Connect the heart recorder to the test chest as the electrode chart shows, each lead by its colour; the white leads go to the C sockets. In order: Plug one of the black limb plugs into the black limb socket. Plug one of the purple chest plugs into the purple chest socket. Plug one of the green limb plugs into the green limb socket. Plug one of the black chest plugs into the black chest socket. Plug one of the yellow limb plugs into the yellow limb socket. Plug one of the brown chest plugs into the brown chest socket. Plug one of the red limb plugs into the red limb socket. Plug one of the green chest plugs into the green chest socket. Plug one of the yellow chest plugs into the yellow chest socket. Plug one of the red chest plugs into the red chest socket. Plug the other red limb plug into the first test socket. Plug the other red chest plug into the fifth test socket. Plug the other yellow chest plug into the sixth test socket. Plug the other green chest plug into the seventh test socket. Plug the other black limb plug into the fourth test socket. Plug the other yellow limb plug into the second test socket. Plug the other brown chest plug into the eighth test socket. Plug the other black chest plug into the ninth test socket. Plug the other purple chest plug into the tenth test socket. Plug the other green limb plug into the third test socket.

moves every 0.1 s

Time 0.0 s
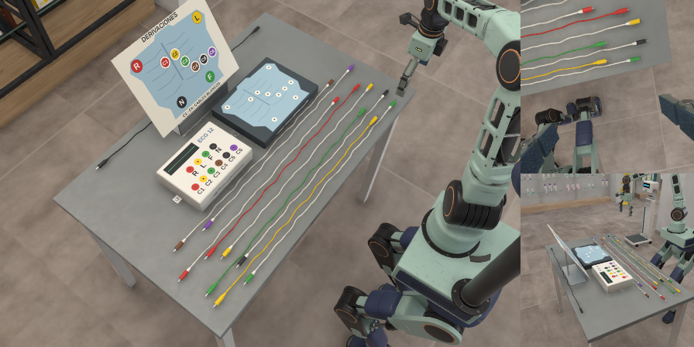C558 R612763494499600500559500581138e628664412

hold
B501499500
B504495500
B508489499
B513484498
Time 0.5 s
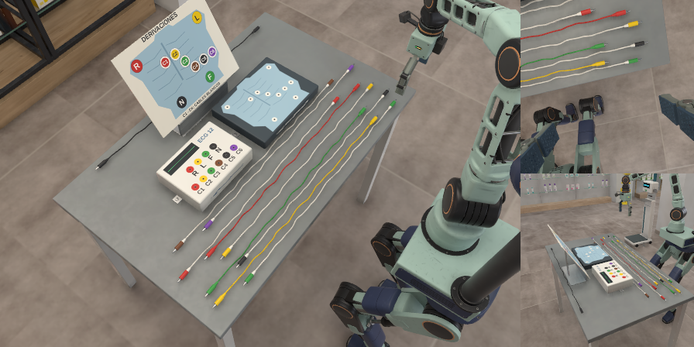C558 R612763497499600500559500581138e628664414

B517479498
B520476498
B522472498
B525468497
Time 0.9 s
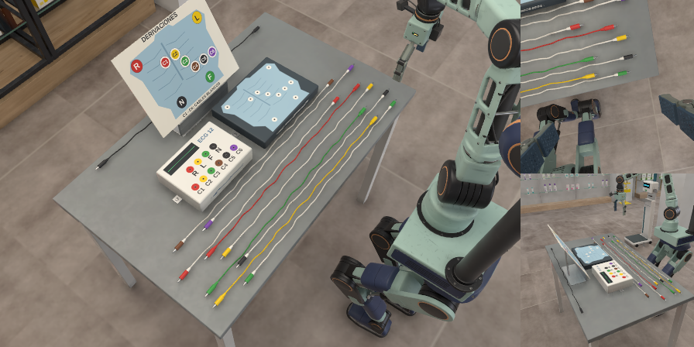C558 R611763510499600500559500581138e627664428

B526466497
B528465497
B528465497
B528464496
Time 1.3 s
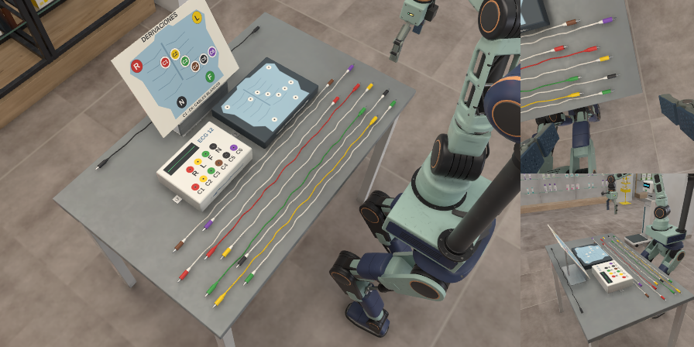C558 R612763530499600500560500580138e627664447

B528464496
B527467497
B525469498
B522472498
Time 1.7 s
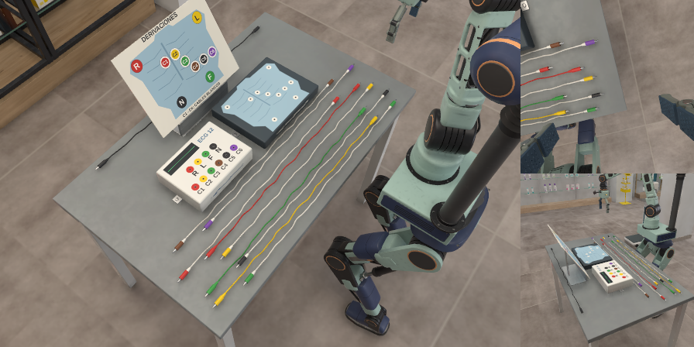C558 R612763550499600500561500579138e626665467

B520474498
B517479498
B513484498
B509489499
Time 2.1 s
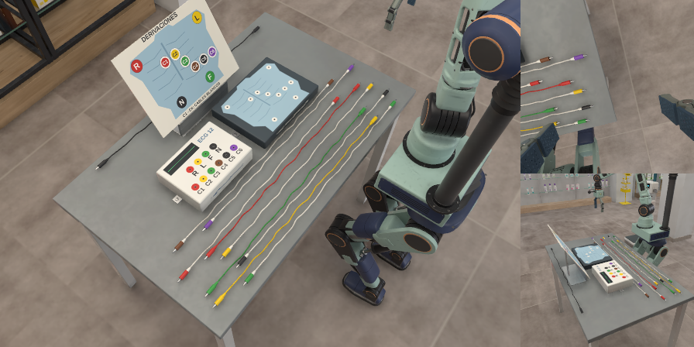C558 R613763562499600500561500579138e626665479

B505494499
hold
hold
hold
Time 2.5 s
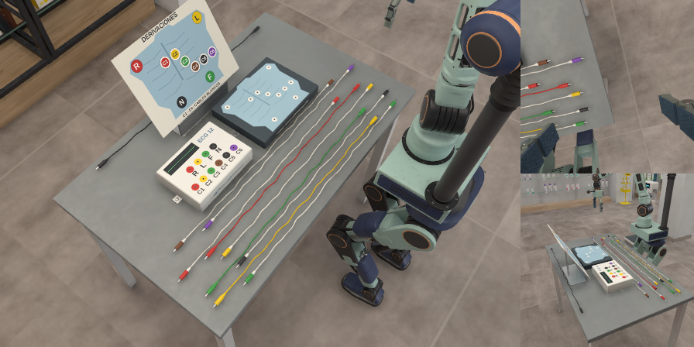C558 R613763564499600500561500579138e626665481

hold
R487504506499493498460
R474507512498486495460
R468510516498483494460
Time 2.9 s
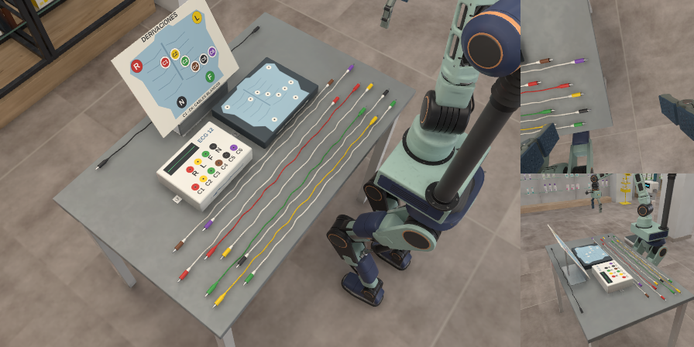C558 R607764566503600499553500585138e625666486

R469509516498483494500
R469508515498482495500
R468509515498483495500
R468509515499483495460
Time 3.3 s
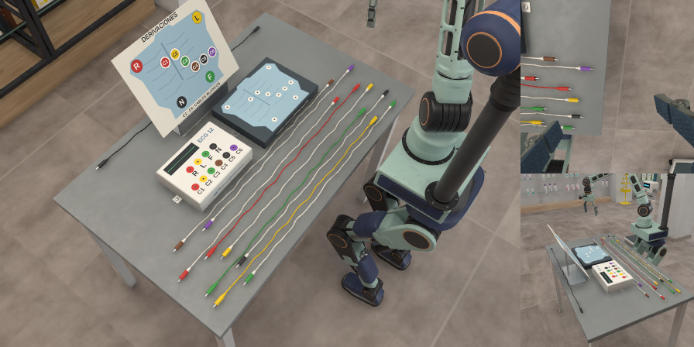C558 R593768573512599497528499596123e620672499

R469509514499483495460
R469509514499483494460
R468509515500483494460
R468509514501482494472
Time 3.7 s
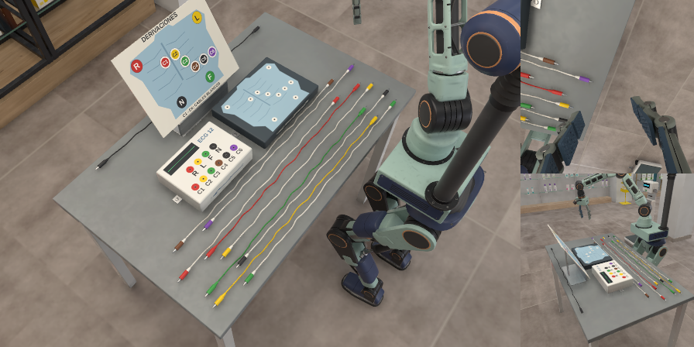C558 R579772580522598500502500600066e611680509

R470509513502483495500
R469509514502483495500
R469509514502483494500
R468509514502482494500
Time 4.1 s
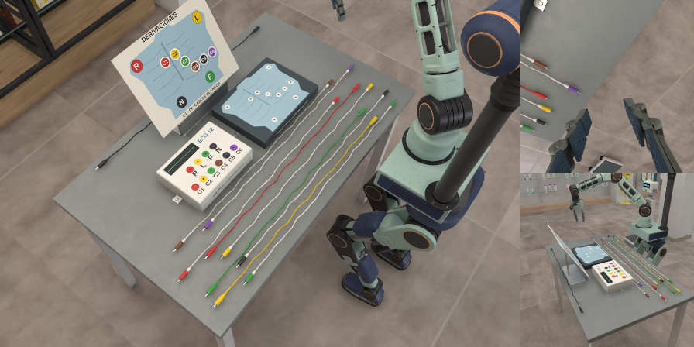C558 R566776585529595508476499597052e600688514

R470509514502483495500
R470509514502483495500
R469509514503483495500
R469509513504482495500e481516504
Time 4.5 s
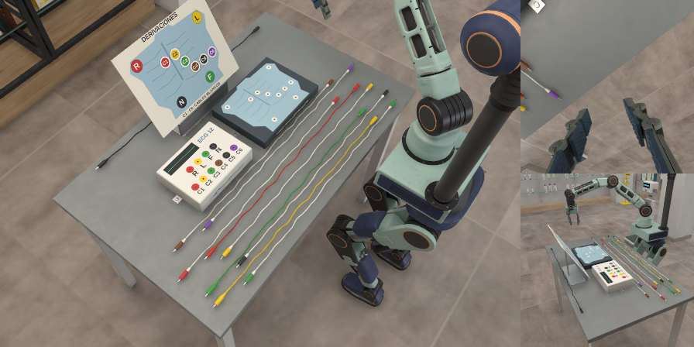C558 R552780592534592519451500587052e590697518

R470509513505482496500
R470509514505483496500
R469509514505483496500
R469510513505482496500
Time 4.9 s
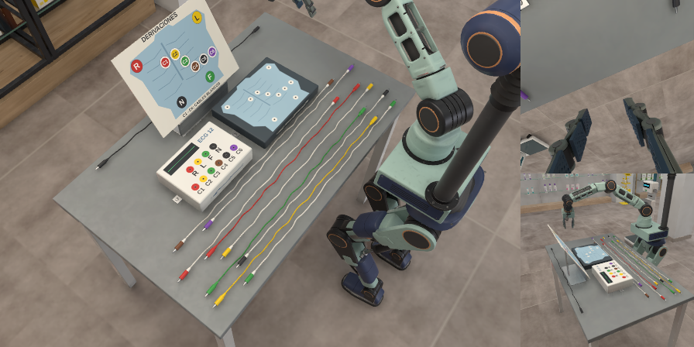C558 R538784597533588534430499571052e581704518

R471509513505482497500
R470509514504483497500
R470510514505483496500
R470512513506482497500
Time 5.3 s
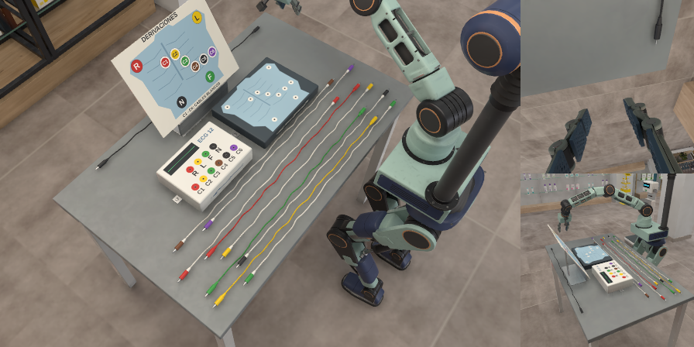C558 R525789603528584547414500551052e574710518

R471512512506482499500
R472513513506482499500
R472516513506482499500
R473517512506483500500
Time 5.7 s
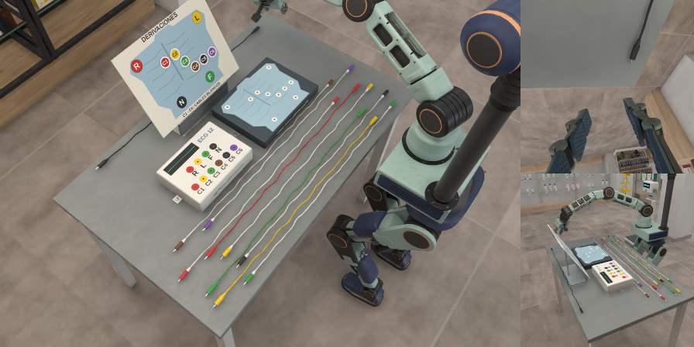C558 R513795609515579560403500525052e571715517

R475518512506483500500
R475520512506482499500e499510504
R475521511506483499500e500513505
R478520510505487500500e496517505
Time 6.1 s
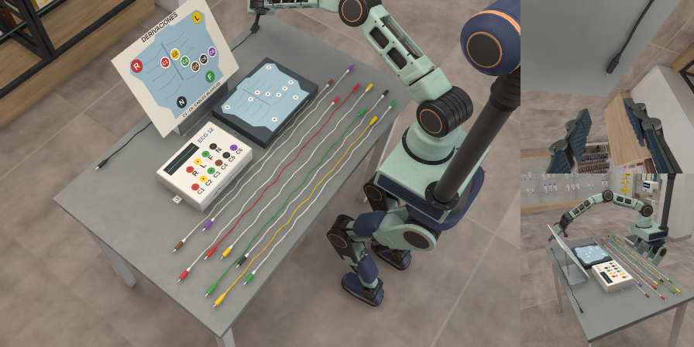C558 R502803614500573569400500500052e569720519

R481518509503492501500e493519502
R489510506501496501500
R496504502
hold
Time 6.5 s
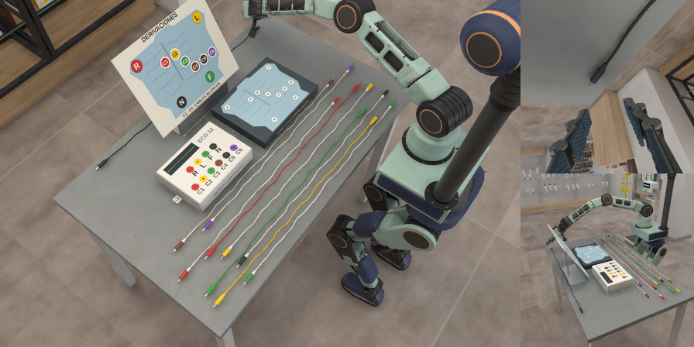C558 R496808616495571570400500492052e567726519

hold
R500509495500501500490
R500517490500502500500
R500521490501502500500
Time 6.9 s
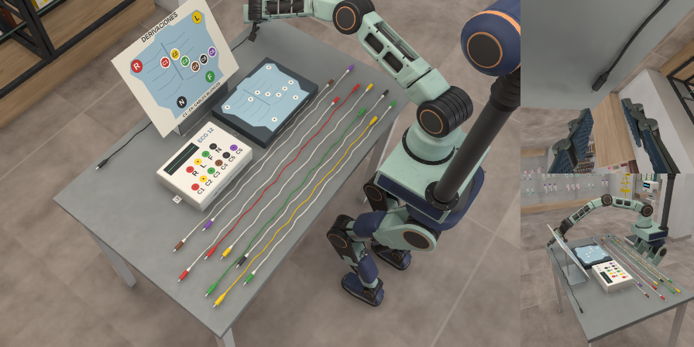C558 R496812614496571570400500494043e566727519

R500519492501502500500
R500516495
R500511499
R500506500
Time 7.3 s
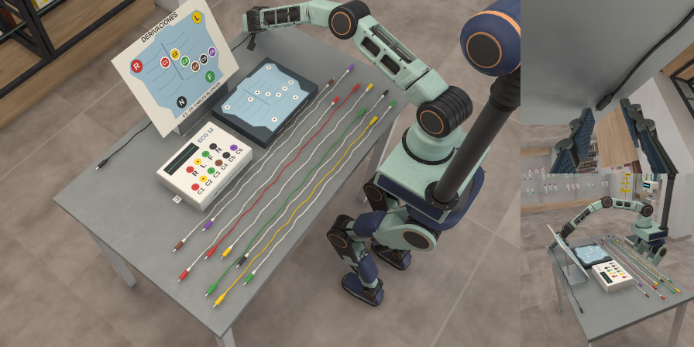C558 R496819612497570571400500496042e563730518

hold
hold
hold
R501501500
R500502500
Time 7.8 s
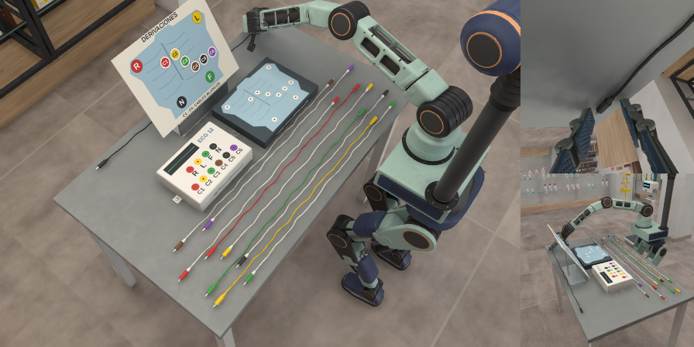C558 R496819612497570571400500495042e563730518

R500502500
hold
hold
hold
R500501500
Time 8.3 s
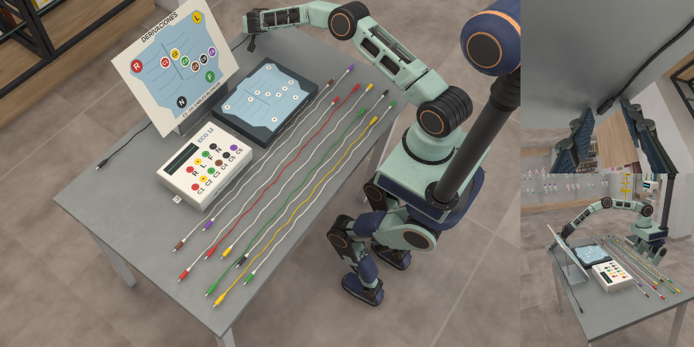C558 R496820612497570571400500495042e563730518

R500502500
R500502500
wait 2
R500501500
R500502500
hold
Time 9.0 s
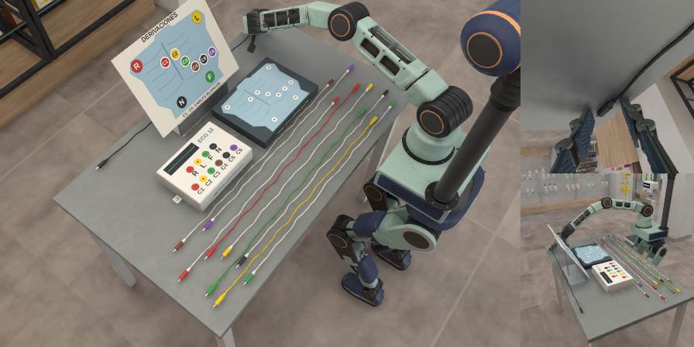C558 R496820612497570571400500495042e563731518

R500502500
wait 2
R500502500499500500490
R500502500499500500490
R500502500500500500490
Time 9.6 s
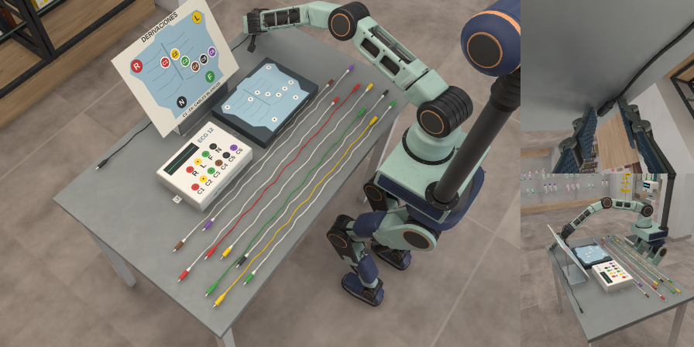C558 R497820612497571571400500496033e563731518

R500502500500500500465
hold
hold
hold
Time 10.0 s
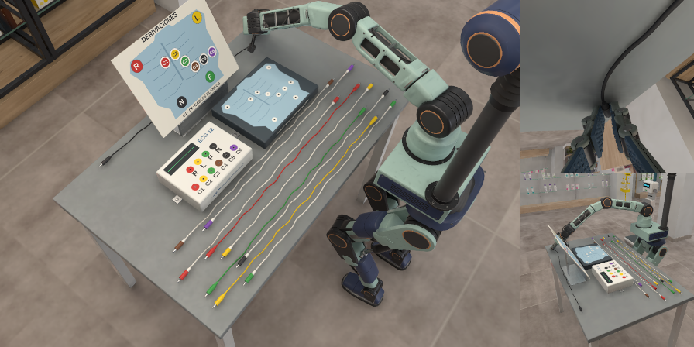C558 R497821612497571571400500496012e563731518

hold
hold
hold
R513492492
R527484483500501500500
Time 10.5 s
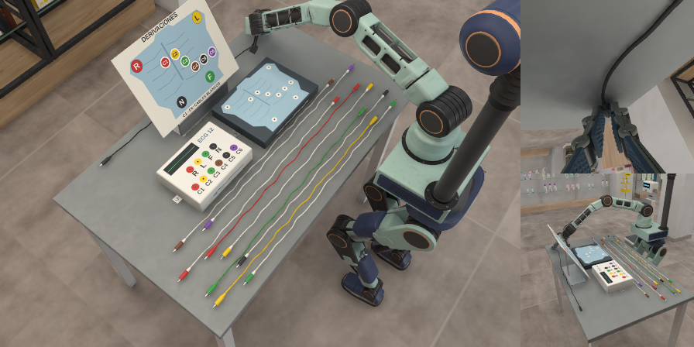C558 R500819610496570571400499495011e564727517

R533480479500506500500e513459494
R532486479499512499500
R528493481499517499500
R526495481500519499500
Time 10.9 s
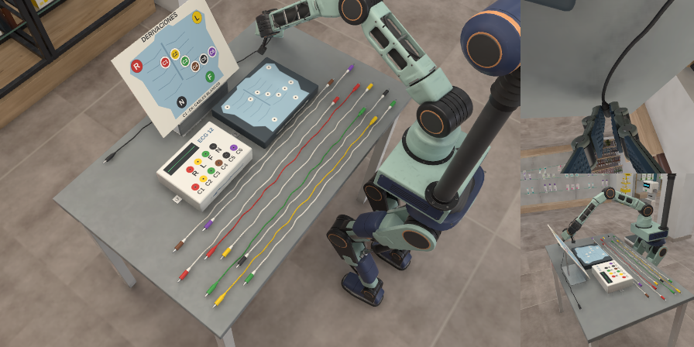C558 R514814601509571570401499514011e568713514

R526498480500520499500
R525499481500520500500
R526499481500521500500
R526499481499520499500
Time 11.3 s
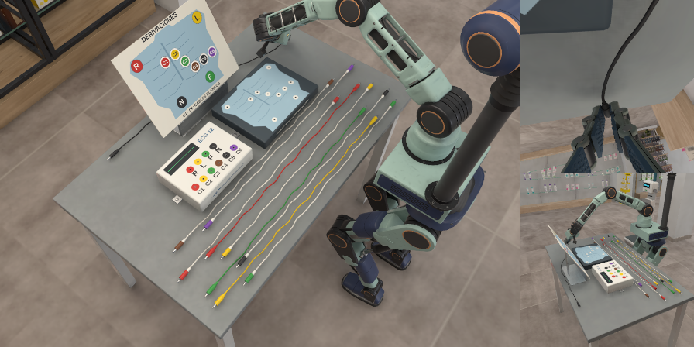C558 R525813592529571564409499542011e566711511

R526499481499520499500
R526500482500520500500
R525500482500520500500
R524500482500520499500e501505504
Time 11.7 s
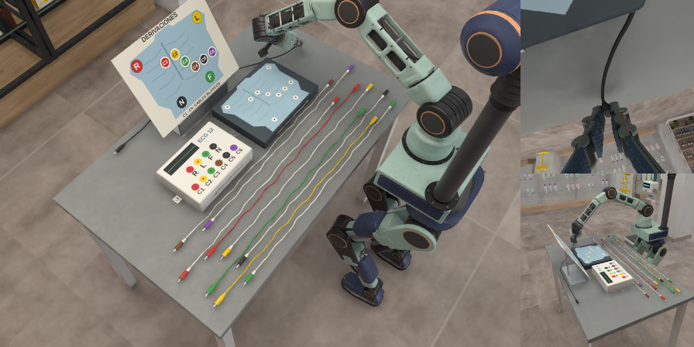C558 R536813584547571553426499567011e565712510

R524500483499520499500
R524500484499520500500
R524500483500519500500
R524500483500519500500
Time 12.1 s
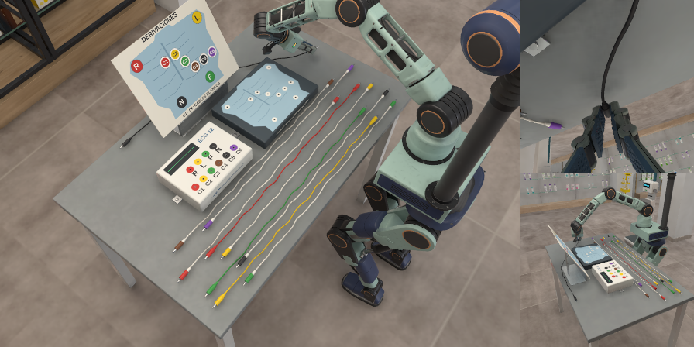C558 R547813576560571537448499586011e566713512

R524500484500519499500
R525500484499520499500
R524501483499520500500
R524501483500519500500
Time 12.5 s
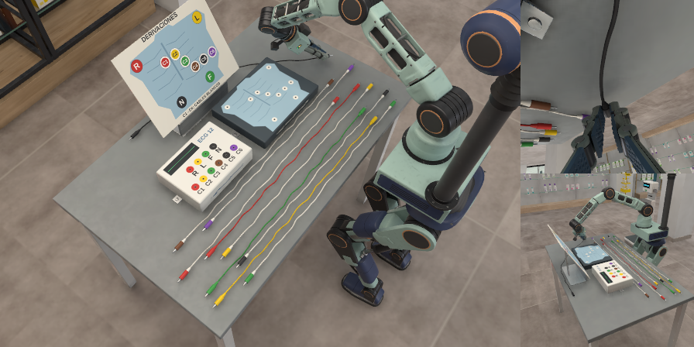C558 R557813569568571517476500597011e568713514

R525500483500519500500
R525500484500519500500
R525500484499519500500
R525500483499520500500
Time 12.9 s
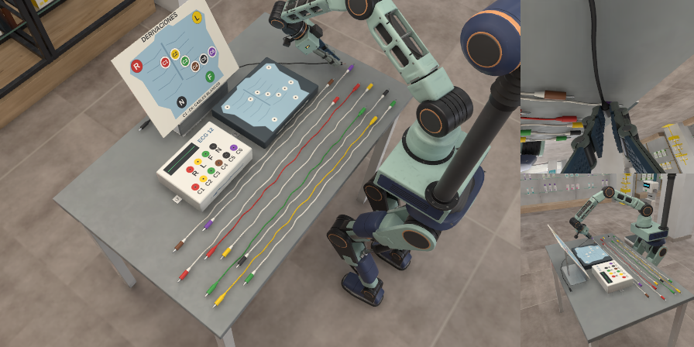C558 R569813562570571496505500600011e573712517

R523499481500520500500
R521499479500519500500
R517500476499519499500e515496507
R512500474499519500500
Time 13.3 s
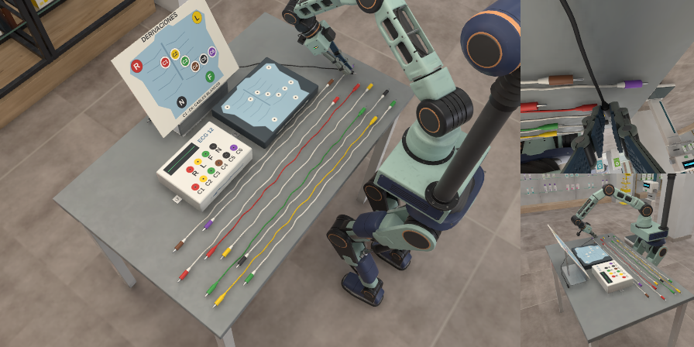C558 R577813552566571476534500594011e579709520

R506500475500519500500
R501500475500520500500
R495500476499519500500
R492500477499519500500
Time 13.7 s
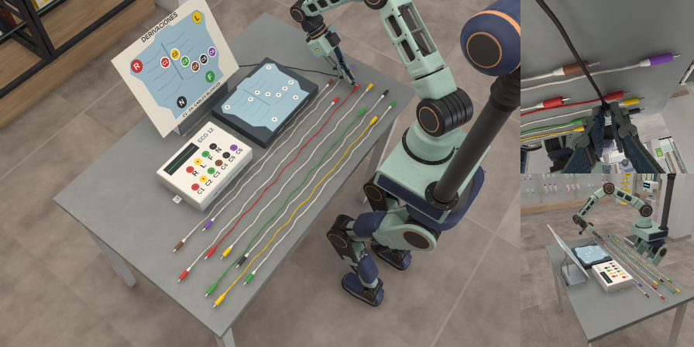C558 R577813541557571458560500580011e583707521

R490500477500520500500
R489500478500520500500
R487500479499519500500
R487500480499519501500
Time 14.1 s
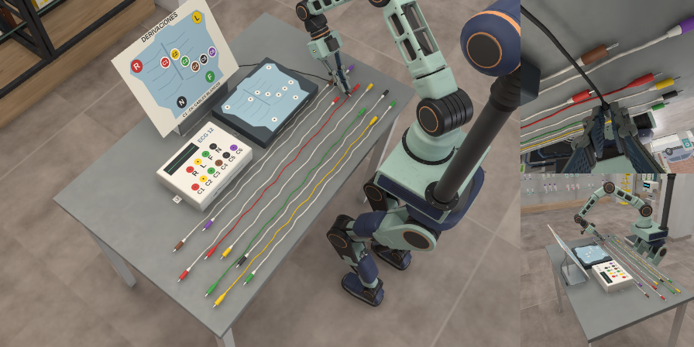C558 R571813531542571443581500559011e585705522

R486500479500519501500
R485500477500519500500
R479500470500520500500
R475500465500520501500
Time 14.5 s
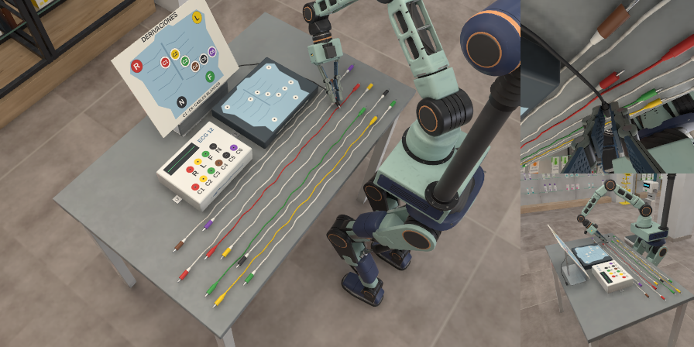C558 R563813519523571433594500533011e588701521

R472500463500519501500e506487493
R470500463500519500500e505488493
R470500463500519500500
R470500462500519501500
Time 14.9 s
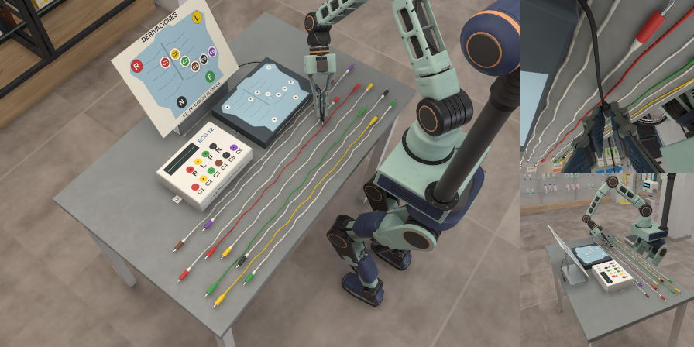C558 R552813505506571430600499508011e590695517

R470500462499518501500
R468499461499517501500
R466500459500513500500
R465500458500510500500
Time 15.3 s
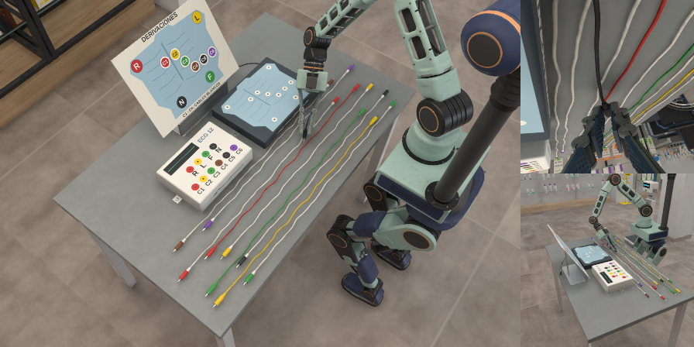C558 R536813485488571430598499482011e589691512

R465500457500509501500
R466499458500508501500
R466499457500508501500
R465500457500508501500
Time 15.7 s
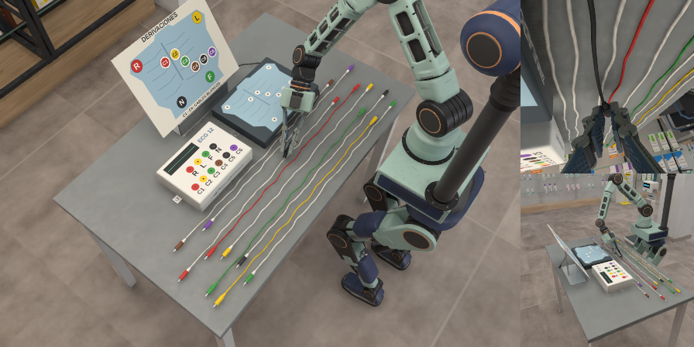C558 R520813466479571432595500469011e583689506

R464500457500508501500
R465500458500508501500
R465499457500509501500
R465499456500509500500
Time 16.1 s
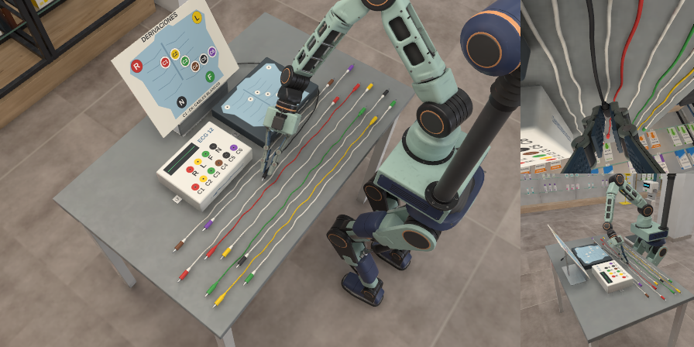C558 R505813447470571436591499458011e575690500

R464499457500508501500
R466499461500508501500
R480499476
R493499492
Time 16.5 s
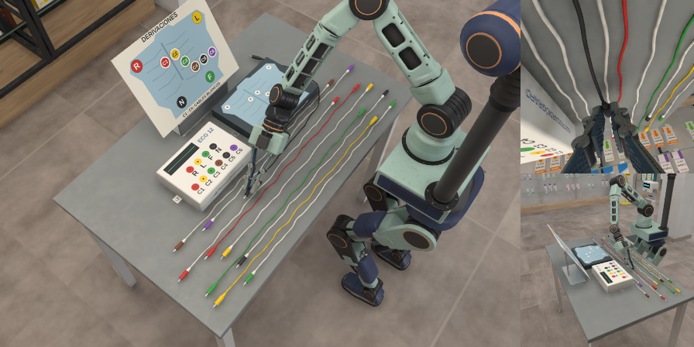C558 R494813434465571439587499450011e568692495

hold
hold
hold
R484498482501502500500
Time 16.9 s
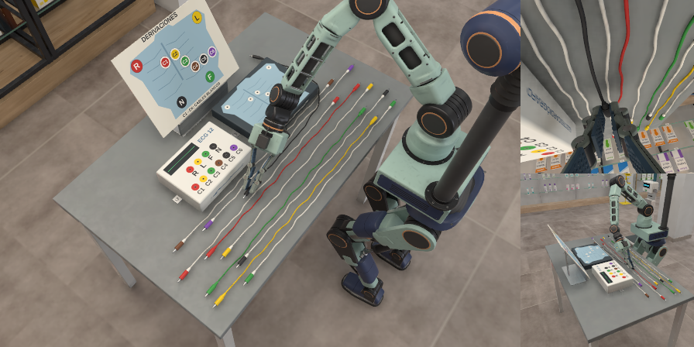C558 R494813434465570439587500450011e568693496

R469497464501504500500
R463497457501503500500
R463495460
R463494462
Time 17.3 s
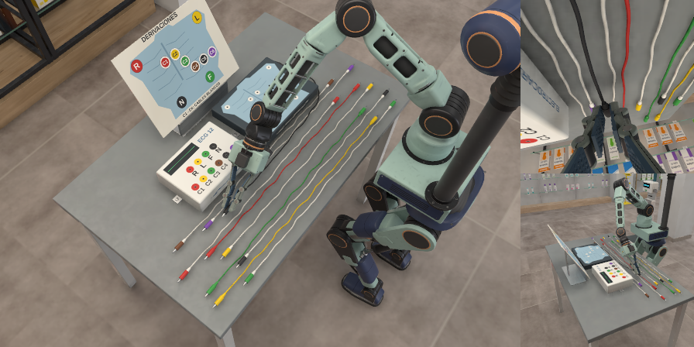C558 R477811415463571440585500447011e558695483

R464494462
R471495469500501501500
R478495476
R488497488
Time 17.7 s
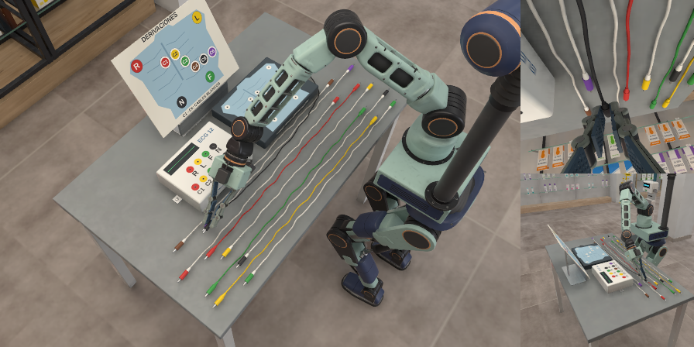C558 R466809403462571440585500447011e551698469

hold
R499500500
hold
R499498501
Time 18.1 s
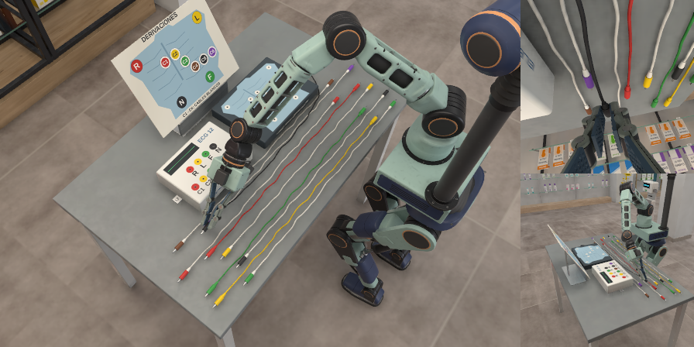C558 R465809403462571440584500446011e551699469

R497484505
R493470511
R486465521
R480469529
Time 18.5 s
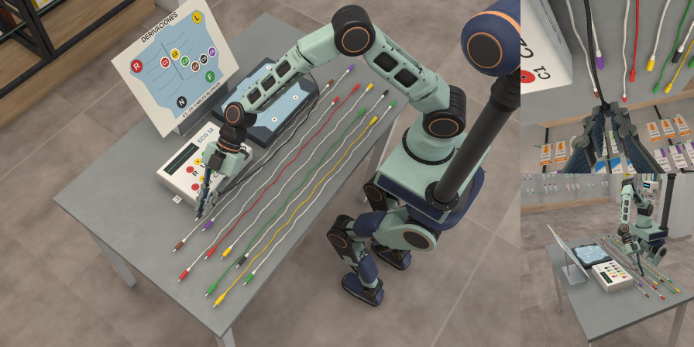C558 R460797410462571441584501446011e555693466

R477480533502499498500
R478490531505497497500
R482497523510495496500
R487500518513494494500
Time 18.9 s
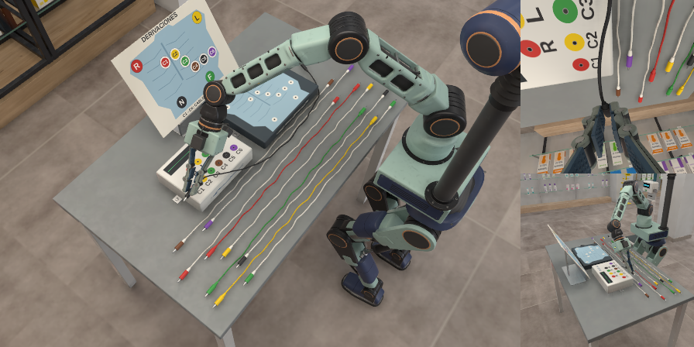C558 R452793422469579446588501452011e552696463

R490499515515494493500
R492500515516494493500
R494499516516493493500
R495500516515493493500
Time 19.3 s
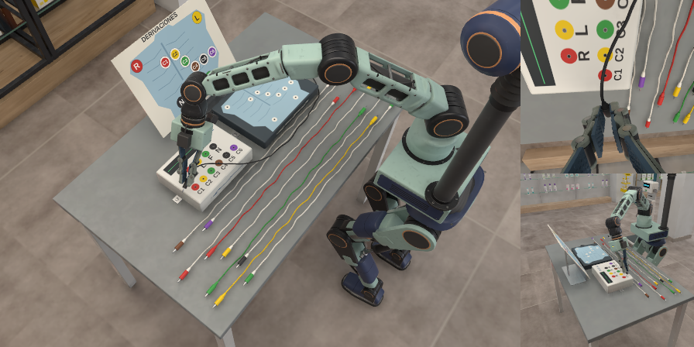C558 R449792429484592464592501462011e546703454

R496500517515493494500
R498500516515493494500
R501500515516493495500
R503501516517493496500
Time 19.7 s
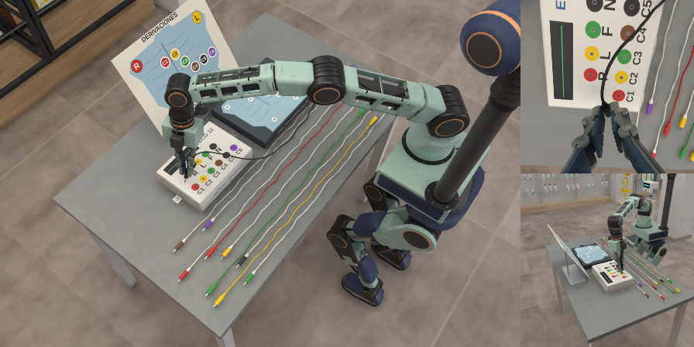C558 R449792436495599485596501472011e540715448

R504500515516493496500
R505501515516493496500
R507502515517493496500
R508501514517493497500
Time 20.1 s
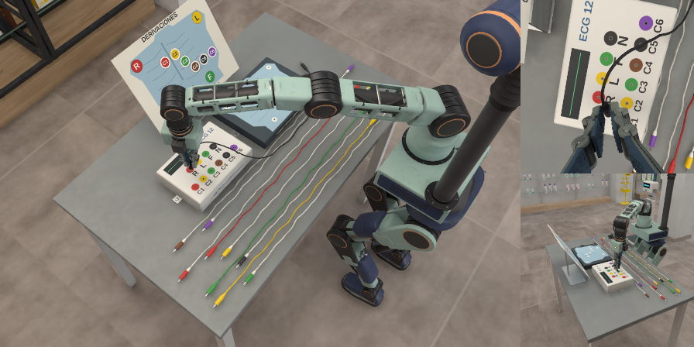C558 R451792442500599510598502483011e539721442

R508501514517493497500
R509501514517493497500
R509501514517493498500
R509500513517493499500
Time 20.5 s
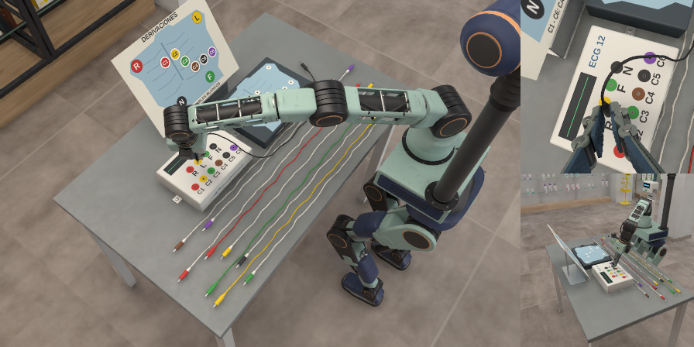C558 R455793449501594535600501494011e541719434

R509501514517492500500
R509502514517492500500
R509501514517493500500
R509501514517493500500
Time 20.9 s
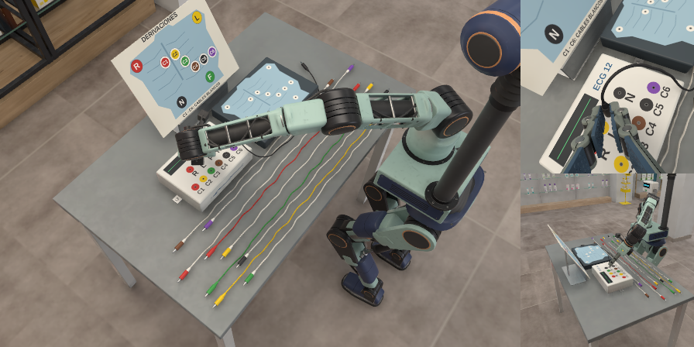C558 R459794455496582558600501506011e546714424

R510502515516493501500
R511501516514494501500
R512501520509497500500
R512501522
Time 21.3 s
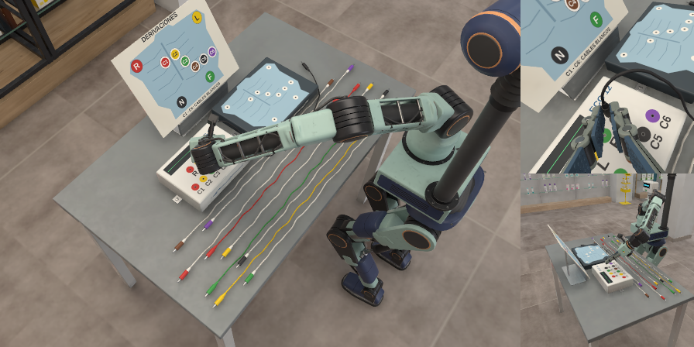C558 R464794463491570570599500513011e551711416

R508500515
R503500505
hold
hold
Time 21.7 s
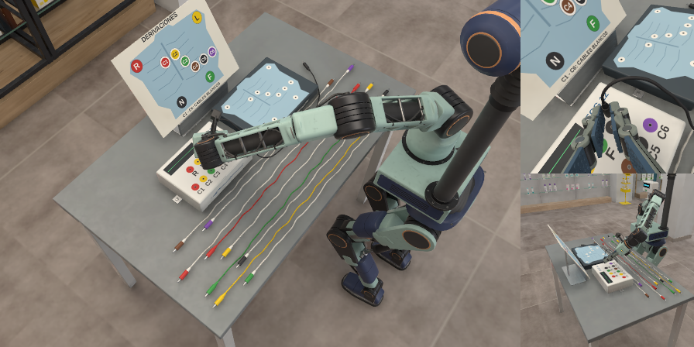C558 R465794466491571570599500513011e552709416

hold
R500504498
R499508495
R499510493
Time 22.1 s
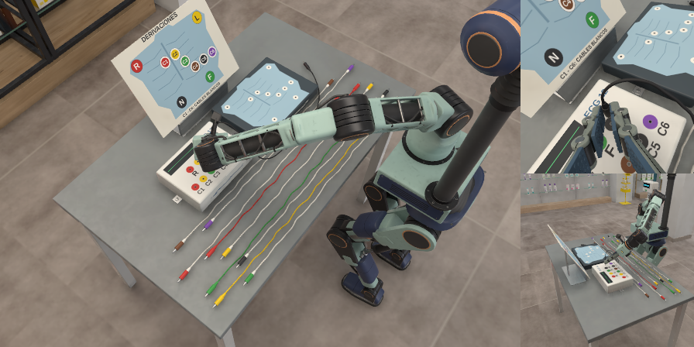C558 R465797464491571570599500513011e552710416

R499510494
R499507497
R500506499
R500507500
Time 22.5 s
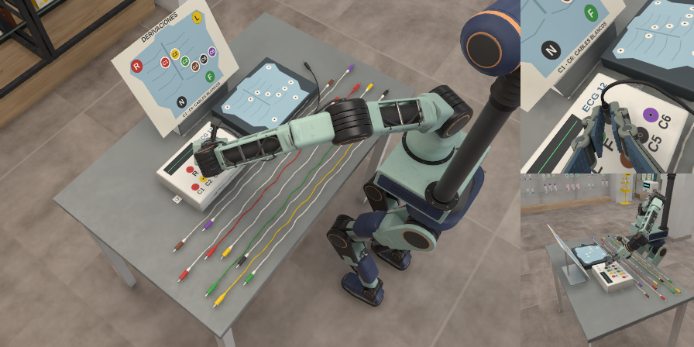C558 R465800463491571570599500513011e551712415

R500508500500499500500
R500505500
R500503500
hold
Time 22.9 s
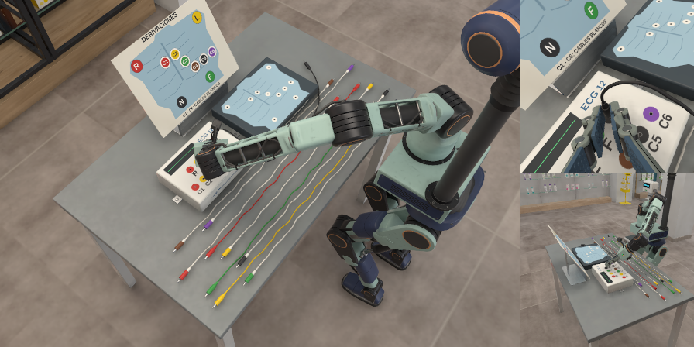C558 R465801463490570570599500513011e551713414

hold
hold
R500506500
R500510500
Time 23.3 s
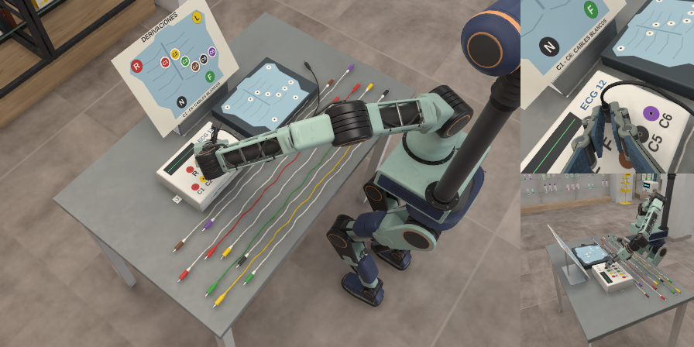C558 R465802463490570571599500513011e551713414

R500512500
R500513500
R500513500
hold
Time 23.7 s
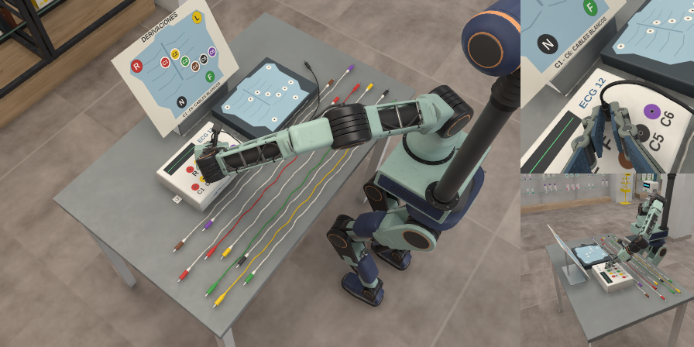C558 R465804463490569571599501513011e550715414

hold
R500504500
R500500500
R500499500
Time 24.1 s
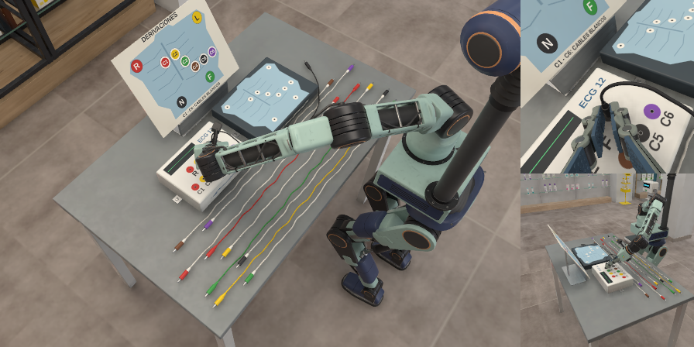C558 R465804463490570570599500513011e550715414

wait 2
R500499500
hold
R500498500
hold
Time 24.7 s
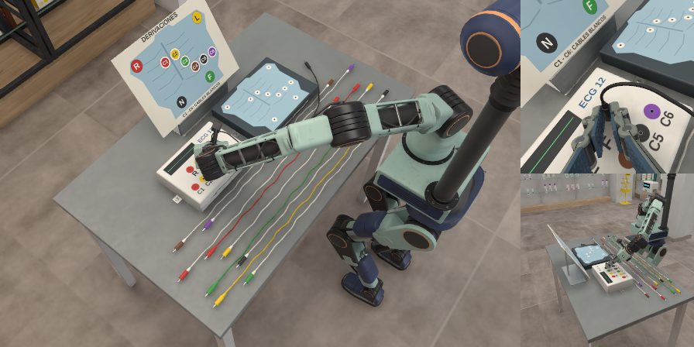C558 R465804463490571570599500513011e550714414

hold
R500498500500500500511
hold
hold
hold
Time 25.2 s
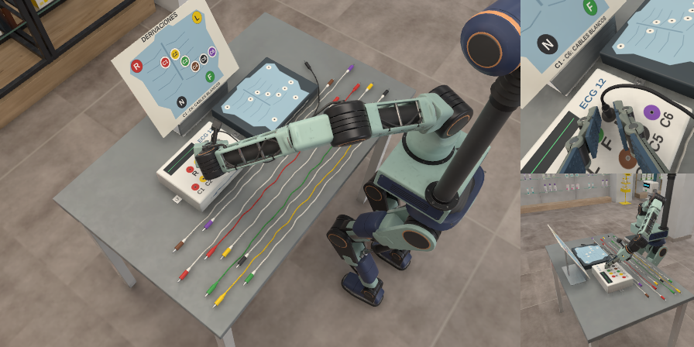C558 R465803463490571570599500513022e550714415

hold
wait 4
R500501500
hold
hold
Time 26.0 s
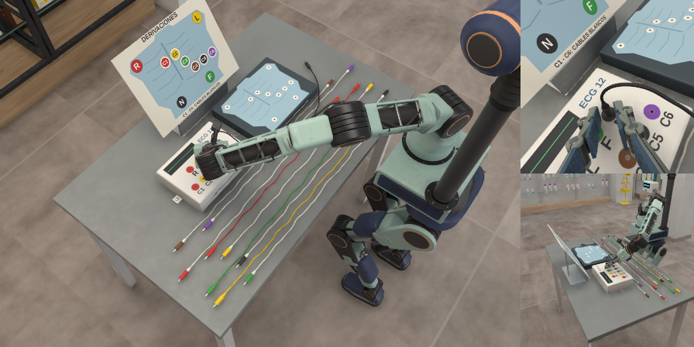C558 R465803463490571570599500513022e550714415

hold
R502488488
R504477478499501500500
R504476481493505500500
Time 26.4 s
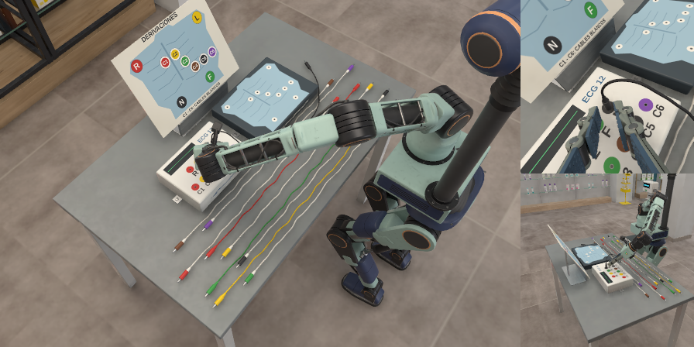C558 R466797457491572569599501512022e552712413

R502481491487508500500
R501482498484509500500
R501482498484510499500
R501483499484510499500
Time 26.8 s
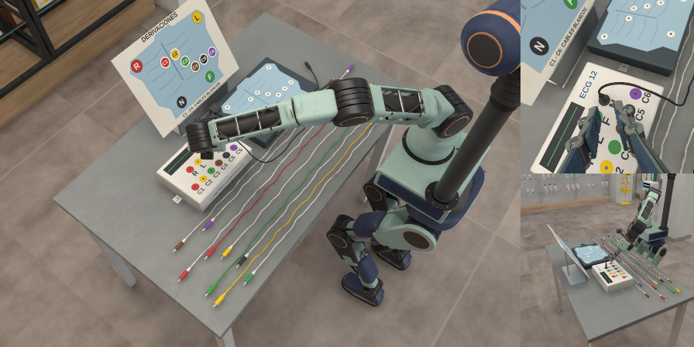C558 R466789455500586551600501498022e551705423

R501483500484510500500
R502481502484510501500
R502481502484509502500
R502483502484509503500
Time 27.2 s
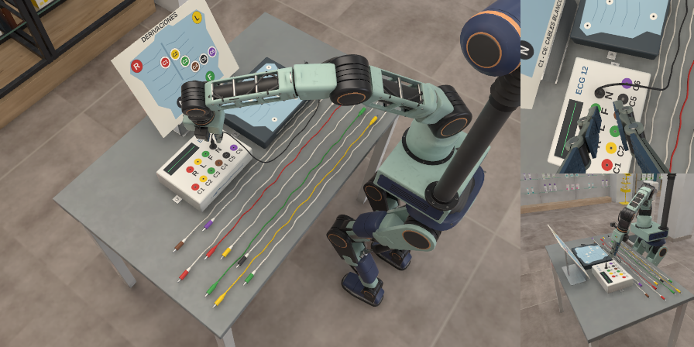C558 R467781456503596528599501483022e551700434

R502483503484510503500
R503483503484510504500
R504483504484510504500
R507483504485509504500
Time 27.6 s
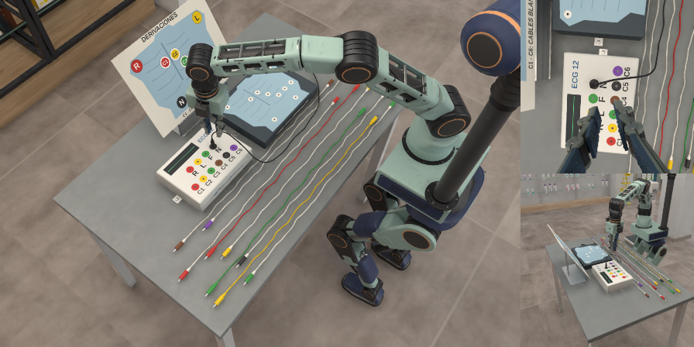C558 R468773457500600504595501468022e555693444

R509485506485509505500
R512490506485509506500
R515494507486510507500
R516500507486510507500
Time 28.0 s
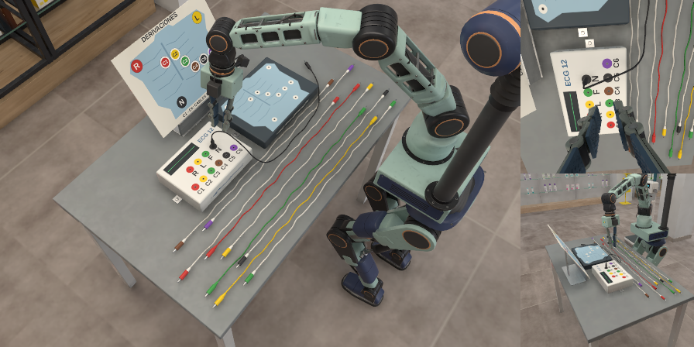C558 R474769460489598483589502454022e564682452

R517504507486509507500
R516508508486509507500
R514509506487509507500
R509506504492505504500
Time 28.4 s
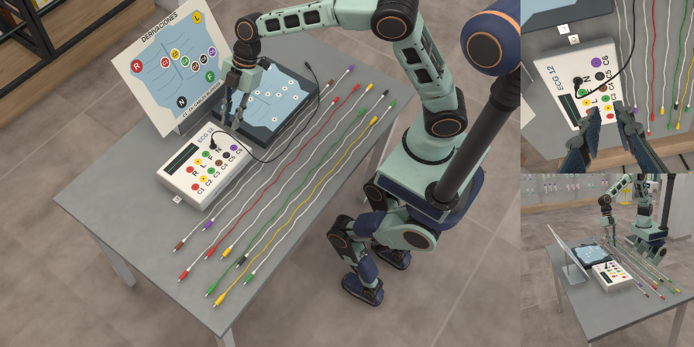C558 R481773464476591467581501442022e574675460

R503501501497501501500
hold
hold
hold
B499503500
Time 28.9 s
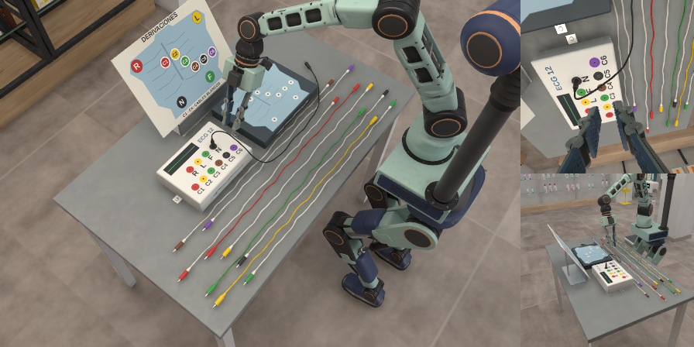C558 R481773463475591466582500442022e575675461

B497508500
B495513500
B493518500
B492523500
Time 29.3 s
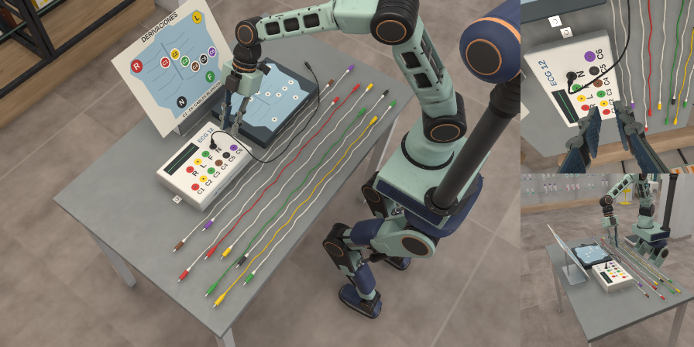C558 R479773458475591465582500442022e573675455

B490527500
B489530500
R500500500 B488532500
B487535500
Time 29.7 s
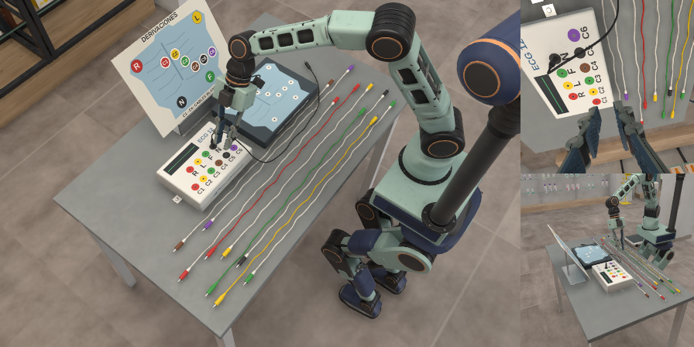C558 R475773445475591466582500442022e569675442

B487535500
B487536500
B487536500
B488534500
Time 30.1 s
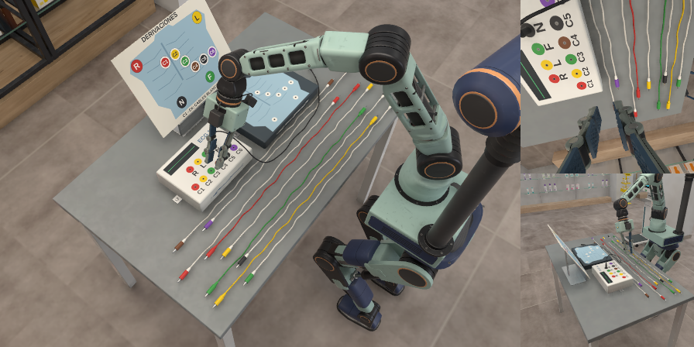C558 R470773429476591466582500442022e564675426

B489531500
B489529500
B490526500
B492521500
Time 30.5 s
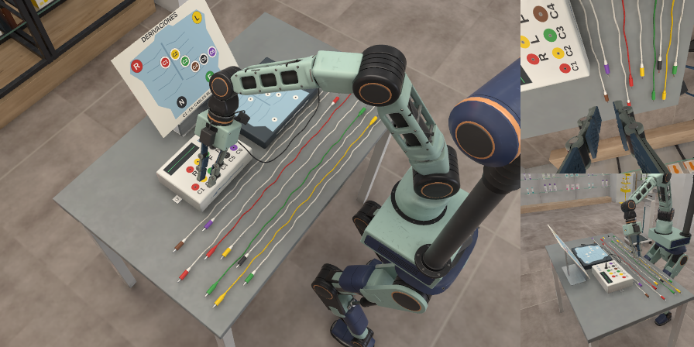C558 R466773415476591466582500442022e560675413

B494516500
B496512500
B498507500
hold
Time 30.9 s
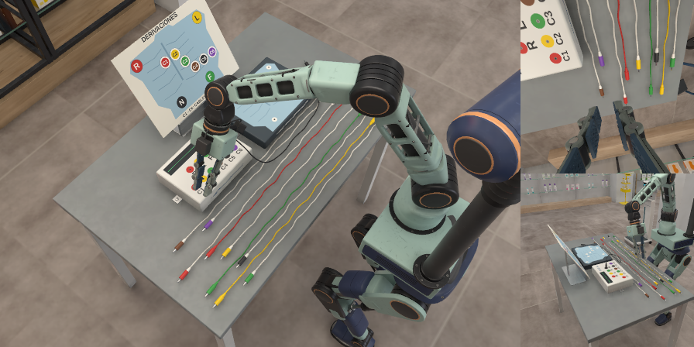C558 R464773410476591466582500442022e558675407

hold
R501517501496502503503
R501535500492505507500
R501547501489507509500
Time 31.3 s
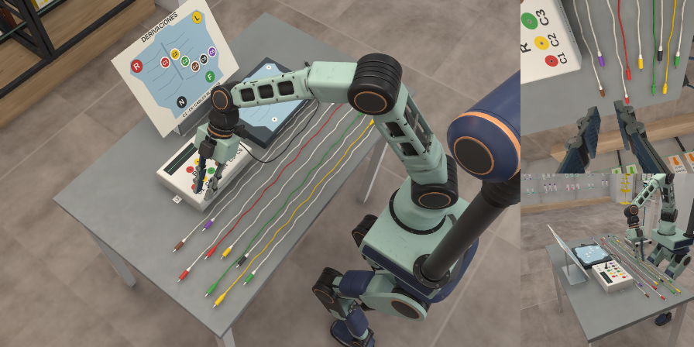C558 R464778410472588463580500440025e557676410

R502550501489507510500
R502551502489508510500
R502549502489508509500
R502542502492505507500
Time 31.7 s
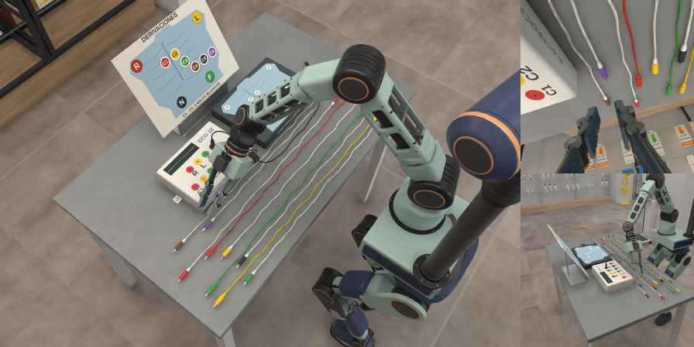C558 R465802411454575452572500431025e551683424

R501532501496503505500
R501518500498502502500
hold
R500500500
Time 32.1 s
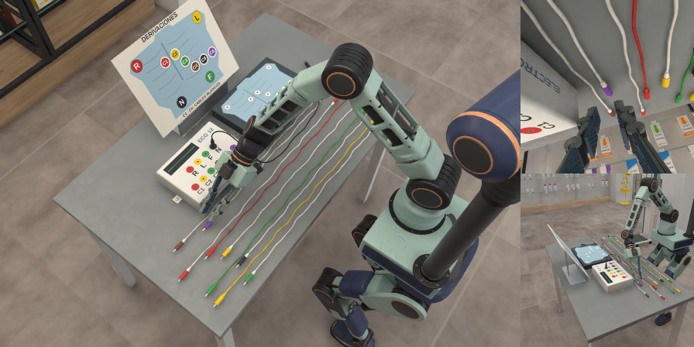C558 R465811411450571450570500429025e548689430

hold
R500502500
R501508498500501500500
R501515496500503500500
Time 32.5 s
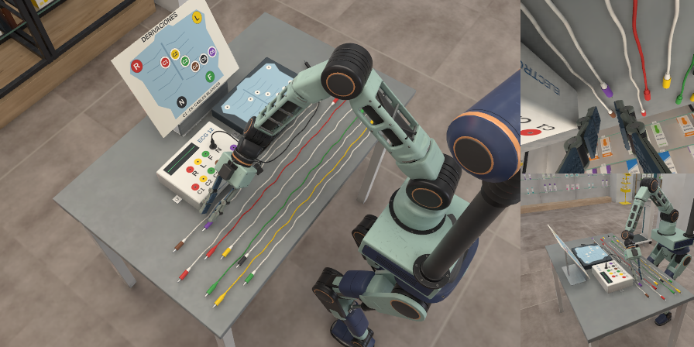C558 R465813411449571451569500428025e547690431

R500518496500504500500
R500516497
R500512498500501500500
R500509500
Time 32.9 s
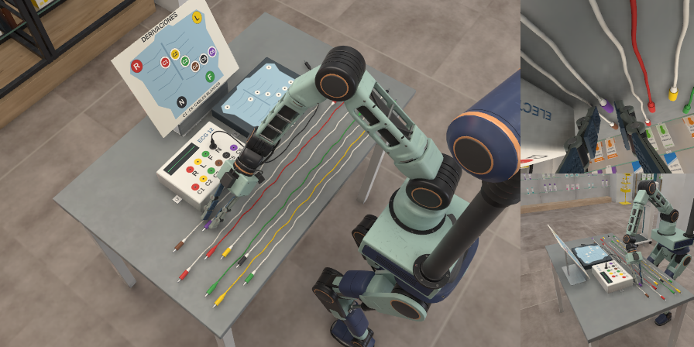C558 R465820409448571453567500426025e545693433

R500505500
hold
hold
hold
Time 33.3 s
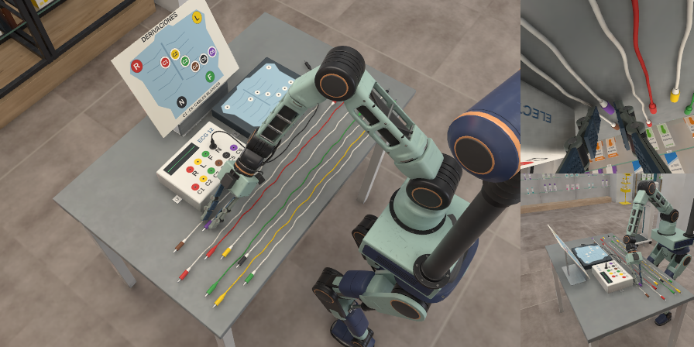C558 R465820410447570453567500425025e545694433

R501503500500500499475
hold
R500503500
hold
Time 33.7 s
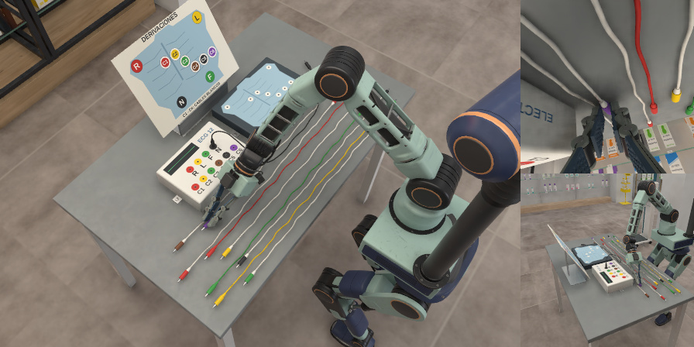C558 R465820410447571453566501425012e545694433

hold
hold
hold
R501488499501499498500
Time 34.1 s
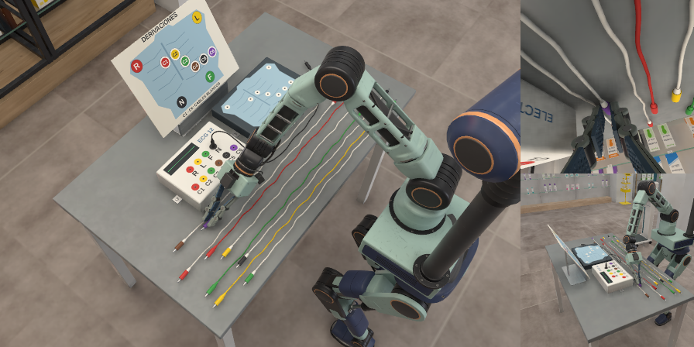C558 R465820410447571453567500425011e545694433

R500474500503497497500
R499469501507494494500
R498473500510492491500
R496474501512491490500
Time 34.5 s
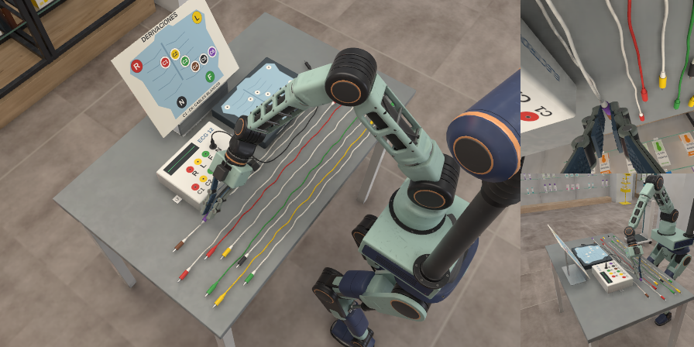C558 R465807410459580457573502432011e549685423

R496474502512490490500
R495475504512490489500
R493478506513491490500
R490482510513491490500
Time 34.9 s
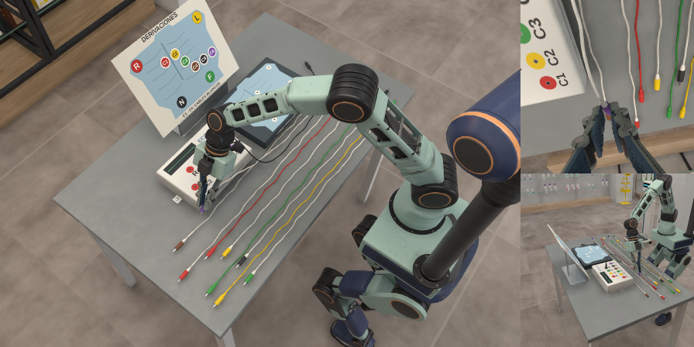C558 R462796412477592469583502444011e548683409

R489488514513491490500
R491495519513491491500
R496499521514491494500
R501500521515491495500
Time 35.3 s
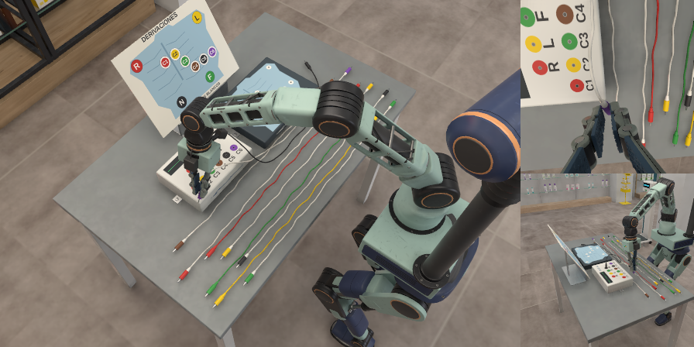C558 R459794420492599487590501456011e541688404

R505500521515490495500
R507501521515490494500
R509501521515491494500
R510501519515491495500
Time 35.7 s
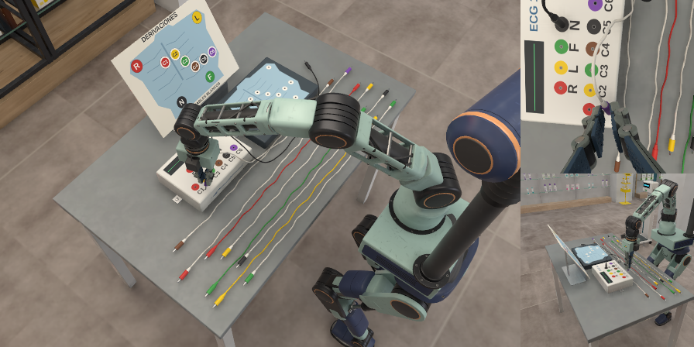C558 R462794429501600509596502470011e539690398

R511501519515491495500e499502481
R511501520515491495500e500502479
R511501520516490496500e502500480
R512501519516490498500
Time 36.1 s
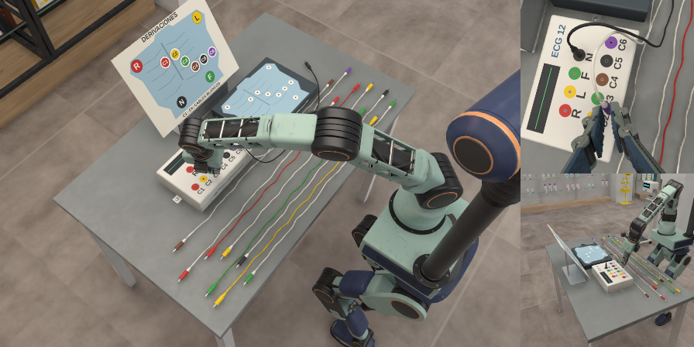C558 R467795438504595532599501485011e539691390

R512501519516491499500
R511501519516491499500
R511502519516491500500
R512502519515491500500
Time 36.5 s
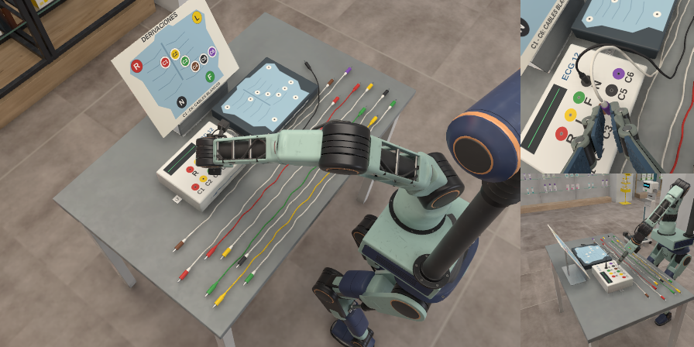C558 R472795447498584553600502500011e542690381

R512502520515491499500
R513502521516491499500
R513502521514492500500
R513501523508495500500
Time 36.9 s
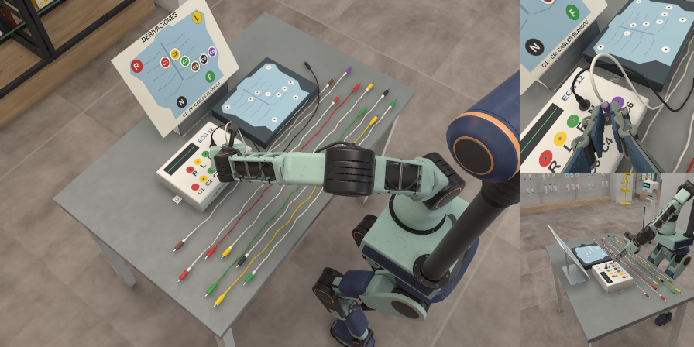C558 R478796456491572569599500513011e544692370

R513501524
R508501515
R503500505
hold
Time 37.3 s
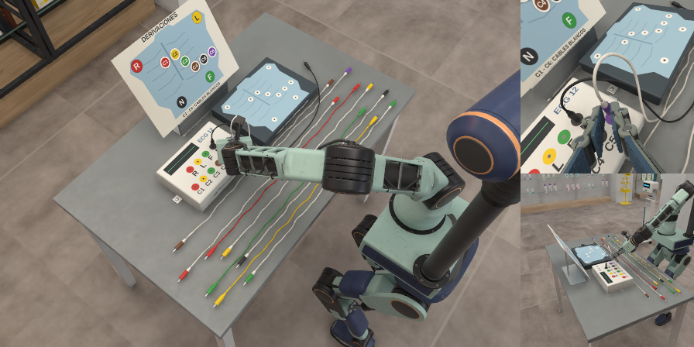C558 R481796461491571570599500513011e544692371

hold
hold
hold
R499505500
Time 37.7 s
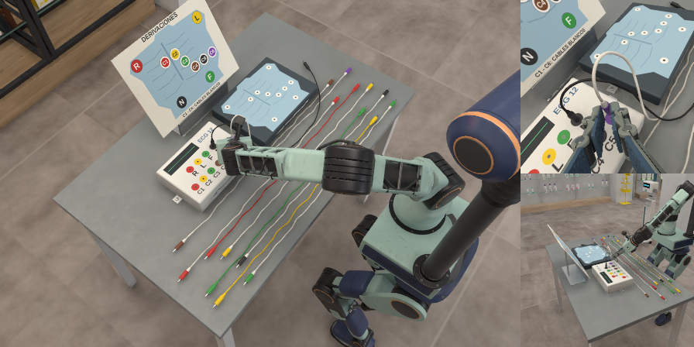C558 R481796461491571570599500513011e544692371

R498509501
R498509501501500500500
R499507500
R500507500
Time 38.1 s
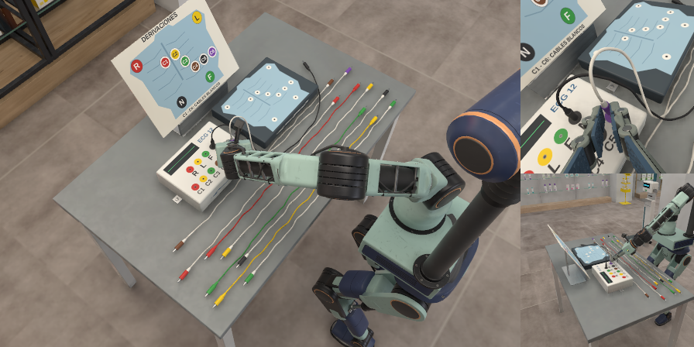C558 R480800462491571570599500513011e541695370

R500507500
R500505500
hold
hold
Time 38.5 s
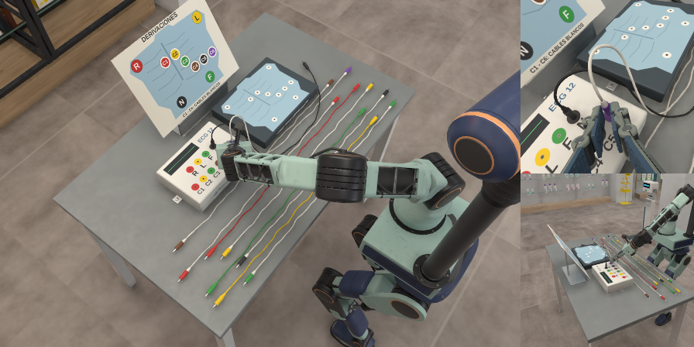C558 R480801462491570571599500513011e540697370

hold
R500506500
R500510500
R499513500
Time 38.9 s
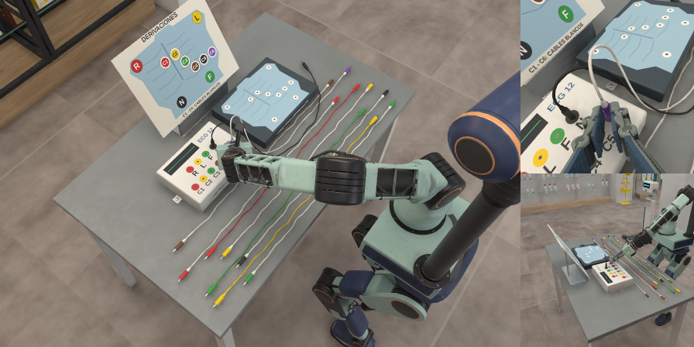C558 R480802462491569571599500513011e540698369

R499515499
R499515499
hold
hold
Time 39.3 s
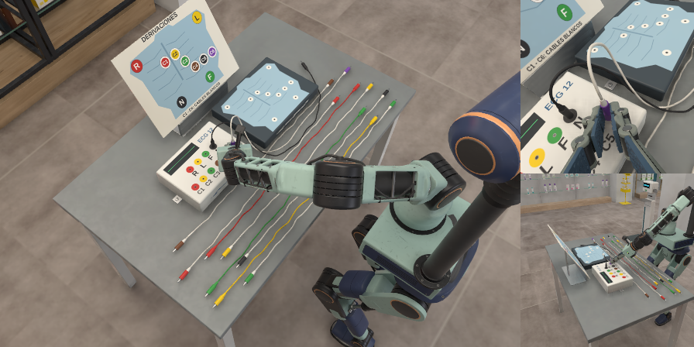C558 R481804462491569572599500513011e539700368

hold
R498504500
R498500500
R498499500
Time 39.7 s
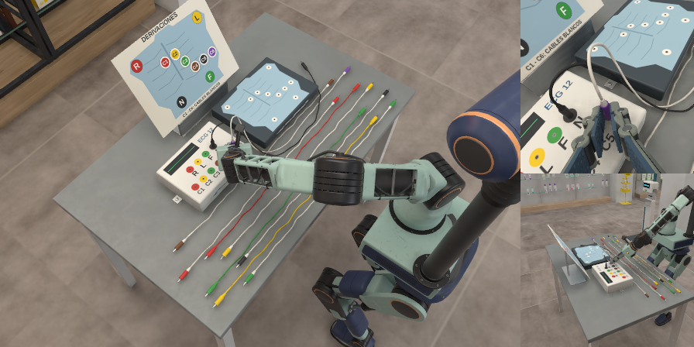C558 R481804462491570571599499513011e539699369

hold
hold
hold
R498499499500499501510
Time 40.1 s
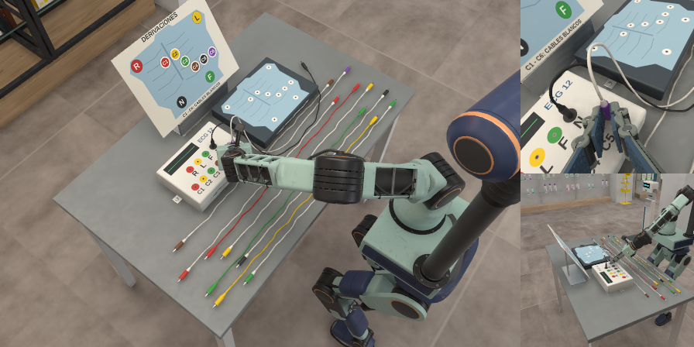C558 R481804462491571570599500513011e539698370

R498499499500499501506
R498499500500500500500
R500500501
hold
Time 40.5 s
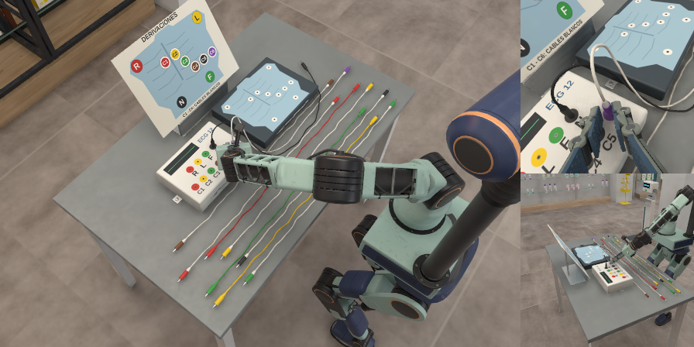C558 R480803462491571570599500513017e539698370

hold
hold
R500498500
R500496500
hold
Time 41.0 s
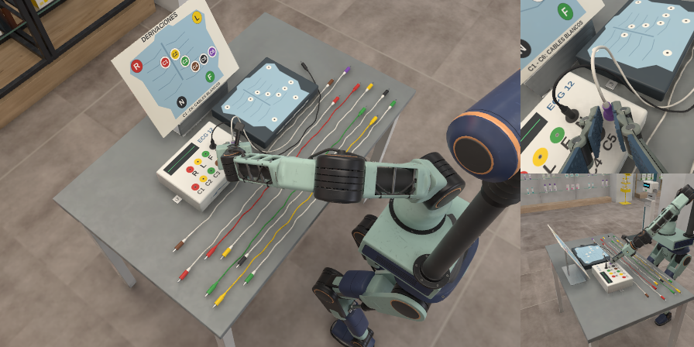C558 R480802462491571570599500513017e540697370

R500499500
hold
hold
R500500500500500500483
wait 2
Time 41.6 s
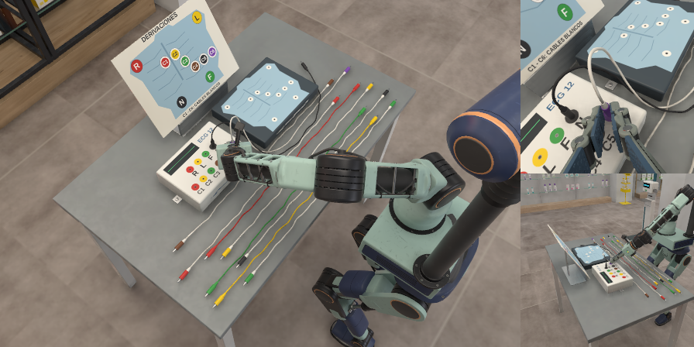C558 R480802462491571570599500513012e540697370

hold
hold
hold
R499503500
R499506500
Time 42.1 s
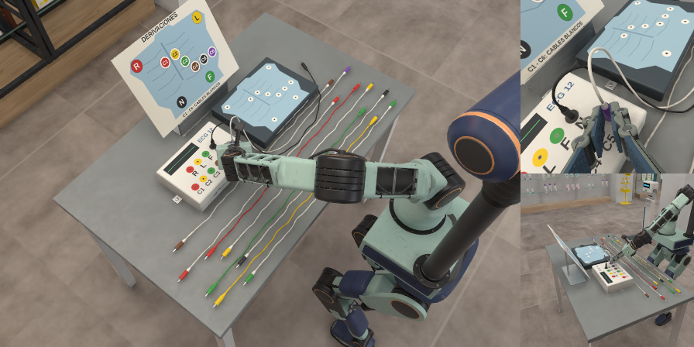C558 R480802462491570571599500513011e540697370

R499510500
R499513499
R499513499
hold
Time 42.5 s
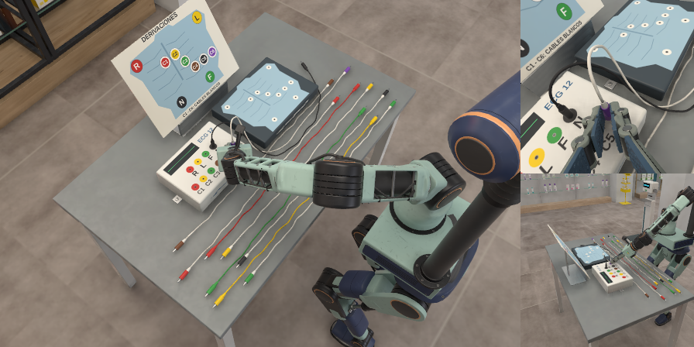C558 R481804462491569572599500513012e539700368

hold
R498504500
R498500500
R498499500
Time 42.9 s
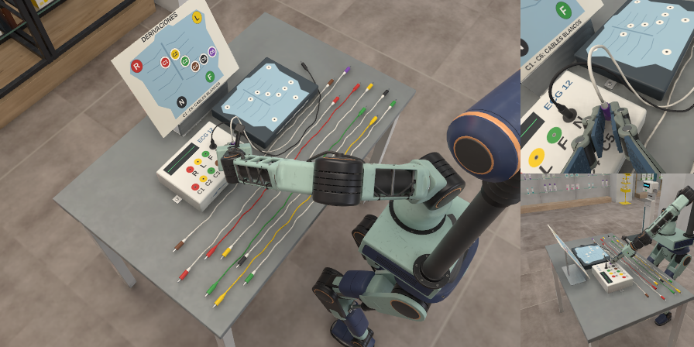C558 R481804462492570571599499513011e539699369

hold
hold
R498499499500499501511
hold
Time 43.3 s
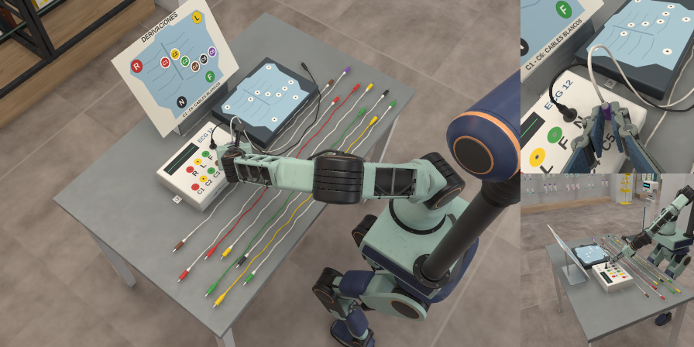C558 R480804462491571570599500513016e539698369

hold
hold
hold
hold
R502492486500500500530
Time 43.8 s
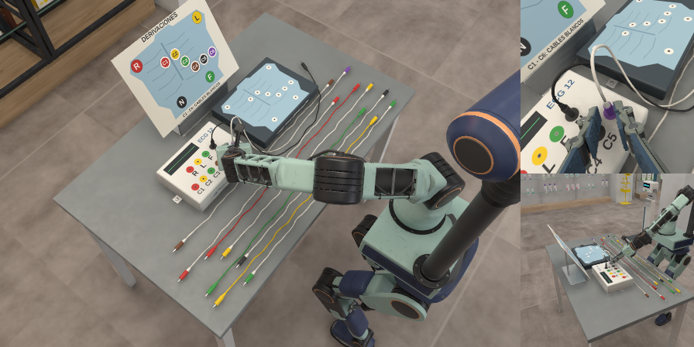C558 R480803462490571570599500514022e540698369

R503484471498501500500
R501481465493504500500
R499485468487507499500
R497487468483508499500
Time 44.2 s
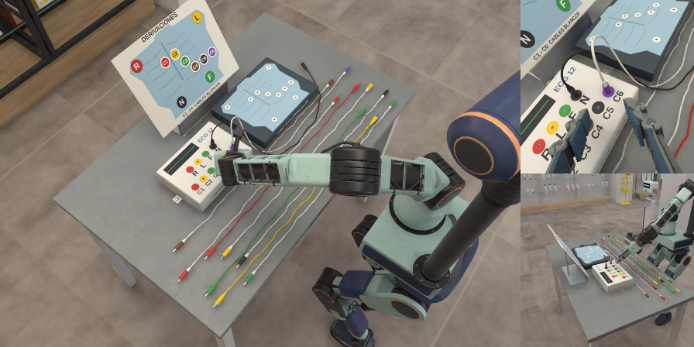C558 R480797448494577563600501508052e547689371

R496488467482508500500
R495490466483508500500
R494492466483508499500
R494494466482508499500
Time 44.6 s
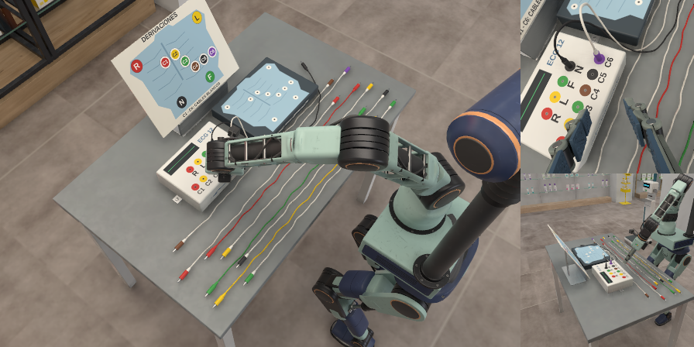C558 R479792434500591542600501496052e550683380

R494496465482508500500
R495499465483508502500
R495501465483508503500
R496503466483508504500
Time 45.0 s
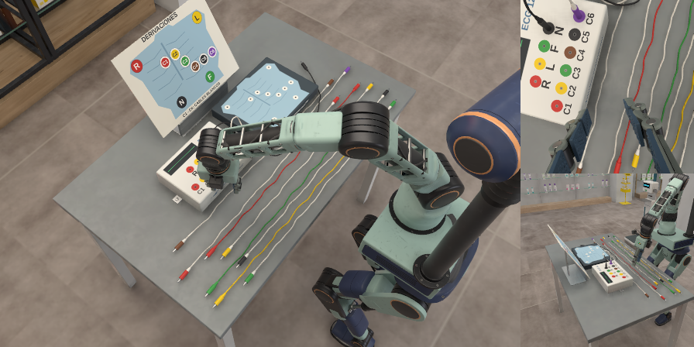C558 R476791418502598518599501484052e550681386

R495504466483508504500
R495505466483508504500
R496506467483508504500
R497506467483507504500
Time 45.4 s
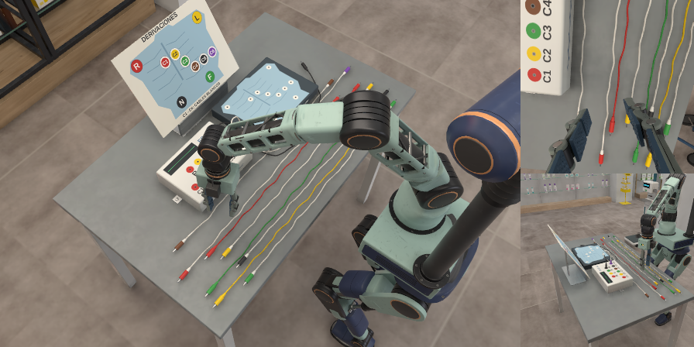C558 R474793403496600493596501471052e551679391

R496506466483507505500
R496507466484508506500
R496508466484508507500
R497508466484507507500
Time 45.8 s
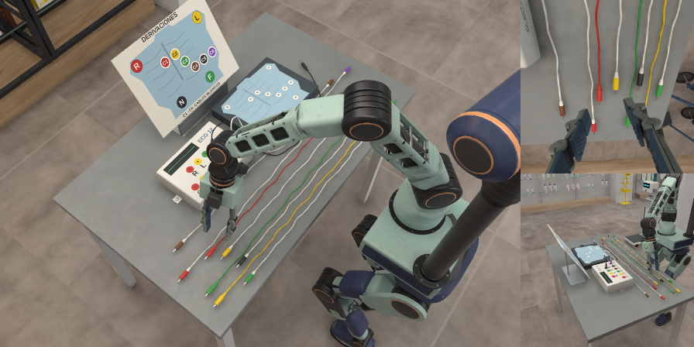C558 R473796388486594470592501460052e552678396

R497510466485508508500
R497513467485508508500
R497515468485507508500
R497519470485508509500
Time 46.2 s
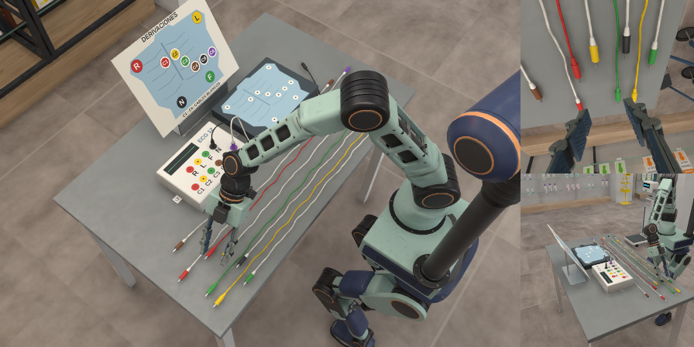C558 R471802373471583452587501450052e551679402

R497522472485508509500
R498522478489506506500
R498521483494503503500
R500513489497501502500
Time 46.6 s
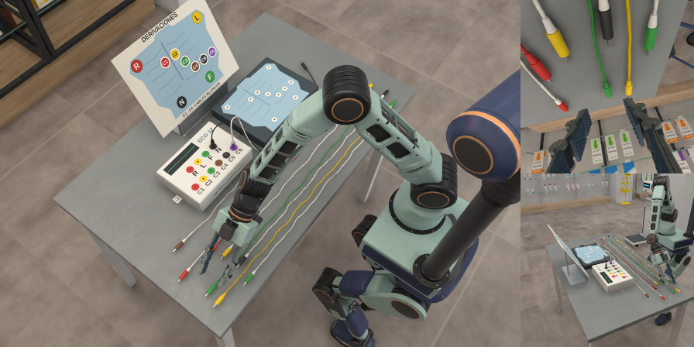C558 R470811363460572443582500442052e544686411

R500505497
hold
hold
R500502498500501500470
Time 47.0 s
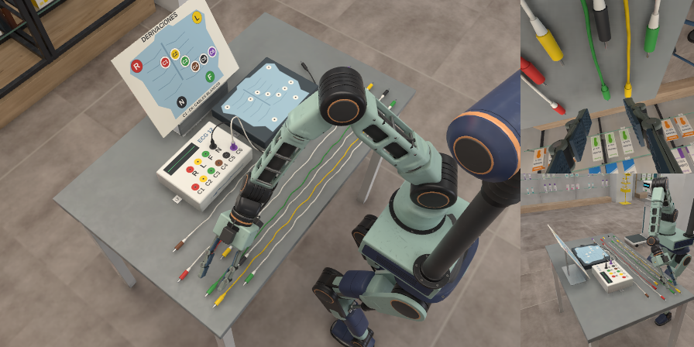C558 R470812362459571442581500442052e543687412

R500504497500502500500
R500505495500502500500
R500506496500502500500
R500510498
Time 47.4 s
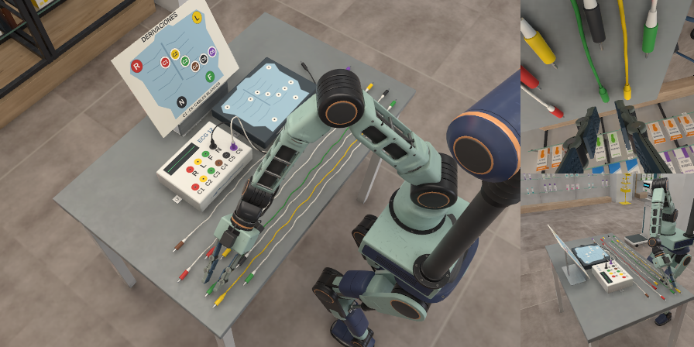C558 R470815361457571444580500439023e542688411

R500514500
R499513500
R499510500
R500505500
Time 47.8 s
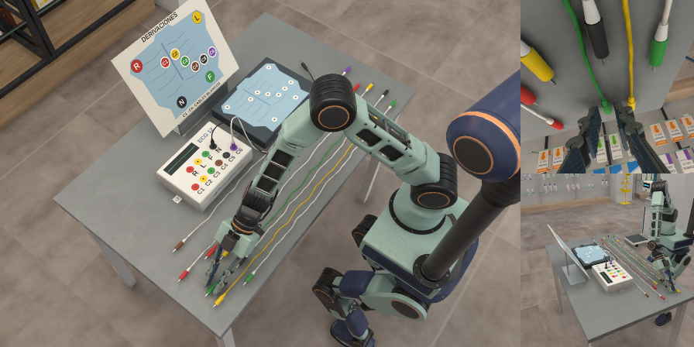C558 R470820361457571444580500439022e539692411

hold
hold
R500501500
R500502500
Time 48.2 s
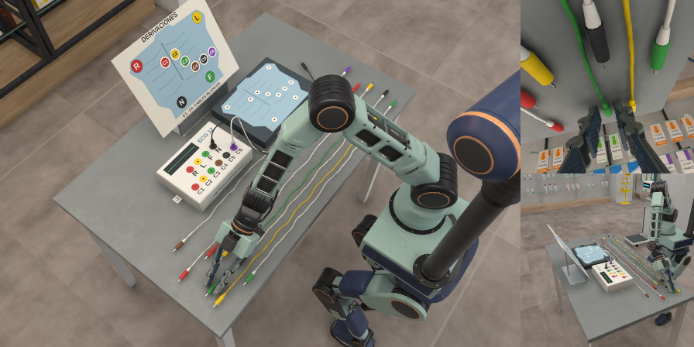C558 R470820361457571444580500439022e538692411

hold
hold
R500502500500500500490
R500502500500500500490
R499502500500500500479
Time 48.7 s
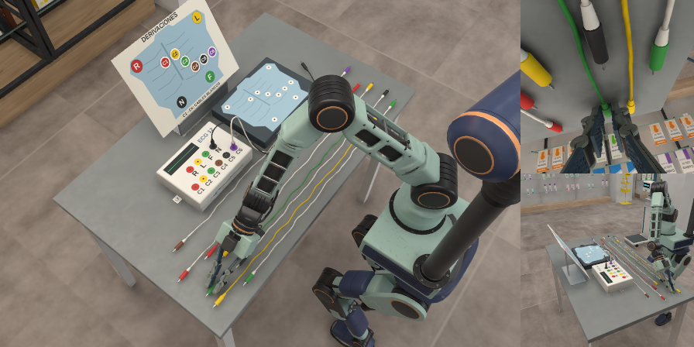C558 R470821360457570443580500440012e538692411

hold
hold
hold
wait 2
R497486507502500499500
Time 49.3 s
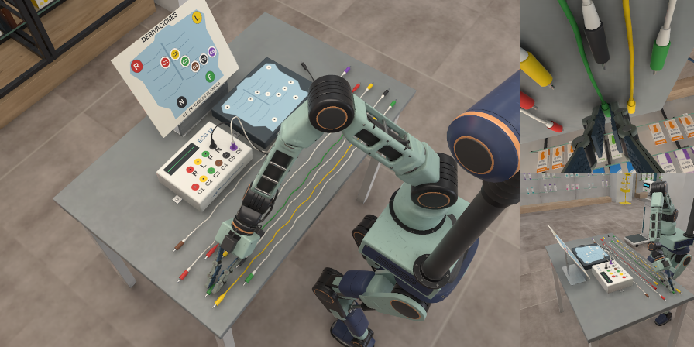C558 R470821360457570443580500440011e538693411

R495471513504498497500e520478495
R494464514508495495500e523473477
R493466514513493493500e521477464
R491468518515492491500e516484464
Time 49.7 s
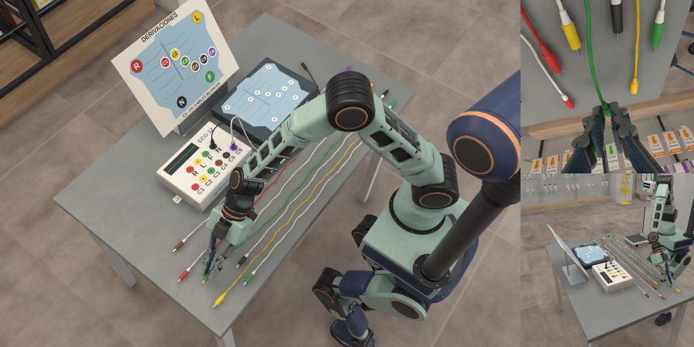C558 R467807366465579449583502445011e547683403

R490471524515492491500
R488478530515492491500
R486484533516492491500
R485491535516492491500
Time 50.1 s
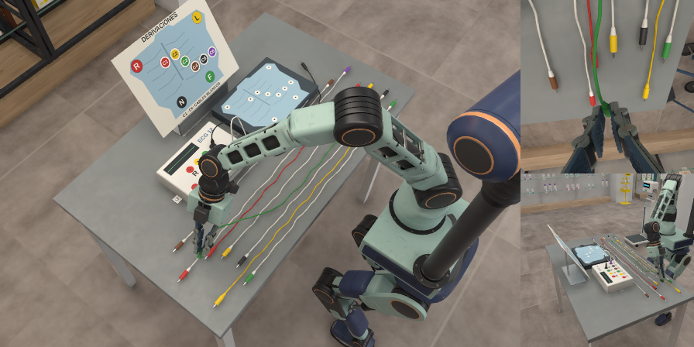C558 R463797376480591463589501455011e548682393

R485496536516492492500
R485499536516492494500
R485501536516492495500
R485501535517492496500
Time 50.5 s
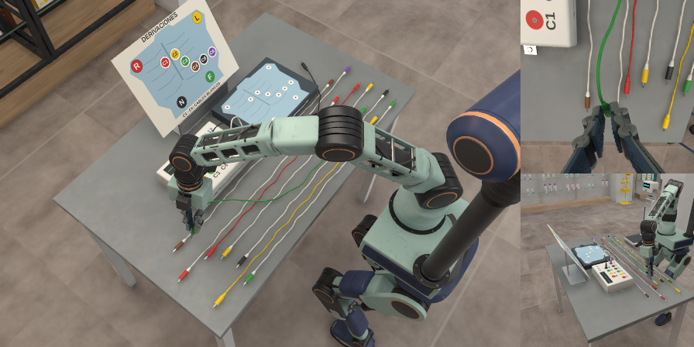C558 R455795394495599487595501468011e539691390

R485501534517492496500
R485500535517492496500
R485501536516492496500
R487501535516492496500
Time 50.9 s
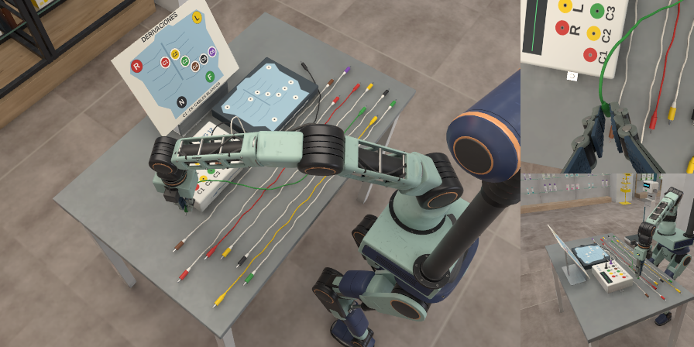C558 R450795407501600509598501479011e532702387

R489501535517492497500
R493501536517491498500
R497502537517491500500
R503502536517492501500
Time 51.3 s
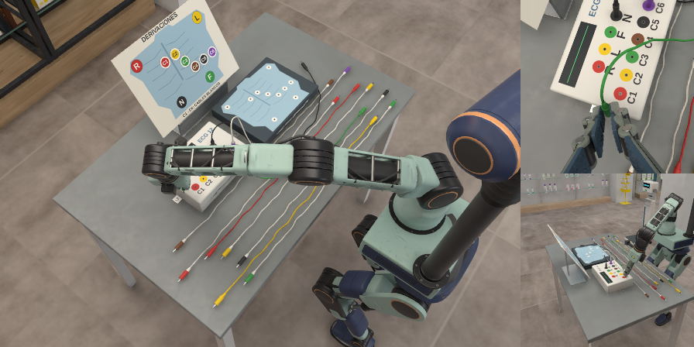C558 R446796426502593537600501493011e528708385

R509502536517492500500
R514502535518492500500
R517503534518492500500
R519502533517492500500
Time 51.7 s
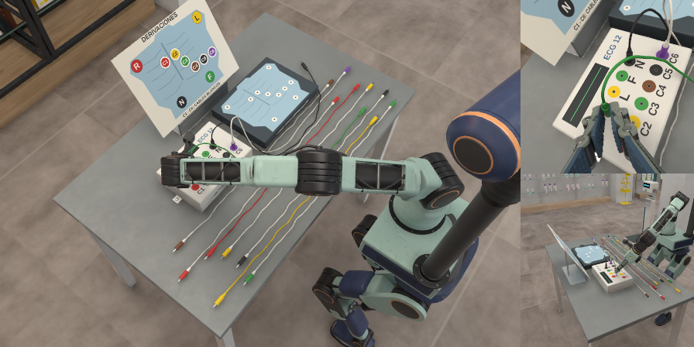C558 R451797441496580559600501506011e532706376

R520502533515492500500
R518502531510495500500
R516502527
R510502516
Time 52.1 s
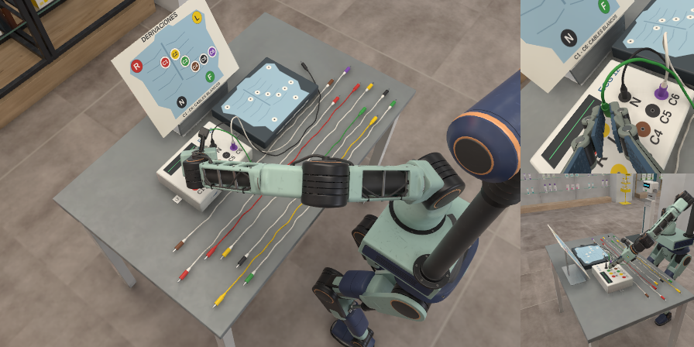C558 R458797455491570570599500514011e534705372

R504500506
hold
hold
hold
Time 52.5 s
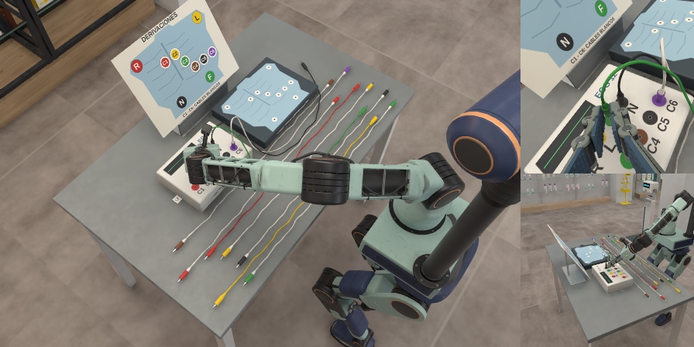C558 R459797456491571570599500513011e534704372

R500503499
R500505499
R500506500
R500506500
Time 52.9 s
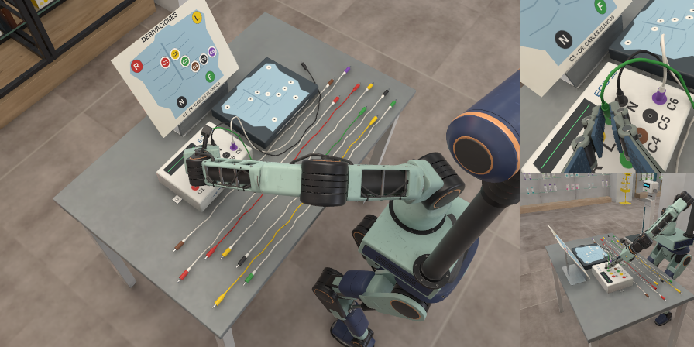C558 R459799456491571570599500513011e533705372

R500507500
R500508500
hold
hold
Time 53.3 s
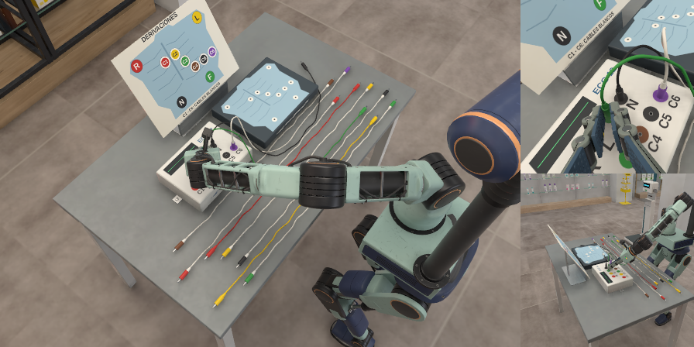C558 R459801456491570571599500513011e533707372

R500503500
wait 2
R500507500
R500511500
R500512500
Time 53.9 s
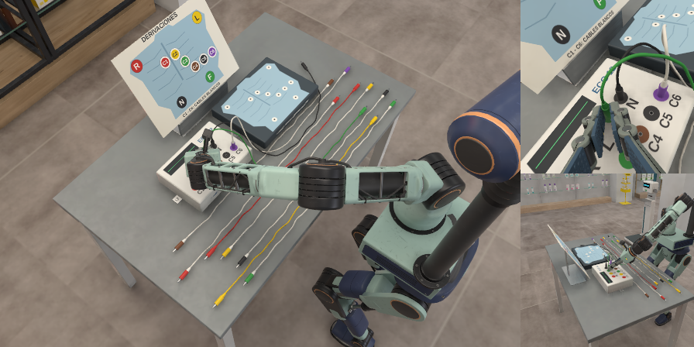C558 R459802456491570571599500513011e532708371

R500514500
hold
R500509500
hold
hold
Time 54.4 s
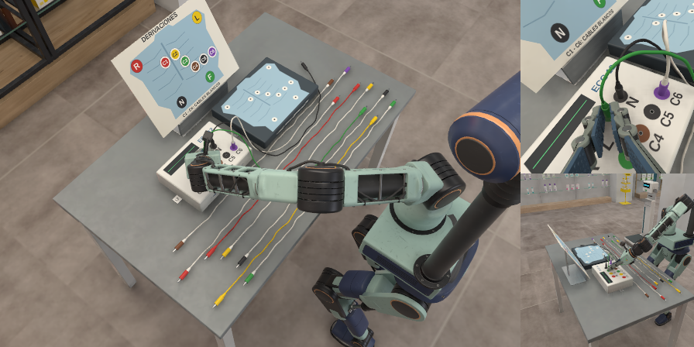C558 R459804456490569571599500513011e532709371

R500504500
R500500500
R500499500
hold
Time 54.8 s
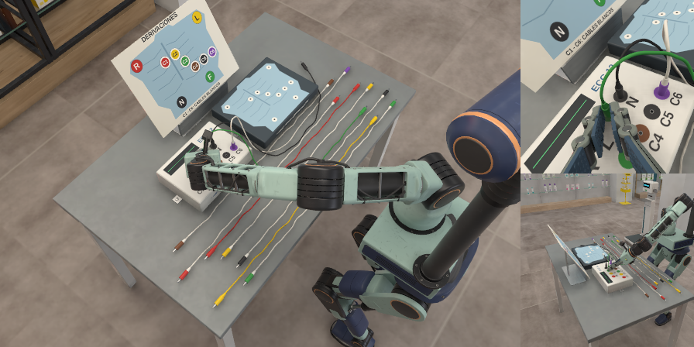C558 R459804456491571570599500513011e532708371

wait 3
R500498499
hold
hold
R500498500500500501511
hold
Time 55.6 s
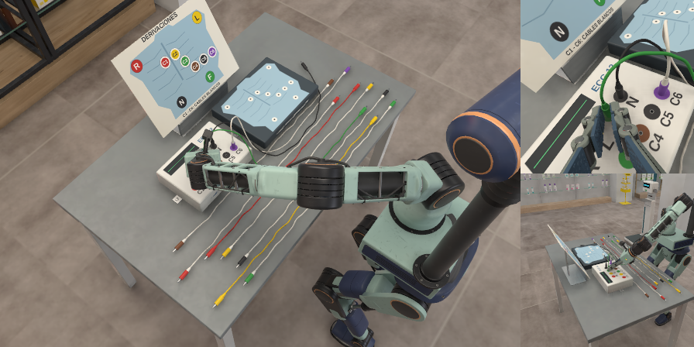C558 R459803456490571570599500513015e532708372

R500499499500500500500
R500501499
hold
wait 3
R500501500
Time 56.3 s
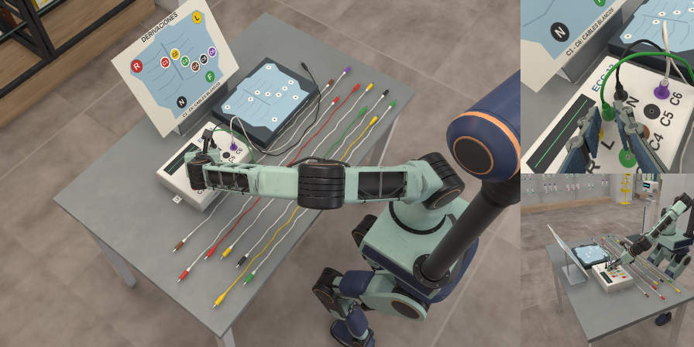C558 R459803456491571570599500513022e532708372

hold
hold
hold
R503491486500500500530
R506483472499501500500
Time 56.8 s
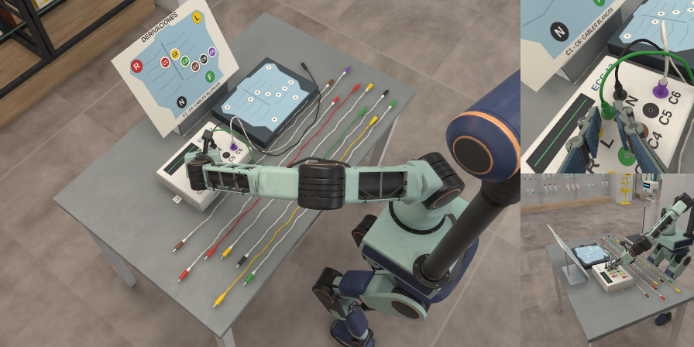C558 R459802454491571570599500513024e533706370

R507481469493504500500
R507485474486507500500
R508487477483508500500
R509489476483508499500
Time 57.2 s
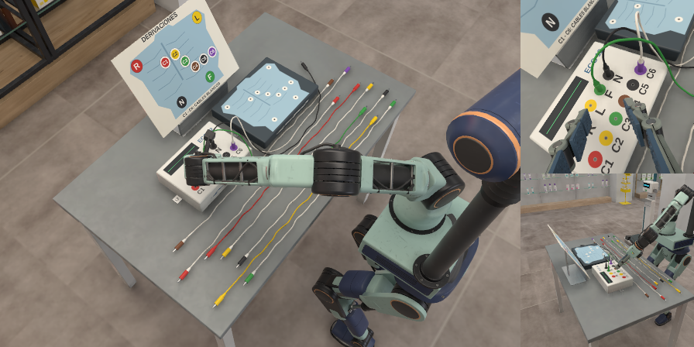C558 R463795441495582558600502505052e539696374

R509491475483508499500
R510493475483508500500
R511495475483509500500
R511497475483508500500
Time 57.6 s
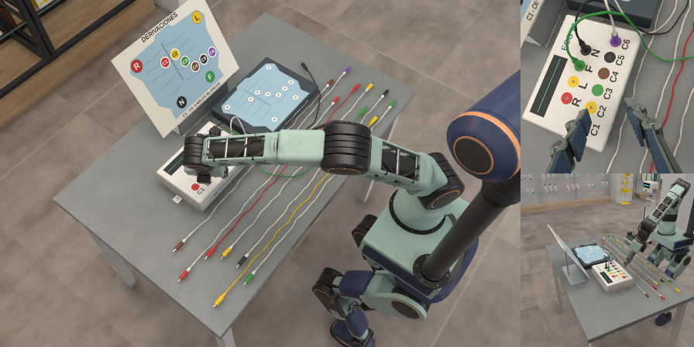C558 R467791430501593536600502492052e543689382

R511499475483508501500
R512501475483508502500
R512503474483508504500
R512504474483509504500
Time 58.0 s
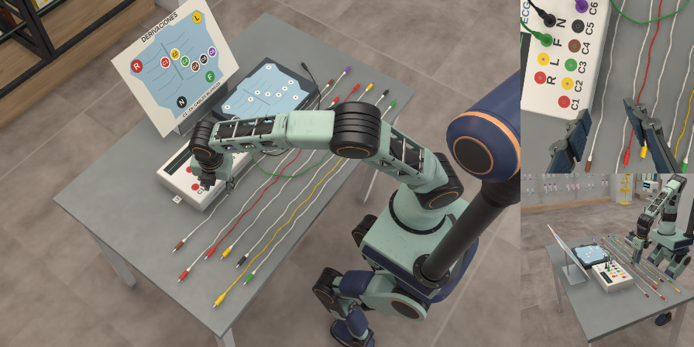C558 R472792419500599511598502480052e548683388

R512504475484508504500
R511505475484508504500
R512506475483508504500
R512507475483508504500
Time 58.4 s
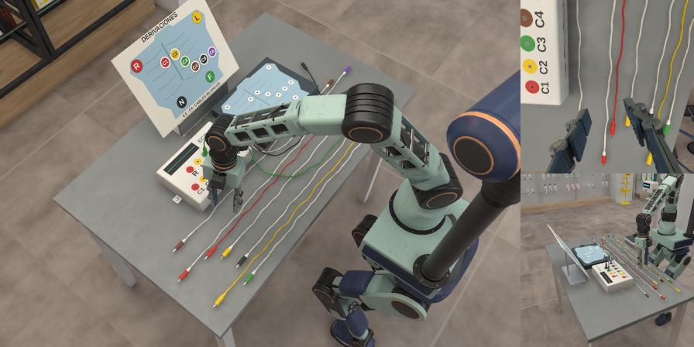C558 R478794407494599487594501467052e553678394

R512507475484508506500
R512508474484508507500
R512510475485508508500e510493512
R512511476485508508500
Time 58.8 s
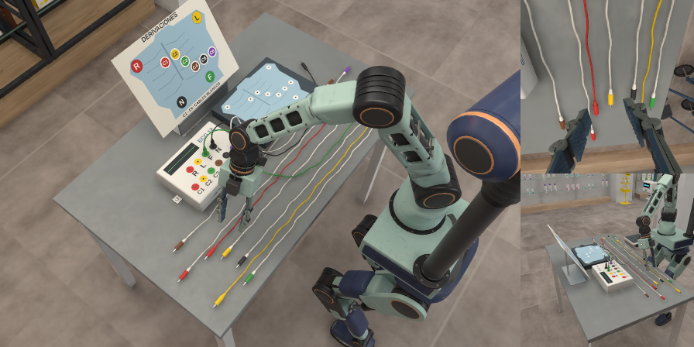C558 R483798396481592466589502455052e558674400

R512513476485508508500
R511515478486508508500
R511519478485508508500
R510520480486507508500
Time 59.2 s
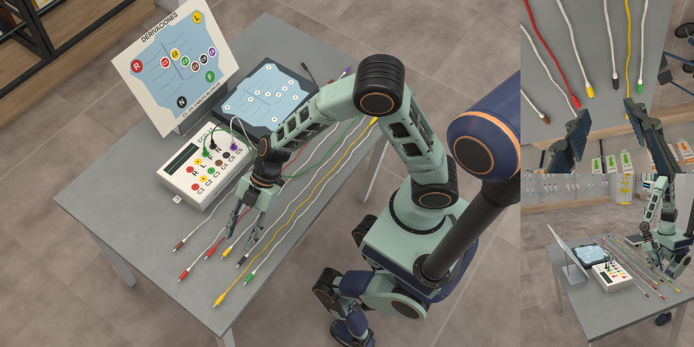C558 R488805386465579450583501444052e558675408

R508521484489505507500
R506521487493504505500
R503513492
R501505497
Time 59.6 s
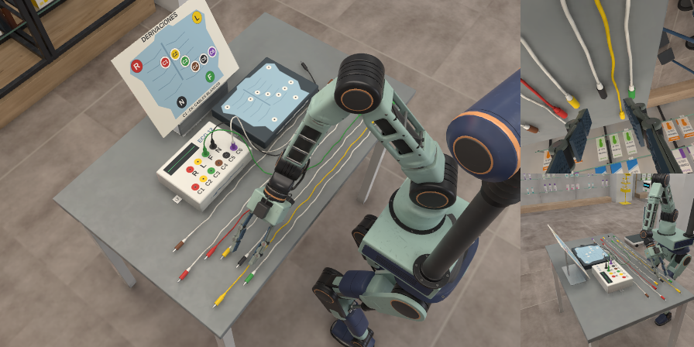C558 R491813381457571444579500439052e551680414

hold
hold
R499502501500501500470
R499504503
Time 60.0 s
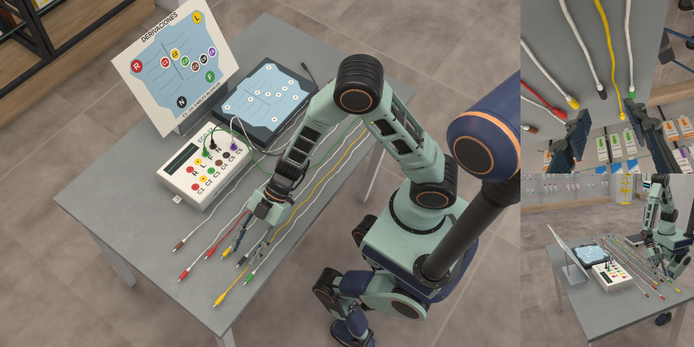C558 R491813381456571444579500438052e551681414

R499505503500501500500
R499505503
R500510502500501500500
R500514501
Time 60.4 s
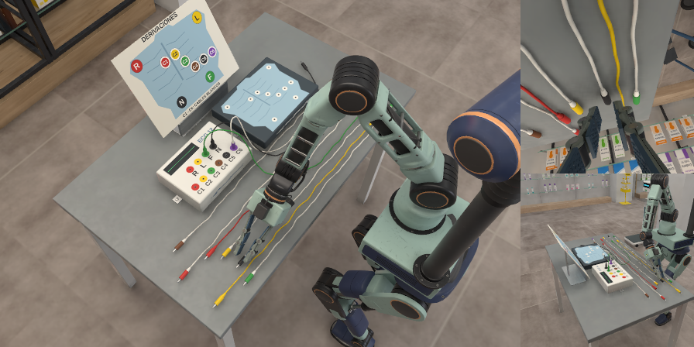C558 R491817382456571445578500437022e548683415

R498510501
R498505502
R498504502
R499505500
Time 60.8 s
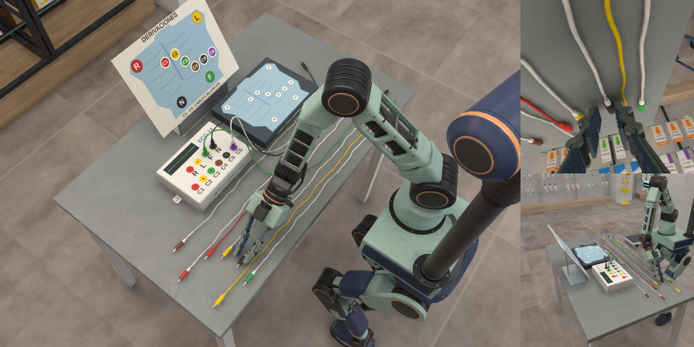C558 R490820382456571445578500437022e545686416

hold
hold
R500502500
R500502500500500500478
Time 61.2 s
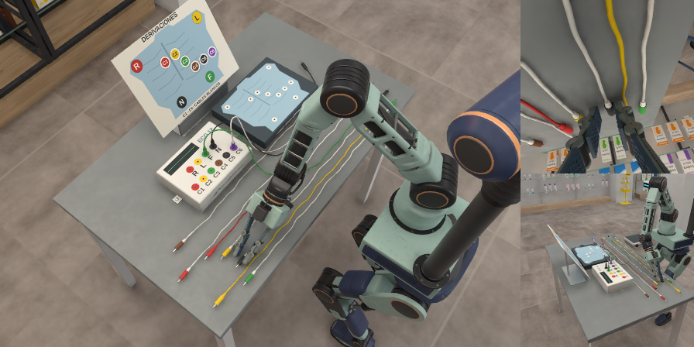C558 R490820382455571445578500437022e545686416

hold
hold
hold
hold
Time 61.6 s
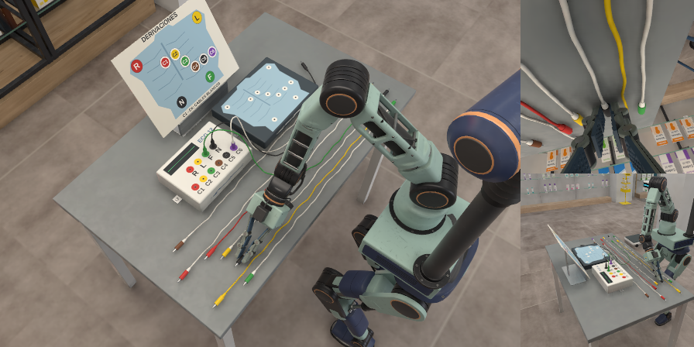C558 R490821382456570445578500437011e545686416

hold
R496486504502499498500
R493470507504498497500
R493465507508495495500e529473480
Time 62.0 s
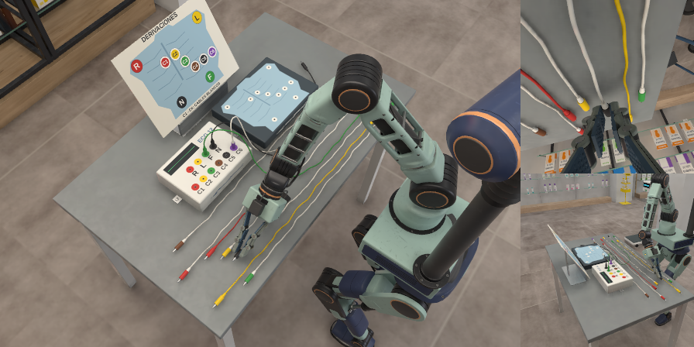C558 R488812384459574447579500439011e550681414

R491467508512492492500
R487470511515491491500
R484473516515492491500
R481478519515492491500
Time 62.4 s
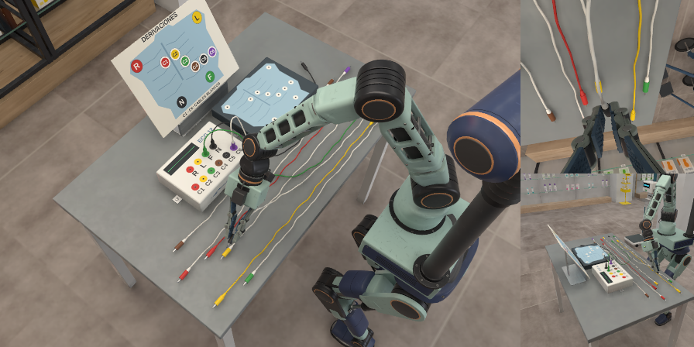C558 R482799390476588460587501450011e559674403

R479485521515492491500
R477491523515492492500
R476496524516492492500
R476499524516491493500
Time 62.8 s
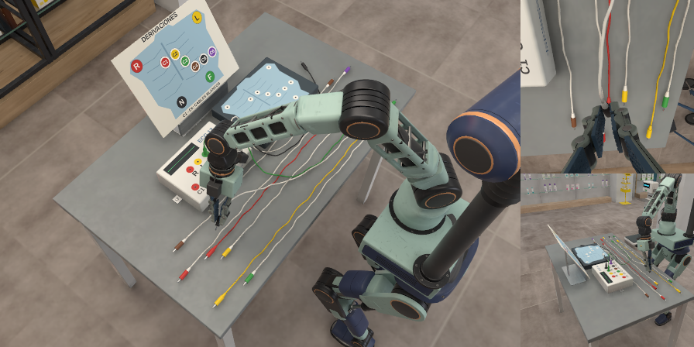C558 R472795400491598480592500462011e552679396

R477500523516491495500
R477501524516492496500
R478501525517492496500
R481501526517491496500
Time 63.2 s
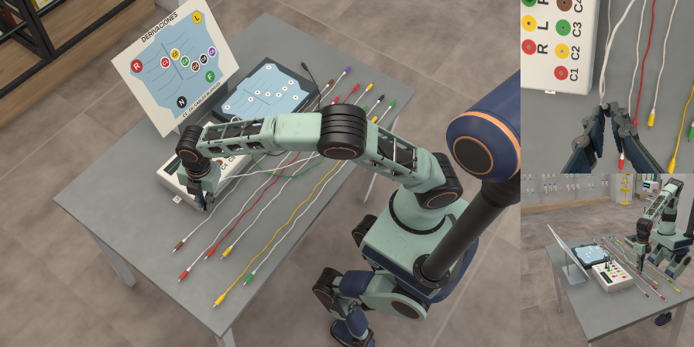C558 R462796411500600503597501475011e542688390

R485501527516491496500
R491501530516492497500
R497501531517492497500
R505501530517491498500
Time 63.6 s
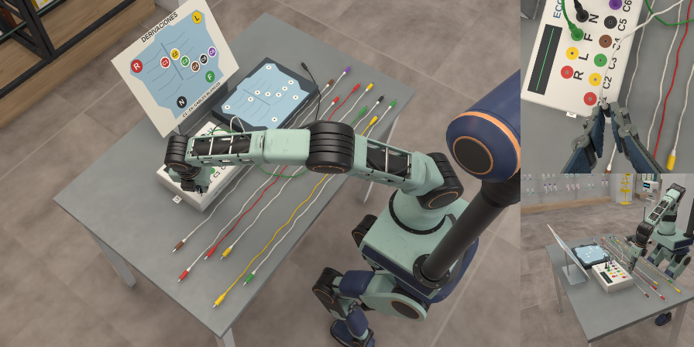C558 R459796422503597525599500486011e536695386

R510502530517491499500
R514502530517492500500
R516502529517492500500e509498474
R517502528518491500500e509501471
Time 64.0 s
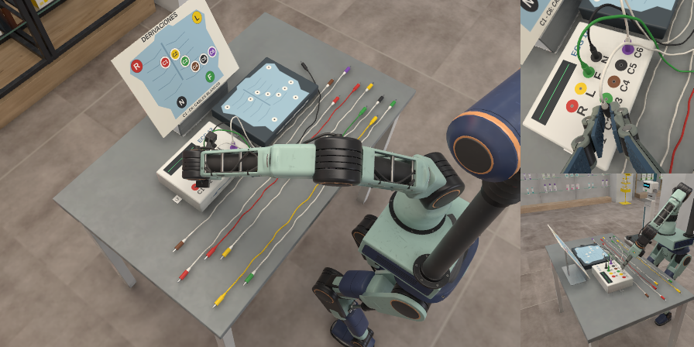C558 R465797437498586552600502501011e539695377

R517502528518491500500
R518503529517492500500
R518503529515493500500
R517502528509496500500
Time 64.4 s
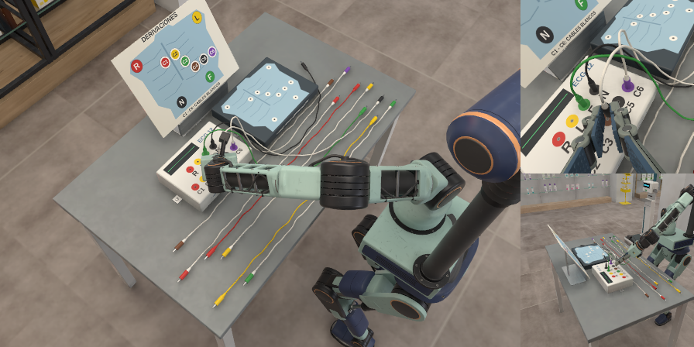C558 R472798450491571569599500513011e542697366

R515501526
R509501516
hold
R500500499
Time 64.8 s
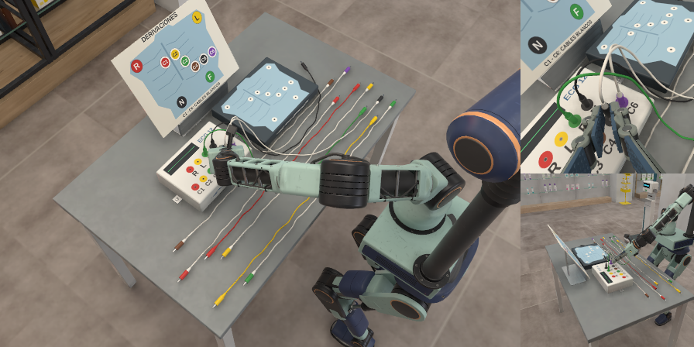C558 R475798455491571570599500513011e542697367

hold
hold
hold
R500502499
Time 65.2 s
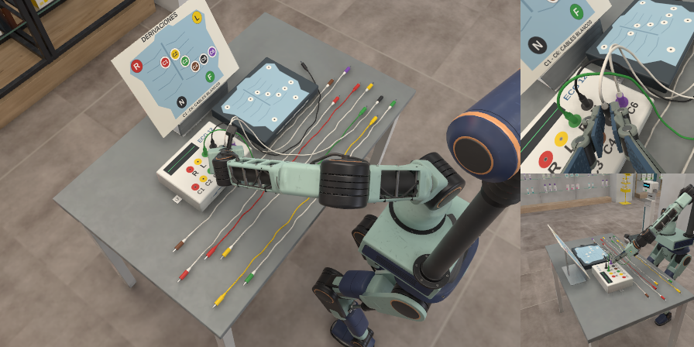C558 R475798455491571570599500513011e542697366

R500503499
R499504499
R500505499
R500507500
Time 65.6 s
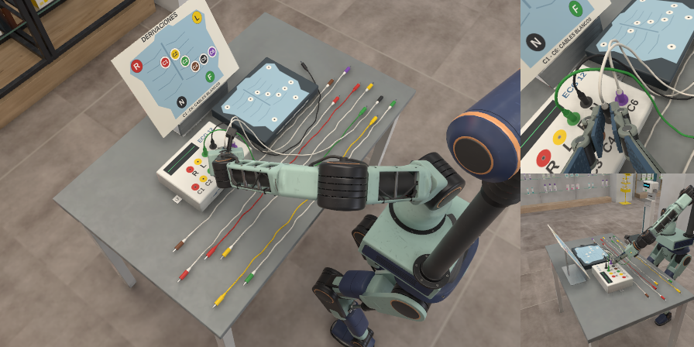C558 R475800455491571570599500513011e541698366

R500508500
R500506500
hold
hold
hold
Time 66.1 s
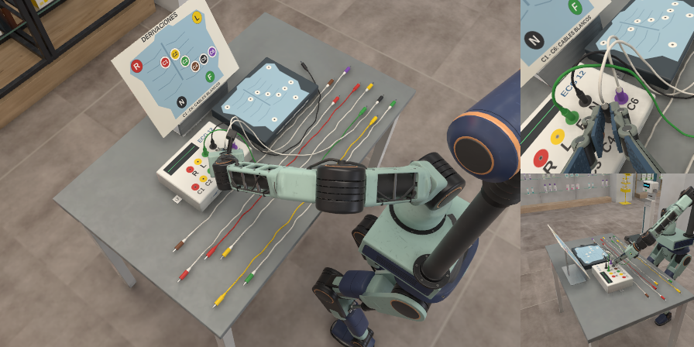C558 R475801455490570570599500513011e540700365

R500506500
R500510500
R500511500
R500513500
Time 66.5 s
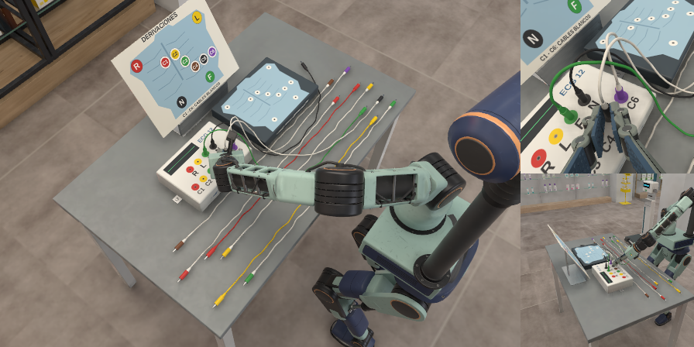C558 R475803455490570571599500513011e539701365

R500513500
hold
hold
R500503500
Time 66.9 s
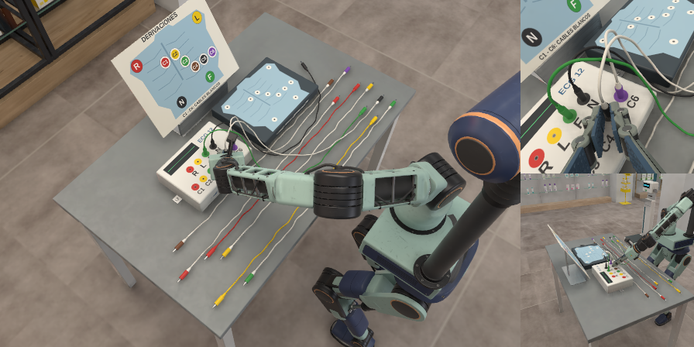C558 R475804455490570571599500513011e539702364

R500499500
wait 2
R500499500
hold
R500498500
R500497499
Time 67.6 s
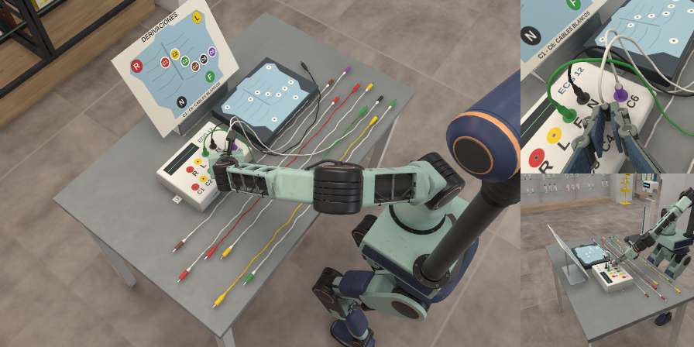C558 R475804455491571570599500513011e539701366

hold
hold
R500498499501500500511
hold
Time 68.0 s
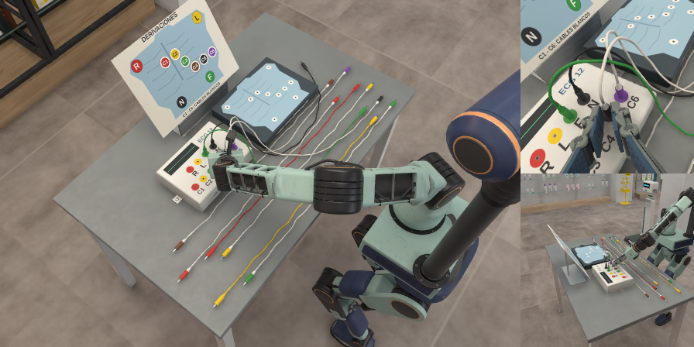C558 R475803455491571570599500513018e539701365

R500499499
hold
hold
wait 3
R501502500
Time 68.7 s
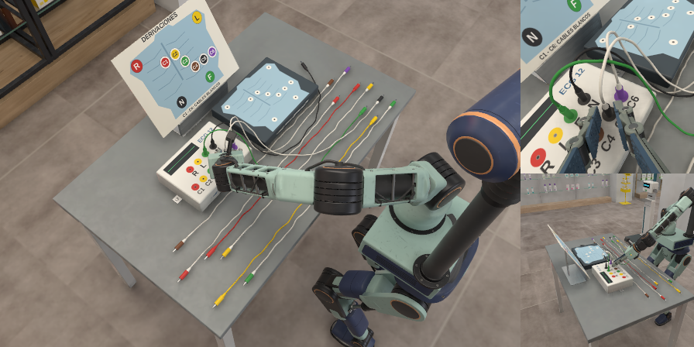C558 R475803455491570570599500513022e540701365

hold
hold
hold
R501491485499500500530
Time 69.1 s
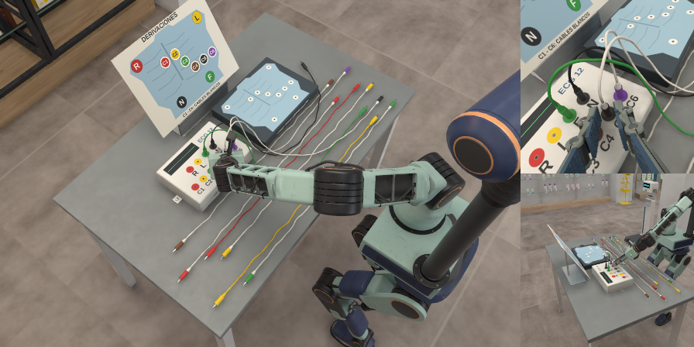C558 R475803454491571570599500513022e539701365

R502483471498501500500
R503481465493504500500
R502485467487507500500
R500487468484508500500
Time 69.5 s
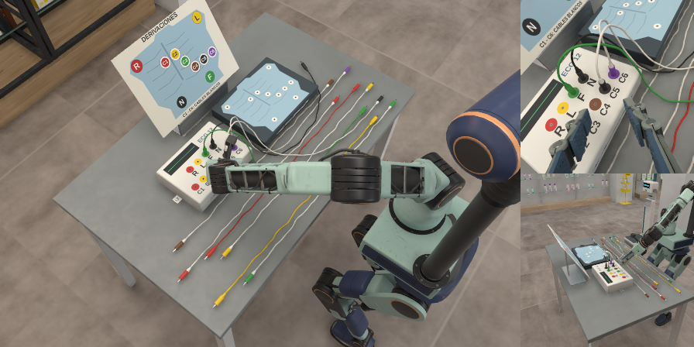C558 R476796439495579561600502506052e546692366

R499488466483509500500
R498490465483509500500
R498492465482509500500
R499494466482508499500
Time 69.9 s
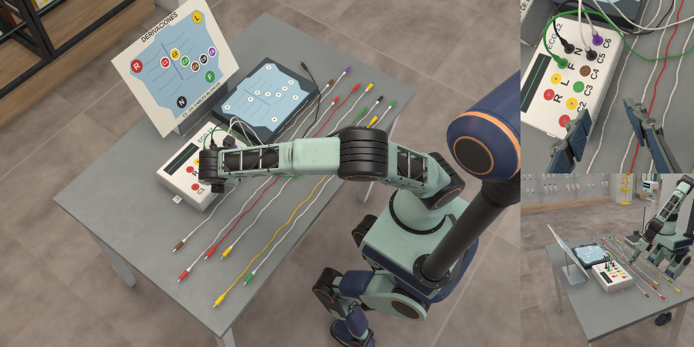C558 R476792424501592539600502493052e549685375

R499496465482508500500
R499499464483509502500
R499501465483509503500
R500503465483508504500
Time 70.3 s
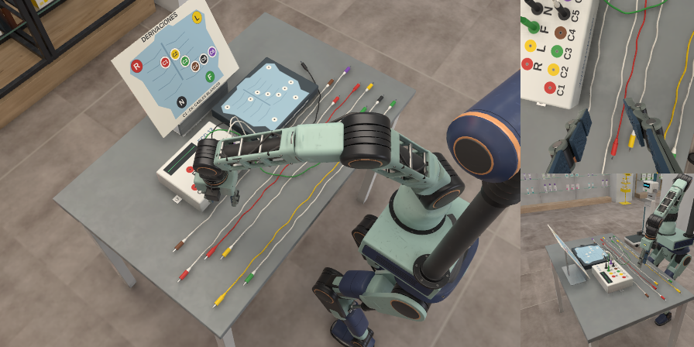C558 R475791408501599514598502480052e551682380

R500504466483508504500
R500505466484509504500
R500506465483509505500
R500506465483508505500
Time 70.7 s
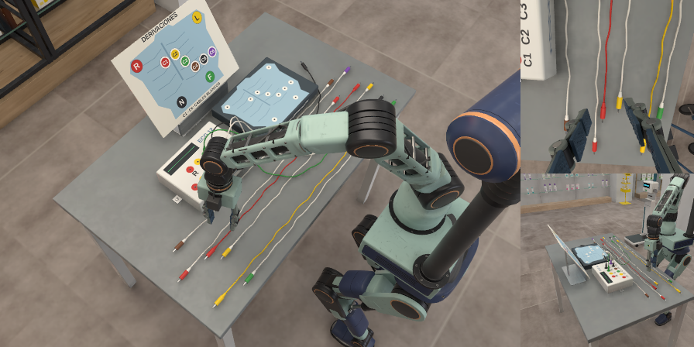C558 R475794393495599490594502467052e553679385

R500507465483508505500
R500507465484508506500
R501507466485508507500
R501508465485508508500
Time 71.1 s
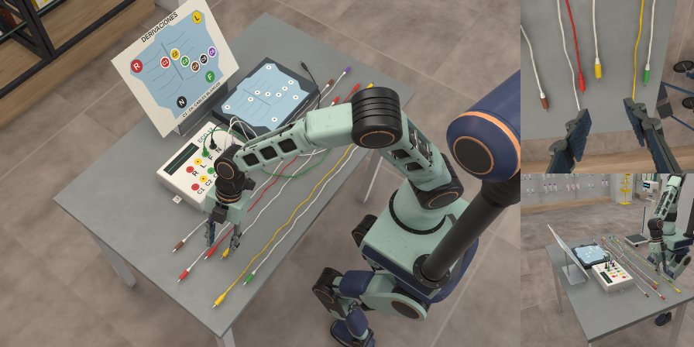C558 R476797377483593468589501455052e555677389

R500510466485508509500
R501513466485508509500
R501515468486508509500
R500518471486508509500
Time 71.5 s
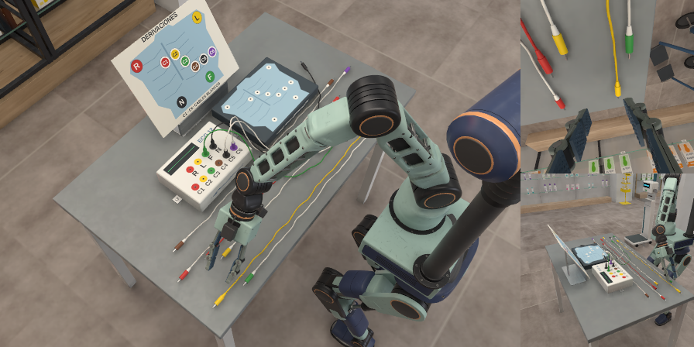C558 R476803363466581453583502444052e555676396

R501519475487507508500
R501521479490506506500
R500522482493504504500
R500518487496503503500
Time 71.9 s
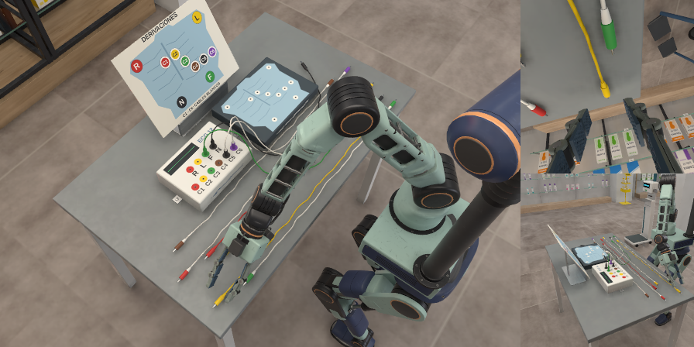C558 R476812354457572445578500437052e547683401

R500508494
hold
hold
R500502500500500500470
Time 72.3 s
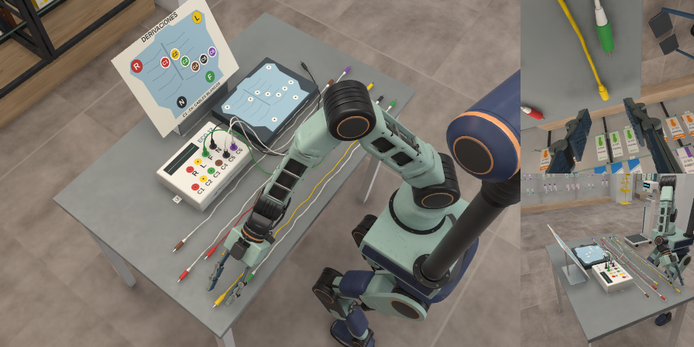C558 R476813353455571445577500437052e545684400

R499510500
R499518499
R499518499
R500513500
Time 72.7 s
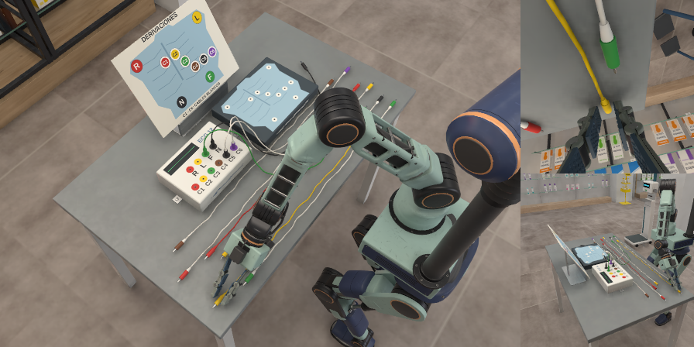C558 R476820353455571445577500437022e541688399

R500507500
R500502500
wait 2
R500502500500500500490
R500502500500500500490
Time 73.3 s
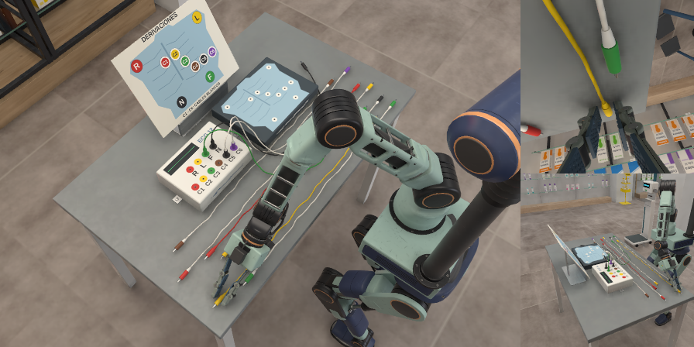C558 R476820353455570445578500437021e540689399

R500502500500501500479
hold
hold
hold
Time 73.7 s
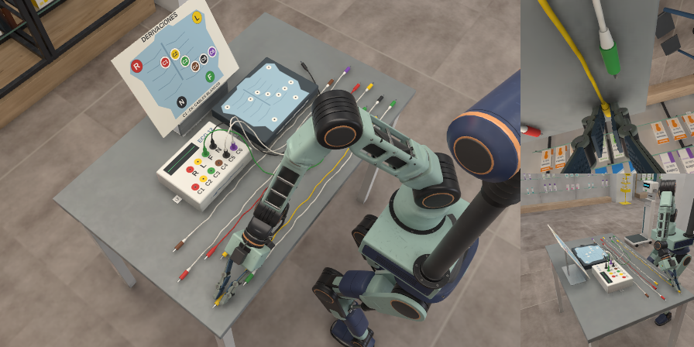C558 R476821353455570445577500436011e540690399

hold
hold
R497486507502499498500
R494472513504497497500
R493467514507495495500e524477505
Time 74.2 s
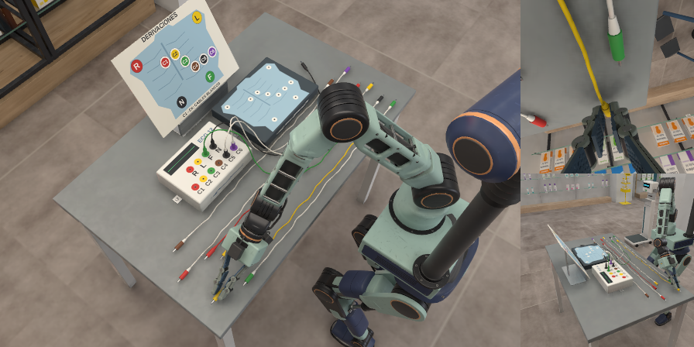C558 R475815355457573446578500438011e544685402

R493470514510494494500e522480487
R491472515512493493500e519485475
R490472520513492492500e514491472
R488475526515492491500
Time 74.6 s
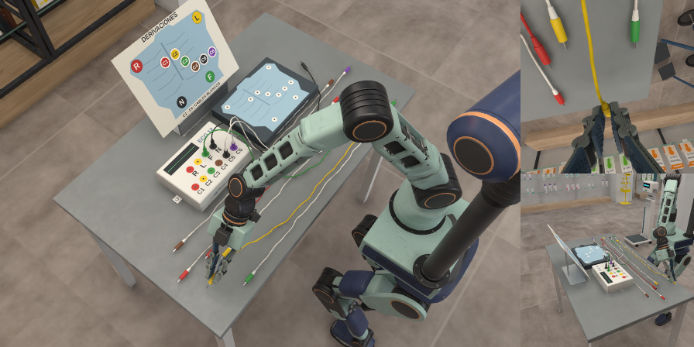C558 R471802363470584456585502447011e552678393

R485481531515492491500
R484488533515492491500
R483494535515492491500
R483497536516492492500
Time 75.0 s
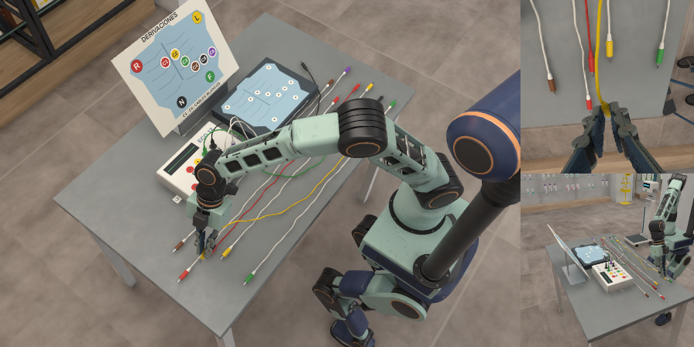C558 R464795377487595473591501458011e548683387

R484500535516491494500
R484500535517491495500
R483500534517491496500
R483500534516492496500
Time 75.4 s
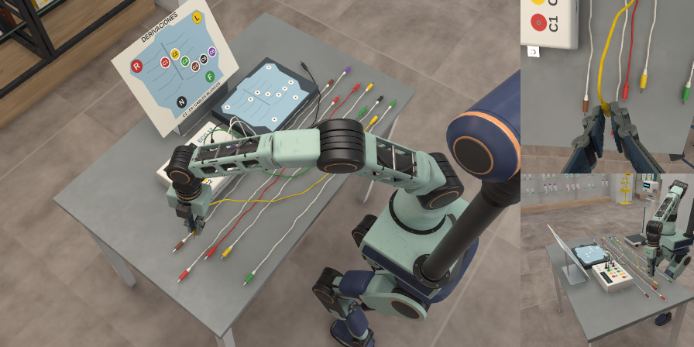C558 R457795392498600497596501471011e540692383

R484501534516492496500
R484501535517491496500
R484501534517491496500
R485501534516492497500
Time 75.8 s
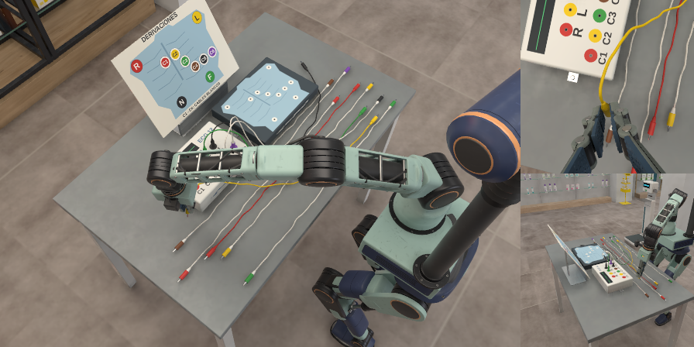C558 R449795407503598522599500484011e532703381

R486502535517492499500
R489502536517492500500
R493502536517491500500
R499502536517491501500
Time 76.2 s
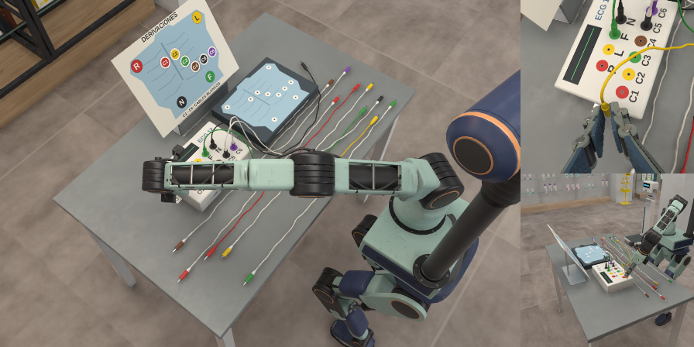C558 R445796423501589545600501497011e528710379

R506502537517491501500
R511501536517491500500
R515503536517491500500
R517503532513494500500
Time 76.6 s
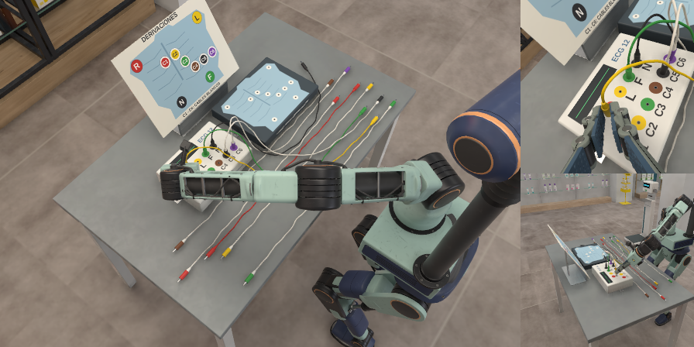C558 R448797440492575566599500511011e532709371

R517502529506497500500
R513501522
R506501511
hold
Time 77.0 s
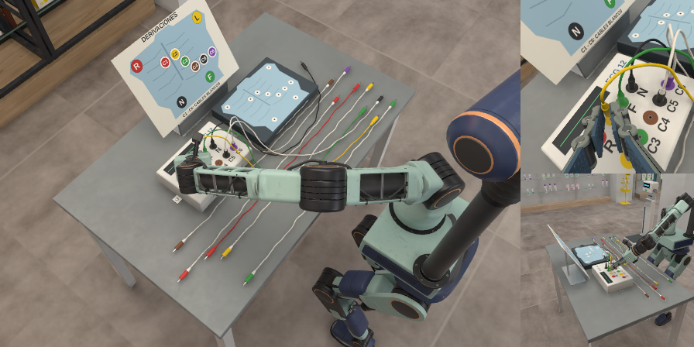C558 R454797449490571570599500514011e533707370

hold
R501500500
hold
hold
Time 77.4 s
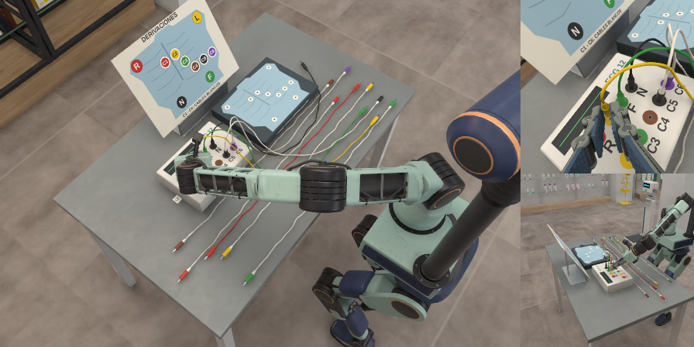C558 R454798449490571570599500514011e533707370

R500502500
R500504500
R500505500
R500506499
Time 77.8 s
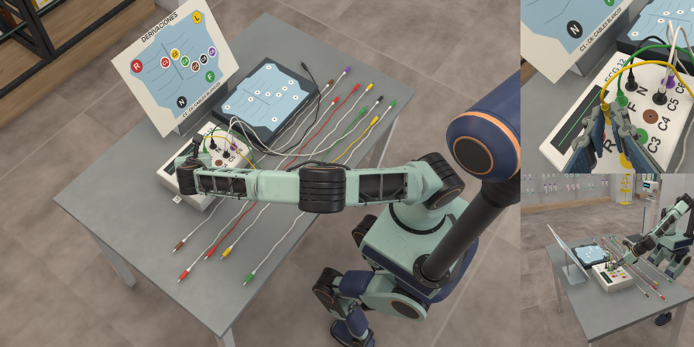C558 R454799449490571570599500514011e533708370

R500508500
R500508500
hold
R500503500500500500500
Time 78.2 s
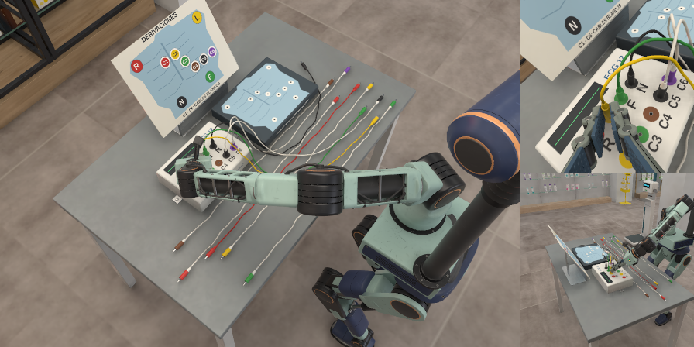C558 R454801449490571570599500514011e532710369

hold
hold
R500506500
R500510500
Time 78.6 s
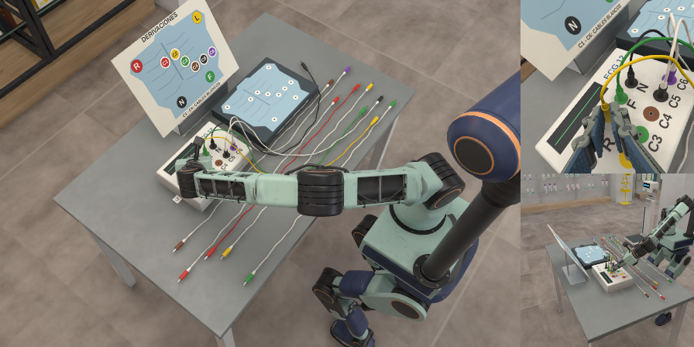C558 R454802449490571570599500514011e532710369

R500512500
R500513500
R500513500
hold
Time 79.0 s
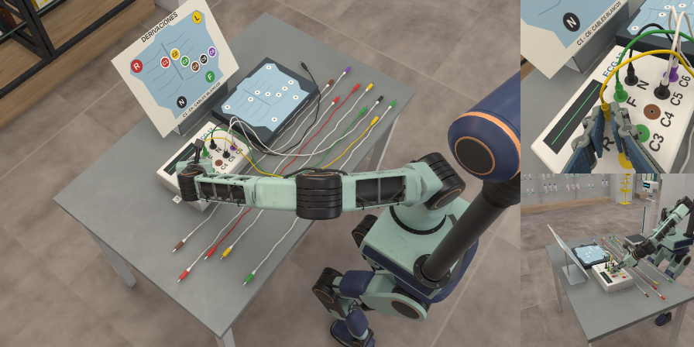C558 R454804449490570571599500514011e531712368

hold
R501503500
R501499500
R501498500
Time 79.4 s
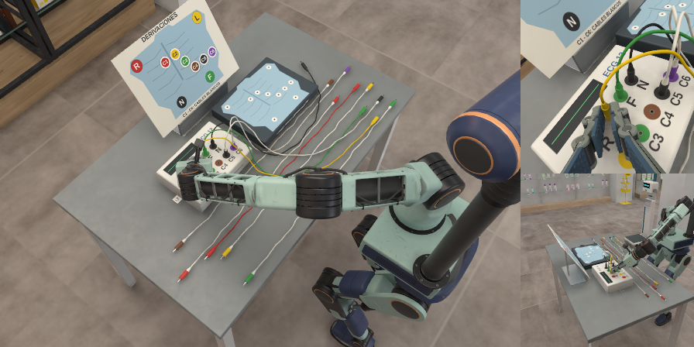C558 R454804449490571570599500514011e531711369

hold
hold
R500498500501500500511
hold
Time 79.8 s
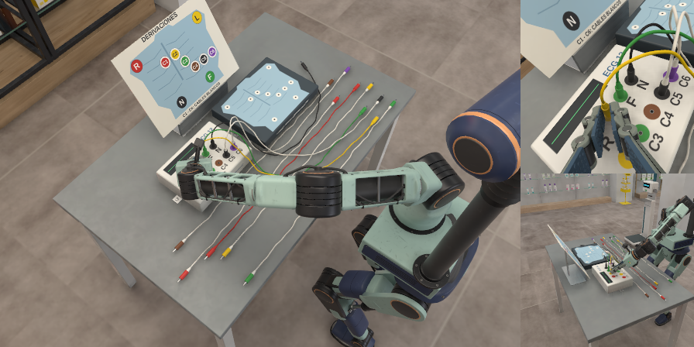C558 R454803449490570570599500514014e531711369

hold
hold
hold
hold
R502491486499500500530
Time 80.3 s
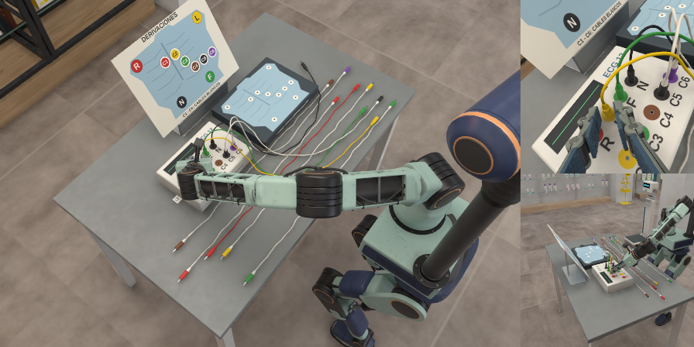C558 R454803449490570570599500514022e531711369

R503482473498501500500
R501481472493504500500
R498486479487507500500
R497489484483509500500
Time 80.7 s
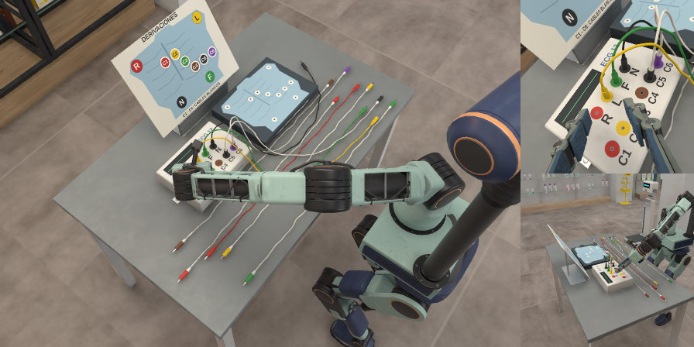C558 R454796438494577563600501508052e535704370

R497490483483509500500
R496491482483509500500
R495493482483509500500
R495495482483509500500
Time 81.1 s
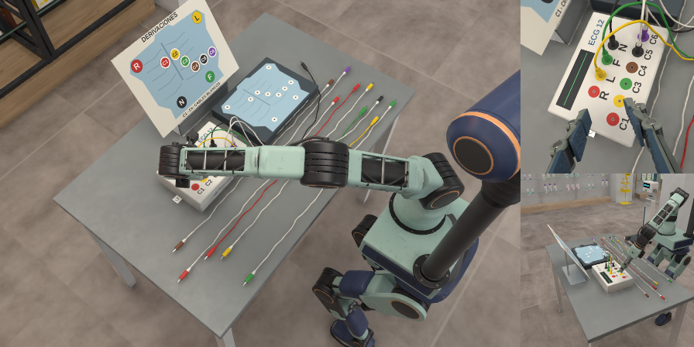C558 R453792430501591542600502494052e533701381

R495497482483509500500
R495499481483509502500
R496501481483509504500
R497503481483509505500
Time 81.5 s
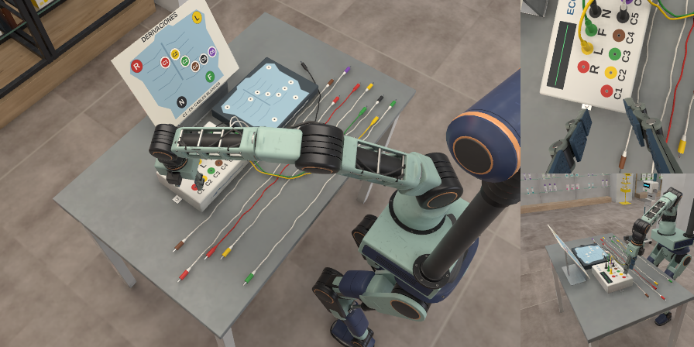C558 R451791422502598517598501480052e532700390

R497504482484508504500
R496505482484508505500
R496506482484509505500
R497507482483509505500
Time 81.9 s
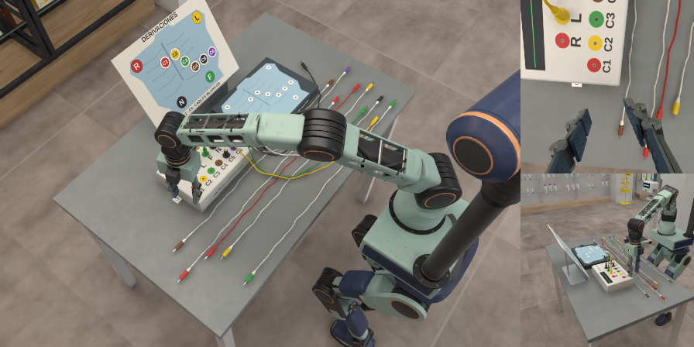C558 R449794414496600493594502467052e533698396

R496508482483509505500
R497508482484509506500
R498509482485508508500
R498510482486508509500
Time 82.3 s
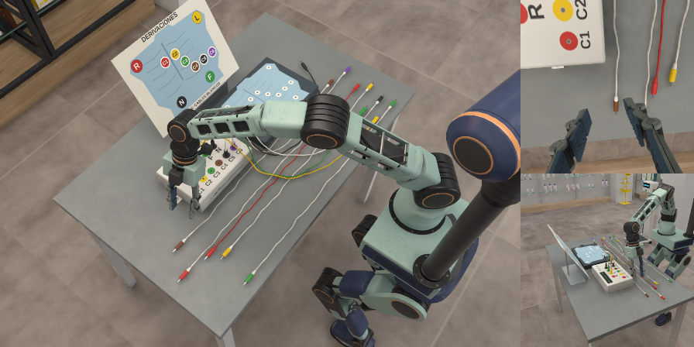C558 R448797406484594471589501455052e536695402

R498511483486509509500e507492512
R498513484486509509500
R498515485486508509500
R499517486486508510500
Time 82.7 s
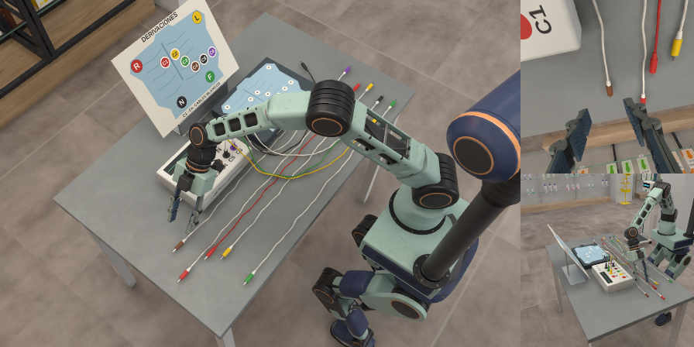C558 R447803398467583455582501443052e538693409

R499518488487508509500
R499520489489507507500
R499521491493504504500
R500514495497502502500
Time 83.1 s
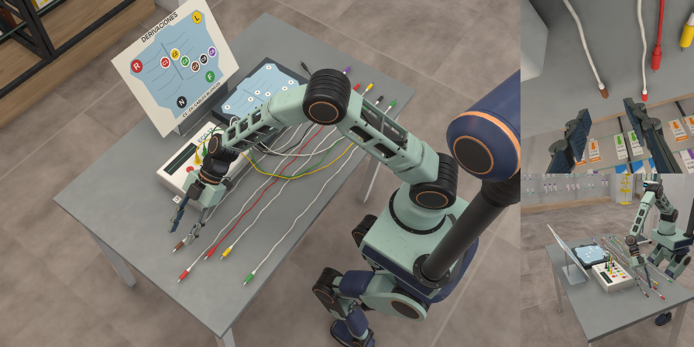C558 R446812394454572447576500435052e537696419

hold
hold
hold
R497510498500498500470
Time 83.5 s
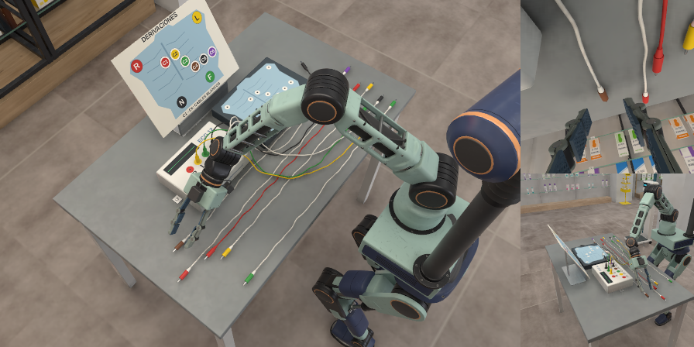C558 R446813393453571447575500434052e537697420

R495519497
R496520497
R499513499500499500500
R500507501
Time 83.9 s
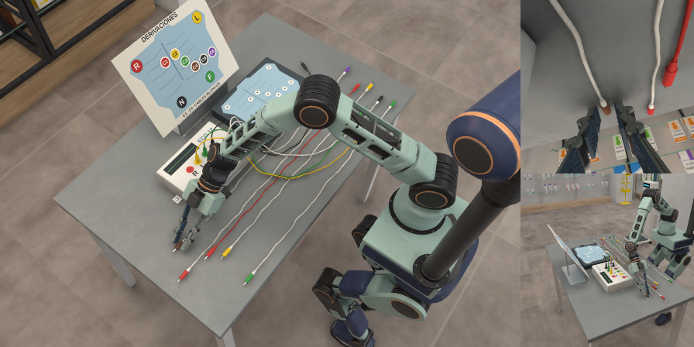C558 R445820392455571446577500436022e533703421

R500503501
hold
hold
R500502501500501500490
R500502501500501500490
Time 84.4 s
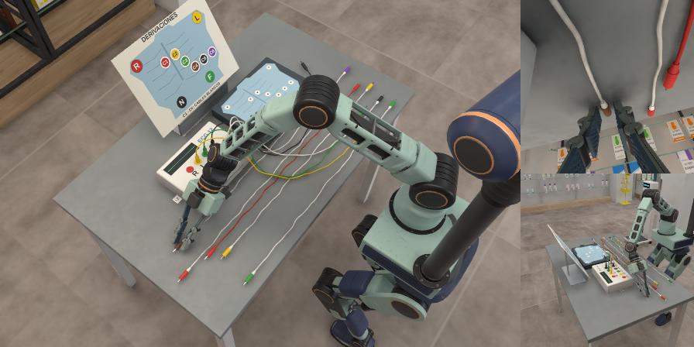C558 R445820392455571446577500436021e533703422

R500502501500500500490
R500502500500500500487
hold
hold
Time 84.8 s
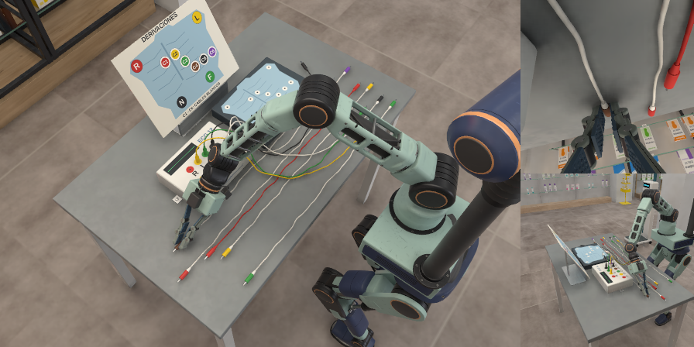C558 R445821393454570445577500436012e533703422

hold
hold
R501487503502499498500
R502472505505497497500
R501467505509495495500
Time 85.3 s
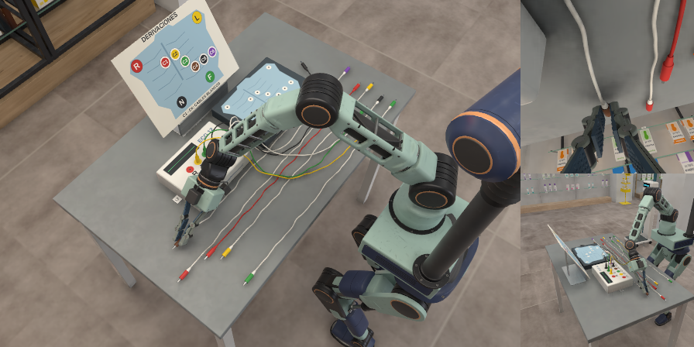C558 R445815394457573447578501437011e535699419

R501472504512493492500
R501476506514491490500
R502476509515491490500
R503478513515491491500
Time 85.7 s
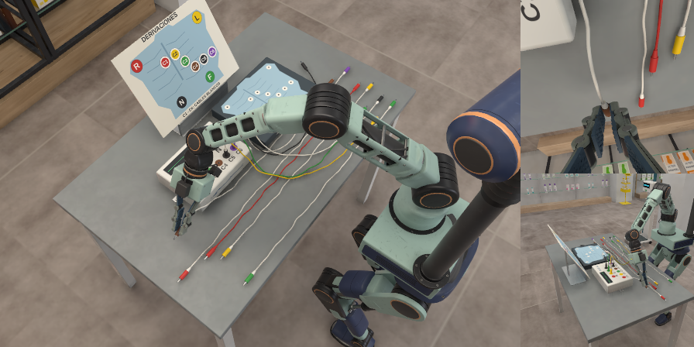C558 R446803396473587458585502448011e536694406

R504482515515492491500
R505487518515492491500
R506490520515491491500
R507495521515491493500
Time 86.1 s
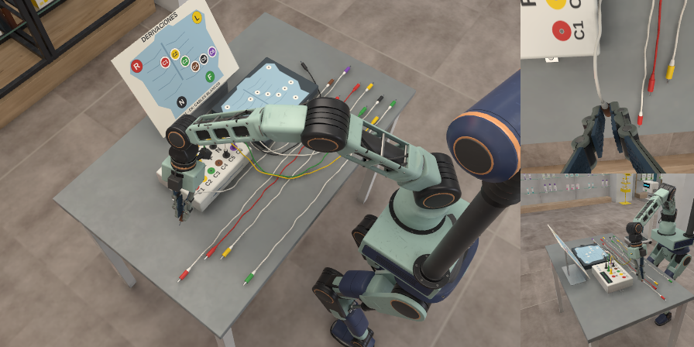C558 R448797404489597477591501459011e535696399

R507498522516491495500
R508500522517492495500
R508500521517492495500
R508501520517491495500
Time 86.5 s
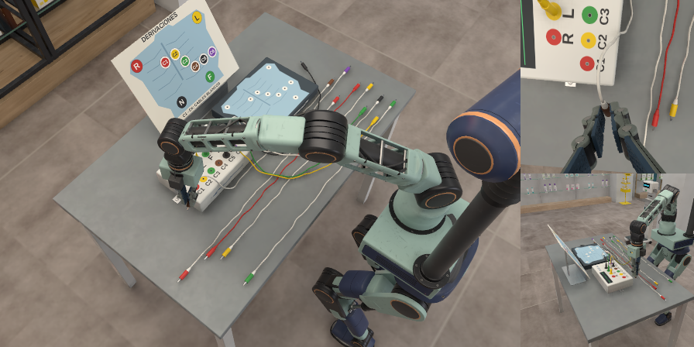C558 R451796414498600500596502472011e534697393

R509501521517491495500e499505479
R510501521516491496500
R510501520516492496500
R511501521517492497500
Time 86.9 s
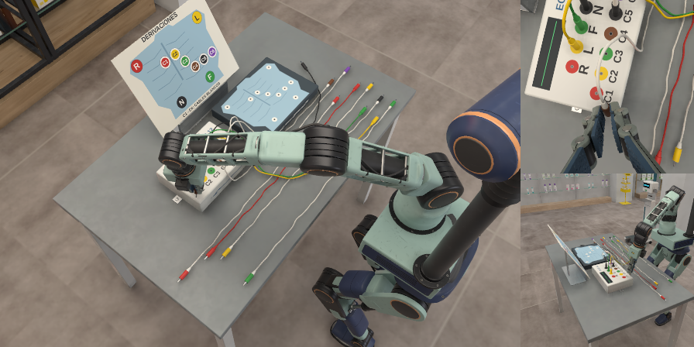C558 R455796422502598521599501484011e534699385

R511502520517491499500
R511502519517491500500
R512502520517491500500
R512502520517492500500
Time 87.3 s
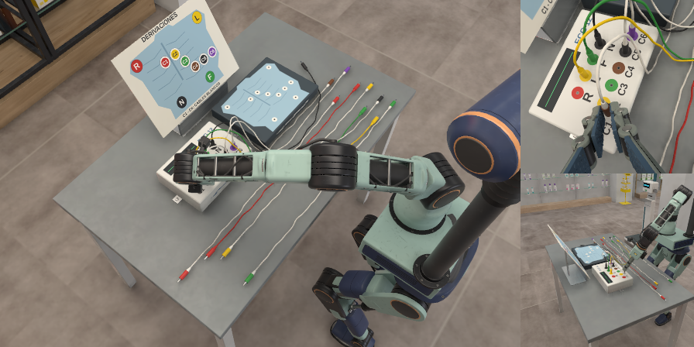C558 R461797432499587548600502499011e538698375

R513502521518492500500
R513503521517492500500
R513503522515492500500
R514502524509495500500
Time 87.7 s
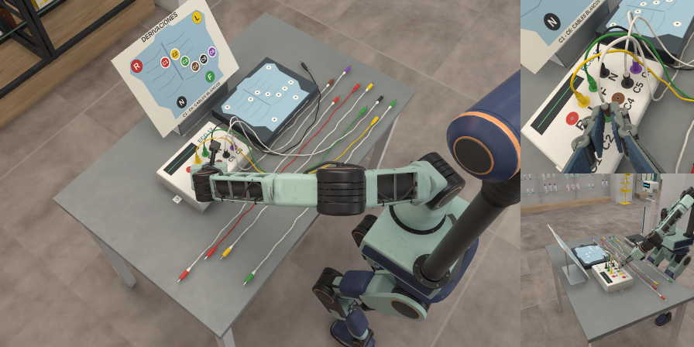C558 R466798441491573568599501512011e541700363

R514501524
R509501516
hold
R500500499
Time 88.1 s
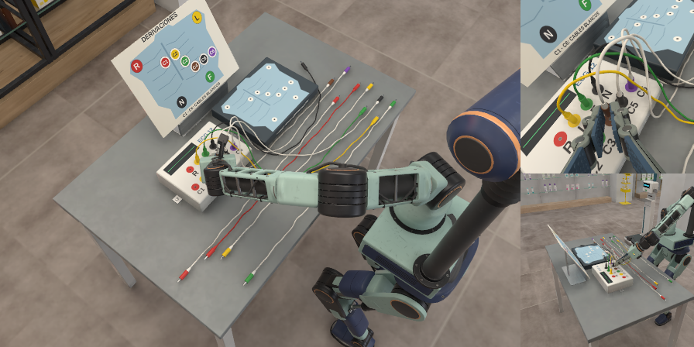C558 R470798448490571570599500514011e541700363

hold
hold
R499501500
R499503499
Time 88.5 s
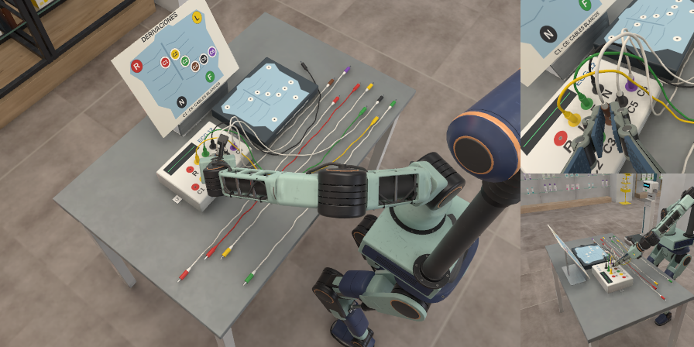C558 R470798448490571570599500514011e541700363

R500504499
R500505500501500500500
R500507500
R500508500
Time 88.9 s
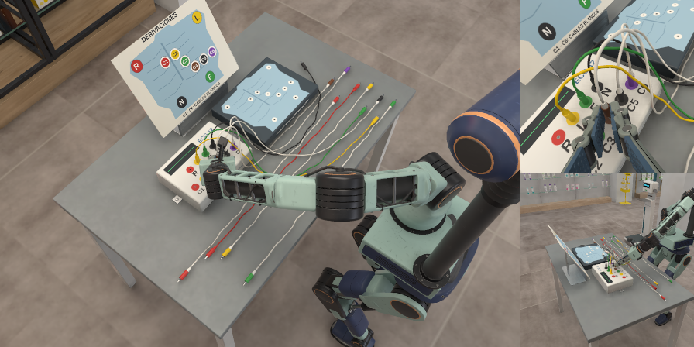C558 R470801448490570570599500513011e540702362

R500505500
hold
hold
R500506500
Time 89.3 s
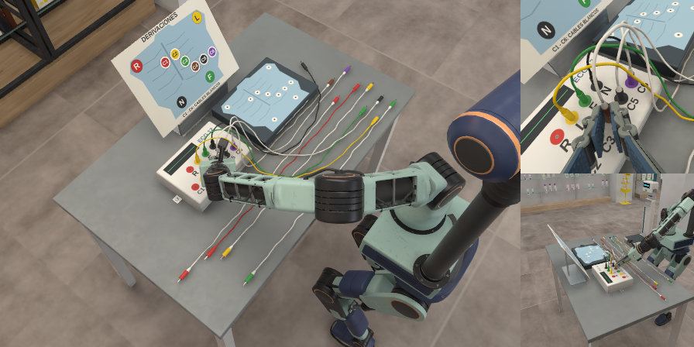C558 R470802448490570571599500513011e540703362

R500510500
R500512500
R500513500
R500513500
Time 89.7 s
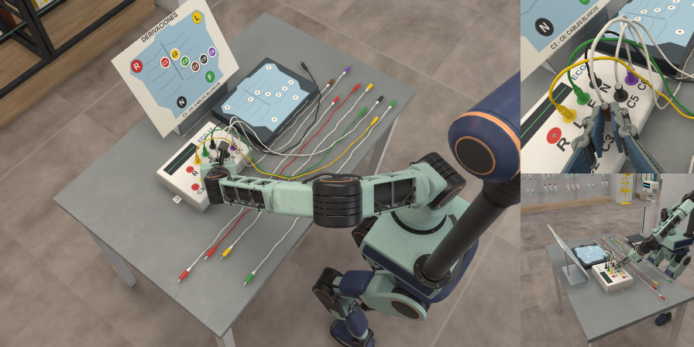C558 R470804448490570571599500514011e539705361

hold
hold
R500503500
R500499500
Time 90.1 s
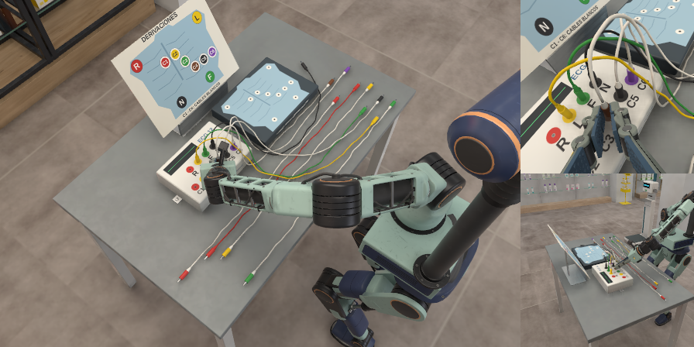C558 R470804448490570571599500514011e539705361

hold
hold
R500499500
hold
R500498500
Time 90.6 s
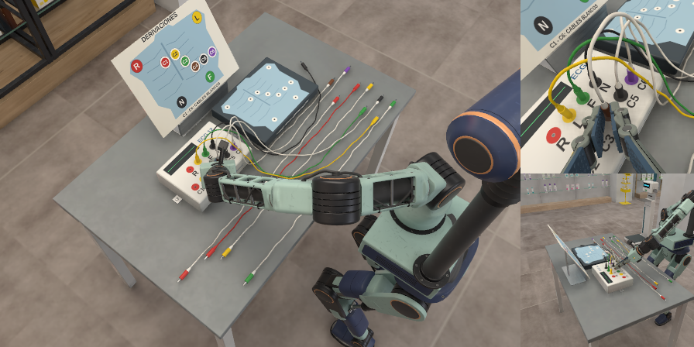C558 R470804448490570570599500514011e539704362

R500497500
hold
R500497500500500500500
hold
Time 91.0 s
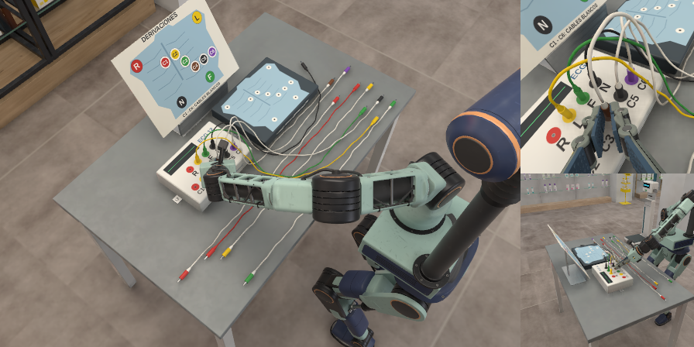C558 R470804448491571570599500514011e539704363

hold
R500497500501500500511
hold
R500499499
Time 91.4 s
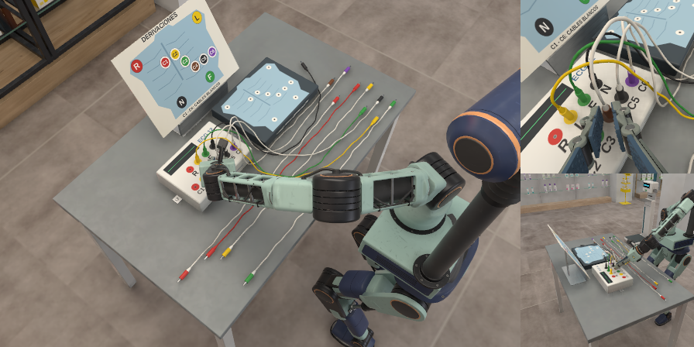C558 R470803448491571570599500513021e539703363

hold
hold
hold
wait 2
R501501500
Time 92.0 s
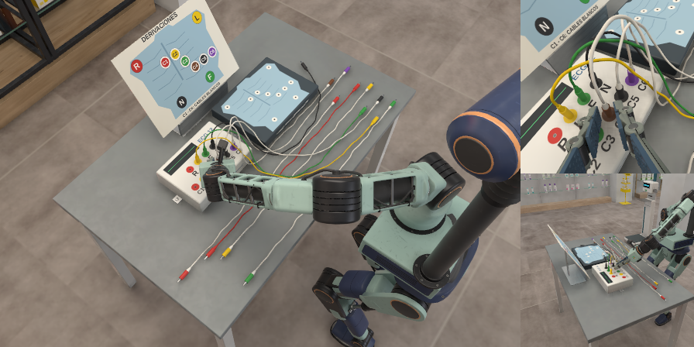C558 R470803448491571570599500513022e539704362

hold
R500501500
hold
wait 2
R502491486500500500530
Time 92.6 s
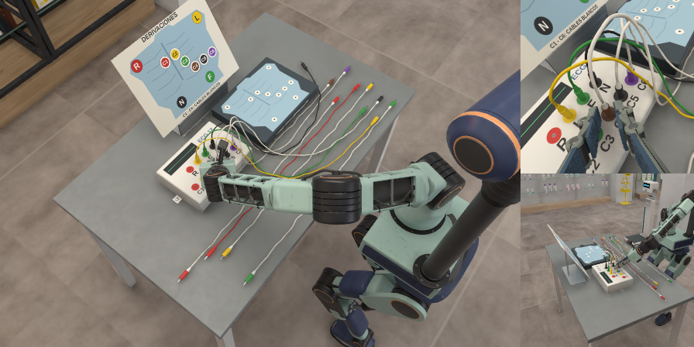C558 R470804448491571570599500513022e539704362

R503482473498501500500
R502481472493504500500
R500486478487507500500
R499488482483508500500
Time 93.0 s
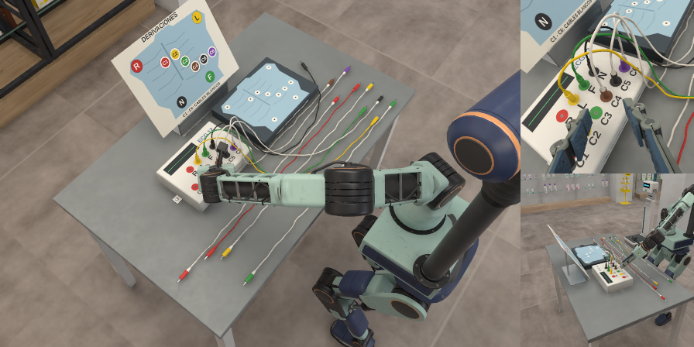C558 R470797437494577563600501508052e544696364

R499488481483508500500
R498489480483508500500
R497492480482509500500
R497494480482509500500
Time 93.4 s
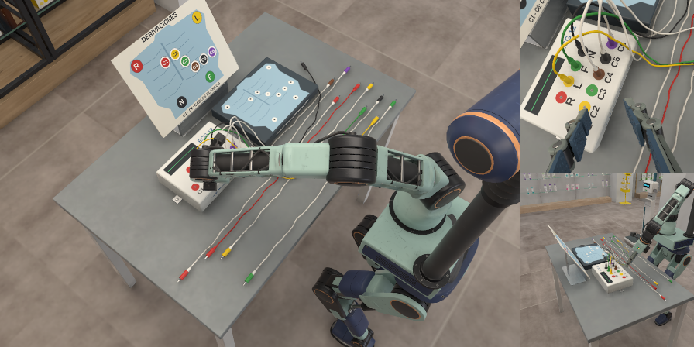C558 R470792428500591542600502495052e545689376

R498497480483508500500
R498499479483508501500
R498501479483508503500
R498502480484508504500
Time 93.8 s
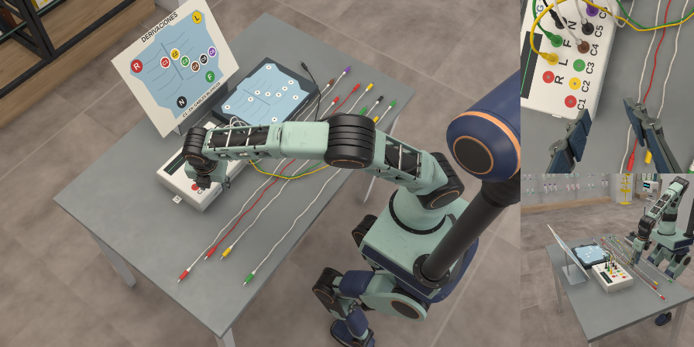C558 R469792419502598517598501483052e545686384

R499503480483509505500
R499504480483509505500
R499505480483508504500
R499507479484508504500
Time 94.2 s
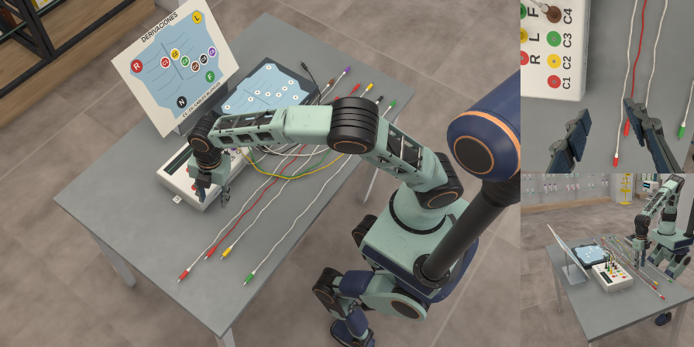C558 R469793412497600496596502471052e546684391

R499508480484508505500
R500508480484508506500
R500509480484508507500
R499510481485508508500
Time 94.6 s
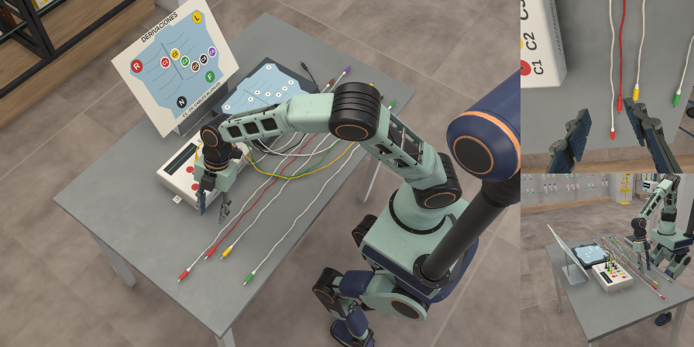C558 R468797401485594470591501458052e548682398

R500512481485508509500
R500514482485508509500
R500515483486508509500
R501517485486508508500
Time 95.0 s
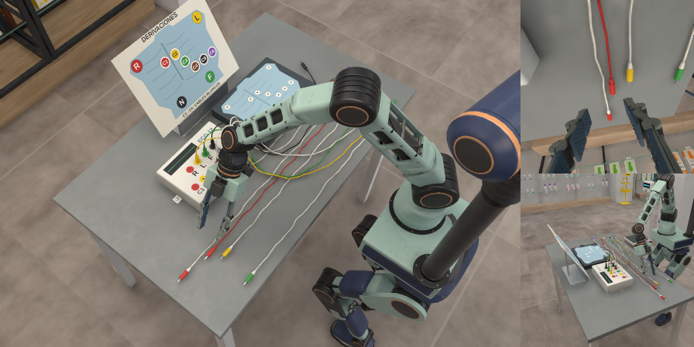C558 R468803393469583454584502446052e548682407

R501518486486508508500e492511523
R500521488489506506500
R500521490493504504500
R500514494
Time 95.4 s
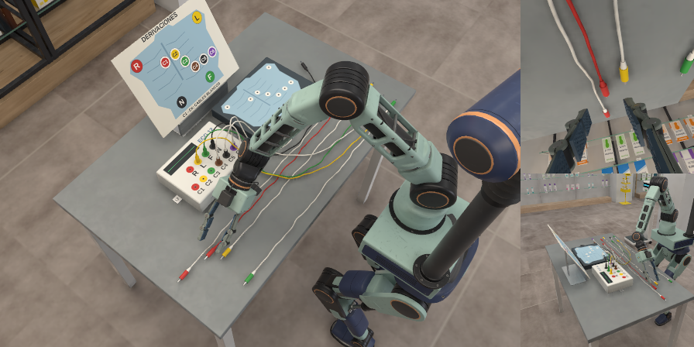C558 R468811389458572445579500439052e544687415

hold
hold
hold
R500502499500500500469
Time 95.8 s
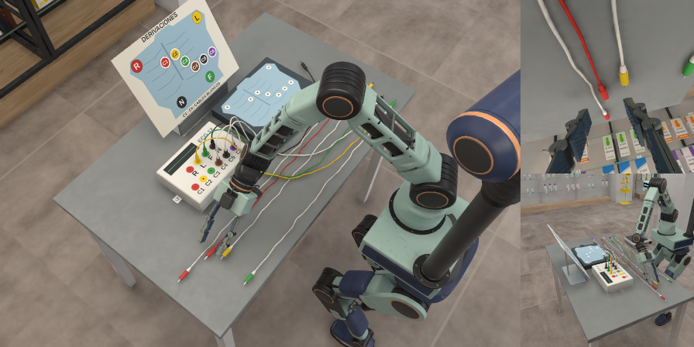C558 R468813388457571445579500438052e543688416

R501504498
R501505498
R501506499
R500510499
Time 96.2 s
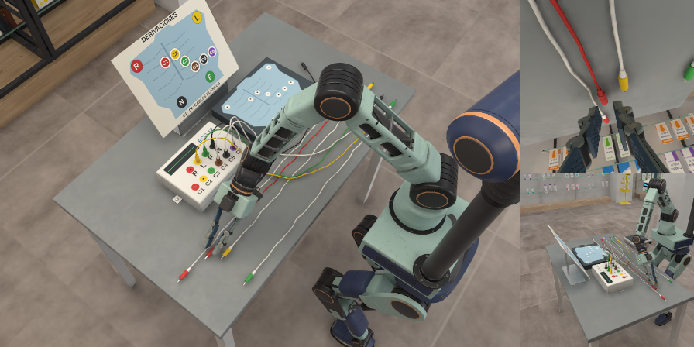C558 R469816387457571445579500438022e542689416

R501514499
R503511498
R505505497
R504504497
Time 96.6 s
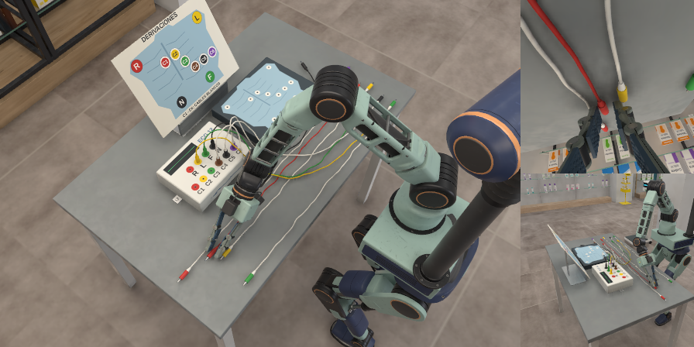C558 R470819386457571444579500438022e540691417

R501505499
R501505500500500500500
hold
hold
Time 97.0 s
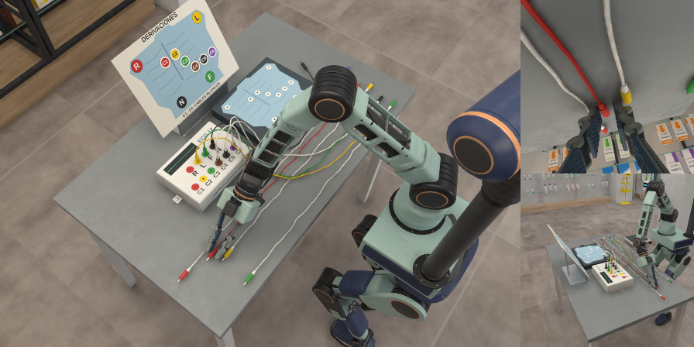C558 R470820386456570444579500438021e540692417

hold
hold
hold
R500502500500500500490
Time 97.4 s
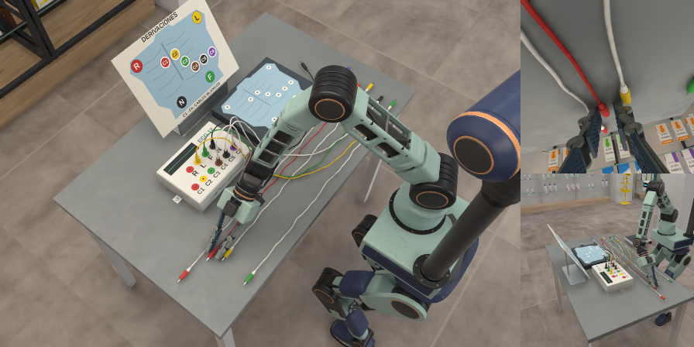C558 R470820386456570444579500438021e540692417

R500502500500500500490
R500502500500500499490
R499501501501501499484
hold
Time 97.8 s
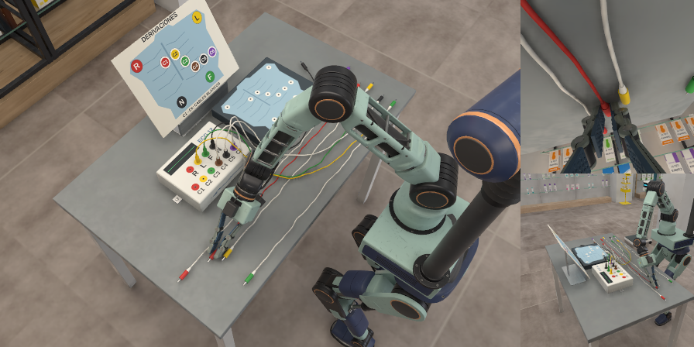C558 R470821386456571445578500438012e540692417

R499501501500500500500
hold
hold
R497487504502499499500
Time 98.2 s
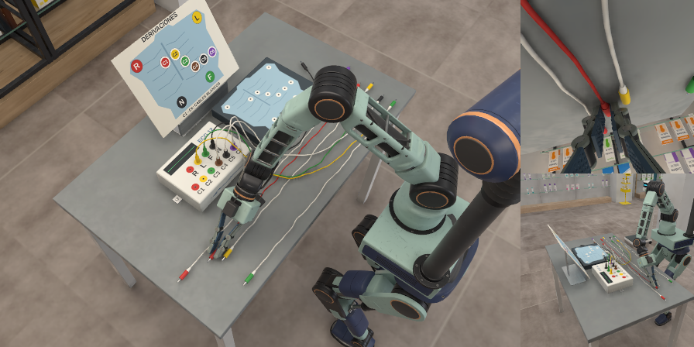C558 R470820386457571444579499438011e540692418

R494473508505498498500
R494469507509495495500
R494473506512492492500
R493476508514492491500
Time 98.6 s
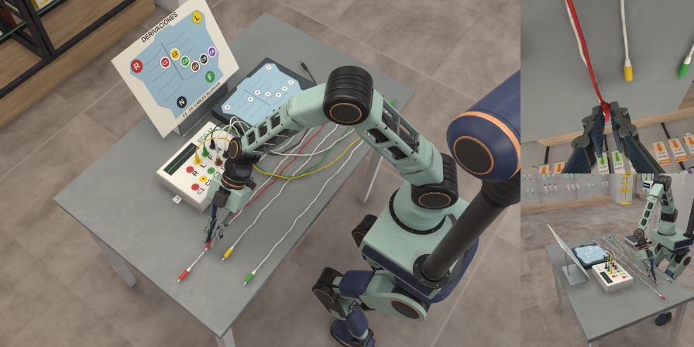C558 R468809389465580450583501444011e546684410

R492477510515492491500
R490479512515492491500
R488482514515491491500
R488486516515491492500
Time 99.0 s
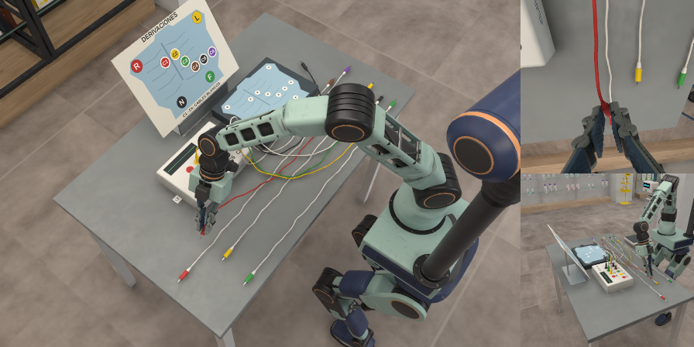C558 R463798395484594469590501457011e546684398

R487489518515492492500
R486492519516492494500
R485496519517492495500
R485499519517492496500
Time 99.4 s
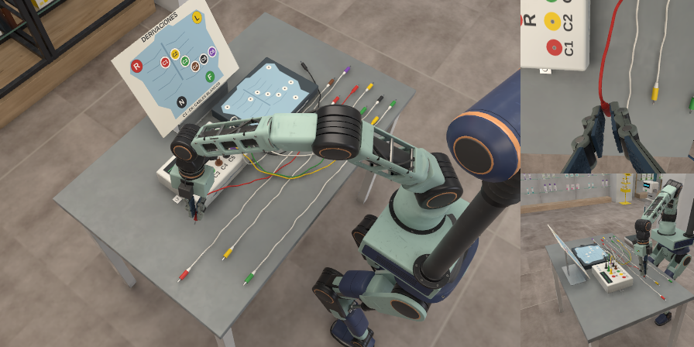C558 R457795402495599488594501467011e540690391

R485500520516492496500
R486501520516491496500
R486501520517491496500
R486501518517492496500
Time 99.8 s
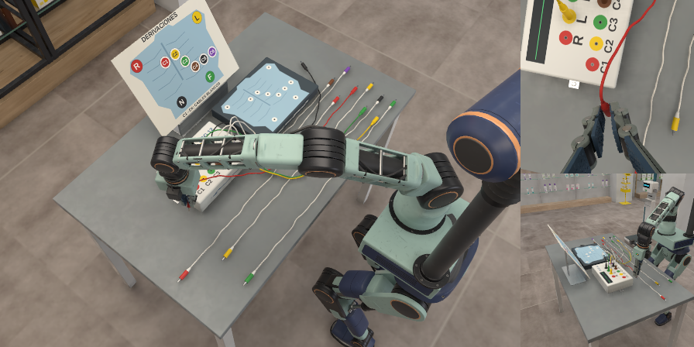C558 R450795412502599516598501482011e533700386

R486501519517492497500
R487501520516492498500
R489501521517492499500e495517483
R491502522517491500500e499513480
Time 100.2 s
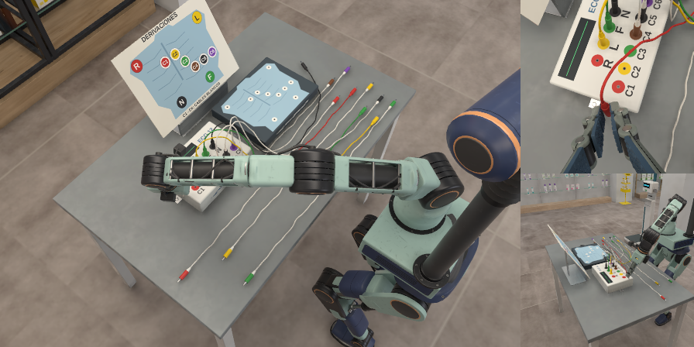C558 R445796421502592540600501494011e528709380

R493502522517491501500
R497502523517491501500
R500502524518491500500
R503503524517492500500
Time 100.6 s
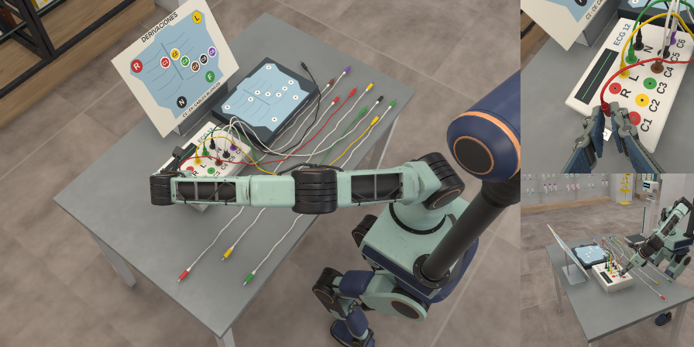C558 R444797431494578562600501508011e529713372

R506503524515493500500
R511502526509496500500
R512502525503499500500
R508501516
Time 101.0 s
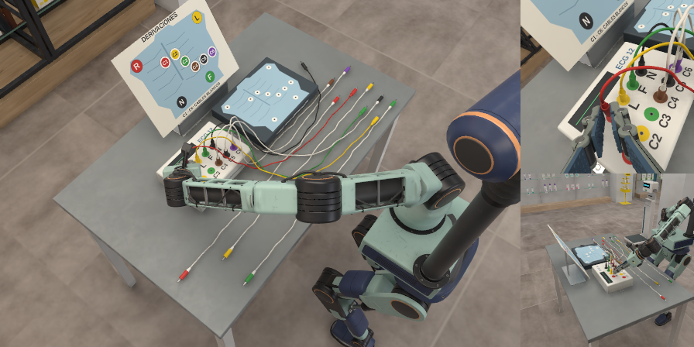C558 R448798442491571570599500513011e531713367

R503501505500500500500
hold
hold
hold
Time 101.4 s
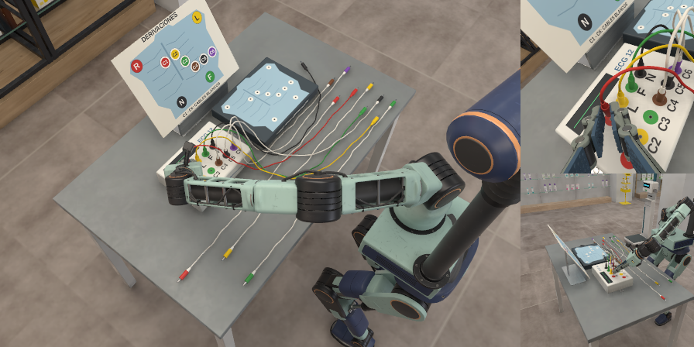C558 R448798442491571570599500513011e531713367

R500502500
R500504500
R500506500
R500506500
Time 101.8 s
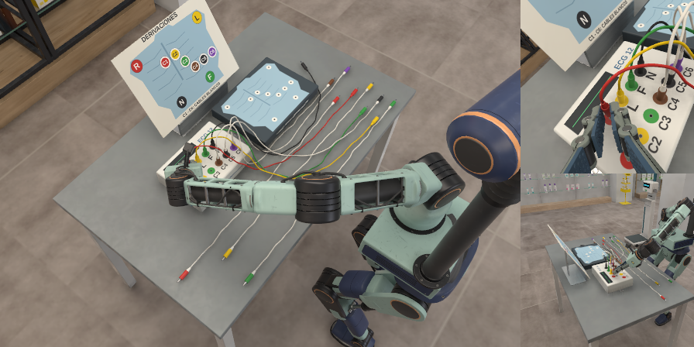C558 R448800442491571570599500513011e531713367

R500507500
R500508499
R500506499
hold
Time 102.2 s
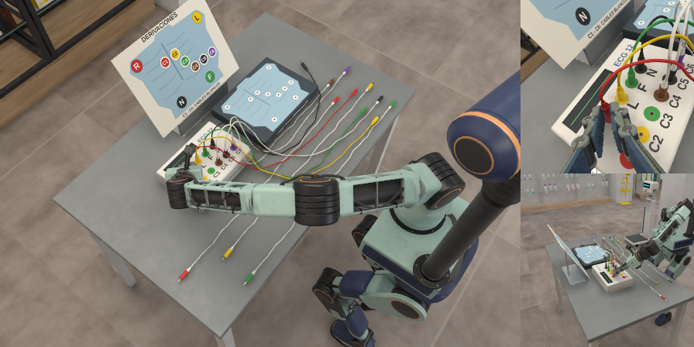C558 R448802442491570570599500513011e530715367

hold
hold
R500506500
R500510500
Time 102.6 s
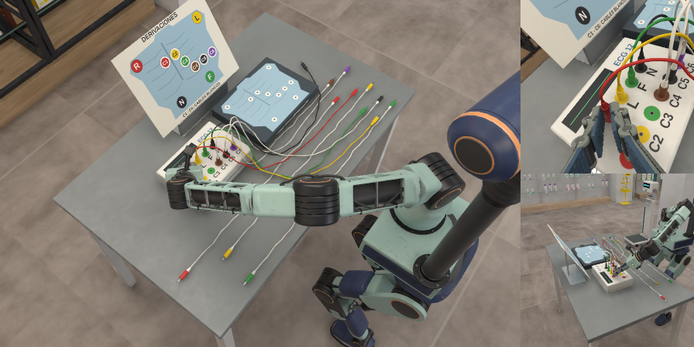C558 R448803442491571570599500513011e530715367

R500513500
R500514500
hold
R500513500
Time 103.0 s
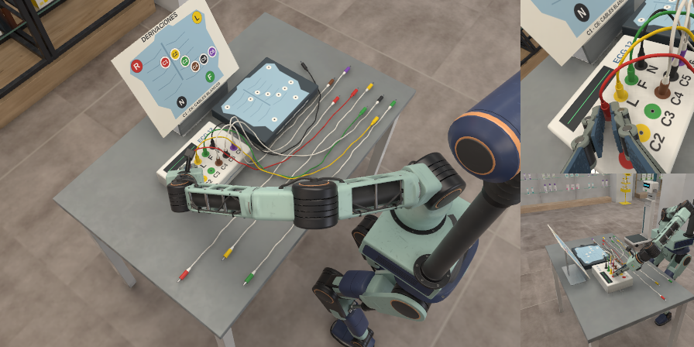C558 R448804442490570571599500513011e530717366

hold
hold
R500503500
R500499500
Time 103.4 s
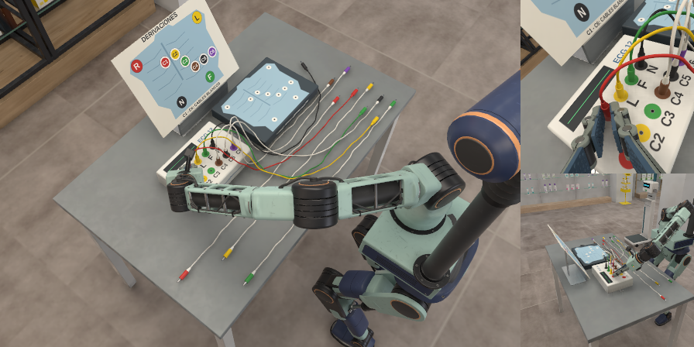C558 R448804442491570571599500513011e530717366

hold
hold
R500499500500500500511
hold
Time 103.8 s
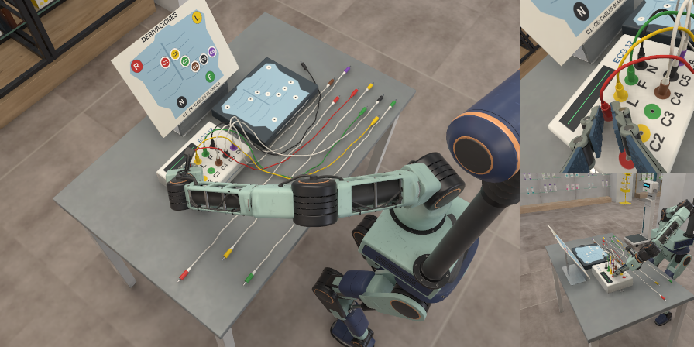C558 R448804442491571570599500513019e530716367

R500499500
hold
hold
hold
R503491486500500500530
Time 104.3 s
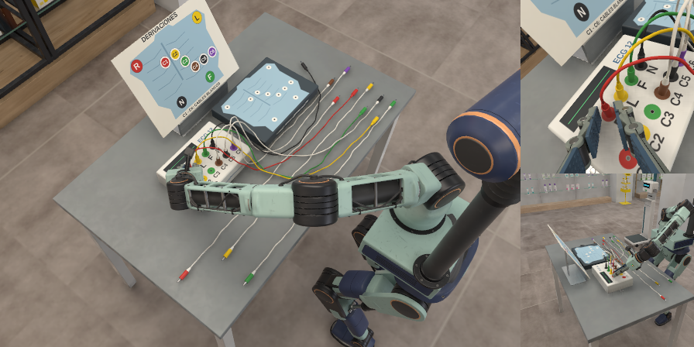C558 R448803442491571570599500513022e530716367

R507483472499500500500
R509480468493503500500
R511484474487507500500
R512487477483509500500
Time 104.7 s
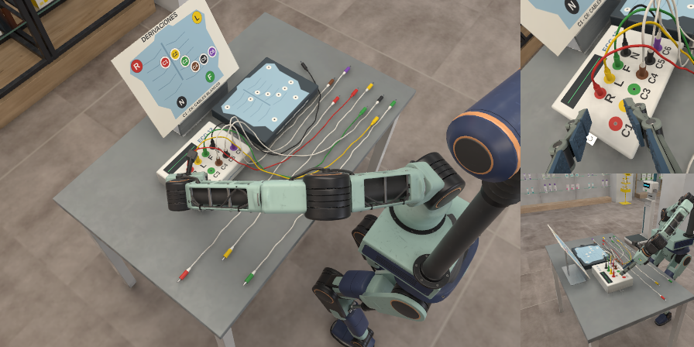C558 R453796429494579561600502507052e535707365

R514488475482509499500
R515490475483508499500
R516492476483508500500
R518495476483509500500
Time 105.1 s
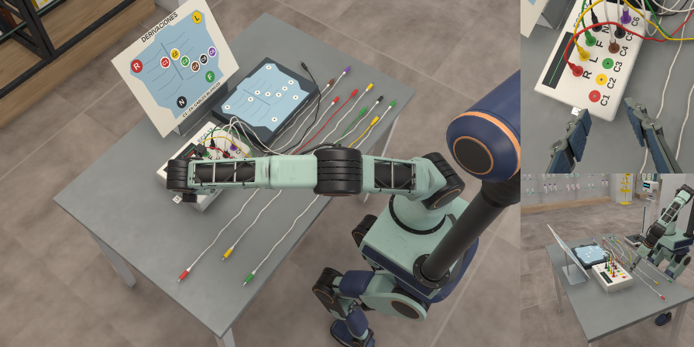C558 R459792418500592539600502494052e539697373

R518497477483509500500
R517499475483508501500
R517501476483508502500
R518502476483508503500
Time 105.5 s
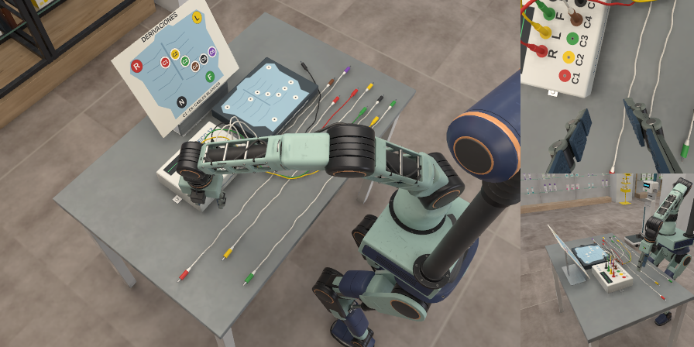C558 R467792407501599514598501481052e544688379

R518504476483508504500
R518505475484508504500
R518506475484508504500
R518506476483508504500
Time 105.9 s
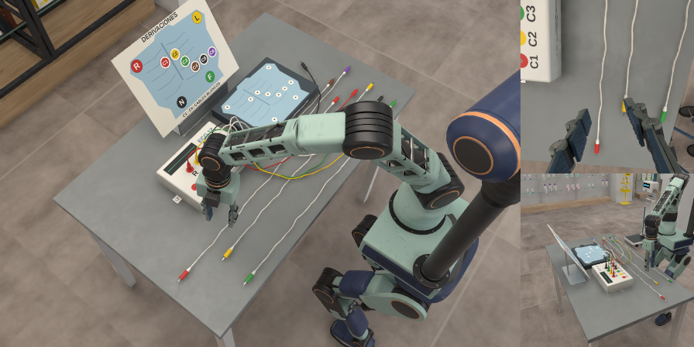C558 R475794396495599490595502469052e552680385

R518506476483508504500
R518507475484508505500
R518508475485508507500
R518509476485508508500
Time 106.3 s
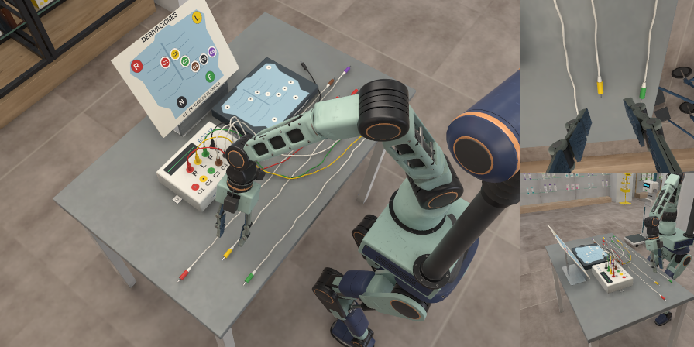C558 R483797385483593468590502457052e559674392

R518510477485508508500
R518513477485508508500
R517515477485507508500e498501516
R516518479485507508500e490506515
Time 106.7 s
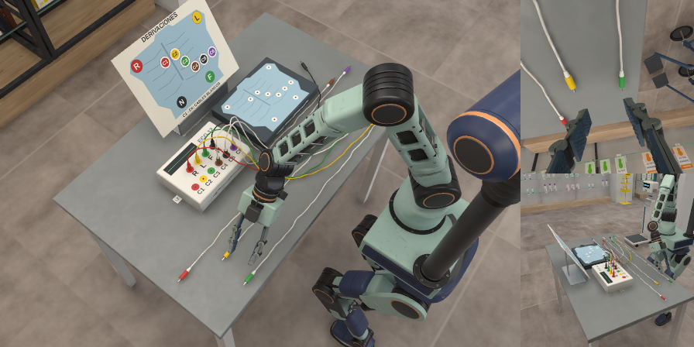C558 R490802376469583453585502447052e562672399

R515521481485508508500e481512514
R512522484489506506500
R508522487493504504500
R504513493
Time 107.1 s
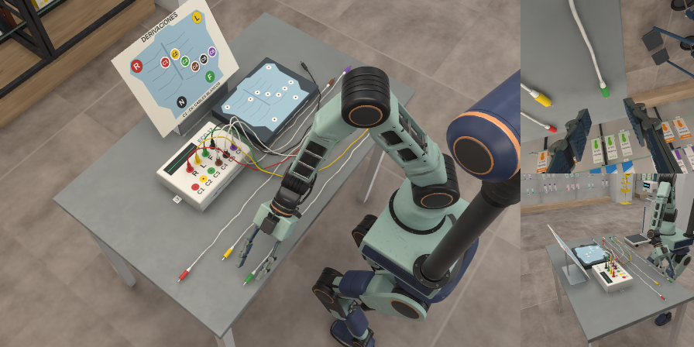C558 R496813369458571444580500439052e553678403

hold
hold
R499500500500500500500
hold
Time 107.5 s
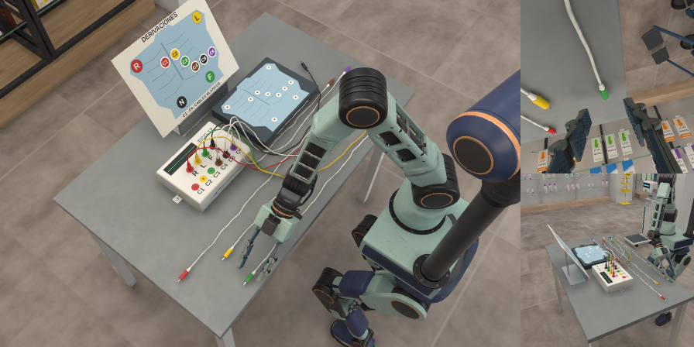C558 R496813369457571444580500439052e551679403

R500502499500500500470
R500510499500501500500
R500518499
R500519500500501500500
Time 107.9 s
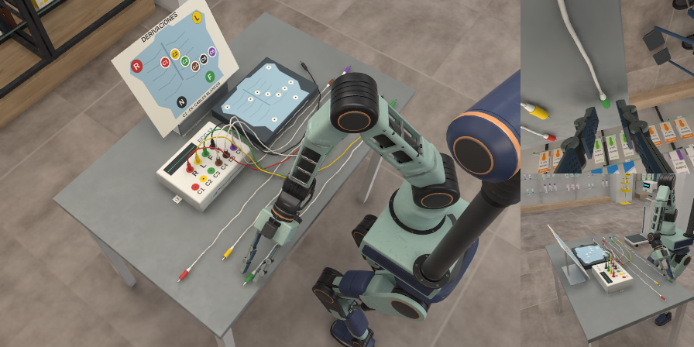C558 R496818368457571444579500439025e548682403

R500514500
R500507500
hold
hold
R500502500500500500490
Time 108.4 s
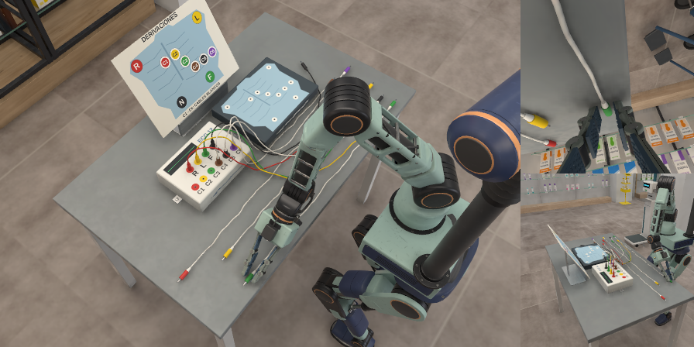C558 R496820368456570444579500438022e544685403

R500502500500500500490
R500502500500500499490
R500502501501500499493
R500502500501500500494
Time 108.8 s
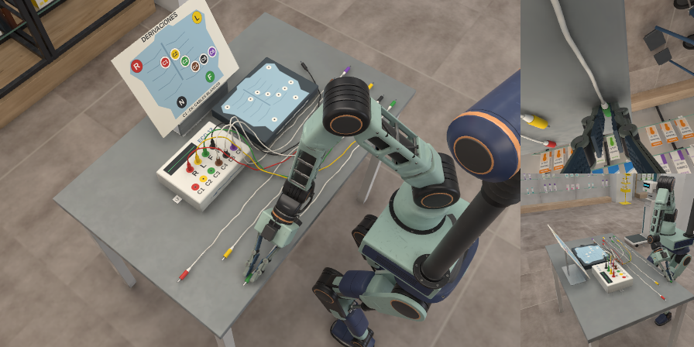C558 R496821368457571444579500438012e544685403

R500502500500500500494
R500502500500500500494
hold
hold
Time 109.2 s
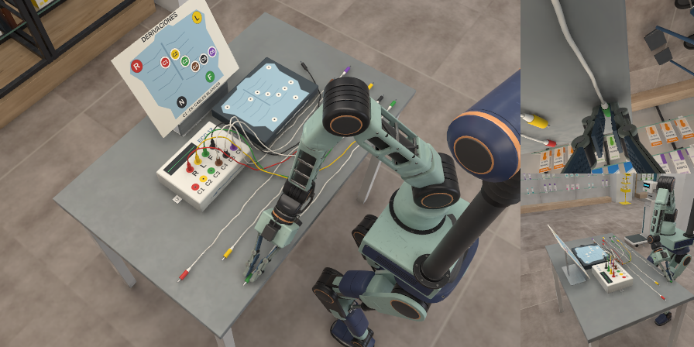C558 R496821368456570444579500438011e544685403

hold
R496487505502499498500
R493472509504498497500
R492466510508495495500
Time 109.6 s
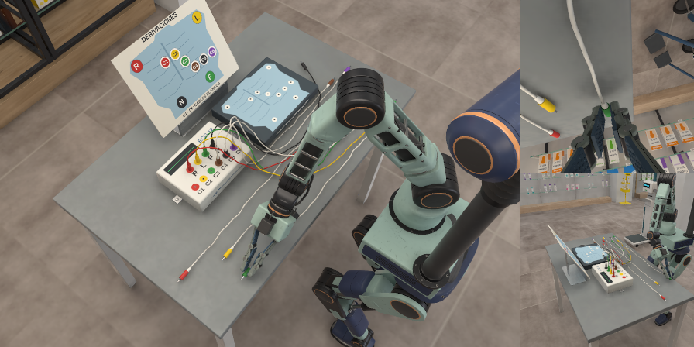C558 R494813371460574446580500440012e550680404

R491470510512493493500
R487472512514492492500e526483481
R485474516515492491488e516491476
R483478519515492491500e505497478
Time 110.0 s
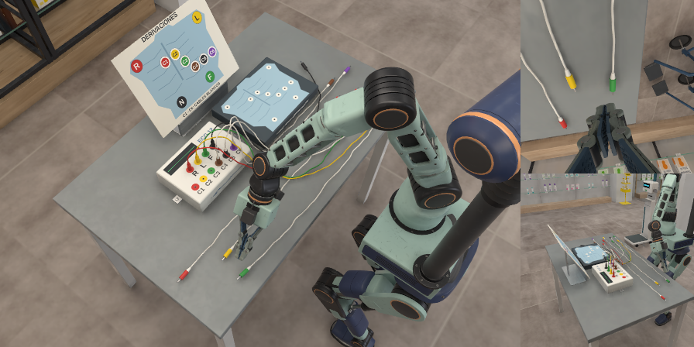C558 R488800377475588459587502451000e562672397

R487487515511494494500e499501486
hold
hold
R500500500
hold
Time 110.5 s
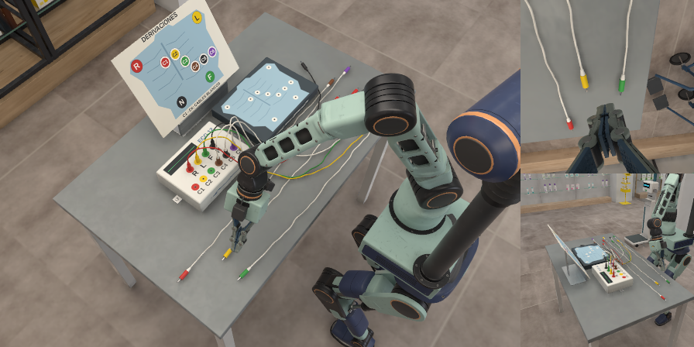C558 R486798380480591464589502454000e561672394

R501501499499501501540
R503507496495505503540
R505512493490509506540
R506515493488512508540
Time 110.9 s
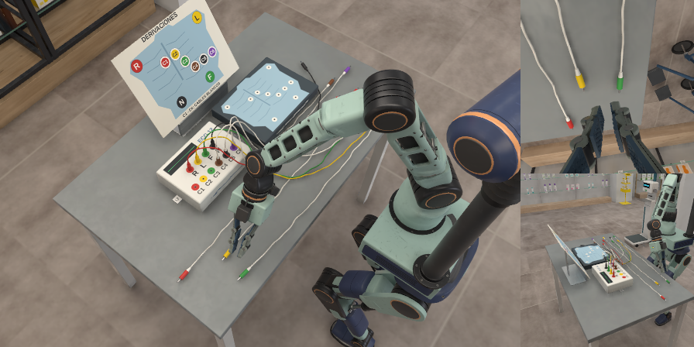C558 R487801378473587459585502448021e561672397

R507515493488513509531
R508515493488512508500
R507515493489511507500
R507518492491509506500
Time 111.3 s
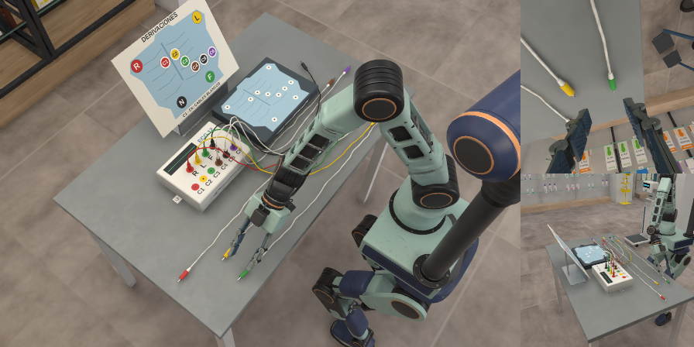C558 R490808374455575451574500433052e557675404

R506517492495506505500
R503511495498503502500
hold
R500500500
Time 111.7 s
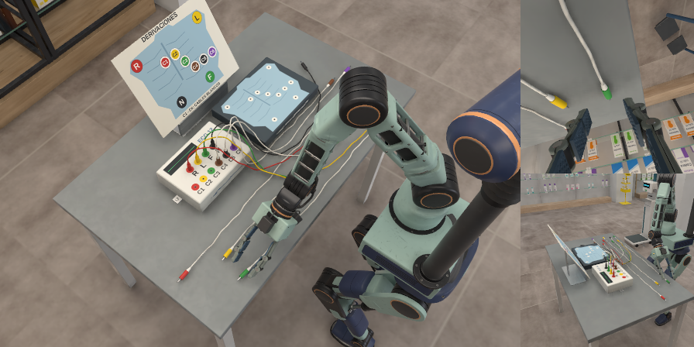C558 R492813372450571451570500429052e552679404

hold
R500501499500500500470
R501509498500497500500
R503518498500495500500
R502519499500496500500
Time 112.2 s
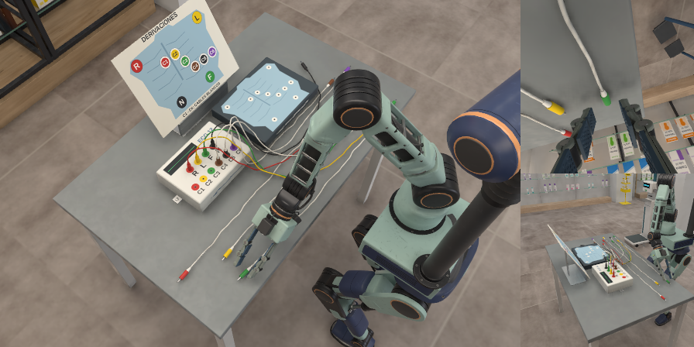C558 R493817372452571449573500431033e548682404

R501513499
R500507500
hold
hold
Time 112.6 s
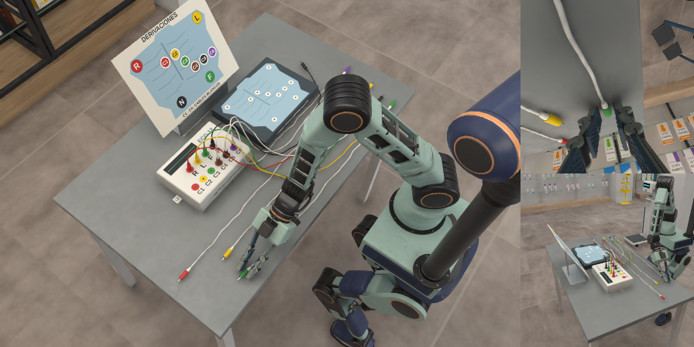C558 R493820371452571448574500433022e545685405

R500502500500501500490
R500502500500501500490
R500502500500500500490
R499502501501500500484
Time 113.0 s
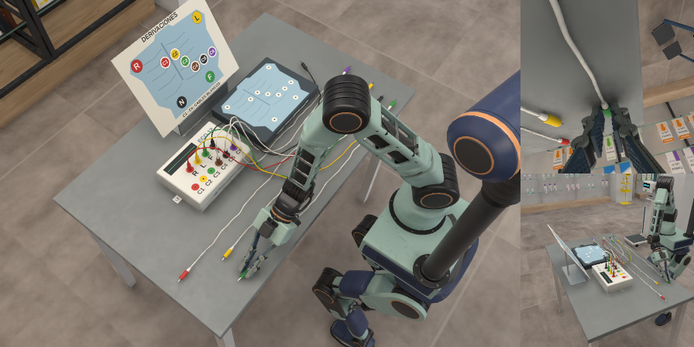C558 R493821371452570447574500433012e544685405

R499501501
hold
hold
hold
R496486505502499498500
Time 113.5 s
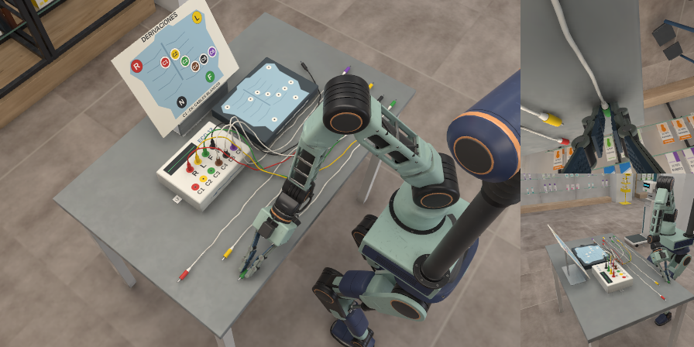C558 R493821371452570448574500433011e544685404

R493472509504498496500e529476499
R492467509508495494500e534473496
R491470509511492492500e531477489
R488473512513491491500e523485480
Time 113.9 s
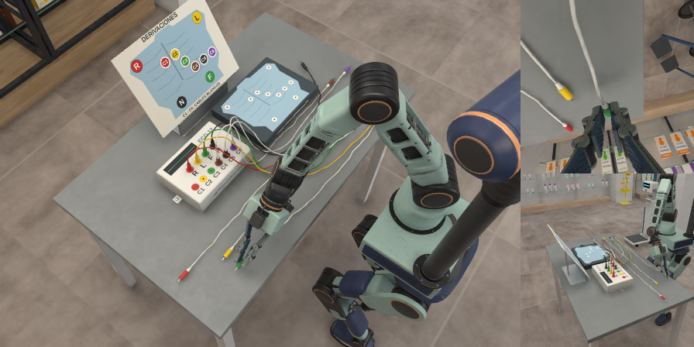C558 R490808375462579453579501438011e558675402

R486475514514491491500e515491478
R485479516514491491500e505497482
R483482520514492491500
R481488522514492491500
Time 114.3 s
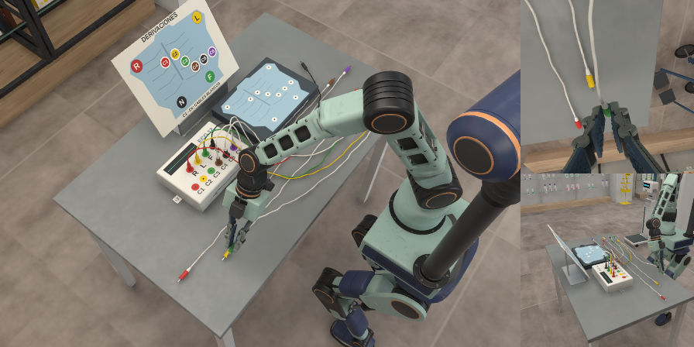C558 R484799381477590464586502449011e561673394

R479493523515491491500
R480497524516491492500
R480499524517491494500
R480500523516491495500
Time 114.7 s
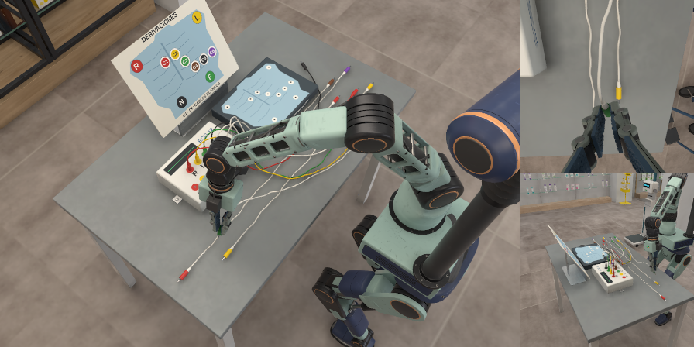C558 R473795393494599488593501463011e552680387

R480501522516491495500
R479501523516491495500
R479501523516491496500
R480501523516491496500
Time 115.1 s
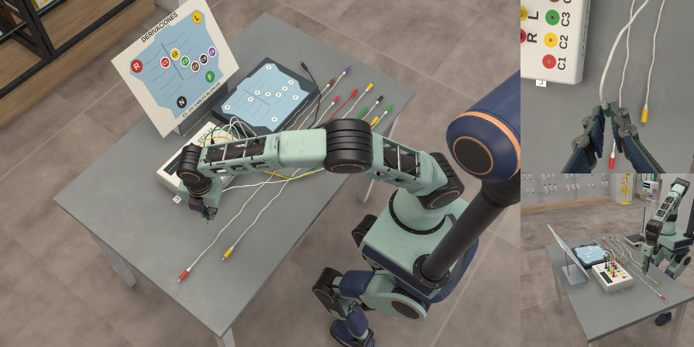C558 R464796403502599511597501476011e542690381

R481501523517491496500
R483502524517491497500
R486502526517491499500
R491501528517491500500
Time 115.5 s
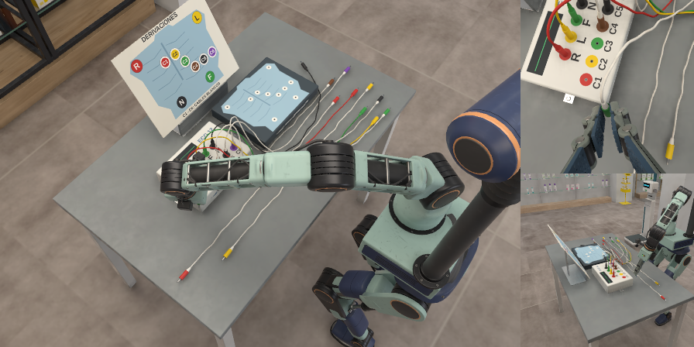C558 R457796414503593536599500490011e536699376

R496501529517490501500
R502503530517490500500
R507502529517491500500
R511503528517491500500
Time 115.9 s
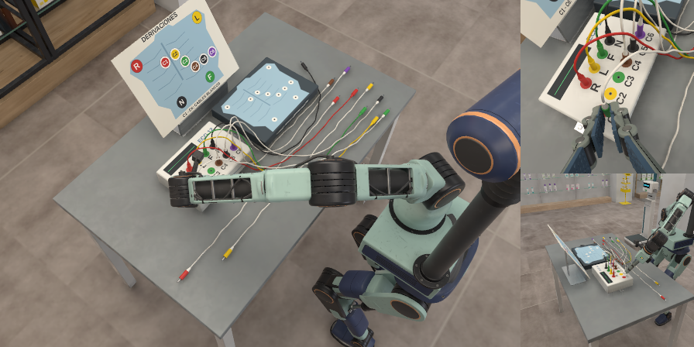C558 R457797425497583556600501503011e537702368

R515503528517491500500
R516502528511494500500
R515502527
R511501519
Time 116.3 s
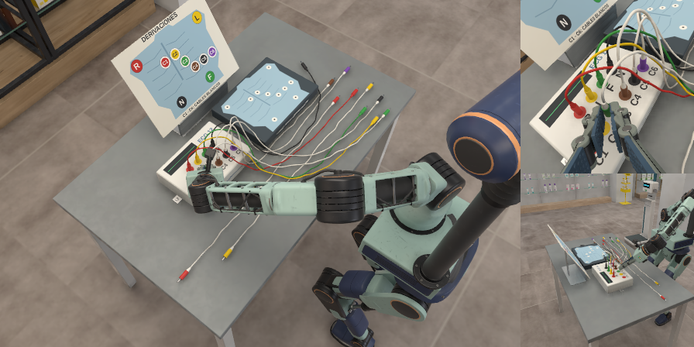C558 R463798439490571570599500514011e540702362

hold
R501500500
hold
hold
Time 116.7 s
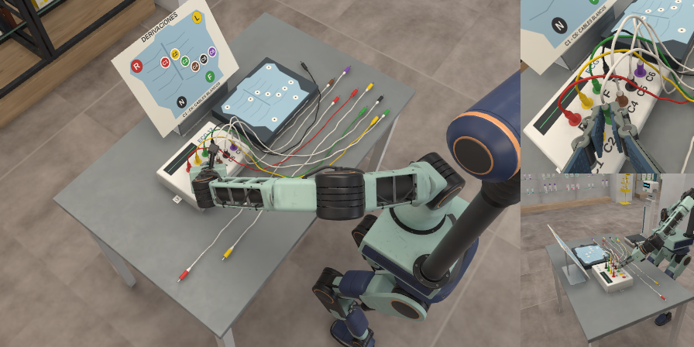C558 R464798441491571570599500513011e540702363

hold
R500501500
R500503500
R500504500
R500505500
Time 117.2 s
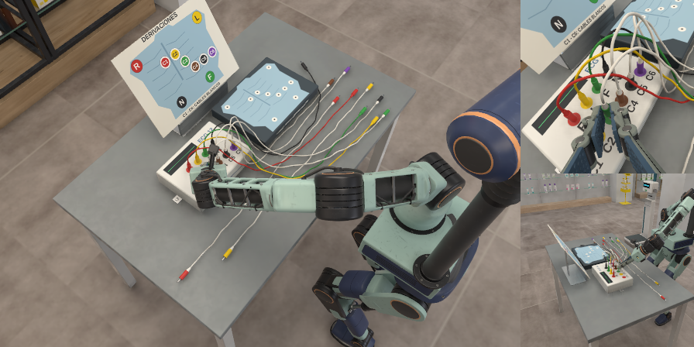C558 R464799441491571570599500513011e540702363

R500507500
R500508500
hold
R500503500500500500500
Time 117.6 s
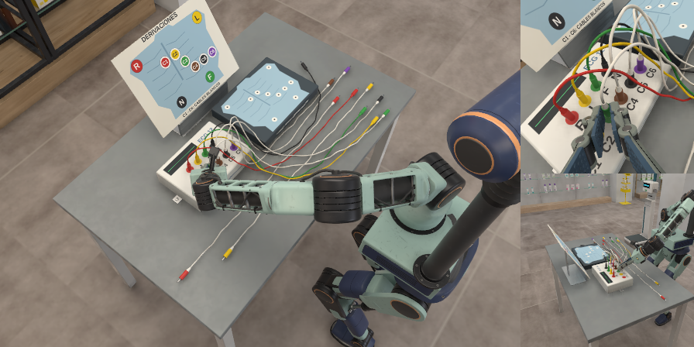C558 R464801441491571570599500513011e539704362

hold
hold
R500506500
R500510500
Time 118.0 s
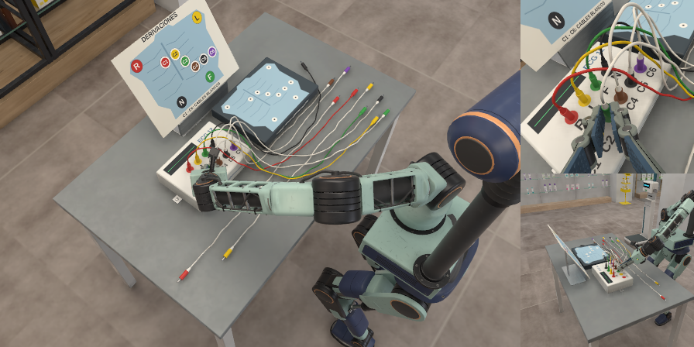C558 R464802441491570570599500513011e539704362

R500512500
R500513499
R500513500
hold
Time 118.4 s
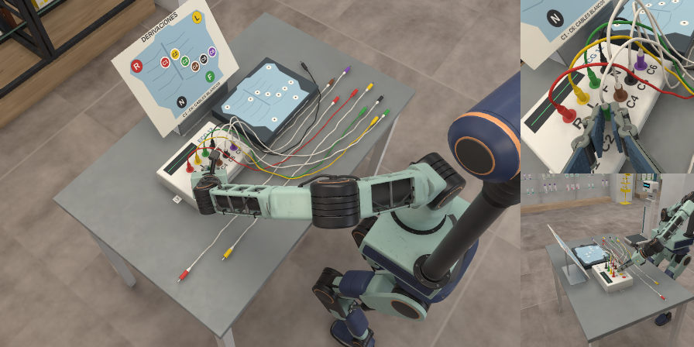C558 R464804441490570571599500513011e538706361

R500508500
hold
R500507500
R500503500
R500499500
hold
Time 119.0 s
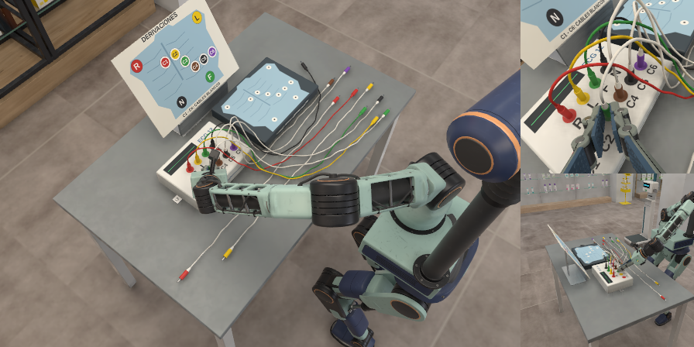C558 R464804441491570571599500513011e538706362

hold
R500499500
hold
R500498500
R500497500
hold
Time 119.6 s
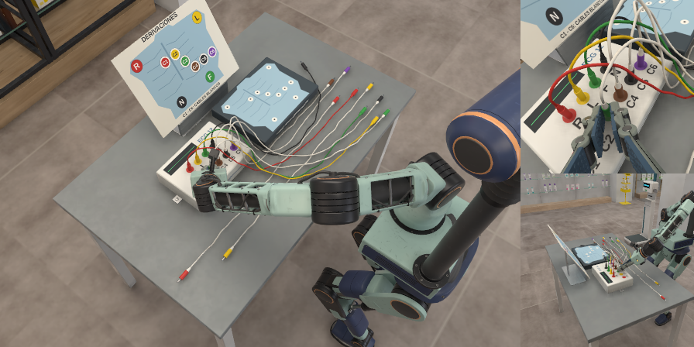C558 R464804441491571570599500513011e538705362

hold
R500497500501500500511
hold
hold
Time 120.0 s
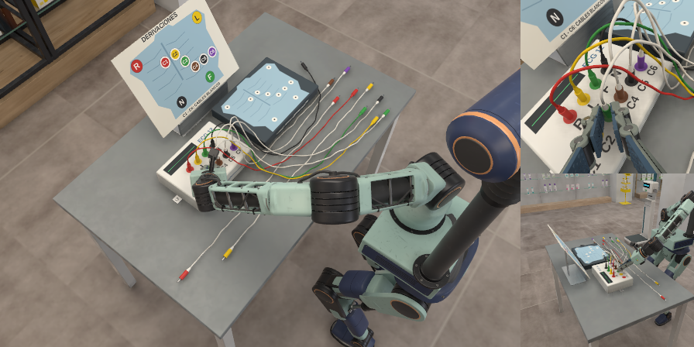C558 R464803441491571570599500513017e538705362

hold
hold
hold
R500501500
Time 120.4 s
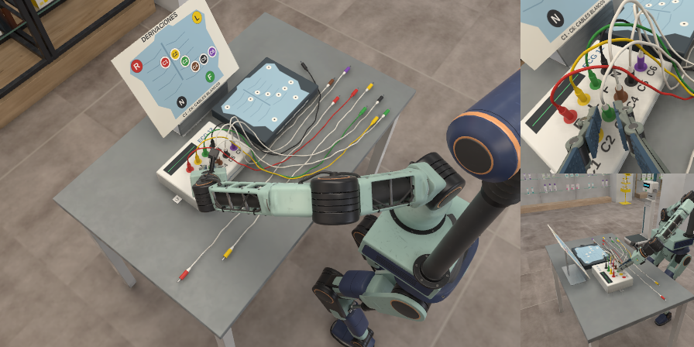C558 R464803441491571570599500513022e538705362

hold
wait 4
R500501500
hold
hold
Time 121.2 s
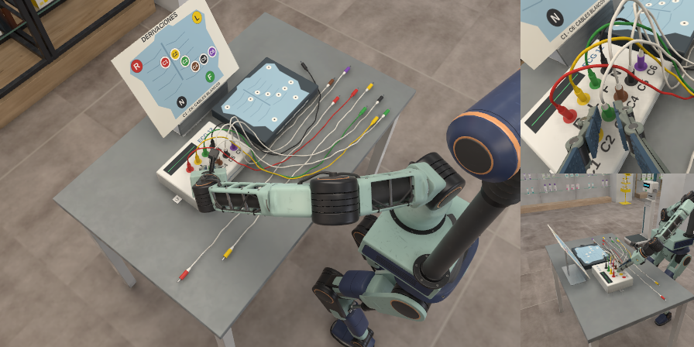C558 R464803441491571570599500513022e538705362

hold
R503491486500500500530
R505482473499501500500
R504481472493503500500
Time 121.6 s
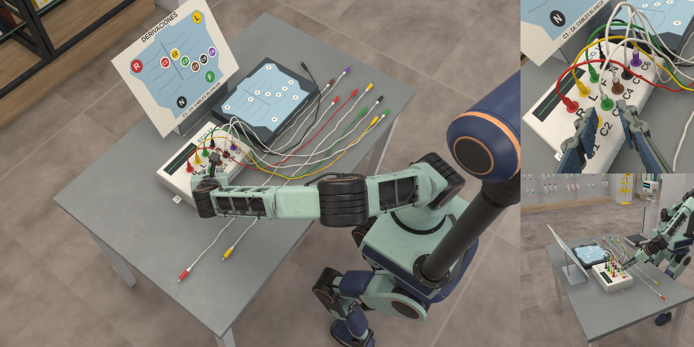C558 R466799433491572569599500512037e541702360

R503486480486507500500
R503489484483508500500
R504489483483508500500
R504490483483508500500
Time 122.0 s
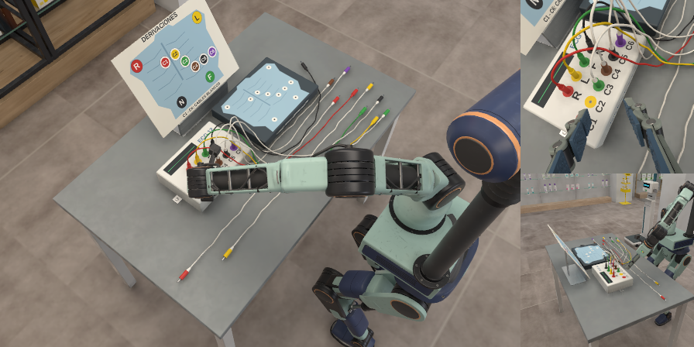C558 R467793425498586550600502500052e544693369

R504492483483508500500
R505494483483508500500
R505497482483508500500
R506500482483508501500
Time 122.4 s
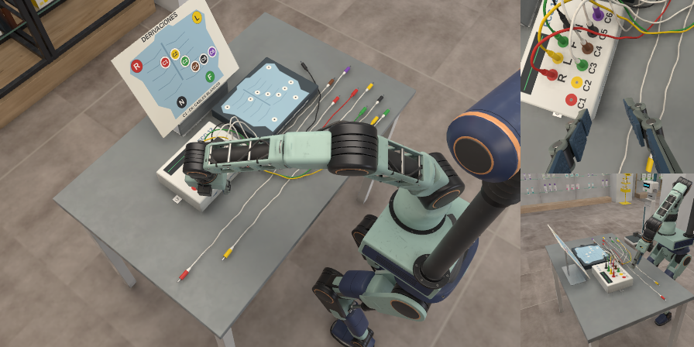C558 R469791418502596527599501488052e545687379

R506501481483508503500
R506502481483508504500
R506503482483508504500
R506505483484508504500
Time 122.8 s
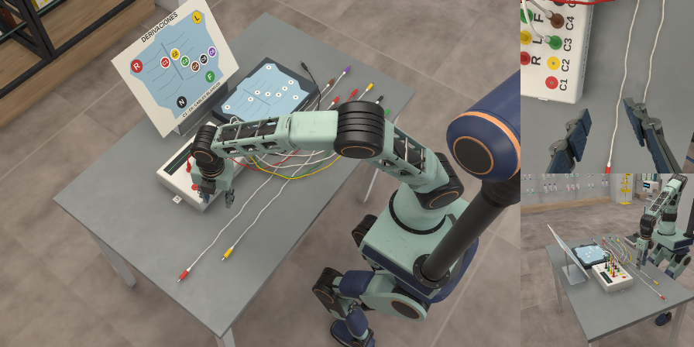C558 R472793409498600502597502475052e549682387

R506506482484508504500
R507507482483508504500
R507507483483508504500
R506508483484508505500
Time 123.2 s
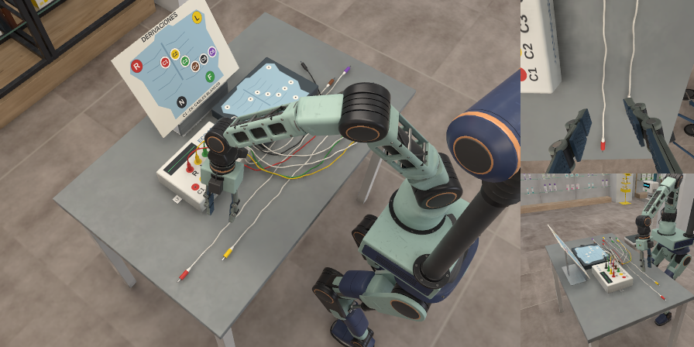C558 R475796402491597478593501463052e551679394

R506510482485508507500
R506511483485508508500
R507511484485507508500
R506513485485507508500
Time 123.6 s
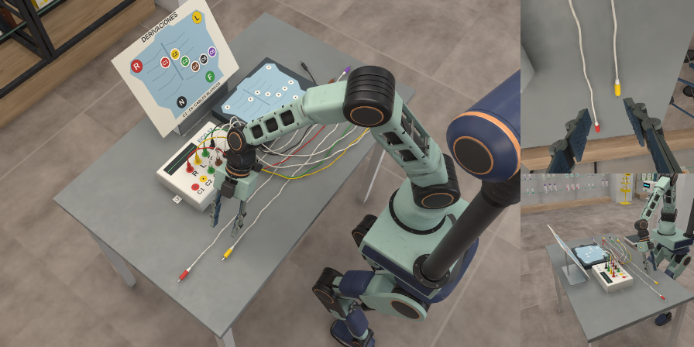C558 R478801394476588459588502452052e554677403

R506515485485508508500
R505517487485508509500e494507523
R505518489486508508500
R504520490490506506500
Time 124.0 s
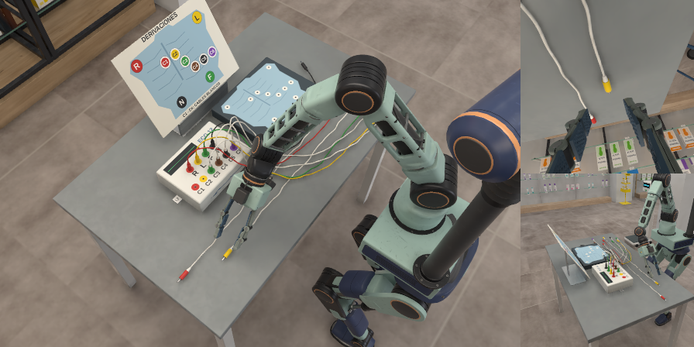C558 R480808389461574446581501442052e552680413

R503520492493504504500
R502513495
hold
hold
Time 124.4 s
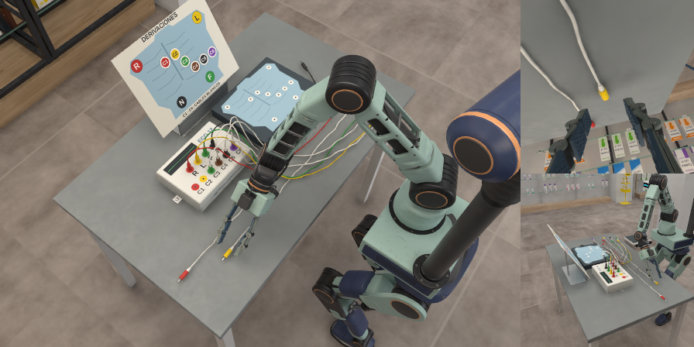C558 R481813387457571444580500440052e548684417

hold
R499510499500499500470
R499519499500498500500
R499519500
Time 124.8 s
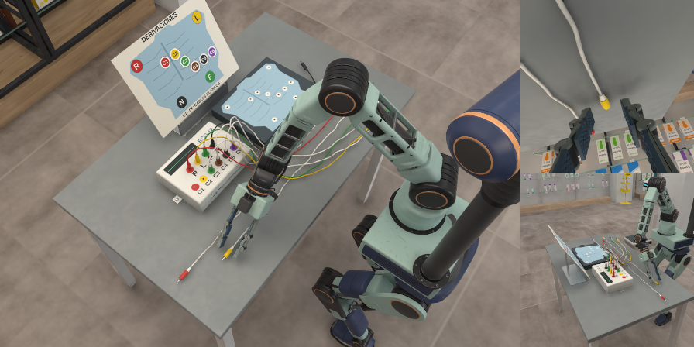C558 R480818387459571443581500441037e545687418

R500513500
R501507500
hold
R500502500500500500500
hold
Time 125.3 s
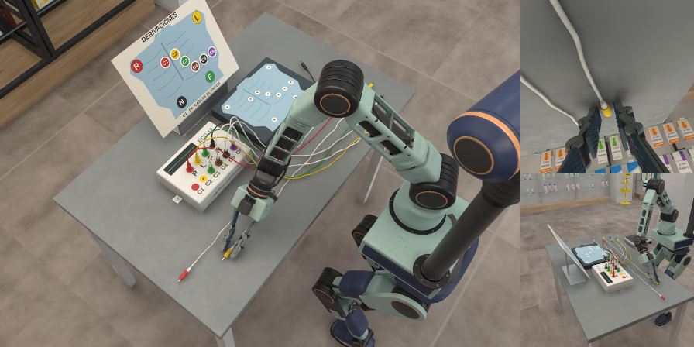C558 R480820387458571443581500441022e543690419

R500502500500500500490
R500502500500500500490
R500502501500500500490
R499502501501501500493
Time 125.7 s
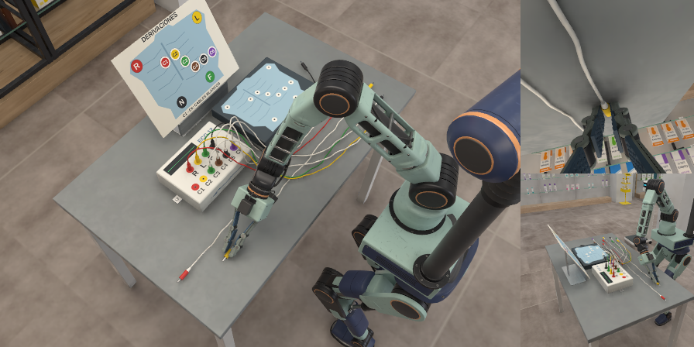C558 R481821387458570442581500442012e542690419

R499501501501501500494
R499501501501500499494
hold
hold
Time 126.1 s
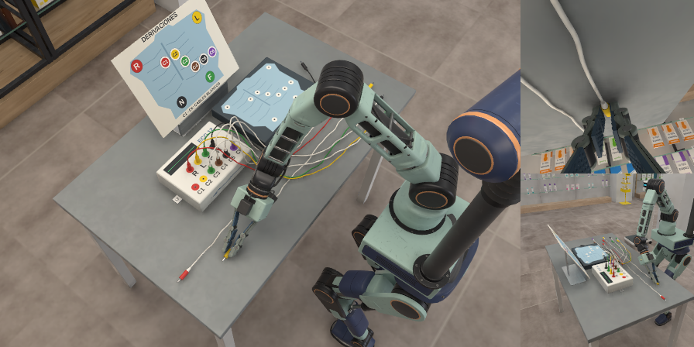C558 R480821387459571443581500442011e543690419

hold
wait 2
R497487504502500499500
R495474507504498498500
R495471505508495495500
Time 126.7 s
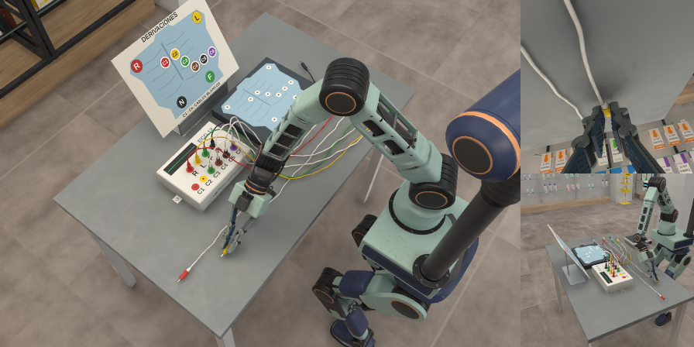C558 R479815388460573444582501442011e546685416

R495476504512493493500
R494478505515492492500
R492478506516492492500
R490480508515492491500
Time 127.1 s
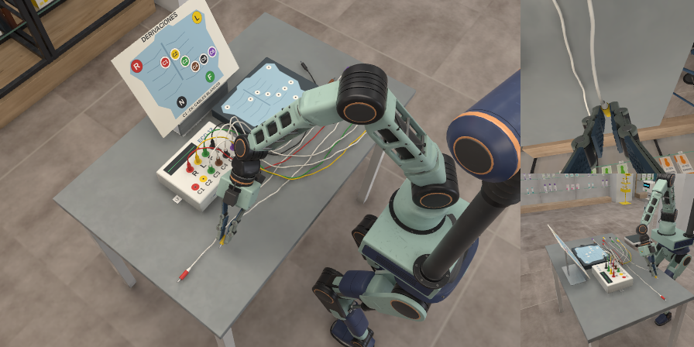C558 R477806390473585455587502451011e552679404

R489482510515492491500
R488485512516492492500
R487488513516492493500
R486492514516493494500
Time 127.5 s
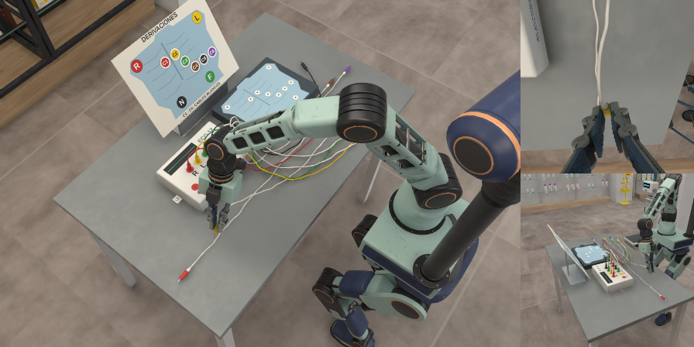C558 R471797395490597476593501464011e549681394

R486495515516492495500
R486497516517492496500
R485498516517492496500
R485500515517492496500e486519478
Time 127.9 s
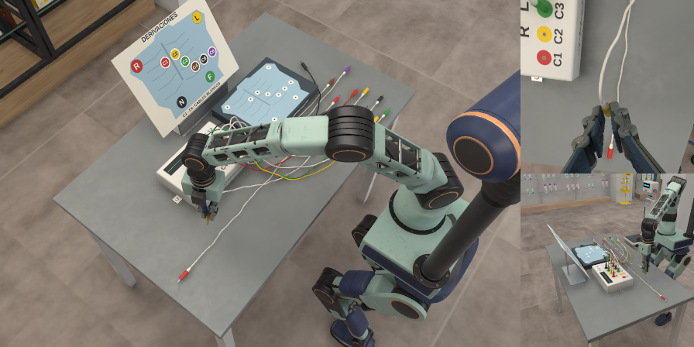C558 R465795402499600500597501476011e544687386

R485501515517492496500e486521478
R485501515516492497500e487521481
R486501516516492497500e488520483
R488501517517492498500
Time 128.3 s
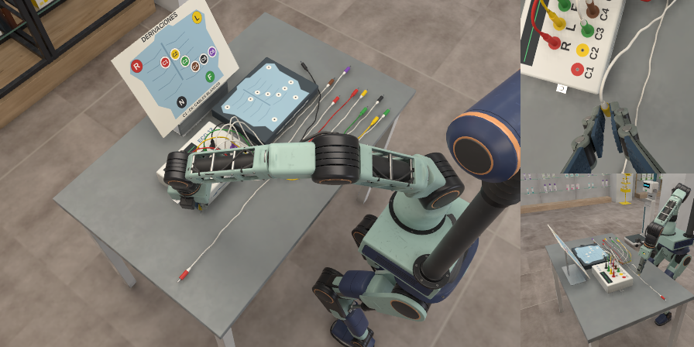C558 R458796409503597525599500488011e538696378

R489502518518492500500
R491502518517492501500
R494502519517492500500
R497502520517492500500
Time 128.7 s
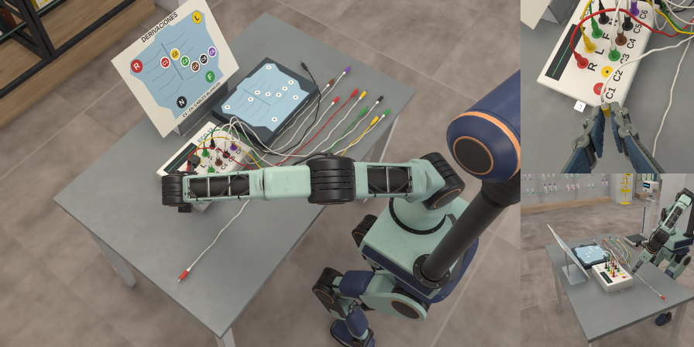C558 R455796417499587549600501500011e536702370

R500502521517492500500
R503503522517492501500
R506503522515493501500
R510502524509496500500
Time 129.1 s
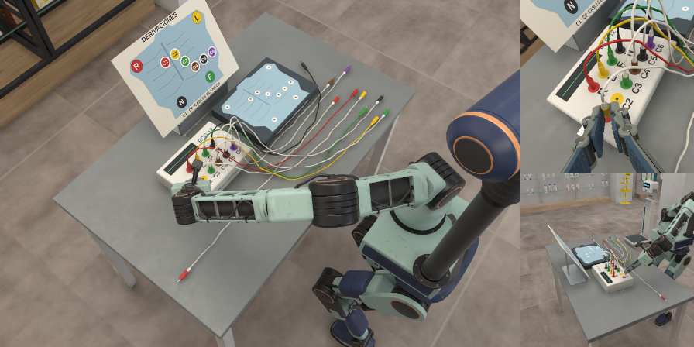C558 R455797427491573568599501512011e538707360

R512502524
R508501516501500500500
hold
hold
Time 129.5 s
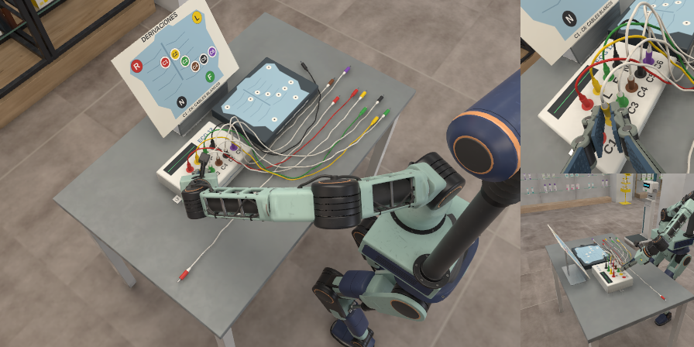C558 R459798434490570570599500513011e539706360

R500500500
hold
hold
R500502500
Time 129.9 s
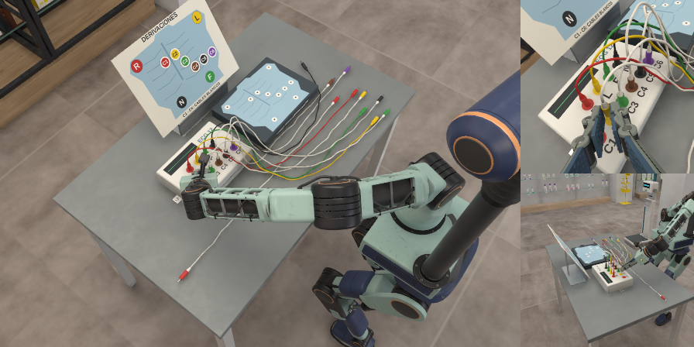C558 R459798434491570570599500513011e539706360

R500504500
R500505500
R500505500
R500506500
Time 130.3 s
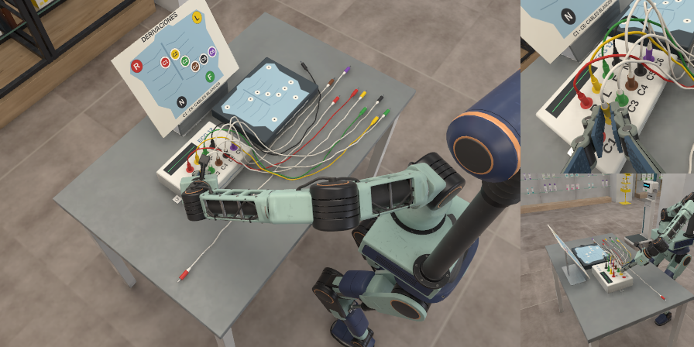C558 R459800434491570571599500513011e538707360

R500508500
R500506500
hold
hold
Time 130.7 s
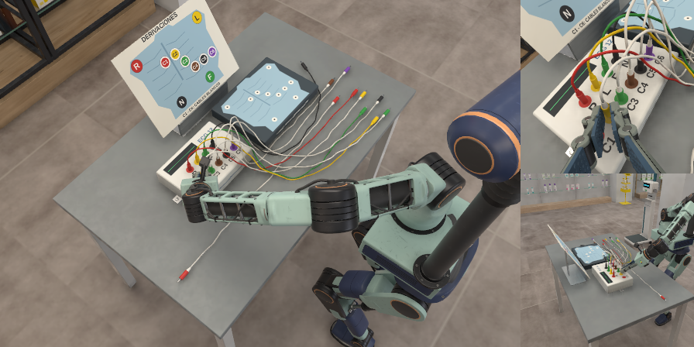C558 R459802434491570571599500513011e537708360

hold
R500506500
R500510500
R500513500
R500514499
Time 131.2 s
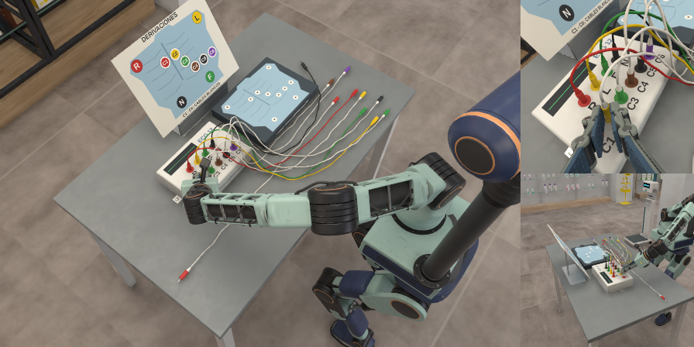C558 R459803434490569571599500513011e537710359

R500514500
R500512500
hold
hold
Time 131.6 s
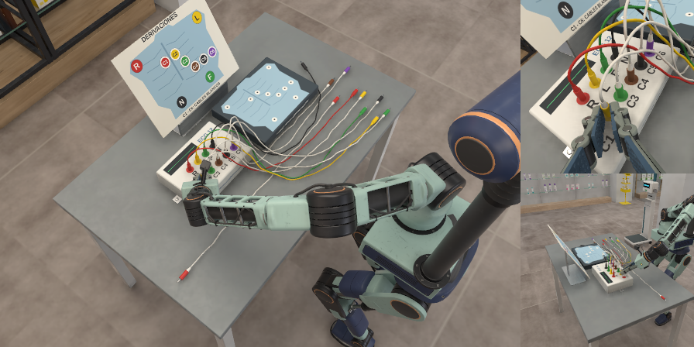C558 R459805434490569572599500513011e537711359

R500503500
R500499500
hold
hold
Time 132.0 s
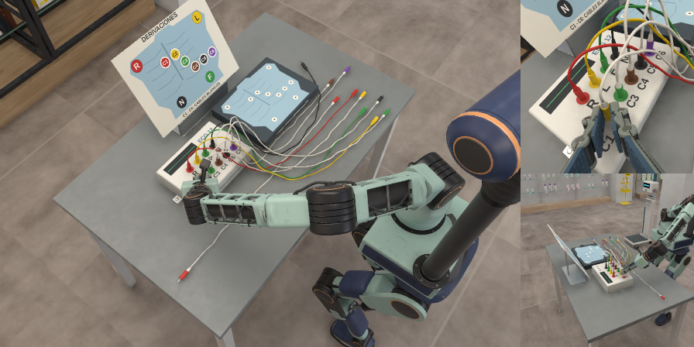C558 R459804434491570570599500513011e537710359

R500499500499500500510
hold
R500499500500500500500
hold
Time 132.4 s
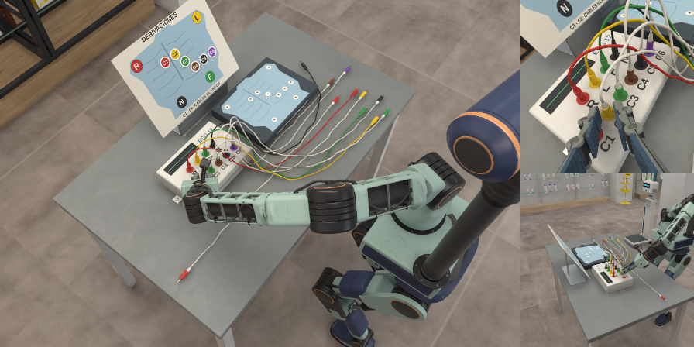C558 R459804434491571570599500513021e537709360

hold
hold
R501491486500500500531
R502482472499500500500
R502481471493503500500
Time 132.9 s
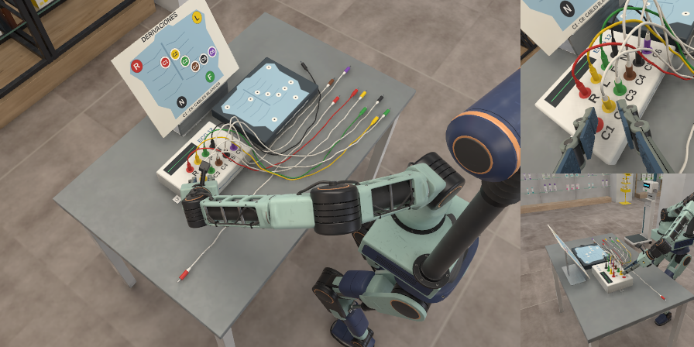C558 R459800428490571570599500513039e540707358

R500486478487507500500
R497488482483509500500
R497489480483508499500
R496489480483508499500
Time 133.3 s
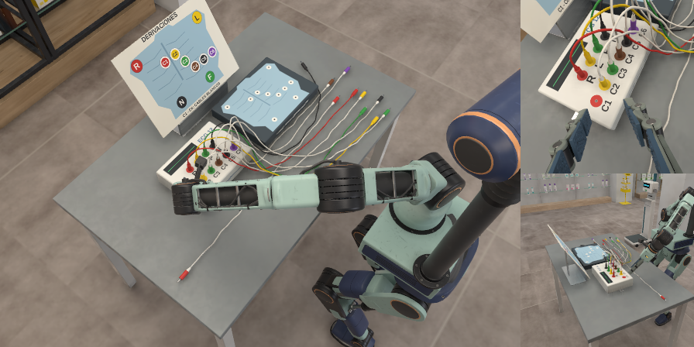C558 R458794418497585553600502502053e540699367

R495492480483509500500
R494494480482509500500
R495496479482508500500
R496499479483508502500
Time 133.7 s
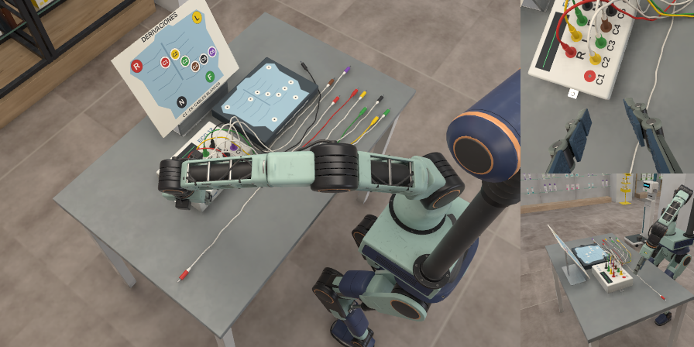C558 R456791409503595530599500489053e537697376

R496501479484508503500
R495503479483508504500
R495504479483508505500
R496505479484508504500
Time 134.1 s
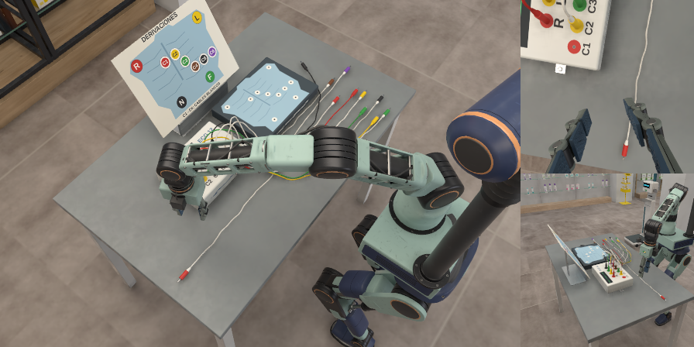C558 R454793400499600505597502476053e538694383

R497505479484508504500
R496506479484508505500
R497507479483508505500
R497508480484508506500
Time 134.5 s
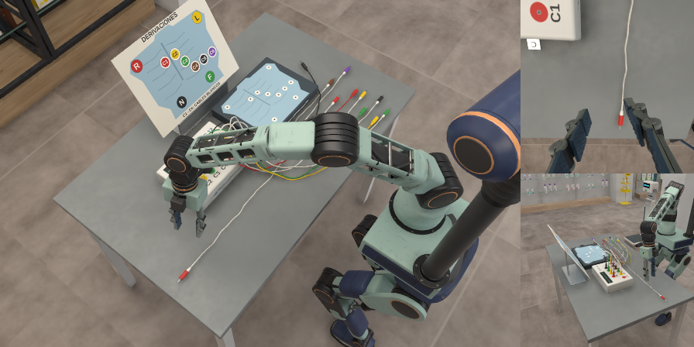C558 R453795390492598481593501464053e538692389

R497509480485508507500
R498510479485508508500
R497512480485508508500
R497514481485508508500
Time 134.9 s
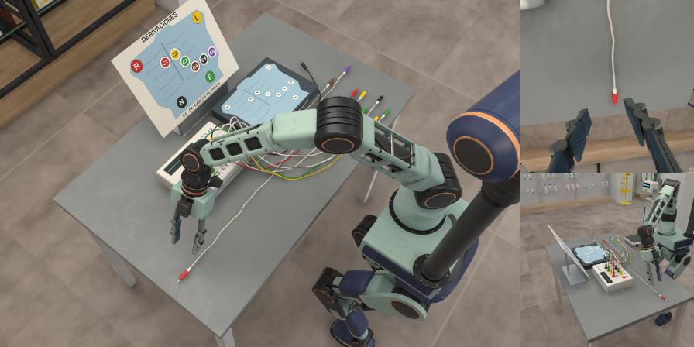C558 R451800381478590462588502452053e540689396

R498515482485508509500
R498517484486508509500
R499518486487507508500
R499521487489506506500e491513522
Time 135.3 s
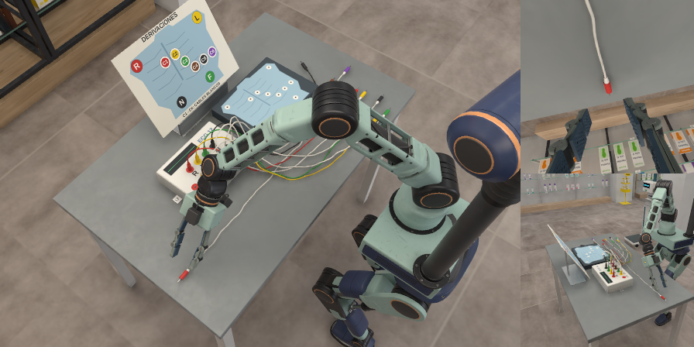C558 R451807374462576448581501442053e539691407

R499521490493504504500
R499514494497501502500
R499505498499500501500
hold
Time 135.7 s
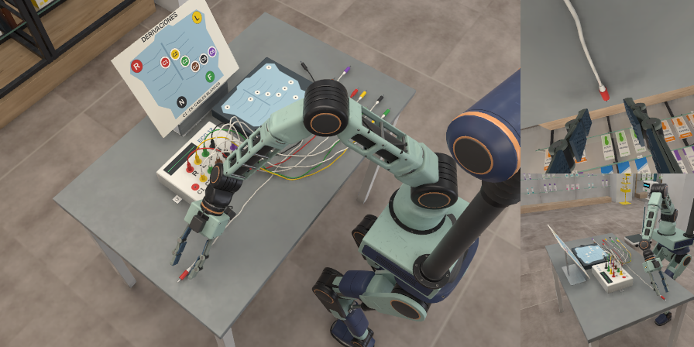C558 R450813371457571444579500439053e536695410

hold
R500509500500501500469
R501518499
R501519499
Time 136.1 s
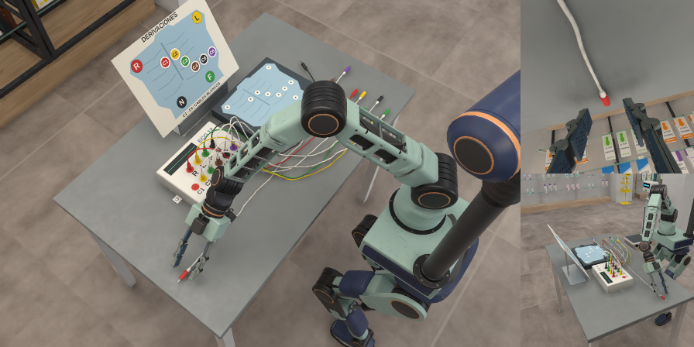C558 R450817371457571445579500438047e534697411

R500513500
R500507500
hold
hold
R500502500500500500490
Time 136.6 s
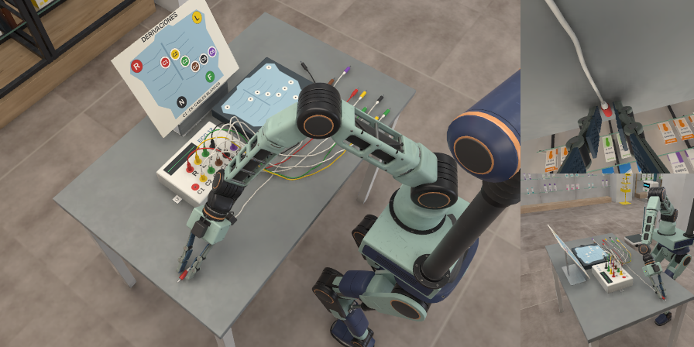C558 R450820371456571444579500438022e533700412

R500502500500500500490
R500502500500500500490
R500501500500500500486
hold
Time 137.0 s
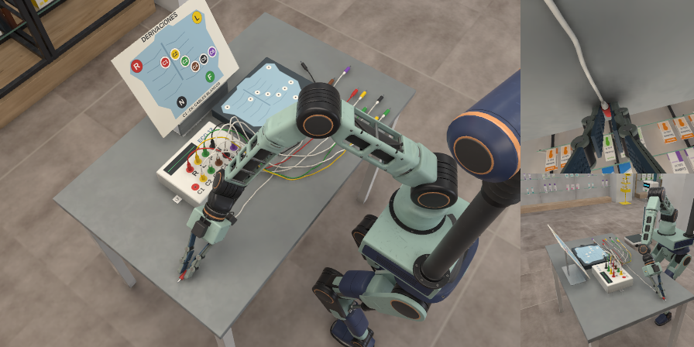C558 R450821371456570444579500438012e533700413

hold
hold
hold
R500487504502499499500
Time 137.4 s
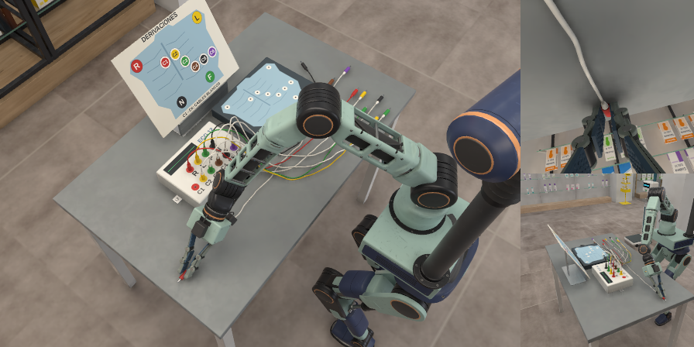C558 R451820371457571444579500438011e533700413

R499473507505497497500
R499469507509495494500
R498475506512493492500
R497478507514492492500
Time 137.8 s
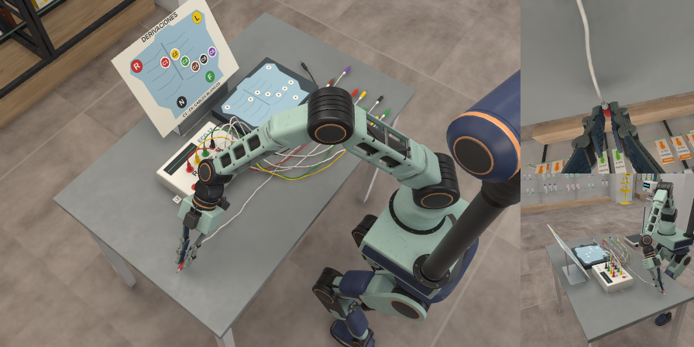C558 R450808374467581452584501446011e538692403

R498478509515492491500
R498480511515492491500
R497481514516492491500
R497485517516492491500
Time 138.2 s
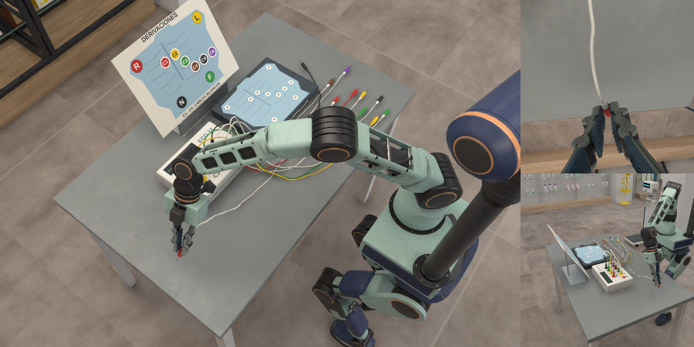C558 R449799379484594469590501457011e538692391

R498488518515492492500
R497491520516491493500
R497494520516492495500
R498497520516492496500
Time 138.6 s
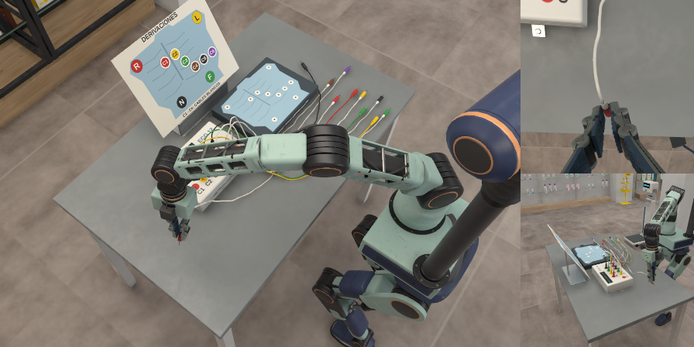C558 R447795388496599491595501469011e534698386

R498499521517492496500
R498500521517492495500
R498501521517491495500
R498501520516491496500
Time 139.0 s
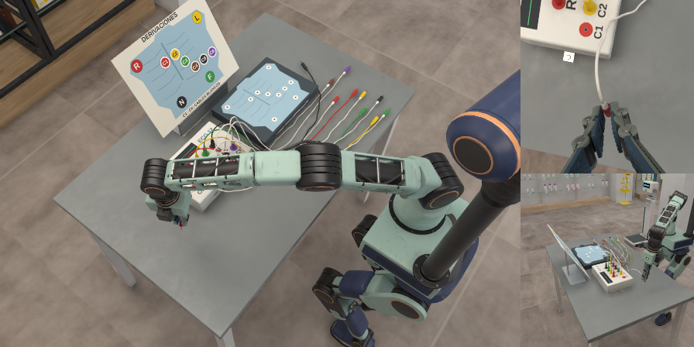C558 R447795397502599516598501482011e531705380

R498501521516492497500
R499501521517492498500
R500502521517492499500
R502502520517492500500
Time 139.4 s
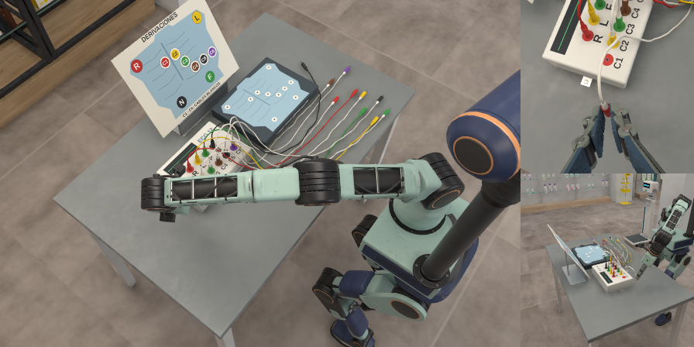C558 R446796407501592540600501494011e530709374

R503502521517492500500
R505502521517491500500
R506502521517491500500
R507502521517492500500e510507472
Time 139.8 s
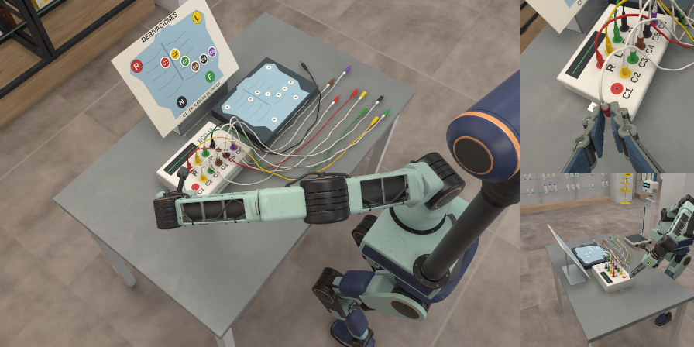C558 R449797416494579562600501508011e534710365

R509503521516493500500e510508474
R511503524510496500500e508501486
R512502525
R508501516500500500500
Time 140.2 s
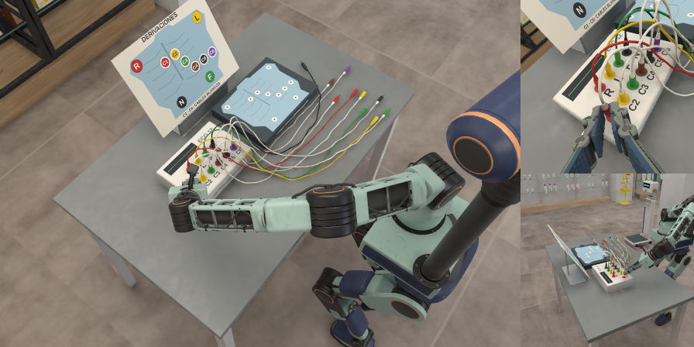C558 R453798426491571570599500513011e537711358

R503500505
hold
hold
R500502499
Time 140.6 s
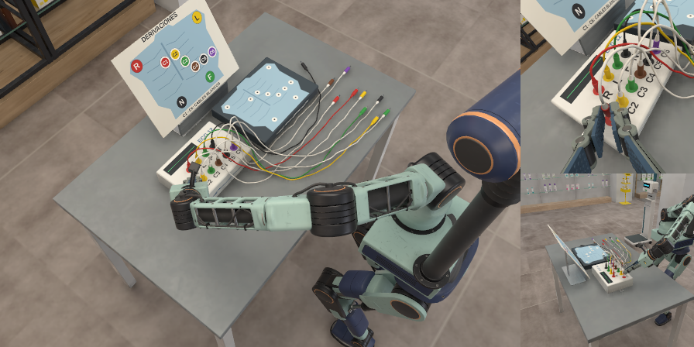C558 R453798427491571570599500513011e537710359

R500504498
R500505499
R500505500
R500507500
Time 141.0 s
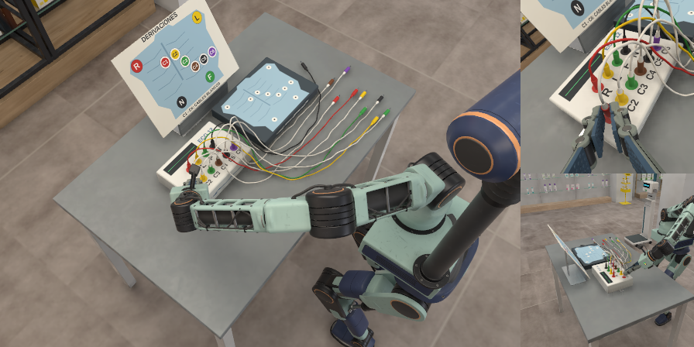C558 R453800426491571570599500513011e537711358

R500508500
R500506500
hold
hold
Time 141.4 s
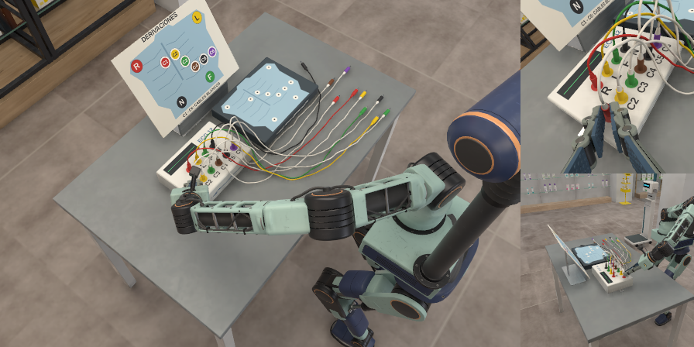C558 R453801426491570571599500513011e536712358

R500506500
R500510500
R500512500
R500513500
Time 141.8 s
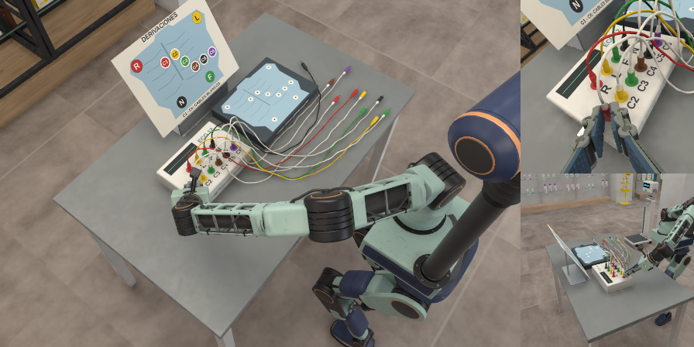C558 R453803426490570571599500513011e536713358

R500513500
hold
hold
R500504500
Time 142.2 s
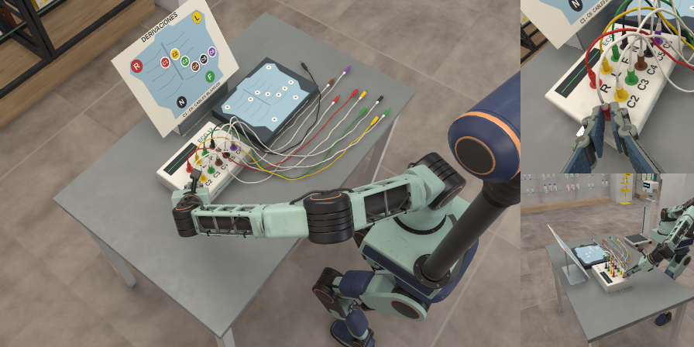C558 R453804426490570571599500513011e535714357

R500500500
R501499500
hold
hold
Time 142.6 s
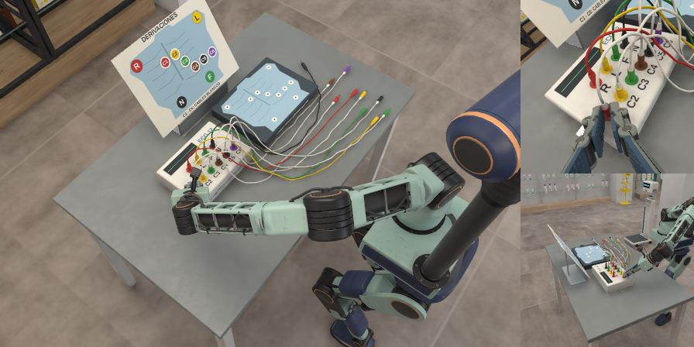C558 R453804426490571570599500513011e536713358

R500499499500500500511
hold
hold
hold
hold
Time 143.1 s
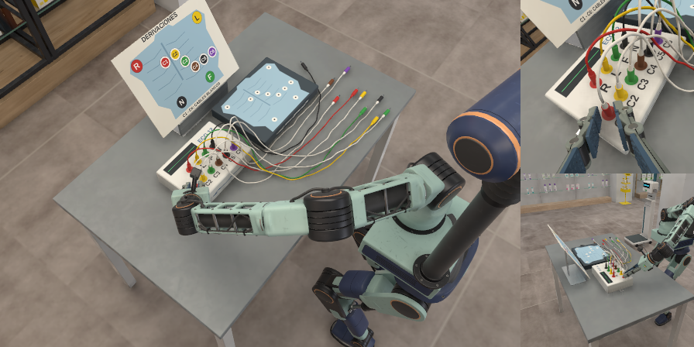C558 R453803426490571570599500513022e536713358

hold
R504488488500500500530
R508474476499498499500
R512464476495492498500
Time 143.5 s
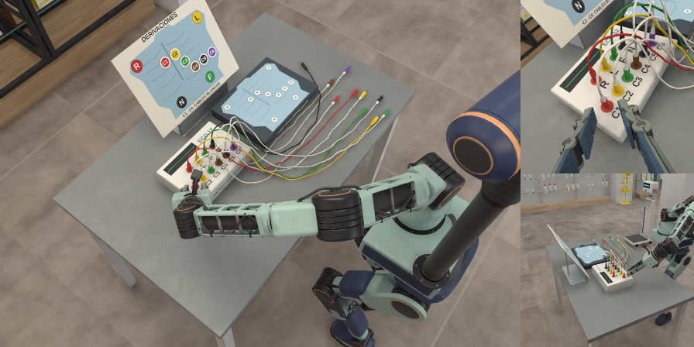C558 R456796419489572569599500517042e540709356

R516460485492487497500
R519457492490485496500
R520457496490485495500
R524460503490485495500
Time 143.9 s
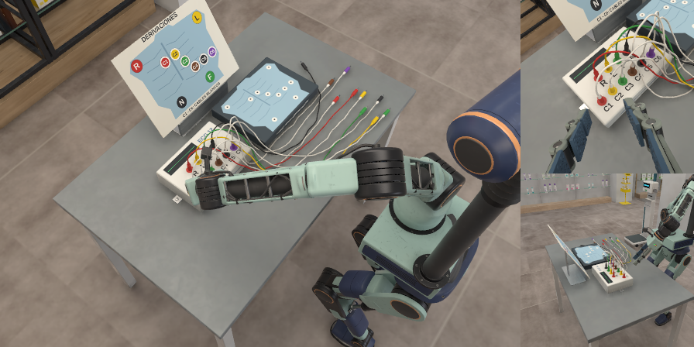C558 R464777416479582554592498539052e555685364

R528464511490484495500
R532472520490484495500
R533483527490485495500
R533493532491485493500
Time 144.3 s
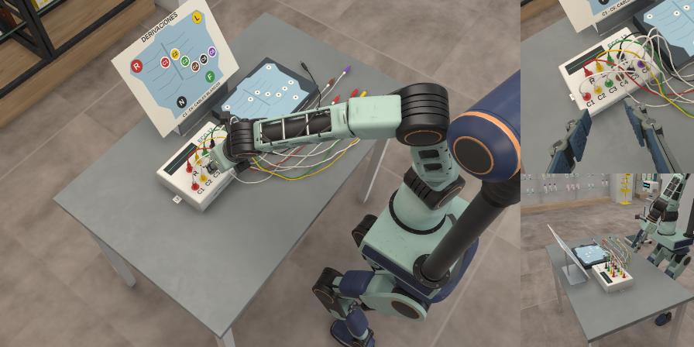C558 R478767426474590535580500560052e573668384

R532498536492485492500
R531501537493484491500
R530503535493484491500
R531504535493485491500
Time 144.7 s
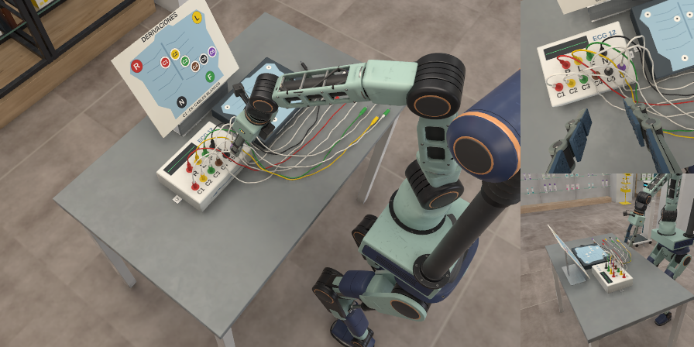C558 R492767442479596519563498578052e581664397

R530504536493484492500
R530504537493484492500
R530504536495484491500
R530504536496484490500
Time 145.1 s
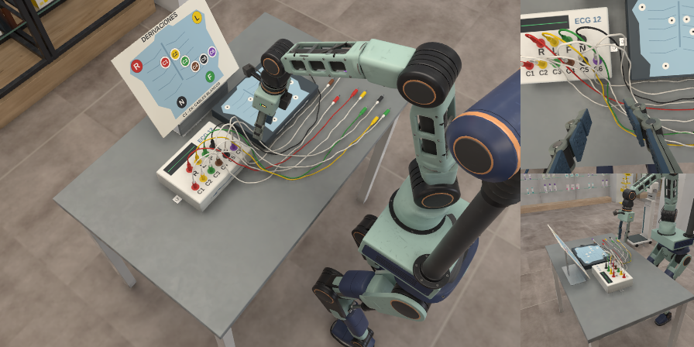C558 R505769458488599506542499591052e579665405

R530504536497484489500
R530504536498484489500
R530504535498484489500
R530504535498484489500
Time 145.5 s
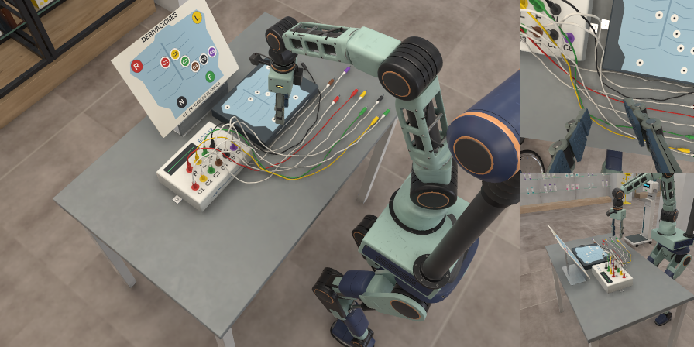C558 R519771474504600501518499598052e572668412

R530505536498484489500e481511516
R529507535499484490500
R530509534500484490500
R530511532502485489500
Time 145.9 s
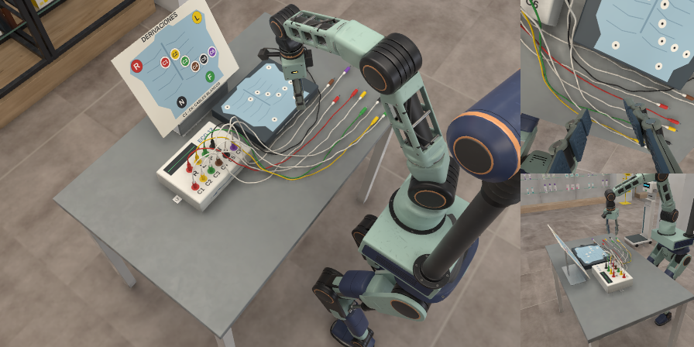C558 R532774489519598502494500600052e565672420

R530514531503485489500
R530516530503484489500
R530518529503484490500
R529521528504484490500
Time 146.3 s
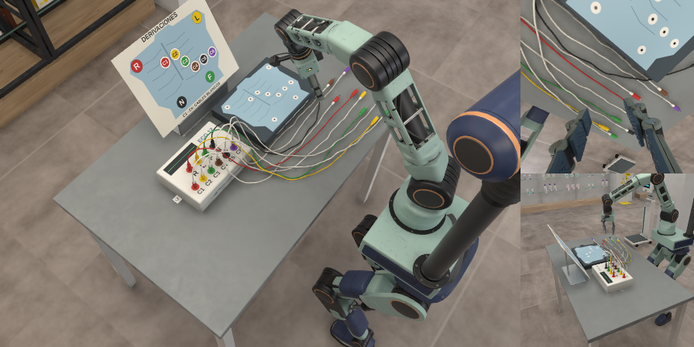C558 R545782502533594512470499595052e561676425

R529523527504484490500
R529522526504484490500e489509504
R530523526505484490500
R530523526507483491500
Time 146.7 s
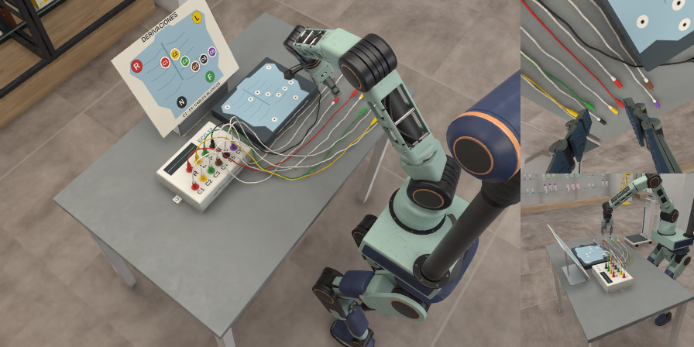C558 R559792514543587526448500585052e557681428

R530523526508484492500
R530524525508484493500
R529525525508483493500
R530525526508483492500
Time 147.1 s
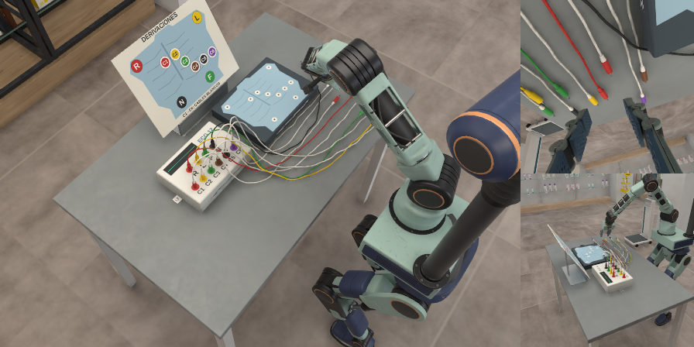C558 R572803526543577546428499569052e551686430

R529524524508485493500
R524521521506489495500
R519516516504493497500
R511509509
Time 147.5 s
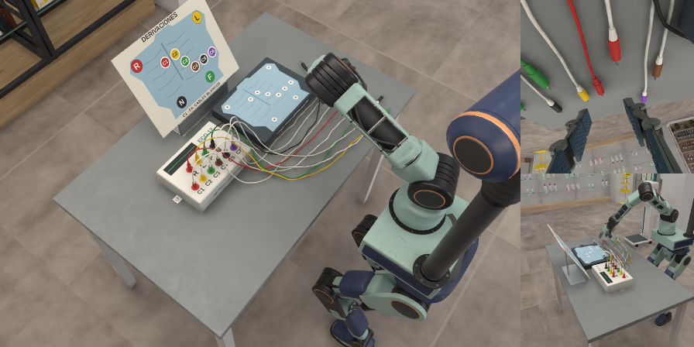C558 R583811534541571557419501558052e541698433

hold
hold
hold
R498503499500500500470
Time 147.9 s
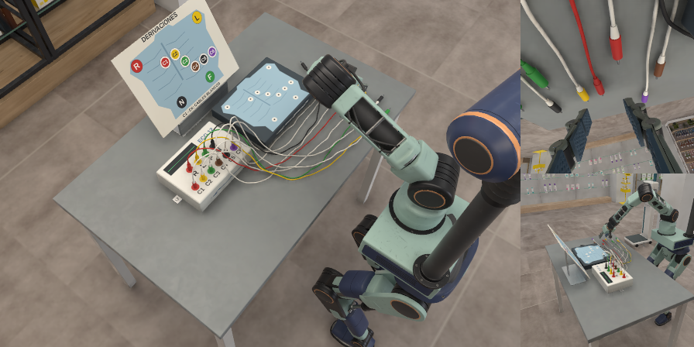C558 R583811534541571558419500558052e540699433

R498505498500501500500
R497506497
R497506497
R498506497500501500500
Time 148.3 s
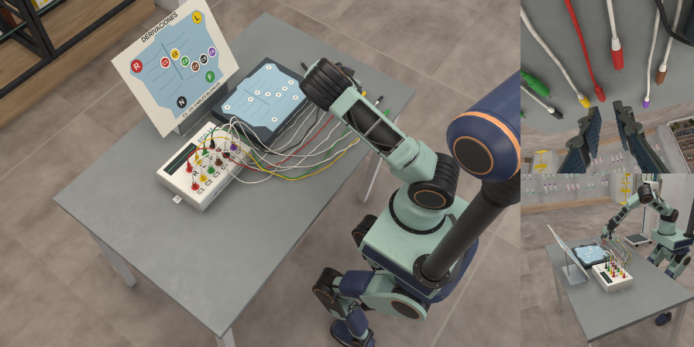C558 R581814533542571557419500559022e538701433

R498507498
R499511499
R500514499
R500514500
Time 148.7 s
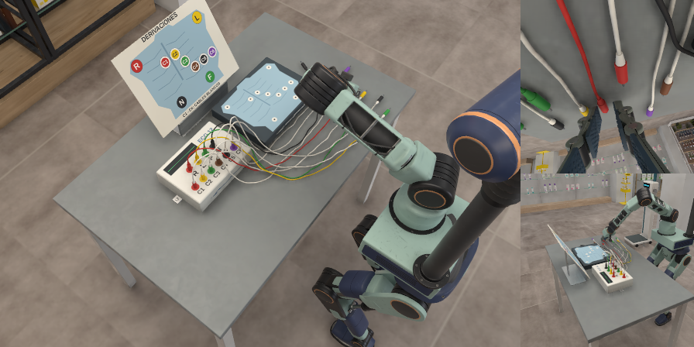C558 R581819533542571557420500560022e536706433

R500510500
R500505500
hold
hold
R500503500499500500490
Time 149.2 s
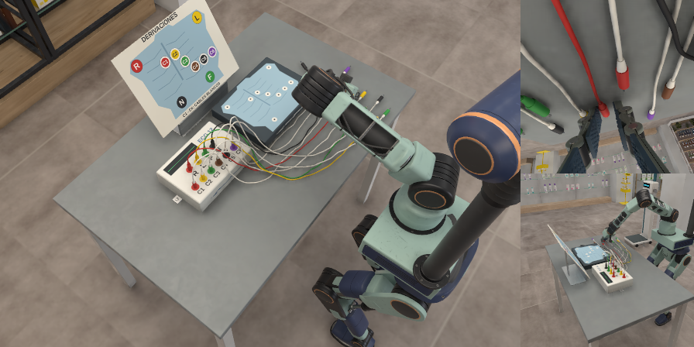C558 R581820533542570557420500560022e534708433

R500502500499500500490
R500502500499500500490
R502502499500500500487
hold
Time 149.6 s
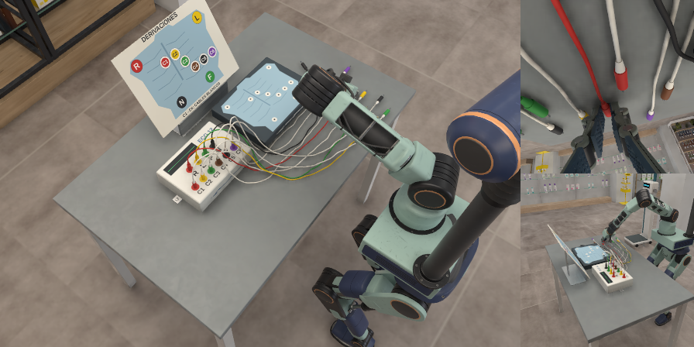C558 R581820533542570557420499559012e534708433

hold
R501501499
hold
hold
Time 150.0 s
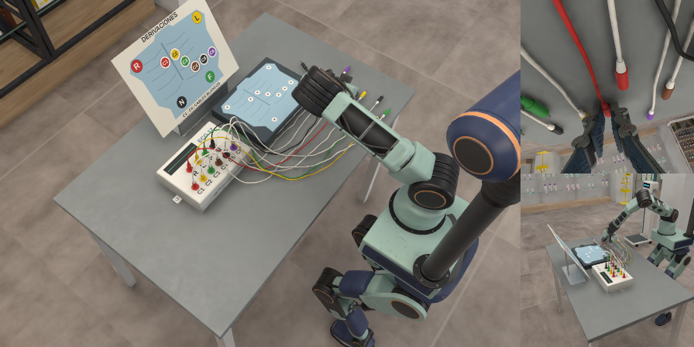C558 R581820533542570557420499560011e534708433

R494486501498501501500
R487470503496502503500e531459506
R482462505492505507500e551448515
R478462507489508510500
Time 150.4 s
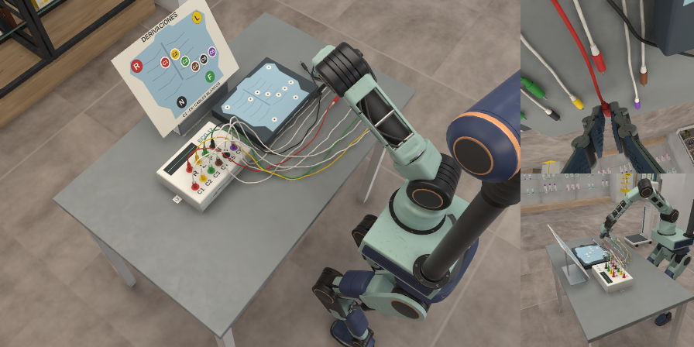C558 R575808534540578549423499564011e546694436

R473466509488508512500
R467471510488508513500
R462481510488508512500
R458491511487508512500
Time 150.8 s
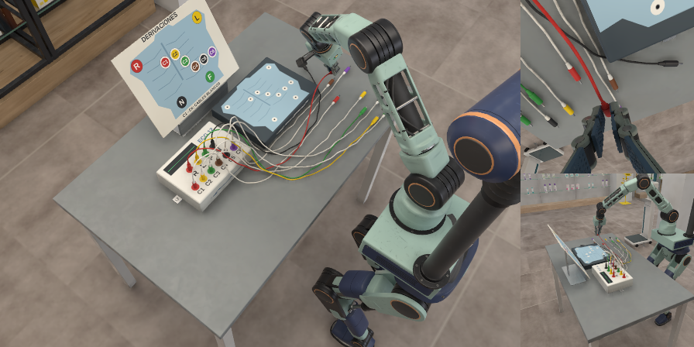C558 R560797538530591529432499573011e564686446

R457497511488508513500
R457499512489508514500
R457500511490508514500
R459501511491508515500
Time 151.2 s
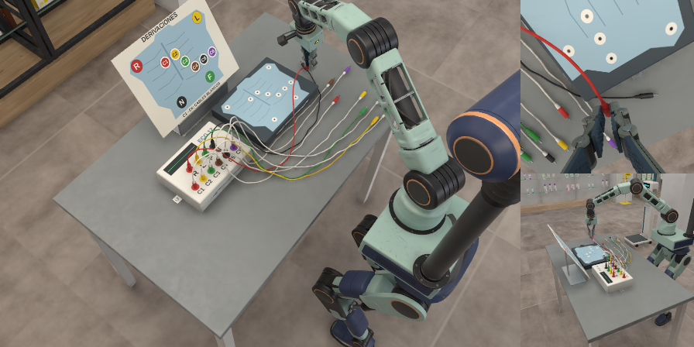C558 R541796543513599510442499581011e566695459

R458501511491509516500
R459501510491509515500
R459502506492508515500
R458502501492508515500
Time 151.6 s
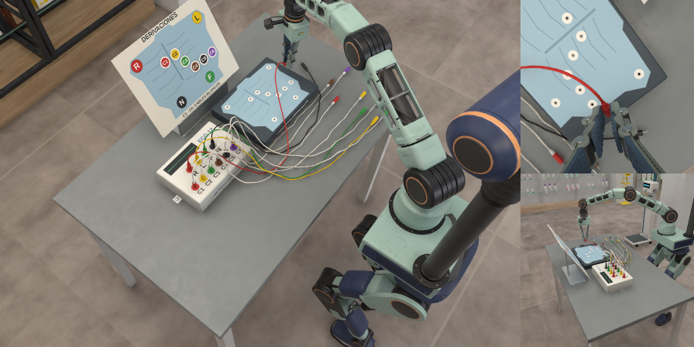C558 R523797546491600497453499588011e567709470

R459501494492509515500
R461502488492509516500
R464502479494508517500
R467502474496508516500
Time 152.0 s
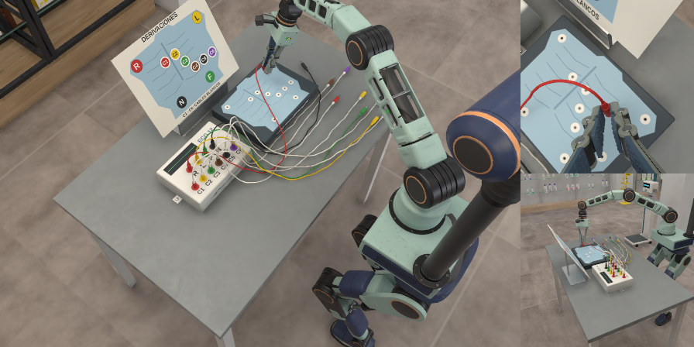C558 R506797539467594489465499594011e569712472

R469501471496509516500
R469502469495509517500
R469502469495508517500e513481493
R469502470496508516500
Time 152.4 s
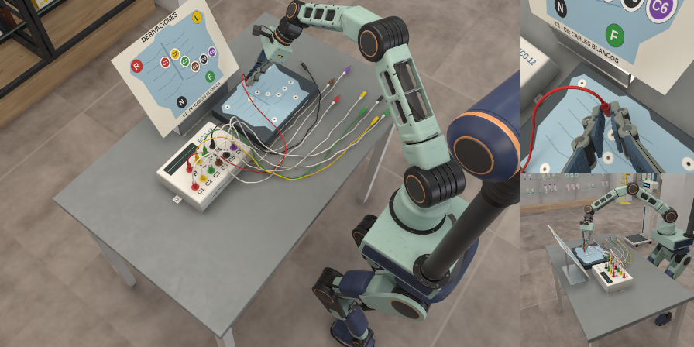C558 R492798526444582489478498598011e574702469

R470503470496508516500
R471503470496507515500
R474501474498504509500
R478501478
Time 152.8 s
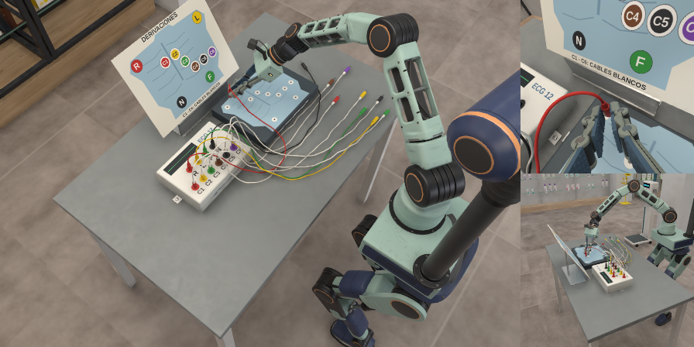C558 R480799514430571491487499599011e579699469

R487501487
R496500496
hold
hold
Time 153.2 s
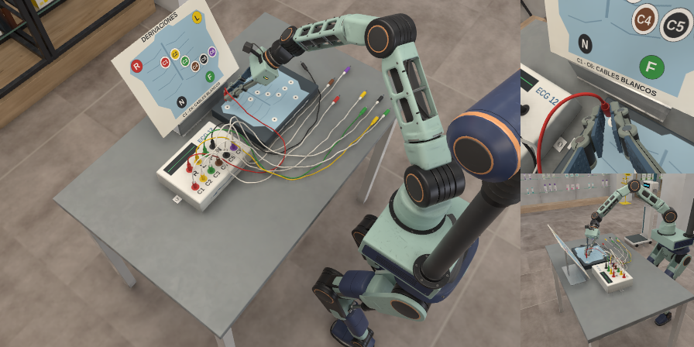C558 R477799512430571491487499599011e578698468

R500505500
R501510501
R501512501
R501510500
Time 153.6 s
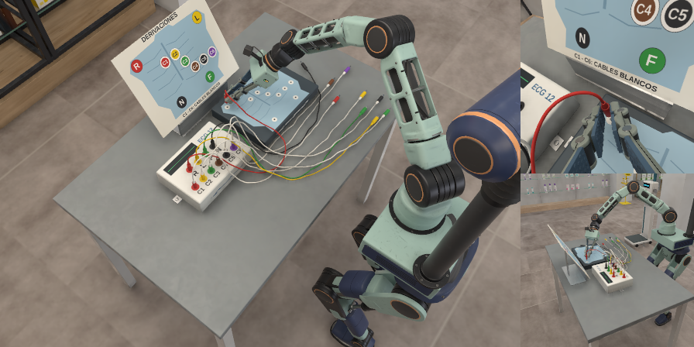C558 R478803512430571491487499599011e578700469

R500509500
R500507500
R500507500
R500507500
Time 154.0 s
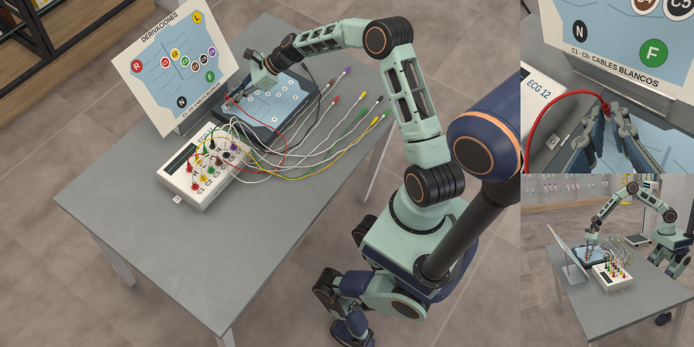C558 R478806512430571491487499599011e578702471

R500505500
hold
hold
R500507500
R500511500
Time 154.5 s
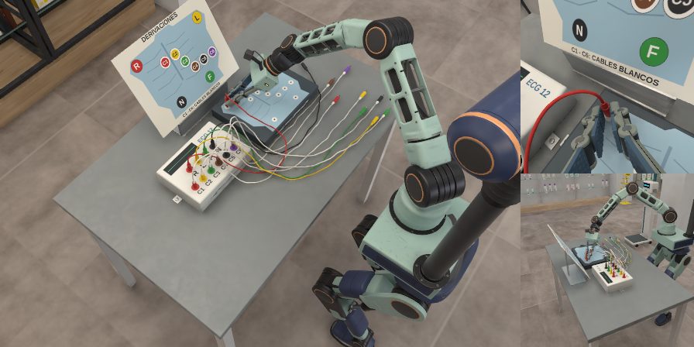C558 R478807512429570491487499599011e578703471

R500513500
R500514500
hold
R500510500
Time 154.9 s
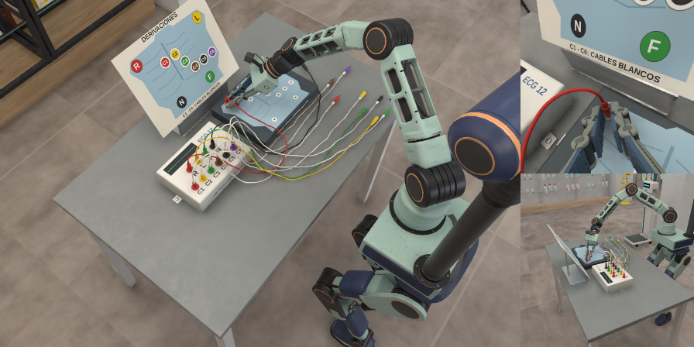C558 R478809512429570491487499599011e578705473

hold
hold
R500504500
R500500500
R500499500
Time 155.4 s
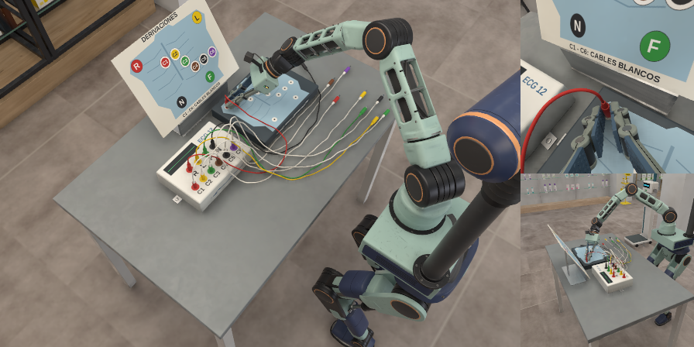C558 R478809512429570491487499599011e578705472

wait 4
R500498500
hold
hold
R500498500500500500511
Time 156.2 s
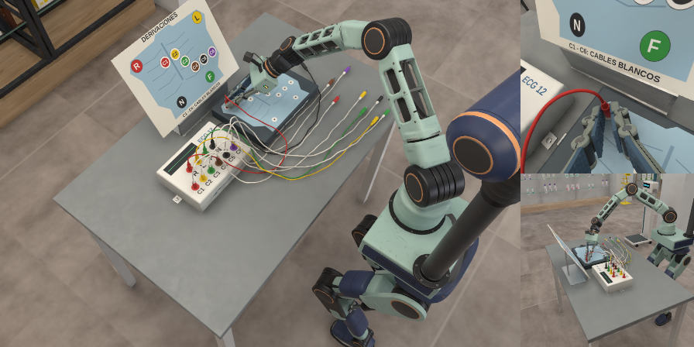C558 R478809512430571491487500599011e577704472

hold
hold
hold
hold
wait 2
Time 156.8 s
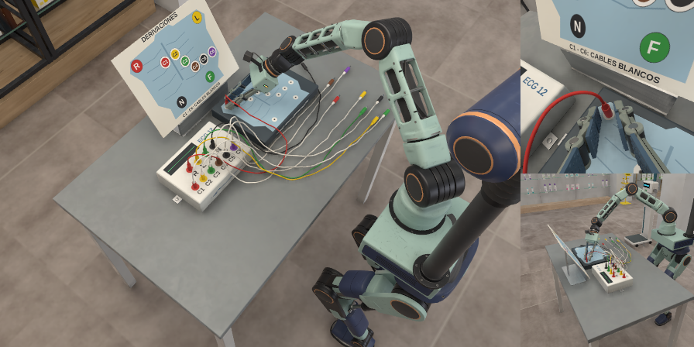C558 R478808512430571491487500599022e577704472

hold
R500501500
hold
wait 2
R515491502500500500530
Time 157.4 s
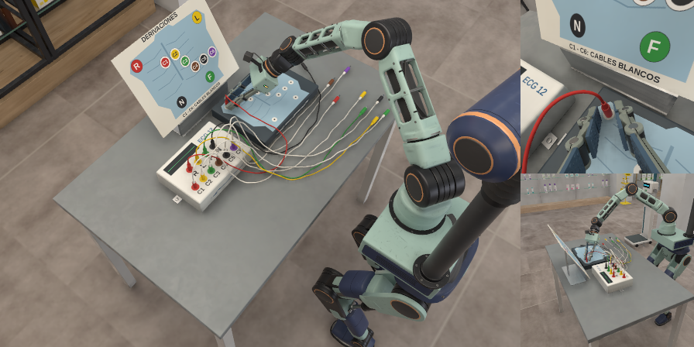C558 R478809512430571491487500599022e577704472

R529482504500499499500
R533479505501496493500
R528482504503493487500
R525484504504492484500
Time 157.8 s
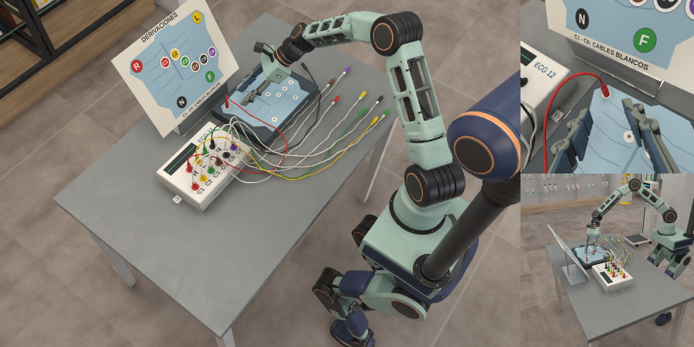C558 R490801514437577489482498598052e580695466

R527484505504492483500
R528485505504491482500
R529486505505491482500
R529490505505492483500
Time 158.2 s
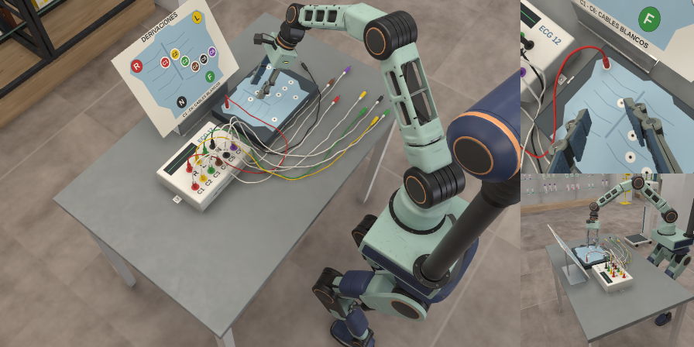C558 R502794516460591489469498595052e574690459

R529492505505492483500
R530496505506491484500
R531498505507491484500e488495487
R531500504508492484500
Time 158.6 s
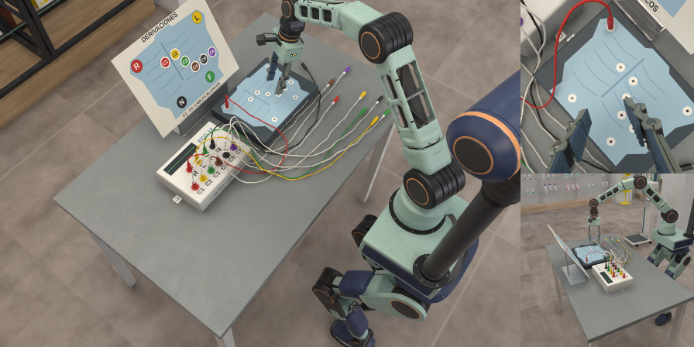C558 R513792518481598493458498591052e570688454

R529502503508492485500
R530504504508492485500
R530505504509492485500
R529506504509492485500
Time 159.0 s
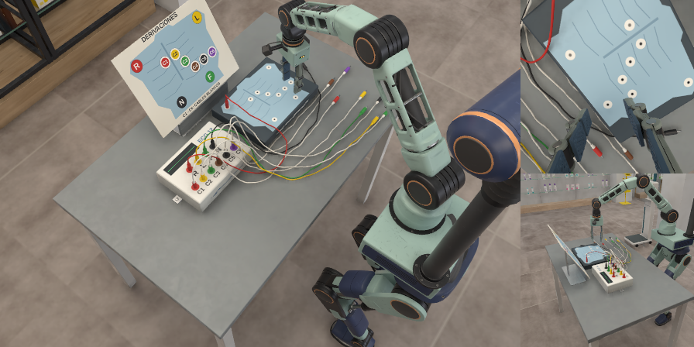C558 R527793520503600504447498585052e567685448

R529506504509492485500
R530507503510492486500
R530508503511492487500
R530509503511491488500
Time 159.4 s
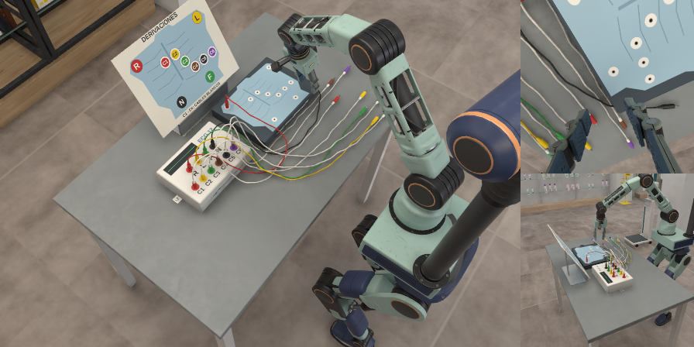C558 R542796521524594523435499576052e563683442

R529511503512492488500
R529513503512492488500
R527515502512492488500
R527519502512492488500
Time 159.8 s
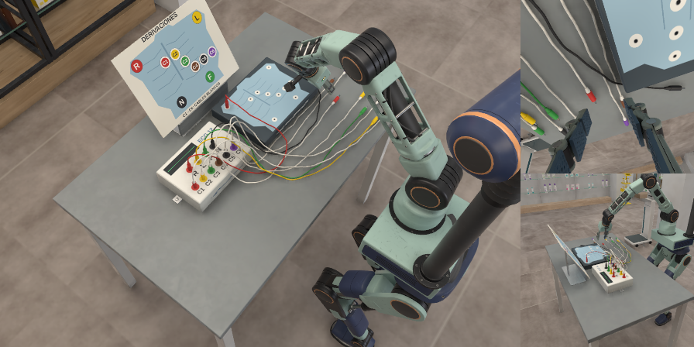C558 R555802523536583542426498567052e557684435

R524521502512492489500
R520522502509494491500e461527481
R516521501506496494500
R509513501
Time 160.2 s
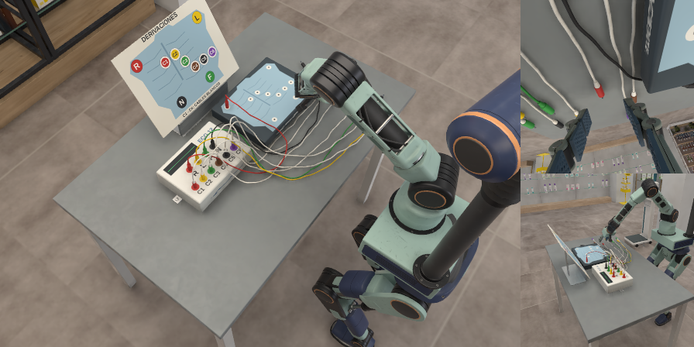C558 R564811524541571556419500559052e542694427

hold
hold
hold
hold
hold
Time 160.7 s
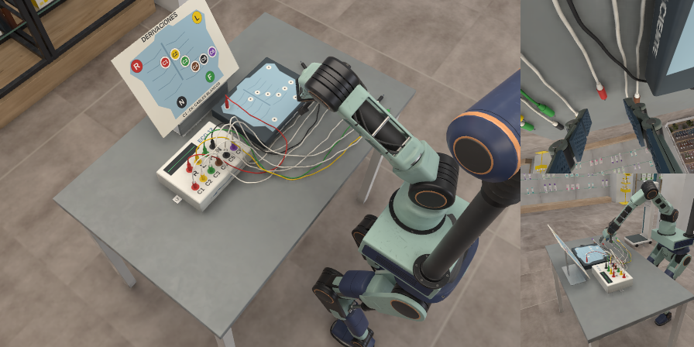C558 R564812524541571557419500559052e540695427

R501511499500501500470
R501520499
R501520500
R500514499
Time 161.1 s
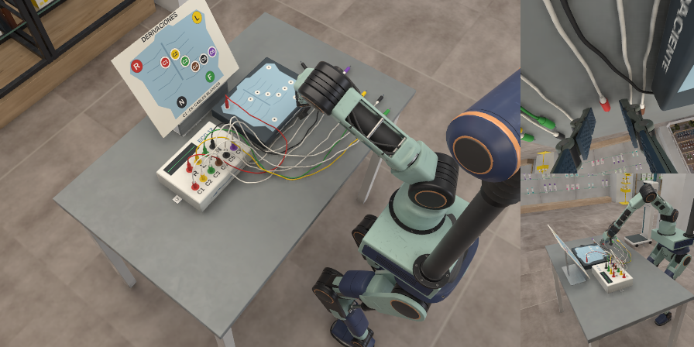C558 R565819524542571557420500560034e537701428

R500507499
hold
R500502500500500500500
hold
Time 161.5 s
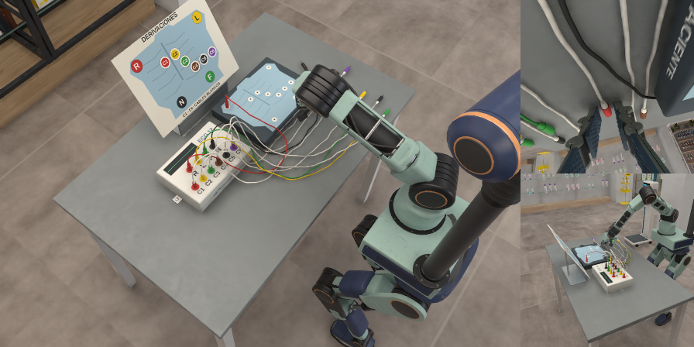C558 R565820523542571557420500560023e536702428

R500502500500500500490
R500502500499500500490
R500502500499500500490
R501501500500500500487
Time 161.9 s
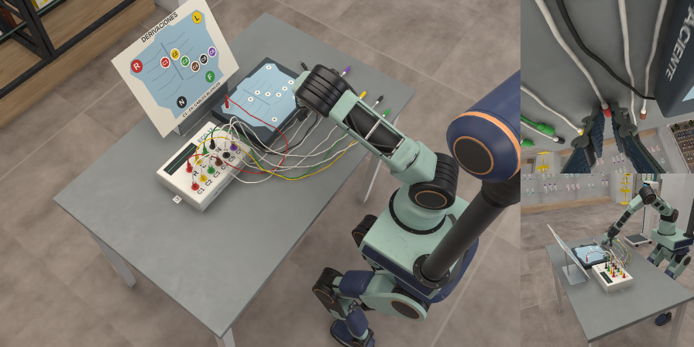C558 R565820524542571557420500560012e536702428

hold
hold
hold
hold
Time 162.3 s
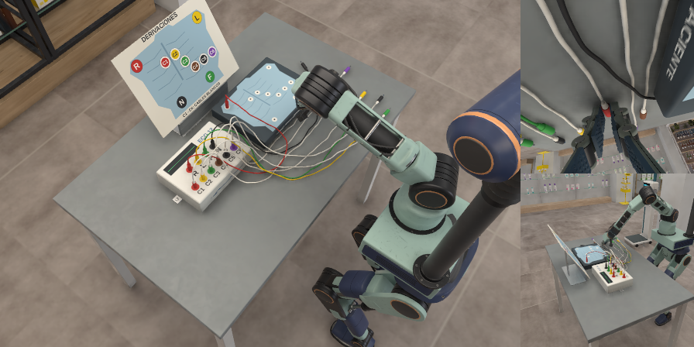C558 R565820524542570557420500560011e535702428

R496486503498501501500
R491472507496503503500
R489468510493506507500
R487472512490508510500
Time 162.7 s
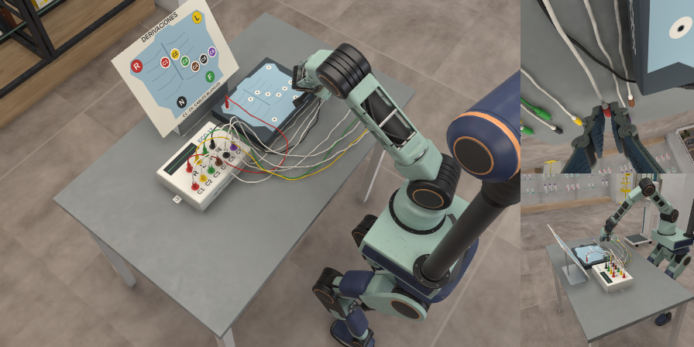C558 R561810526540577549424499565011e546692433

R484476515488508512500
R481479518487508513500
R479485519487508513500
R477490520488508513500
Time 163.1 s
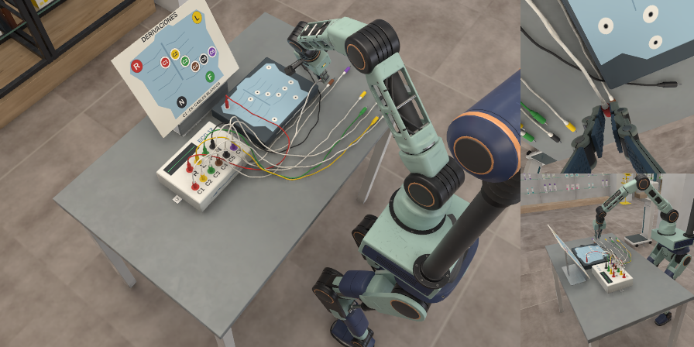C558 R552802534530591528433499574011e562687447

R476495521489508513500
R476498521489508513500
R476500520490508514500
R476500519491508515500
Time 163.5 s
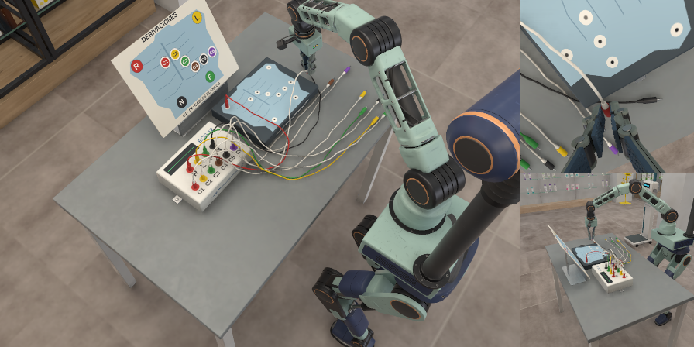C558 R541801543513599510443499582011e568696461

R475501517492508515500
R473501514492508515500
R471501508492509515500
R472501501492509515500
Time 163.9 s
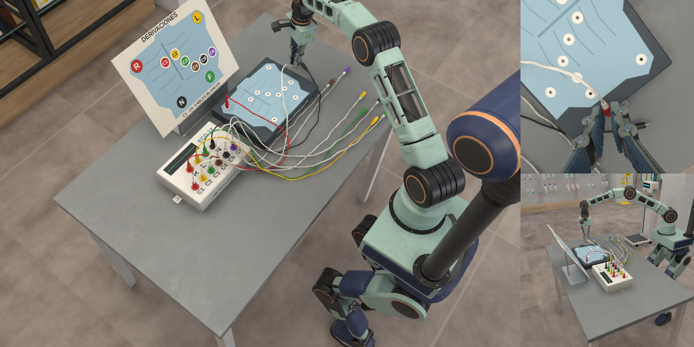C558 R529801548492600497454499589011e572708472

R473502494492508515500
R474502489492508516500
R476502484494508516500
R478501480495508517500
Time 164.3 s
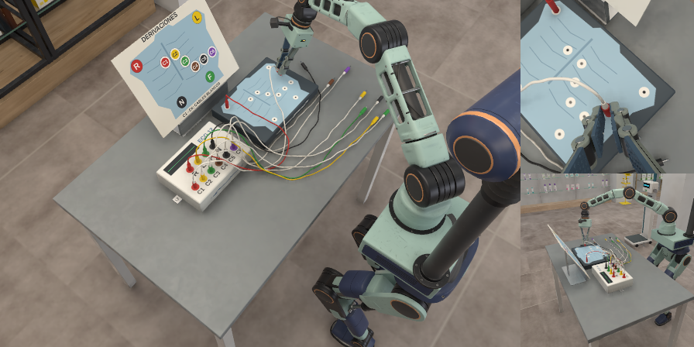C558 R518802542467594489466499594011e577709475

R479501478496508517500
R479501479496508516500
R479501479495508516500
R479502478495508517500
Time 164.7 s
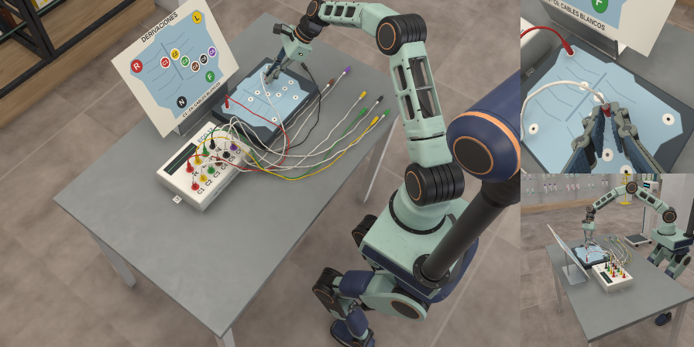C558 R509802533444582489478498598011e586703474

R479502478496508516500
R478502477496507515500
R478501478497504509500
R479501480e495497497
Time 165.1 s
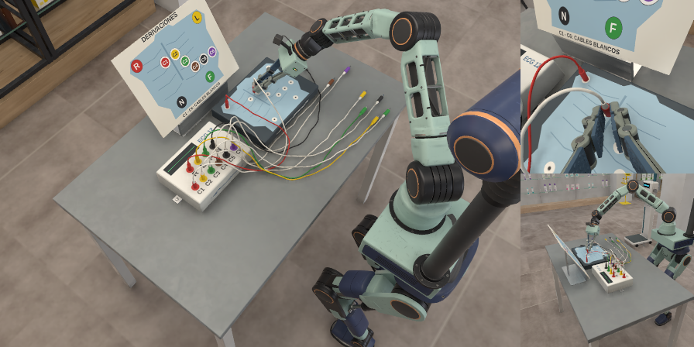C558 R499803523430571491487500599011e594702475

R486501487e492496496
Re497498498
R501500501
hold
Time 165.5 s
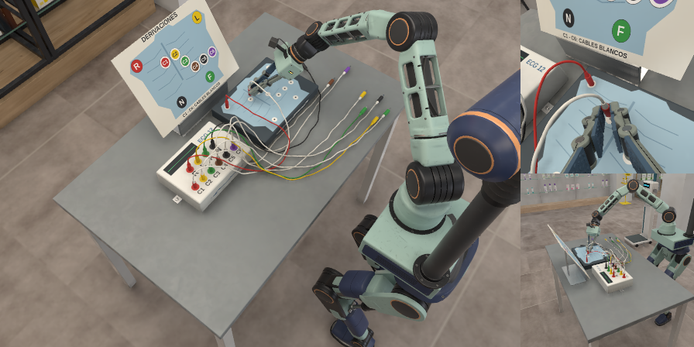C558 R497803521430571491487500599011e592701474

hold
R500502500
R500504500
R500505500
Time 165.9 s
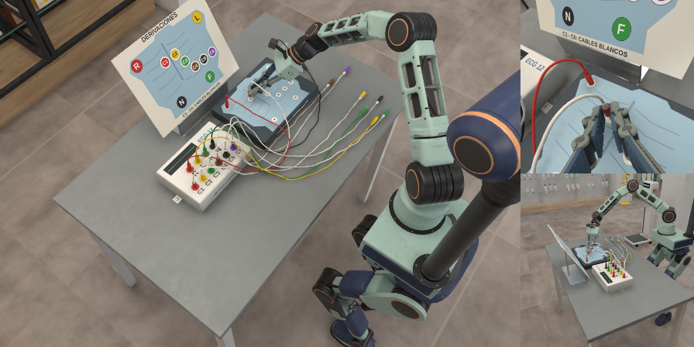C558 R497804521430571491487500599011e592701474

R500505500
R500507500
R500508500
hold
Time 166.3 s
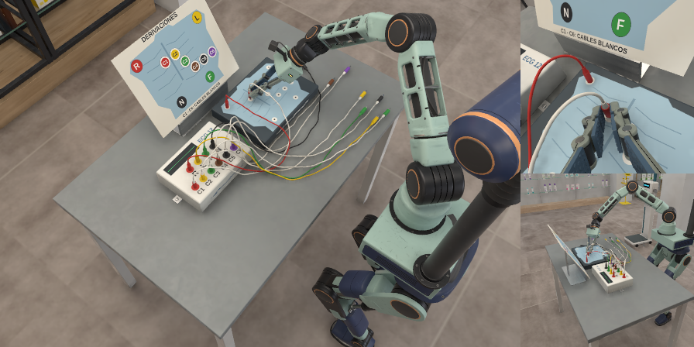C558 R497806521430571491487500599011e592703475

R500504500500500500500
hold
hold
R500507500
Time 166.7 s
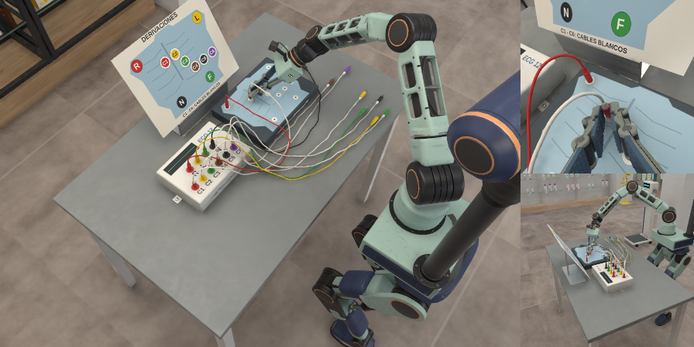C558 R497807521430570491487500599011e592703475

R500511500
R500512500
R500515500
R500515500
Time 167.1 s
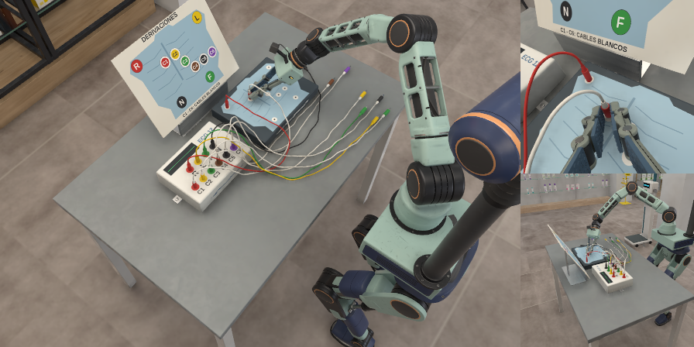C558 R497808521428569491487500599012e593705477

hold
hold
hold
R499503500
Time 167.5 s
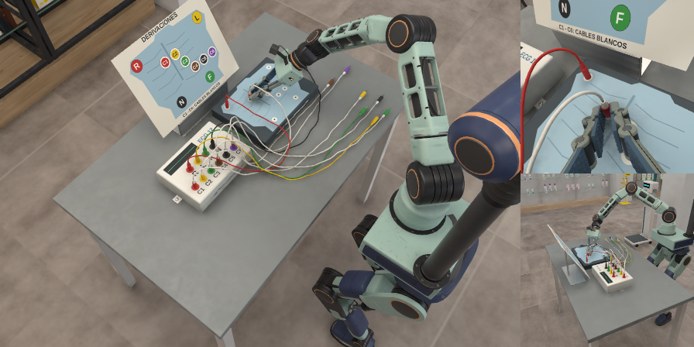C558 R497810521429570491487500599011e593706477

R499496500
R499495500
hold
hold
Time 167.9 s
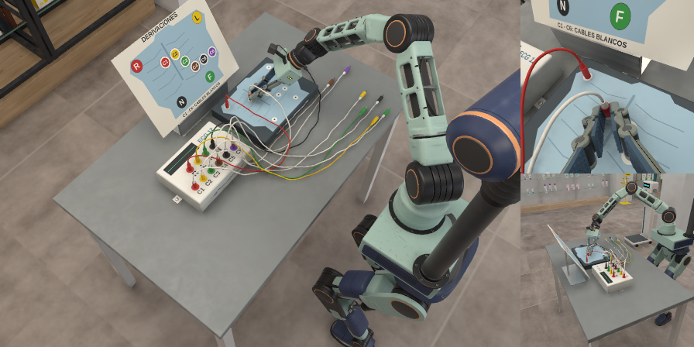C558 R497809521431571491487500599011e591704476

R500496500500500501510
R500496500500500501506
hold
hold
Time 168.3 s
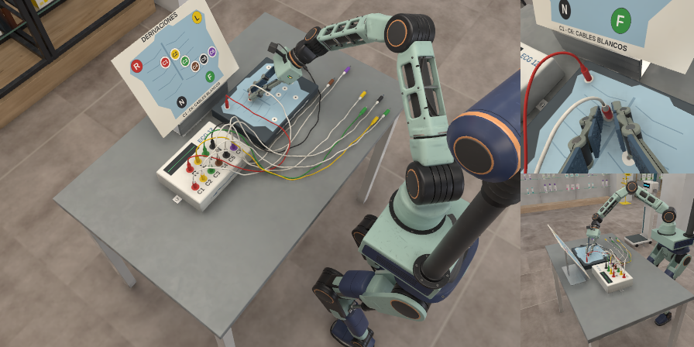C558 R497808521430571491487500599017e592704476

hold
hold
R500499500
hold
R500499500
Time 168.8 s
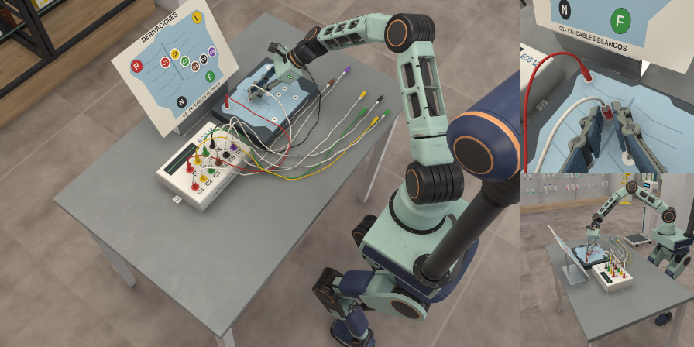C558 R497808521430571491487500599017e592704476

hold
hold
R500500500500500500483
hold
hold
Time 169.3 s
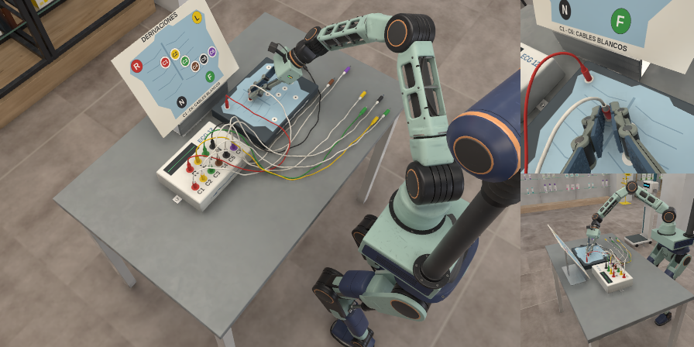C558 R497808521430571491487500599012e592704476

hold
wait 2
R501502500
R501505500
R500509500
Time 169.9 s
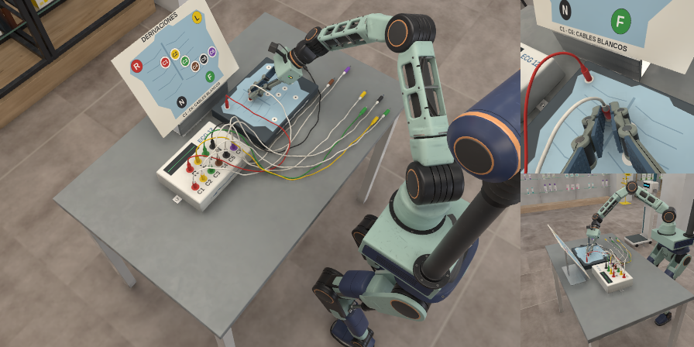C558 R497808521430570491487500599011e592704476

R500513500
R500513500
hold
hold
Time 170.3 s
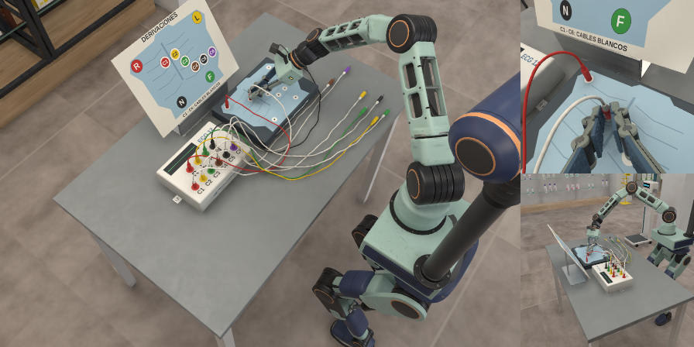C558 R497809521429569491487500599011e593705477

hold
R500505500
R500500500
R500499500
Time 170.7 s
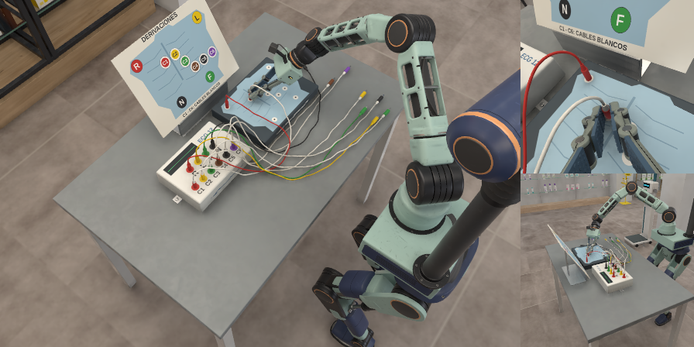C558 R497808521430571491487500599011e592704476

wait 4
R501498500
hold
hold
R501498500500500500511
hold
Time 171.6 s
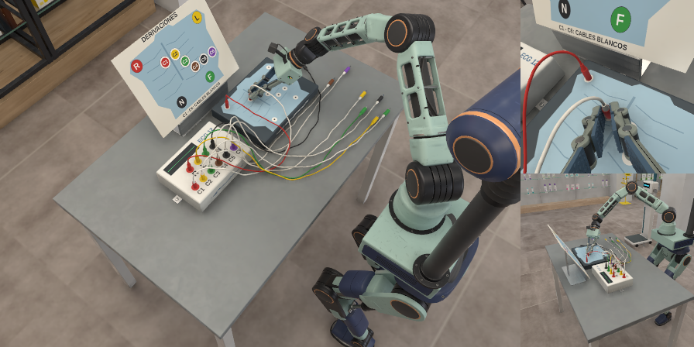C558 R497808521430571491487500599011e592704476

hold
hold
R500501500
hold
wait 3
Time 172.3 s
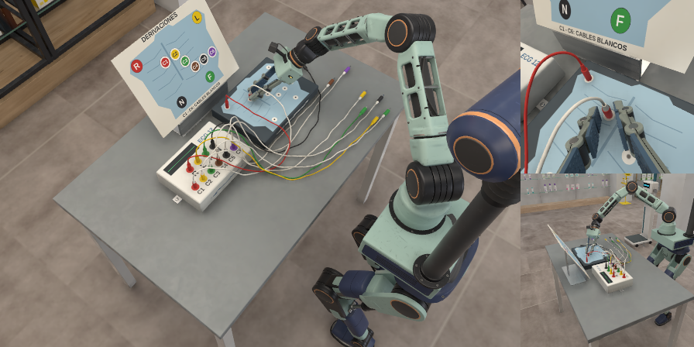C558 R497808521430571491487500599022e592704476

R499501500
hold
R500501500
hold
hold
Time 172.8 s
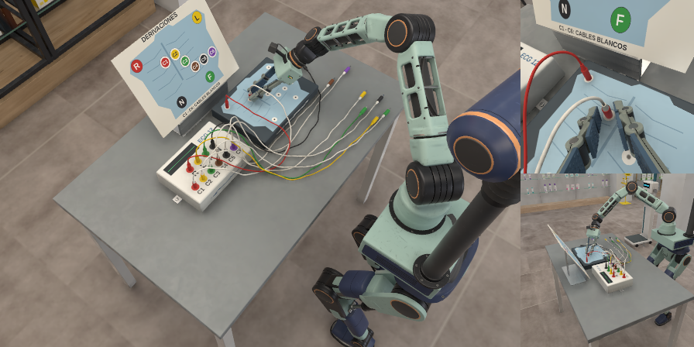C558 R497808521430571491487500599022e592704476

R514491502500500500530
R528482503501500499500
R533479504502497493500
R529482503503493487500
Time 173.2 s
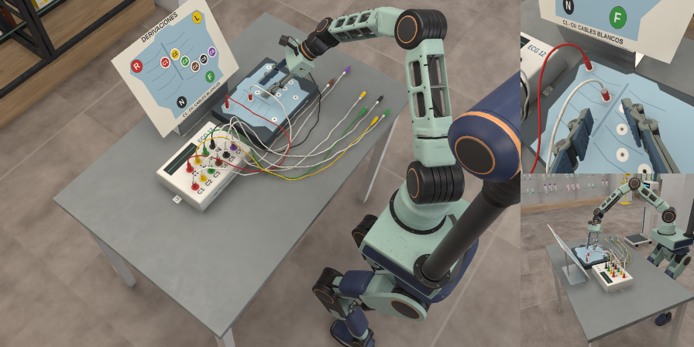C558 R508801523435576491484499599052e596698472

R527483503504491484500
R530484504504491483500
R530486504504492483500
R530487504504492483500
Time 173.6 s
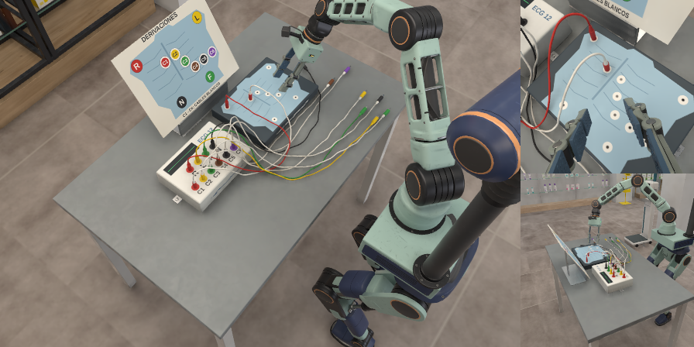C558 R521795524457589489471498596052e590690465

R530490504504491483500
R531493503504491483500
R531496503506492483500
R531498503508492484500
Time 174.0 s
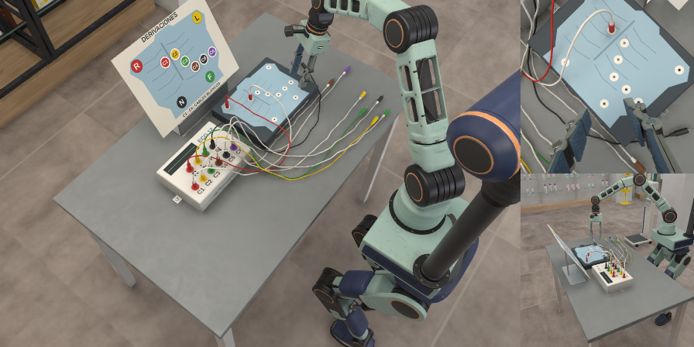C558 R534792525481598493459499591052e585687460

R531500503508492485500
R532502503508492485500
R532504502508491485500
R531506502509491485500
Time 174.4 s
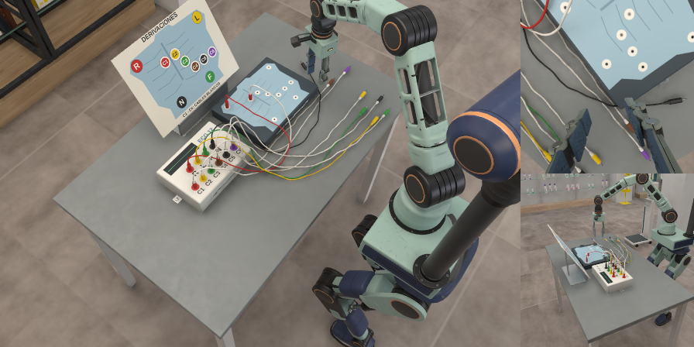C558 R549793527503600504447498585052e582683454

R531506503509492485500
R531506503509492485500
R531507502509492486500
R531508502510492486500
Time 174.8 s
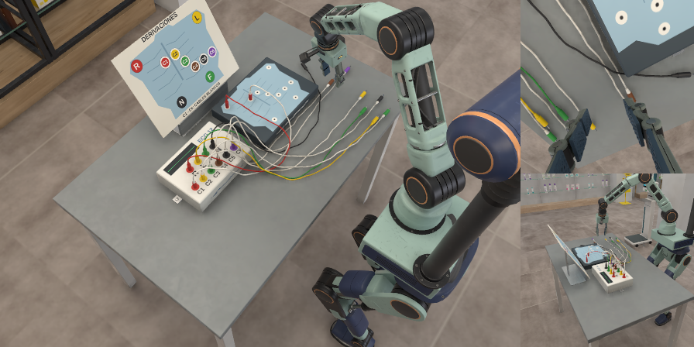C558 R563796528522596520437499577052e579680449

R531509502512492487500
R531511502512492488500
R530513501512492488500e477502485
R529516501512492488500
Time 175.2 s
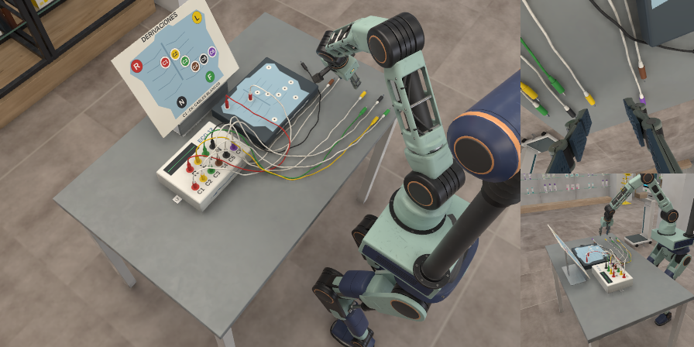C558 R576801529535585539427498569052e572679443

R527519501512492488500
R526521501512493488500
R521523501509494491500
R517521501506496495500
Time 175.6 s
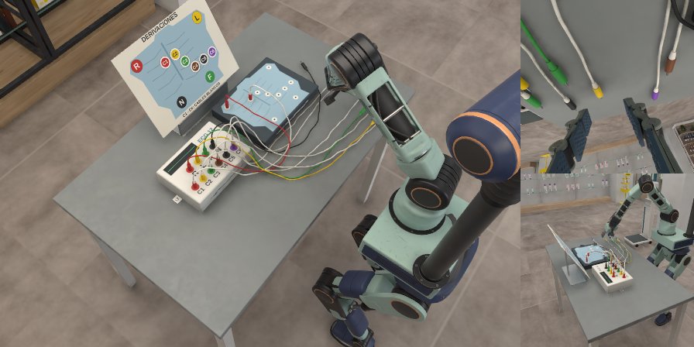C558 R587811529542572555420500561052e553688437

R511512501
R503504500501500499500
hold
hold
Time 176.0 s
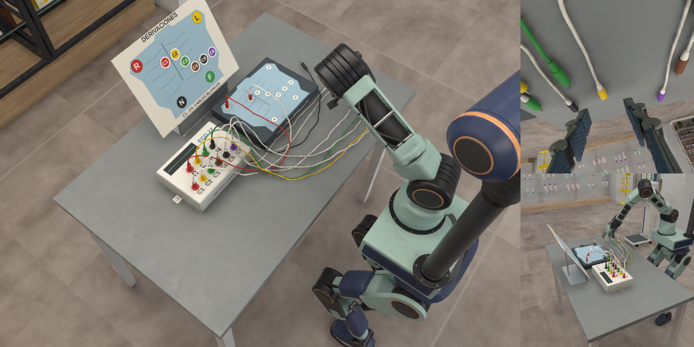C558 R588812529542571556420500560052e546694436

R501510499500500500470
R502519499500499500500
R501519499
R500513499
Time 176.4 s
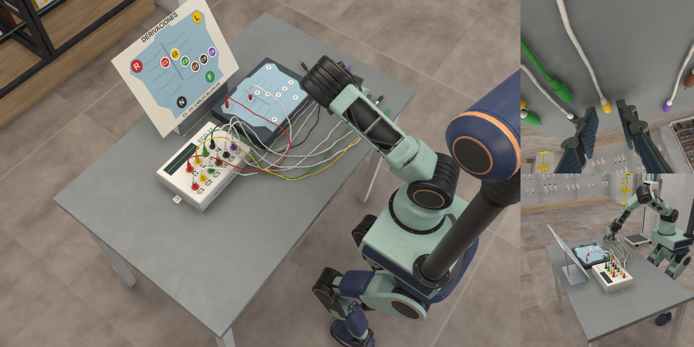C558 R589819529542571557420500560025e539702435

R500507500
hold
R500501500
hold
R500501500500500500490
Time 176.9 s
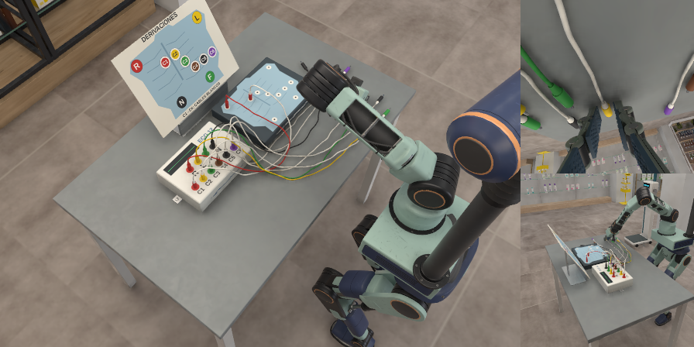C558 R589820529542571557420500559022e537705435

R500501500500500500490
R500501500500500500490
R500501501500500500487
hold
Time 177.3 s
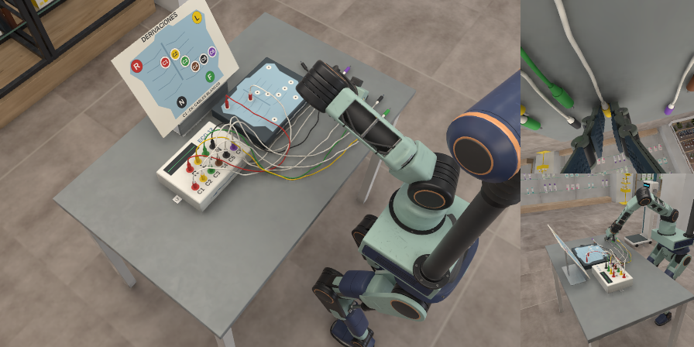C558 R589820529542571557420500560012e537705434

hold
hold
hold
R493487503498501501500
R485473506497502503500e555447519
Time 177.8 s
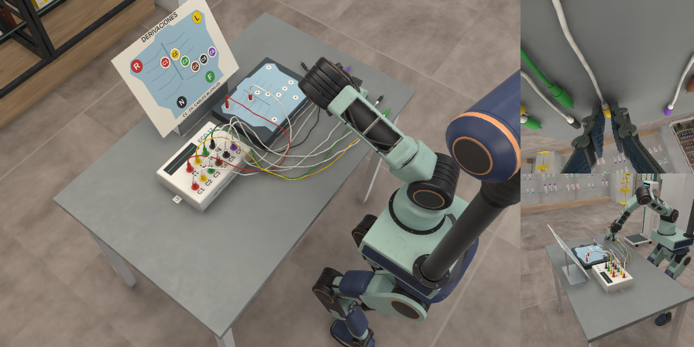C558 R587819529542571556420500560011e541700437

R483467509493505507500e570446522
R480469509489508510500
R476473512487508512500
R474478512488508513500
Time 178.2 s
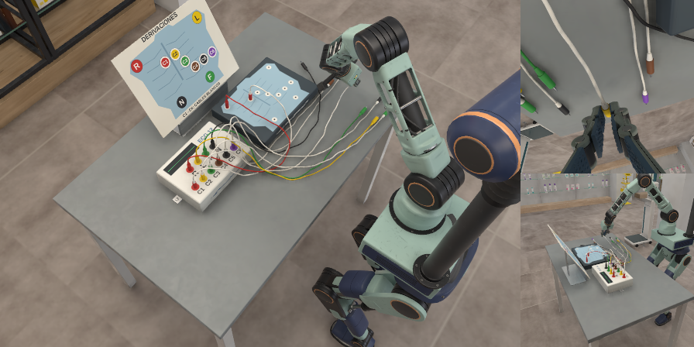C558 R579805533537583542426499568011e569683446

R470484513488509513500
R468490514487508513500
R467496515487508513500
R468499514489508513500
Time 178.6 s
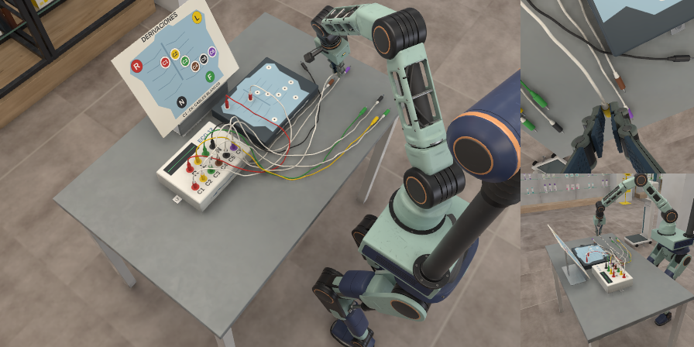C558 R565800539524595521436500577011e578686457

R468501514490508514500
R468501514491509515500
R468501514492509515500
R468500514492508515500
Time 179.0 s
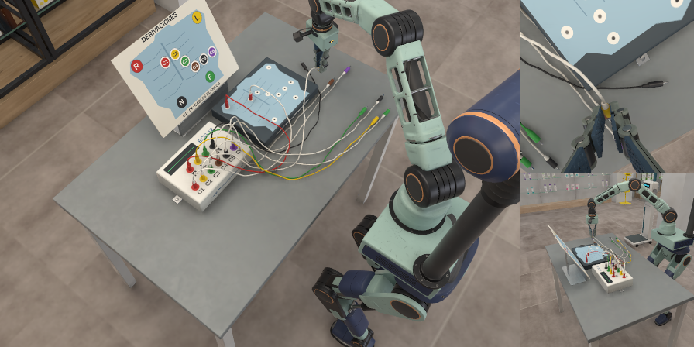C558 R551800545505600505447499585011e581697468

R469501514492508515500
R468502513492509516500
R467502509492509516500
R468501504493508515500
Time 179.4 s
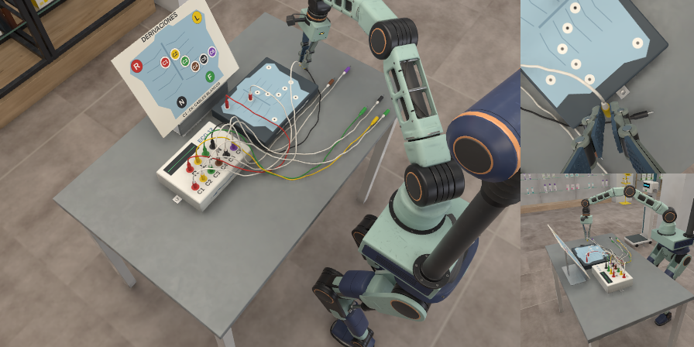C558 R537801550482598493458499591011e583710477

R468501498494508516500
R468502492495509516500
R470502486496509517500
R471502481496509517500
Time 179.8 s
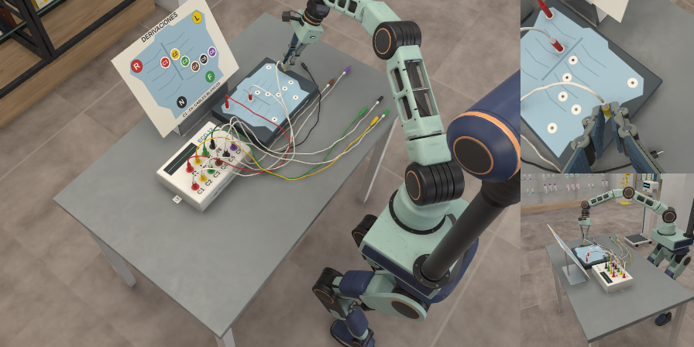C558 R524801548461592489469499595011e588711479

R474501478496509517500
R475502475496508517500
R475502474496508516500
R475503475496507514500
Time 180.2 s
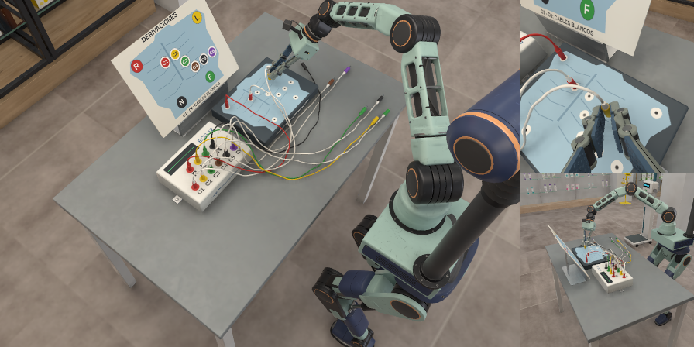C558 R511802537436576491484499599011e597706478

R476502476498504509500
R480501480
R487501487
hold
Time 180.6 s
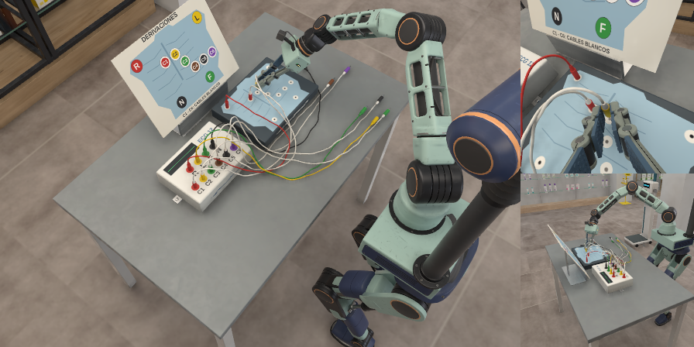C558 R502803529430571492488499599011e599705477

hold
hold
R500500500
hold
R500501500
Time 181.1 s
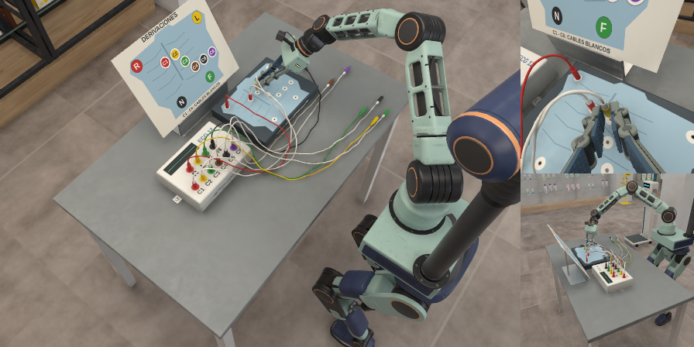C558 R503803529430571492488499599011e599705477

R501503499
R501504499
R500504500
R500506500
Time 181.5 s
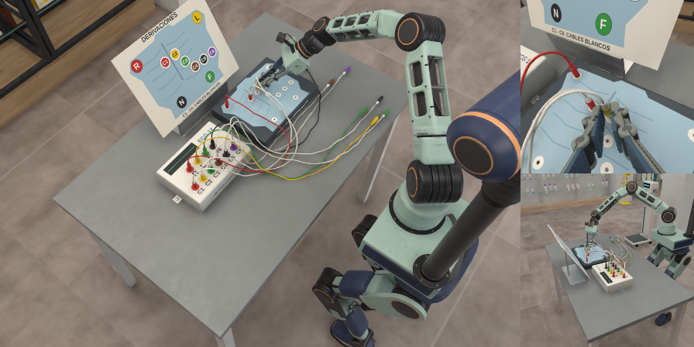C558 R503805528430571492488499599011e599706478

R500508500
R500506500
hold
hold
R500506500
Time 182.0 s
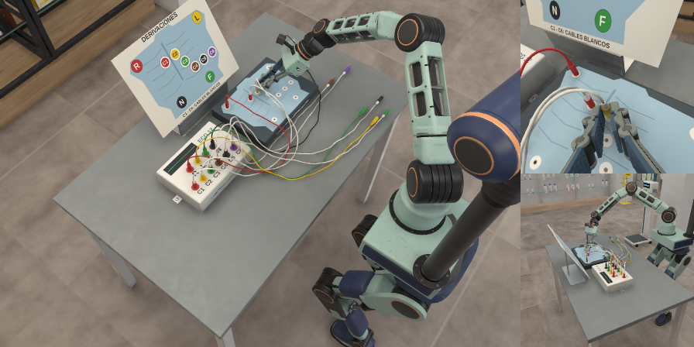C558 R503806528430571492488499599011e599707479

R500510500
R500513500
R500514500
hold
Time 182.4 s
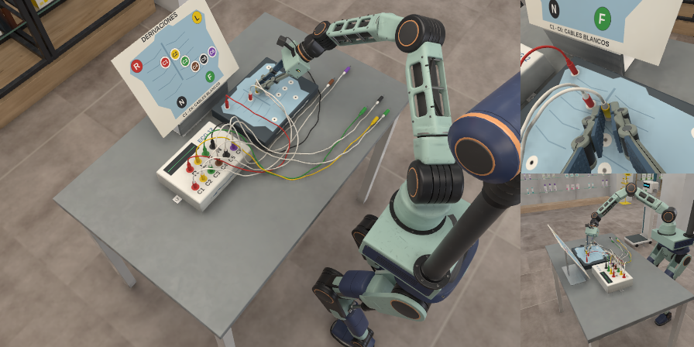C558 R503808528429570492488499599011e600709480

R500511500
hold
hold
R500503500
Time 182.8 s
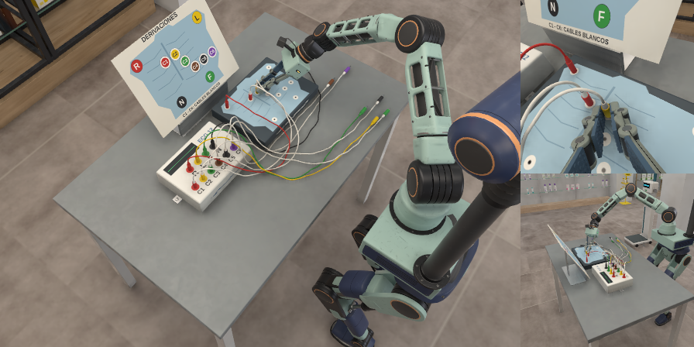C558 R503809528429570492488499599011e600709480

R500499500
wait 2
R500499500
hold
R500498500
hold
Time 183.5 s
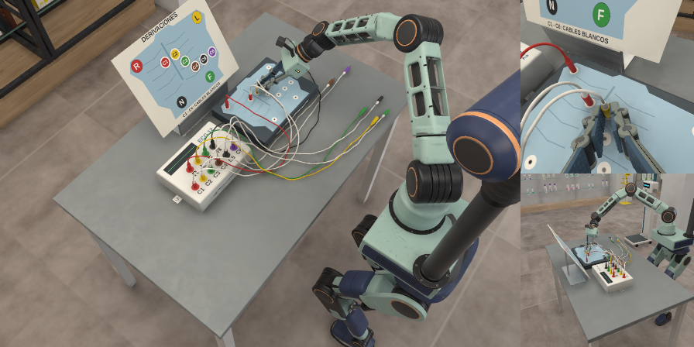C558 R503809528430571492488500599011e599708479

hold
R500498500500500501511
hold
hold
hold
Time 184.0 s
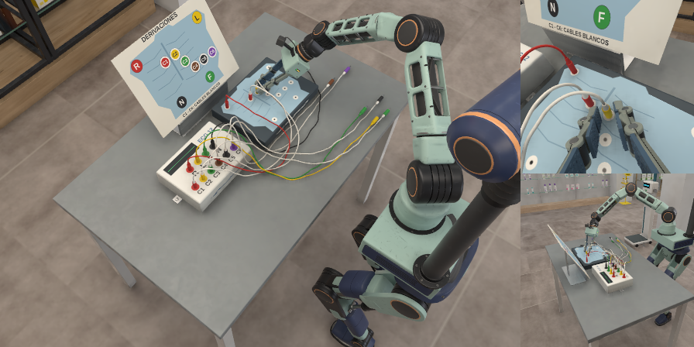C558 R503808528430571492488499599022e599708479

hold
hold
R500500500
hold
hold
R500501500
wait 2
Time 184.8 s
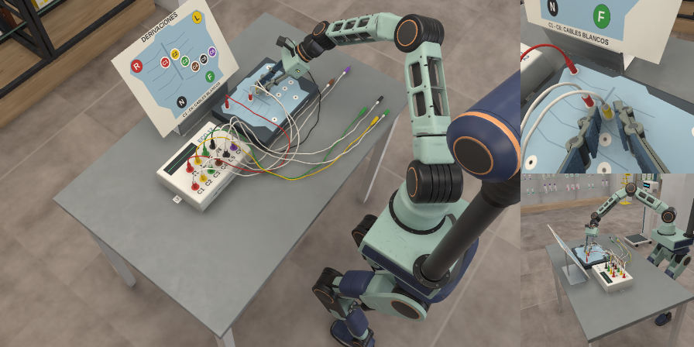C558 R503808529430570492488499599022e599709479

hold
R514491501500500499530
R529482501500499498500
R535479500501497493500
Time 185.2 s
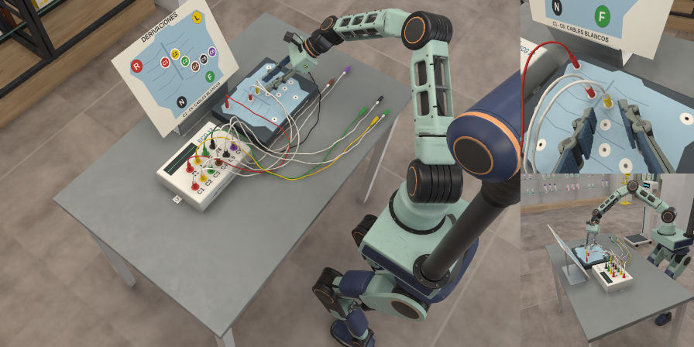C558 R511803529431572492487499599043e603704477

R534482498503494487500
R532482496504492484500
R533483495504492483500
R534486494503492483500
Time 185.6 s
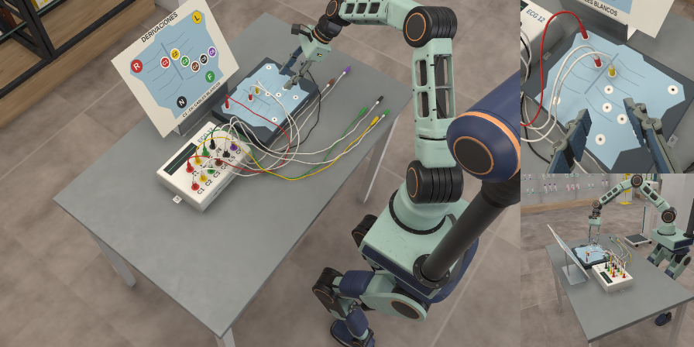C558 R525796527451586490476497597052e599693469

R534488493503492483500
R535490493504492483500
R535493492504492483500
R536496492505493483500
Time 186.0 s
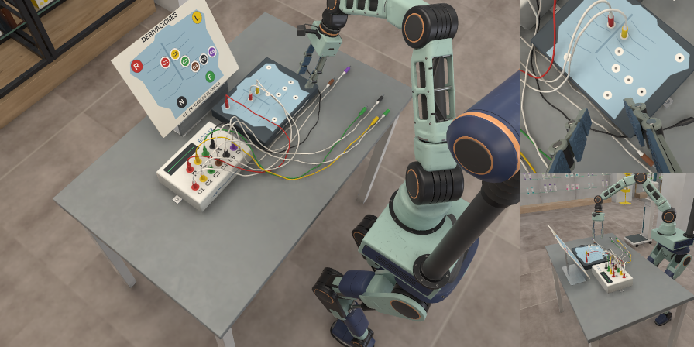C558 R541792524474596492464499593052e596685461

R536498493506493483500
R536500492507492484500
R536503492508492485500
R536505492508492485500
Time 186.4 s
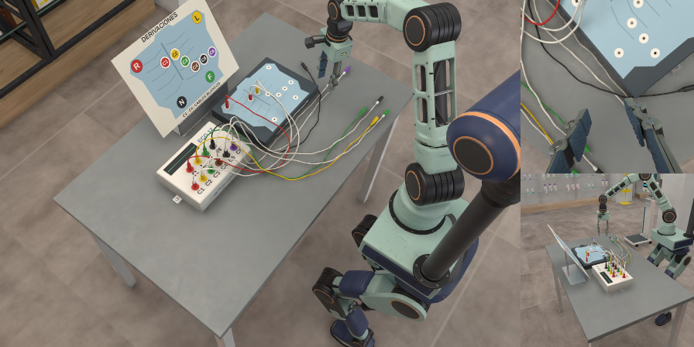C558 R557792521497600502454497589052e593678453

R536506492508492484500
R535506492507493484500
R535506492508493484500
R536507492509492485500
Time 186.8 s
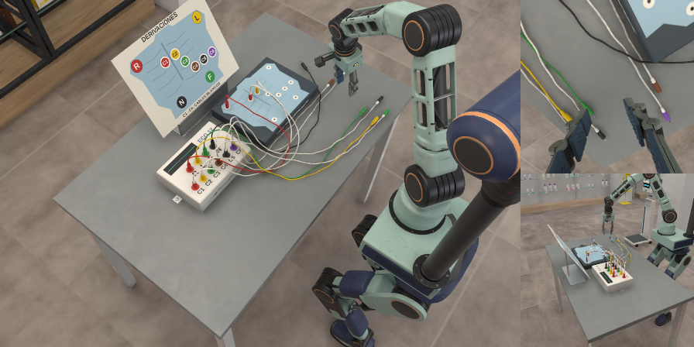C558 R573795517519597515443499582052e590674445

R536507492510492486500
R536509492511493486500
R535510492511493487500
R534513492511493487500
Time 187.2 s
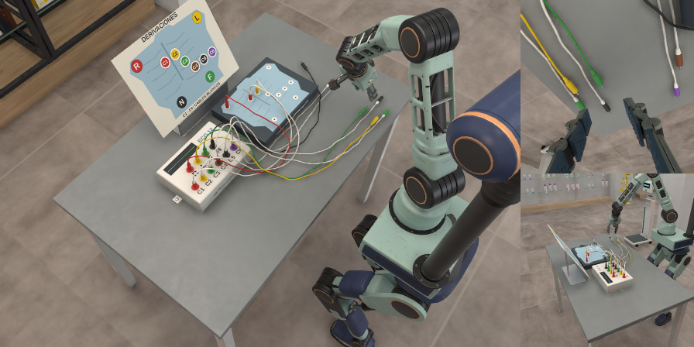C558 R587798514533589530435498576052e587671438

R534516491511492487500
R531519492511492487500
R529522493511493488500e455518503
R523523494509495491500e458522508
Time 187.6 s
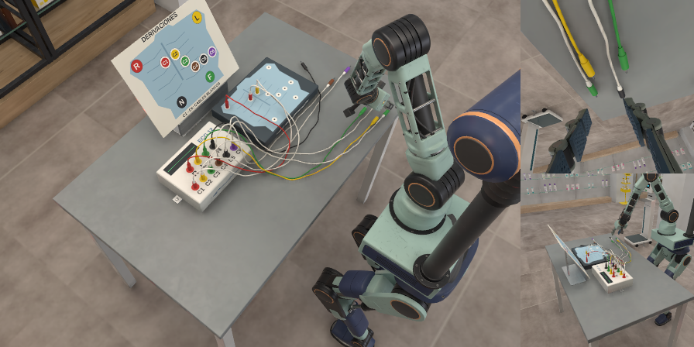C558 R602808510545574550426500567052e573675437

R518521495505497494500e473521513
R512513498e487513511
R504504500501500499500
R500500500
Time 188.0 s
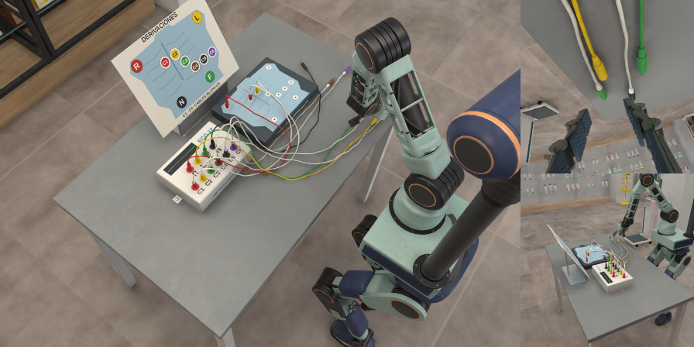C558 R606812509547571553425500566052e566681441

hold
R500502500500499500470
R501510499
R502518499500499500500
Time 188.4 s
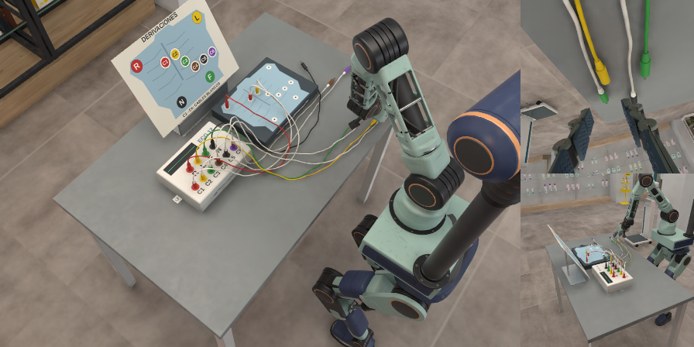C558 R606814509546570554424500565046e565682442

R500519499
R500514499
R500507500
R500502500
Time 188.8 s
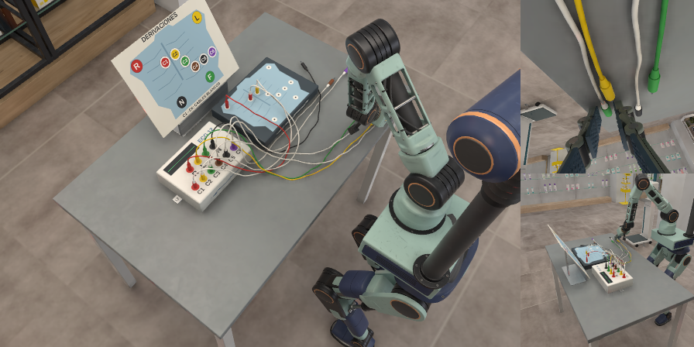C558 R607820509546570554424500565022e563687447

hold
hold
R500501500499499501490
R500501500499499501490
R499501501500500500480
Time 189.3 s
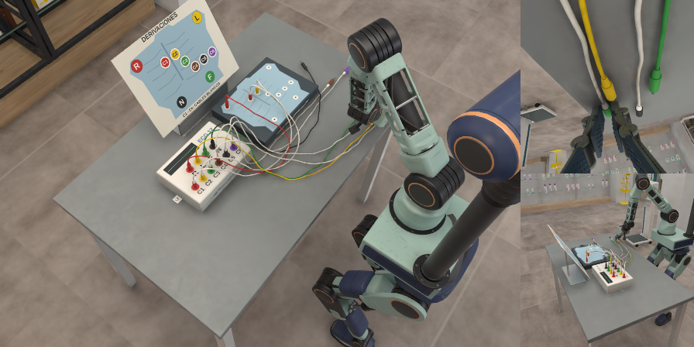C558 R607820509546571554424500565012e564686447

R499501501
hold
hold
hold
hold
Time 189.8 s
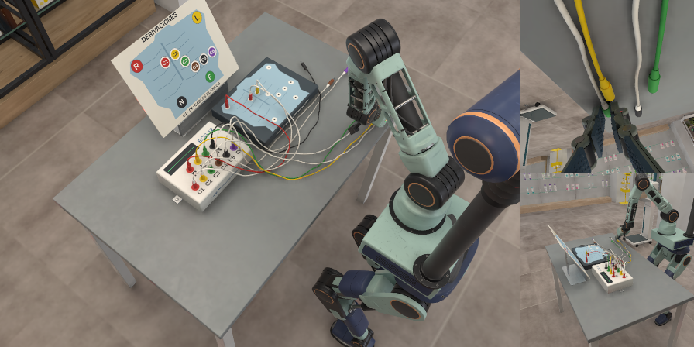C558 R607820509546570554424500565011e563687447

R493486504498501501500
R485473508497502503500
R481470510494504506500e525473479
R481473512492506509500e542474490
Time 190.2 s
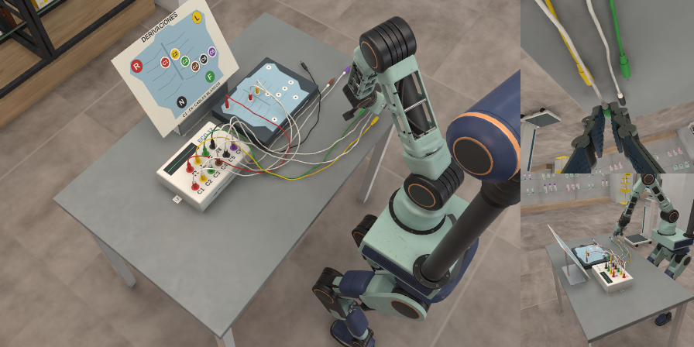C558 R600810512543577548427499568011e568679440

R479476514490507511500e546480499
R474478516489507512500
R469483518488508513500
R467489519488508513500
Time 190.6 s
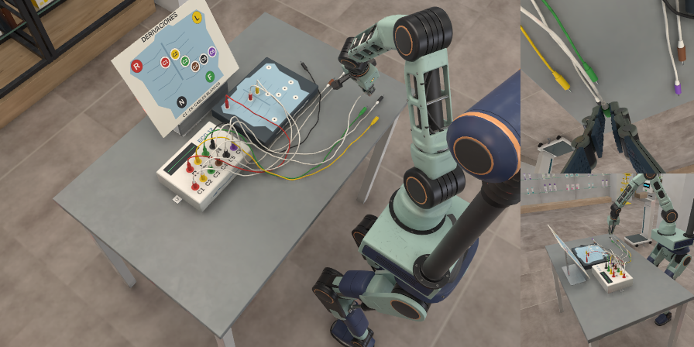C558 R588801520533590529436498577011e585673442

R466495520488507513500
R465498520489507513500
R465500520490508514500
R465501520491508516500
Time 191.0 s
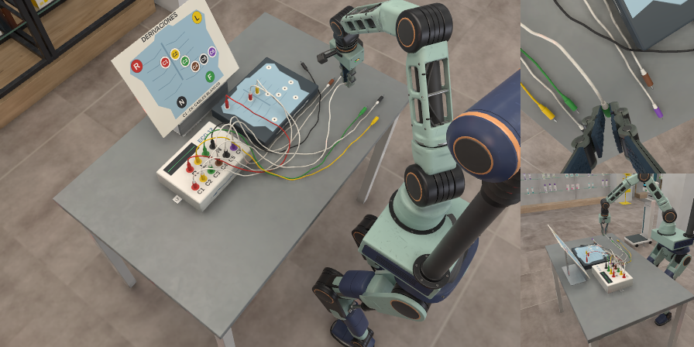C558 R572800529516598511445499584011e589680453

R467501520492508516500
R468501519492508515500
R467501519492508515500
R467501519493508515500
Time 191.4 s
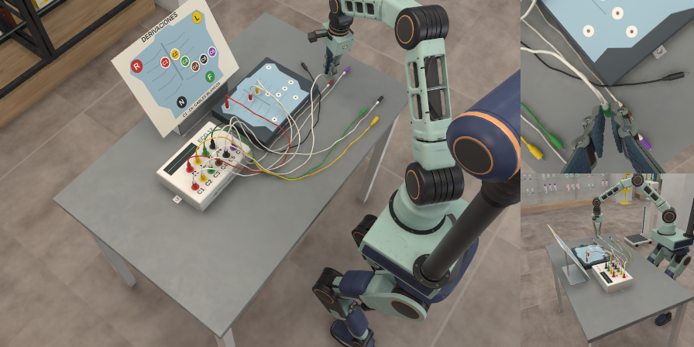C558 R557800537493600498456499590011e593689465

R467501520493508516500
R467501519493508516500
R466502515494508516500
R464502510495508516500
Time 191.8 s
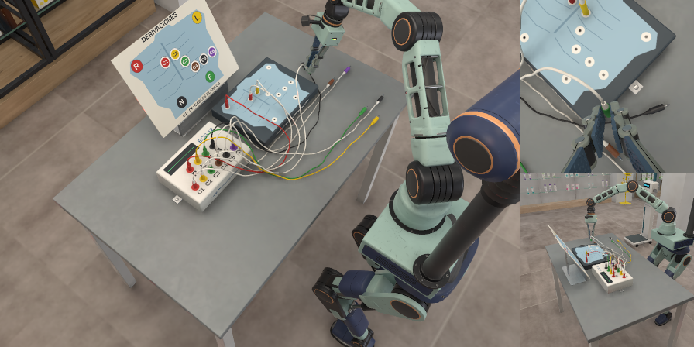C558 R542801544469595490467500594011e595702475

R464502502496508516500
R464503494497508517500
R466503485497508517500
R469503478496508517500
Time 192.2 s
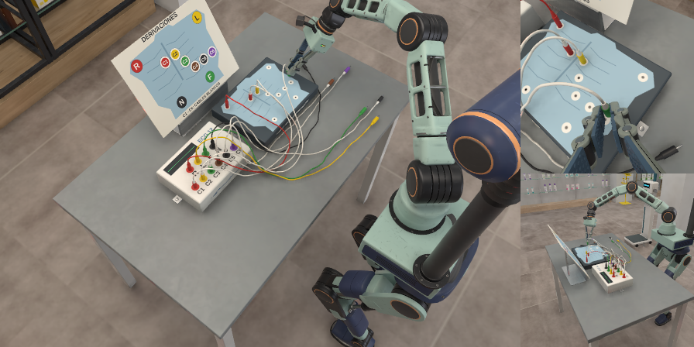C558 R527802541446583490479498598011e600705478

R470503474496507516500
R471503472496507516500
R473503472497505512500
R477502475
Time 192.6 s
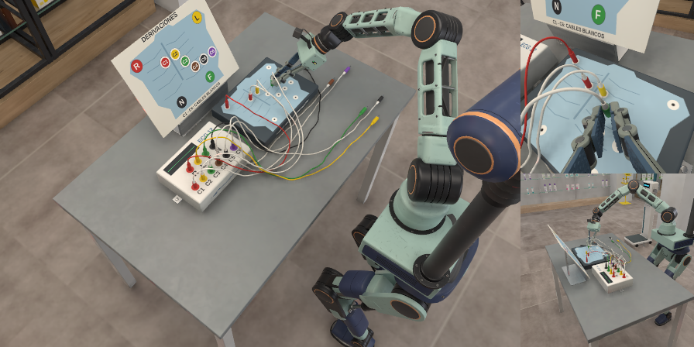C558 R515802530430571492488499599011e608704477

R484502483
R493501493
hold
hold
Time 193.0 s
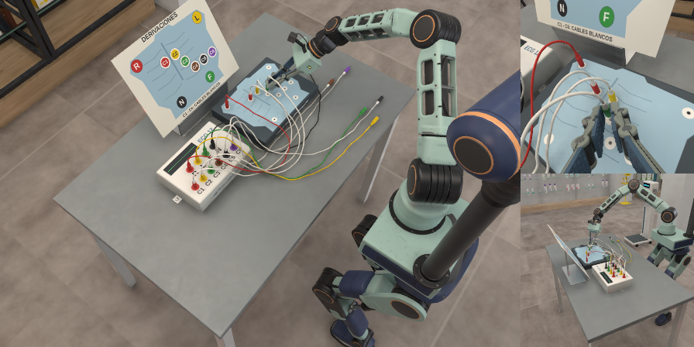C558 R512803527430571492488500599011e607703477

hold
hold
R501502499
R501503499
R501505499
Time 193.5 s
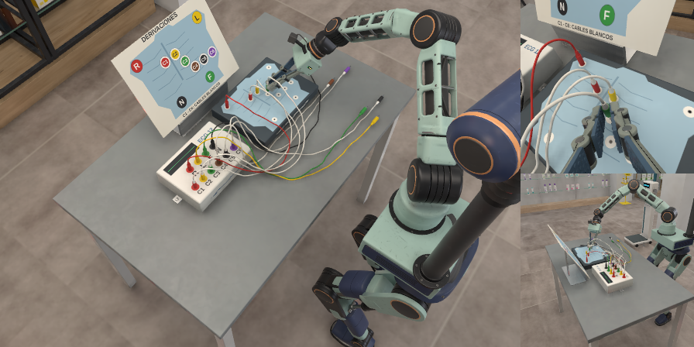C558 R512803527430571492488500599011e608704477

R500506500
R500507500
R500507500
R500505500
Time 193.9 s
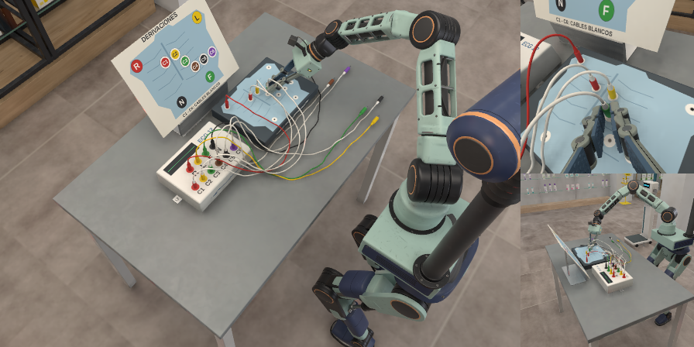C558 R512806526430571492488499599011e608705478

hold
hold
hold
R500506500
R500510500
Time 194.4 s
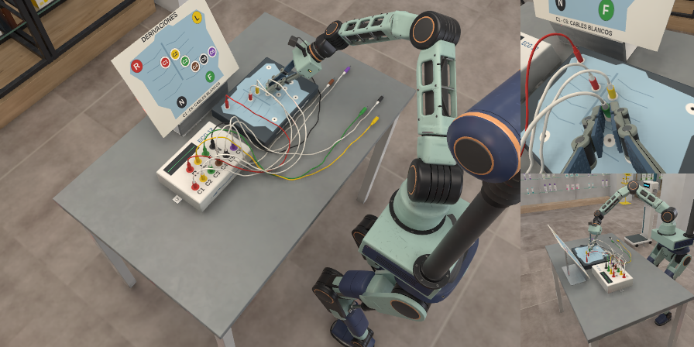C558 R512807526430570492488499599011e608706478

R500512500
R500514500
hold
R500509500
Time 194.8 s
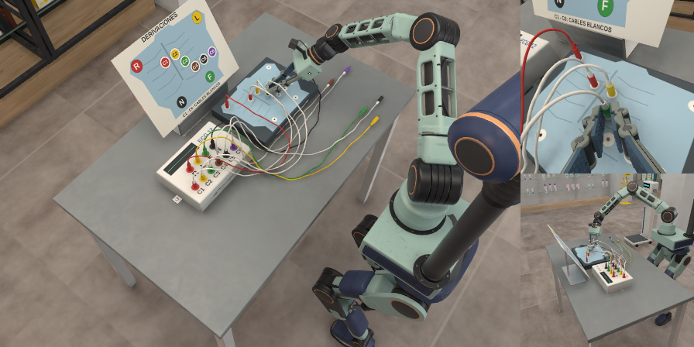C558 R512809526429570491488499599011e609708480

hold
hold
R500504500
R500500500
R500499500
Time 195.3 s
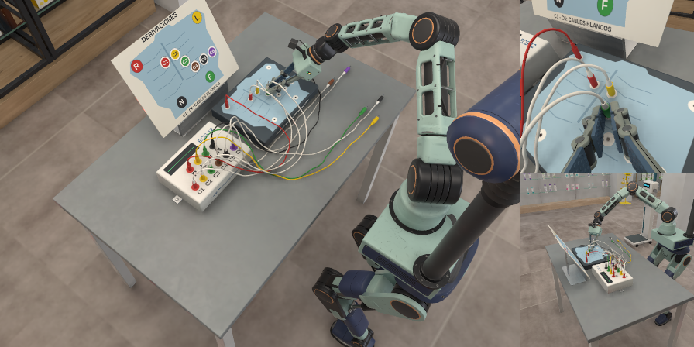C558 R512809527429570491488500599011e608707479

hold
hold
R500499500500500500511
hold
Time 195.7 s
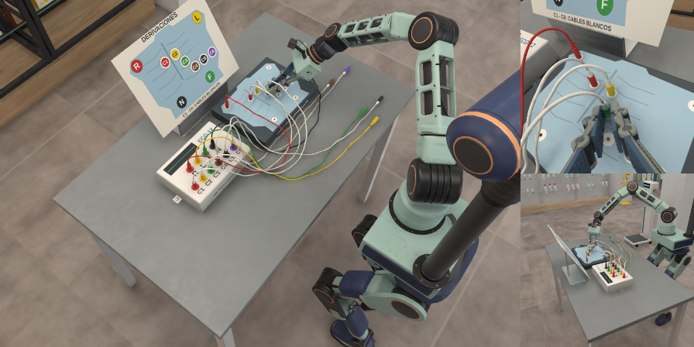C558 R512809527430571491488500599014e608707479

hold
hold
hold
hold
R514490503500501500530
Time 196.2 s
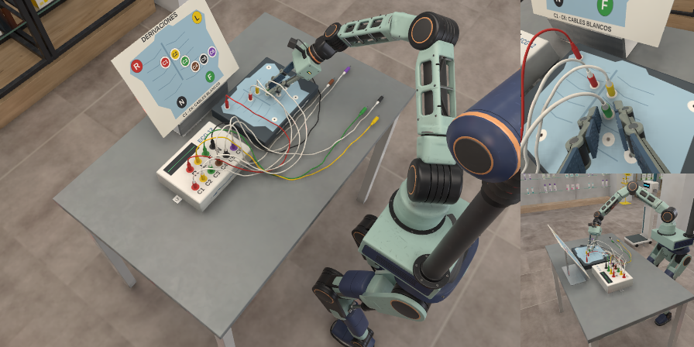C558 R512808526430571491488500599022e608707479

R525481505500503499500
R521483504499508497500
R509491502498514495500
R504495501499517493500
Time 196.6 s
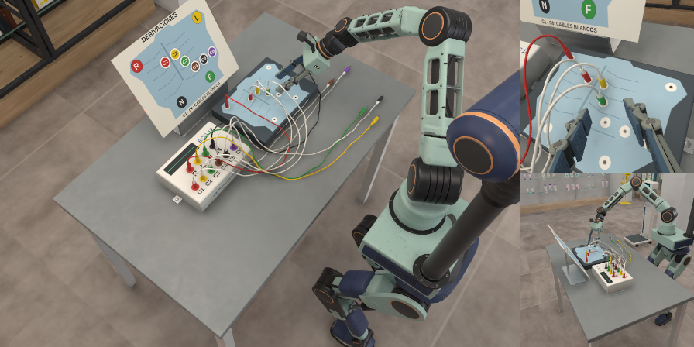C558 R520802528433574501504501600052e611698473

R504494502499518493500
R504493502499518493500
R503494503499518493500
R503495503499518493500
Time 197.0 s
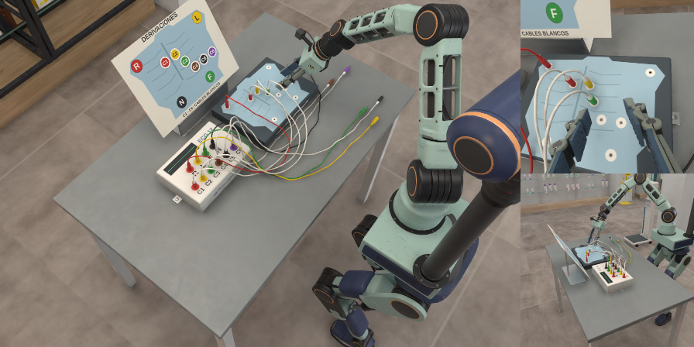C558 R522799529444581517531501595052e603687464

R503495503498518493500
R503494503497518493500
R502494504497518493500
R502494505496518494500
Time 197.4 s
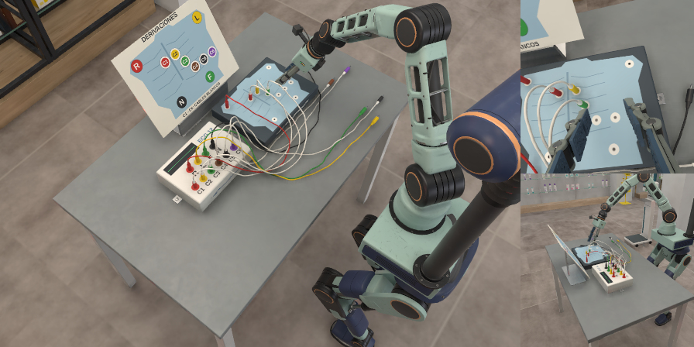C558 R523797531458587527556501583052e589681454

R502494505495518495500
R503495505495518495500
R502495505495518494500
R502495506496518494500
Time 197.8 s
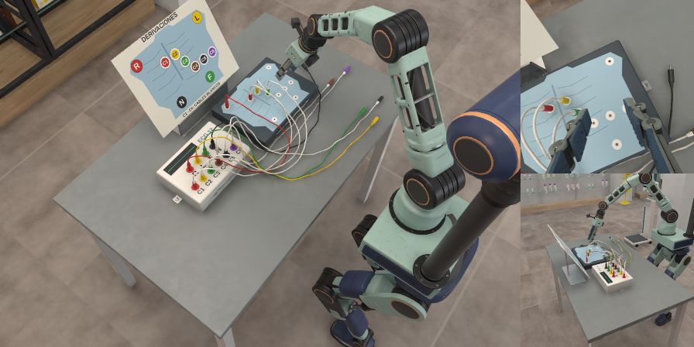C558 R524794533472591530576502565052e576680447

R502496507496519495500
R502497507495519495500
R502497507495518496500
R503498507494518497500
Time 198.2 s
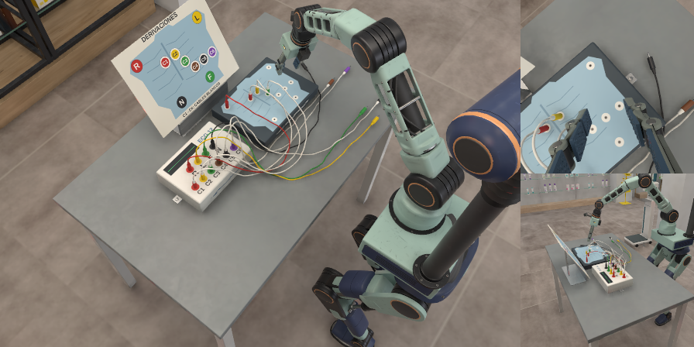C558 R525792536486595528591501541052e565684444

R504498507493518498500
R503499508493518498500
R503500508494518499500
R503500508494518499500
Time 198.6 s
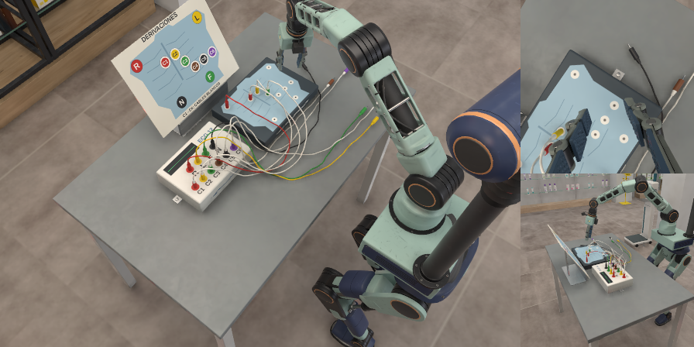C558 R526792540495598520599502514052e559690448

R504499509494518499500
R504500508494517499500
R504501508493518499500
R503501508493518500500
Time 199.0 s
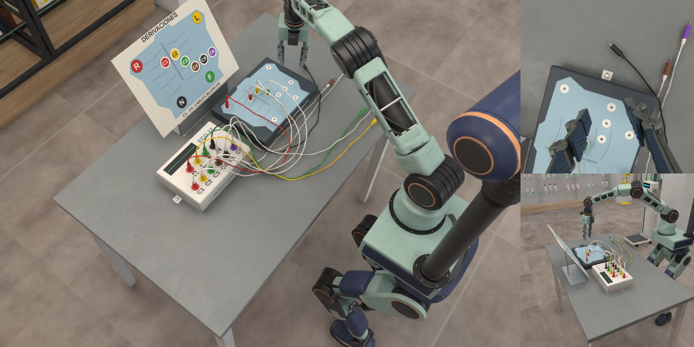C558 R528792543501599510599500486052e556699454

R504502509494518502500
R505501508494517503500
R505501508494518503500
R504502508494518503500
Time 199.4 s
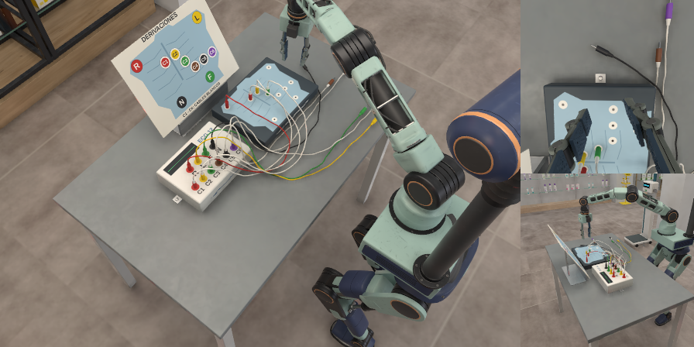C558 R530792547499600501591501459052e558707463

R504503508494518503500
R504503508494517503500
R504503508494518504500
R505502508495518504500
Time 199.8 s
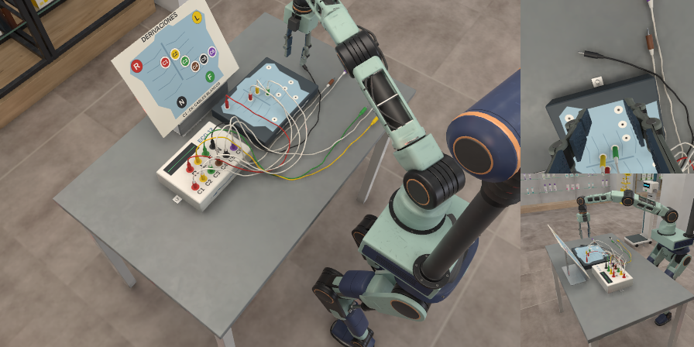C558 R532794550493599493577500436052e562716471

R505502507496518505500
R504503507496517506500
R505504507496517506500
R505504507497518506500
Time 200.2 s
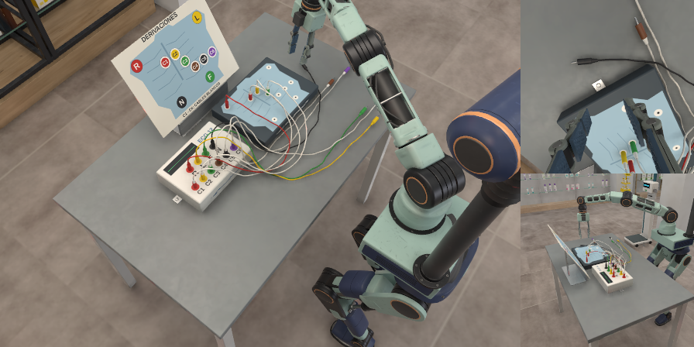C558 R534795553483598490557501418052e568719475

R504503506497518506500
R505502506497518506500
R505504507497518506500
R504504506497517506500
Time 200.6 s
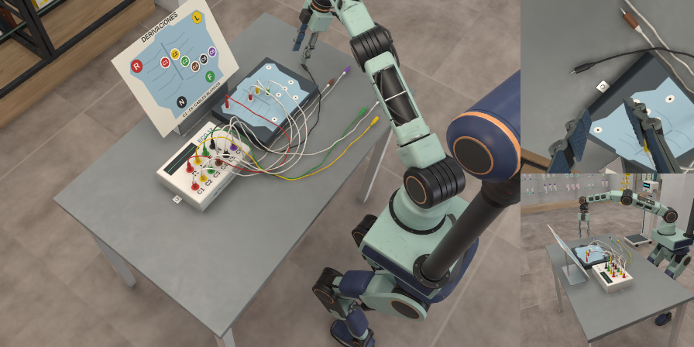C558 R536797556471595492531501405052e572717476

R504504505498517506500
R504504505499518506500e501486494
R504504505500518507500e500485492
R504505505501518507500
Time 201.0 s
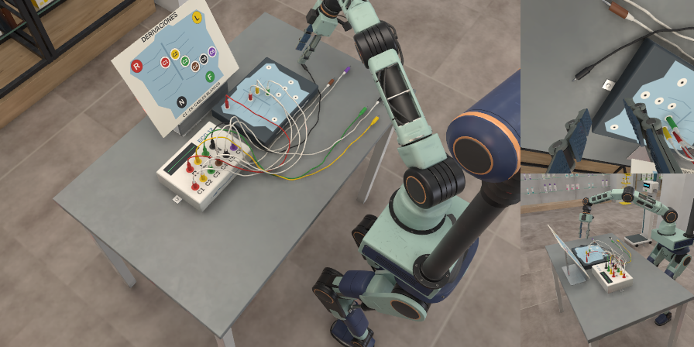C558 R538799558460592500504501400052e573712474

R504505505501518506500
R503505504501517506500
R503505504500518507500
R504505504500518507500
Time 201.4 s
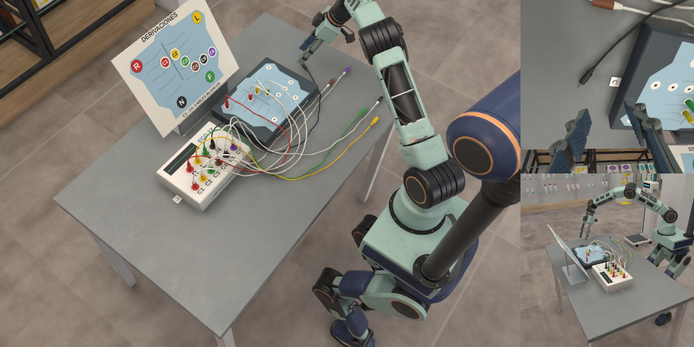C558 R539801560452587512476501403052e574705471

R504506504501518506500
R502507504502518506500
R501506503504517506500
R502506503505517505500
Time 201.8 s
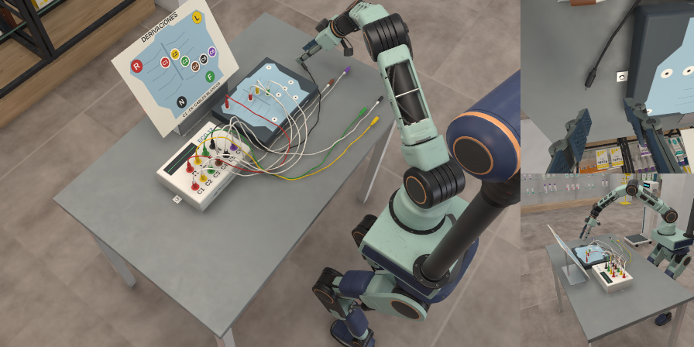C558 R540804562450581529451501413052e575700468

R502506503504518505500
R502507503504518505500
R502507502504517505500
R501504501502510503500
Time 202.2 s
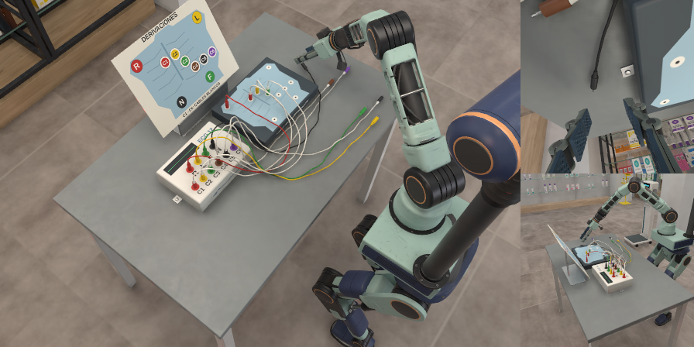C558 R541806563453576545432501427052e577695465

hold
R500500500
hold
R500500500501501500500
R499503502502508502500
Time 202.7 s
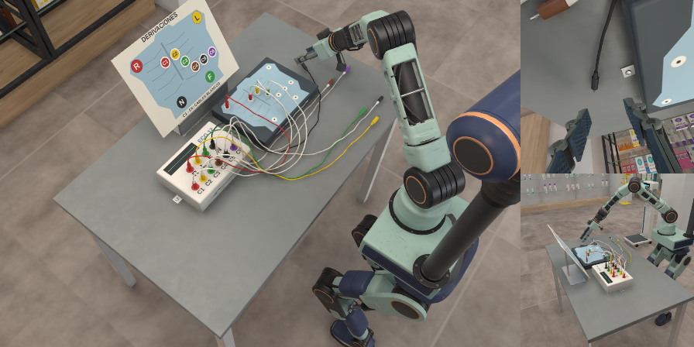C558 R542807563454575547430502429052e577695464

R500507502503514504500e495499497
R503513503503513504500
R503516504502509503500
R503511504
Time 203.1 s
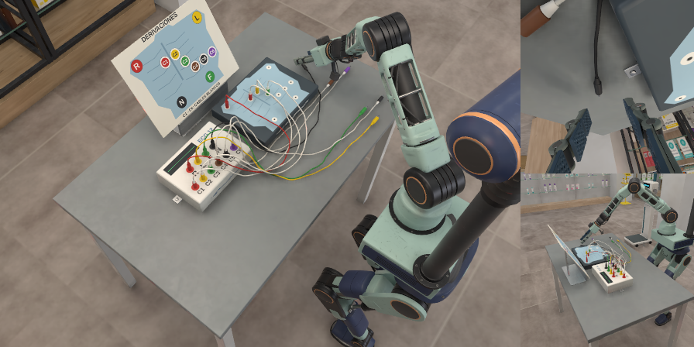C558 R542812564459571558418500443052e574697465

R501504501501501500500
hold
hold
R501510501500499500472
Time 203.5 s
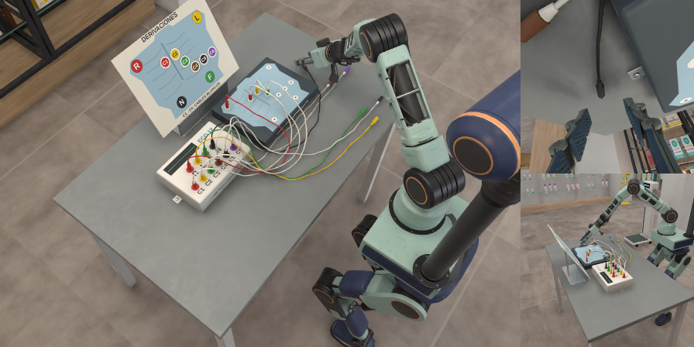C558 R543813565460571559418500443052e573697465

R502519501500498500500
R502519500
R501513500
R500507500
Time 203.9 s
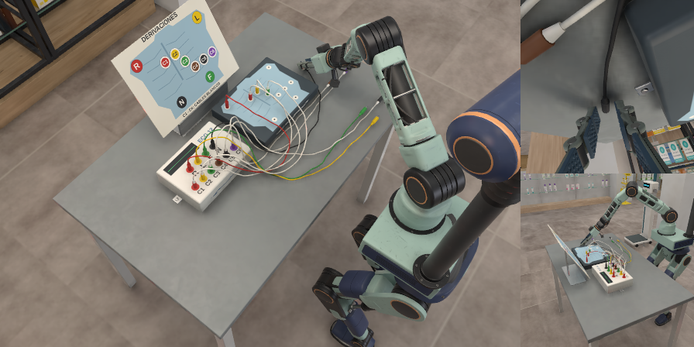C558 R543820565459571558419500442024e572703468

hold
R500501500
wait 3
R500501500500500500490
R500501500500500500490
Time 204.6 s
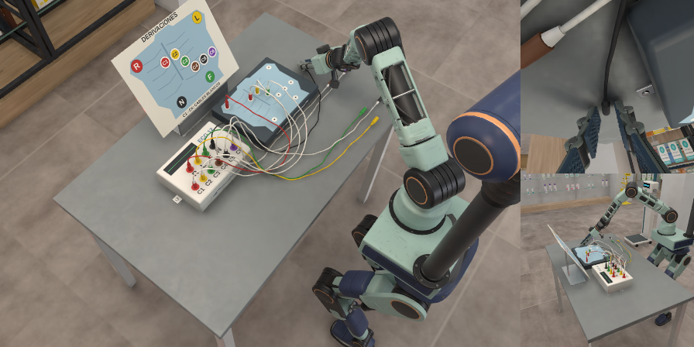C558 R543820565459570558419500442022e571703468

R500501500500500500490
R500500500500500500482
hold
hold
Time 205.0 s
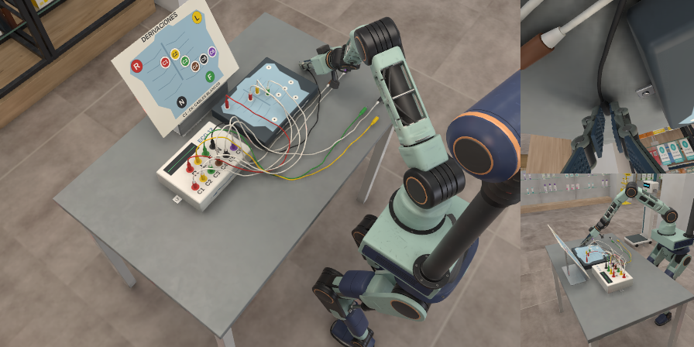C558 R543821565459570558419500442011e571703468

hold
hold
R500500500
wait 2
R500500500500500500510
R500500500500500500506
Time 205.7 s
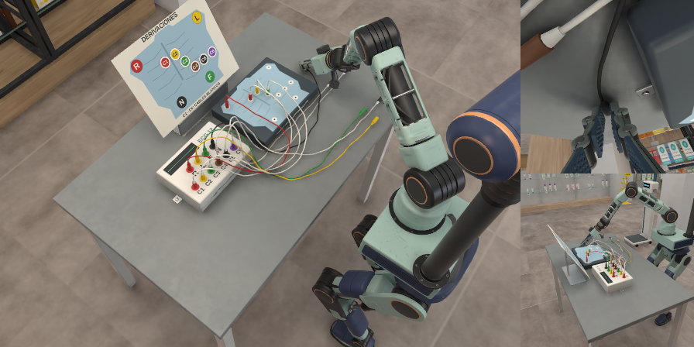C558 R543821565459570558419500442011e571703468

hold
hold
hold
hold
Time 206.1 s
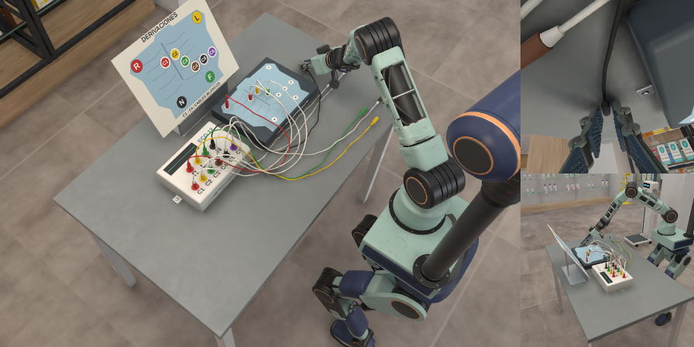C558 R543820565459570558419500442017e571703468

R502500498
R503500496
hold
R500500499
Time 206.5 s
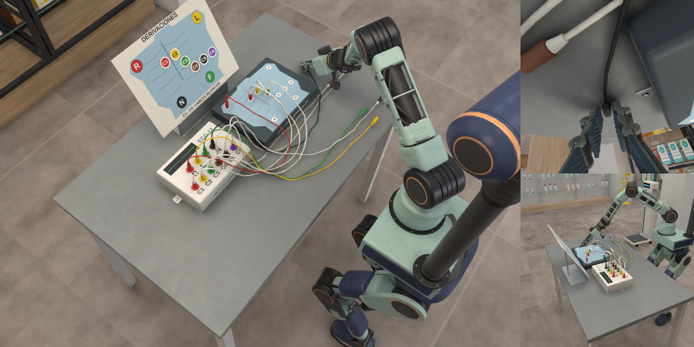C558 R544820564459570558419500442017e571702468

hold
hold
R500500500499500500483
hold
R500500500500500500500
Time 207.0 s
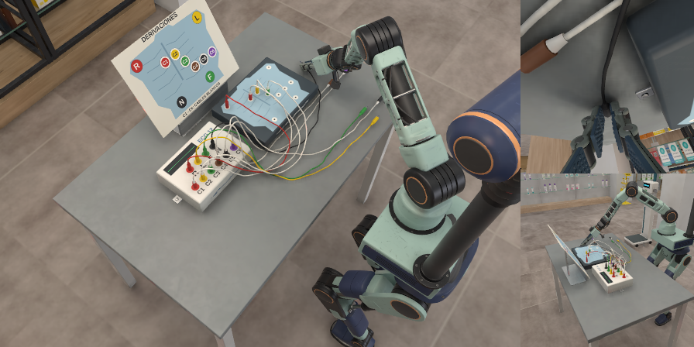C558 R544820564459571557419500442012e572702468

R500500500
hold
hold
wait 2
R501487497500498499500
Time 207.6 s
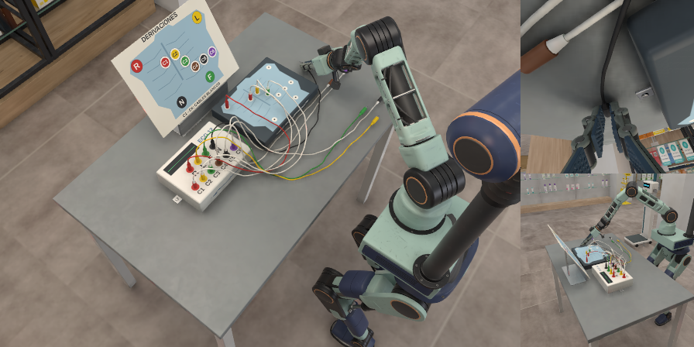C558 R544820563459571557419500441011e572702468

R502476494499495499500
R502477494497490497500
R502486496496485495500
R503489497496482495500
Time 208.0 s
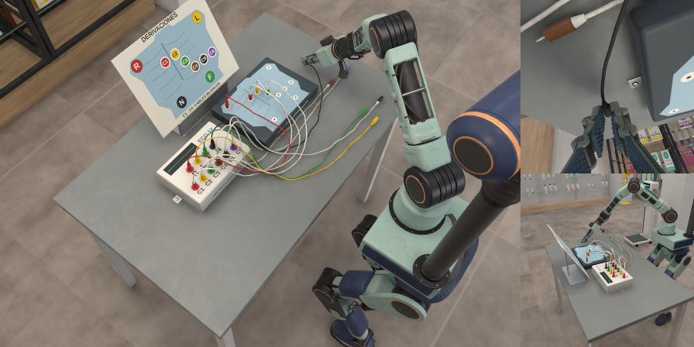C558 R545811561454575547430502428011e578696466

R503490496496482495500
R503490496495482495500
R503491495495482494500
R504492494496483494500
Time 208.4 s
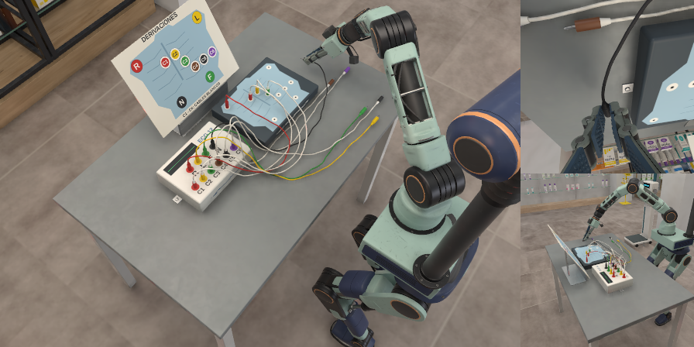C558 R546807560450581531450501414011e579697468

R503491494497483495500
R503492493497482494500
R503494493498483494500
R502494492499483494500
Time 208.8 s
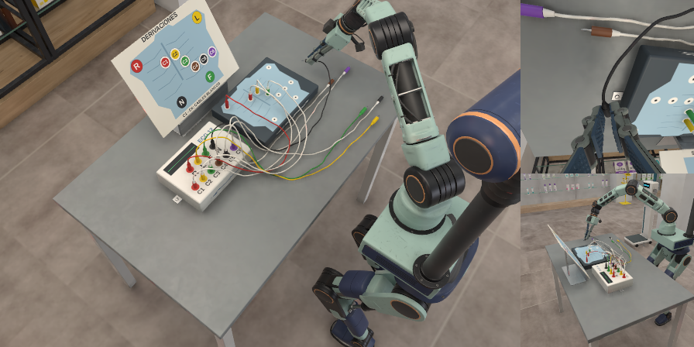C558 R547803556452587512477501403011e579700470

R503494492500483493500
R503495491499483493500
R503496490499482494500
R502497491500482494500
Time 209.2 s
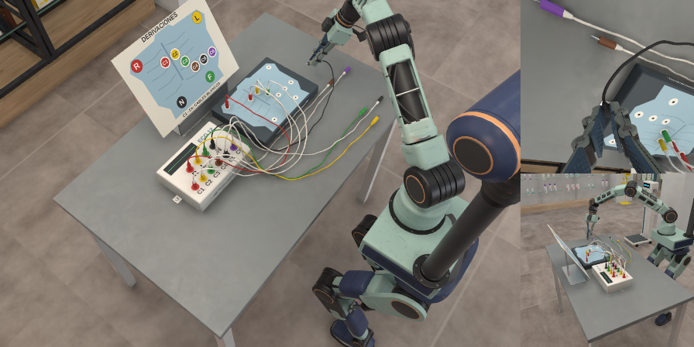C558 R549801553459591501501502400011e578702471

R502498491500483494500
R502499490500483493500
R503500489500483493500e490504499
R502499489502483494500e490501497
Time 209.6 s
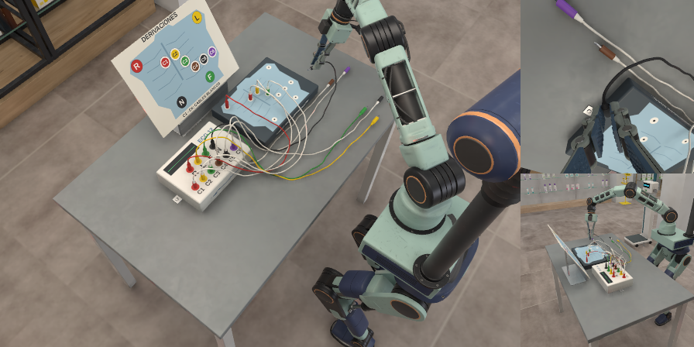C558 R550801548469595492527501404011e575704471

R502500489503482494500
R502500489503483494500
R501499489503483494500
R500500489503483494500
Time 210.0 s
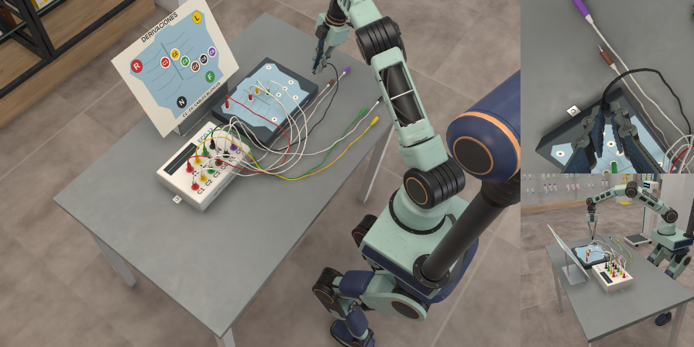C558 R550800543481598490555502416011e572702468

R500501488503482494500
R499500489504482495500
R499500488504483495500
R498500488504483495500
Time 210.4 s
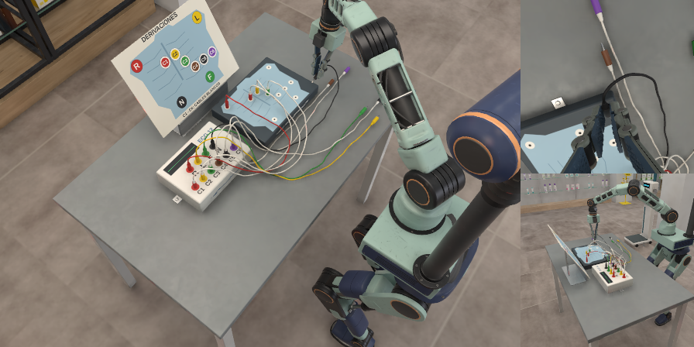C558 R550801538492599492575501434011e568699463

R497500488505483496500
R496500488506482497500
R495500488506482497500
R495500488506483497500
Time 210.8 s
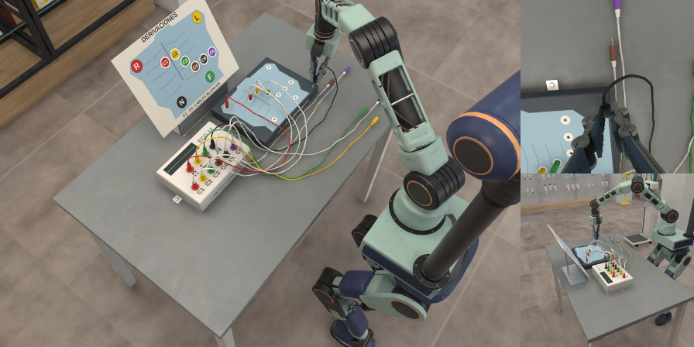C558 R548801532498600500590502457011e566693456

R495500489506483497500
R494500489506483497500
R493500489506483497500
R493500490506483498500
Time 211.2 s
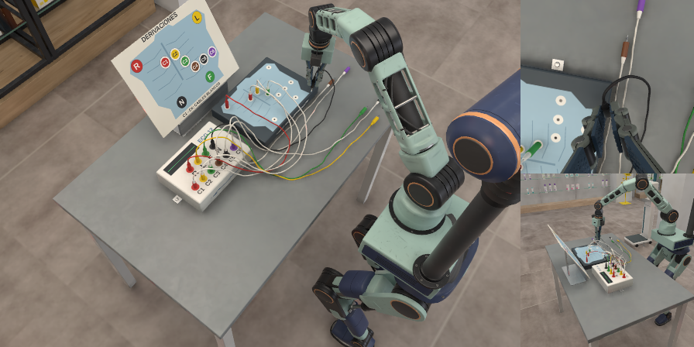C558 R545801528501600510598501482011e565687448

R493500490506482499500
R493501491506483500500
R492501491506483501500
R492500491506483501500
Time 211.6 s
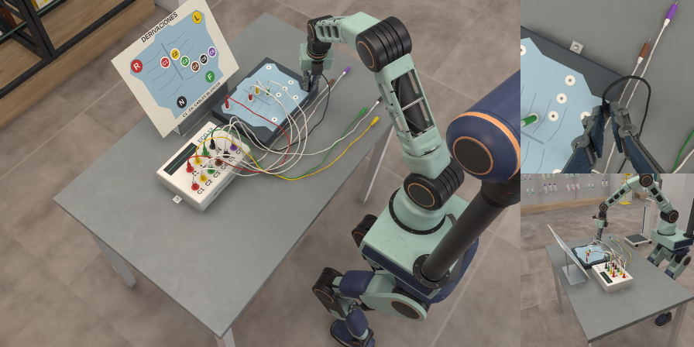C558 R542801524497598519600502509011e567682443

R493500491506483501500
R492500491506482501500
R492500492506482501500
R492500492506483502500
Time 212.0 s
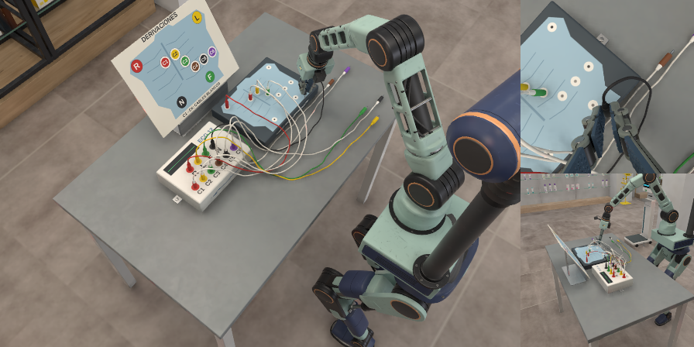C558 R539801520489596526593501536011e571677439

R492501492506483502500
R493501492506483503500
R493500492505482504500
R493500492504482505500
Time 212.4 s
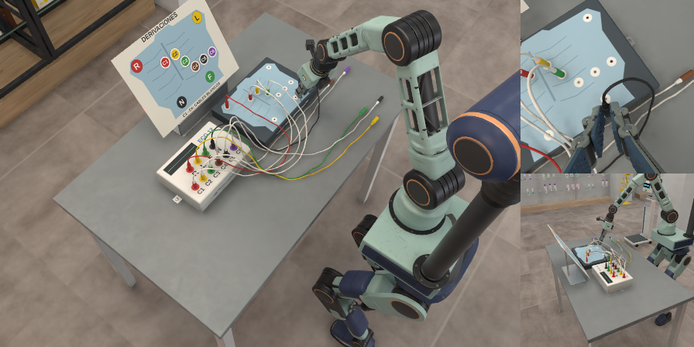C558 R536801516477593530581501559011e579674440

R492501493504483505500
R492501493504483505500
R493501492504482505500
R493500492505482506500
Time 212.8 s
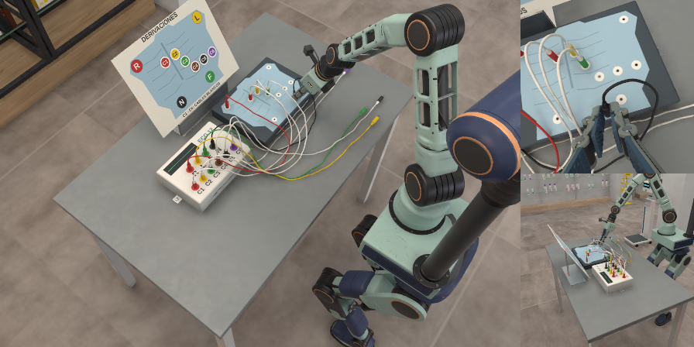C558 R532802513463588528562501578011e592674445

R492500493504482506500
R493501493503482506500
R493501493503482506500
R492501493502482507500
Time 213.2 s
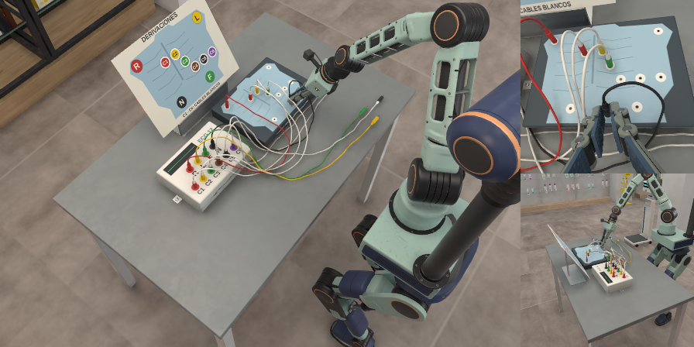C558 R530802510451584523542500591011e608678454

R492501493501482507500
R493501495501483507500
R493500494501484507500
R496500497500490504500
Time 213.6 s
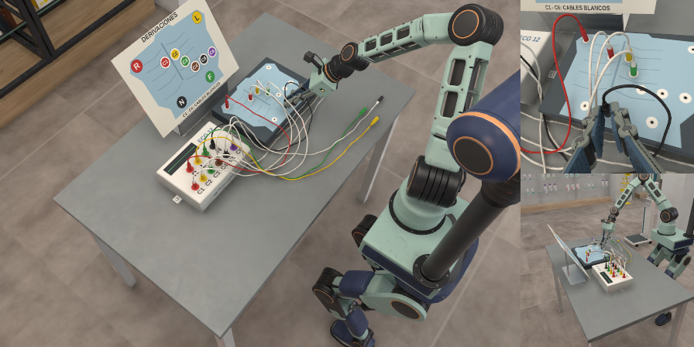C558 R526802507438578510517501598011e623688463

hold
hold
R500501499501500500500
hold
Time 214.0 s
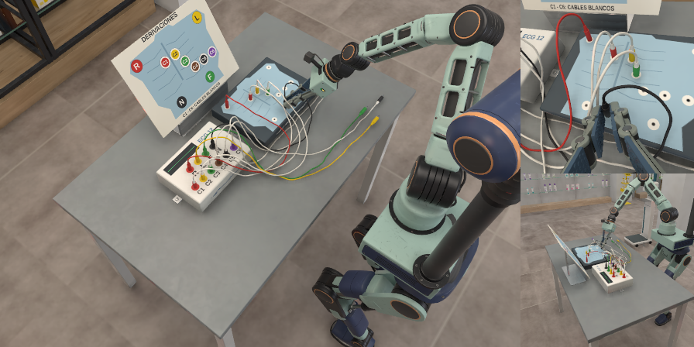C558 R526802507437577508514501599011e624690464

R500500500
R499500500500499501500
R497500497500493503500
R494501495500486505500
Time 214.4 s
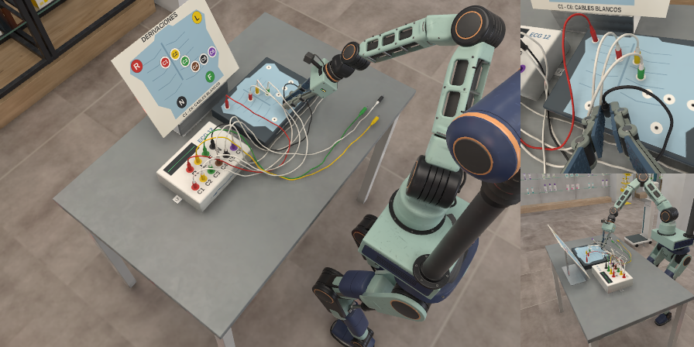C558 R525802506434575504507501600011e626692466

R492501494501483506500
R490501492501484506500
R484500486501491504500
R481501483
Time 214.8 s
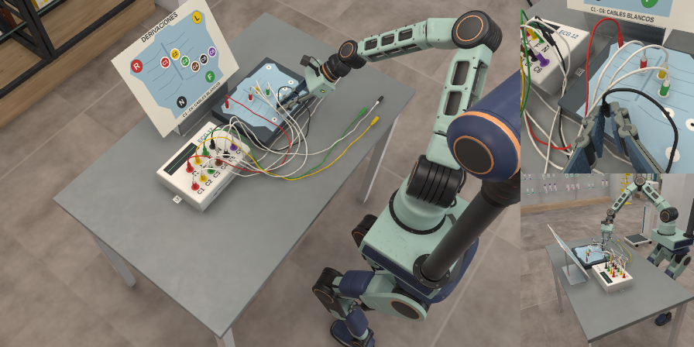C558 R519803501430571492488500599011e630701472

R486501488
hold
hold
hold
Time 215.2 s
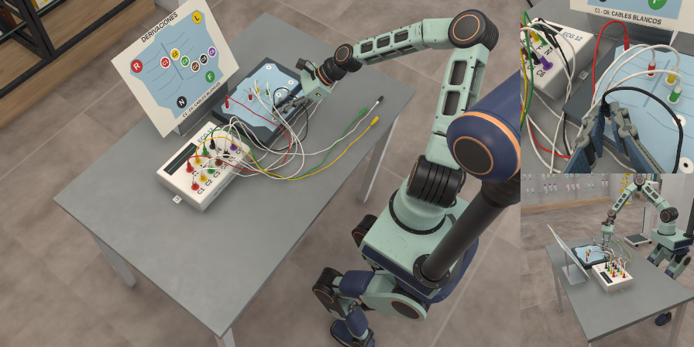C558 R517803500430571492488500599011e628701472

R500501500
R501502500
R501504500
R500505500
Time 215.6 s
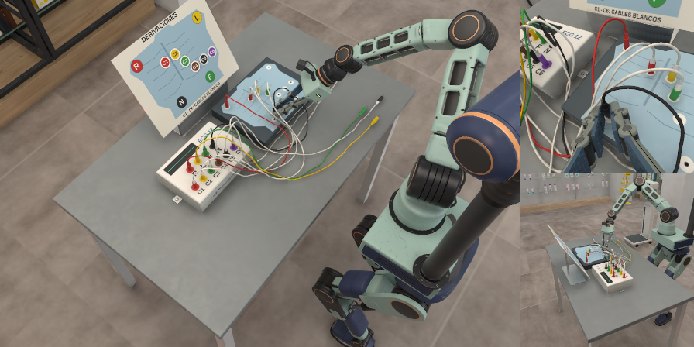C558 R517804499430571492488500599011e628701472

R500506500
R500507500
R500505500
hold
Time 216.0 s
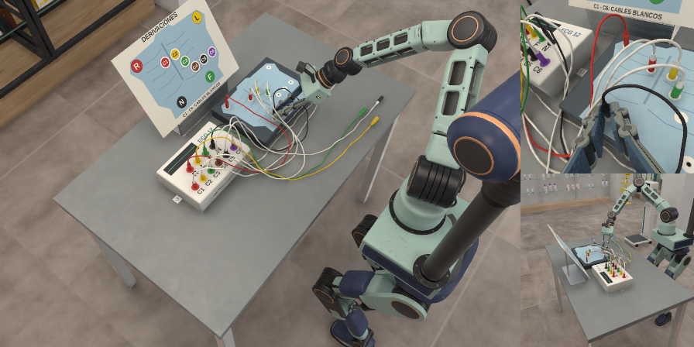C558 R517806500430571492488499599011e629703473

hold
R500506500
R500510500
R500512500
R500514500
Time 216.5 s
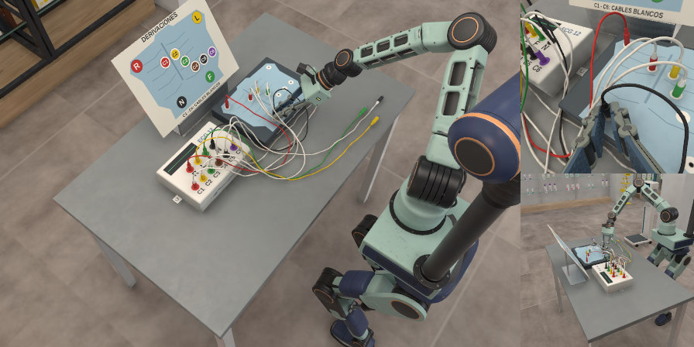C558 R517807499429570492488499599011e629705475

R500513501
hold
R500508501500500498500
hold
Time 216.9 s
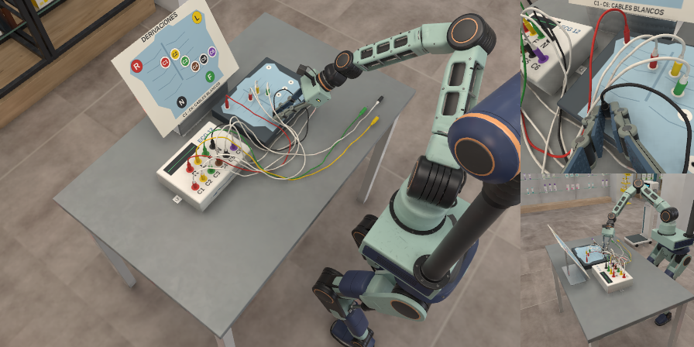C558 R517809499429570492488500599011e629706475

R499507501
R499503501
R500499501
R500498501
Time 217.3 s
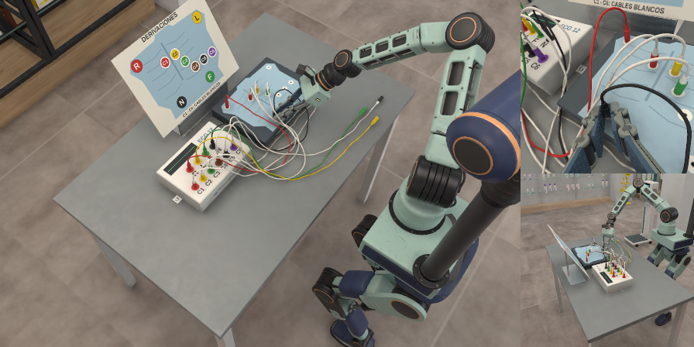C558 R517809499430571491488500599011e629705475

hold
hold
R500498501500500501511
hold
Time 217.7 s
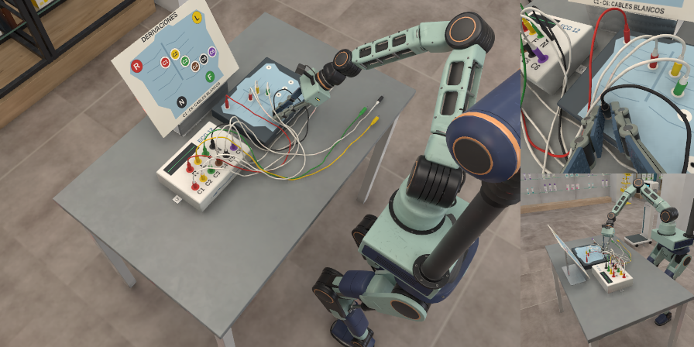C558 R517808500430571492488500599017e628705475

hold
hold
hold
hold
R514491501500500499530
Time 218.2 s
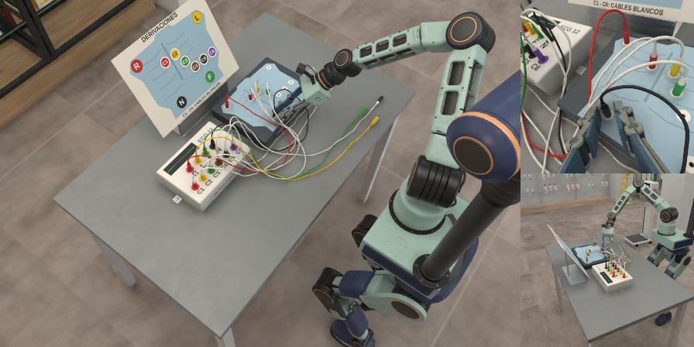C558 R517808500430570492488500599022e629705475

R528482503501500498500
R531480503502497493500
R526483502503493487500
R523485502503492484500
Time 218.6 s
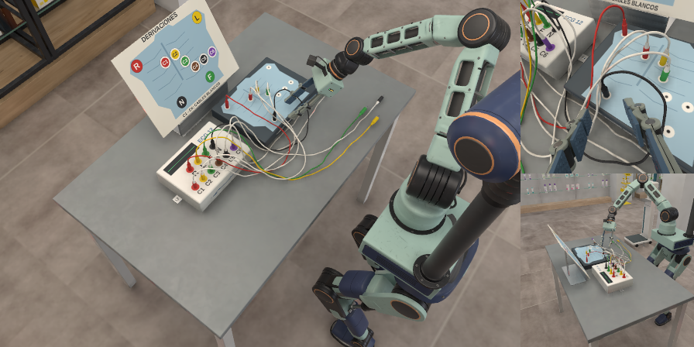C558 R529800501438578491483498599052e630693466

R524484502504492483500
R525486503504492483500
R526487503504492483500
R526490502504492483500
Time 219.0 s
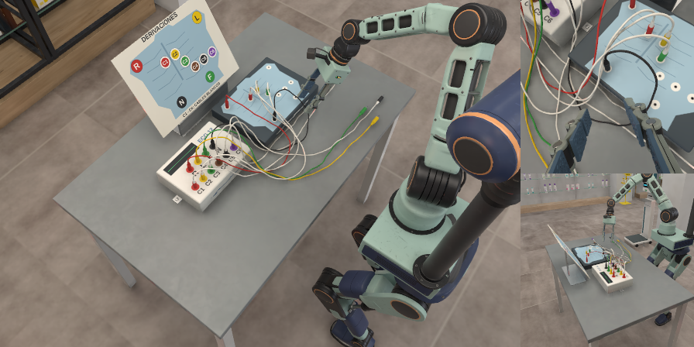C558 R540794502459591490471498596052e619681456

R527492502504491483500
R527496502505492483500
R528498502507492484500
R528500501508492485500
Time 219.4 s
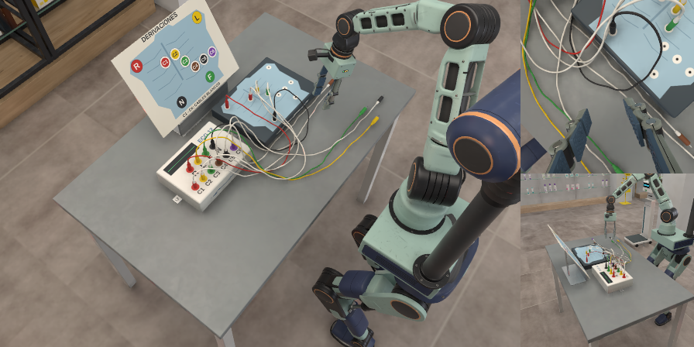C558 R552792502483598494459499591052e612676450

R528502501508492485500
R527503501508492485500
R528505501508492484500
R527506501508492485500
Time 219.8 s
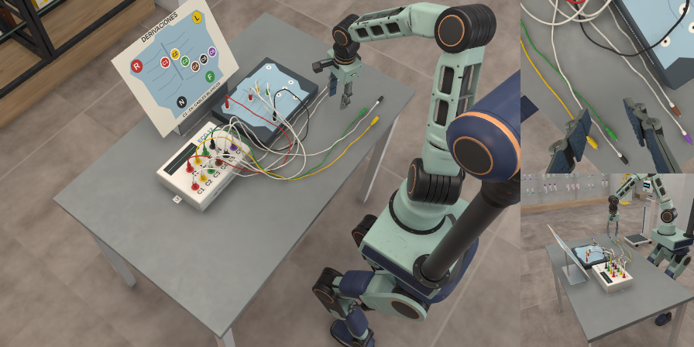C558 R564793503506600506448498585052e606672444

R526506501508492485500
R528507500510492485500
R527508500511493487500
R527509500511493488500
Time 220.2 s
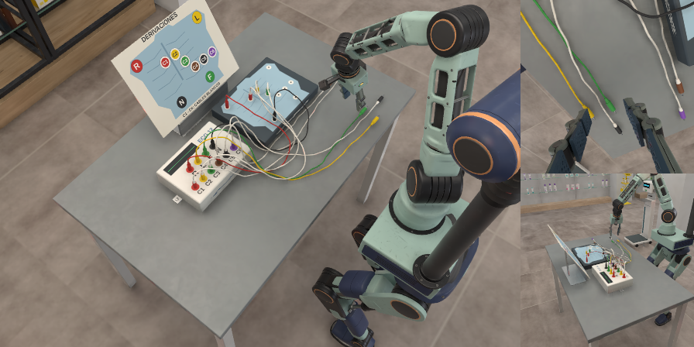C558 R577797503525594522438499578052e601670440

R527511500511492487500
R526513500512492487500
R524515500512492488500
R523518500511492488500
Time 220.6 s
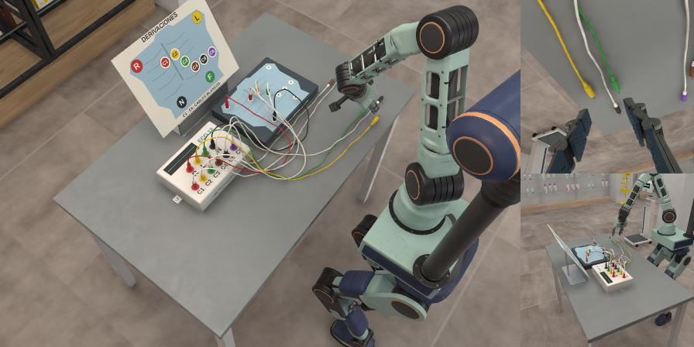C558 R588802503538583541429498570052e595670440

R521520500511493488500
R518522500509494491500
R514521500506496495500
R509513500
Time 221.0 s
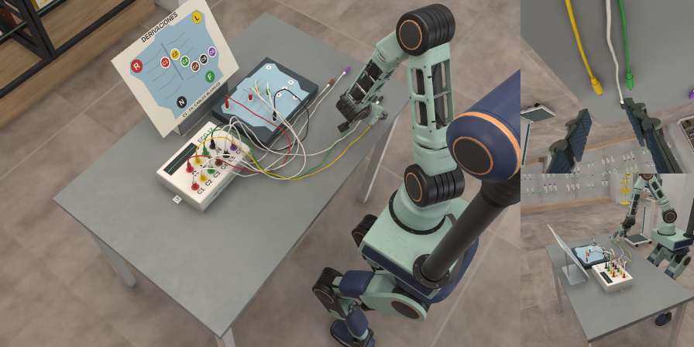C558 R596811503544571555422500563052e588678450

hold
hold
hold
R498507497500500500470
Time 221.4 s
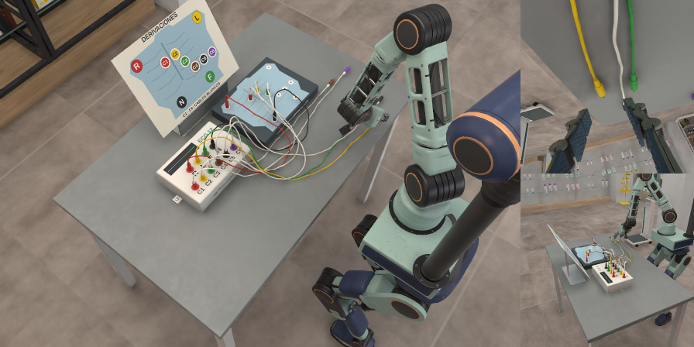C558 R597813503544571555422500563052e588679451

R497514494
R497515495
R499513496e496512514
R499511498
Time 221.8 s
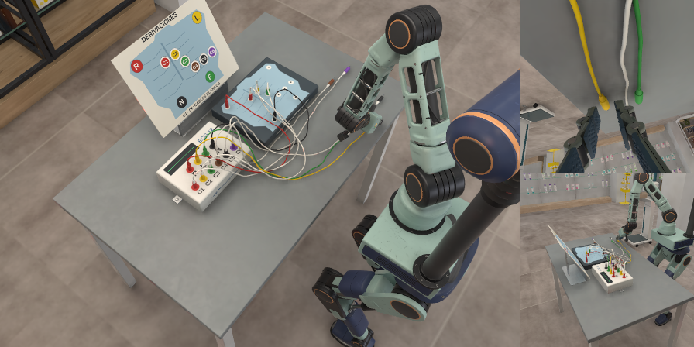C558 R596818501544571555422500563026e585683456

R500509500500501500500
hold
hold
hold
R500502500
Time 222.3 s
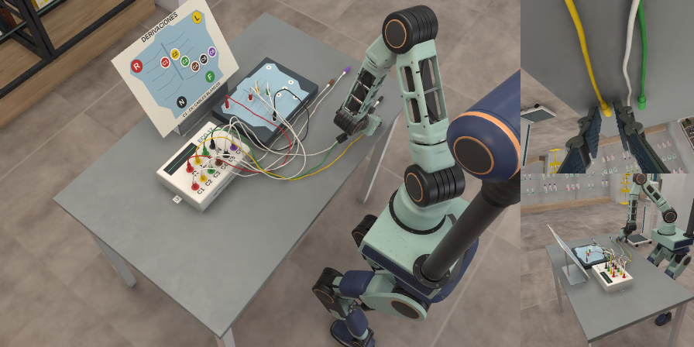C558 R596820501545570555423500564022e584685458

R500504500
hold
hold
R500504500499500501490
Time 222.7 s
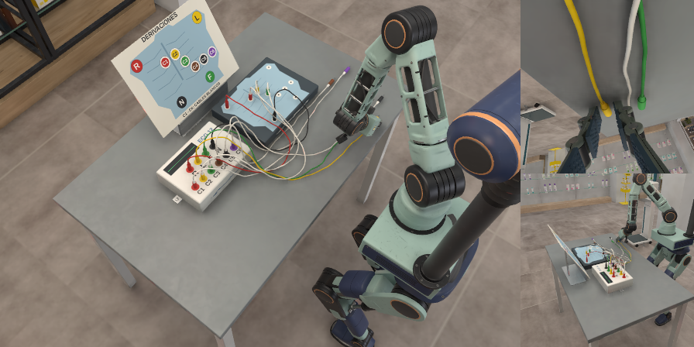C558 R596820501546570555423500564022e584686459

R500504500499500501490
R500504500499499500490
R498503501500499501492
R498503501500500501494
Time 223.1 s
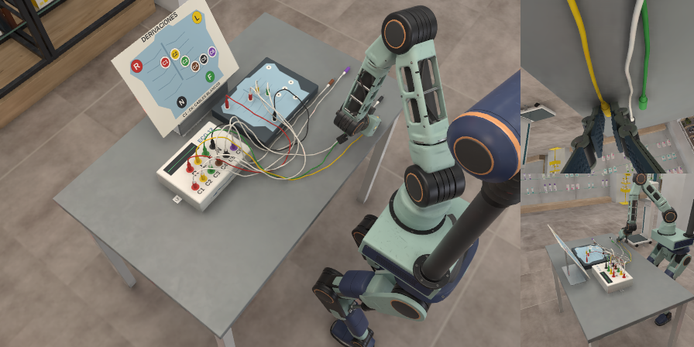C558 R597821500546570555423500564012e584686459

R498503501499500501494
R498503500499499501494
hold
hold
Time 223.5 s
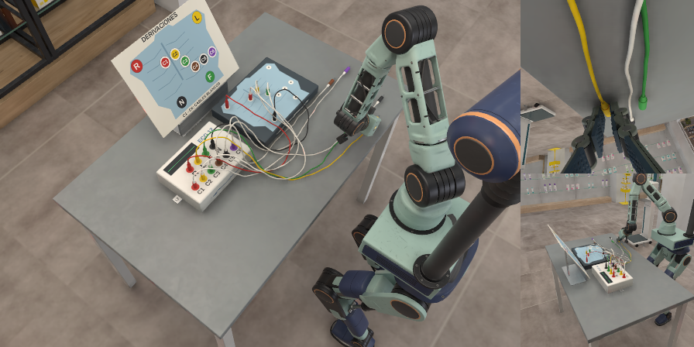C558 R597821500545570555423500564011e584686459

hold
R491490507498501502500
R485478513497502503500
R485471515494506506500
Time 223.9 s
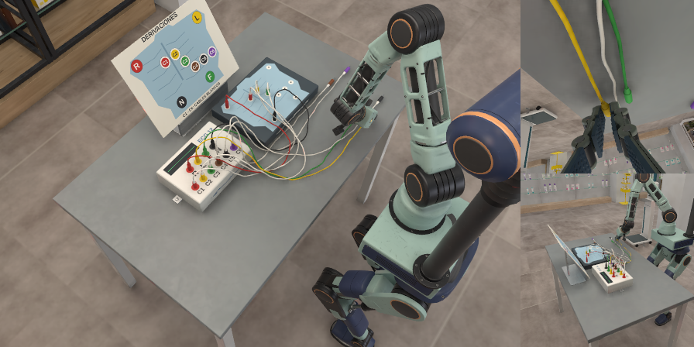C558 R592815504545573551424500566011e586681454

R484471516491508510500
R481474519490509512500
R479478521490509512500
R476482524489509512500e520502507
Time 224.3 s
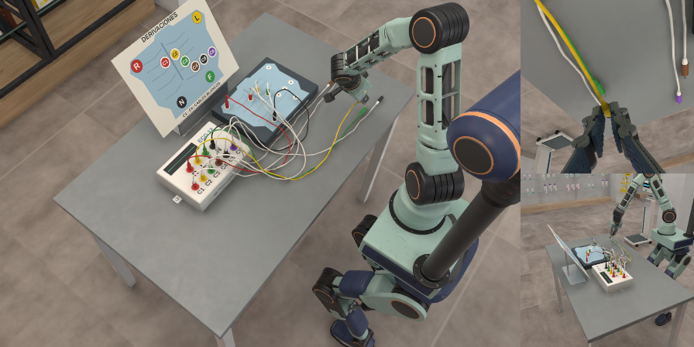C558 R583803513536587533435498576011e595674447

R475488524489509512500e518509516
R475493525490509512500e514514522
R474496525490509512500
R474499525491508513500
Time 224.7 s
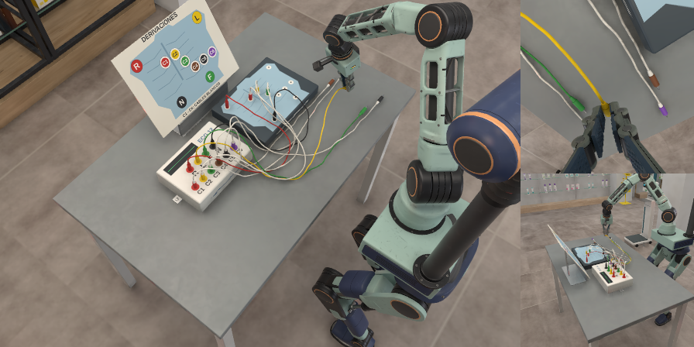C558 R572800524522596514446500584011e601680457

R475501525493508514500
R475501525495509515500
R475500525495509515500
R474500525494509515500
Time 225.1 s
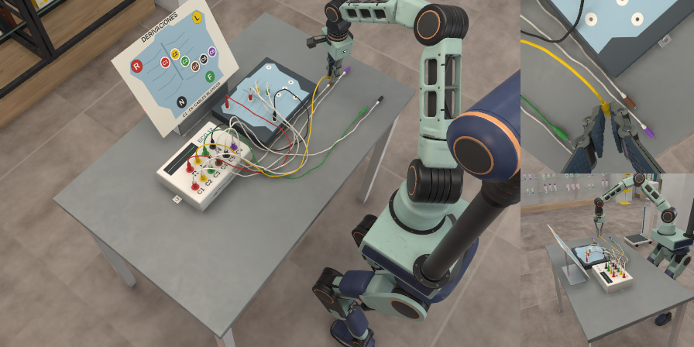C558 R561800535502600503458498591011e605690467

R474501525494509515500
R475501525494509515500
R474501525495509515500
R474501524496509515500
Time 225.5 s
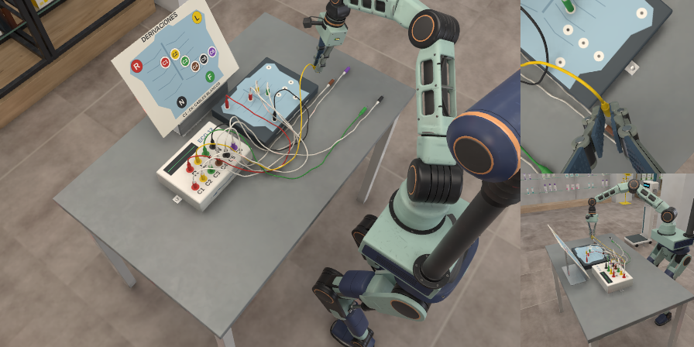C558 R549800546480598495471499596011e606703477

R474501524496509515500
R475501524497509515500
R474502524499510516500
R474501523500510516500
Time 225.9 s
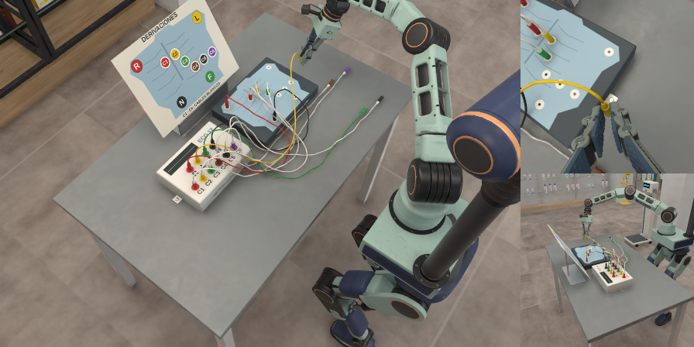C558 R538801557457590495486498599011e607716483

R474501522499509516500
R471502518499509516500
R468503512499509516500e509520505
R467502503500509515500
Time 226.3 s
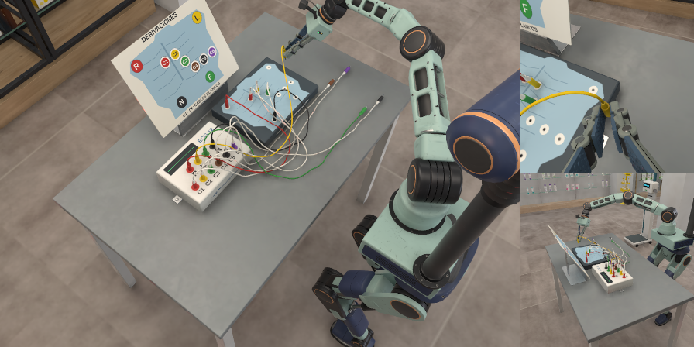C558 R525802563437578500499499600011e608726487

R467503494500508514500
R471502486500505509500
R477502483
R487500488
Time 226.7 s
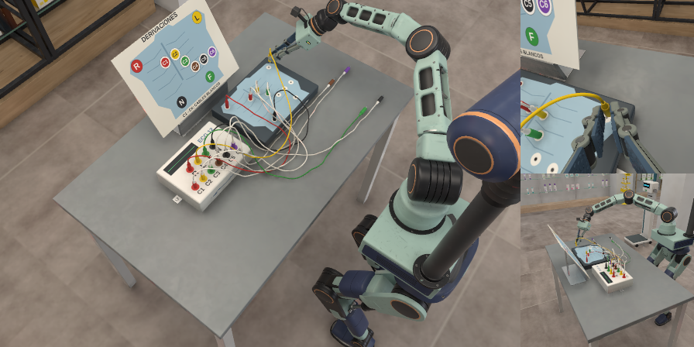C558 R514803559429571505506499600011e611726487

hold
hold
R500500500
R499501499
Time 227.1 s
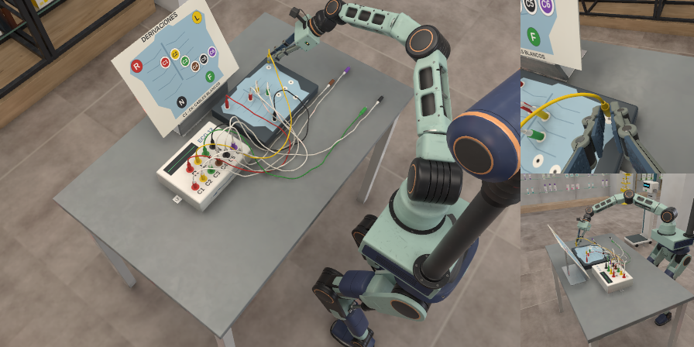C558 R513803558429571504506499600011e611725487

R499503499
R499505498
R500506498
R500506500
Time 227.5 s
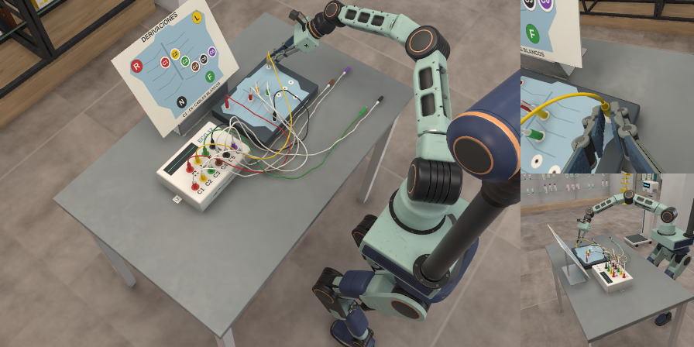C558 R513804557429571504506499600011e611726487

R500507500
R500508500
R500506500
hold
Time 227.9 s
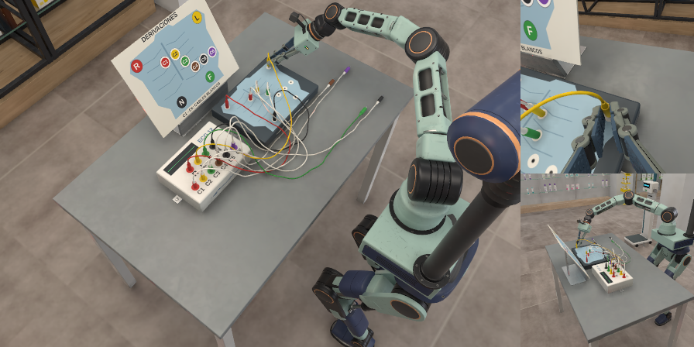C558 R513807557429570504506500600011e611728487

hold
R500507500
R500511500
R500513501
R500514500
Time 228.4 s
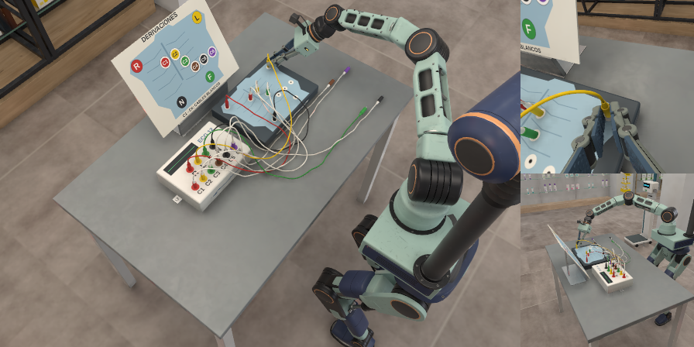C558 R513808557429570505506499600011e611729487

R500514500
hold
hold
hold
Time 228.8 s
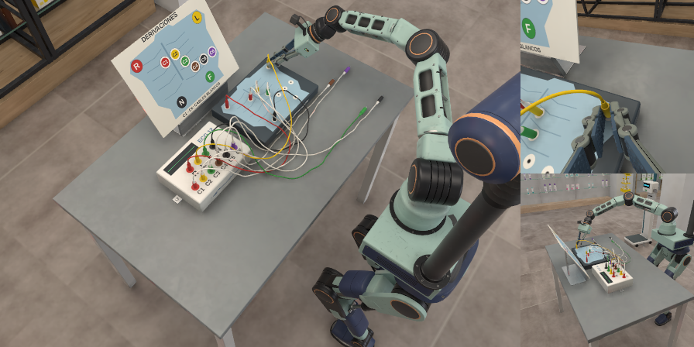C558 R513809557428570505506499600011e612730488

R500511500
R500511500
R500512500
hold
hold
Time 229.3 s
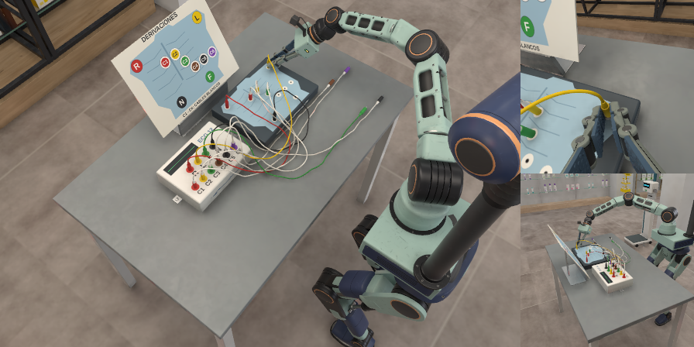C558 R513809557428569505506499600011e612730488

R500506500
R500500500
R500499500
hold
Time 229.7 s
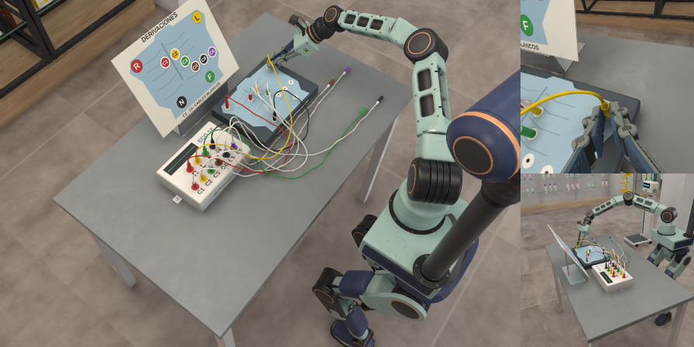C558 R513809557429571504506499600011e611729487

hold
R500499500500500500511
hold
hold
hold
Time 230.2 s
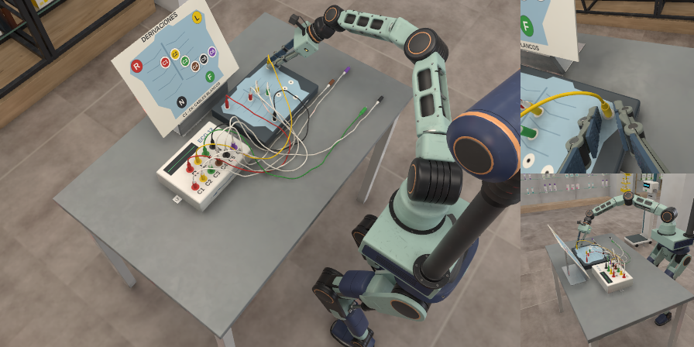C558 R513809557429571504506499600022e611729487

hold
hold
R513491499500500500530
R526482498500499499500
R526480498501496494500
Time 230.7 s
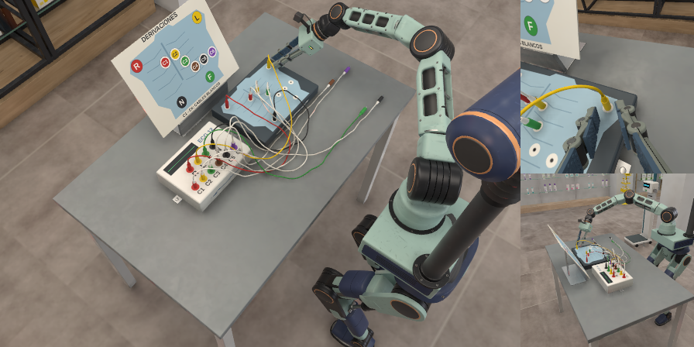C558 R519805557430571504505499600032e615725486

R517486498501493487500
R512487499501491484500
R512487499501490484500
R513487498501490484500
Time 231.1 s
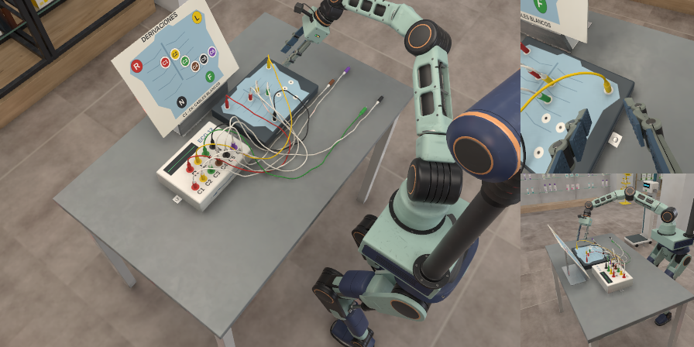C558 R525799556446584498492497600052e607718484

R512487497501491484500
R512488498502491484500
R513489497502490484500
R515492496503490484500
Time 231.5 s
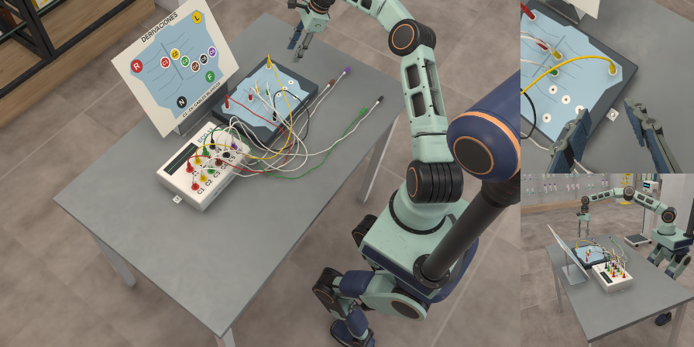C558 R531793555467594494477498597052e596716483

R516495496504491484500
R516498496505491485500
R516500495506490486500
R517501495506490486500
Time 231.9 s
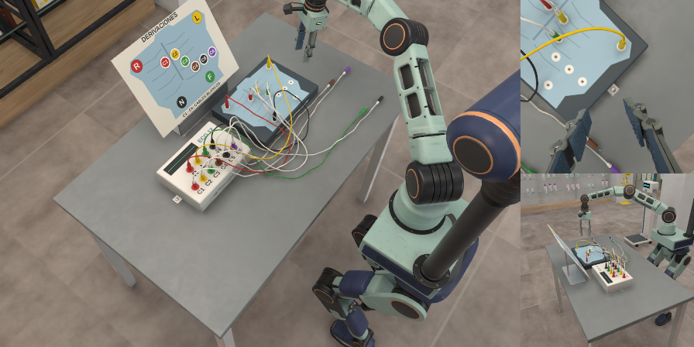C558 R538792553490599499463497593052e591710479

R516502495506491486500
R516505496507491486500
R516505496507490485500
R516506495507490485500
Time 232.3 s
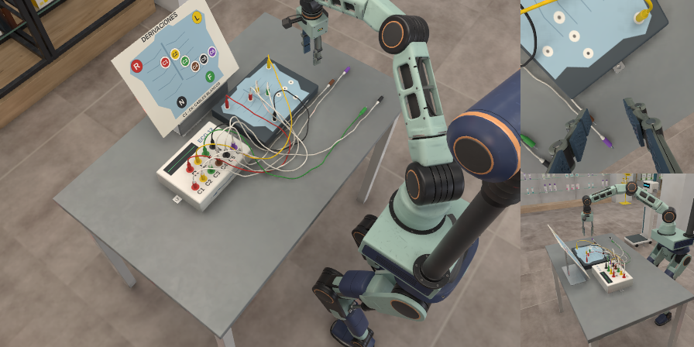C558 R545794551511599509449498586052e588704475

R515508495507491486500
R515508495508491488500
R515509495510491489500e497485488
R515511495511491488500
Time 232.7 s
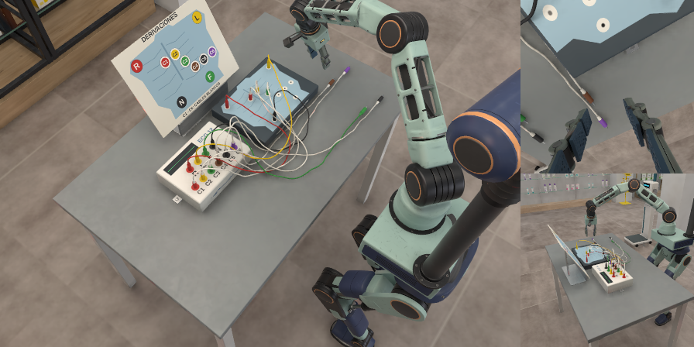C558 R552798549527593524437498578052e585697470

R514512495511491488500
R512512495510491489500
R512513495510491489500
R511515496511491489500
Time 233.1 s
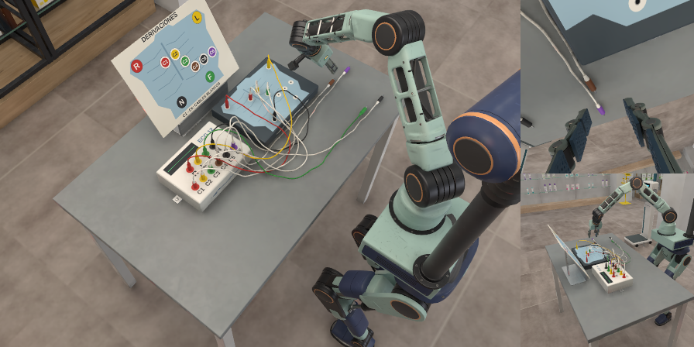C558 R558803546538582543427498568052e580693464

R510517496510491490500
R508519497507493492500
R507520498505495495500
R504513498
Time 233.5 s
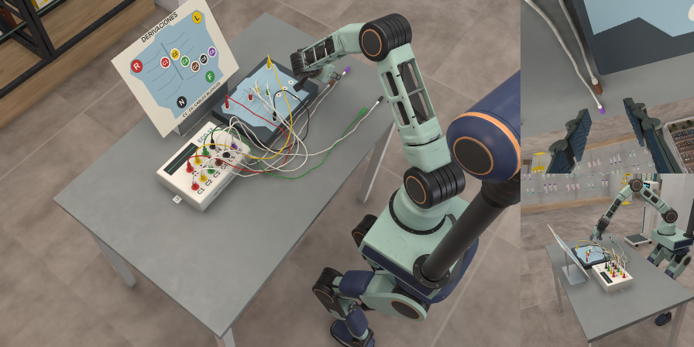C558 R562811545541572556420500560052e573695463

R502503499
hold
hold
R499502499500501500470
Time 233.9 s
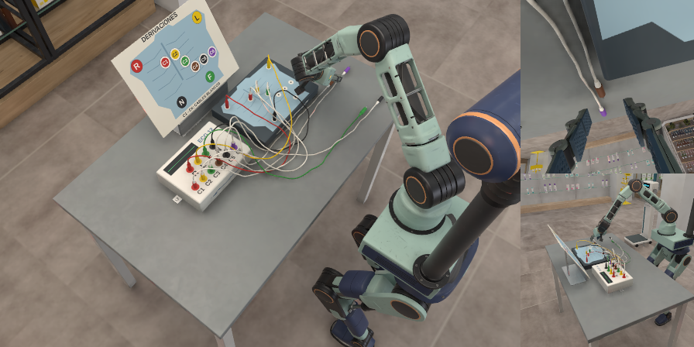C558 R563813545541571557419500559052e572696463

R498505497
R498506496
R498506497
R499510498
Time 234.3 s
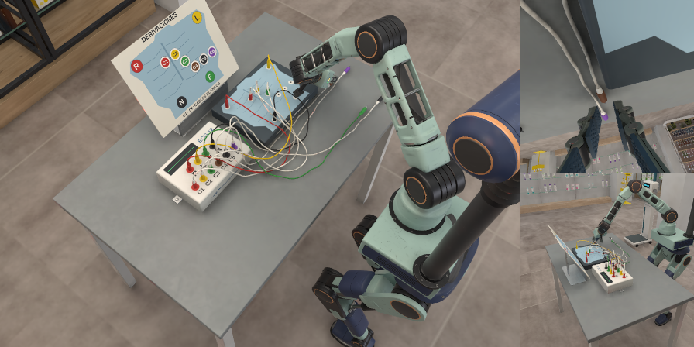C558 R562815543542571557419500559022e571697463

R499514500
R496511503
R493506504
R495504503
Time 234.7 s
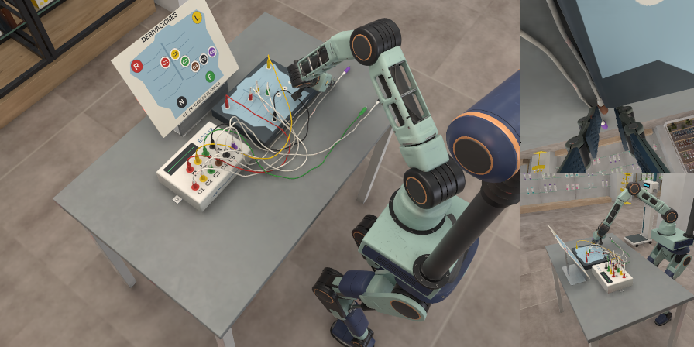C558 R560819544542571557420500559022e569701465

R498505501500500500500
hold
R500501500
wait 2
R500502500
R500503500
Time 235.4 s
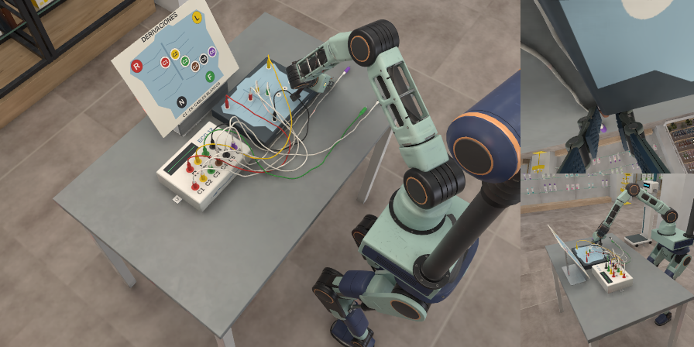C558 R560821545542570557420500560022e568702465

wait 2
R500503500500500500490
R500503500500500500490
R500503500499500500490
R500503501499500500492
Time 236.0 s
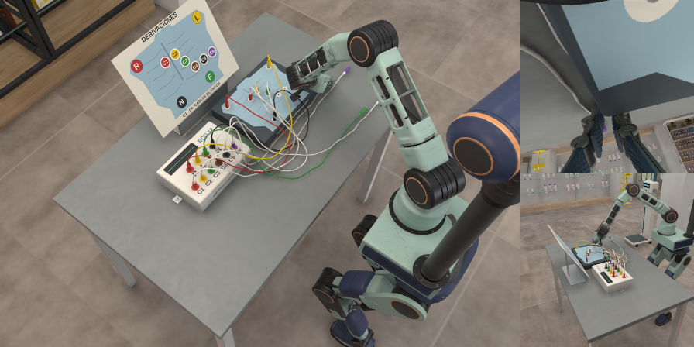C558 R560821545542570557420500560013e568702465

R500503501500500501494
R500503500500500501494
R500503500499500500494
hold
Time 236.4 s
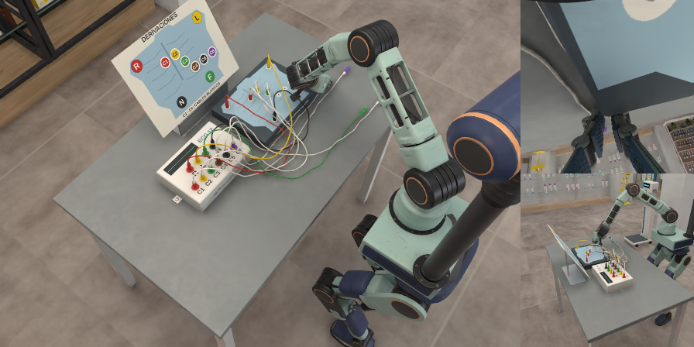C558 R560821545542570557420500560011e568702465

hold
hold
R498488500498501502500
R496475500497502504500
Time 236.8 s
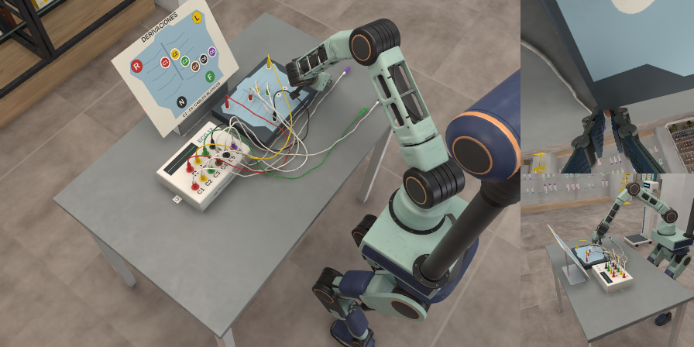C558 R559819545542571556420500560011e569701465

R496472501493505507500e523483500
R496478501489508510500e528489506
R496481502488509511500
R494482501488508512500
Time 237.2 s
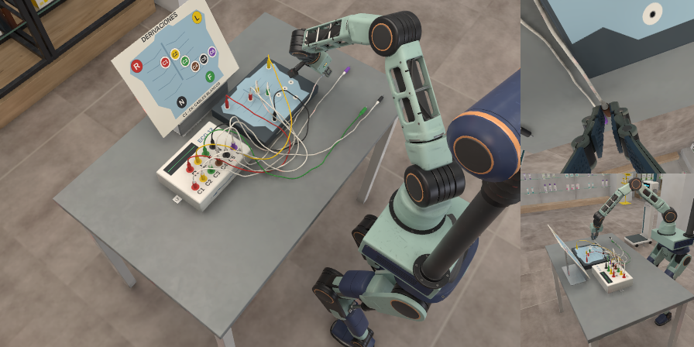C558 R557807545535585539428498569011e579695466

R492484501488508512500
R490485502488509512500
R488488501488509512500
R486491500488508513500
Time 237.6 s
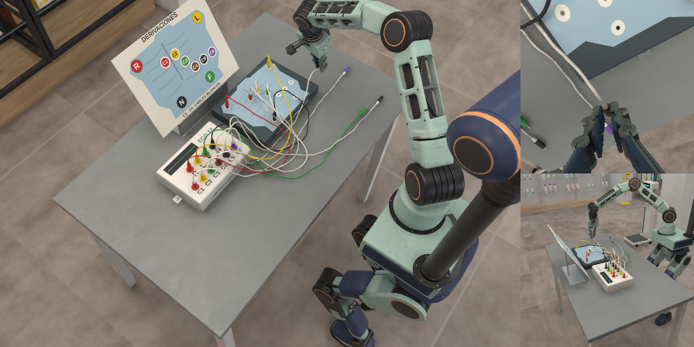C558 R552801545522596519438499578011e587697470

R485495500490508513500
R484499500491508514500
R483500499492508515500
R484501497492509515500
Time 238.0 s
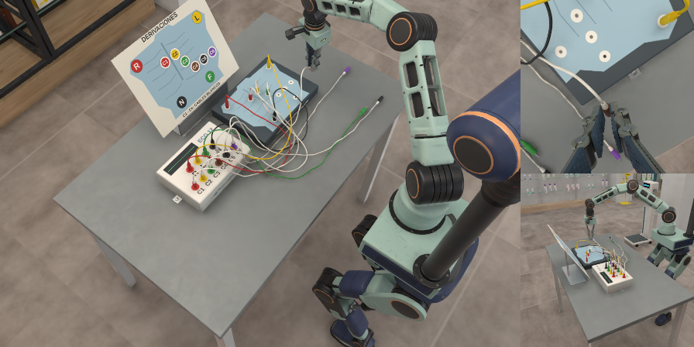C558 R545800545502600504448498586011e592702475

R485501495492509515500
R485502494491508515500
R486501493491508515500
R486501492492508515500
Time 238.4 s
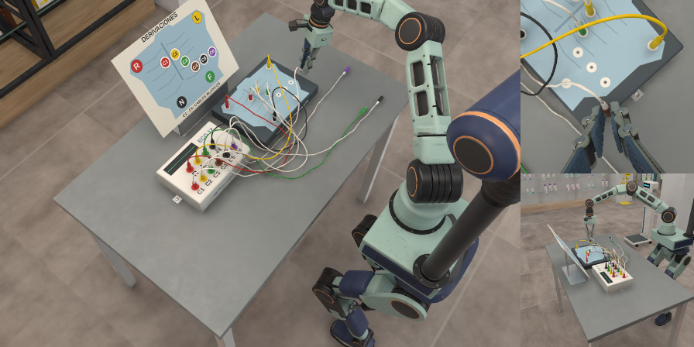C558 R538801542480598492460499592011e599706478

R487501490494508516500
R487502490495508516500e530503501
R487502489496508517500e532504501
R488502488496508517500e532505501
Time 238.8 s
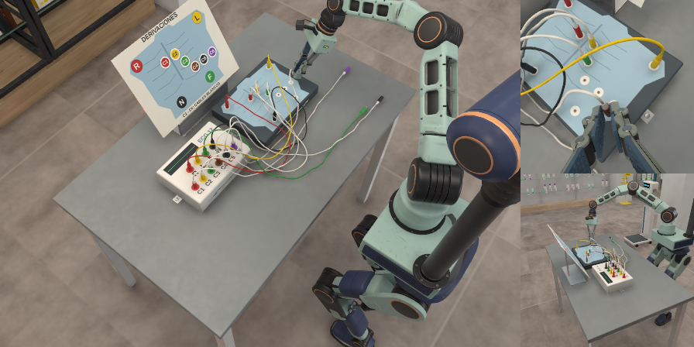C558 R532801538455589489472498596011e611708479

R488502487495509517500
R488502487495508516500
R488503487496508516500
R487503486496507515500
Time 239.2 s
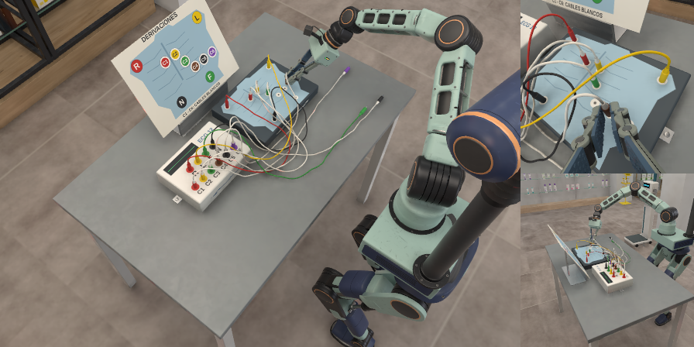C558 R527802532434575491486499599011e625711479

R483502483498504509500
R480501482
R486501488500500500500
hold
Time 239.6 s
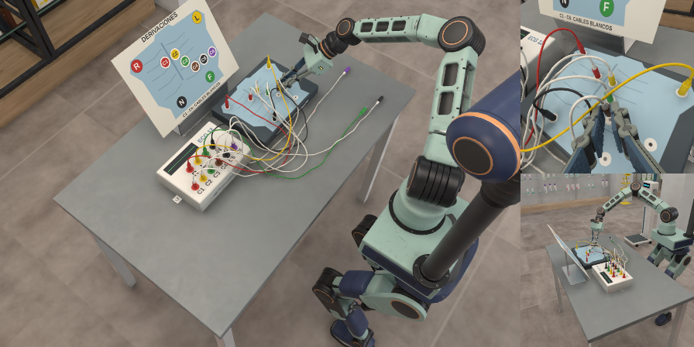C558 R521803526430571492488499599011e627712479

R501500500
hold
hold
hold
R501502498
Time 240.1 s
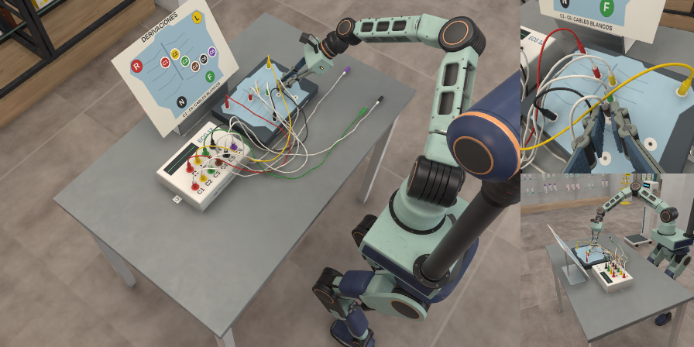C558 R521803526430571492488500599011e627712479

R501504497
R500505498
R500506500
R500508500
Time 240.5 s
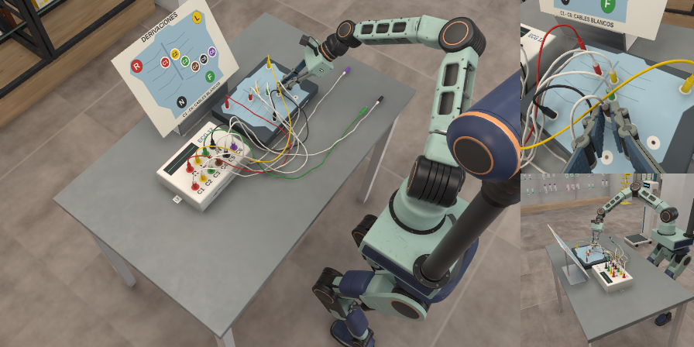C558 R521805525430571492488500599011e627713479

R500508500
R500505500
hold
hold
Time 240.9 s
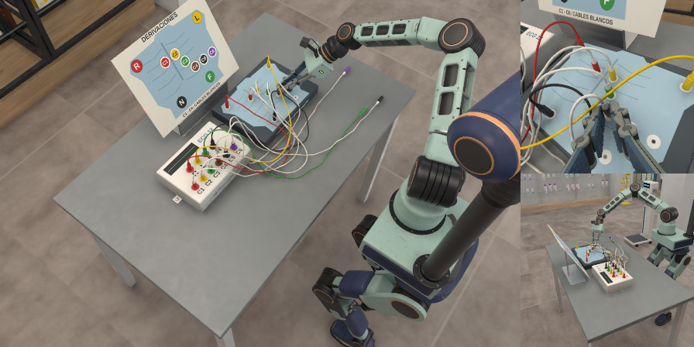C558 R521806525430571492488499599011e628714480

R500507500
R500511500
R500512500
R500514499
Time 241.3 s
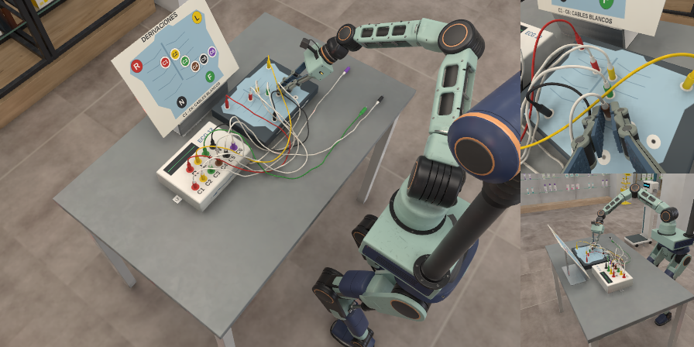C558 R521808526429570492488499599011e628716481

R500514499
hold
hold
R500504499
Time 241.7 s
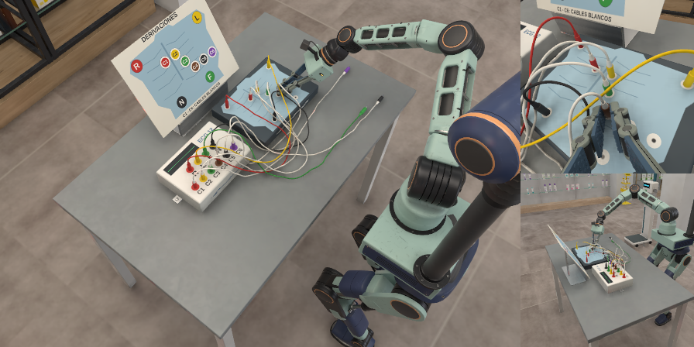C558 R521809526429570492488499599011e628717481

R500500499
R500499498
hold
hold
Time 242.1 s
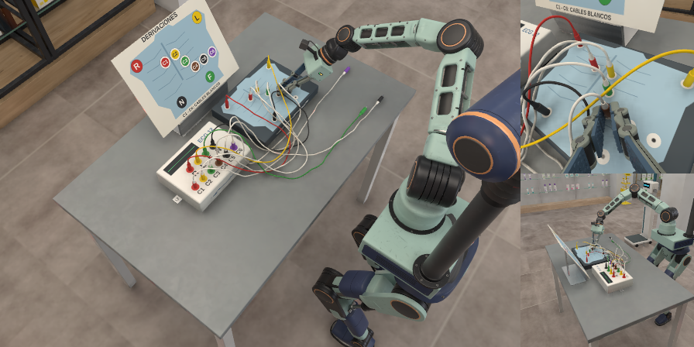C558 R521809526430571492488499599011e627715480

R500499499499500500511
hold
hold
hold
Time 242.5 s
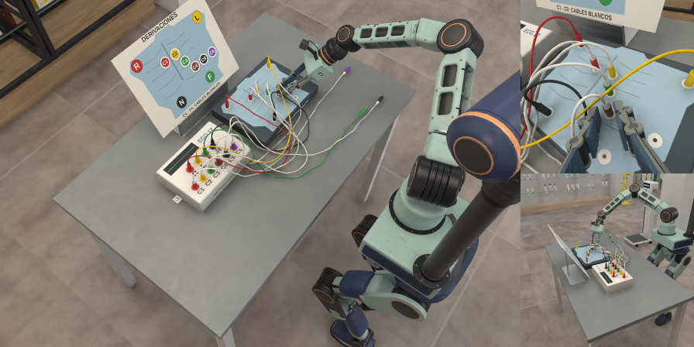C558 R521809525430571492488500599022e627715480

hold
hold
R514491501500500500530
R528482502501499499500
R531479503502496493500
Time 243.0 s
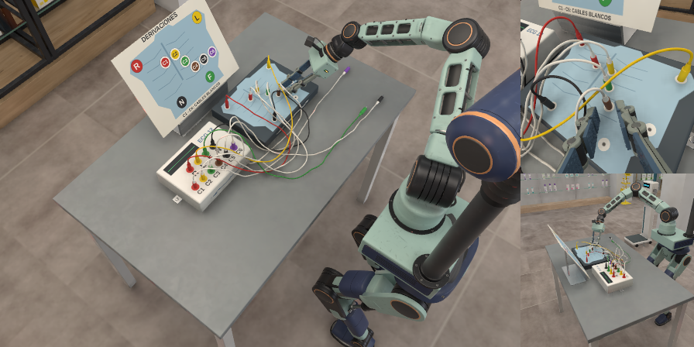C558 R527805526430571492488499599033e631712478

R526482502503493487500
R524484501504492484500
R525485501504492483500
R526485501504492483500
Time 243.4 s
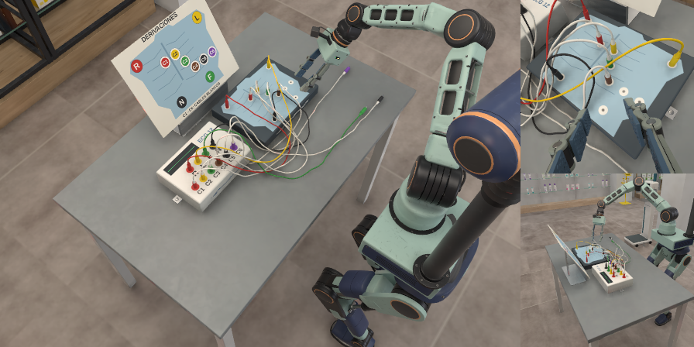C558 R539797526448585490477497597052e625700472

R525487500503492483500
R527489500504492483500
R527492500504492483500
R528495500506492484500
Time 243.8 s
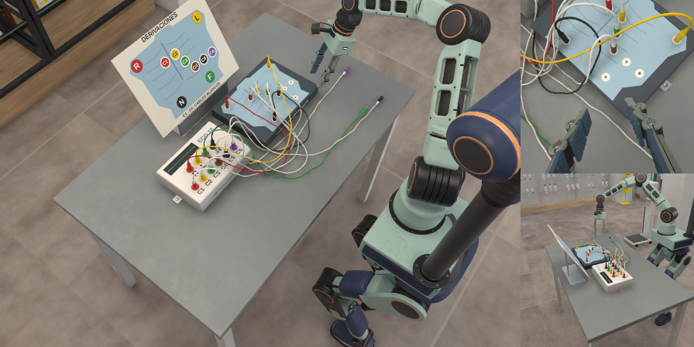C558 R550792526472596490465499594052e617691467

R529498499507492484500
R529500498507492484500
R528502499508492485500
R528504500508492485500
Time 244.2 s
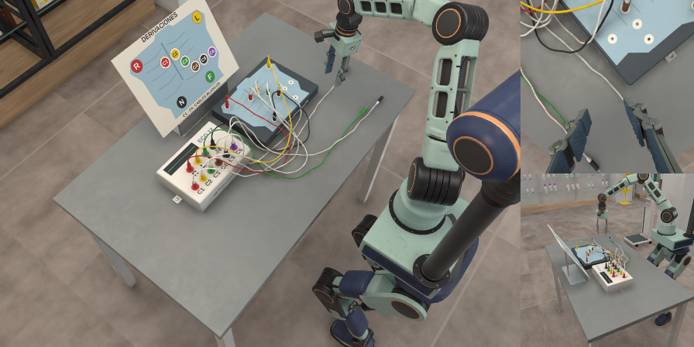C558 R563792526495600500453498588052e612685461

R528505499508492485500
R527506499508493485500
R529507498508492485500
R528507498509492486500
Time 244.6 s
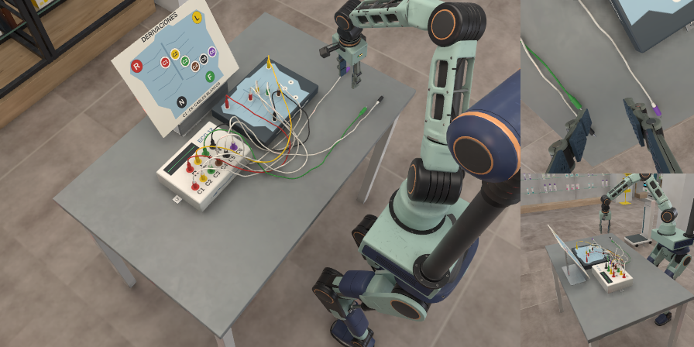C558 R575795525517598513443499582052e608680456

R528508499511492487500
R528509499512492487500
R528511498512493487500e490494492
R526512498511493488500e489498496
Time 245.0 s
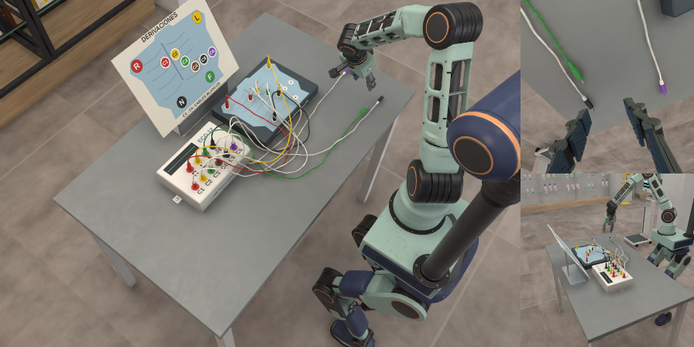C558 R588799525532589532433498574052e603676451

R526515498511492488500e486501500
R524518498512492488500
R522521499511492488500
R518522500508494491500
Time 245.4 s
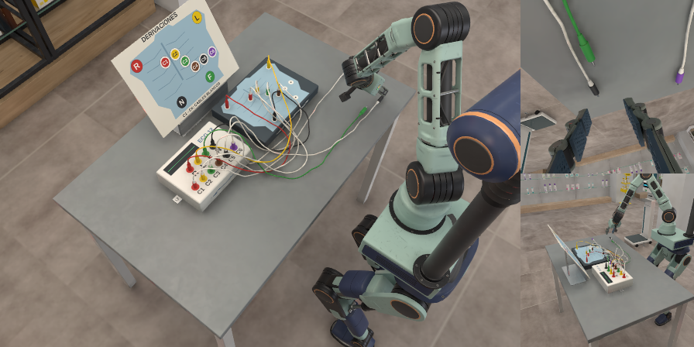C558 R599807524542575550424499565052e596678453

R514521499506497495500
R508513499503499497500
hold
R501500500500500500500
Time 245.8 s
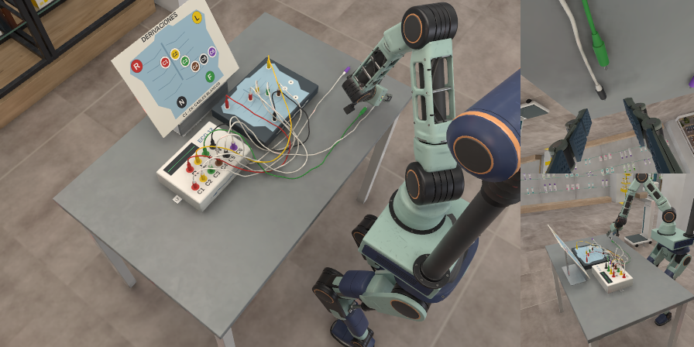C558 R603813524545570555422500563052e594683458

hold
hold
R501510500500498500470
R502519499500497500500
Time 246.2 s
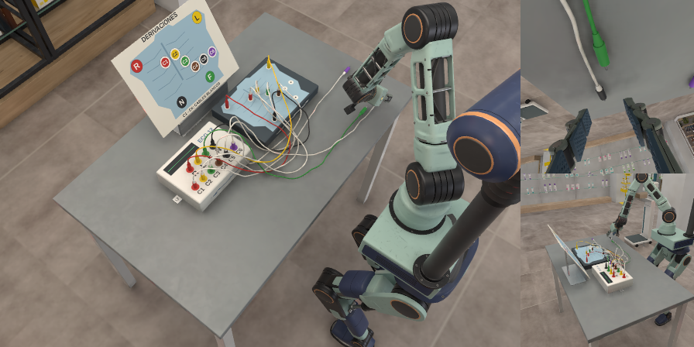C558 R603814524544570556422500562051e594683459

R502519499500498500500
R500514499
R499507500
R500502500
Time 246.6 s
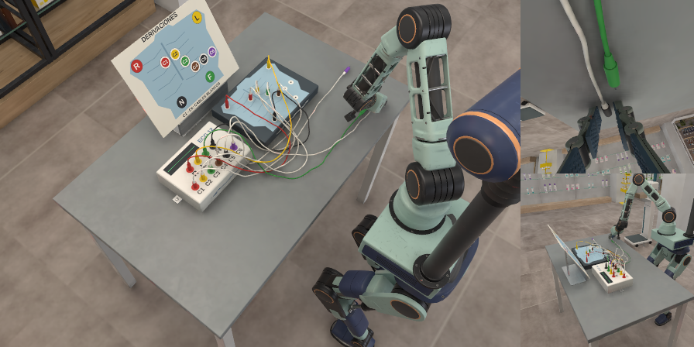C558 R603820523543570557421500561022e593688464

hold
hold
R500501500500500500478
hold
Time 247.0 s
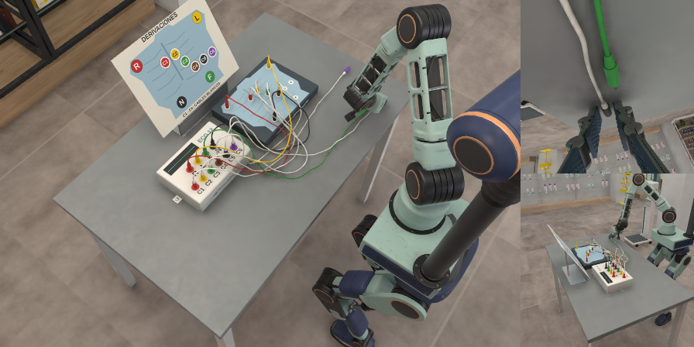C558 R604821523543570557421500561019e593688464

hold
hold
hold
hold
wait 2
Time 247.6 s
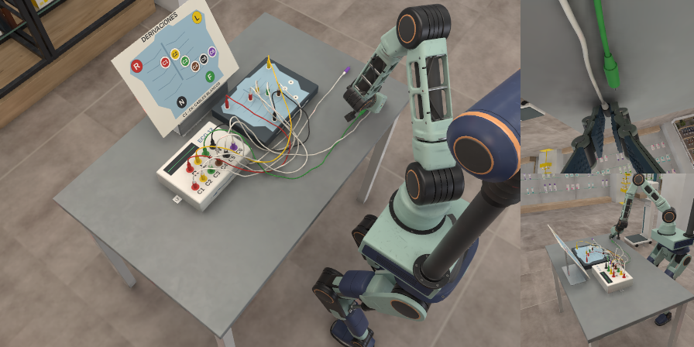C558 R603821523543570557420500561011e593688464

R493486503498501502500
R487473505496502503500
R484470505493505506500e511478476
R484473507490508510500e517482481
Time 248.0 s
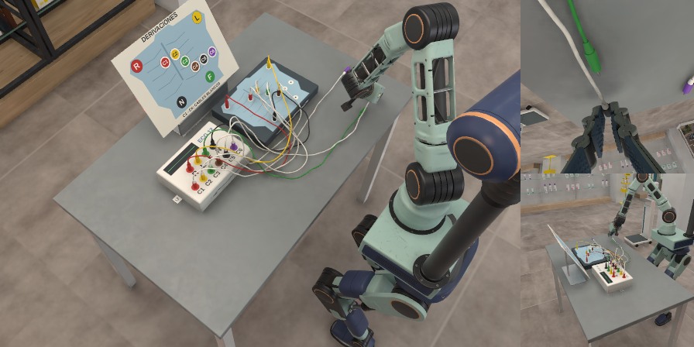C558 R599812525541576551423499564011e596681456

R482477508488508512500
R478480509488508512500
R476485510488508512500
R474489510488508512500
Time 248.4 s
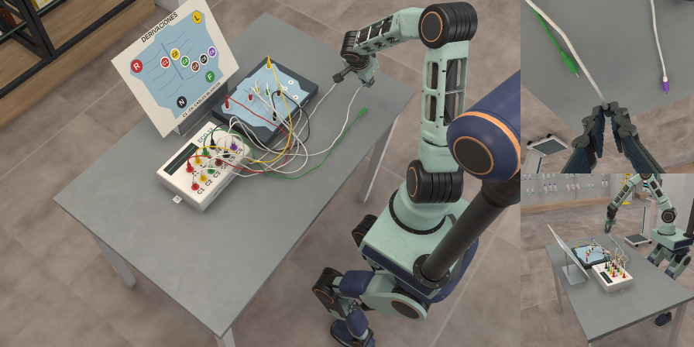C558 R589802529531590531432498573011e603678454

R473493510488508513500
R473496510488509513500
R474499511490508514500
R473501510491508515500
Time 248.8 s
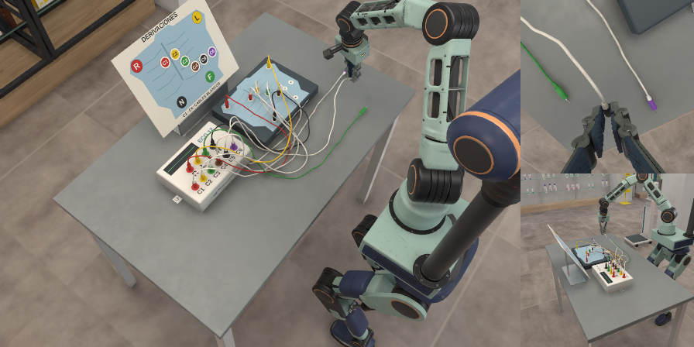C558 R577800534516598512442499581011e608685462

R473501510492509515500e514521519
R473501510492509515500
R473501510492508515500
R473501510492508515500
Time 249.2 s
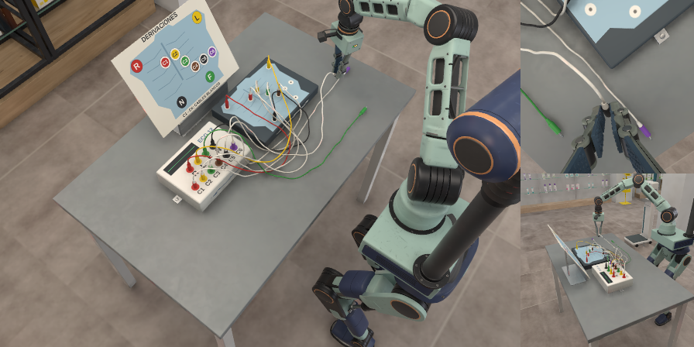C558 R565800538494600499453499588011e612695471

R473501510492508515500
R474501510493508515500
R473501509494509516500
R472501507496509517500
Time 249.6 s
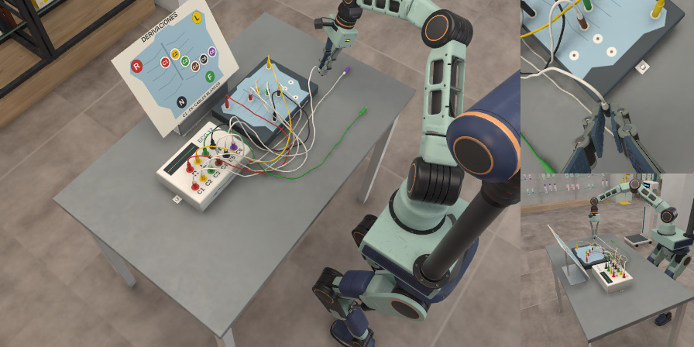C558 R555801542474596490463500593011e615705477

R472502504496508517500
R472502501496508517500
R472502497496509517500
R473502492496509517500
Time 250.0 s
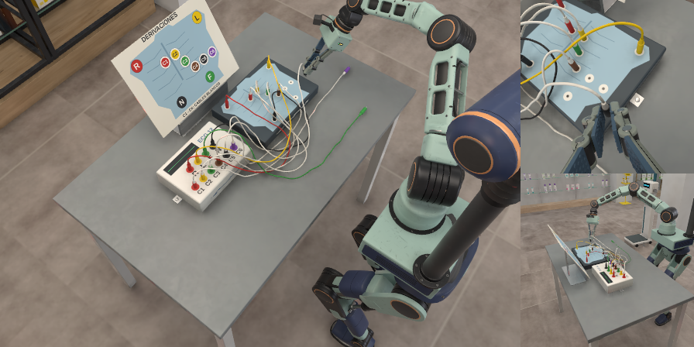C558 R542801543450586489476498597011e621712480

R474503487496508516500
R475503484497507515500
R475503481498504509500
R478502481
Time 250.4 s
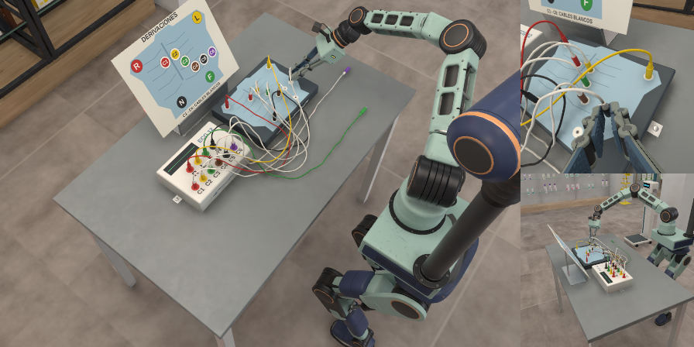C558 R530802537430571492488500599011e629716480

R486501487500500500500
hold
hold
hold
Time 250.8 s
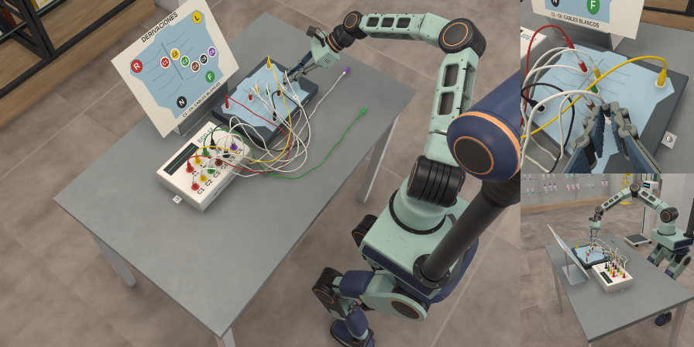C558 R526803533430571492488500599011e628714480

hold
R500502499
R500504498
R500505498
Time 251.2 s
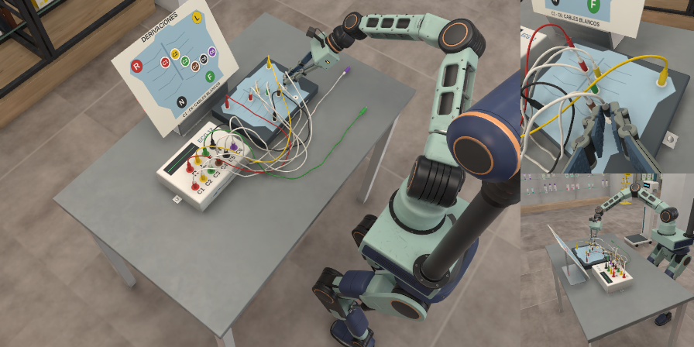C558 R526804533430571492488500599011e628715480

R500506500
R500507500
R500508500
hold
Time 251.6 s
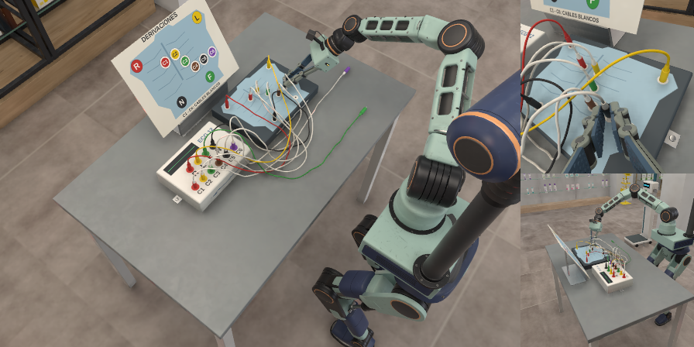C558 R526806533430571492488500599011e628716481

R500504500
hold
hold
R500507500
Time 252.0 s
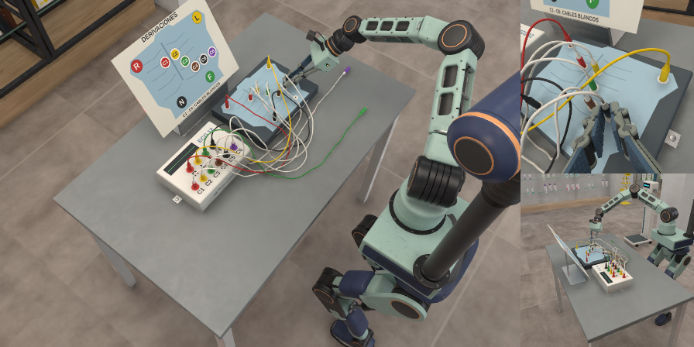C558 R526806533430571492488500599011e628717481

R500510500
R500512500
R500515500
R501515500
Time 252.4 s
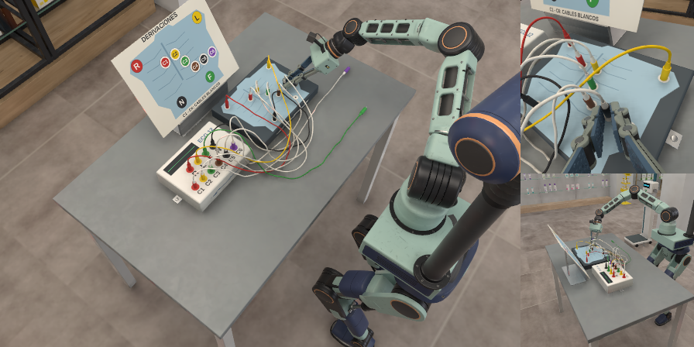C558 R526808533429570492488499599011e629719481

hold
hold
hold
R500503500
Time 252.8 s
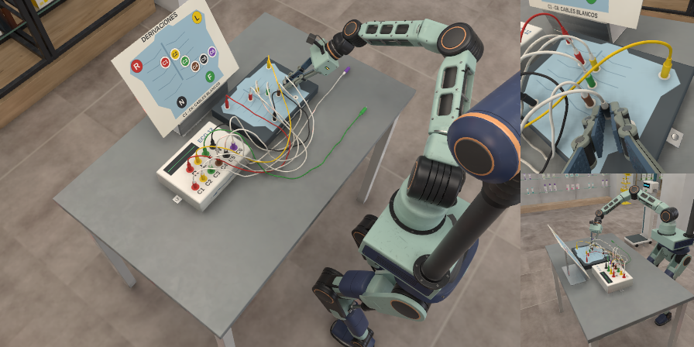C558 R526810533429570492488499599011e629719482

R500500500
R500499500
hold
hold
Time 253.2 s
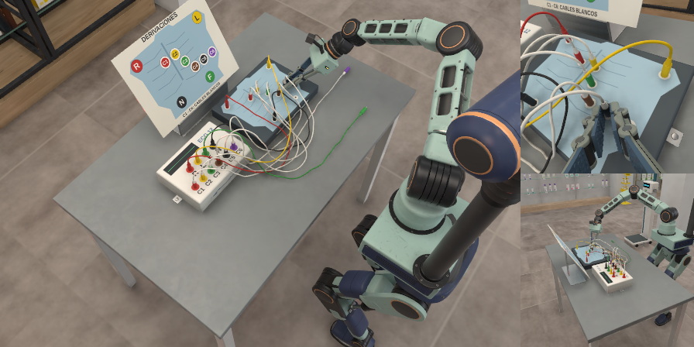C558 R526809533430571492488500599011e628718481

R500499500500500500511
hold
hold
hold
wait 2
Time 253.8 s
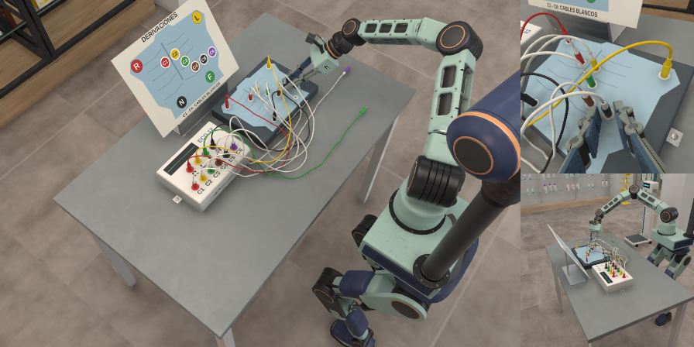C558 R526809533430571492488500599022e628718481

R514490502500500500530
R527481504500499499500
R527480506502496493500
R519484507503493487500
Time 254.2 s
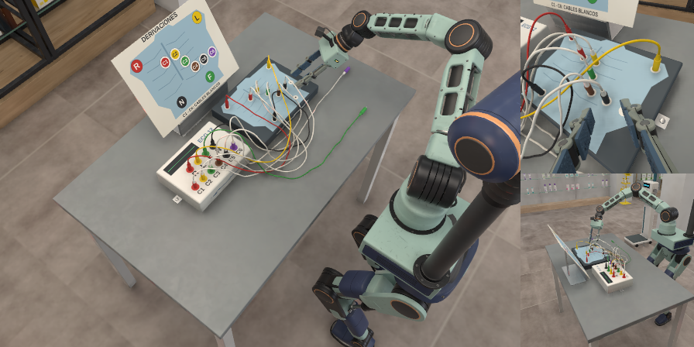C558 R535803534433574492486499599049e631713478

R514484507504492484500
R515484508504492483500
R515485508504492483500
R514487509504491483500
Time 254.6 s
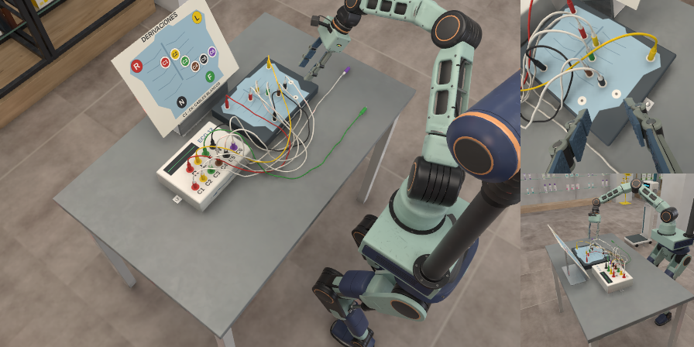C558 R541797537451587489475498597052e619704476

R515488510504491483500
R516491511505492483500
R517494511506492484500
R518497511507492484500
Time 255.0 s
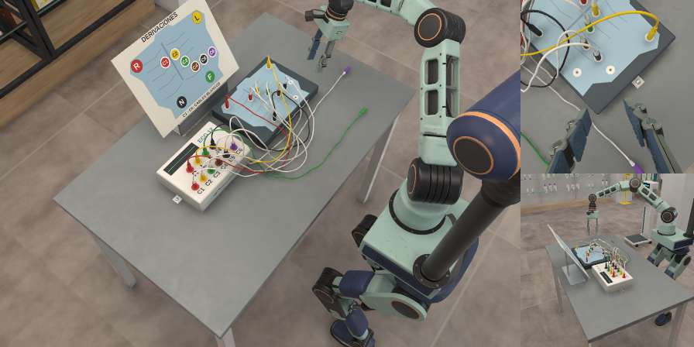C558 R548792542478597492461499592052e608701475

R518500511508492485500
R517501511509492485500
R517503510509492485500e488495496
R517505510508491485500
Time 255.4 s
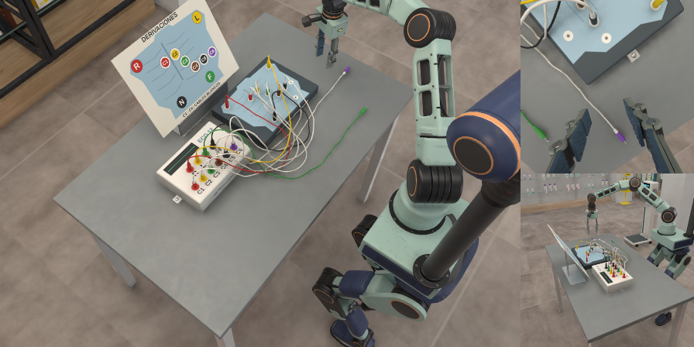C558 R555792546498600501451498587052e602699474

R517506510508491486500
R517507509509492486500
R517508509510492486500
R517509509511492487500
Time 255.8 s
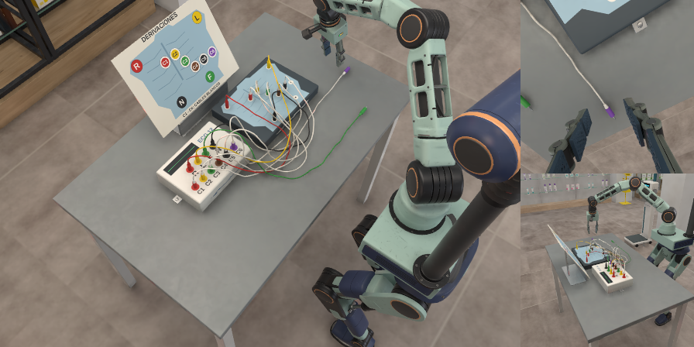C558 R564796551521596517438499579052e596697472

R516510509512492488500
R516511508512492488500
R515513507512492488500
R515515507512492488500
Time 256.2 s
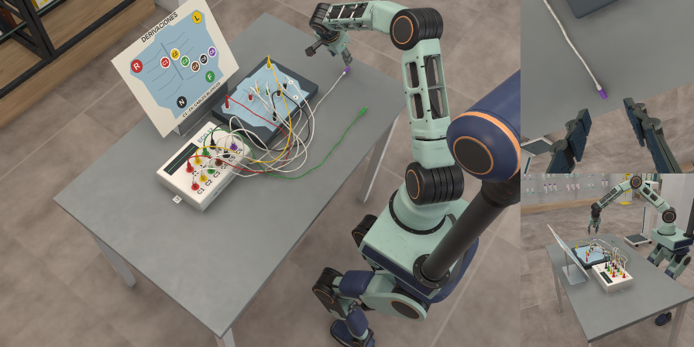C558 R571801555534586537429498570052e591694468

R514517506512492488500
R511519506511492489500
R509521505508494492500
R508521504505496495500
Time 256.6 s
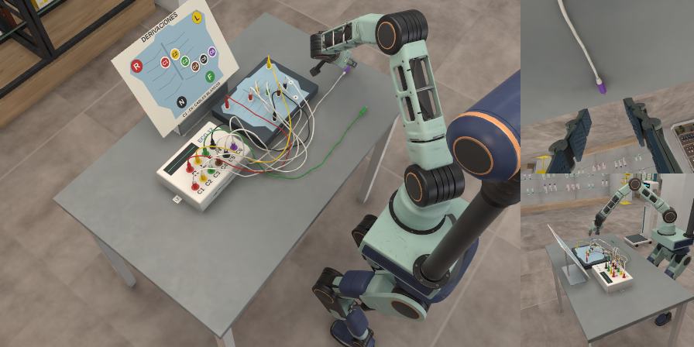C558 R576809557542573554421500561052e583696468

R506514502503498497500
hold
hold
R500510500500501500470
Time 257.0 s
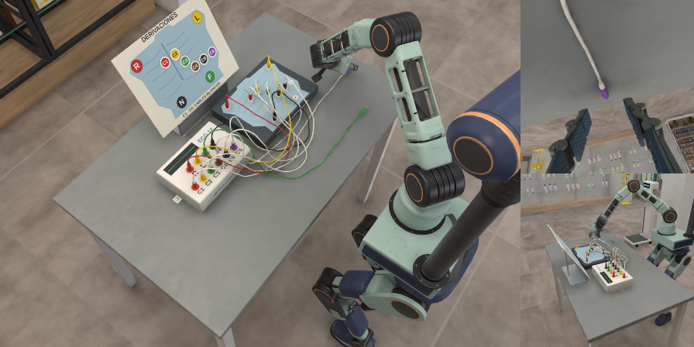C558 R578813558543570557420500560053e581698469

R499519501500502500500e498514510
R499519501500502500500
R500514500
R500507500
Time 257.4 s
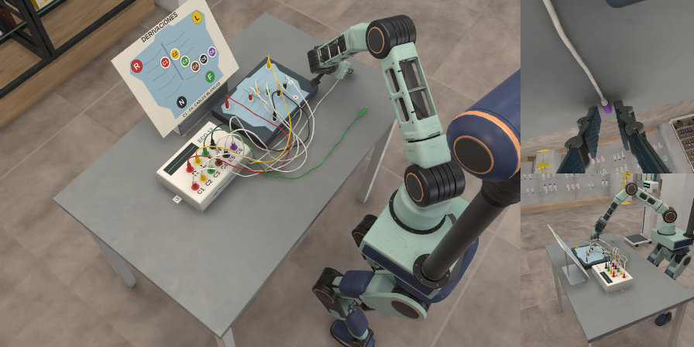C558 R578820558544570556421500562022e579703472

hold
hold
R500500500500500501478
hold
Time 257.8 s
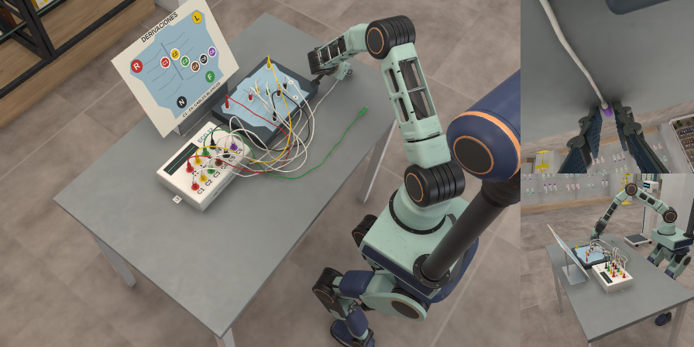C558 R578821558543571556421499562016e579704472

hold
hold
hold
hold
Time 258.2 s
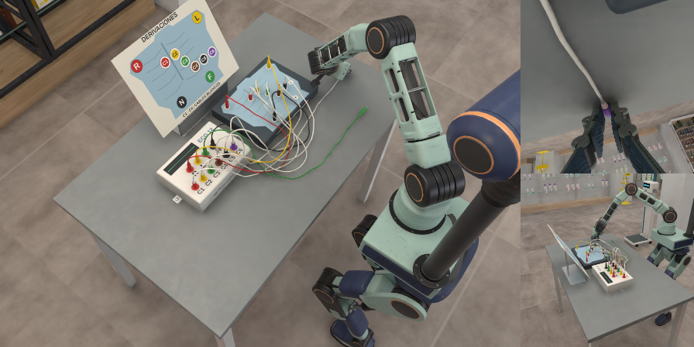C558 R578821558543571556421499562011e580703472

R496486499498501501500
R492474498496502503500
R492473498493505507500
R492479499490507510500
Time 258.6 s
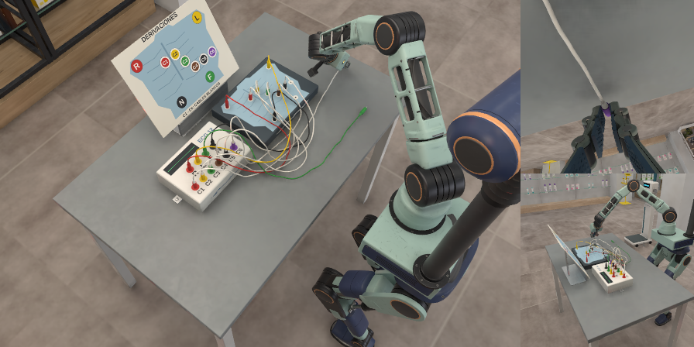C558 R575811557541578548425499566011e583698470

R491483500488508512500
R490484499488508512500
R489486499488508512500
R487488498488508512500
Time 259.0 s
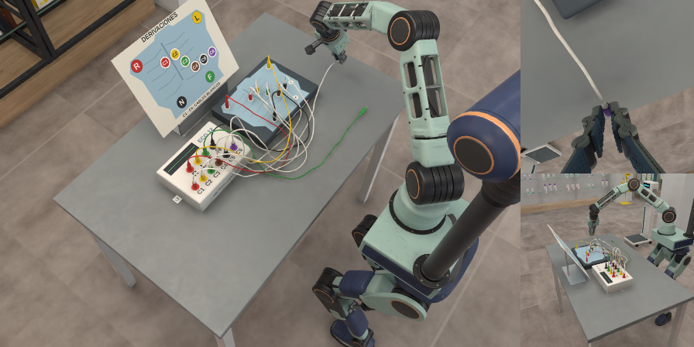C558 R570804557530591528434498575011e592698472

R486491498488509512500
R485492498489509513500
R484495497490508514500
R484496496491508514500
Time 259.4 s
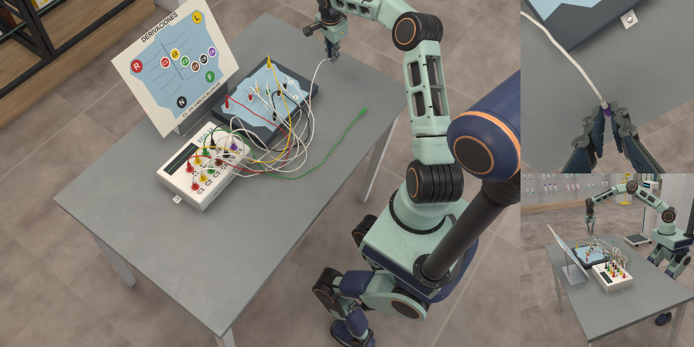C558 R563801556513599510444499583011e597704477

R484498497492508514500
R483500497492508515500
R484501497492508515500e515516509
R484501496492508515500
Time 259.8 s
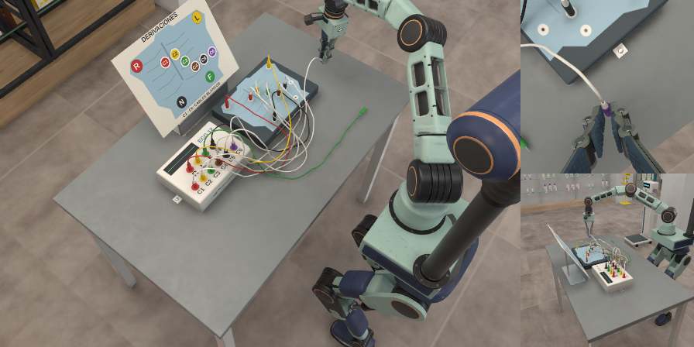C558 R556801554491600497455499589011e602710481

R484501496492508515500
R484501495493508515500
R484501494494508516500
R485501493495509517500
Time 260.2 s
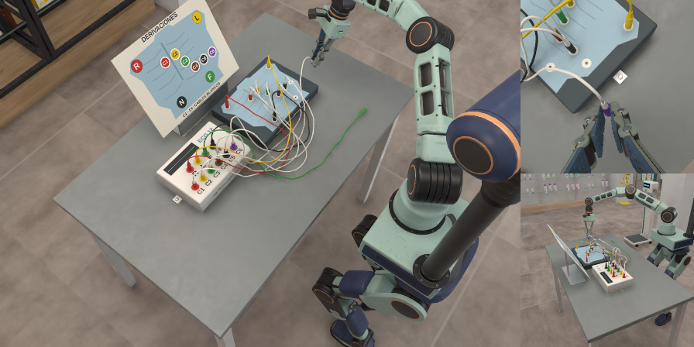C558 R548801552467594490467499594011e609715483

R485502493496509517500
R485502492496508517500
R485502491496508517500
R485502491496508516500
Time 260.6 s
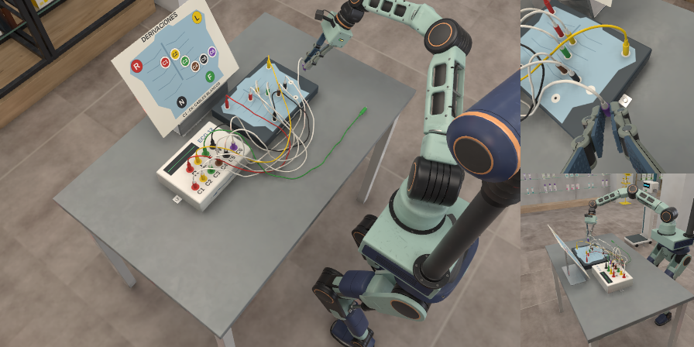C558 R542802549444582490480498598011e620716482

R485503488496508516500
R484503487496507515500
R482503484498504510500
R480502483
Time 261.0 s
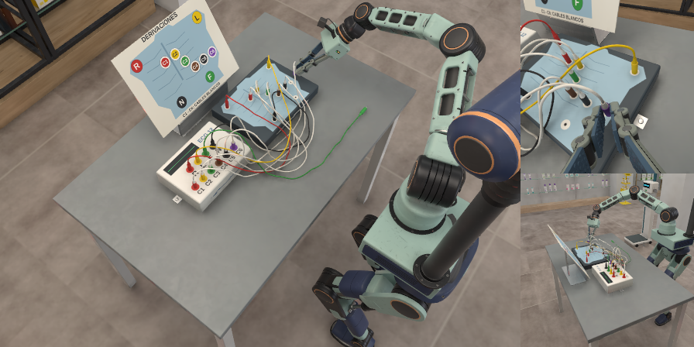C558 R534803542430571492489499599011e630720481

R487501488
R496500496
hold
hold
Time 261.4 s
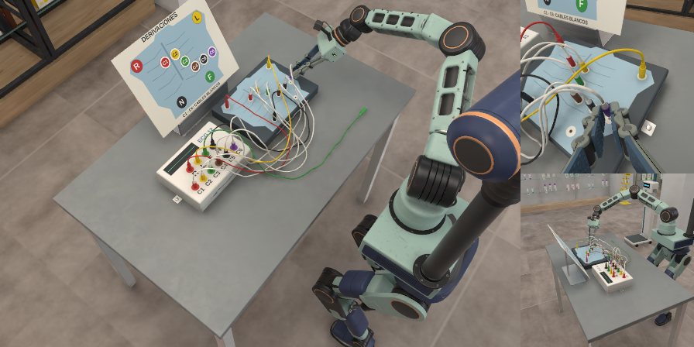C558 R532803540430571492489499599011e630719481

R500502498
R500504497
R500505498
R500506500
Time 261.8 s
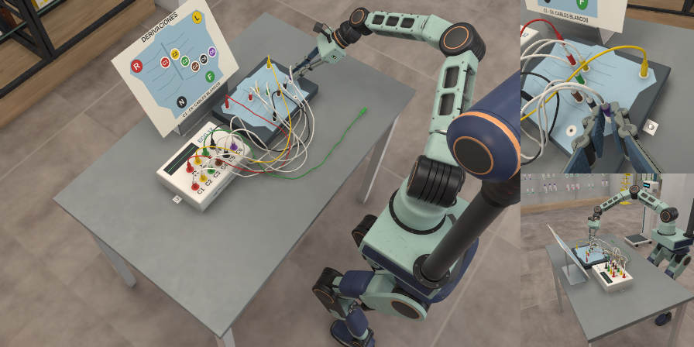C558 R532805540430571492489499599011e630719481

R500507500
R500508500
hold
R500504500
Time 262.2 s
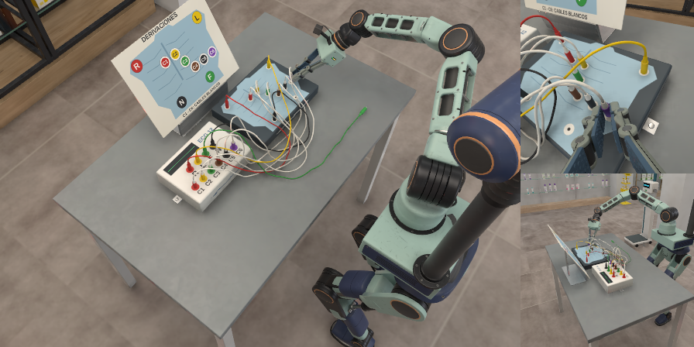C558 R532806540430571492489499599011e630720482

hold
hold
R500507500
R500511500
R500512500
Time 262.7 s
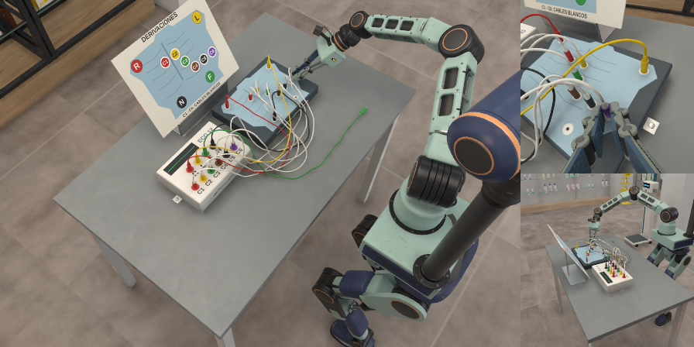C558 R532807540429570493489499599011e630722482

R500515500
hold
hold
hold
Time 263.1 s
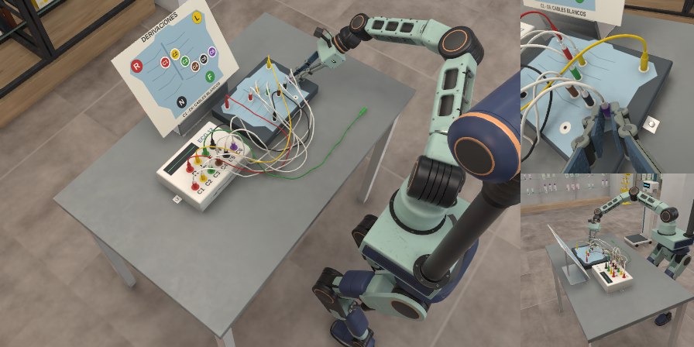C558 R532809540429570493489499599011e631723482

hold
R500504499
R500500499
R500499499
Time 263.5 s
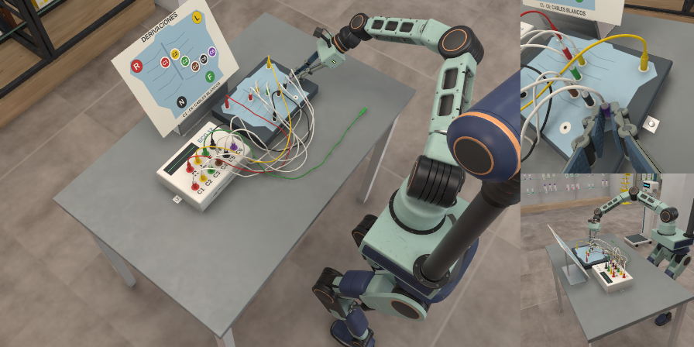C558 R532809540429570493489499599011e630722482

hold
hold
R500499499499500500511
hold
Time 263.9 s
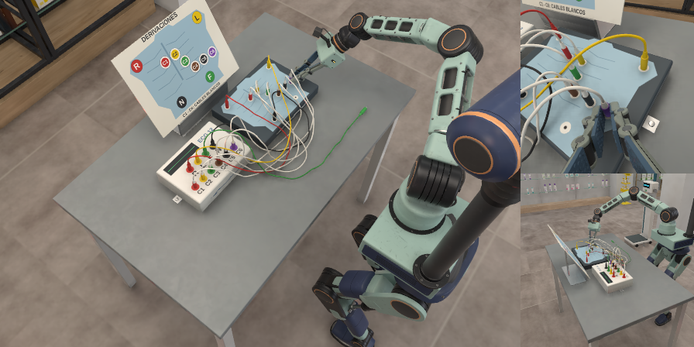C558 R532809540430571492489500599013e630722482

hold
R500500501
hold
hold
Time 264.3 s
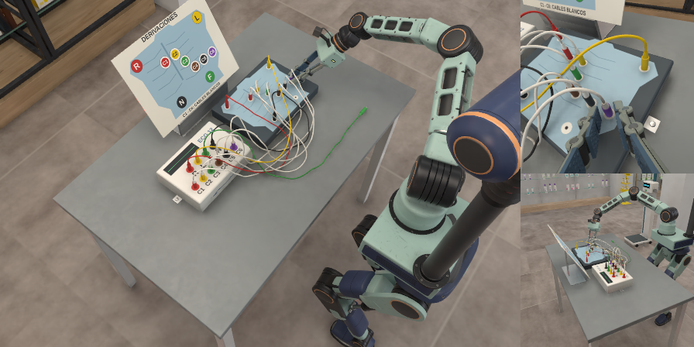C558 R532809540430571492489500599022e630722482

R514490500500500500530
R527481500501499498500
R527479499502496493500
R520483498503493487500
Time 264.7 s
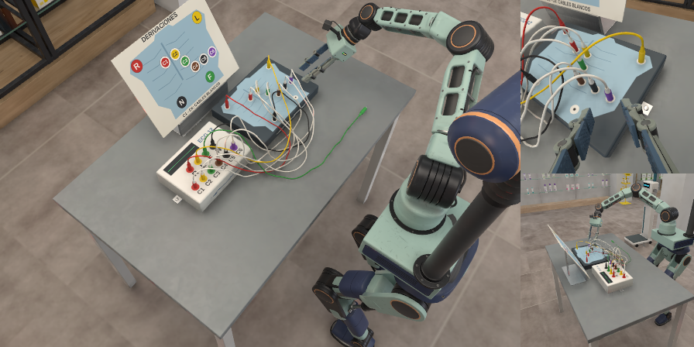C558 R542802539435576491485499599050e633715479

R516485496504492484500
R516485494504492483500
R516486492504492483500
R515487491504492483500
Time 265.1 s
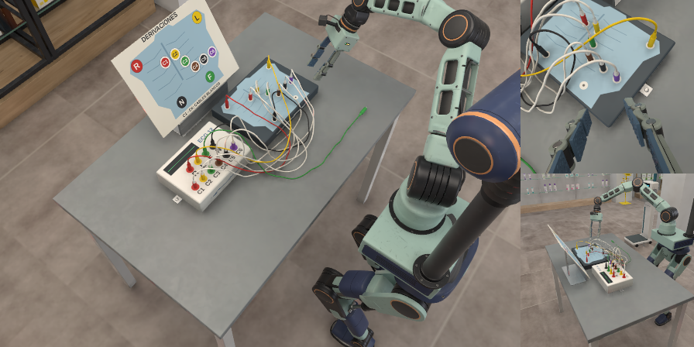C558 R549795537457590490473497596052e624703475

R517489489503492483500
R517492489504492483500e484482490
R518495489505491484500e487482488
R519497488507491485500
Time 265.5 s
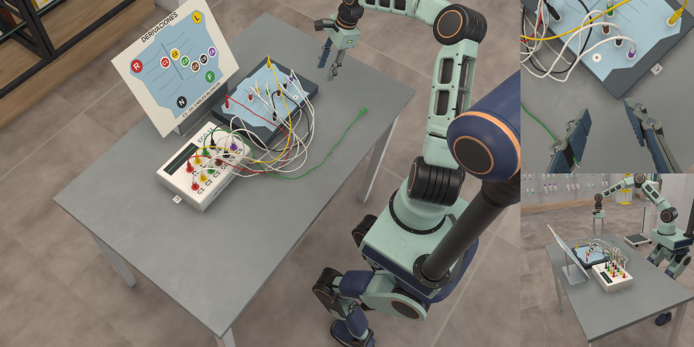C558 R557792532481598493460499592052e617694469

R519500488508492485500
R518502488508492485500
R518503488507492485500
R519504488508492485500
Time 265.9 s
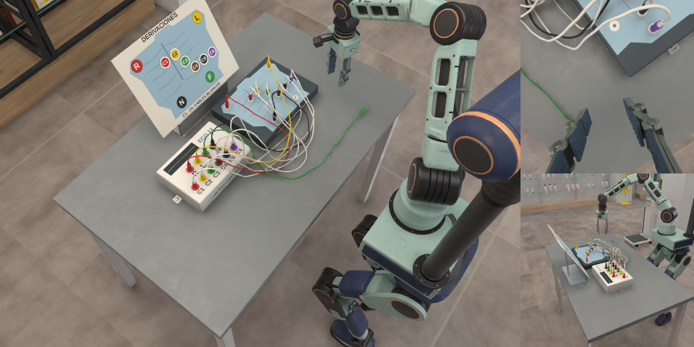C558 R565793526504600504449498586052e611685462

R518506488508492485500
R518507488508492485500
R518507488509492486500
R518508488510492487500
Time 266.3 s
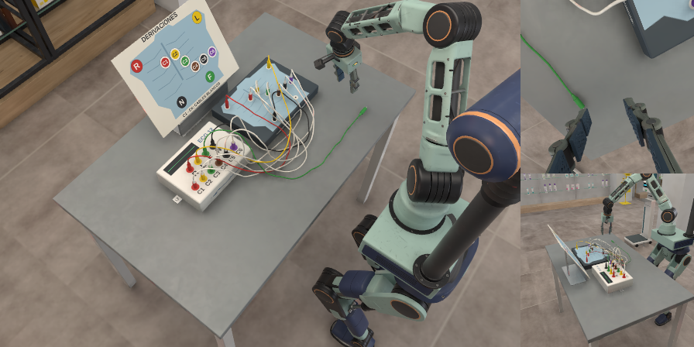C558 R573796521523595520438499579052e604678454

R517510488511492488500
R517512488511492488500
R517513488511492488500
R516515489512492488500
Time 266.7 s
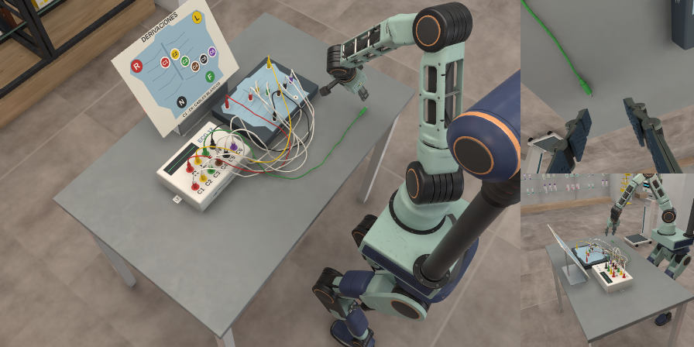C558 R581802515536585539429498570052e597675449

R514516491512492488500e481507505
R513518491511493488500
R511521493508494491500
R508521494506496495500
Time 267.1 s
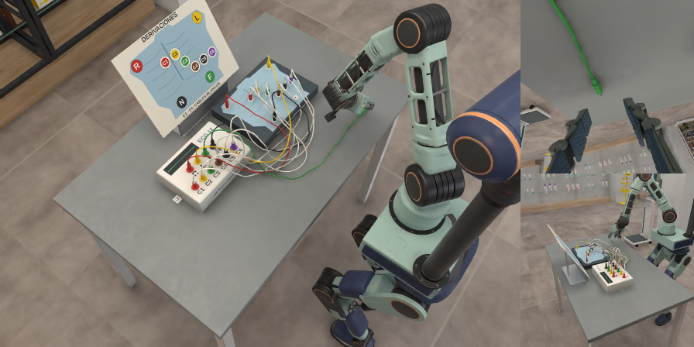C558 R586811512543572555422500562052e589680453

R505513497
hold
R501500500500500499500
hold
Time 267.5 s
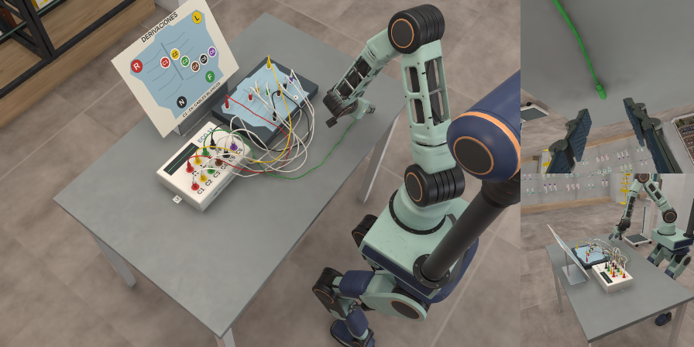C558 R587813511544570556421500562052e586682455

hold
R500509499500500500470
R501519498
R501519499500501500500
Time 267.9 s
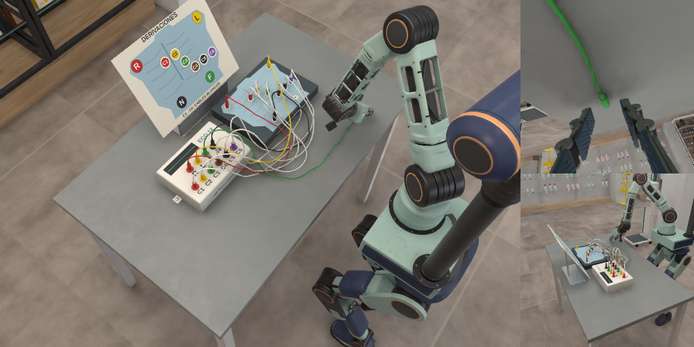C558 R588818511544570556421500562036e585685458

R500514499
R499507499
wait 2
R500502501
hold
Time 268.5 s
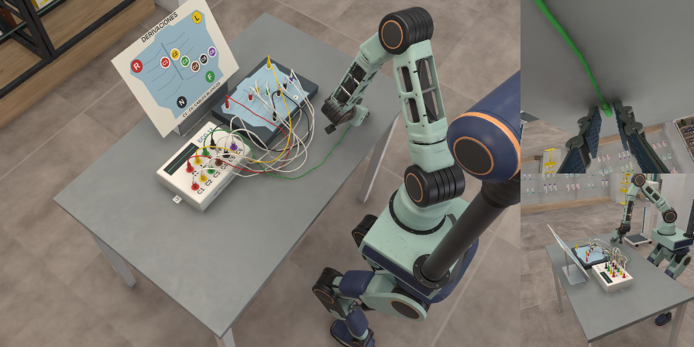C558 R587821510545570556422500562022e583688461

R500503501
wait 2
R500503501499500501490
R500503501499500501490
R500503501500500500490
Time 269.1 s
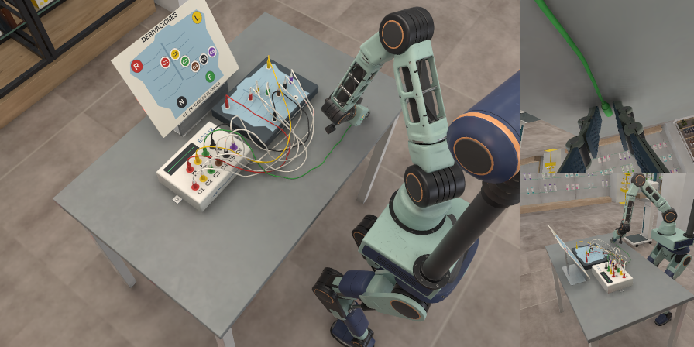C558 R587820510544570556422500562022e583688461

R499503501500500500491
R499502500500500501494
R500502500499499501494
R500502500499499500494
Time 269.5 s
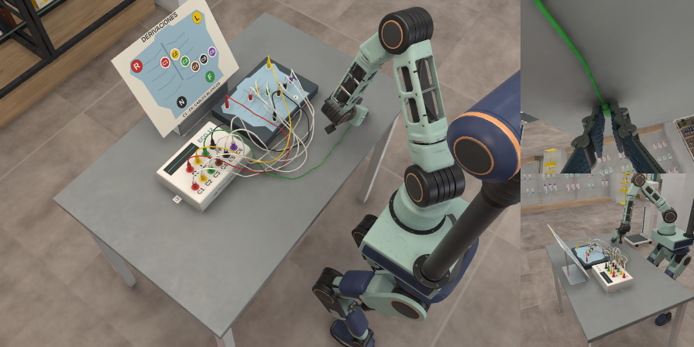C558 R588821511544570556422500562011e583688461

hold
hold
hold
R495488503498501502500
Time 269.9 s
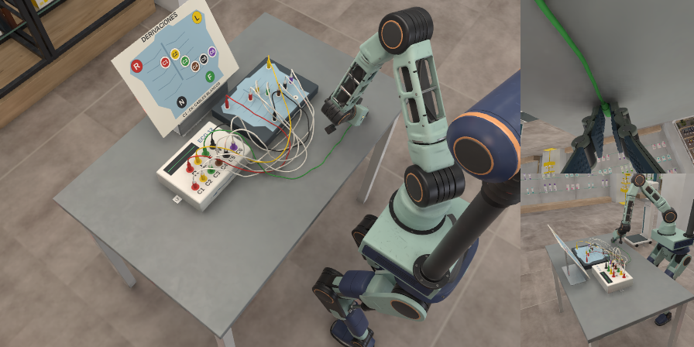C558 R587820511544571555422501562011e583688461

R492475505496503504500
R492471506493505507500e523476480
R492476507490507510500
R491480509488508512500
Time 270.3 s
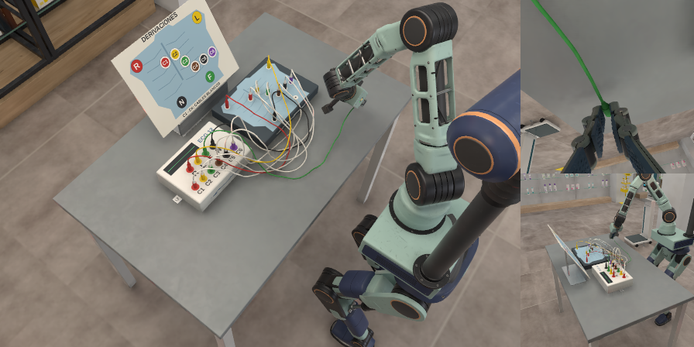C558 R583809514539582543427499569011e592679453

R489482510488508512500
R487484511489509512500
R485487512489508512500
R483490513488508513500
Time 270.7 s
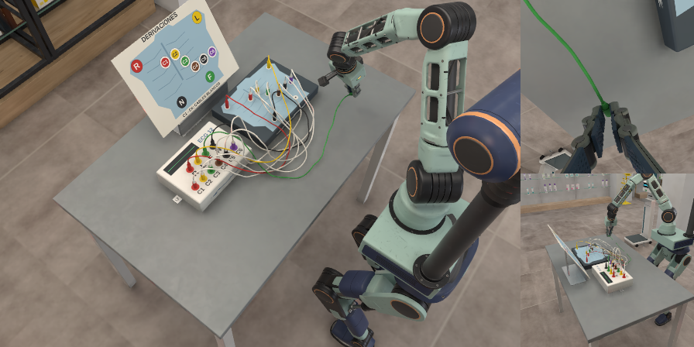C558 R577802519527593524437499577011e601677453

R483493513488508514500
R483496513490508514500
R482498513492508514500e520516518
R482500514492508515500
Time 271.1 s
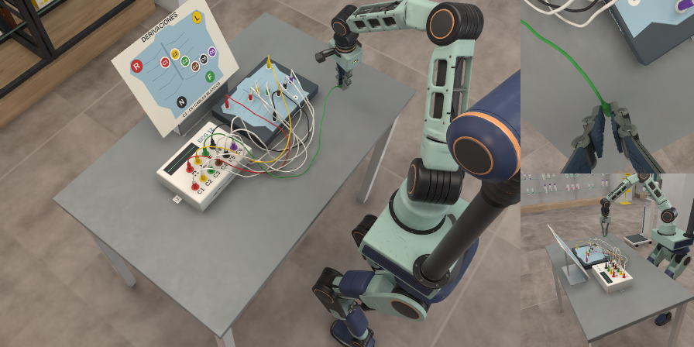C558 R569800525508599507447499585011e609683460

R483501514492508515500
R483501513492508515500
R482501513492508515500
R483502512492508515500
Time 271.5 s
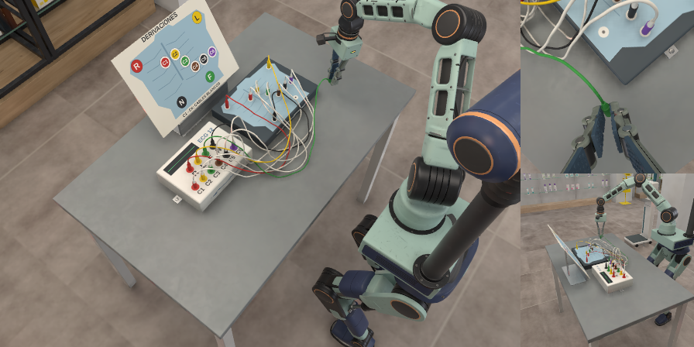C558 R561800531486599494458499591011e616692468

R482502511493509516500
R480501508494509516500
R480501504496508516500
R479502501497508517500
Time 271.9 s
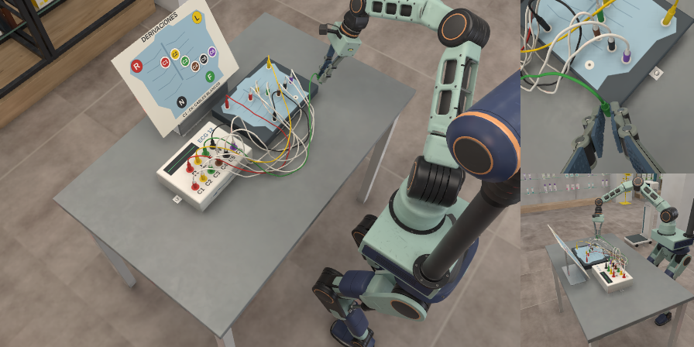C558 R553801534462592490471498596011e623701473

R480502498496508517500
R481503494496508517500
R481503491496508517500
R481503487496508517500
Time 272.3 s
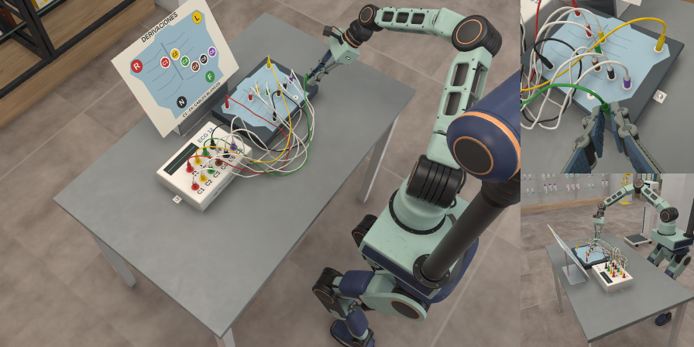C558 R544802531439578491483498599011e633707475

R481503485496507515500
R479502482498504509500
R480501482
R487501488500500500500
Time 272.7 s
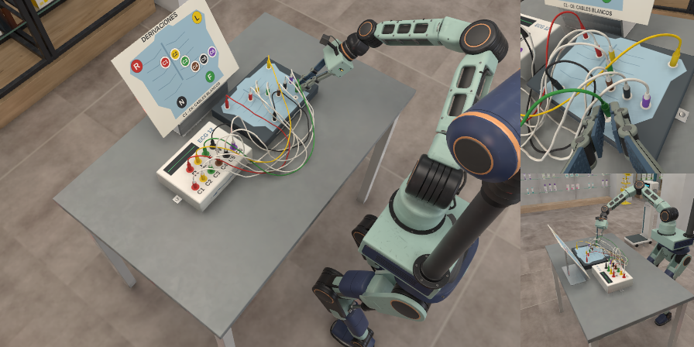C558 R535803524430571492488499599011e639711474

hold
hold
R500500500
hold
hold
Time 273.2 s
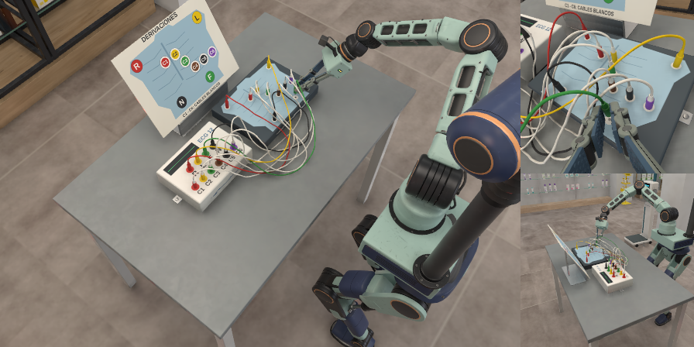C558 R535803523430571492489499599011e638710474

R500502499
R500503497
R500505497
R501505499
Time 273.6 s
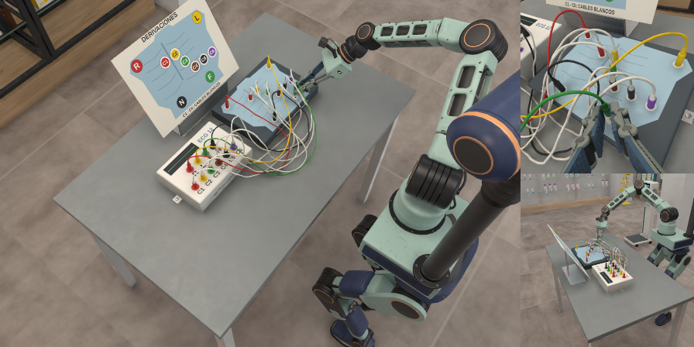C558 R535804523430571492489499599011e639711474

R500507500
R500508500
R500507500
hold
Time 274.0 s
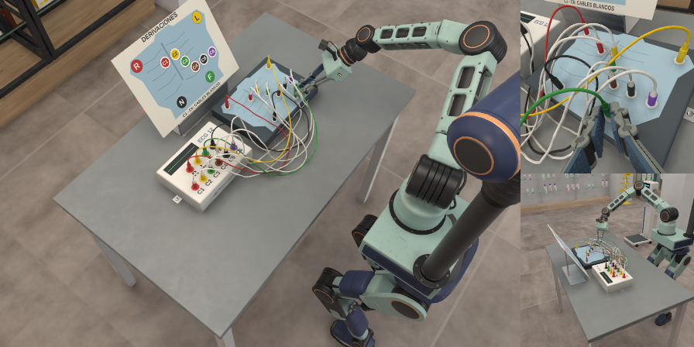C558 R535806523430571492489499599011e639713475

hold
R500506500
R500510500
R500512500
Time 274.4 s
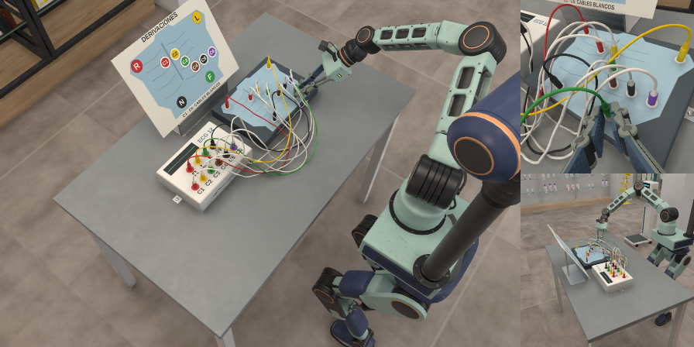C558 R535807523429570492488499599011e639714476

R500515500
R500514500
hold
hold
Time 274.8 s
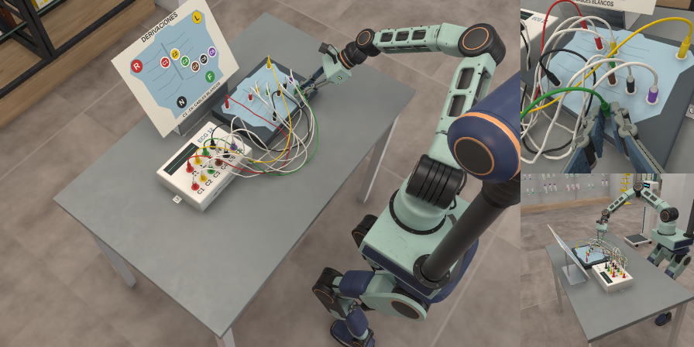C558 R535809523429570492489499599011e640715476

hold
R499502499
R499499499
R499498499
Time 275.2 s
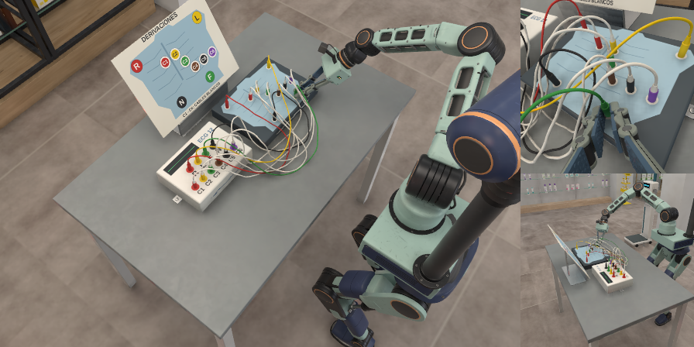C558 R535809523430571493489499599011e639714476

hold
hold
R499499500500500500511
hold
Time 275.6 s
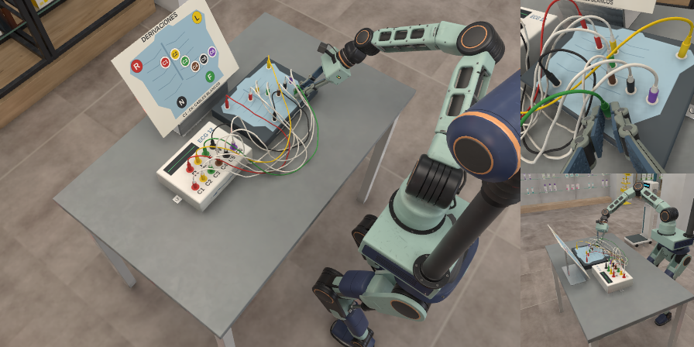C558 R535809523430571493489499599016e638714476

R500499500
R501500500
hold
hold
R513491501499500500523
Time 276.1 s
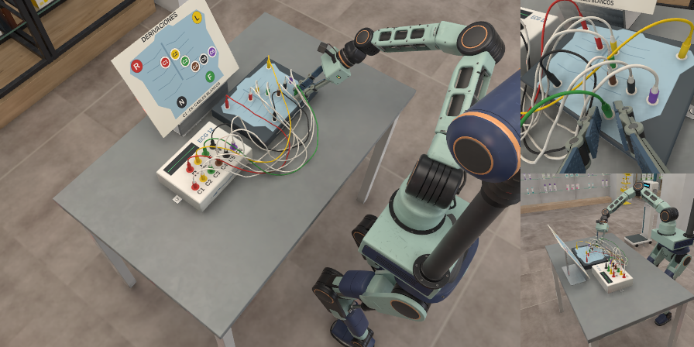C558 R535809523430571493489499599022e639714476

R527481501
R535474499
R538471497
R539469495
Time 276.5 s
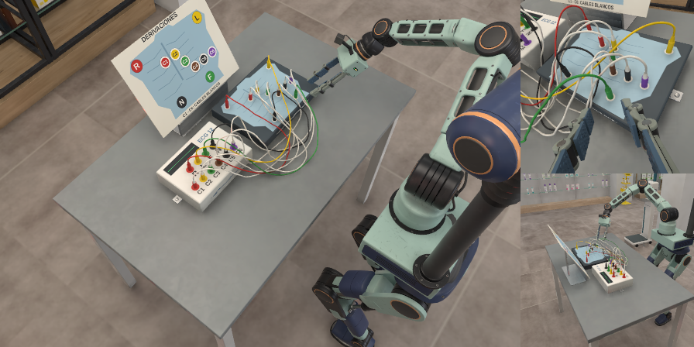C558 R549798522430571493489500599045e647707468

R538470493
R537470493
R535471493
R529476494
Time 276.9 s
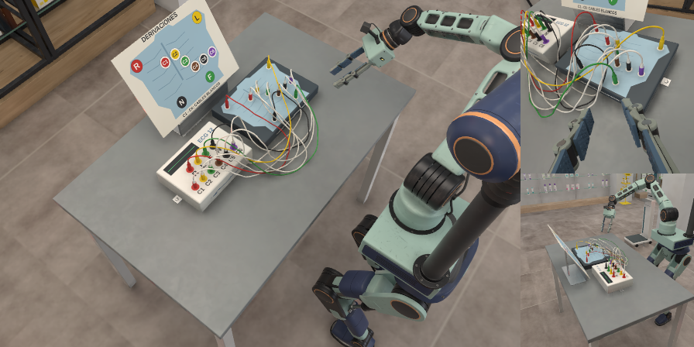C558 R566785519430571493489499599045e655699455

R522482495
R512491498
R503497499
hold
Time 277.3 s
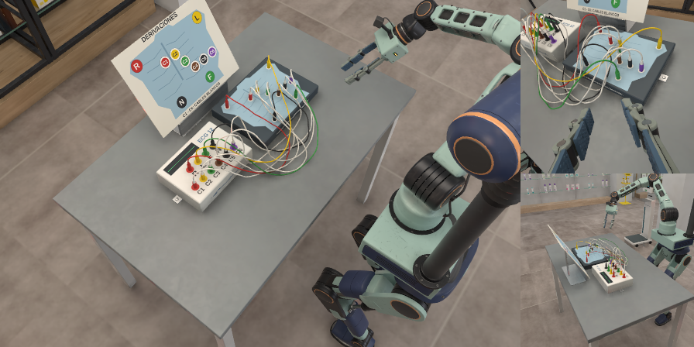C558 R572780518430571492489500599045e658696451

hold
hold
hold
hold
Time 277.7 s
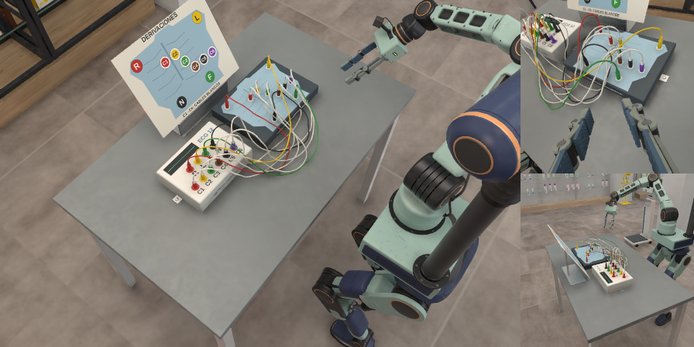C558 R572780518430571492489500599045e658696451

hold
hold
hold
hold
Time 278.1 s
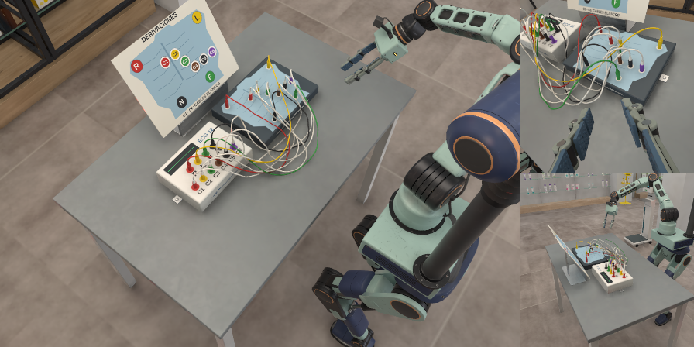C558 R572780518430571492489500599045e658696451

done
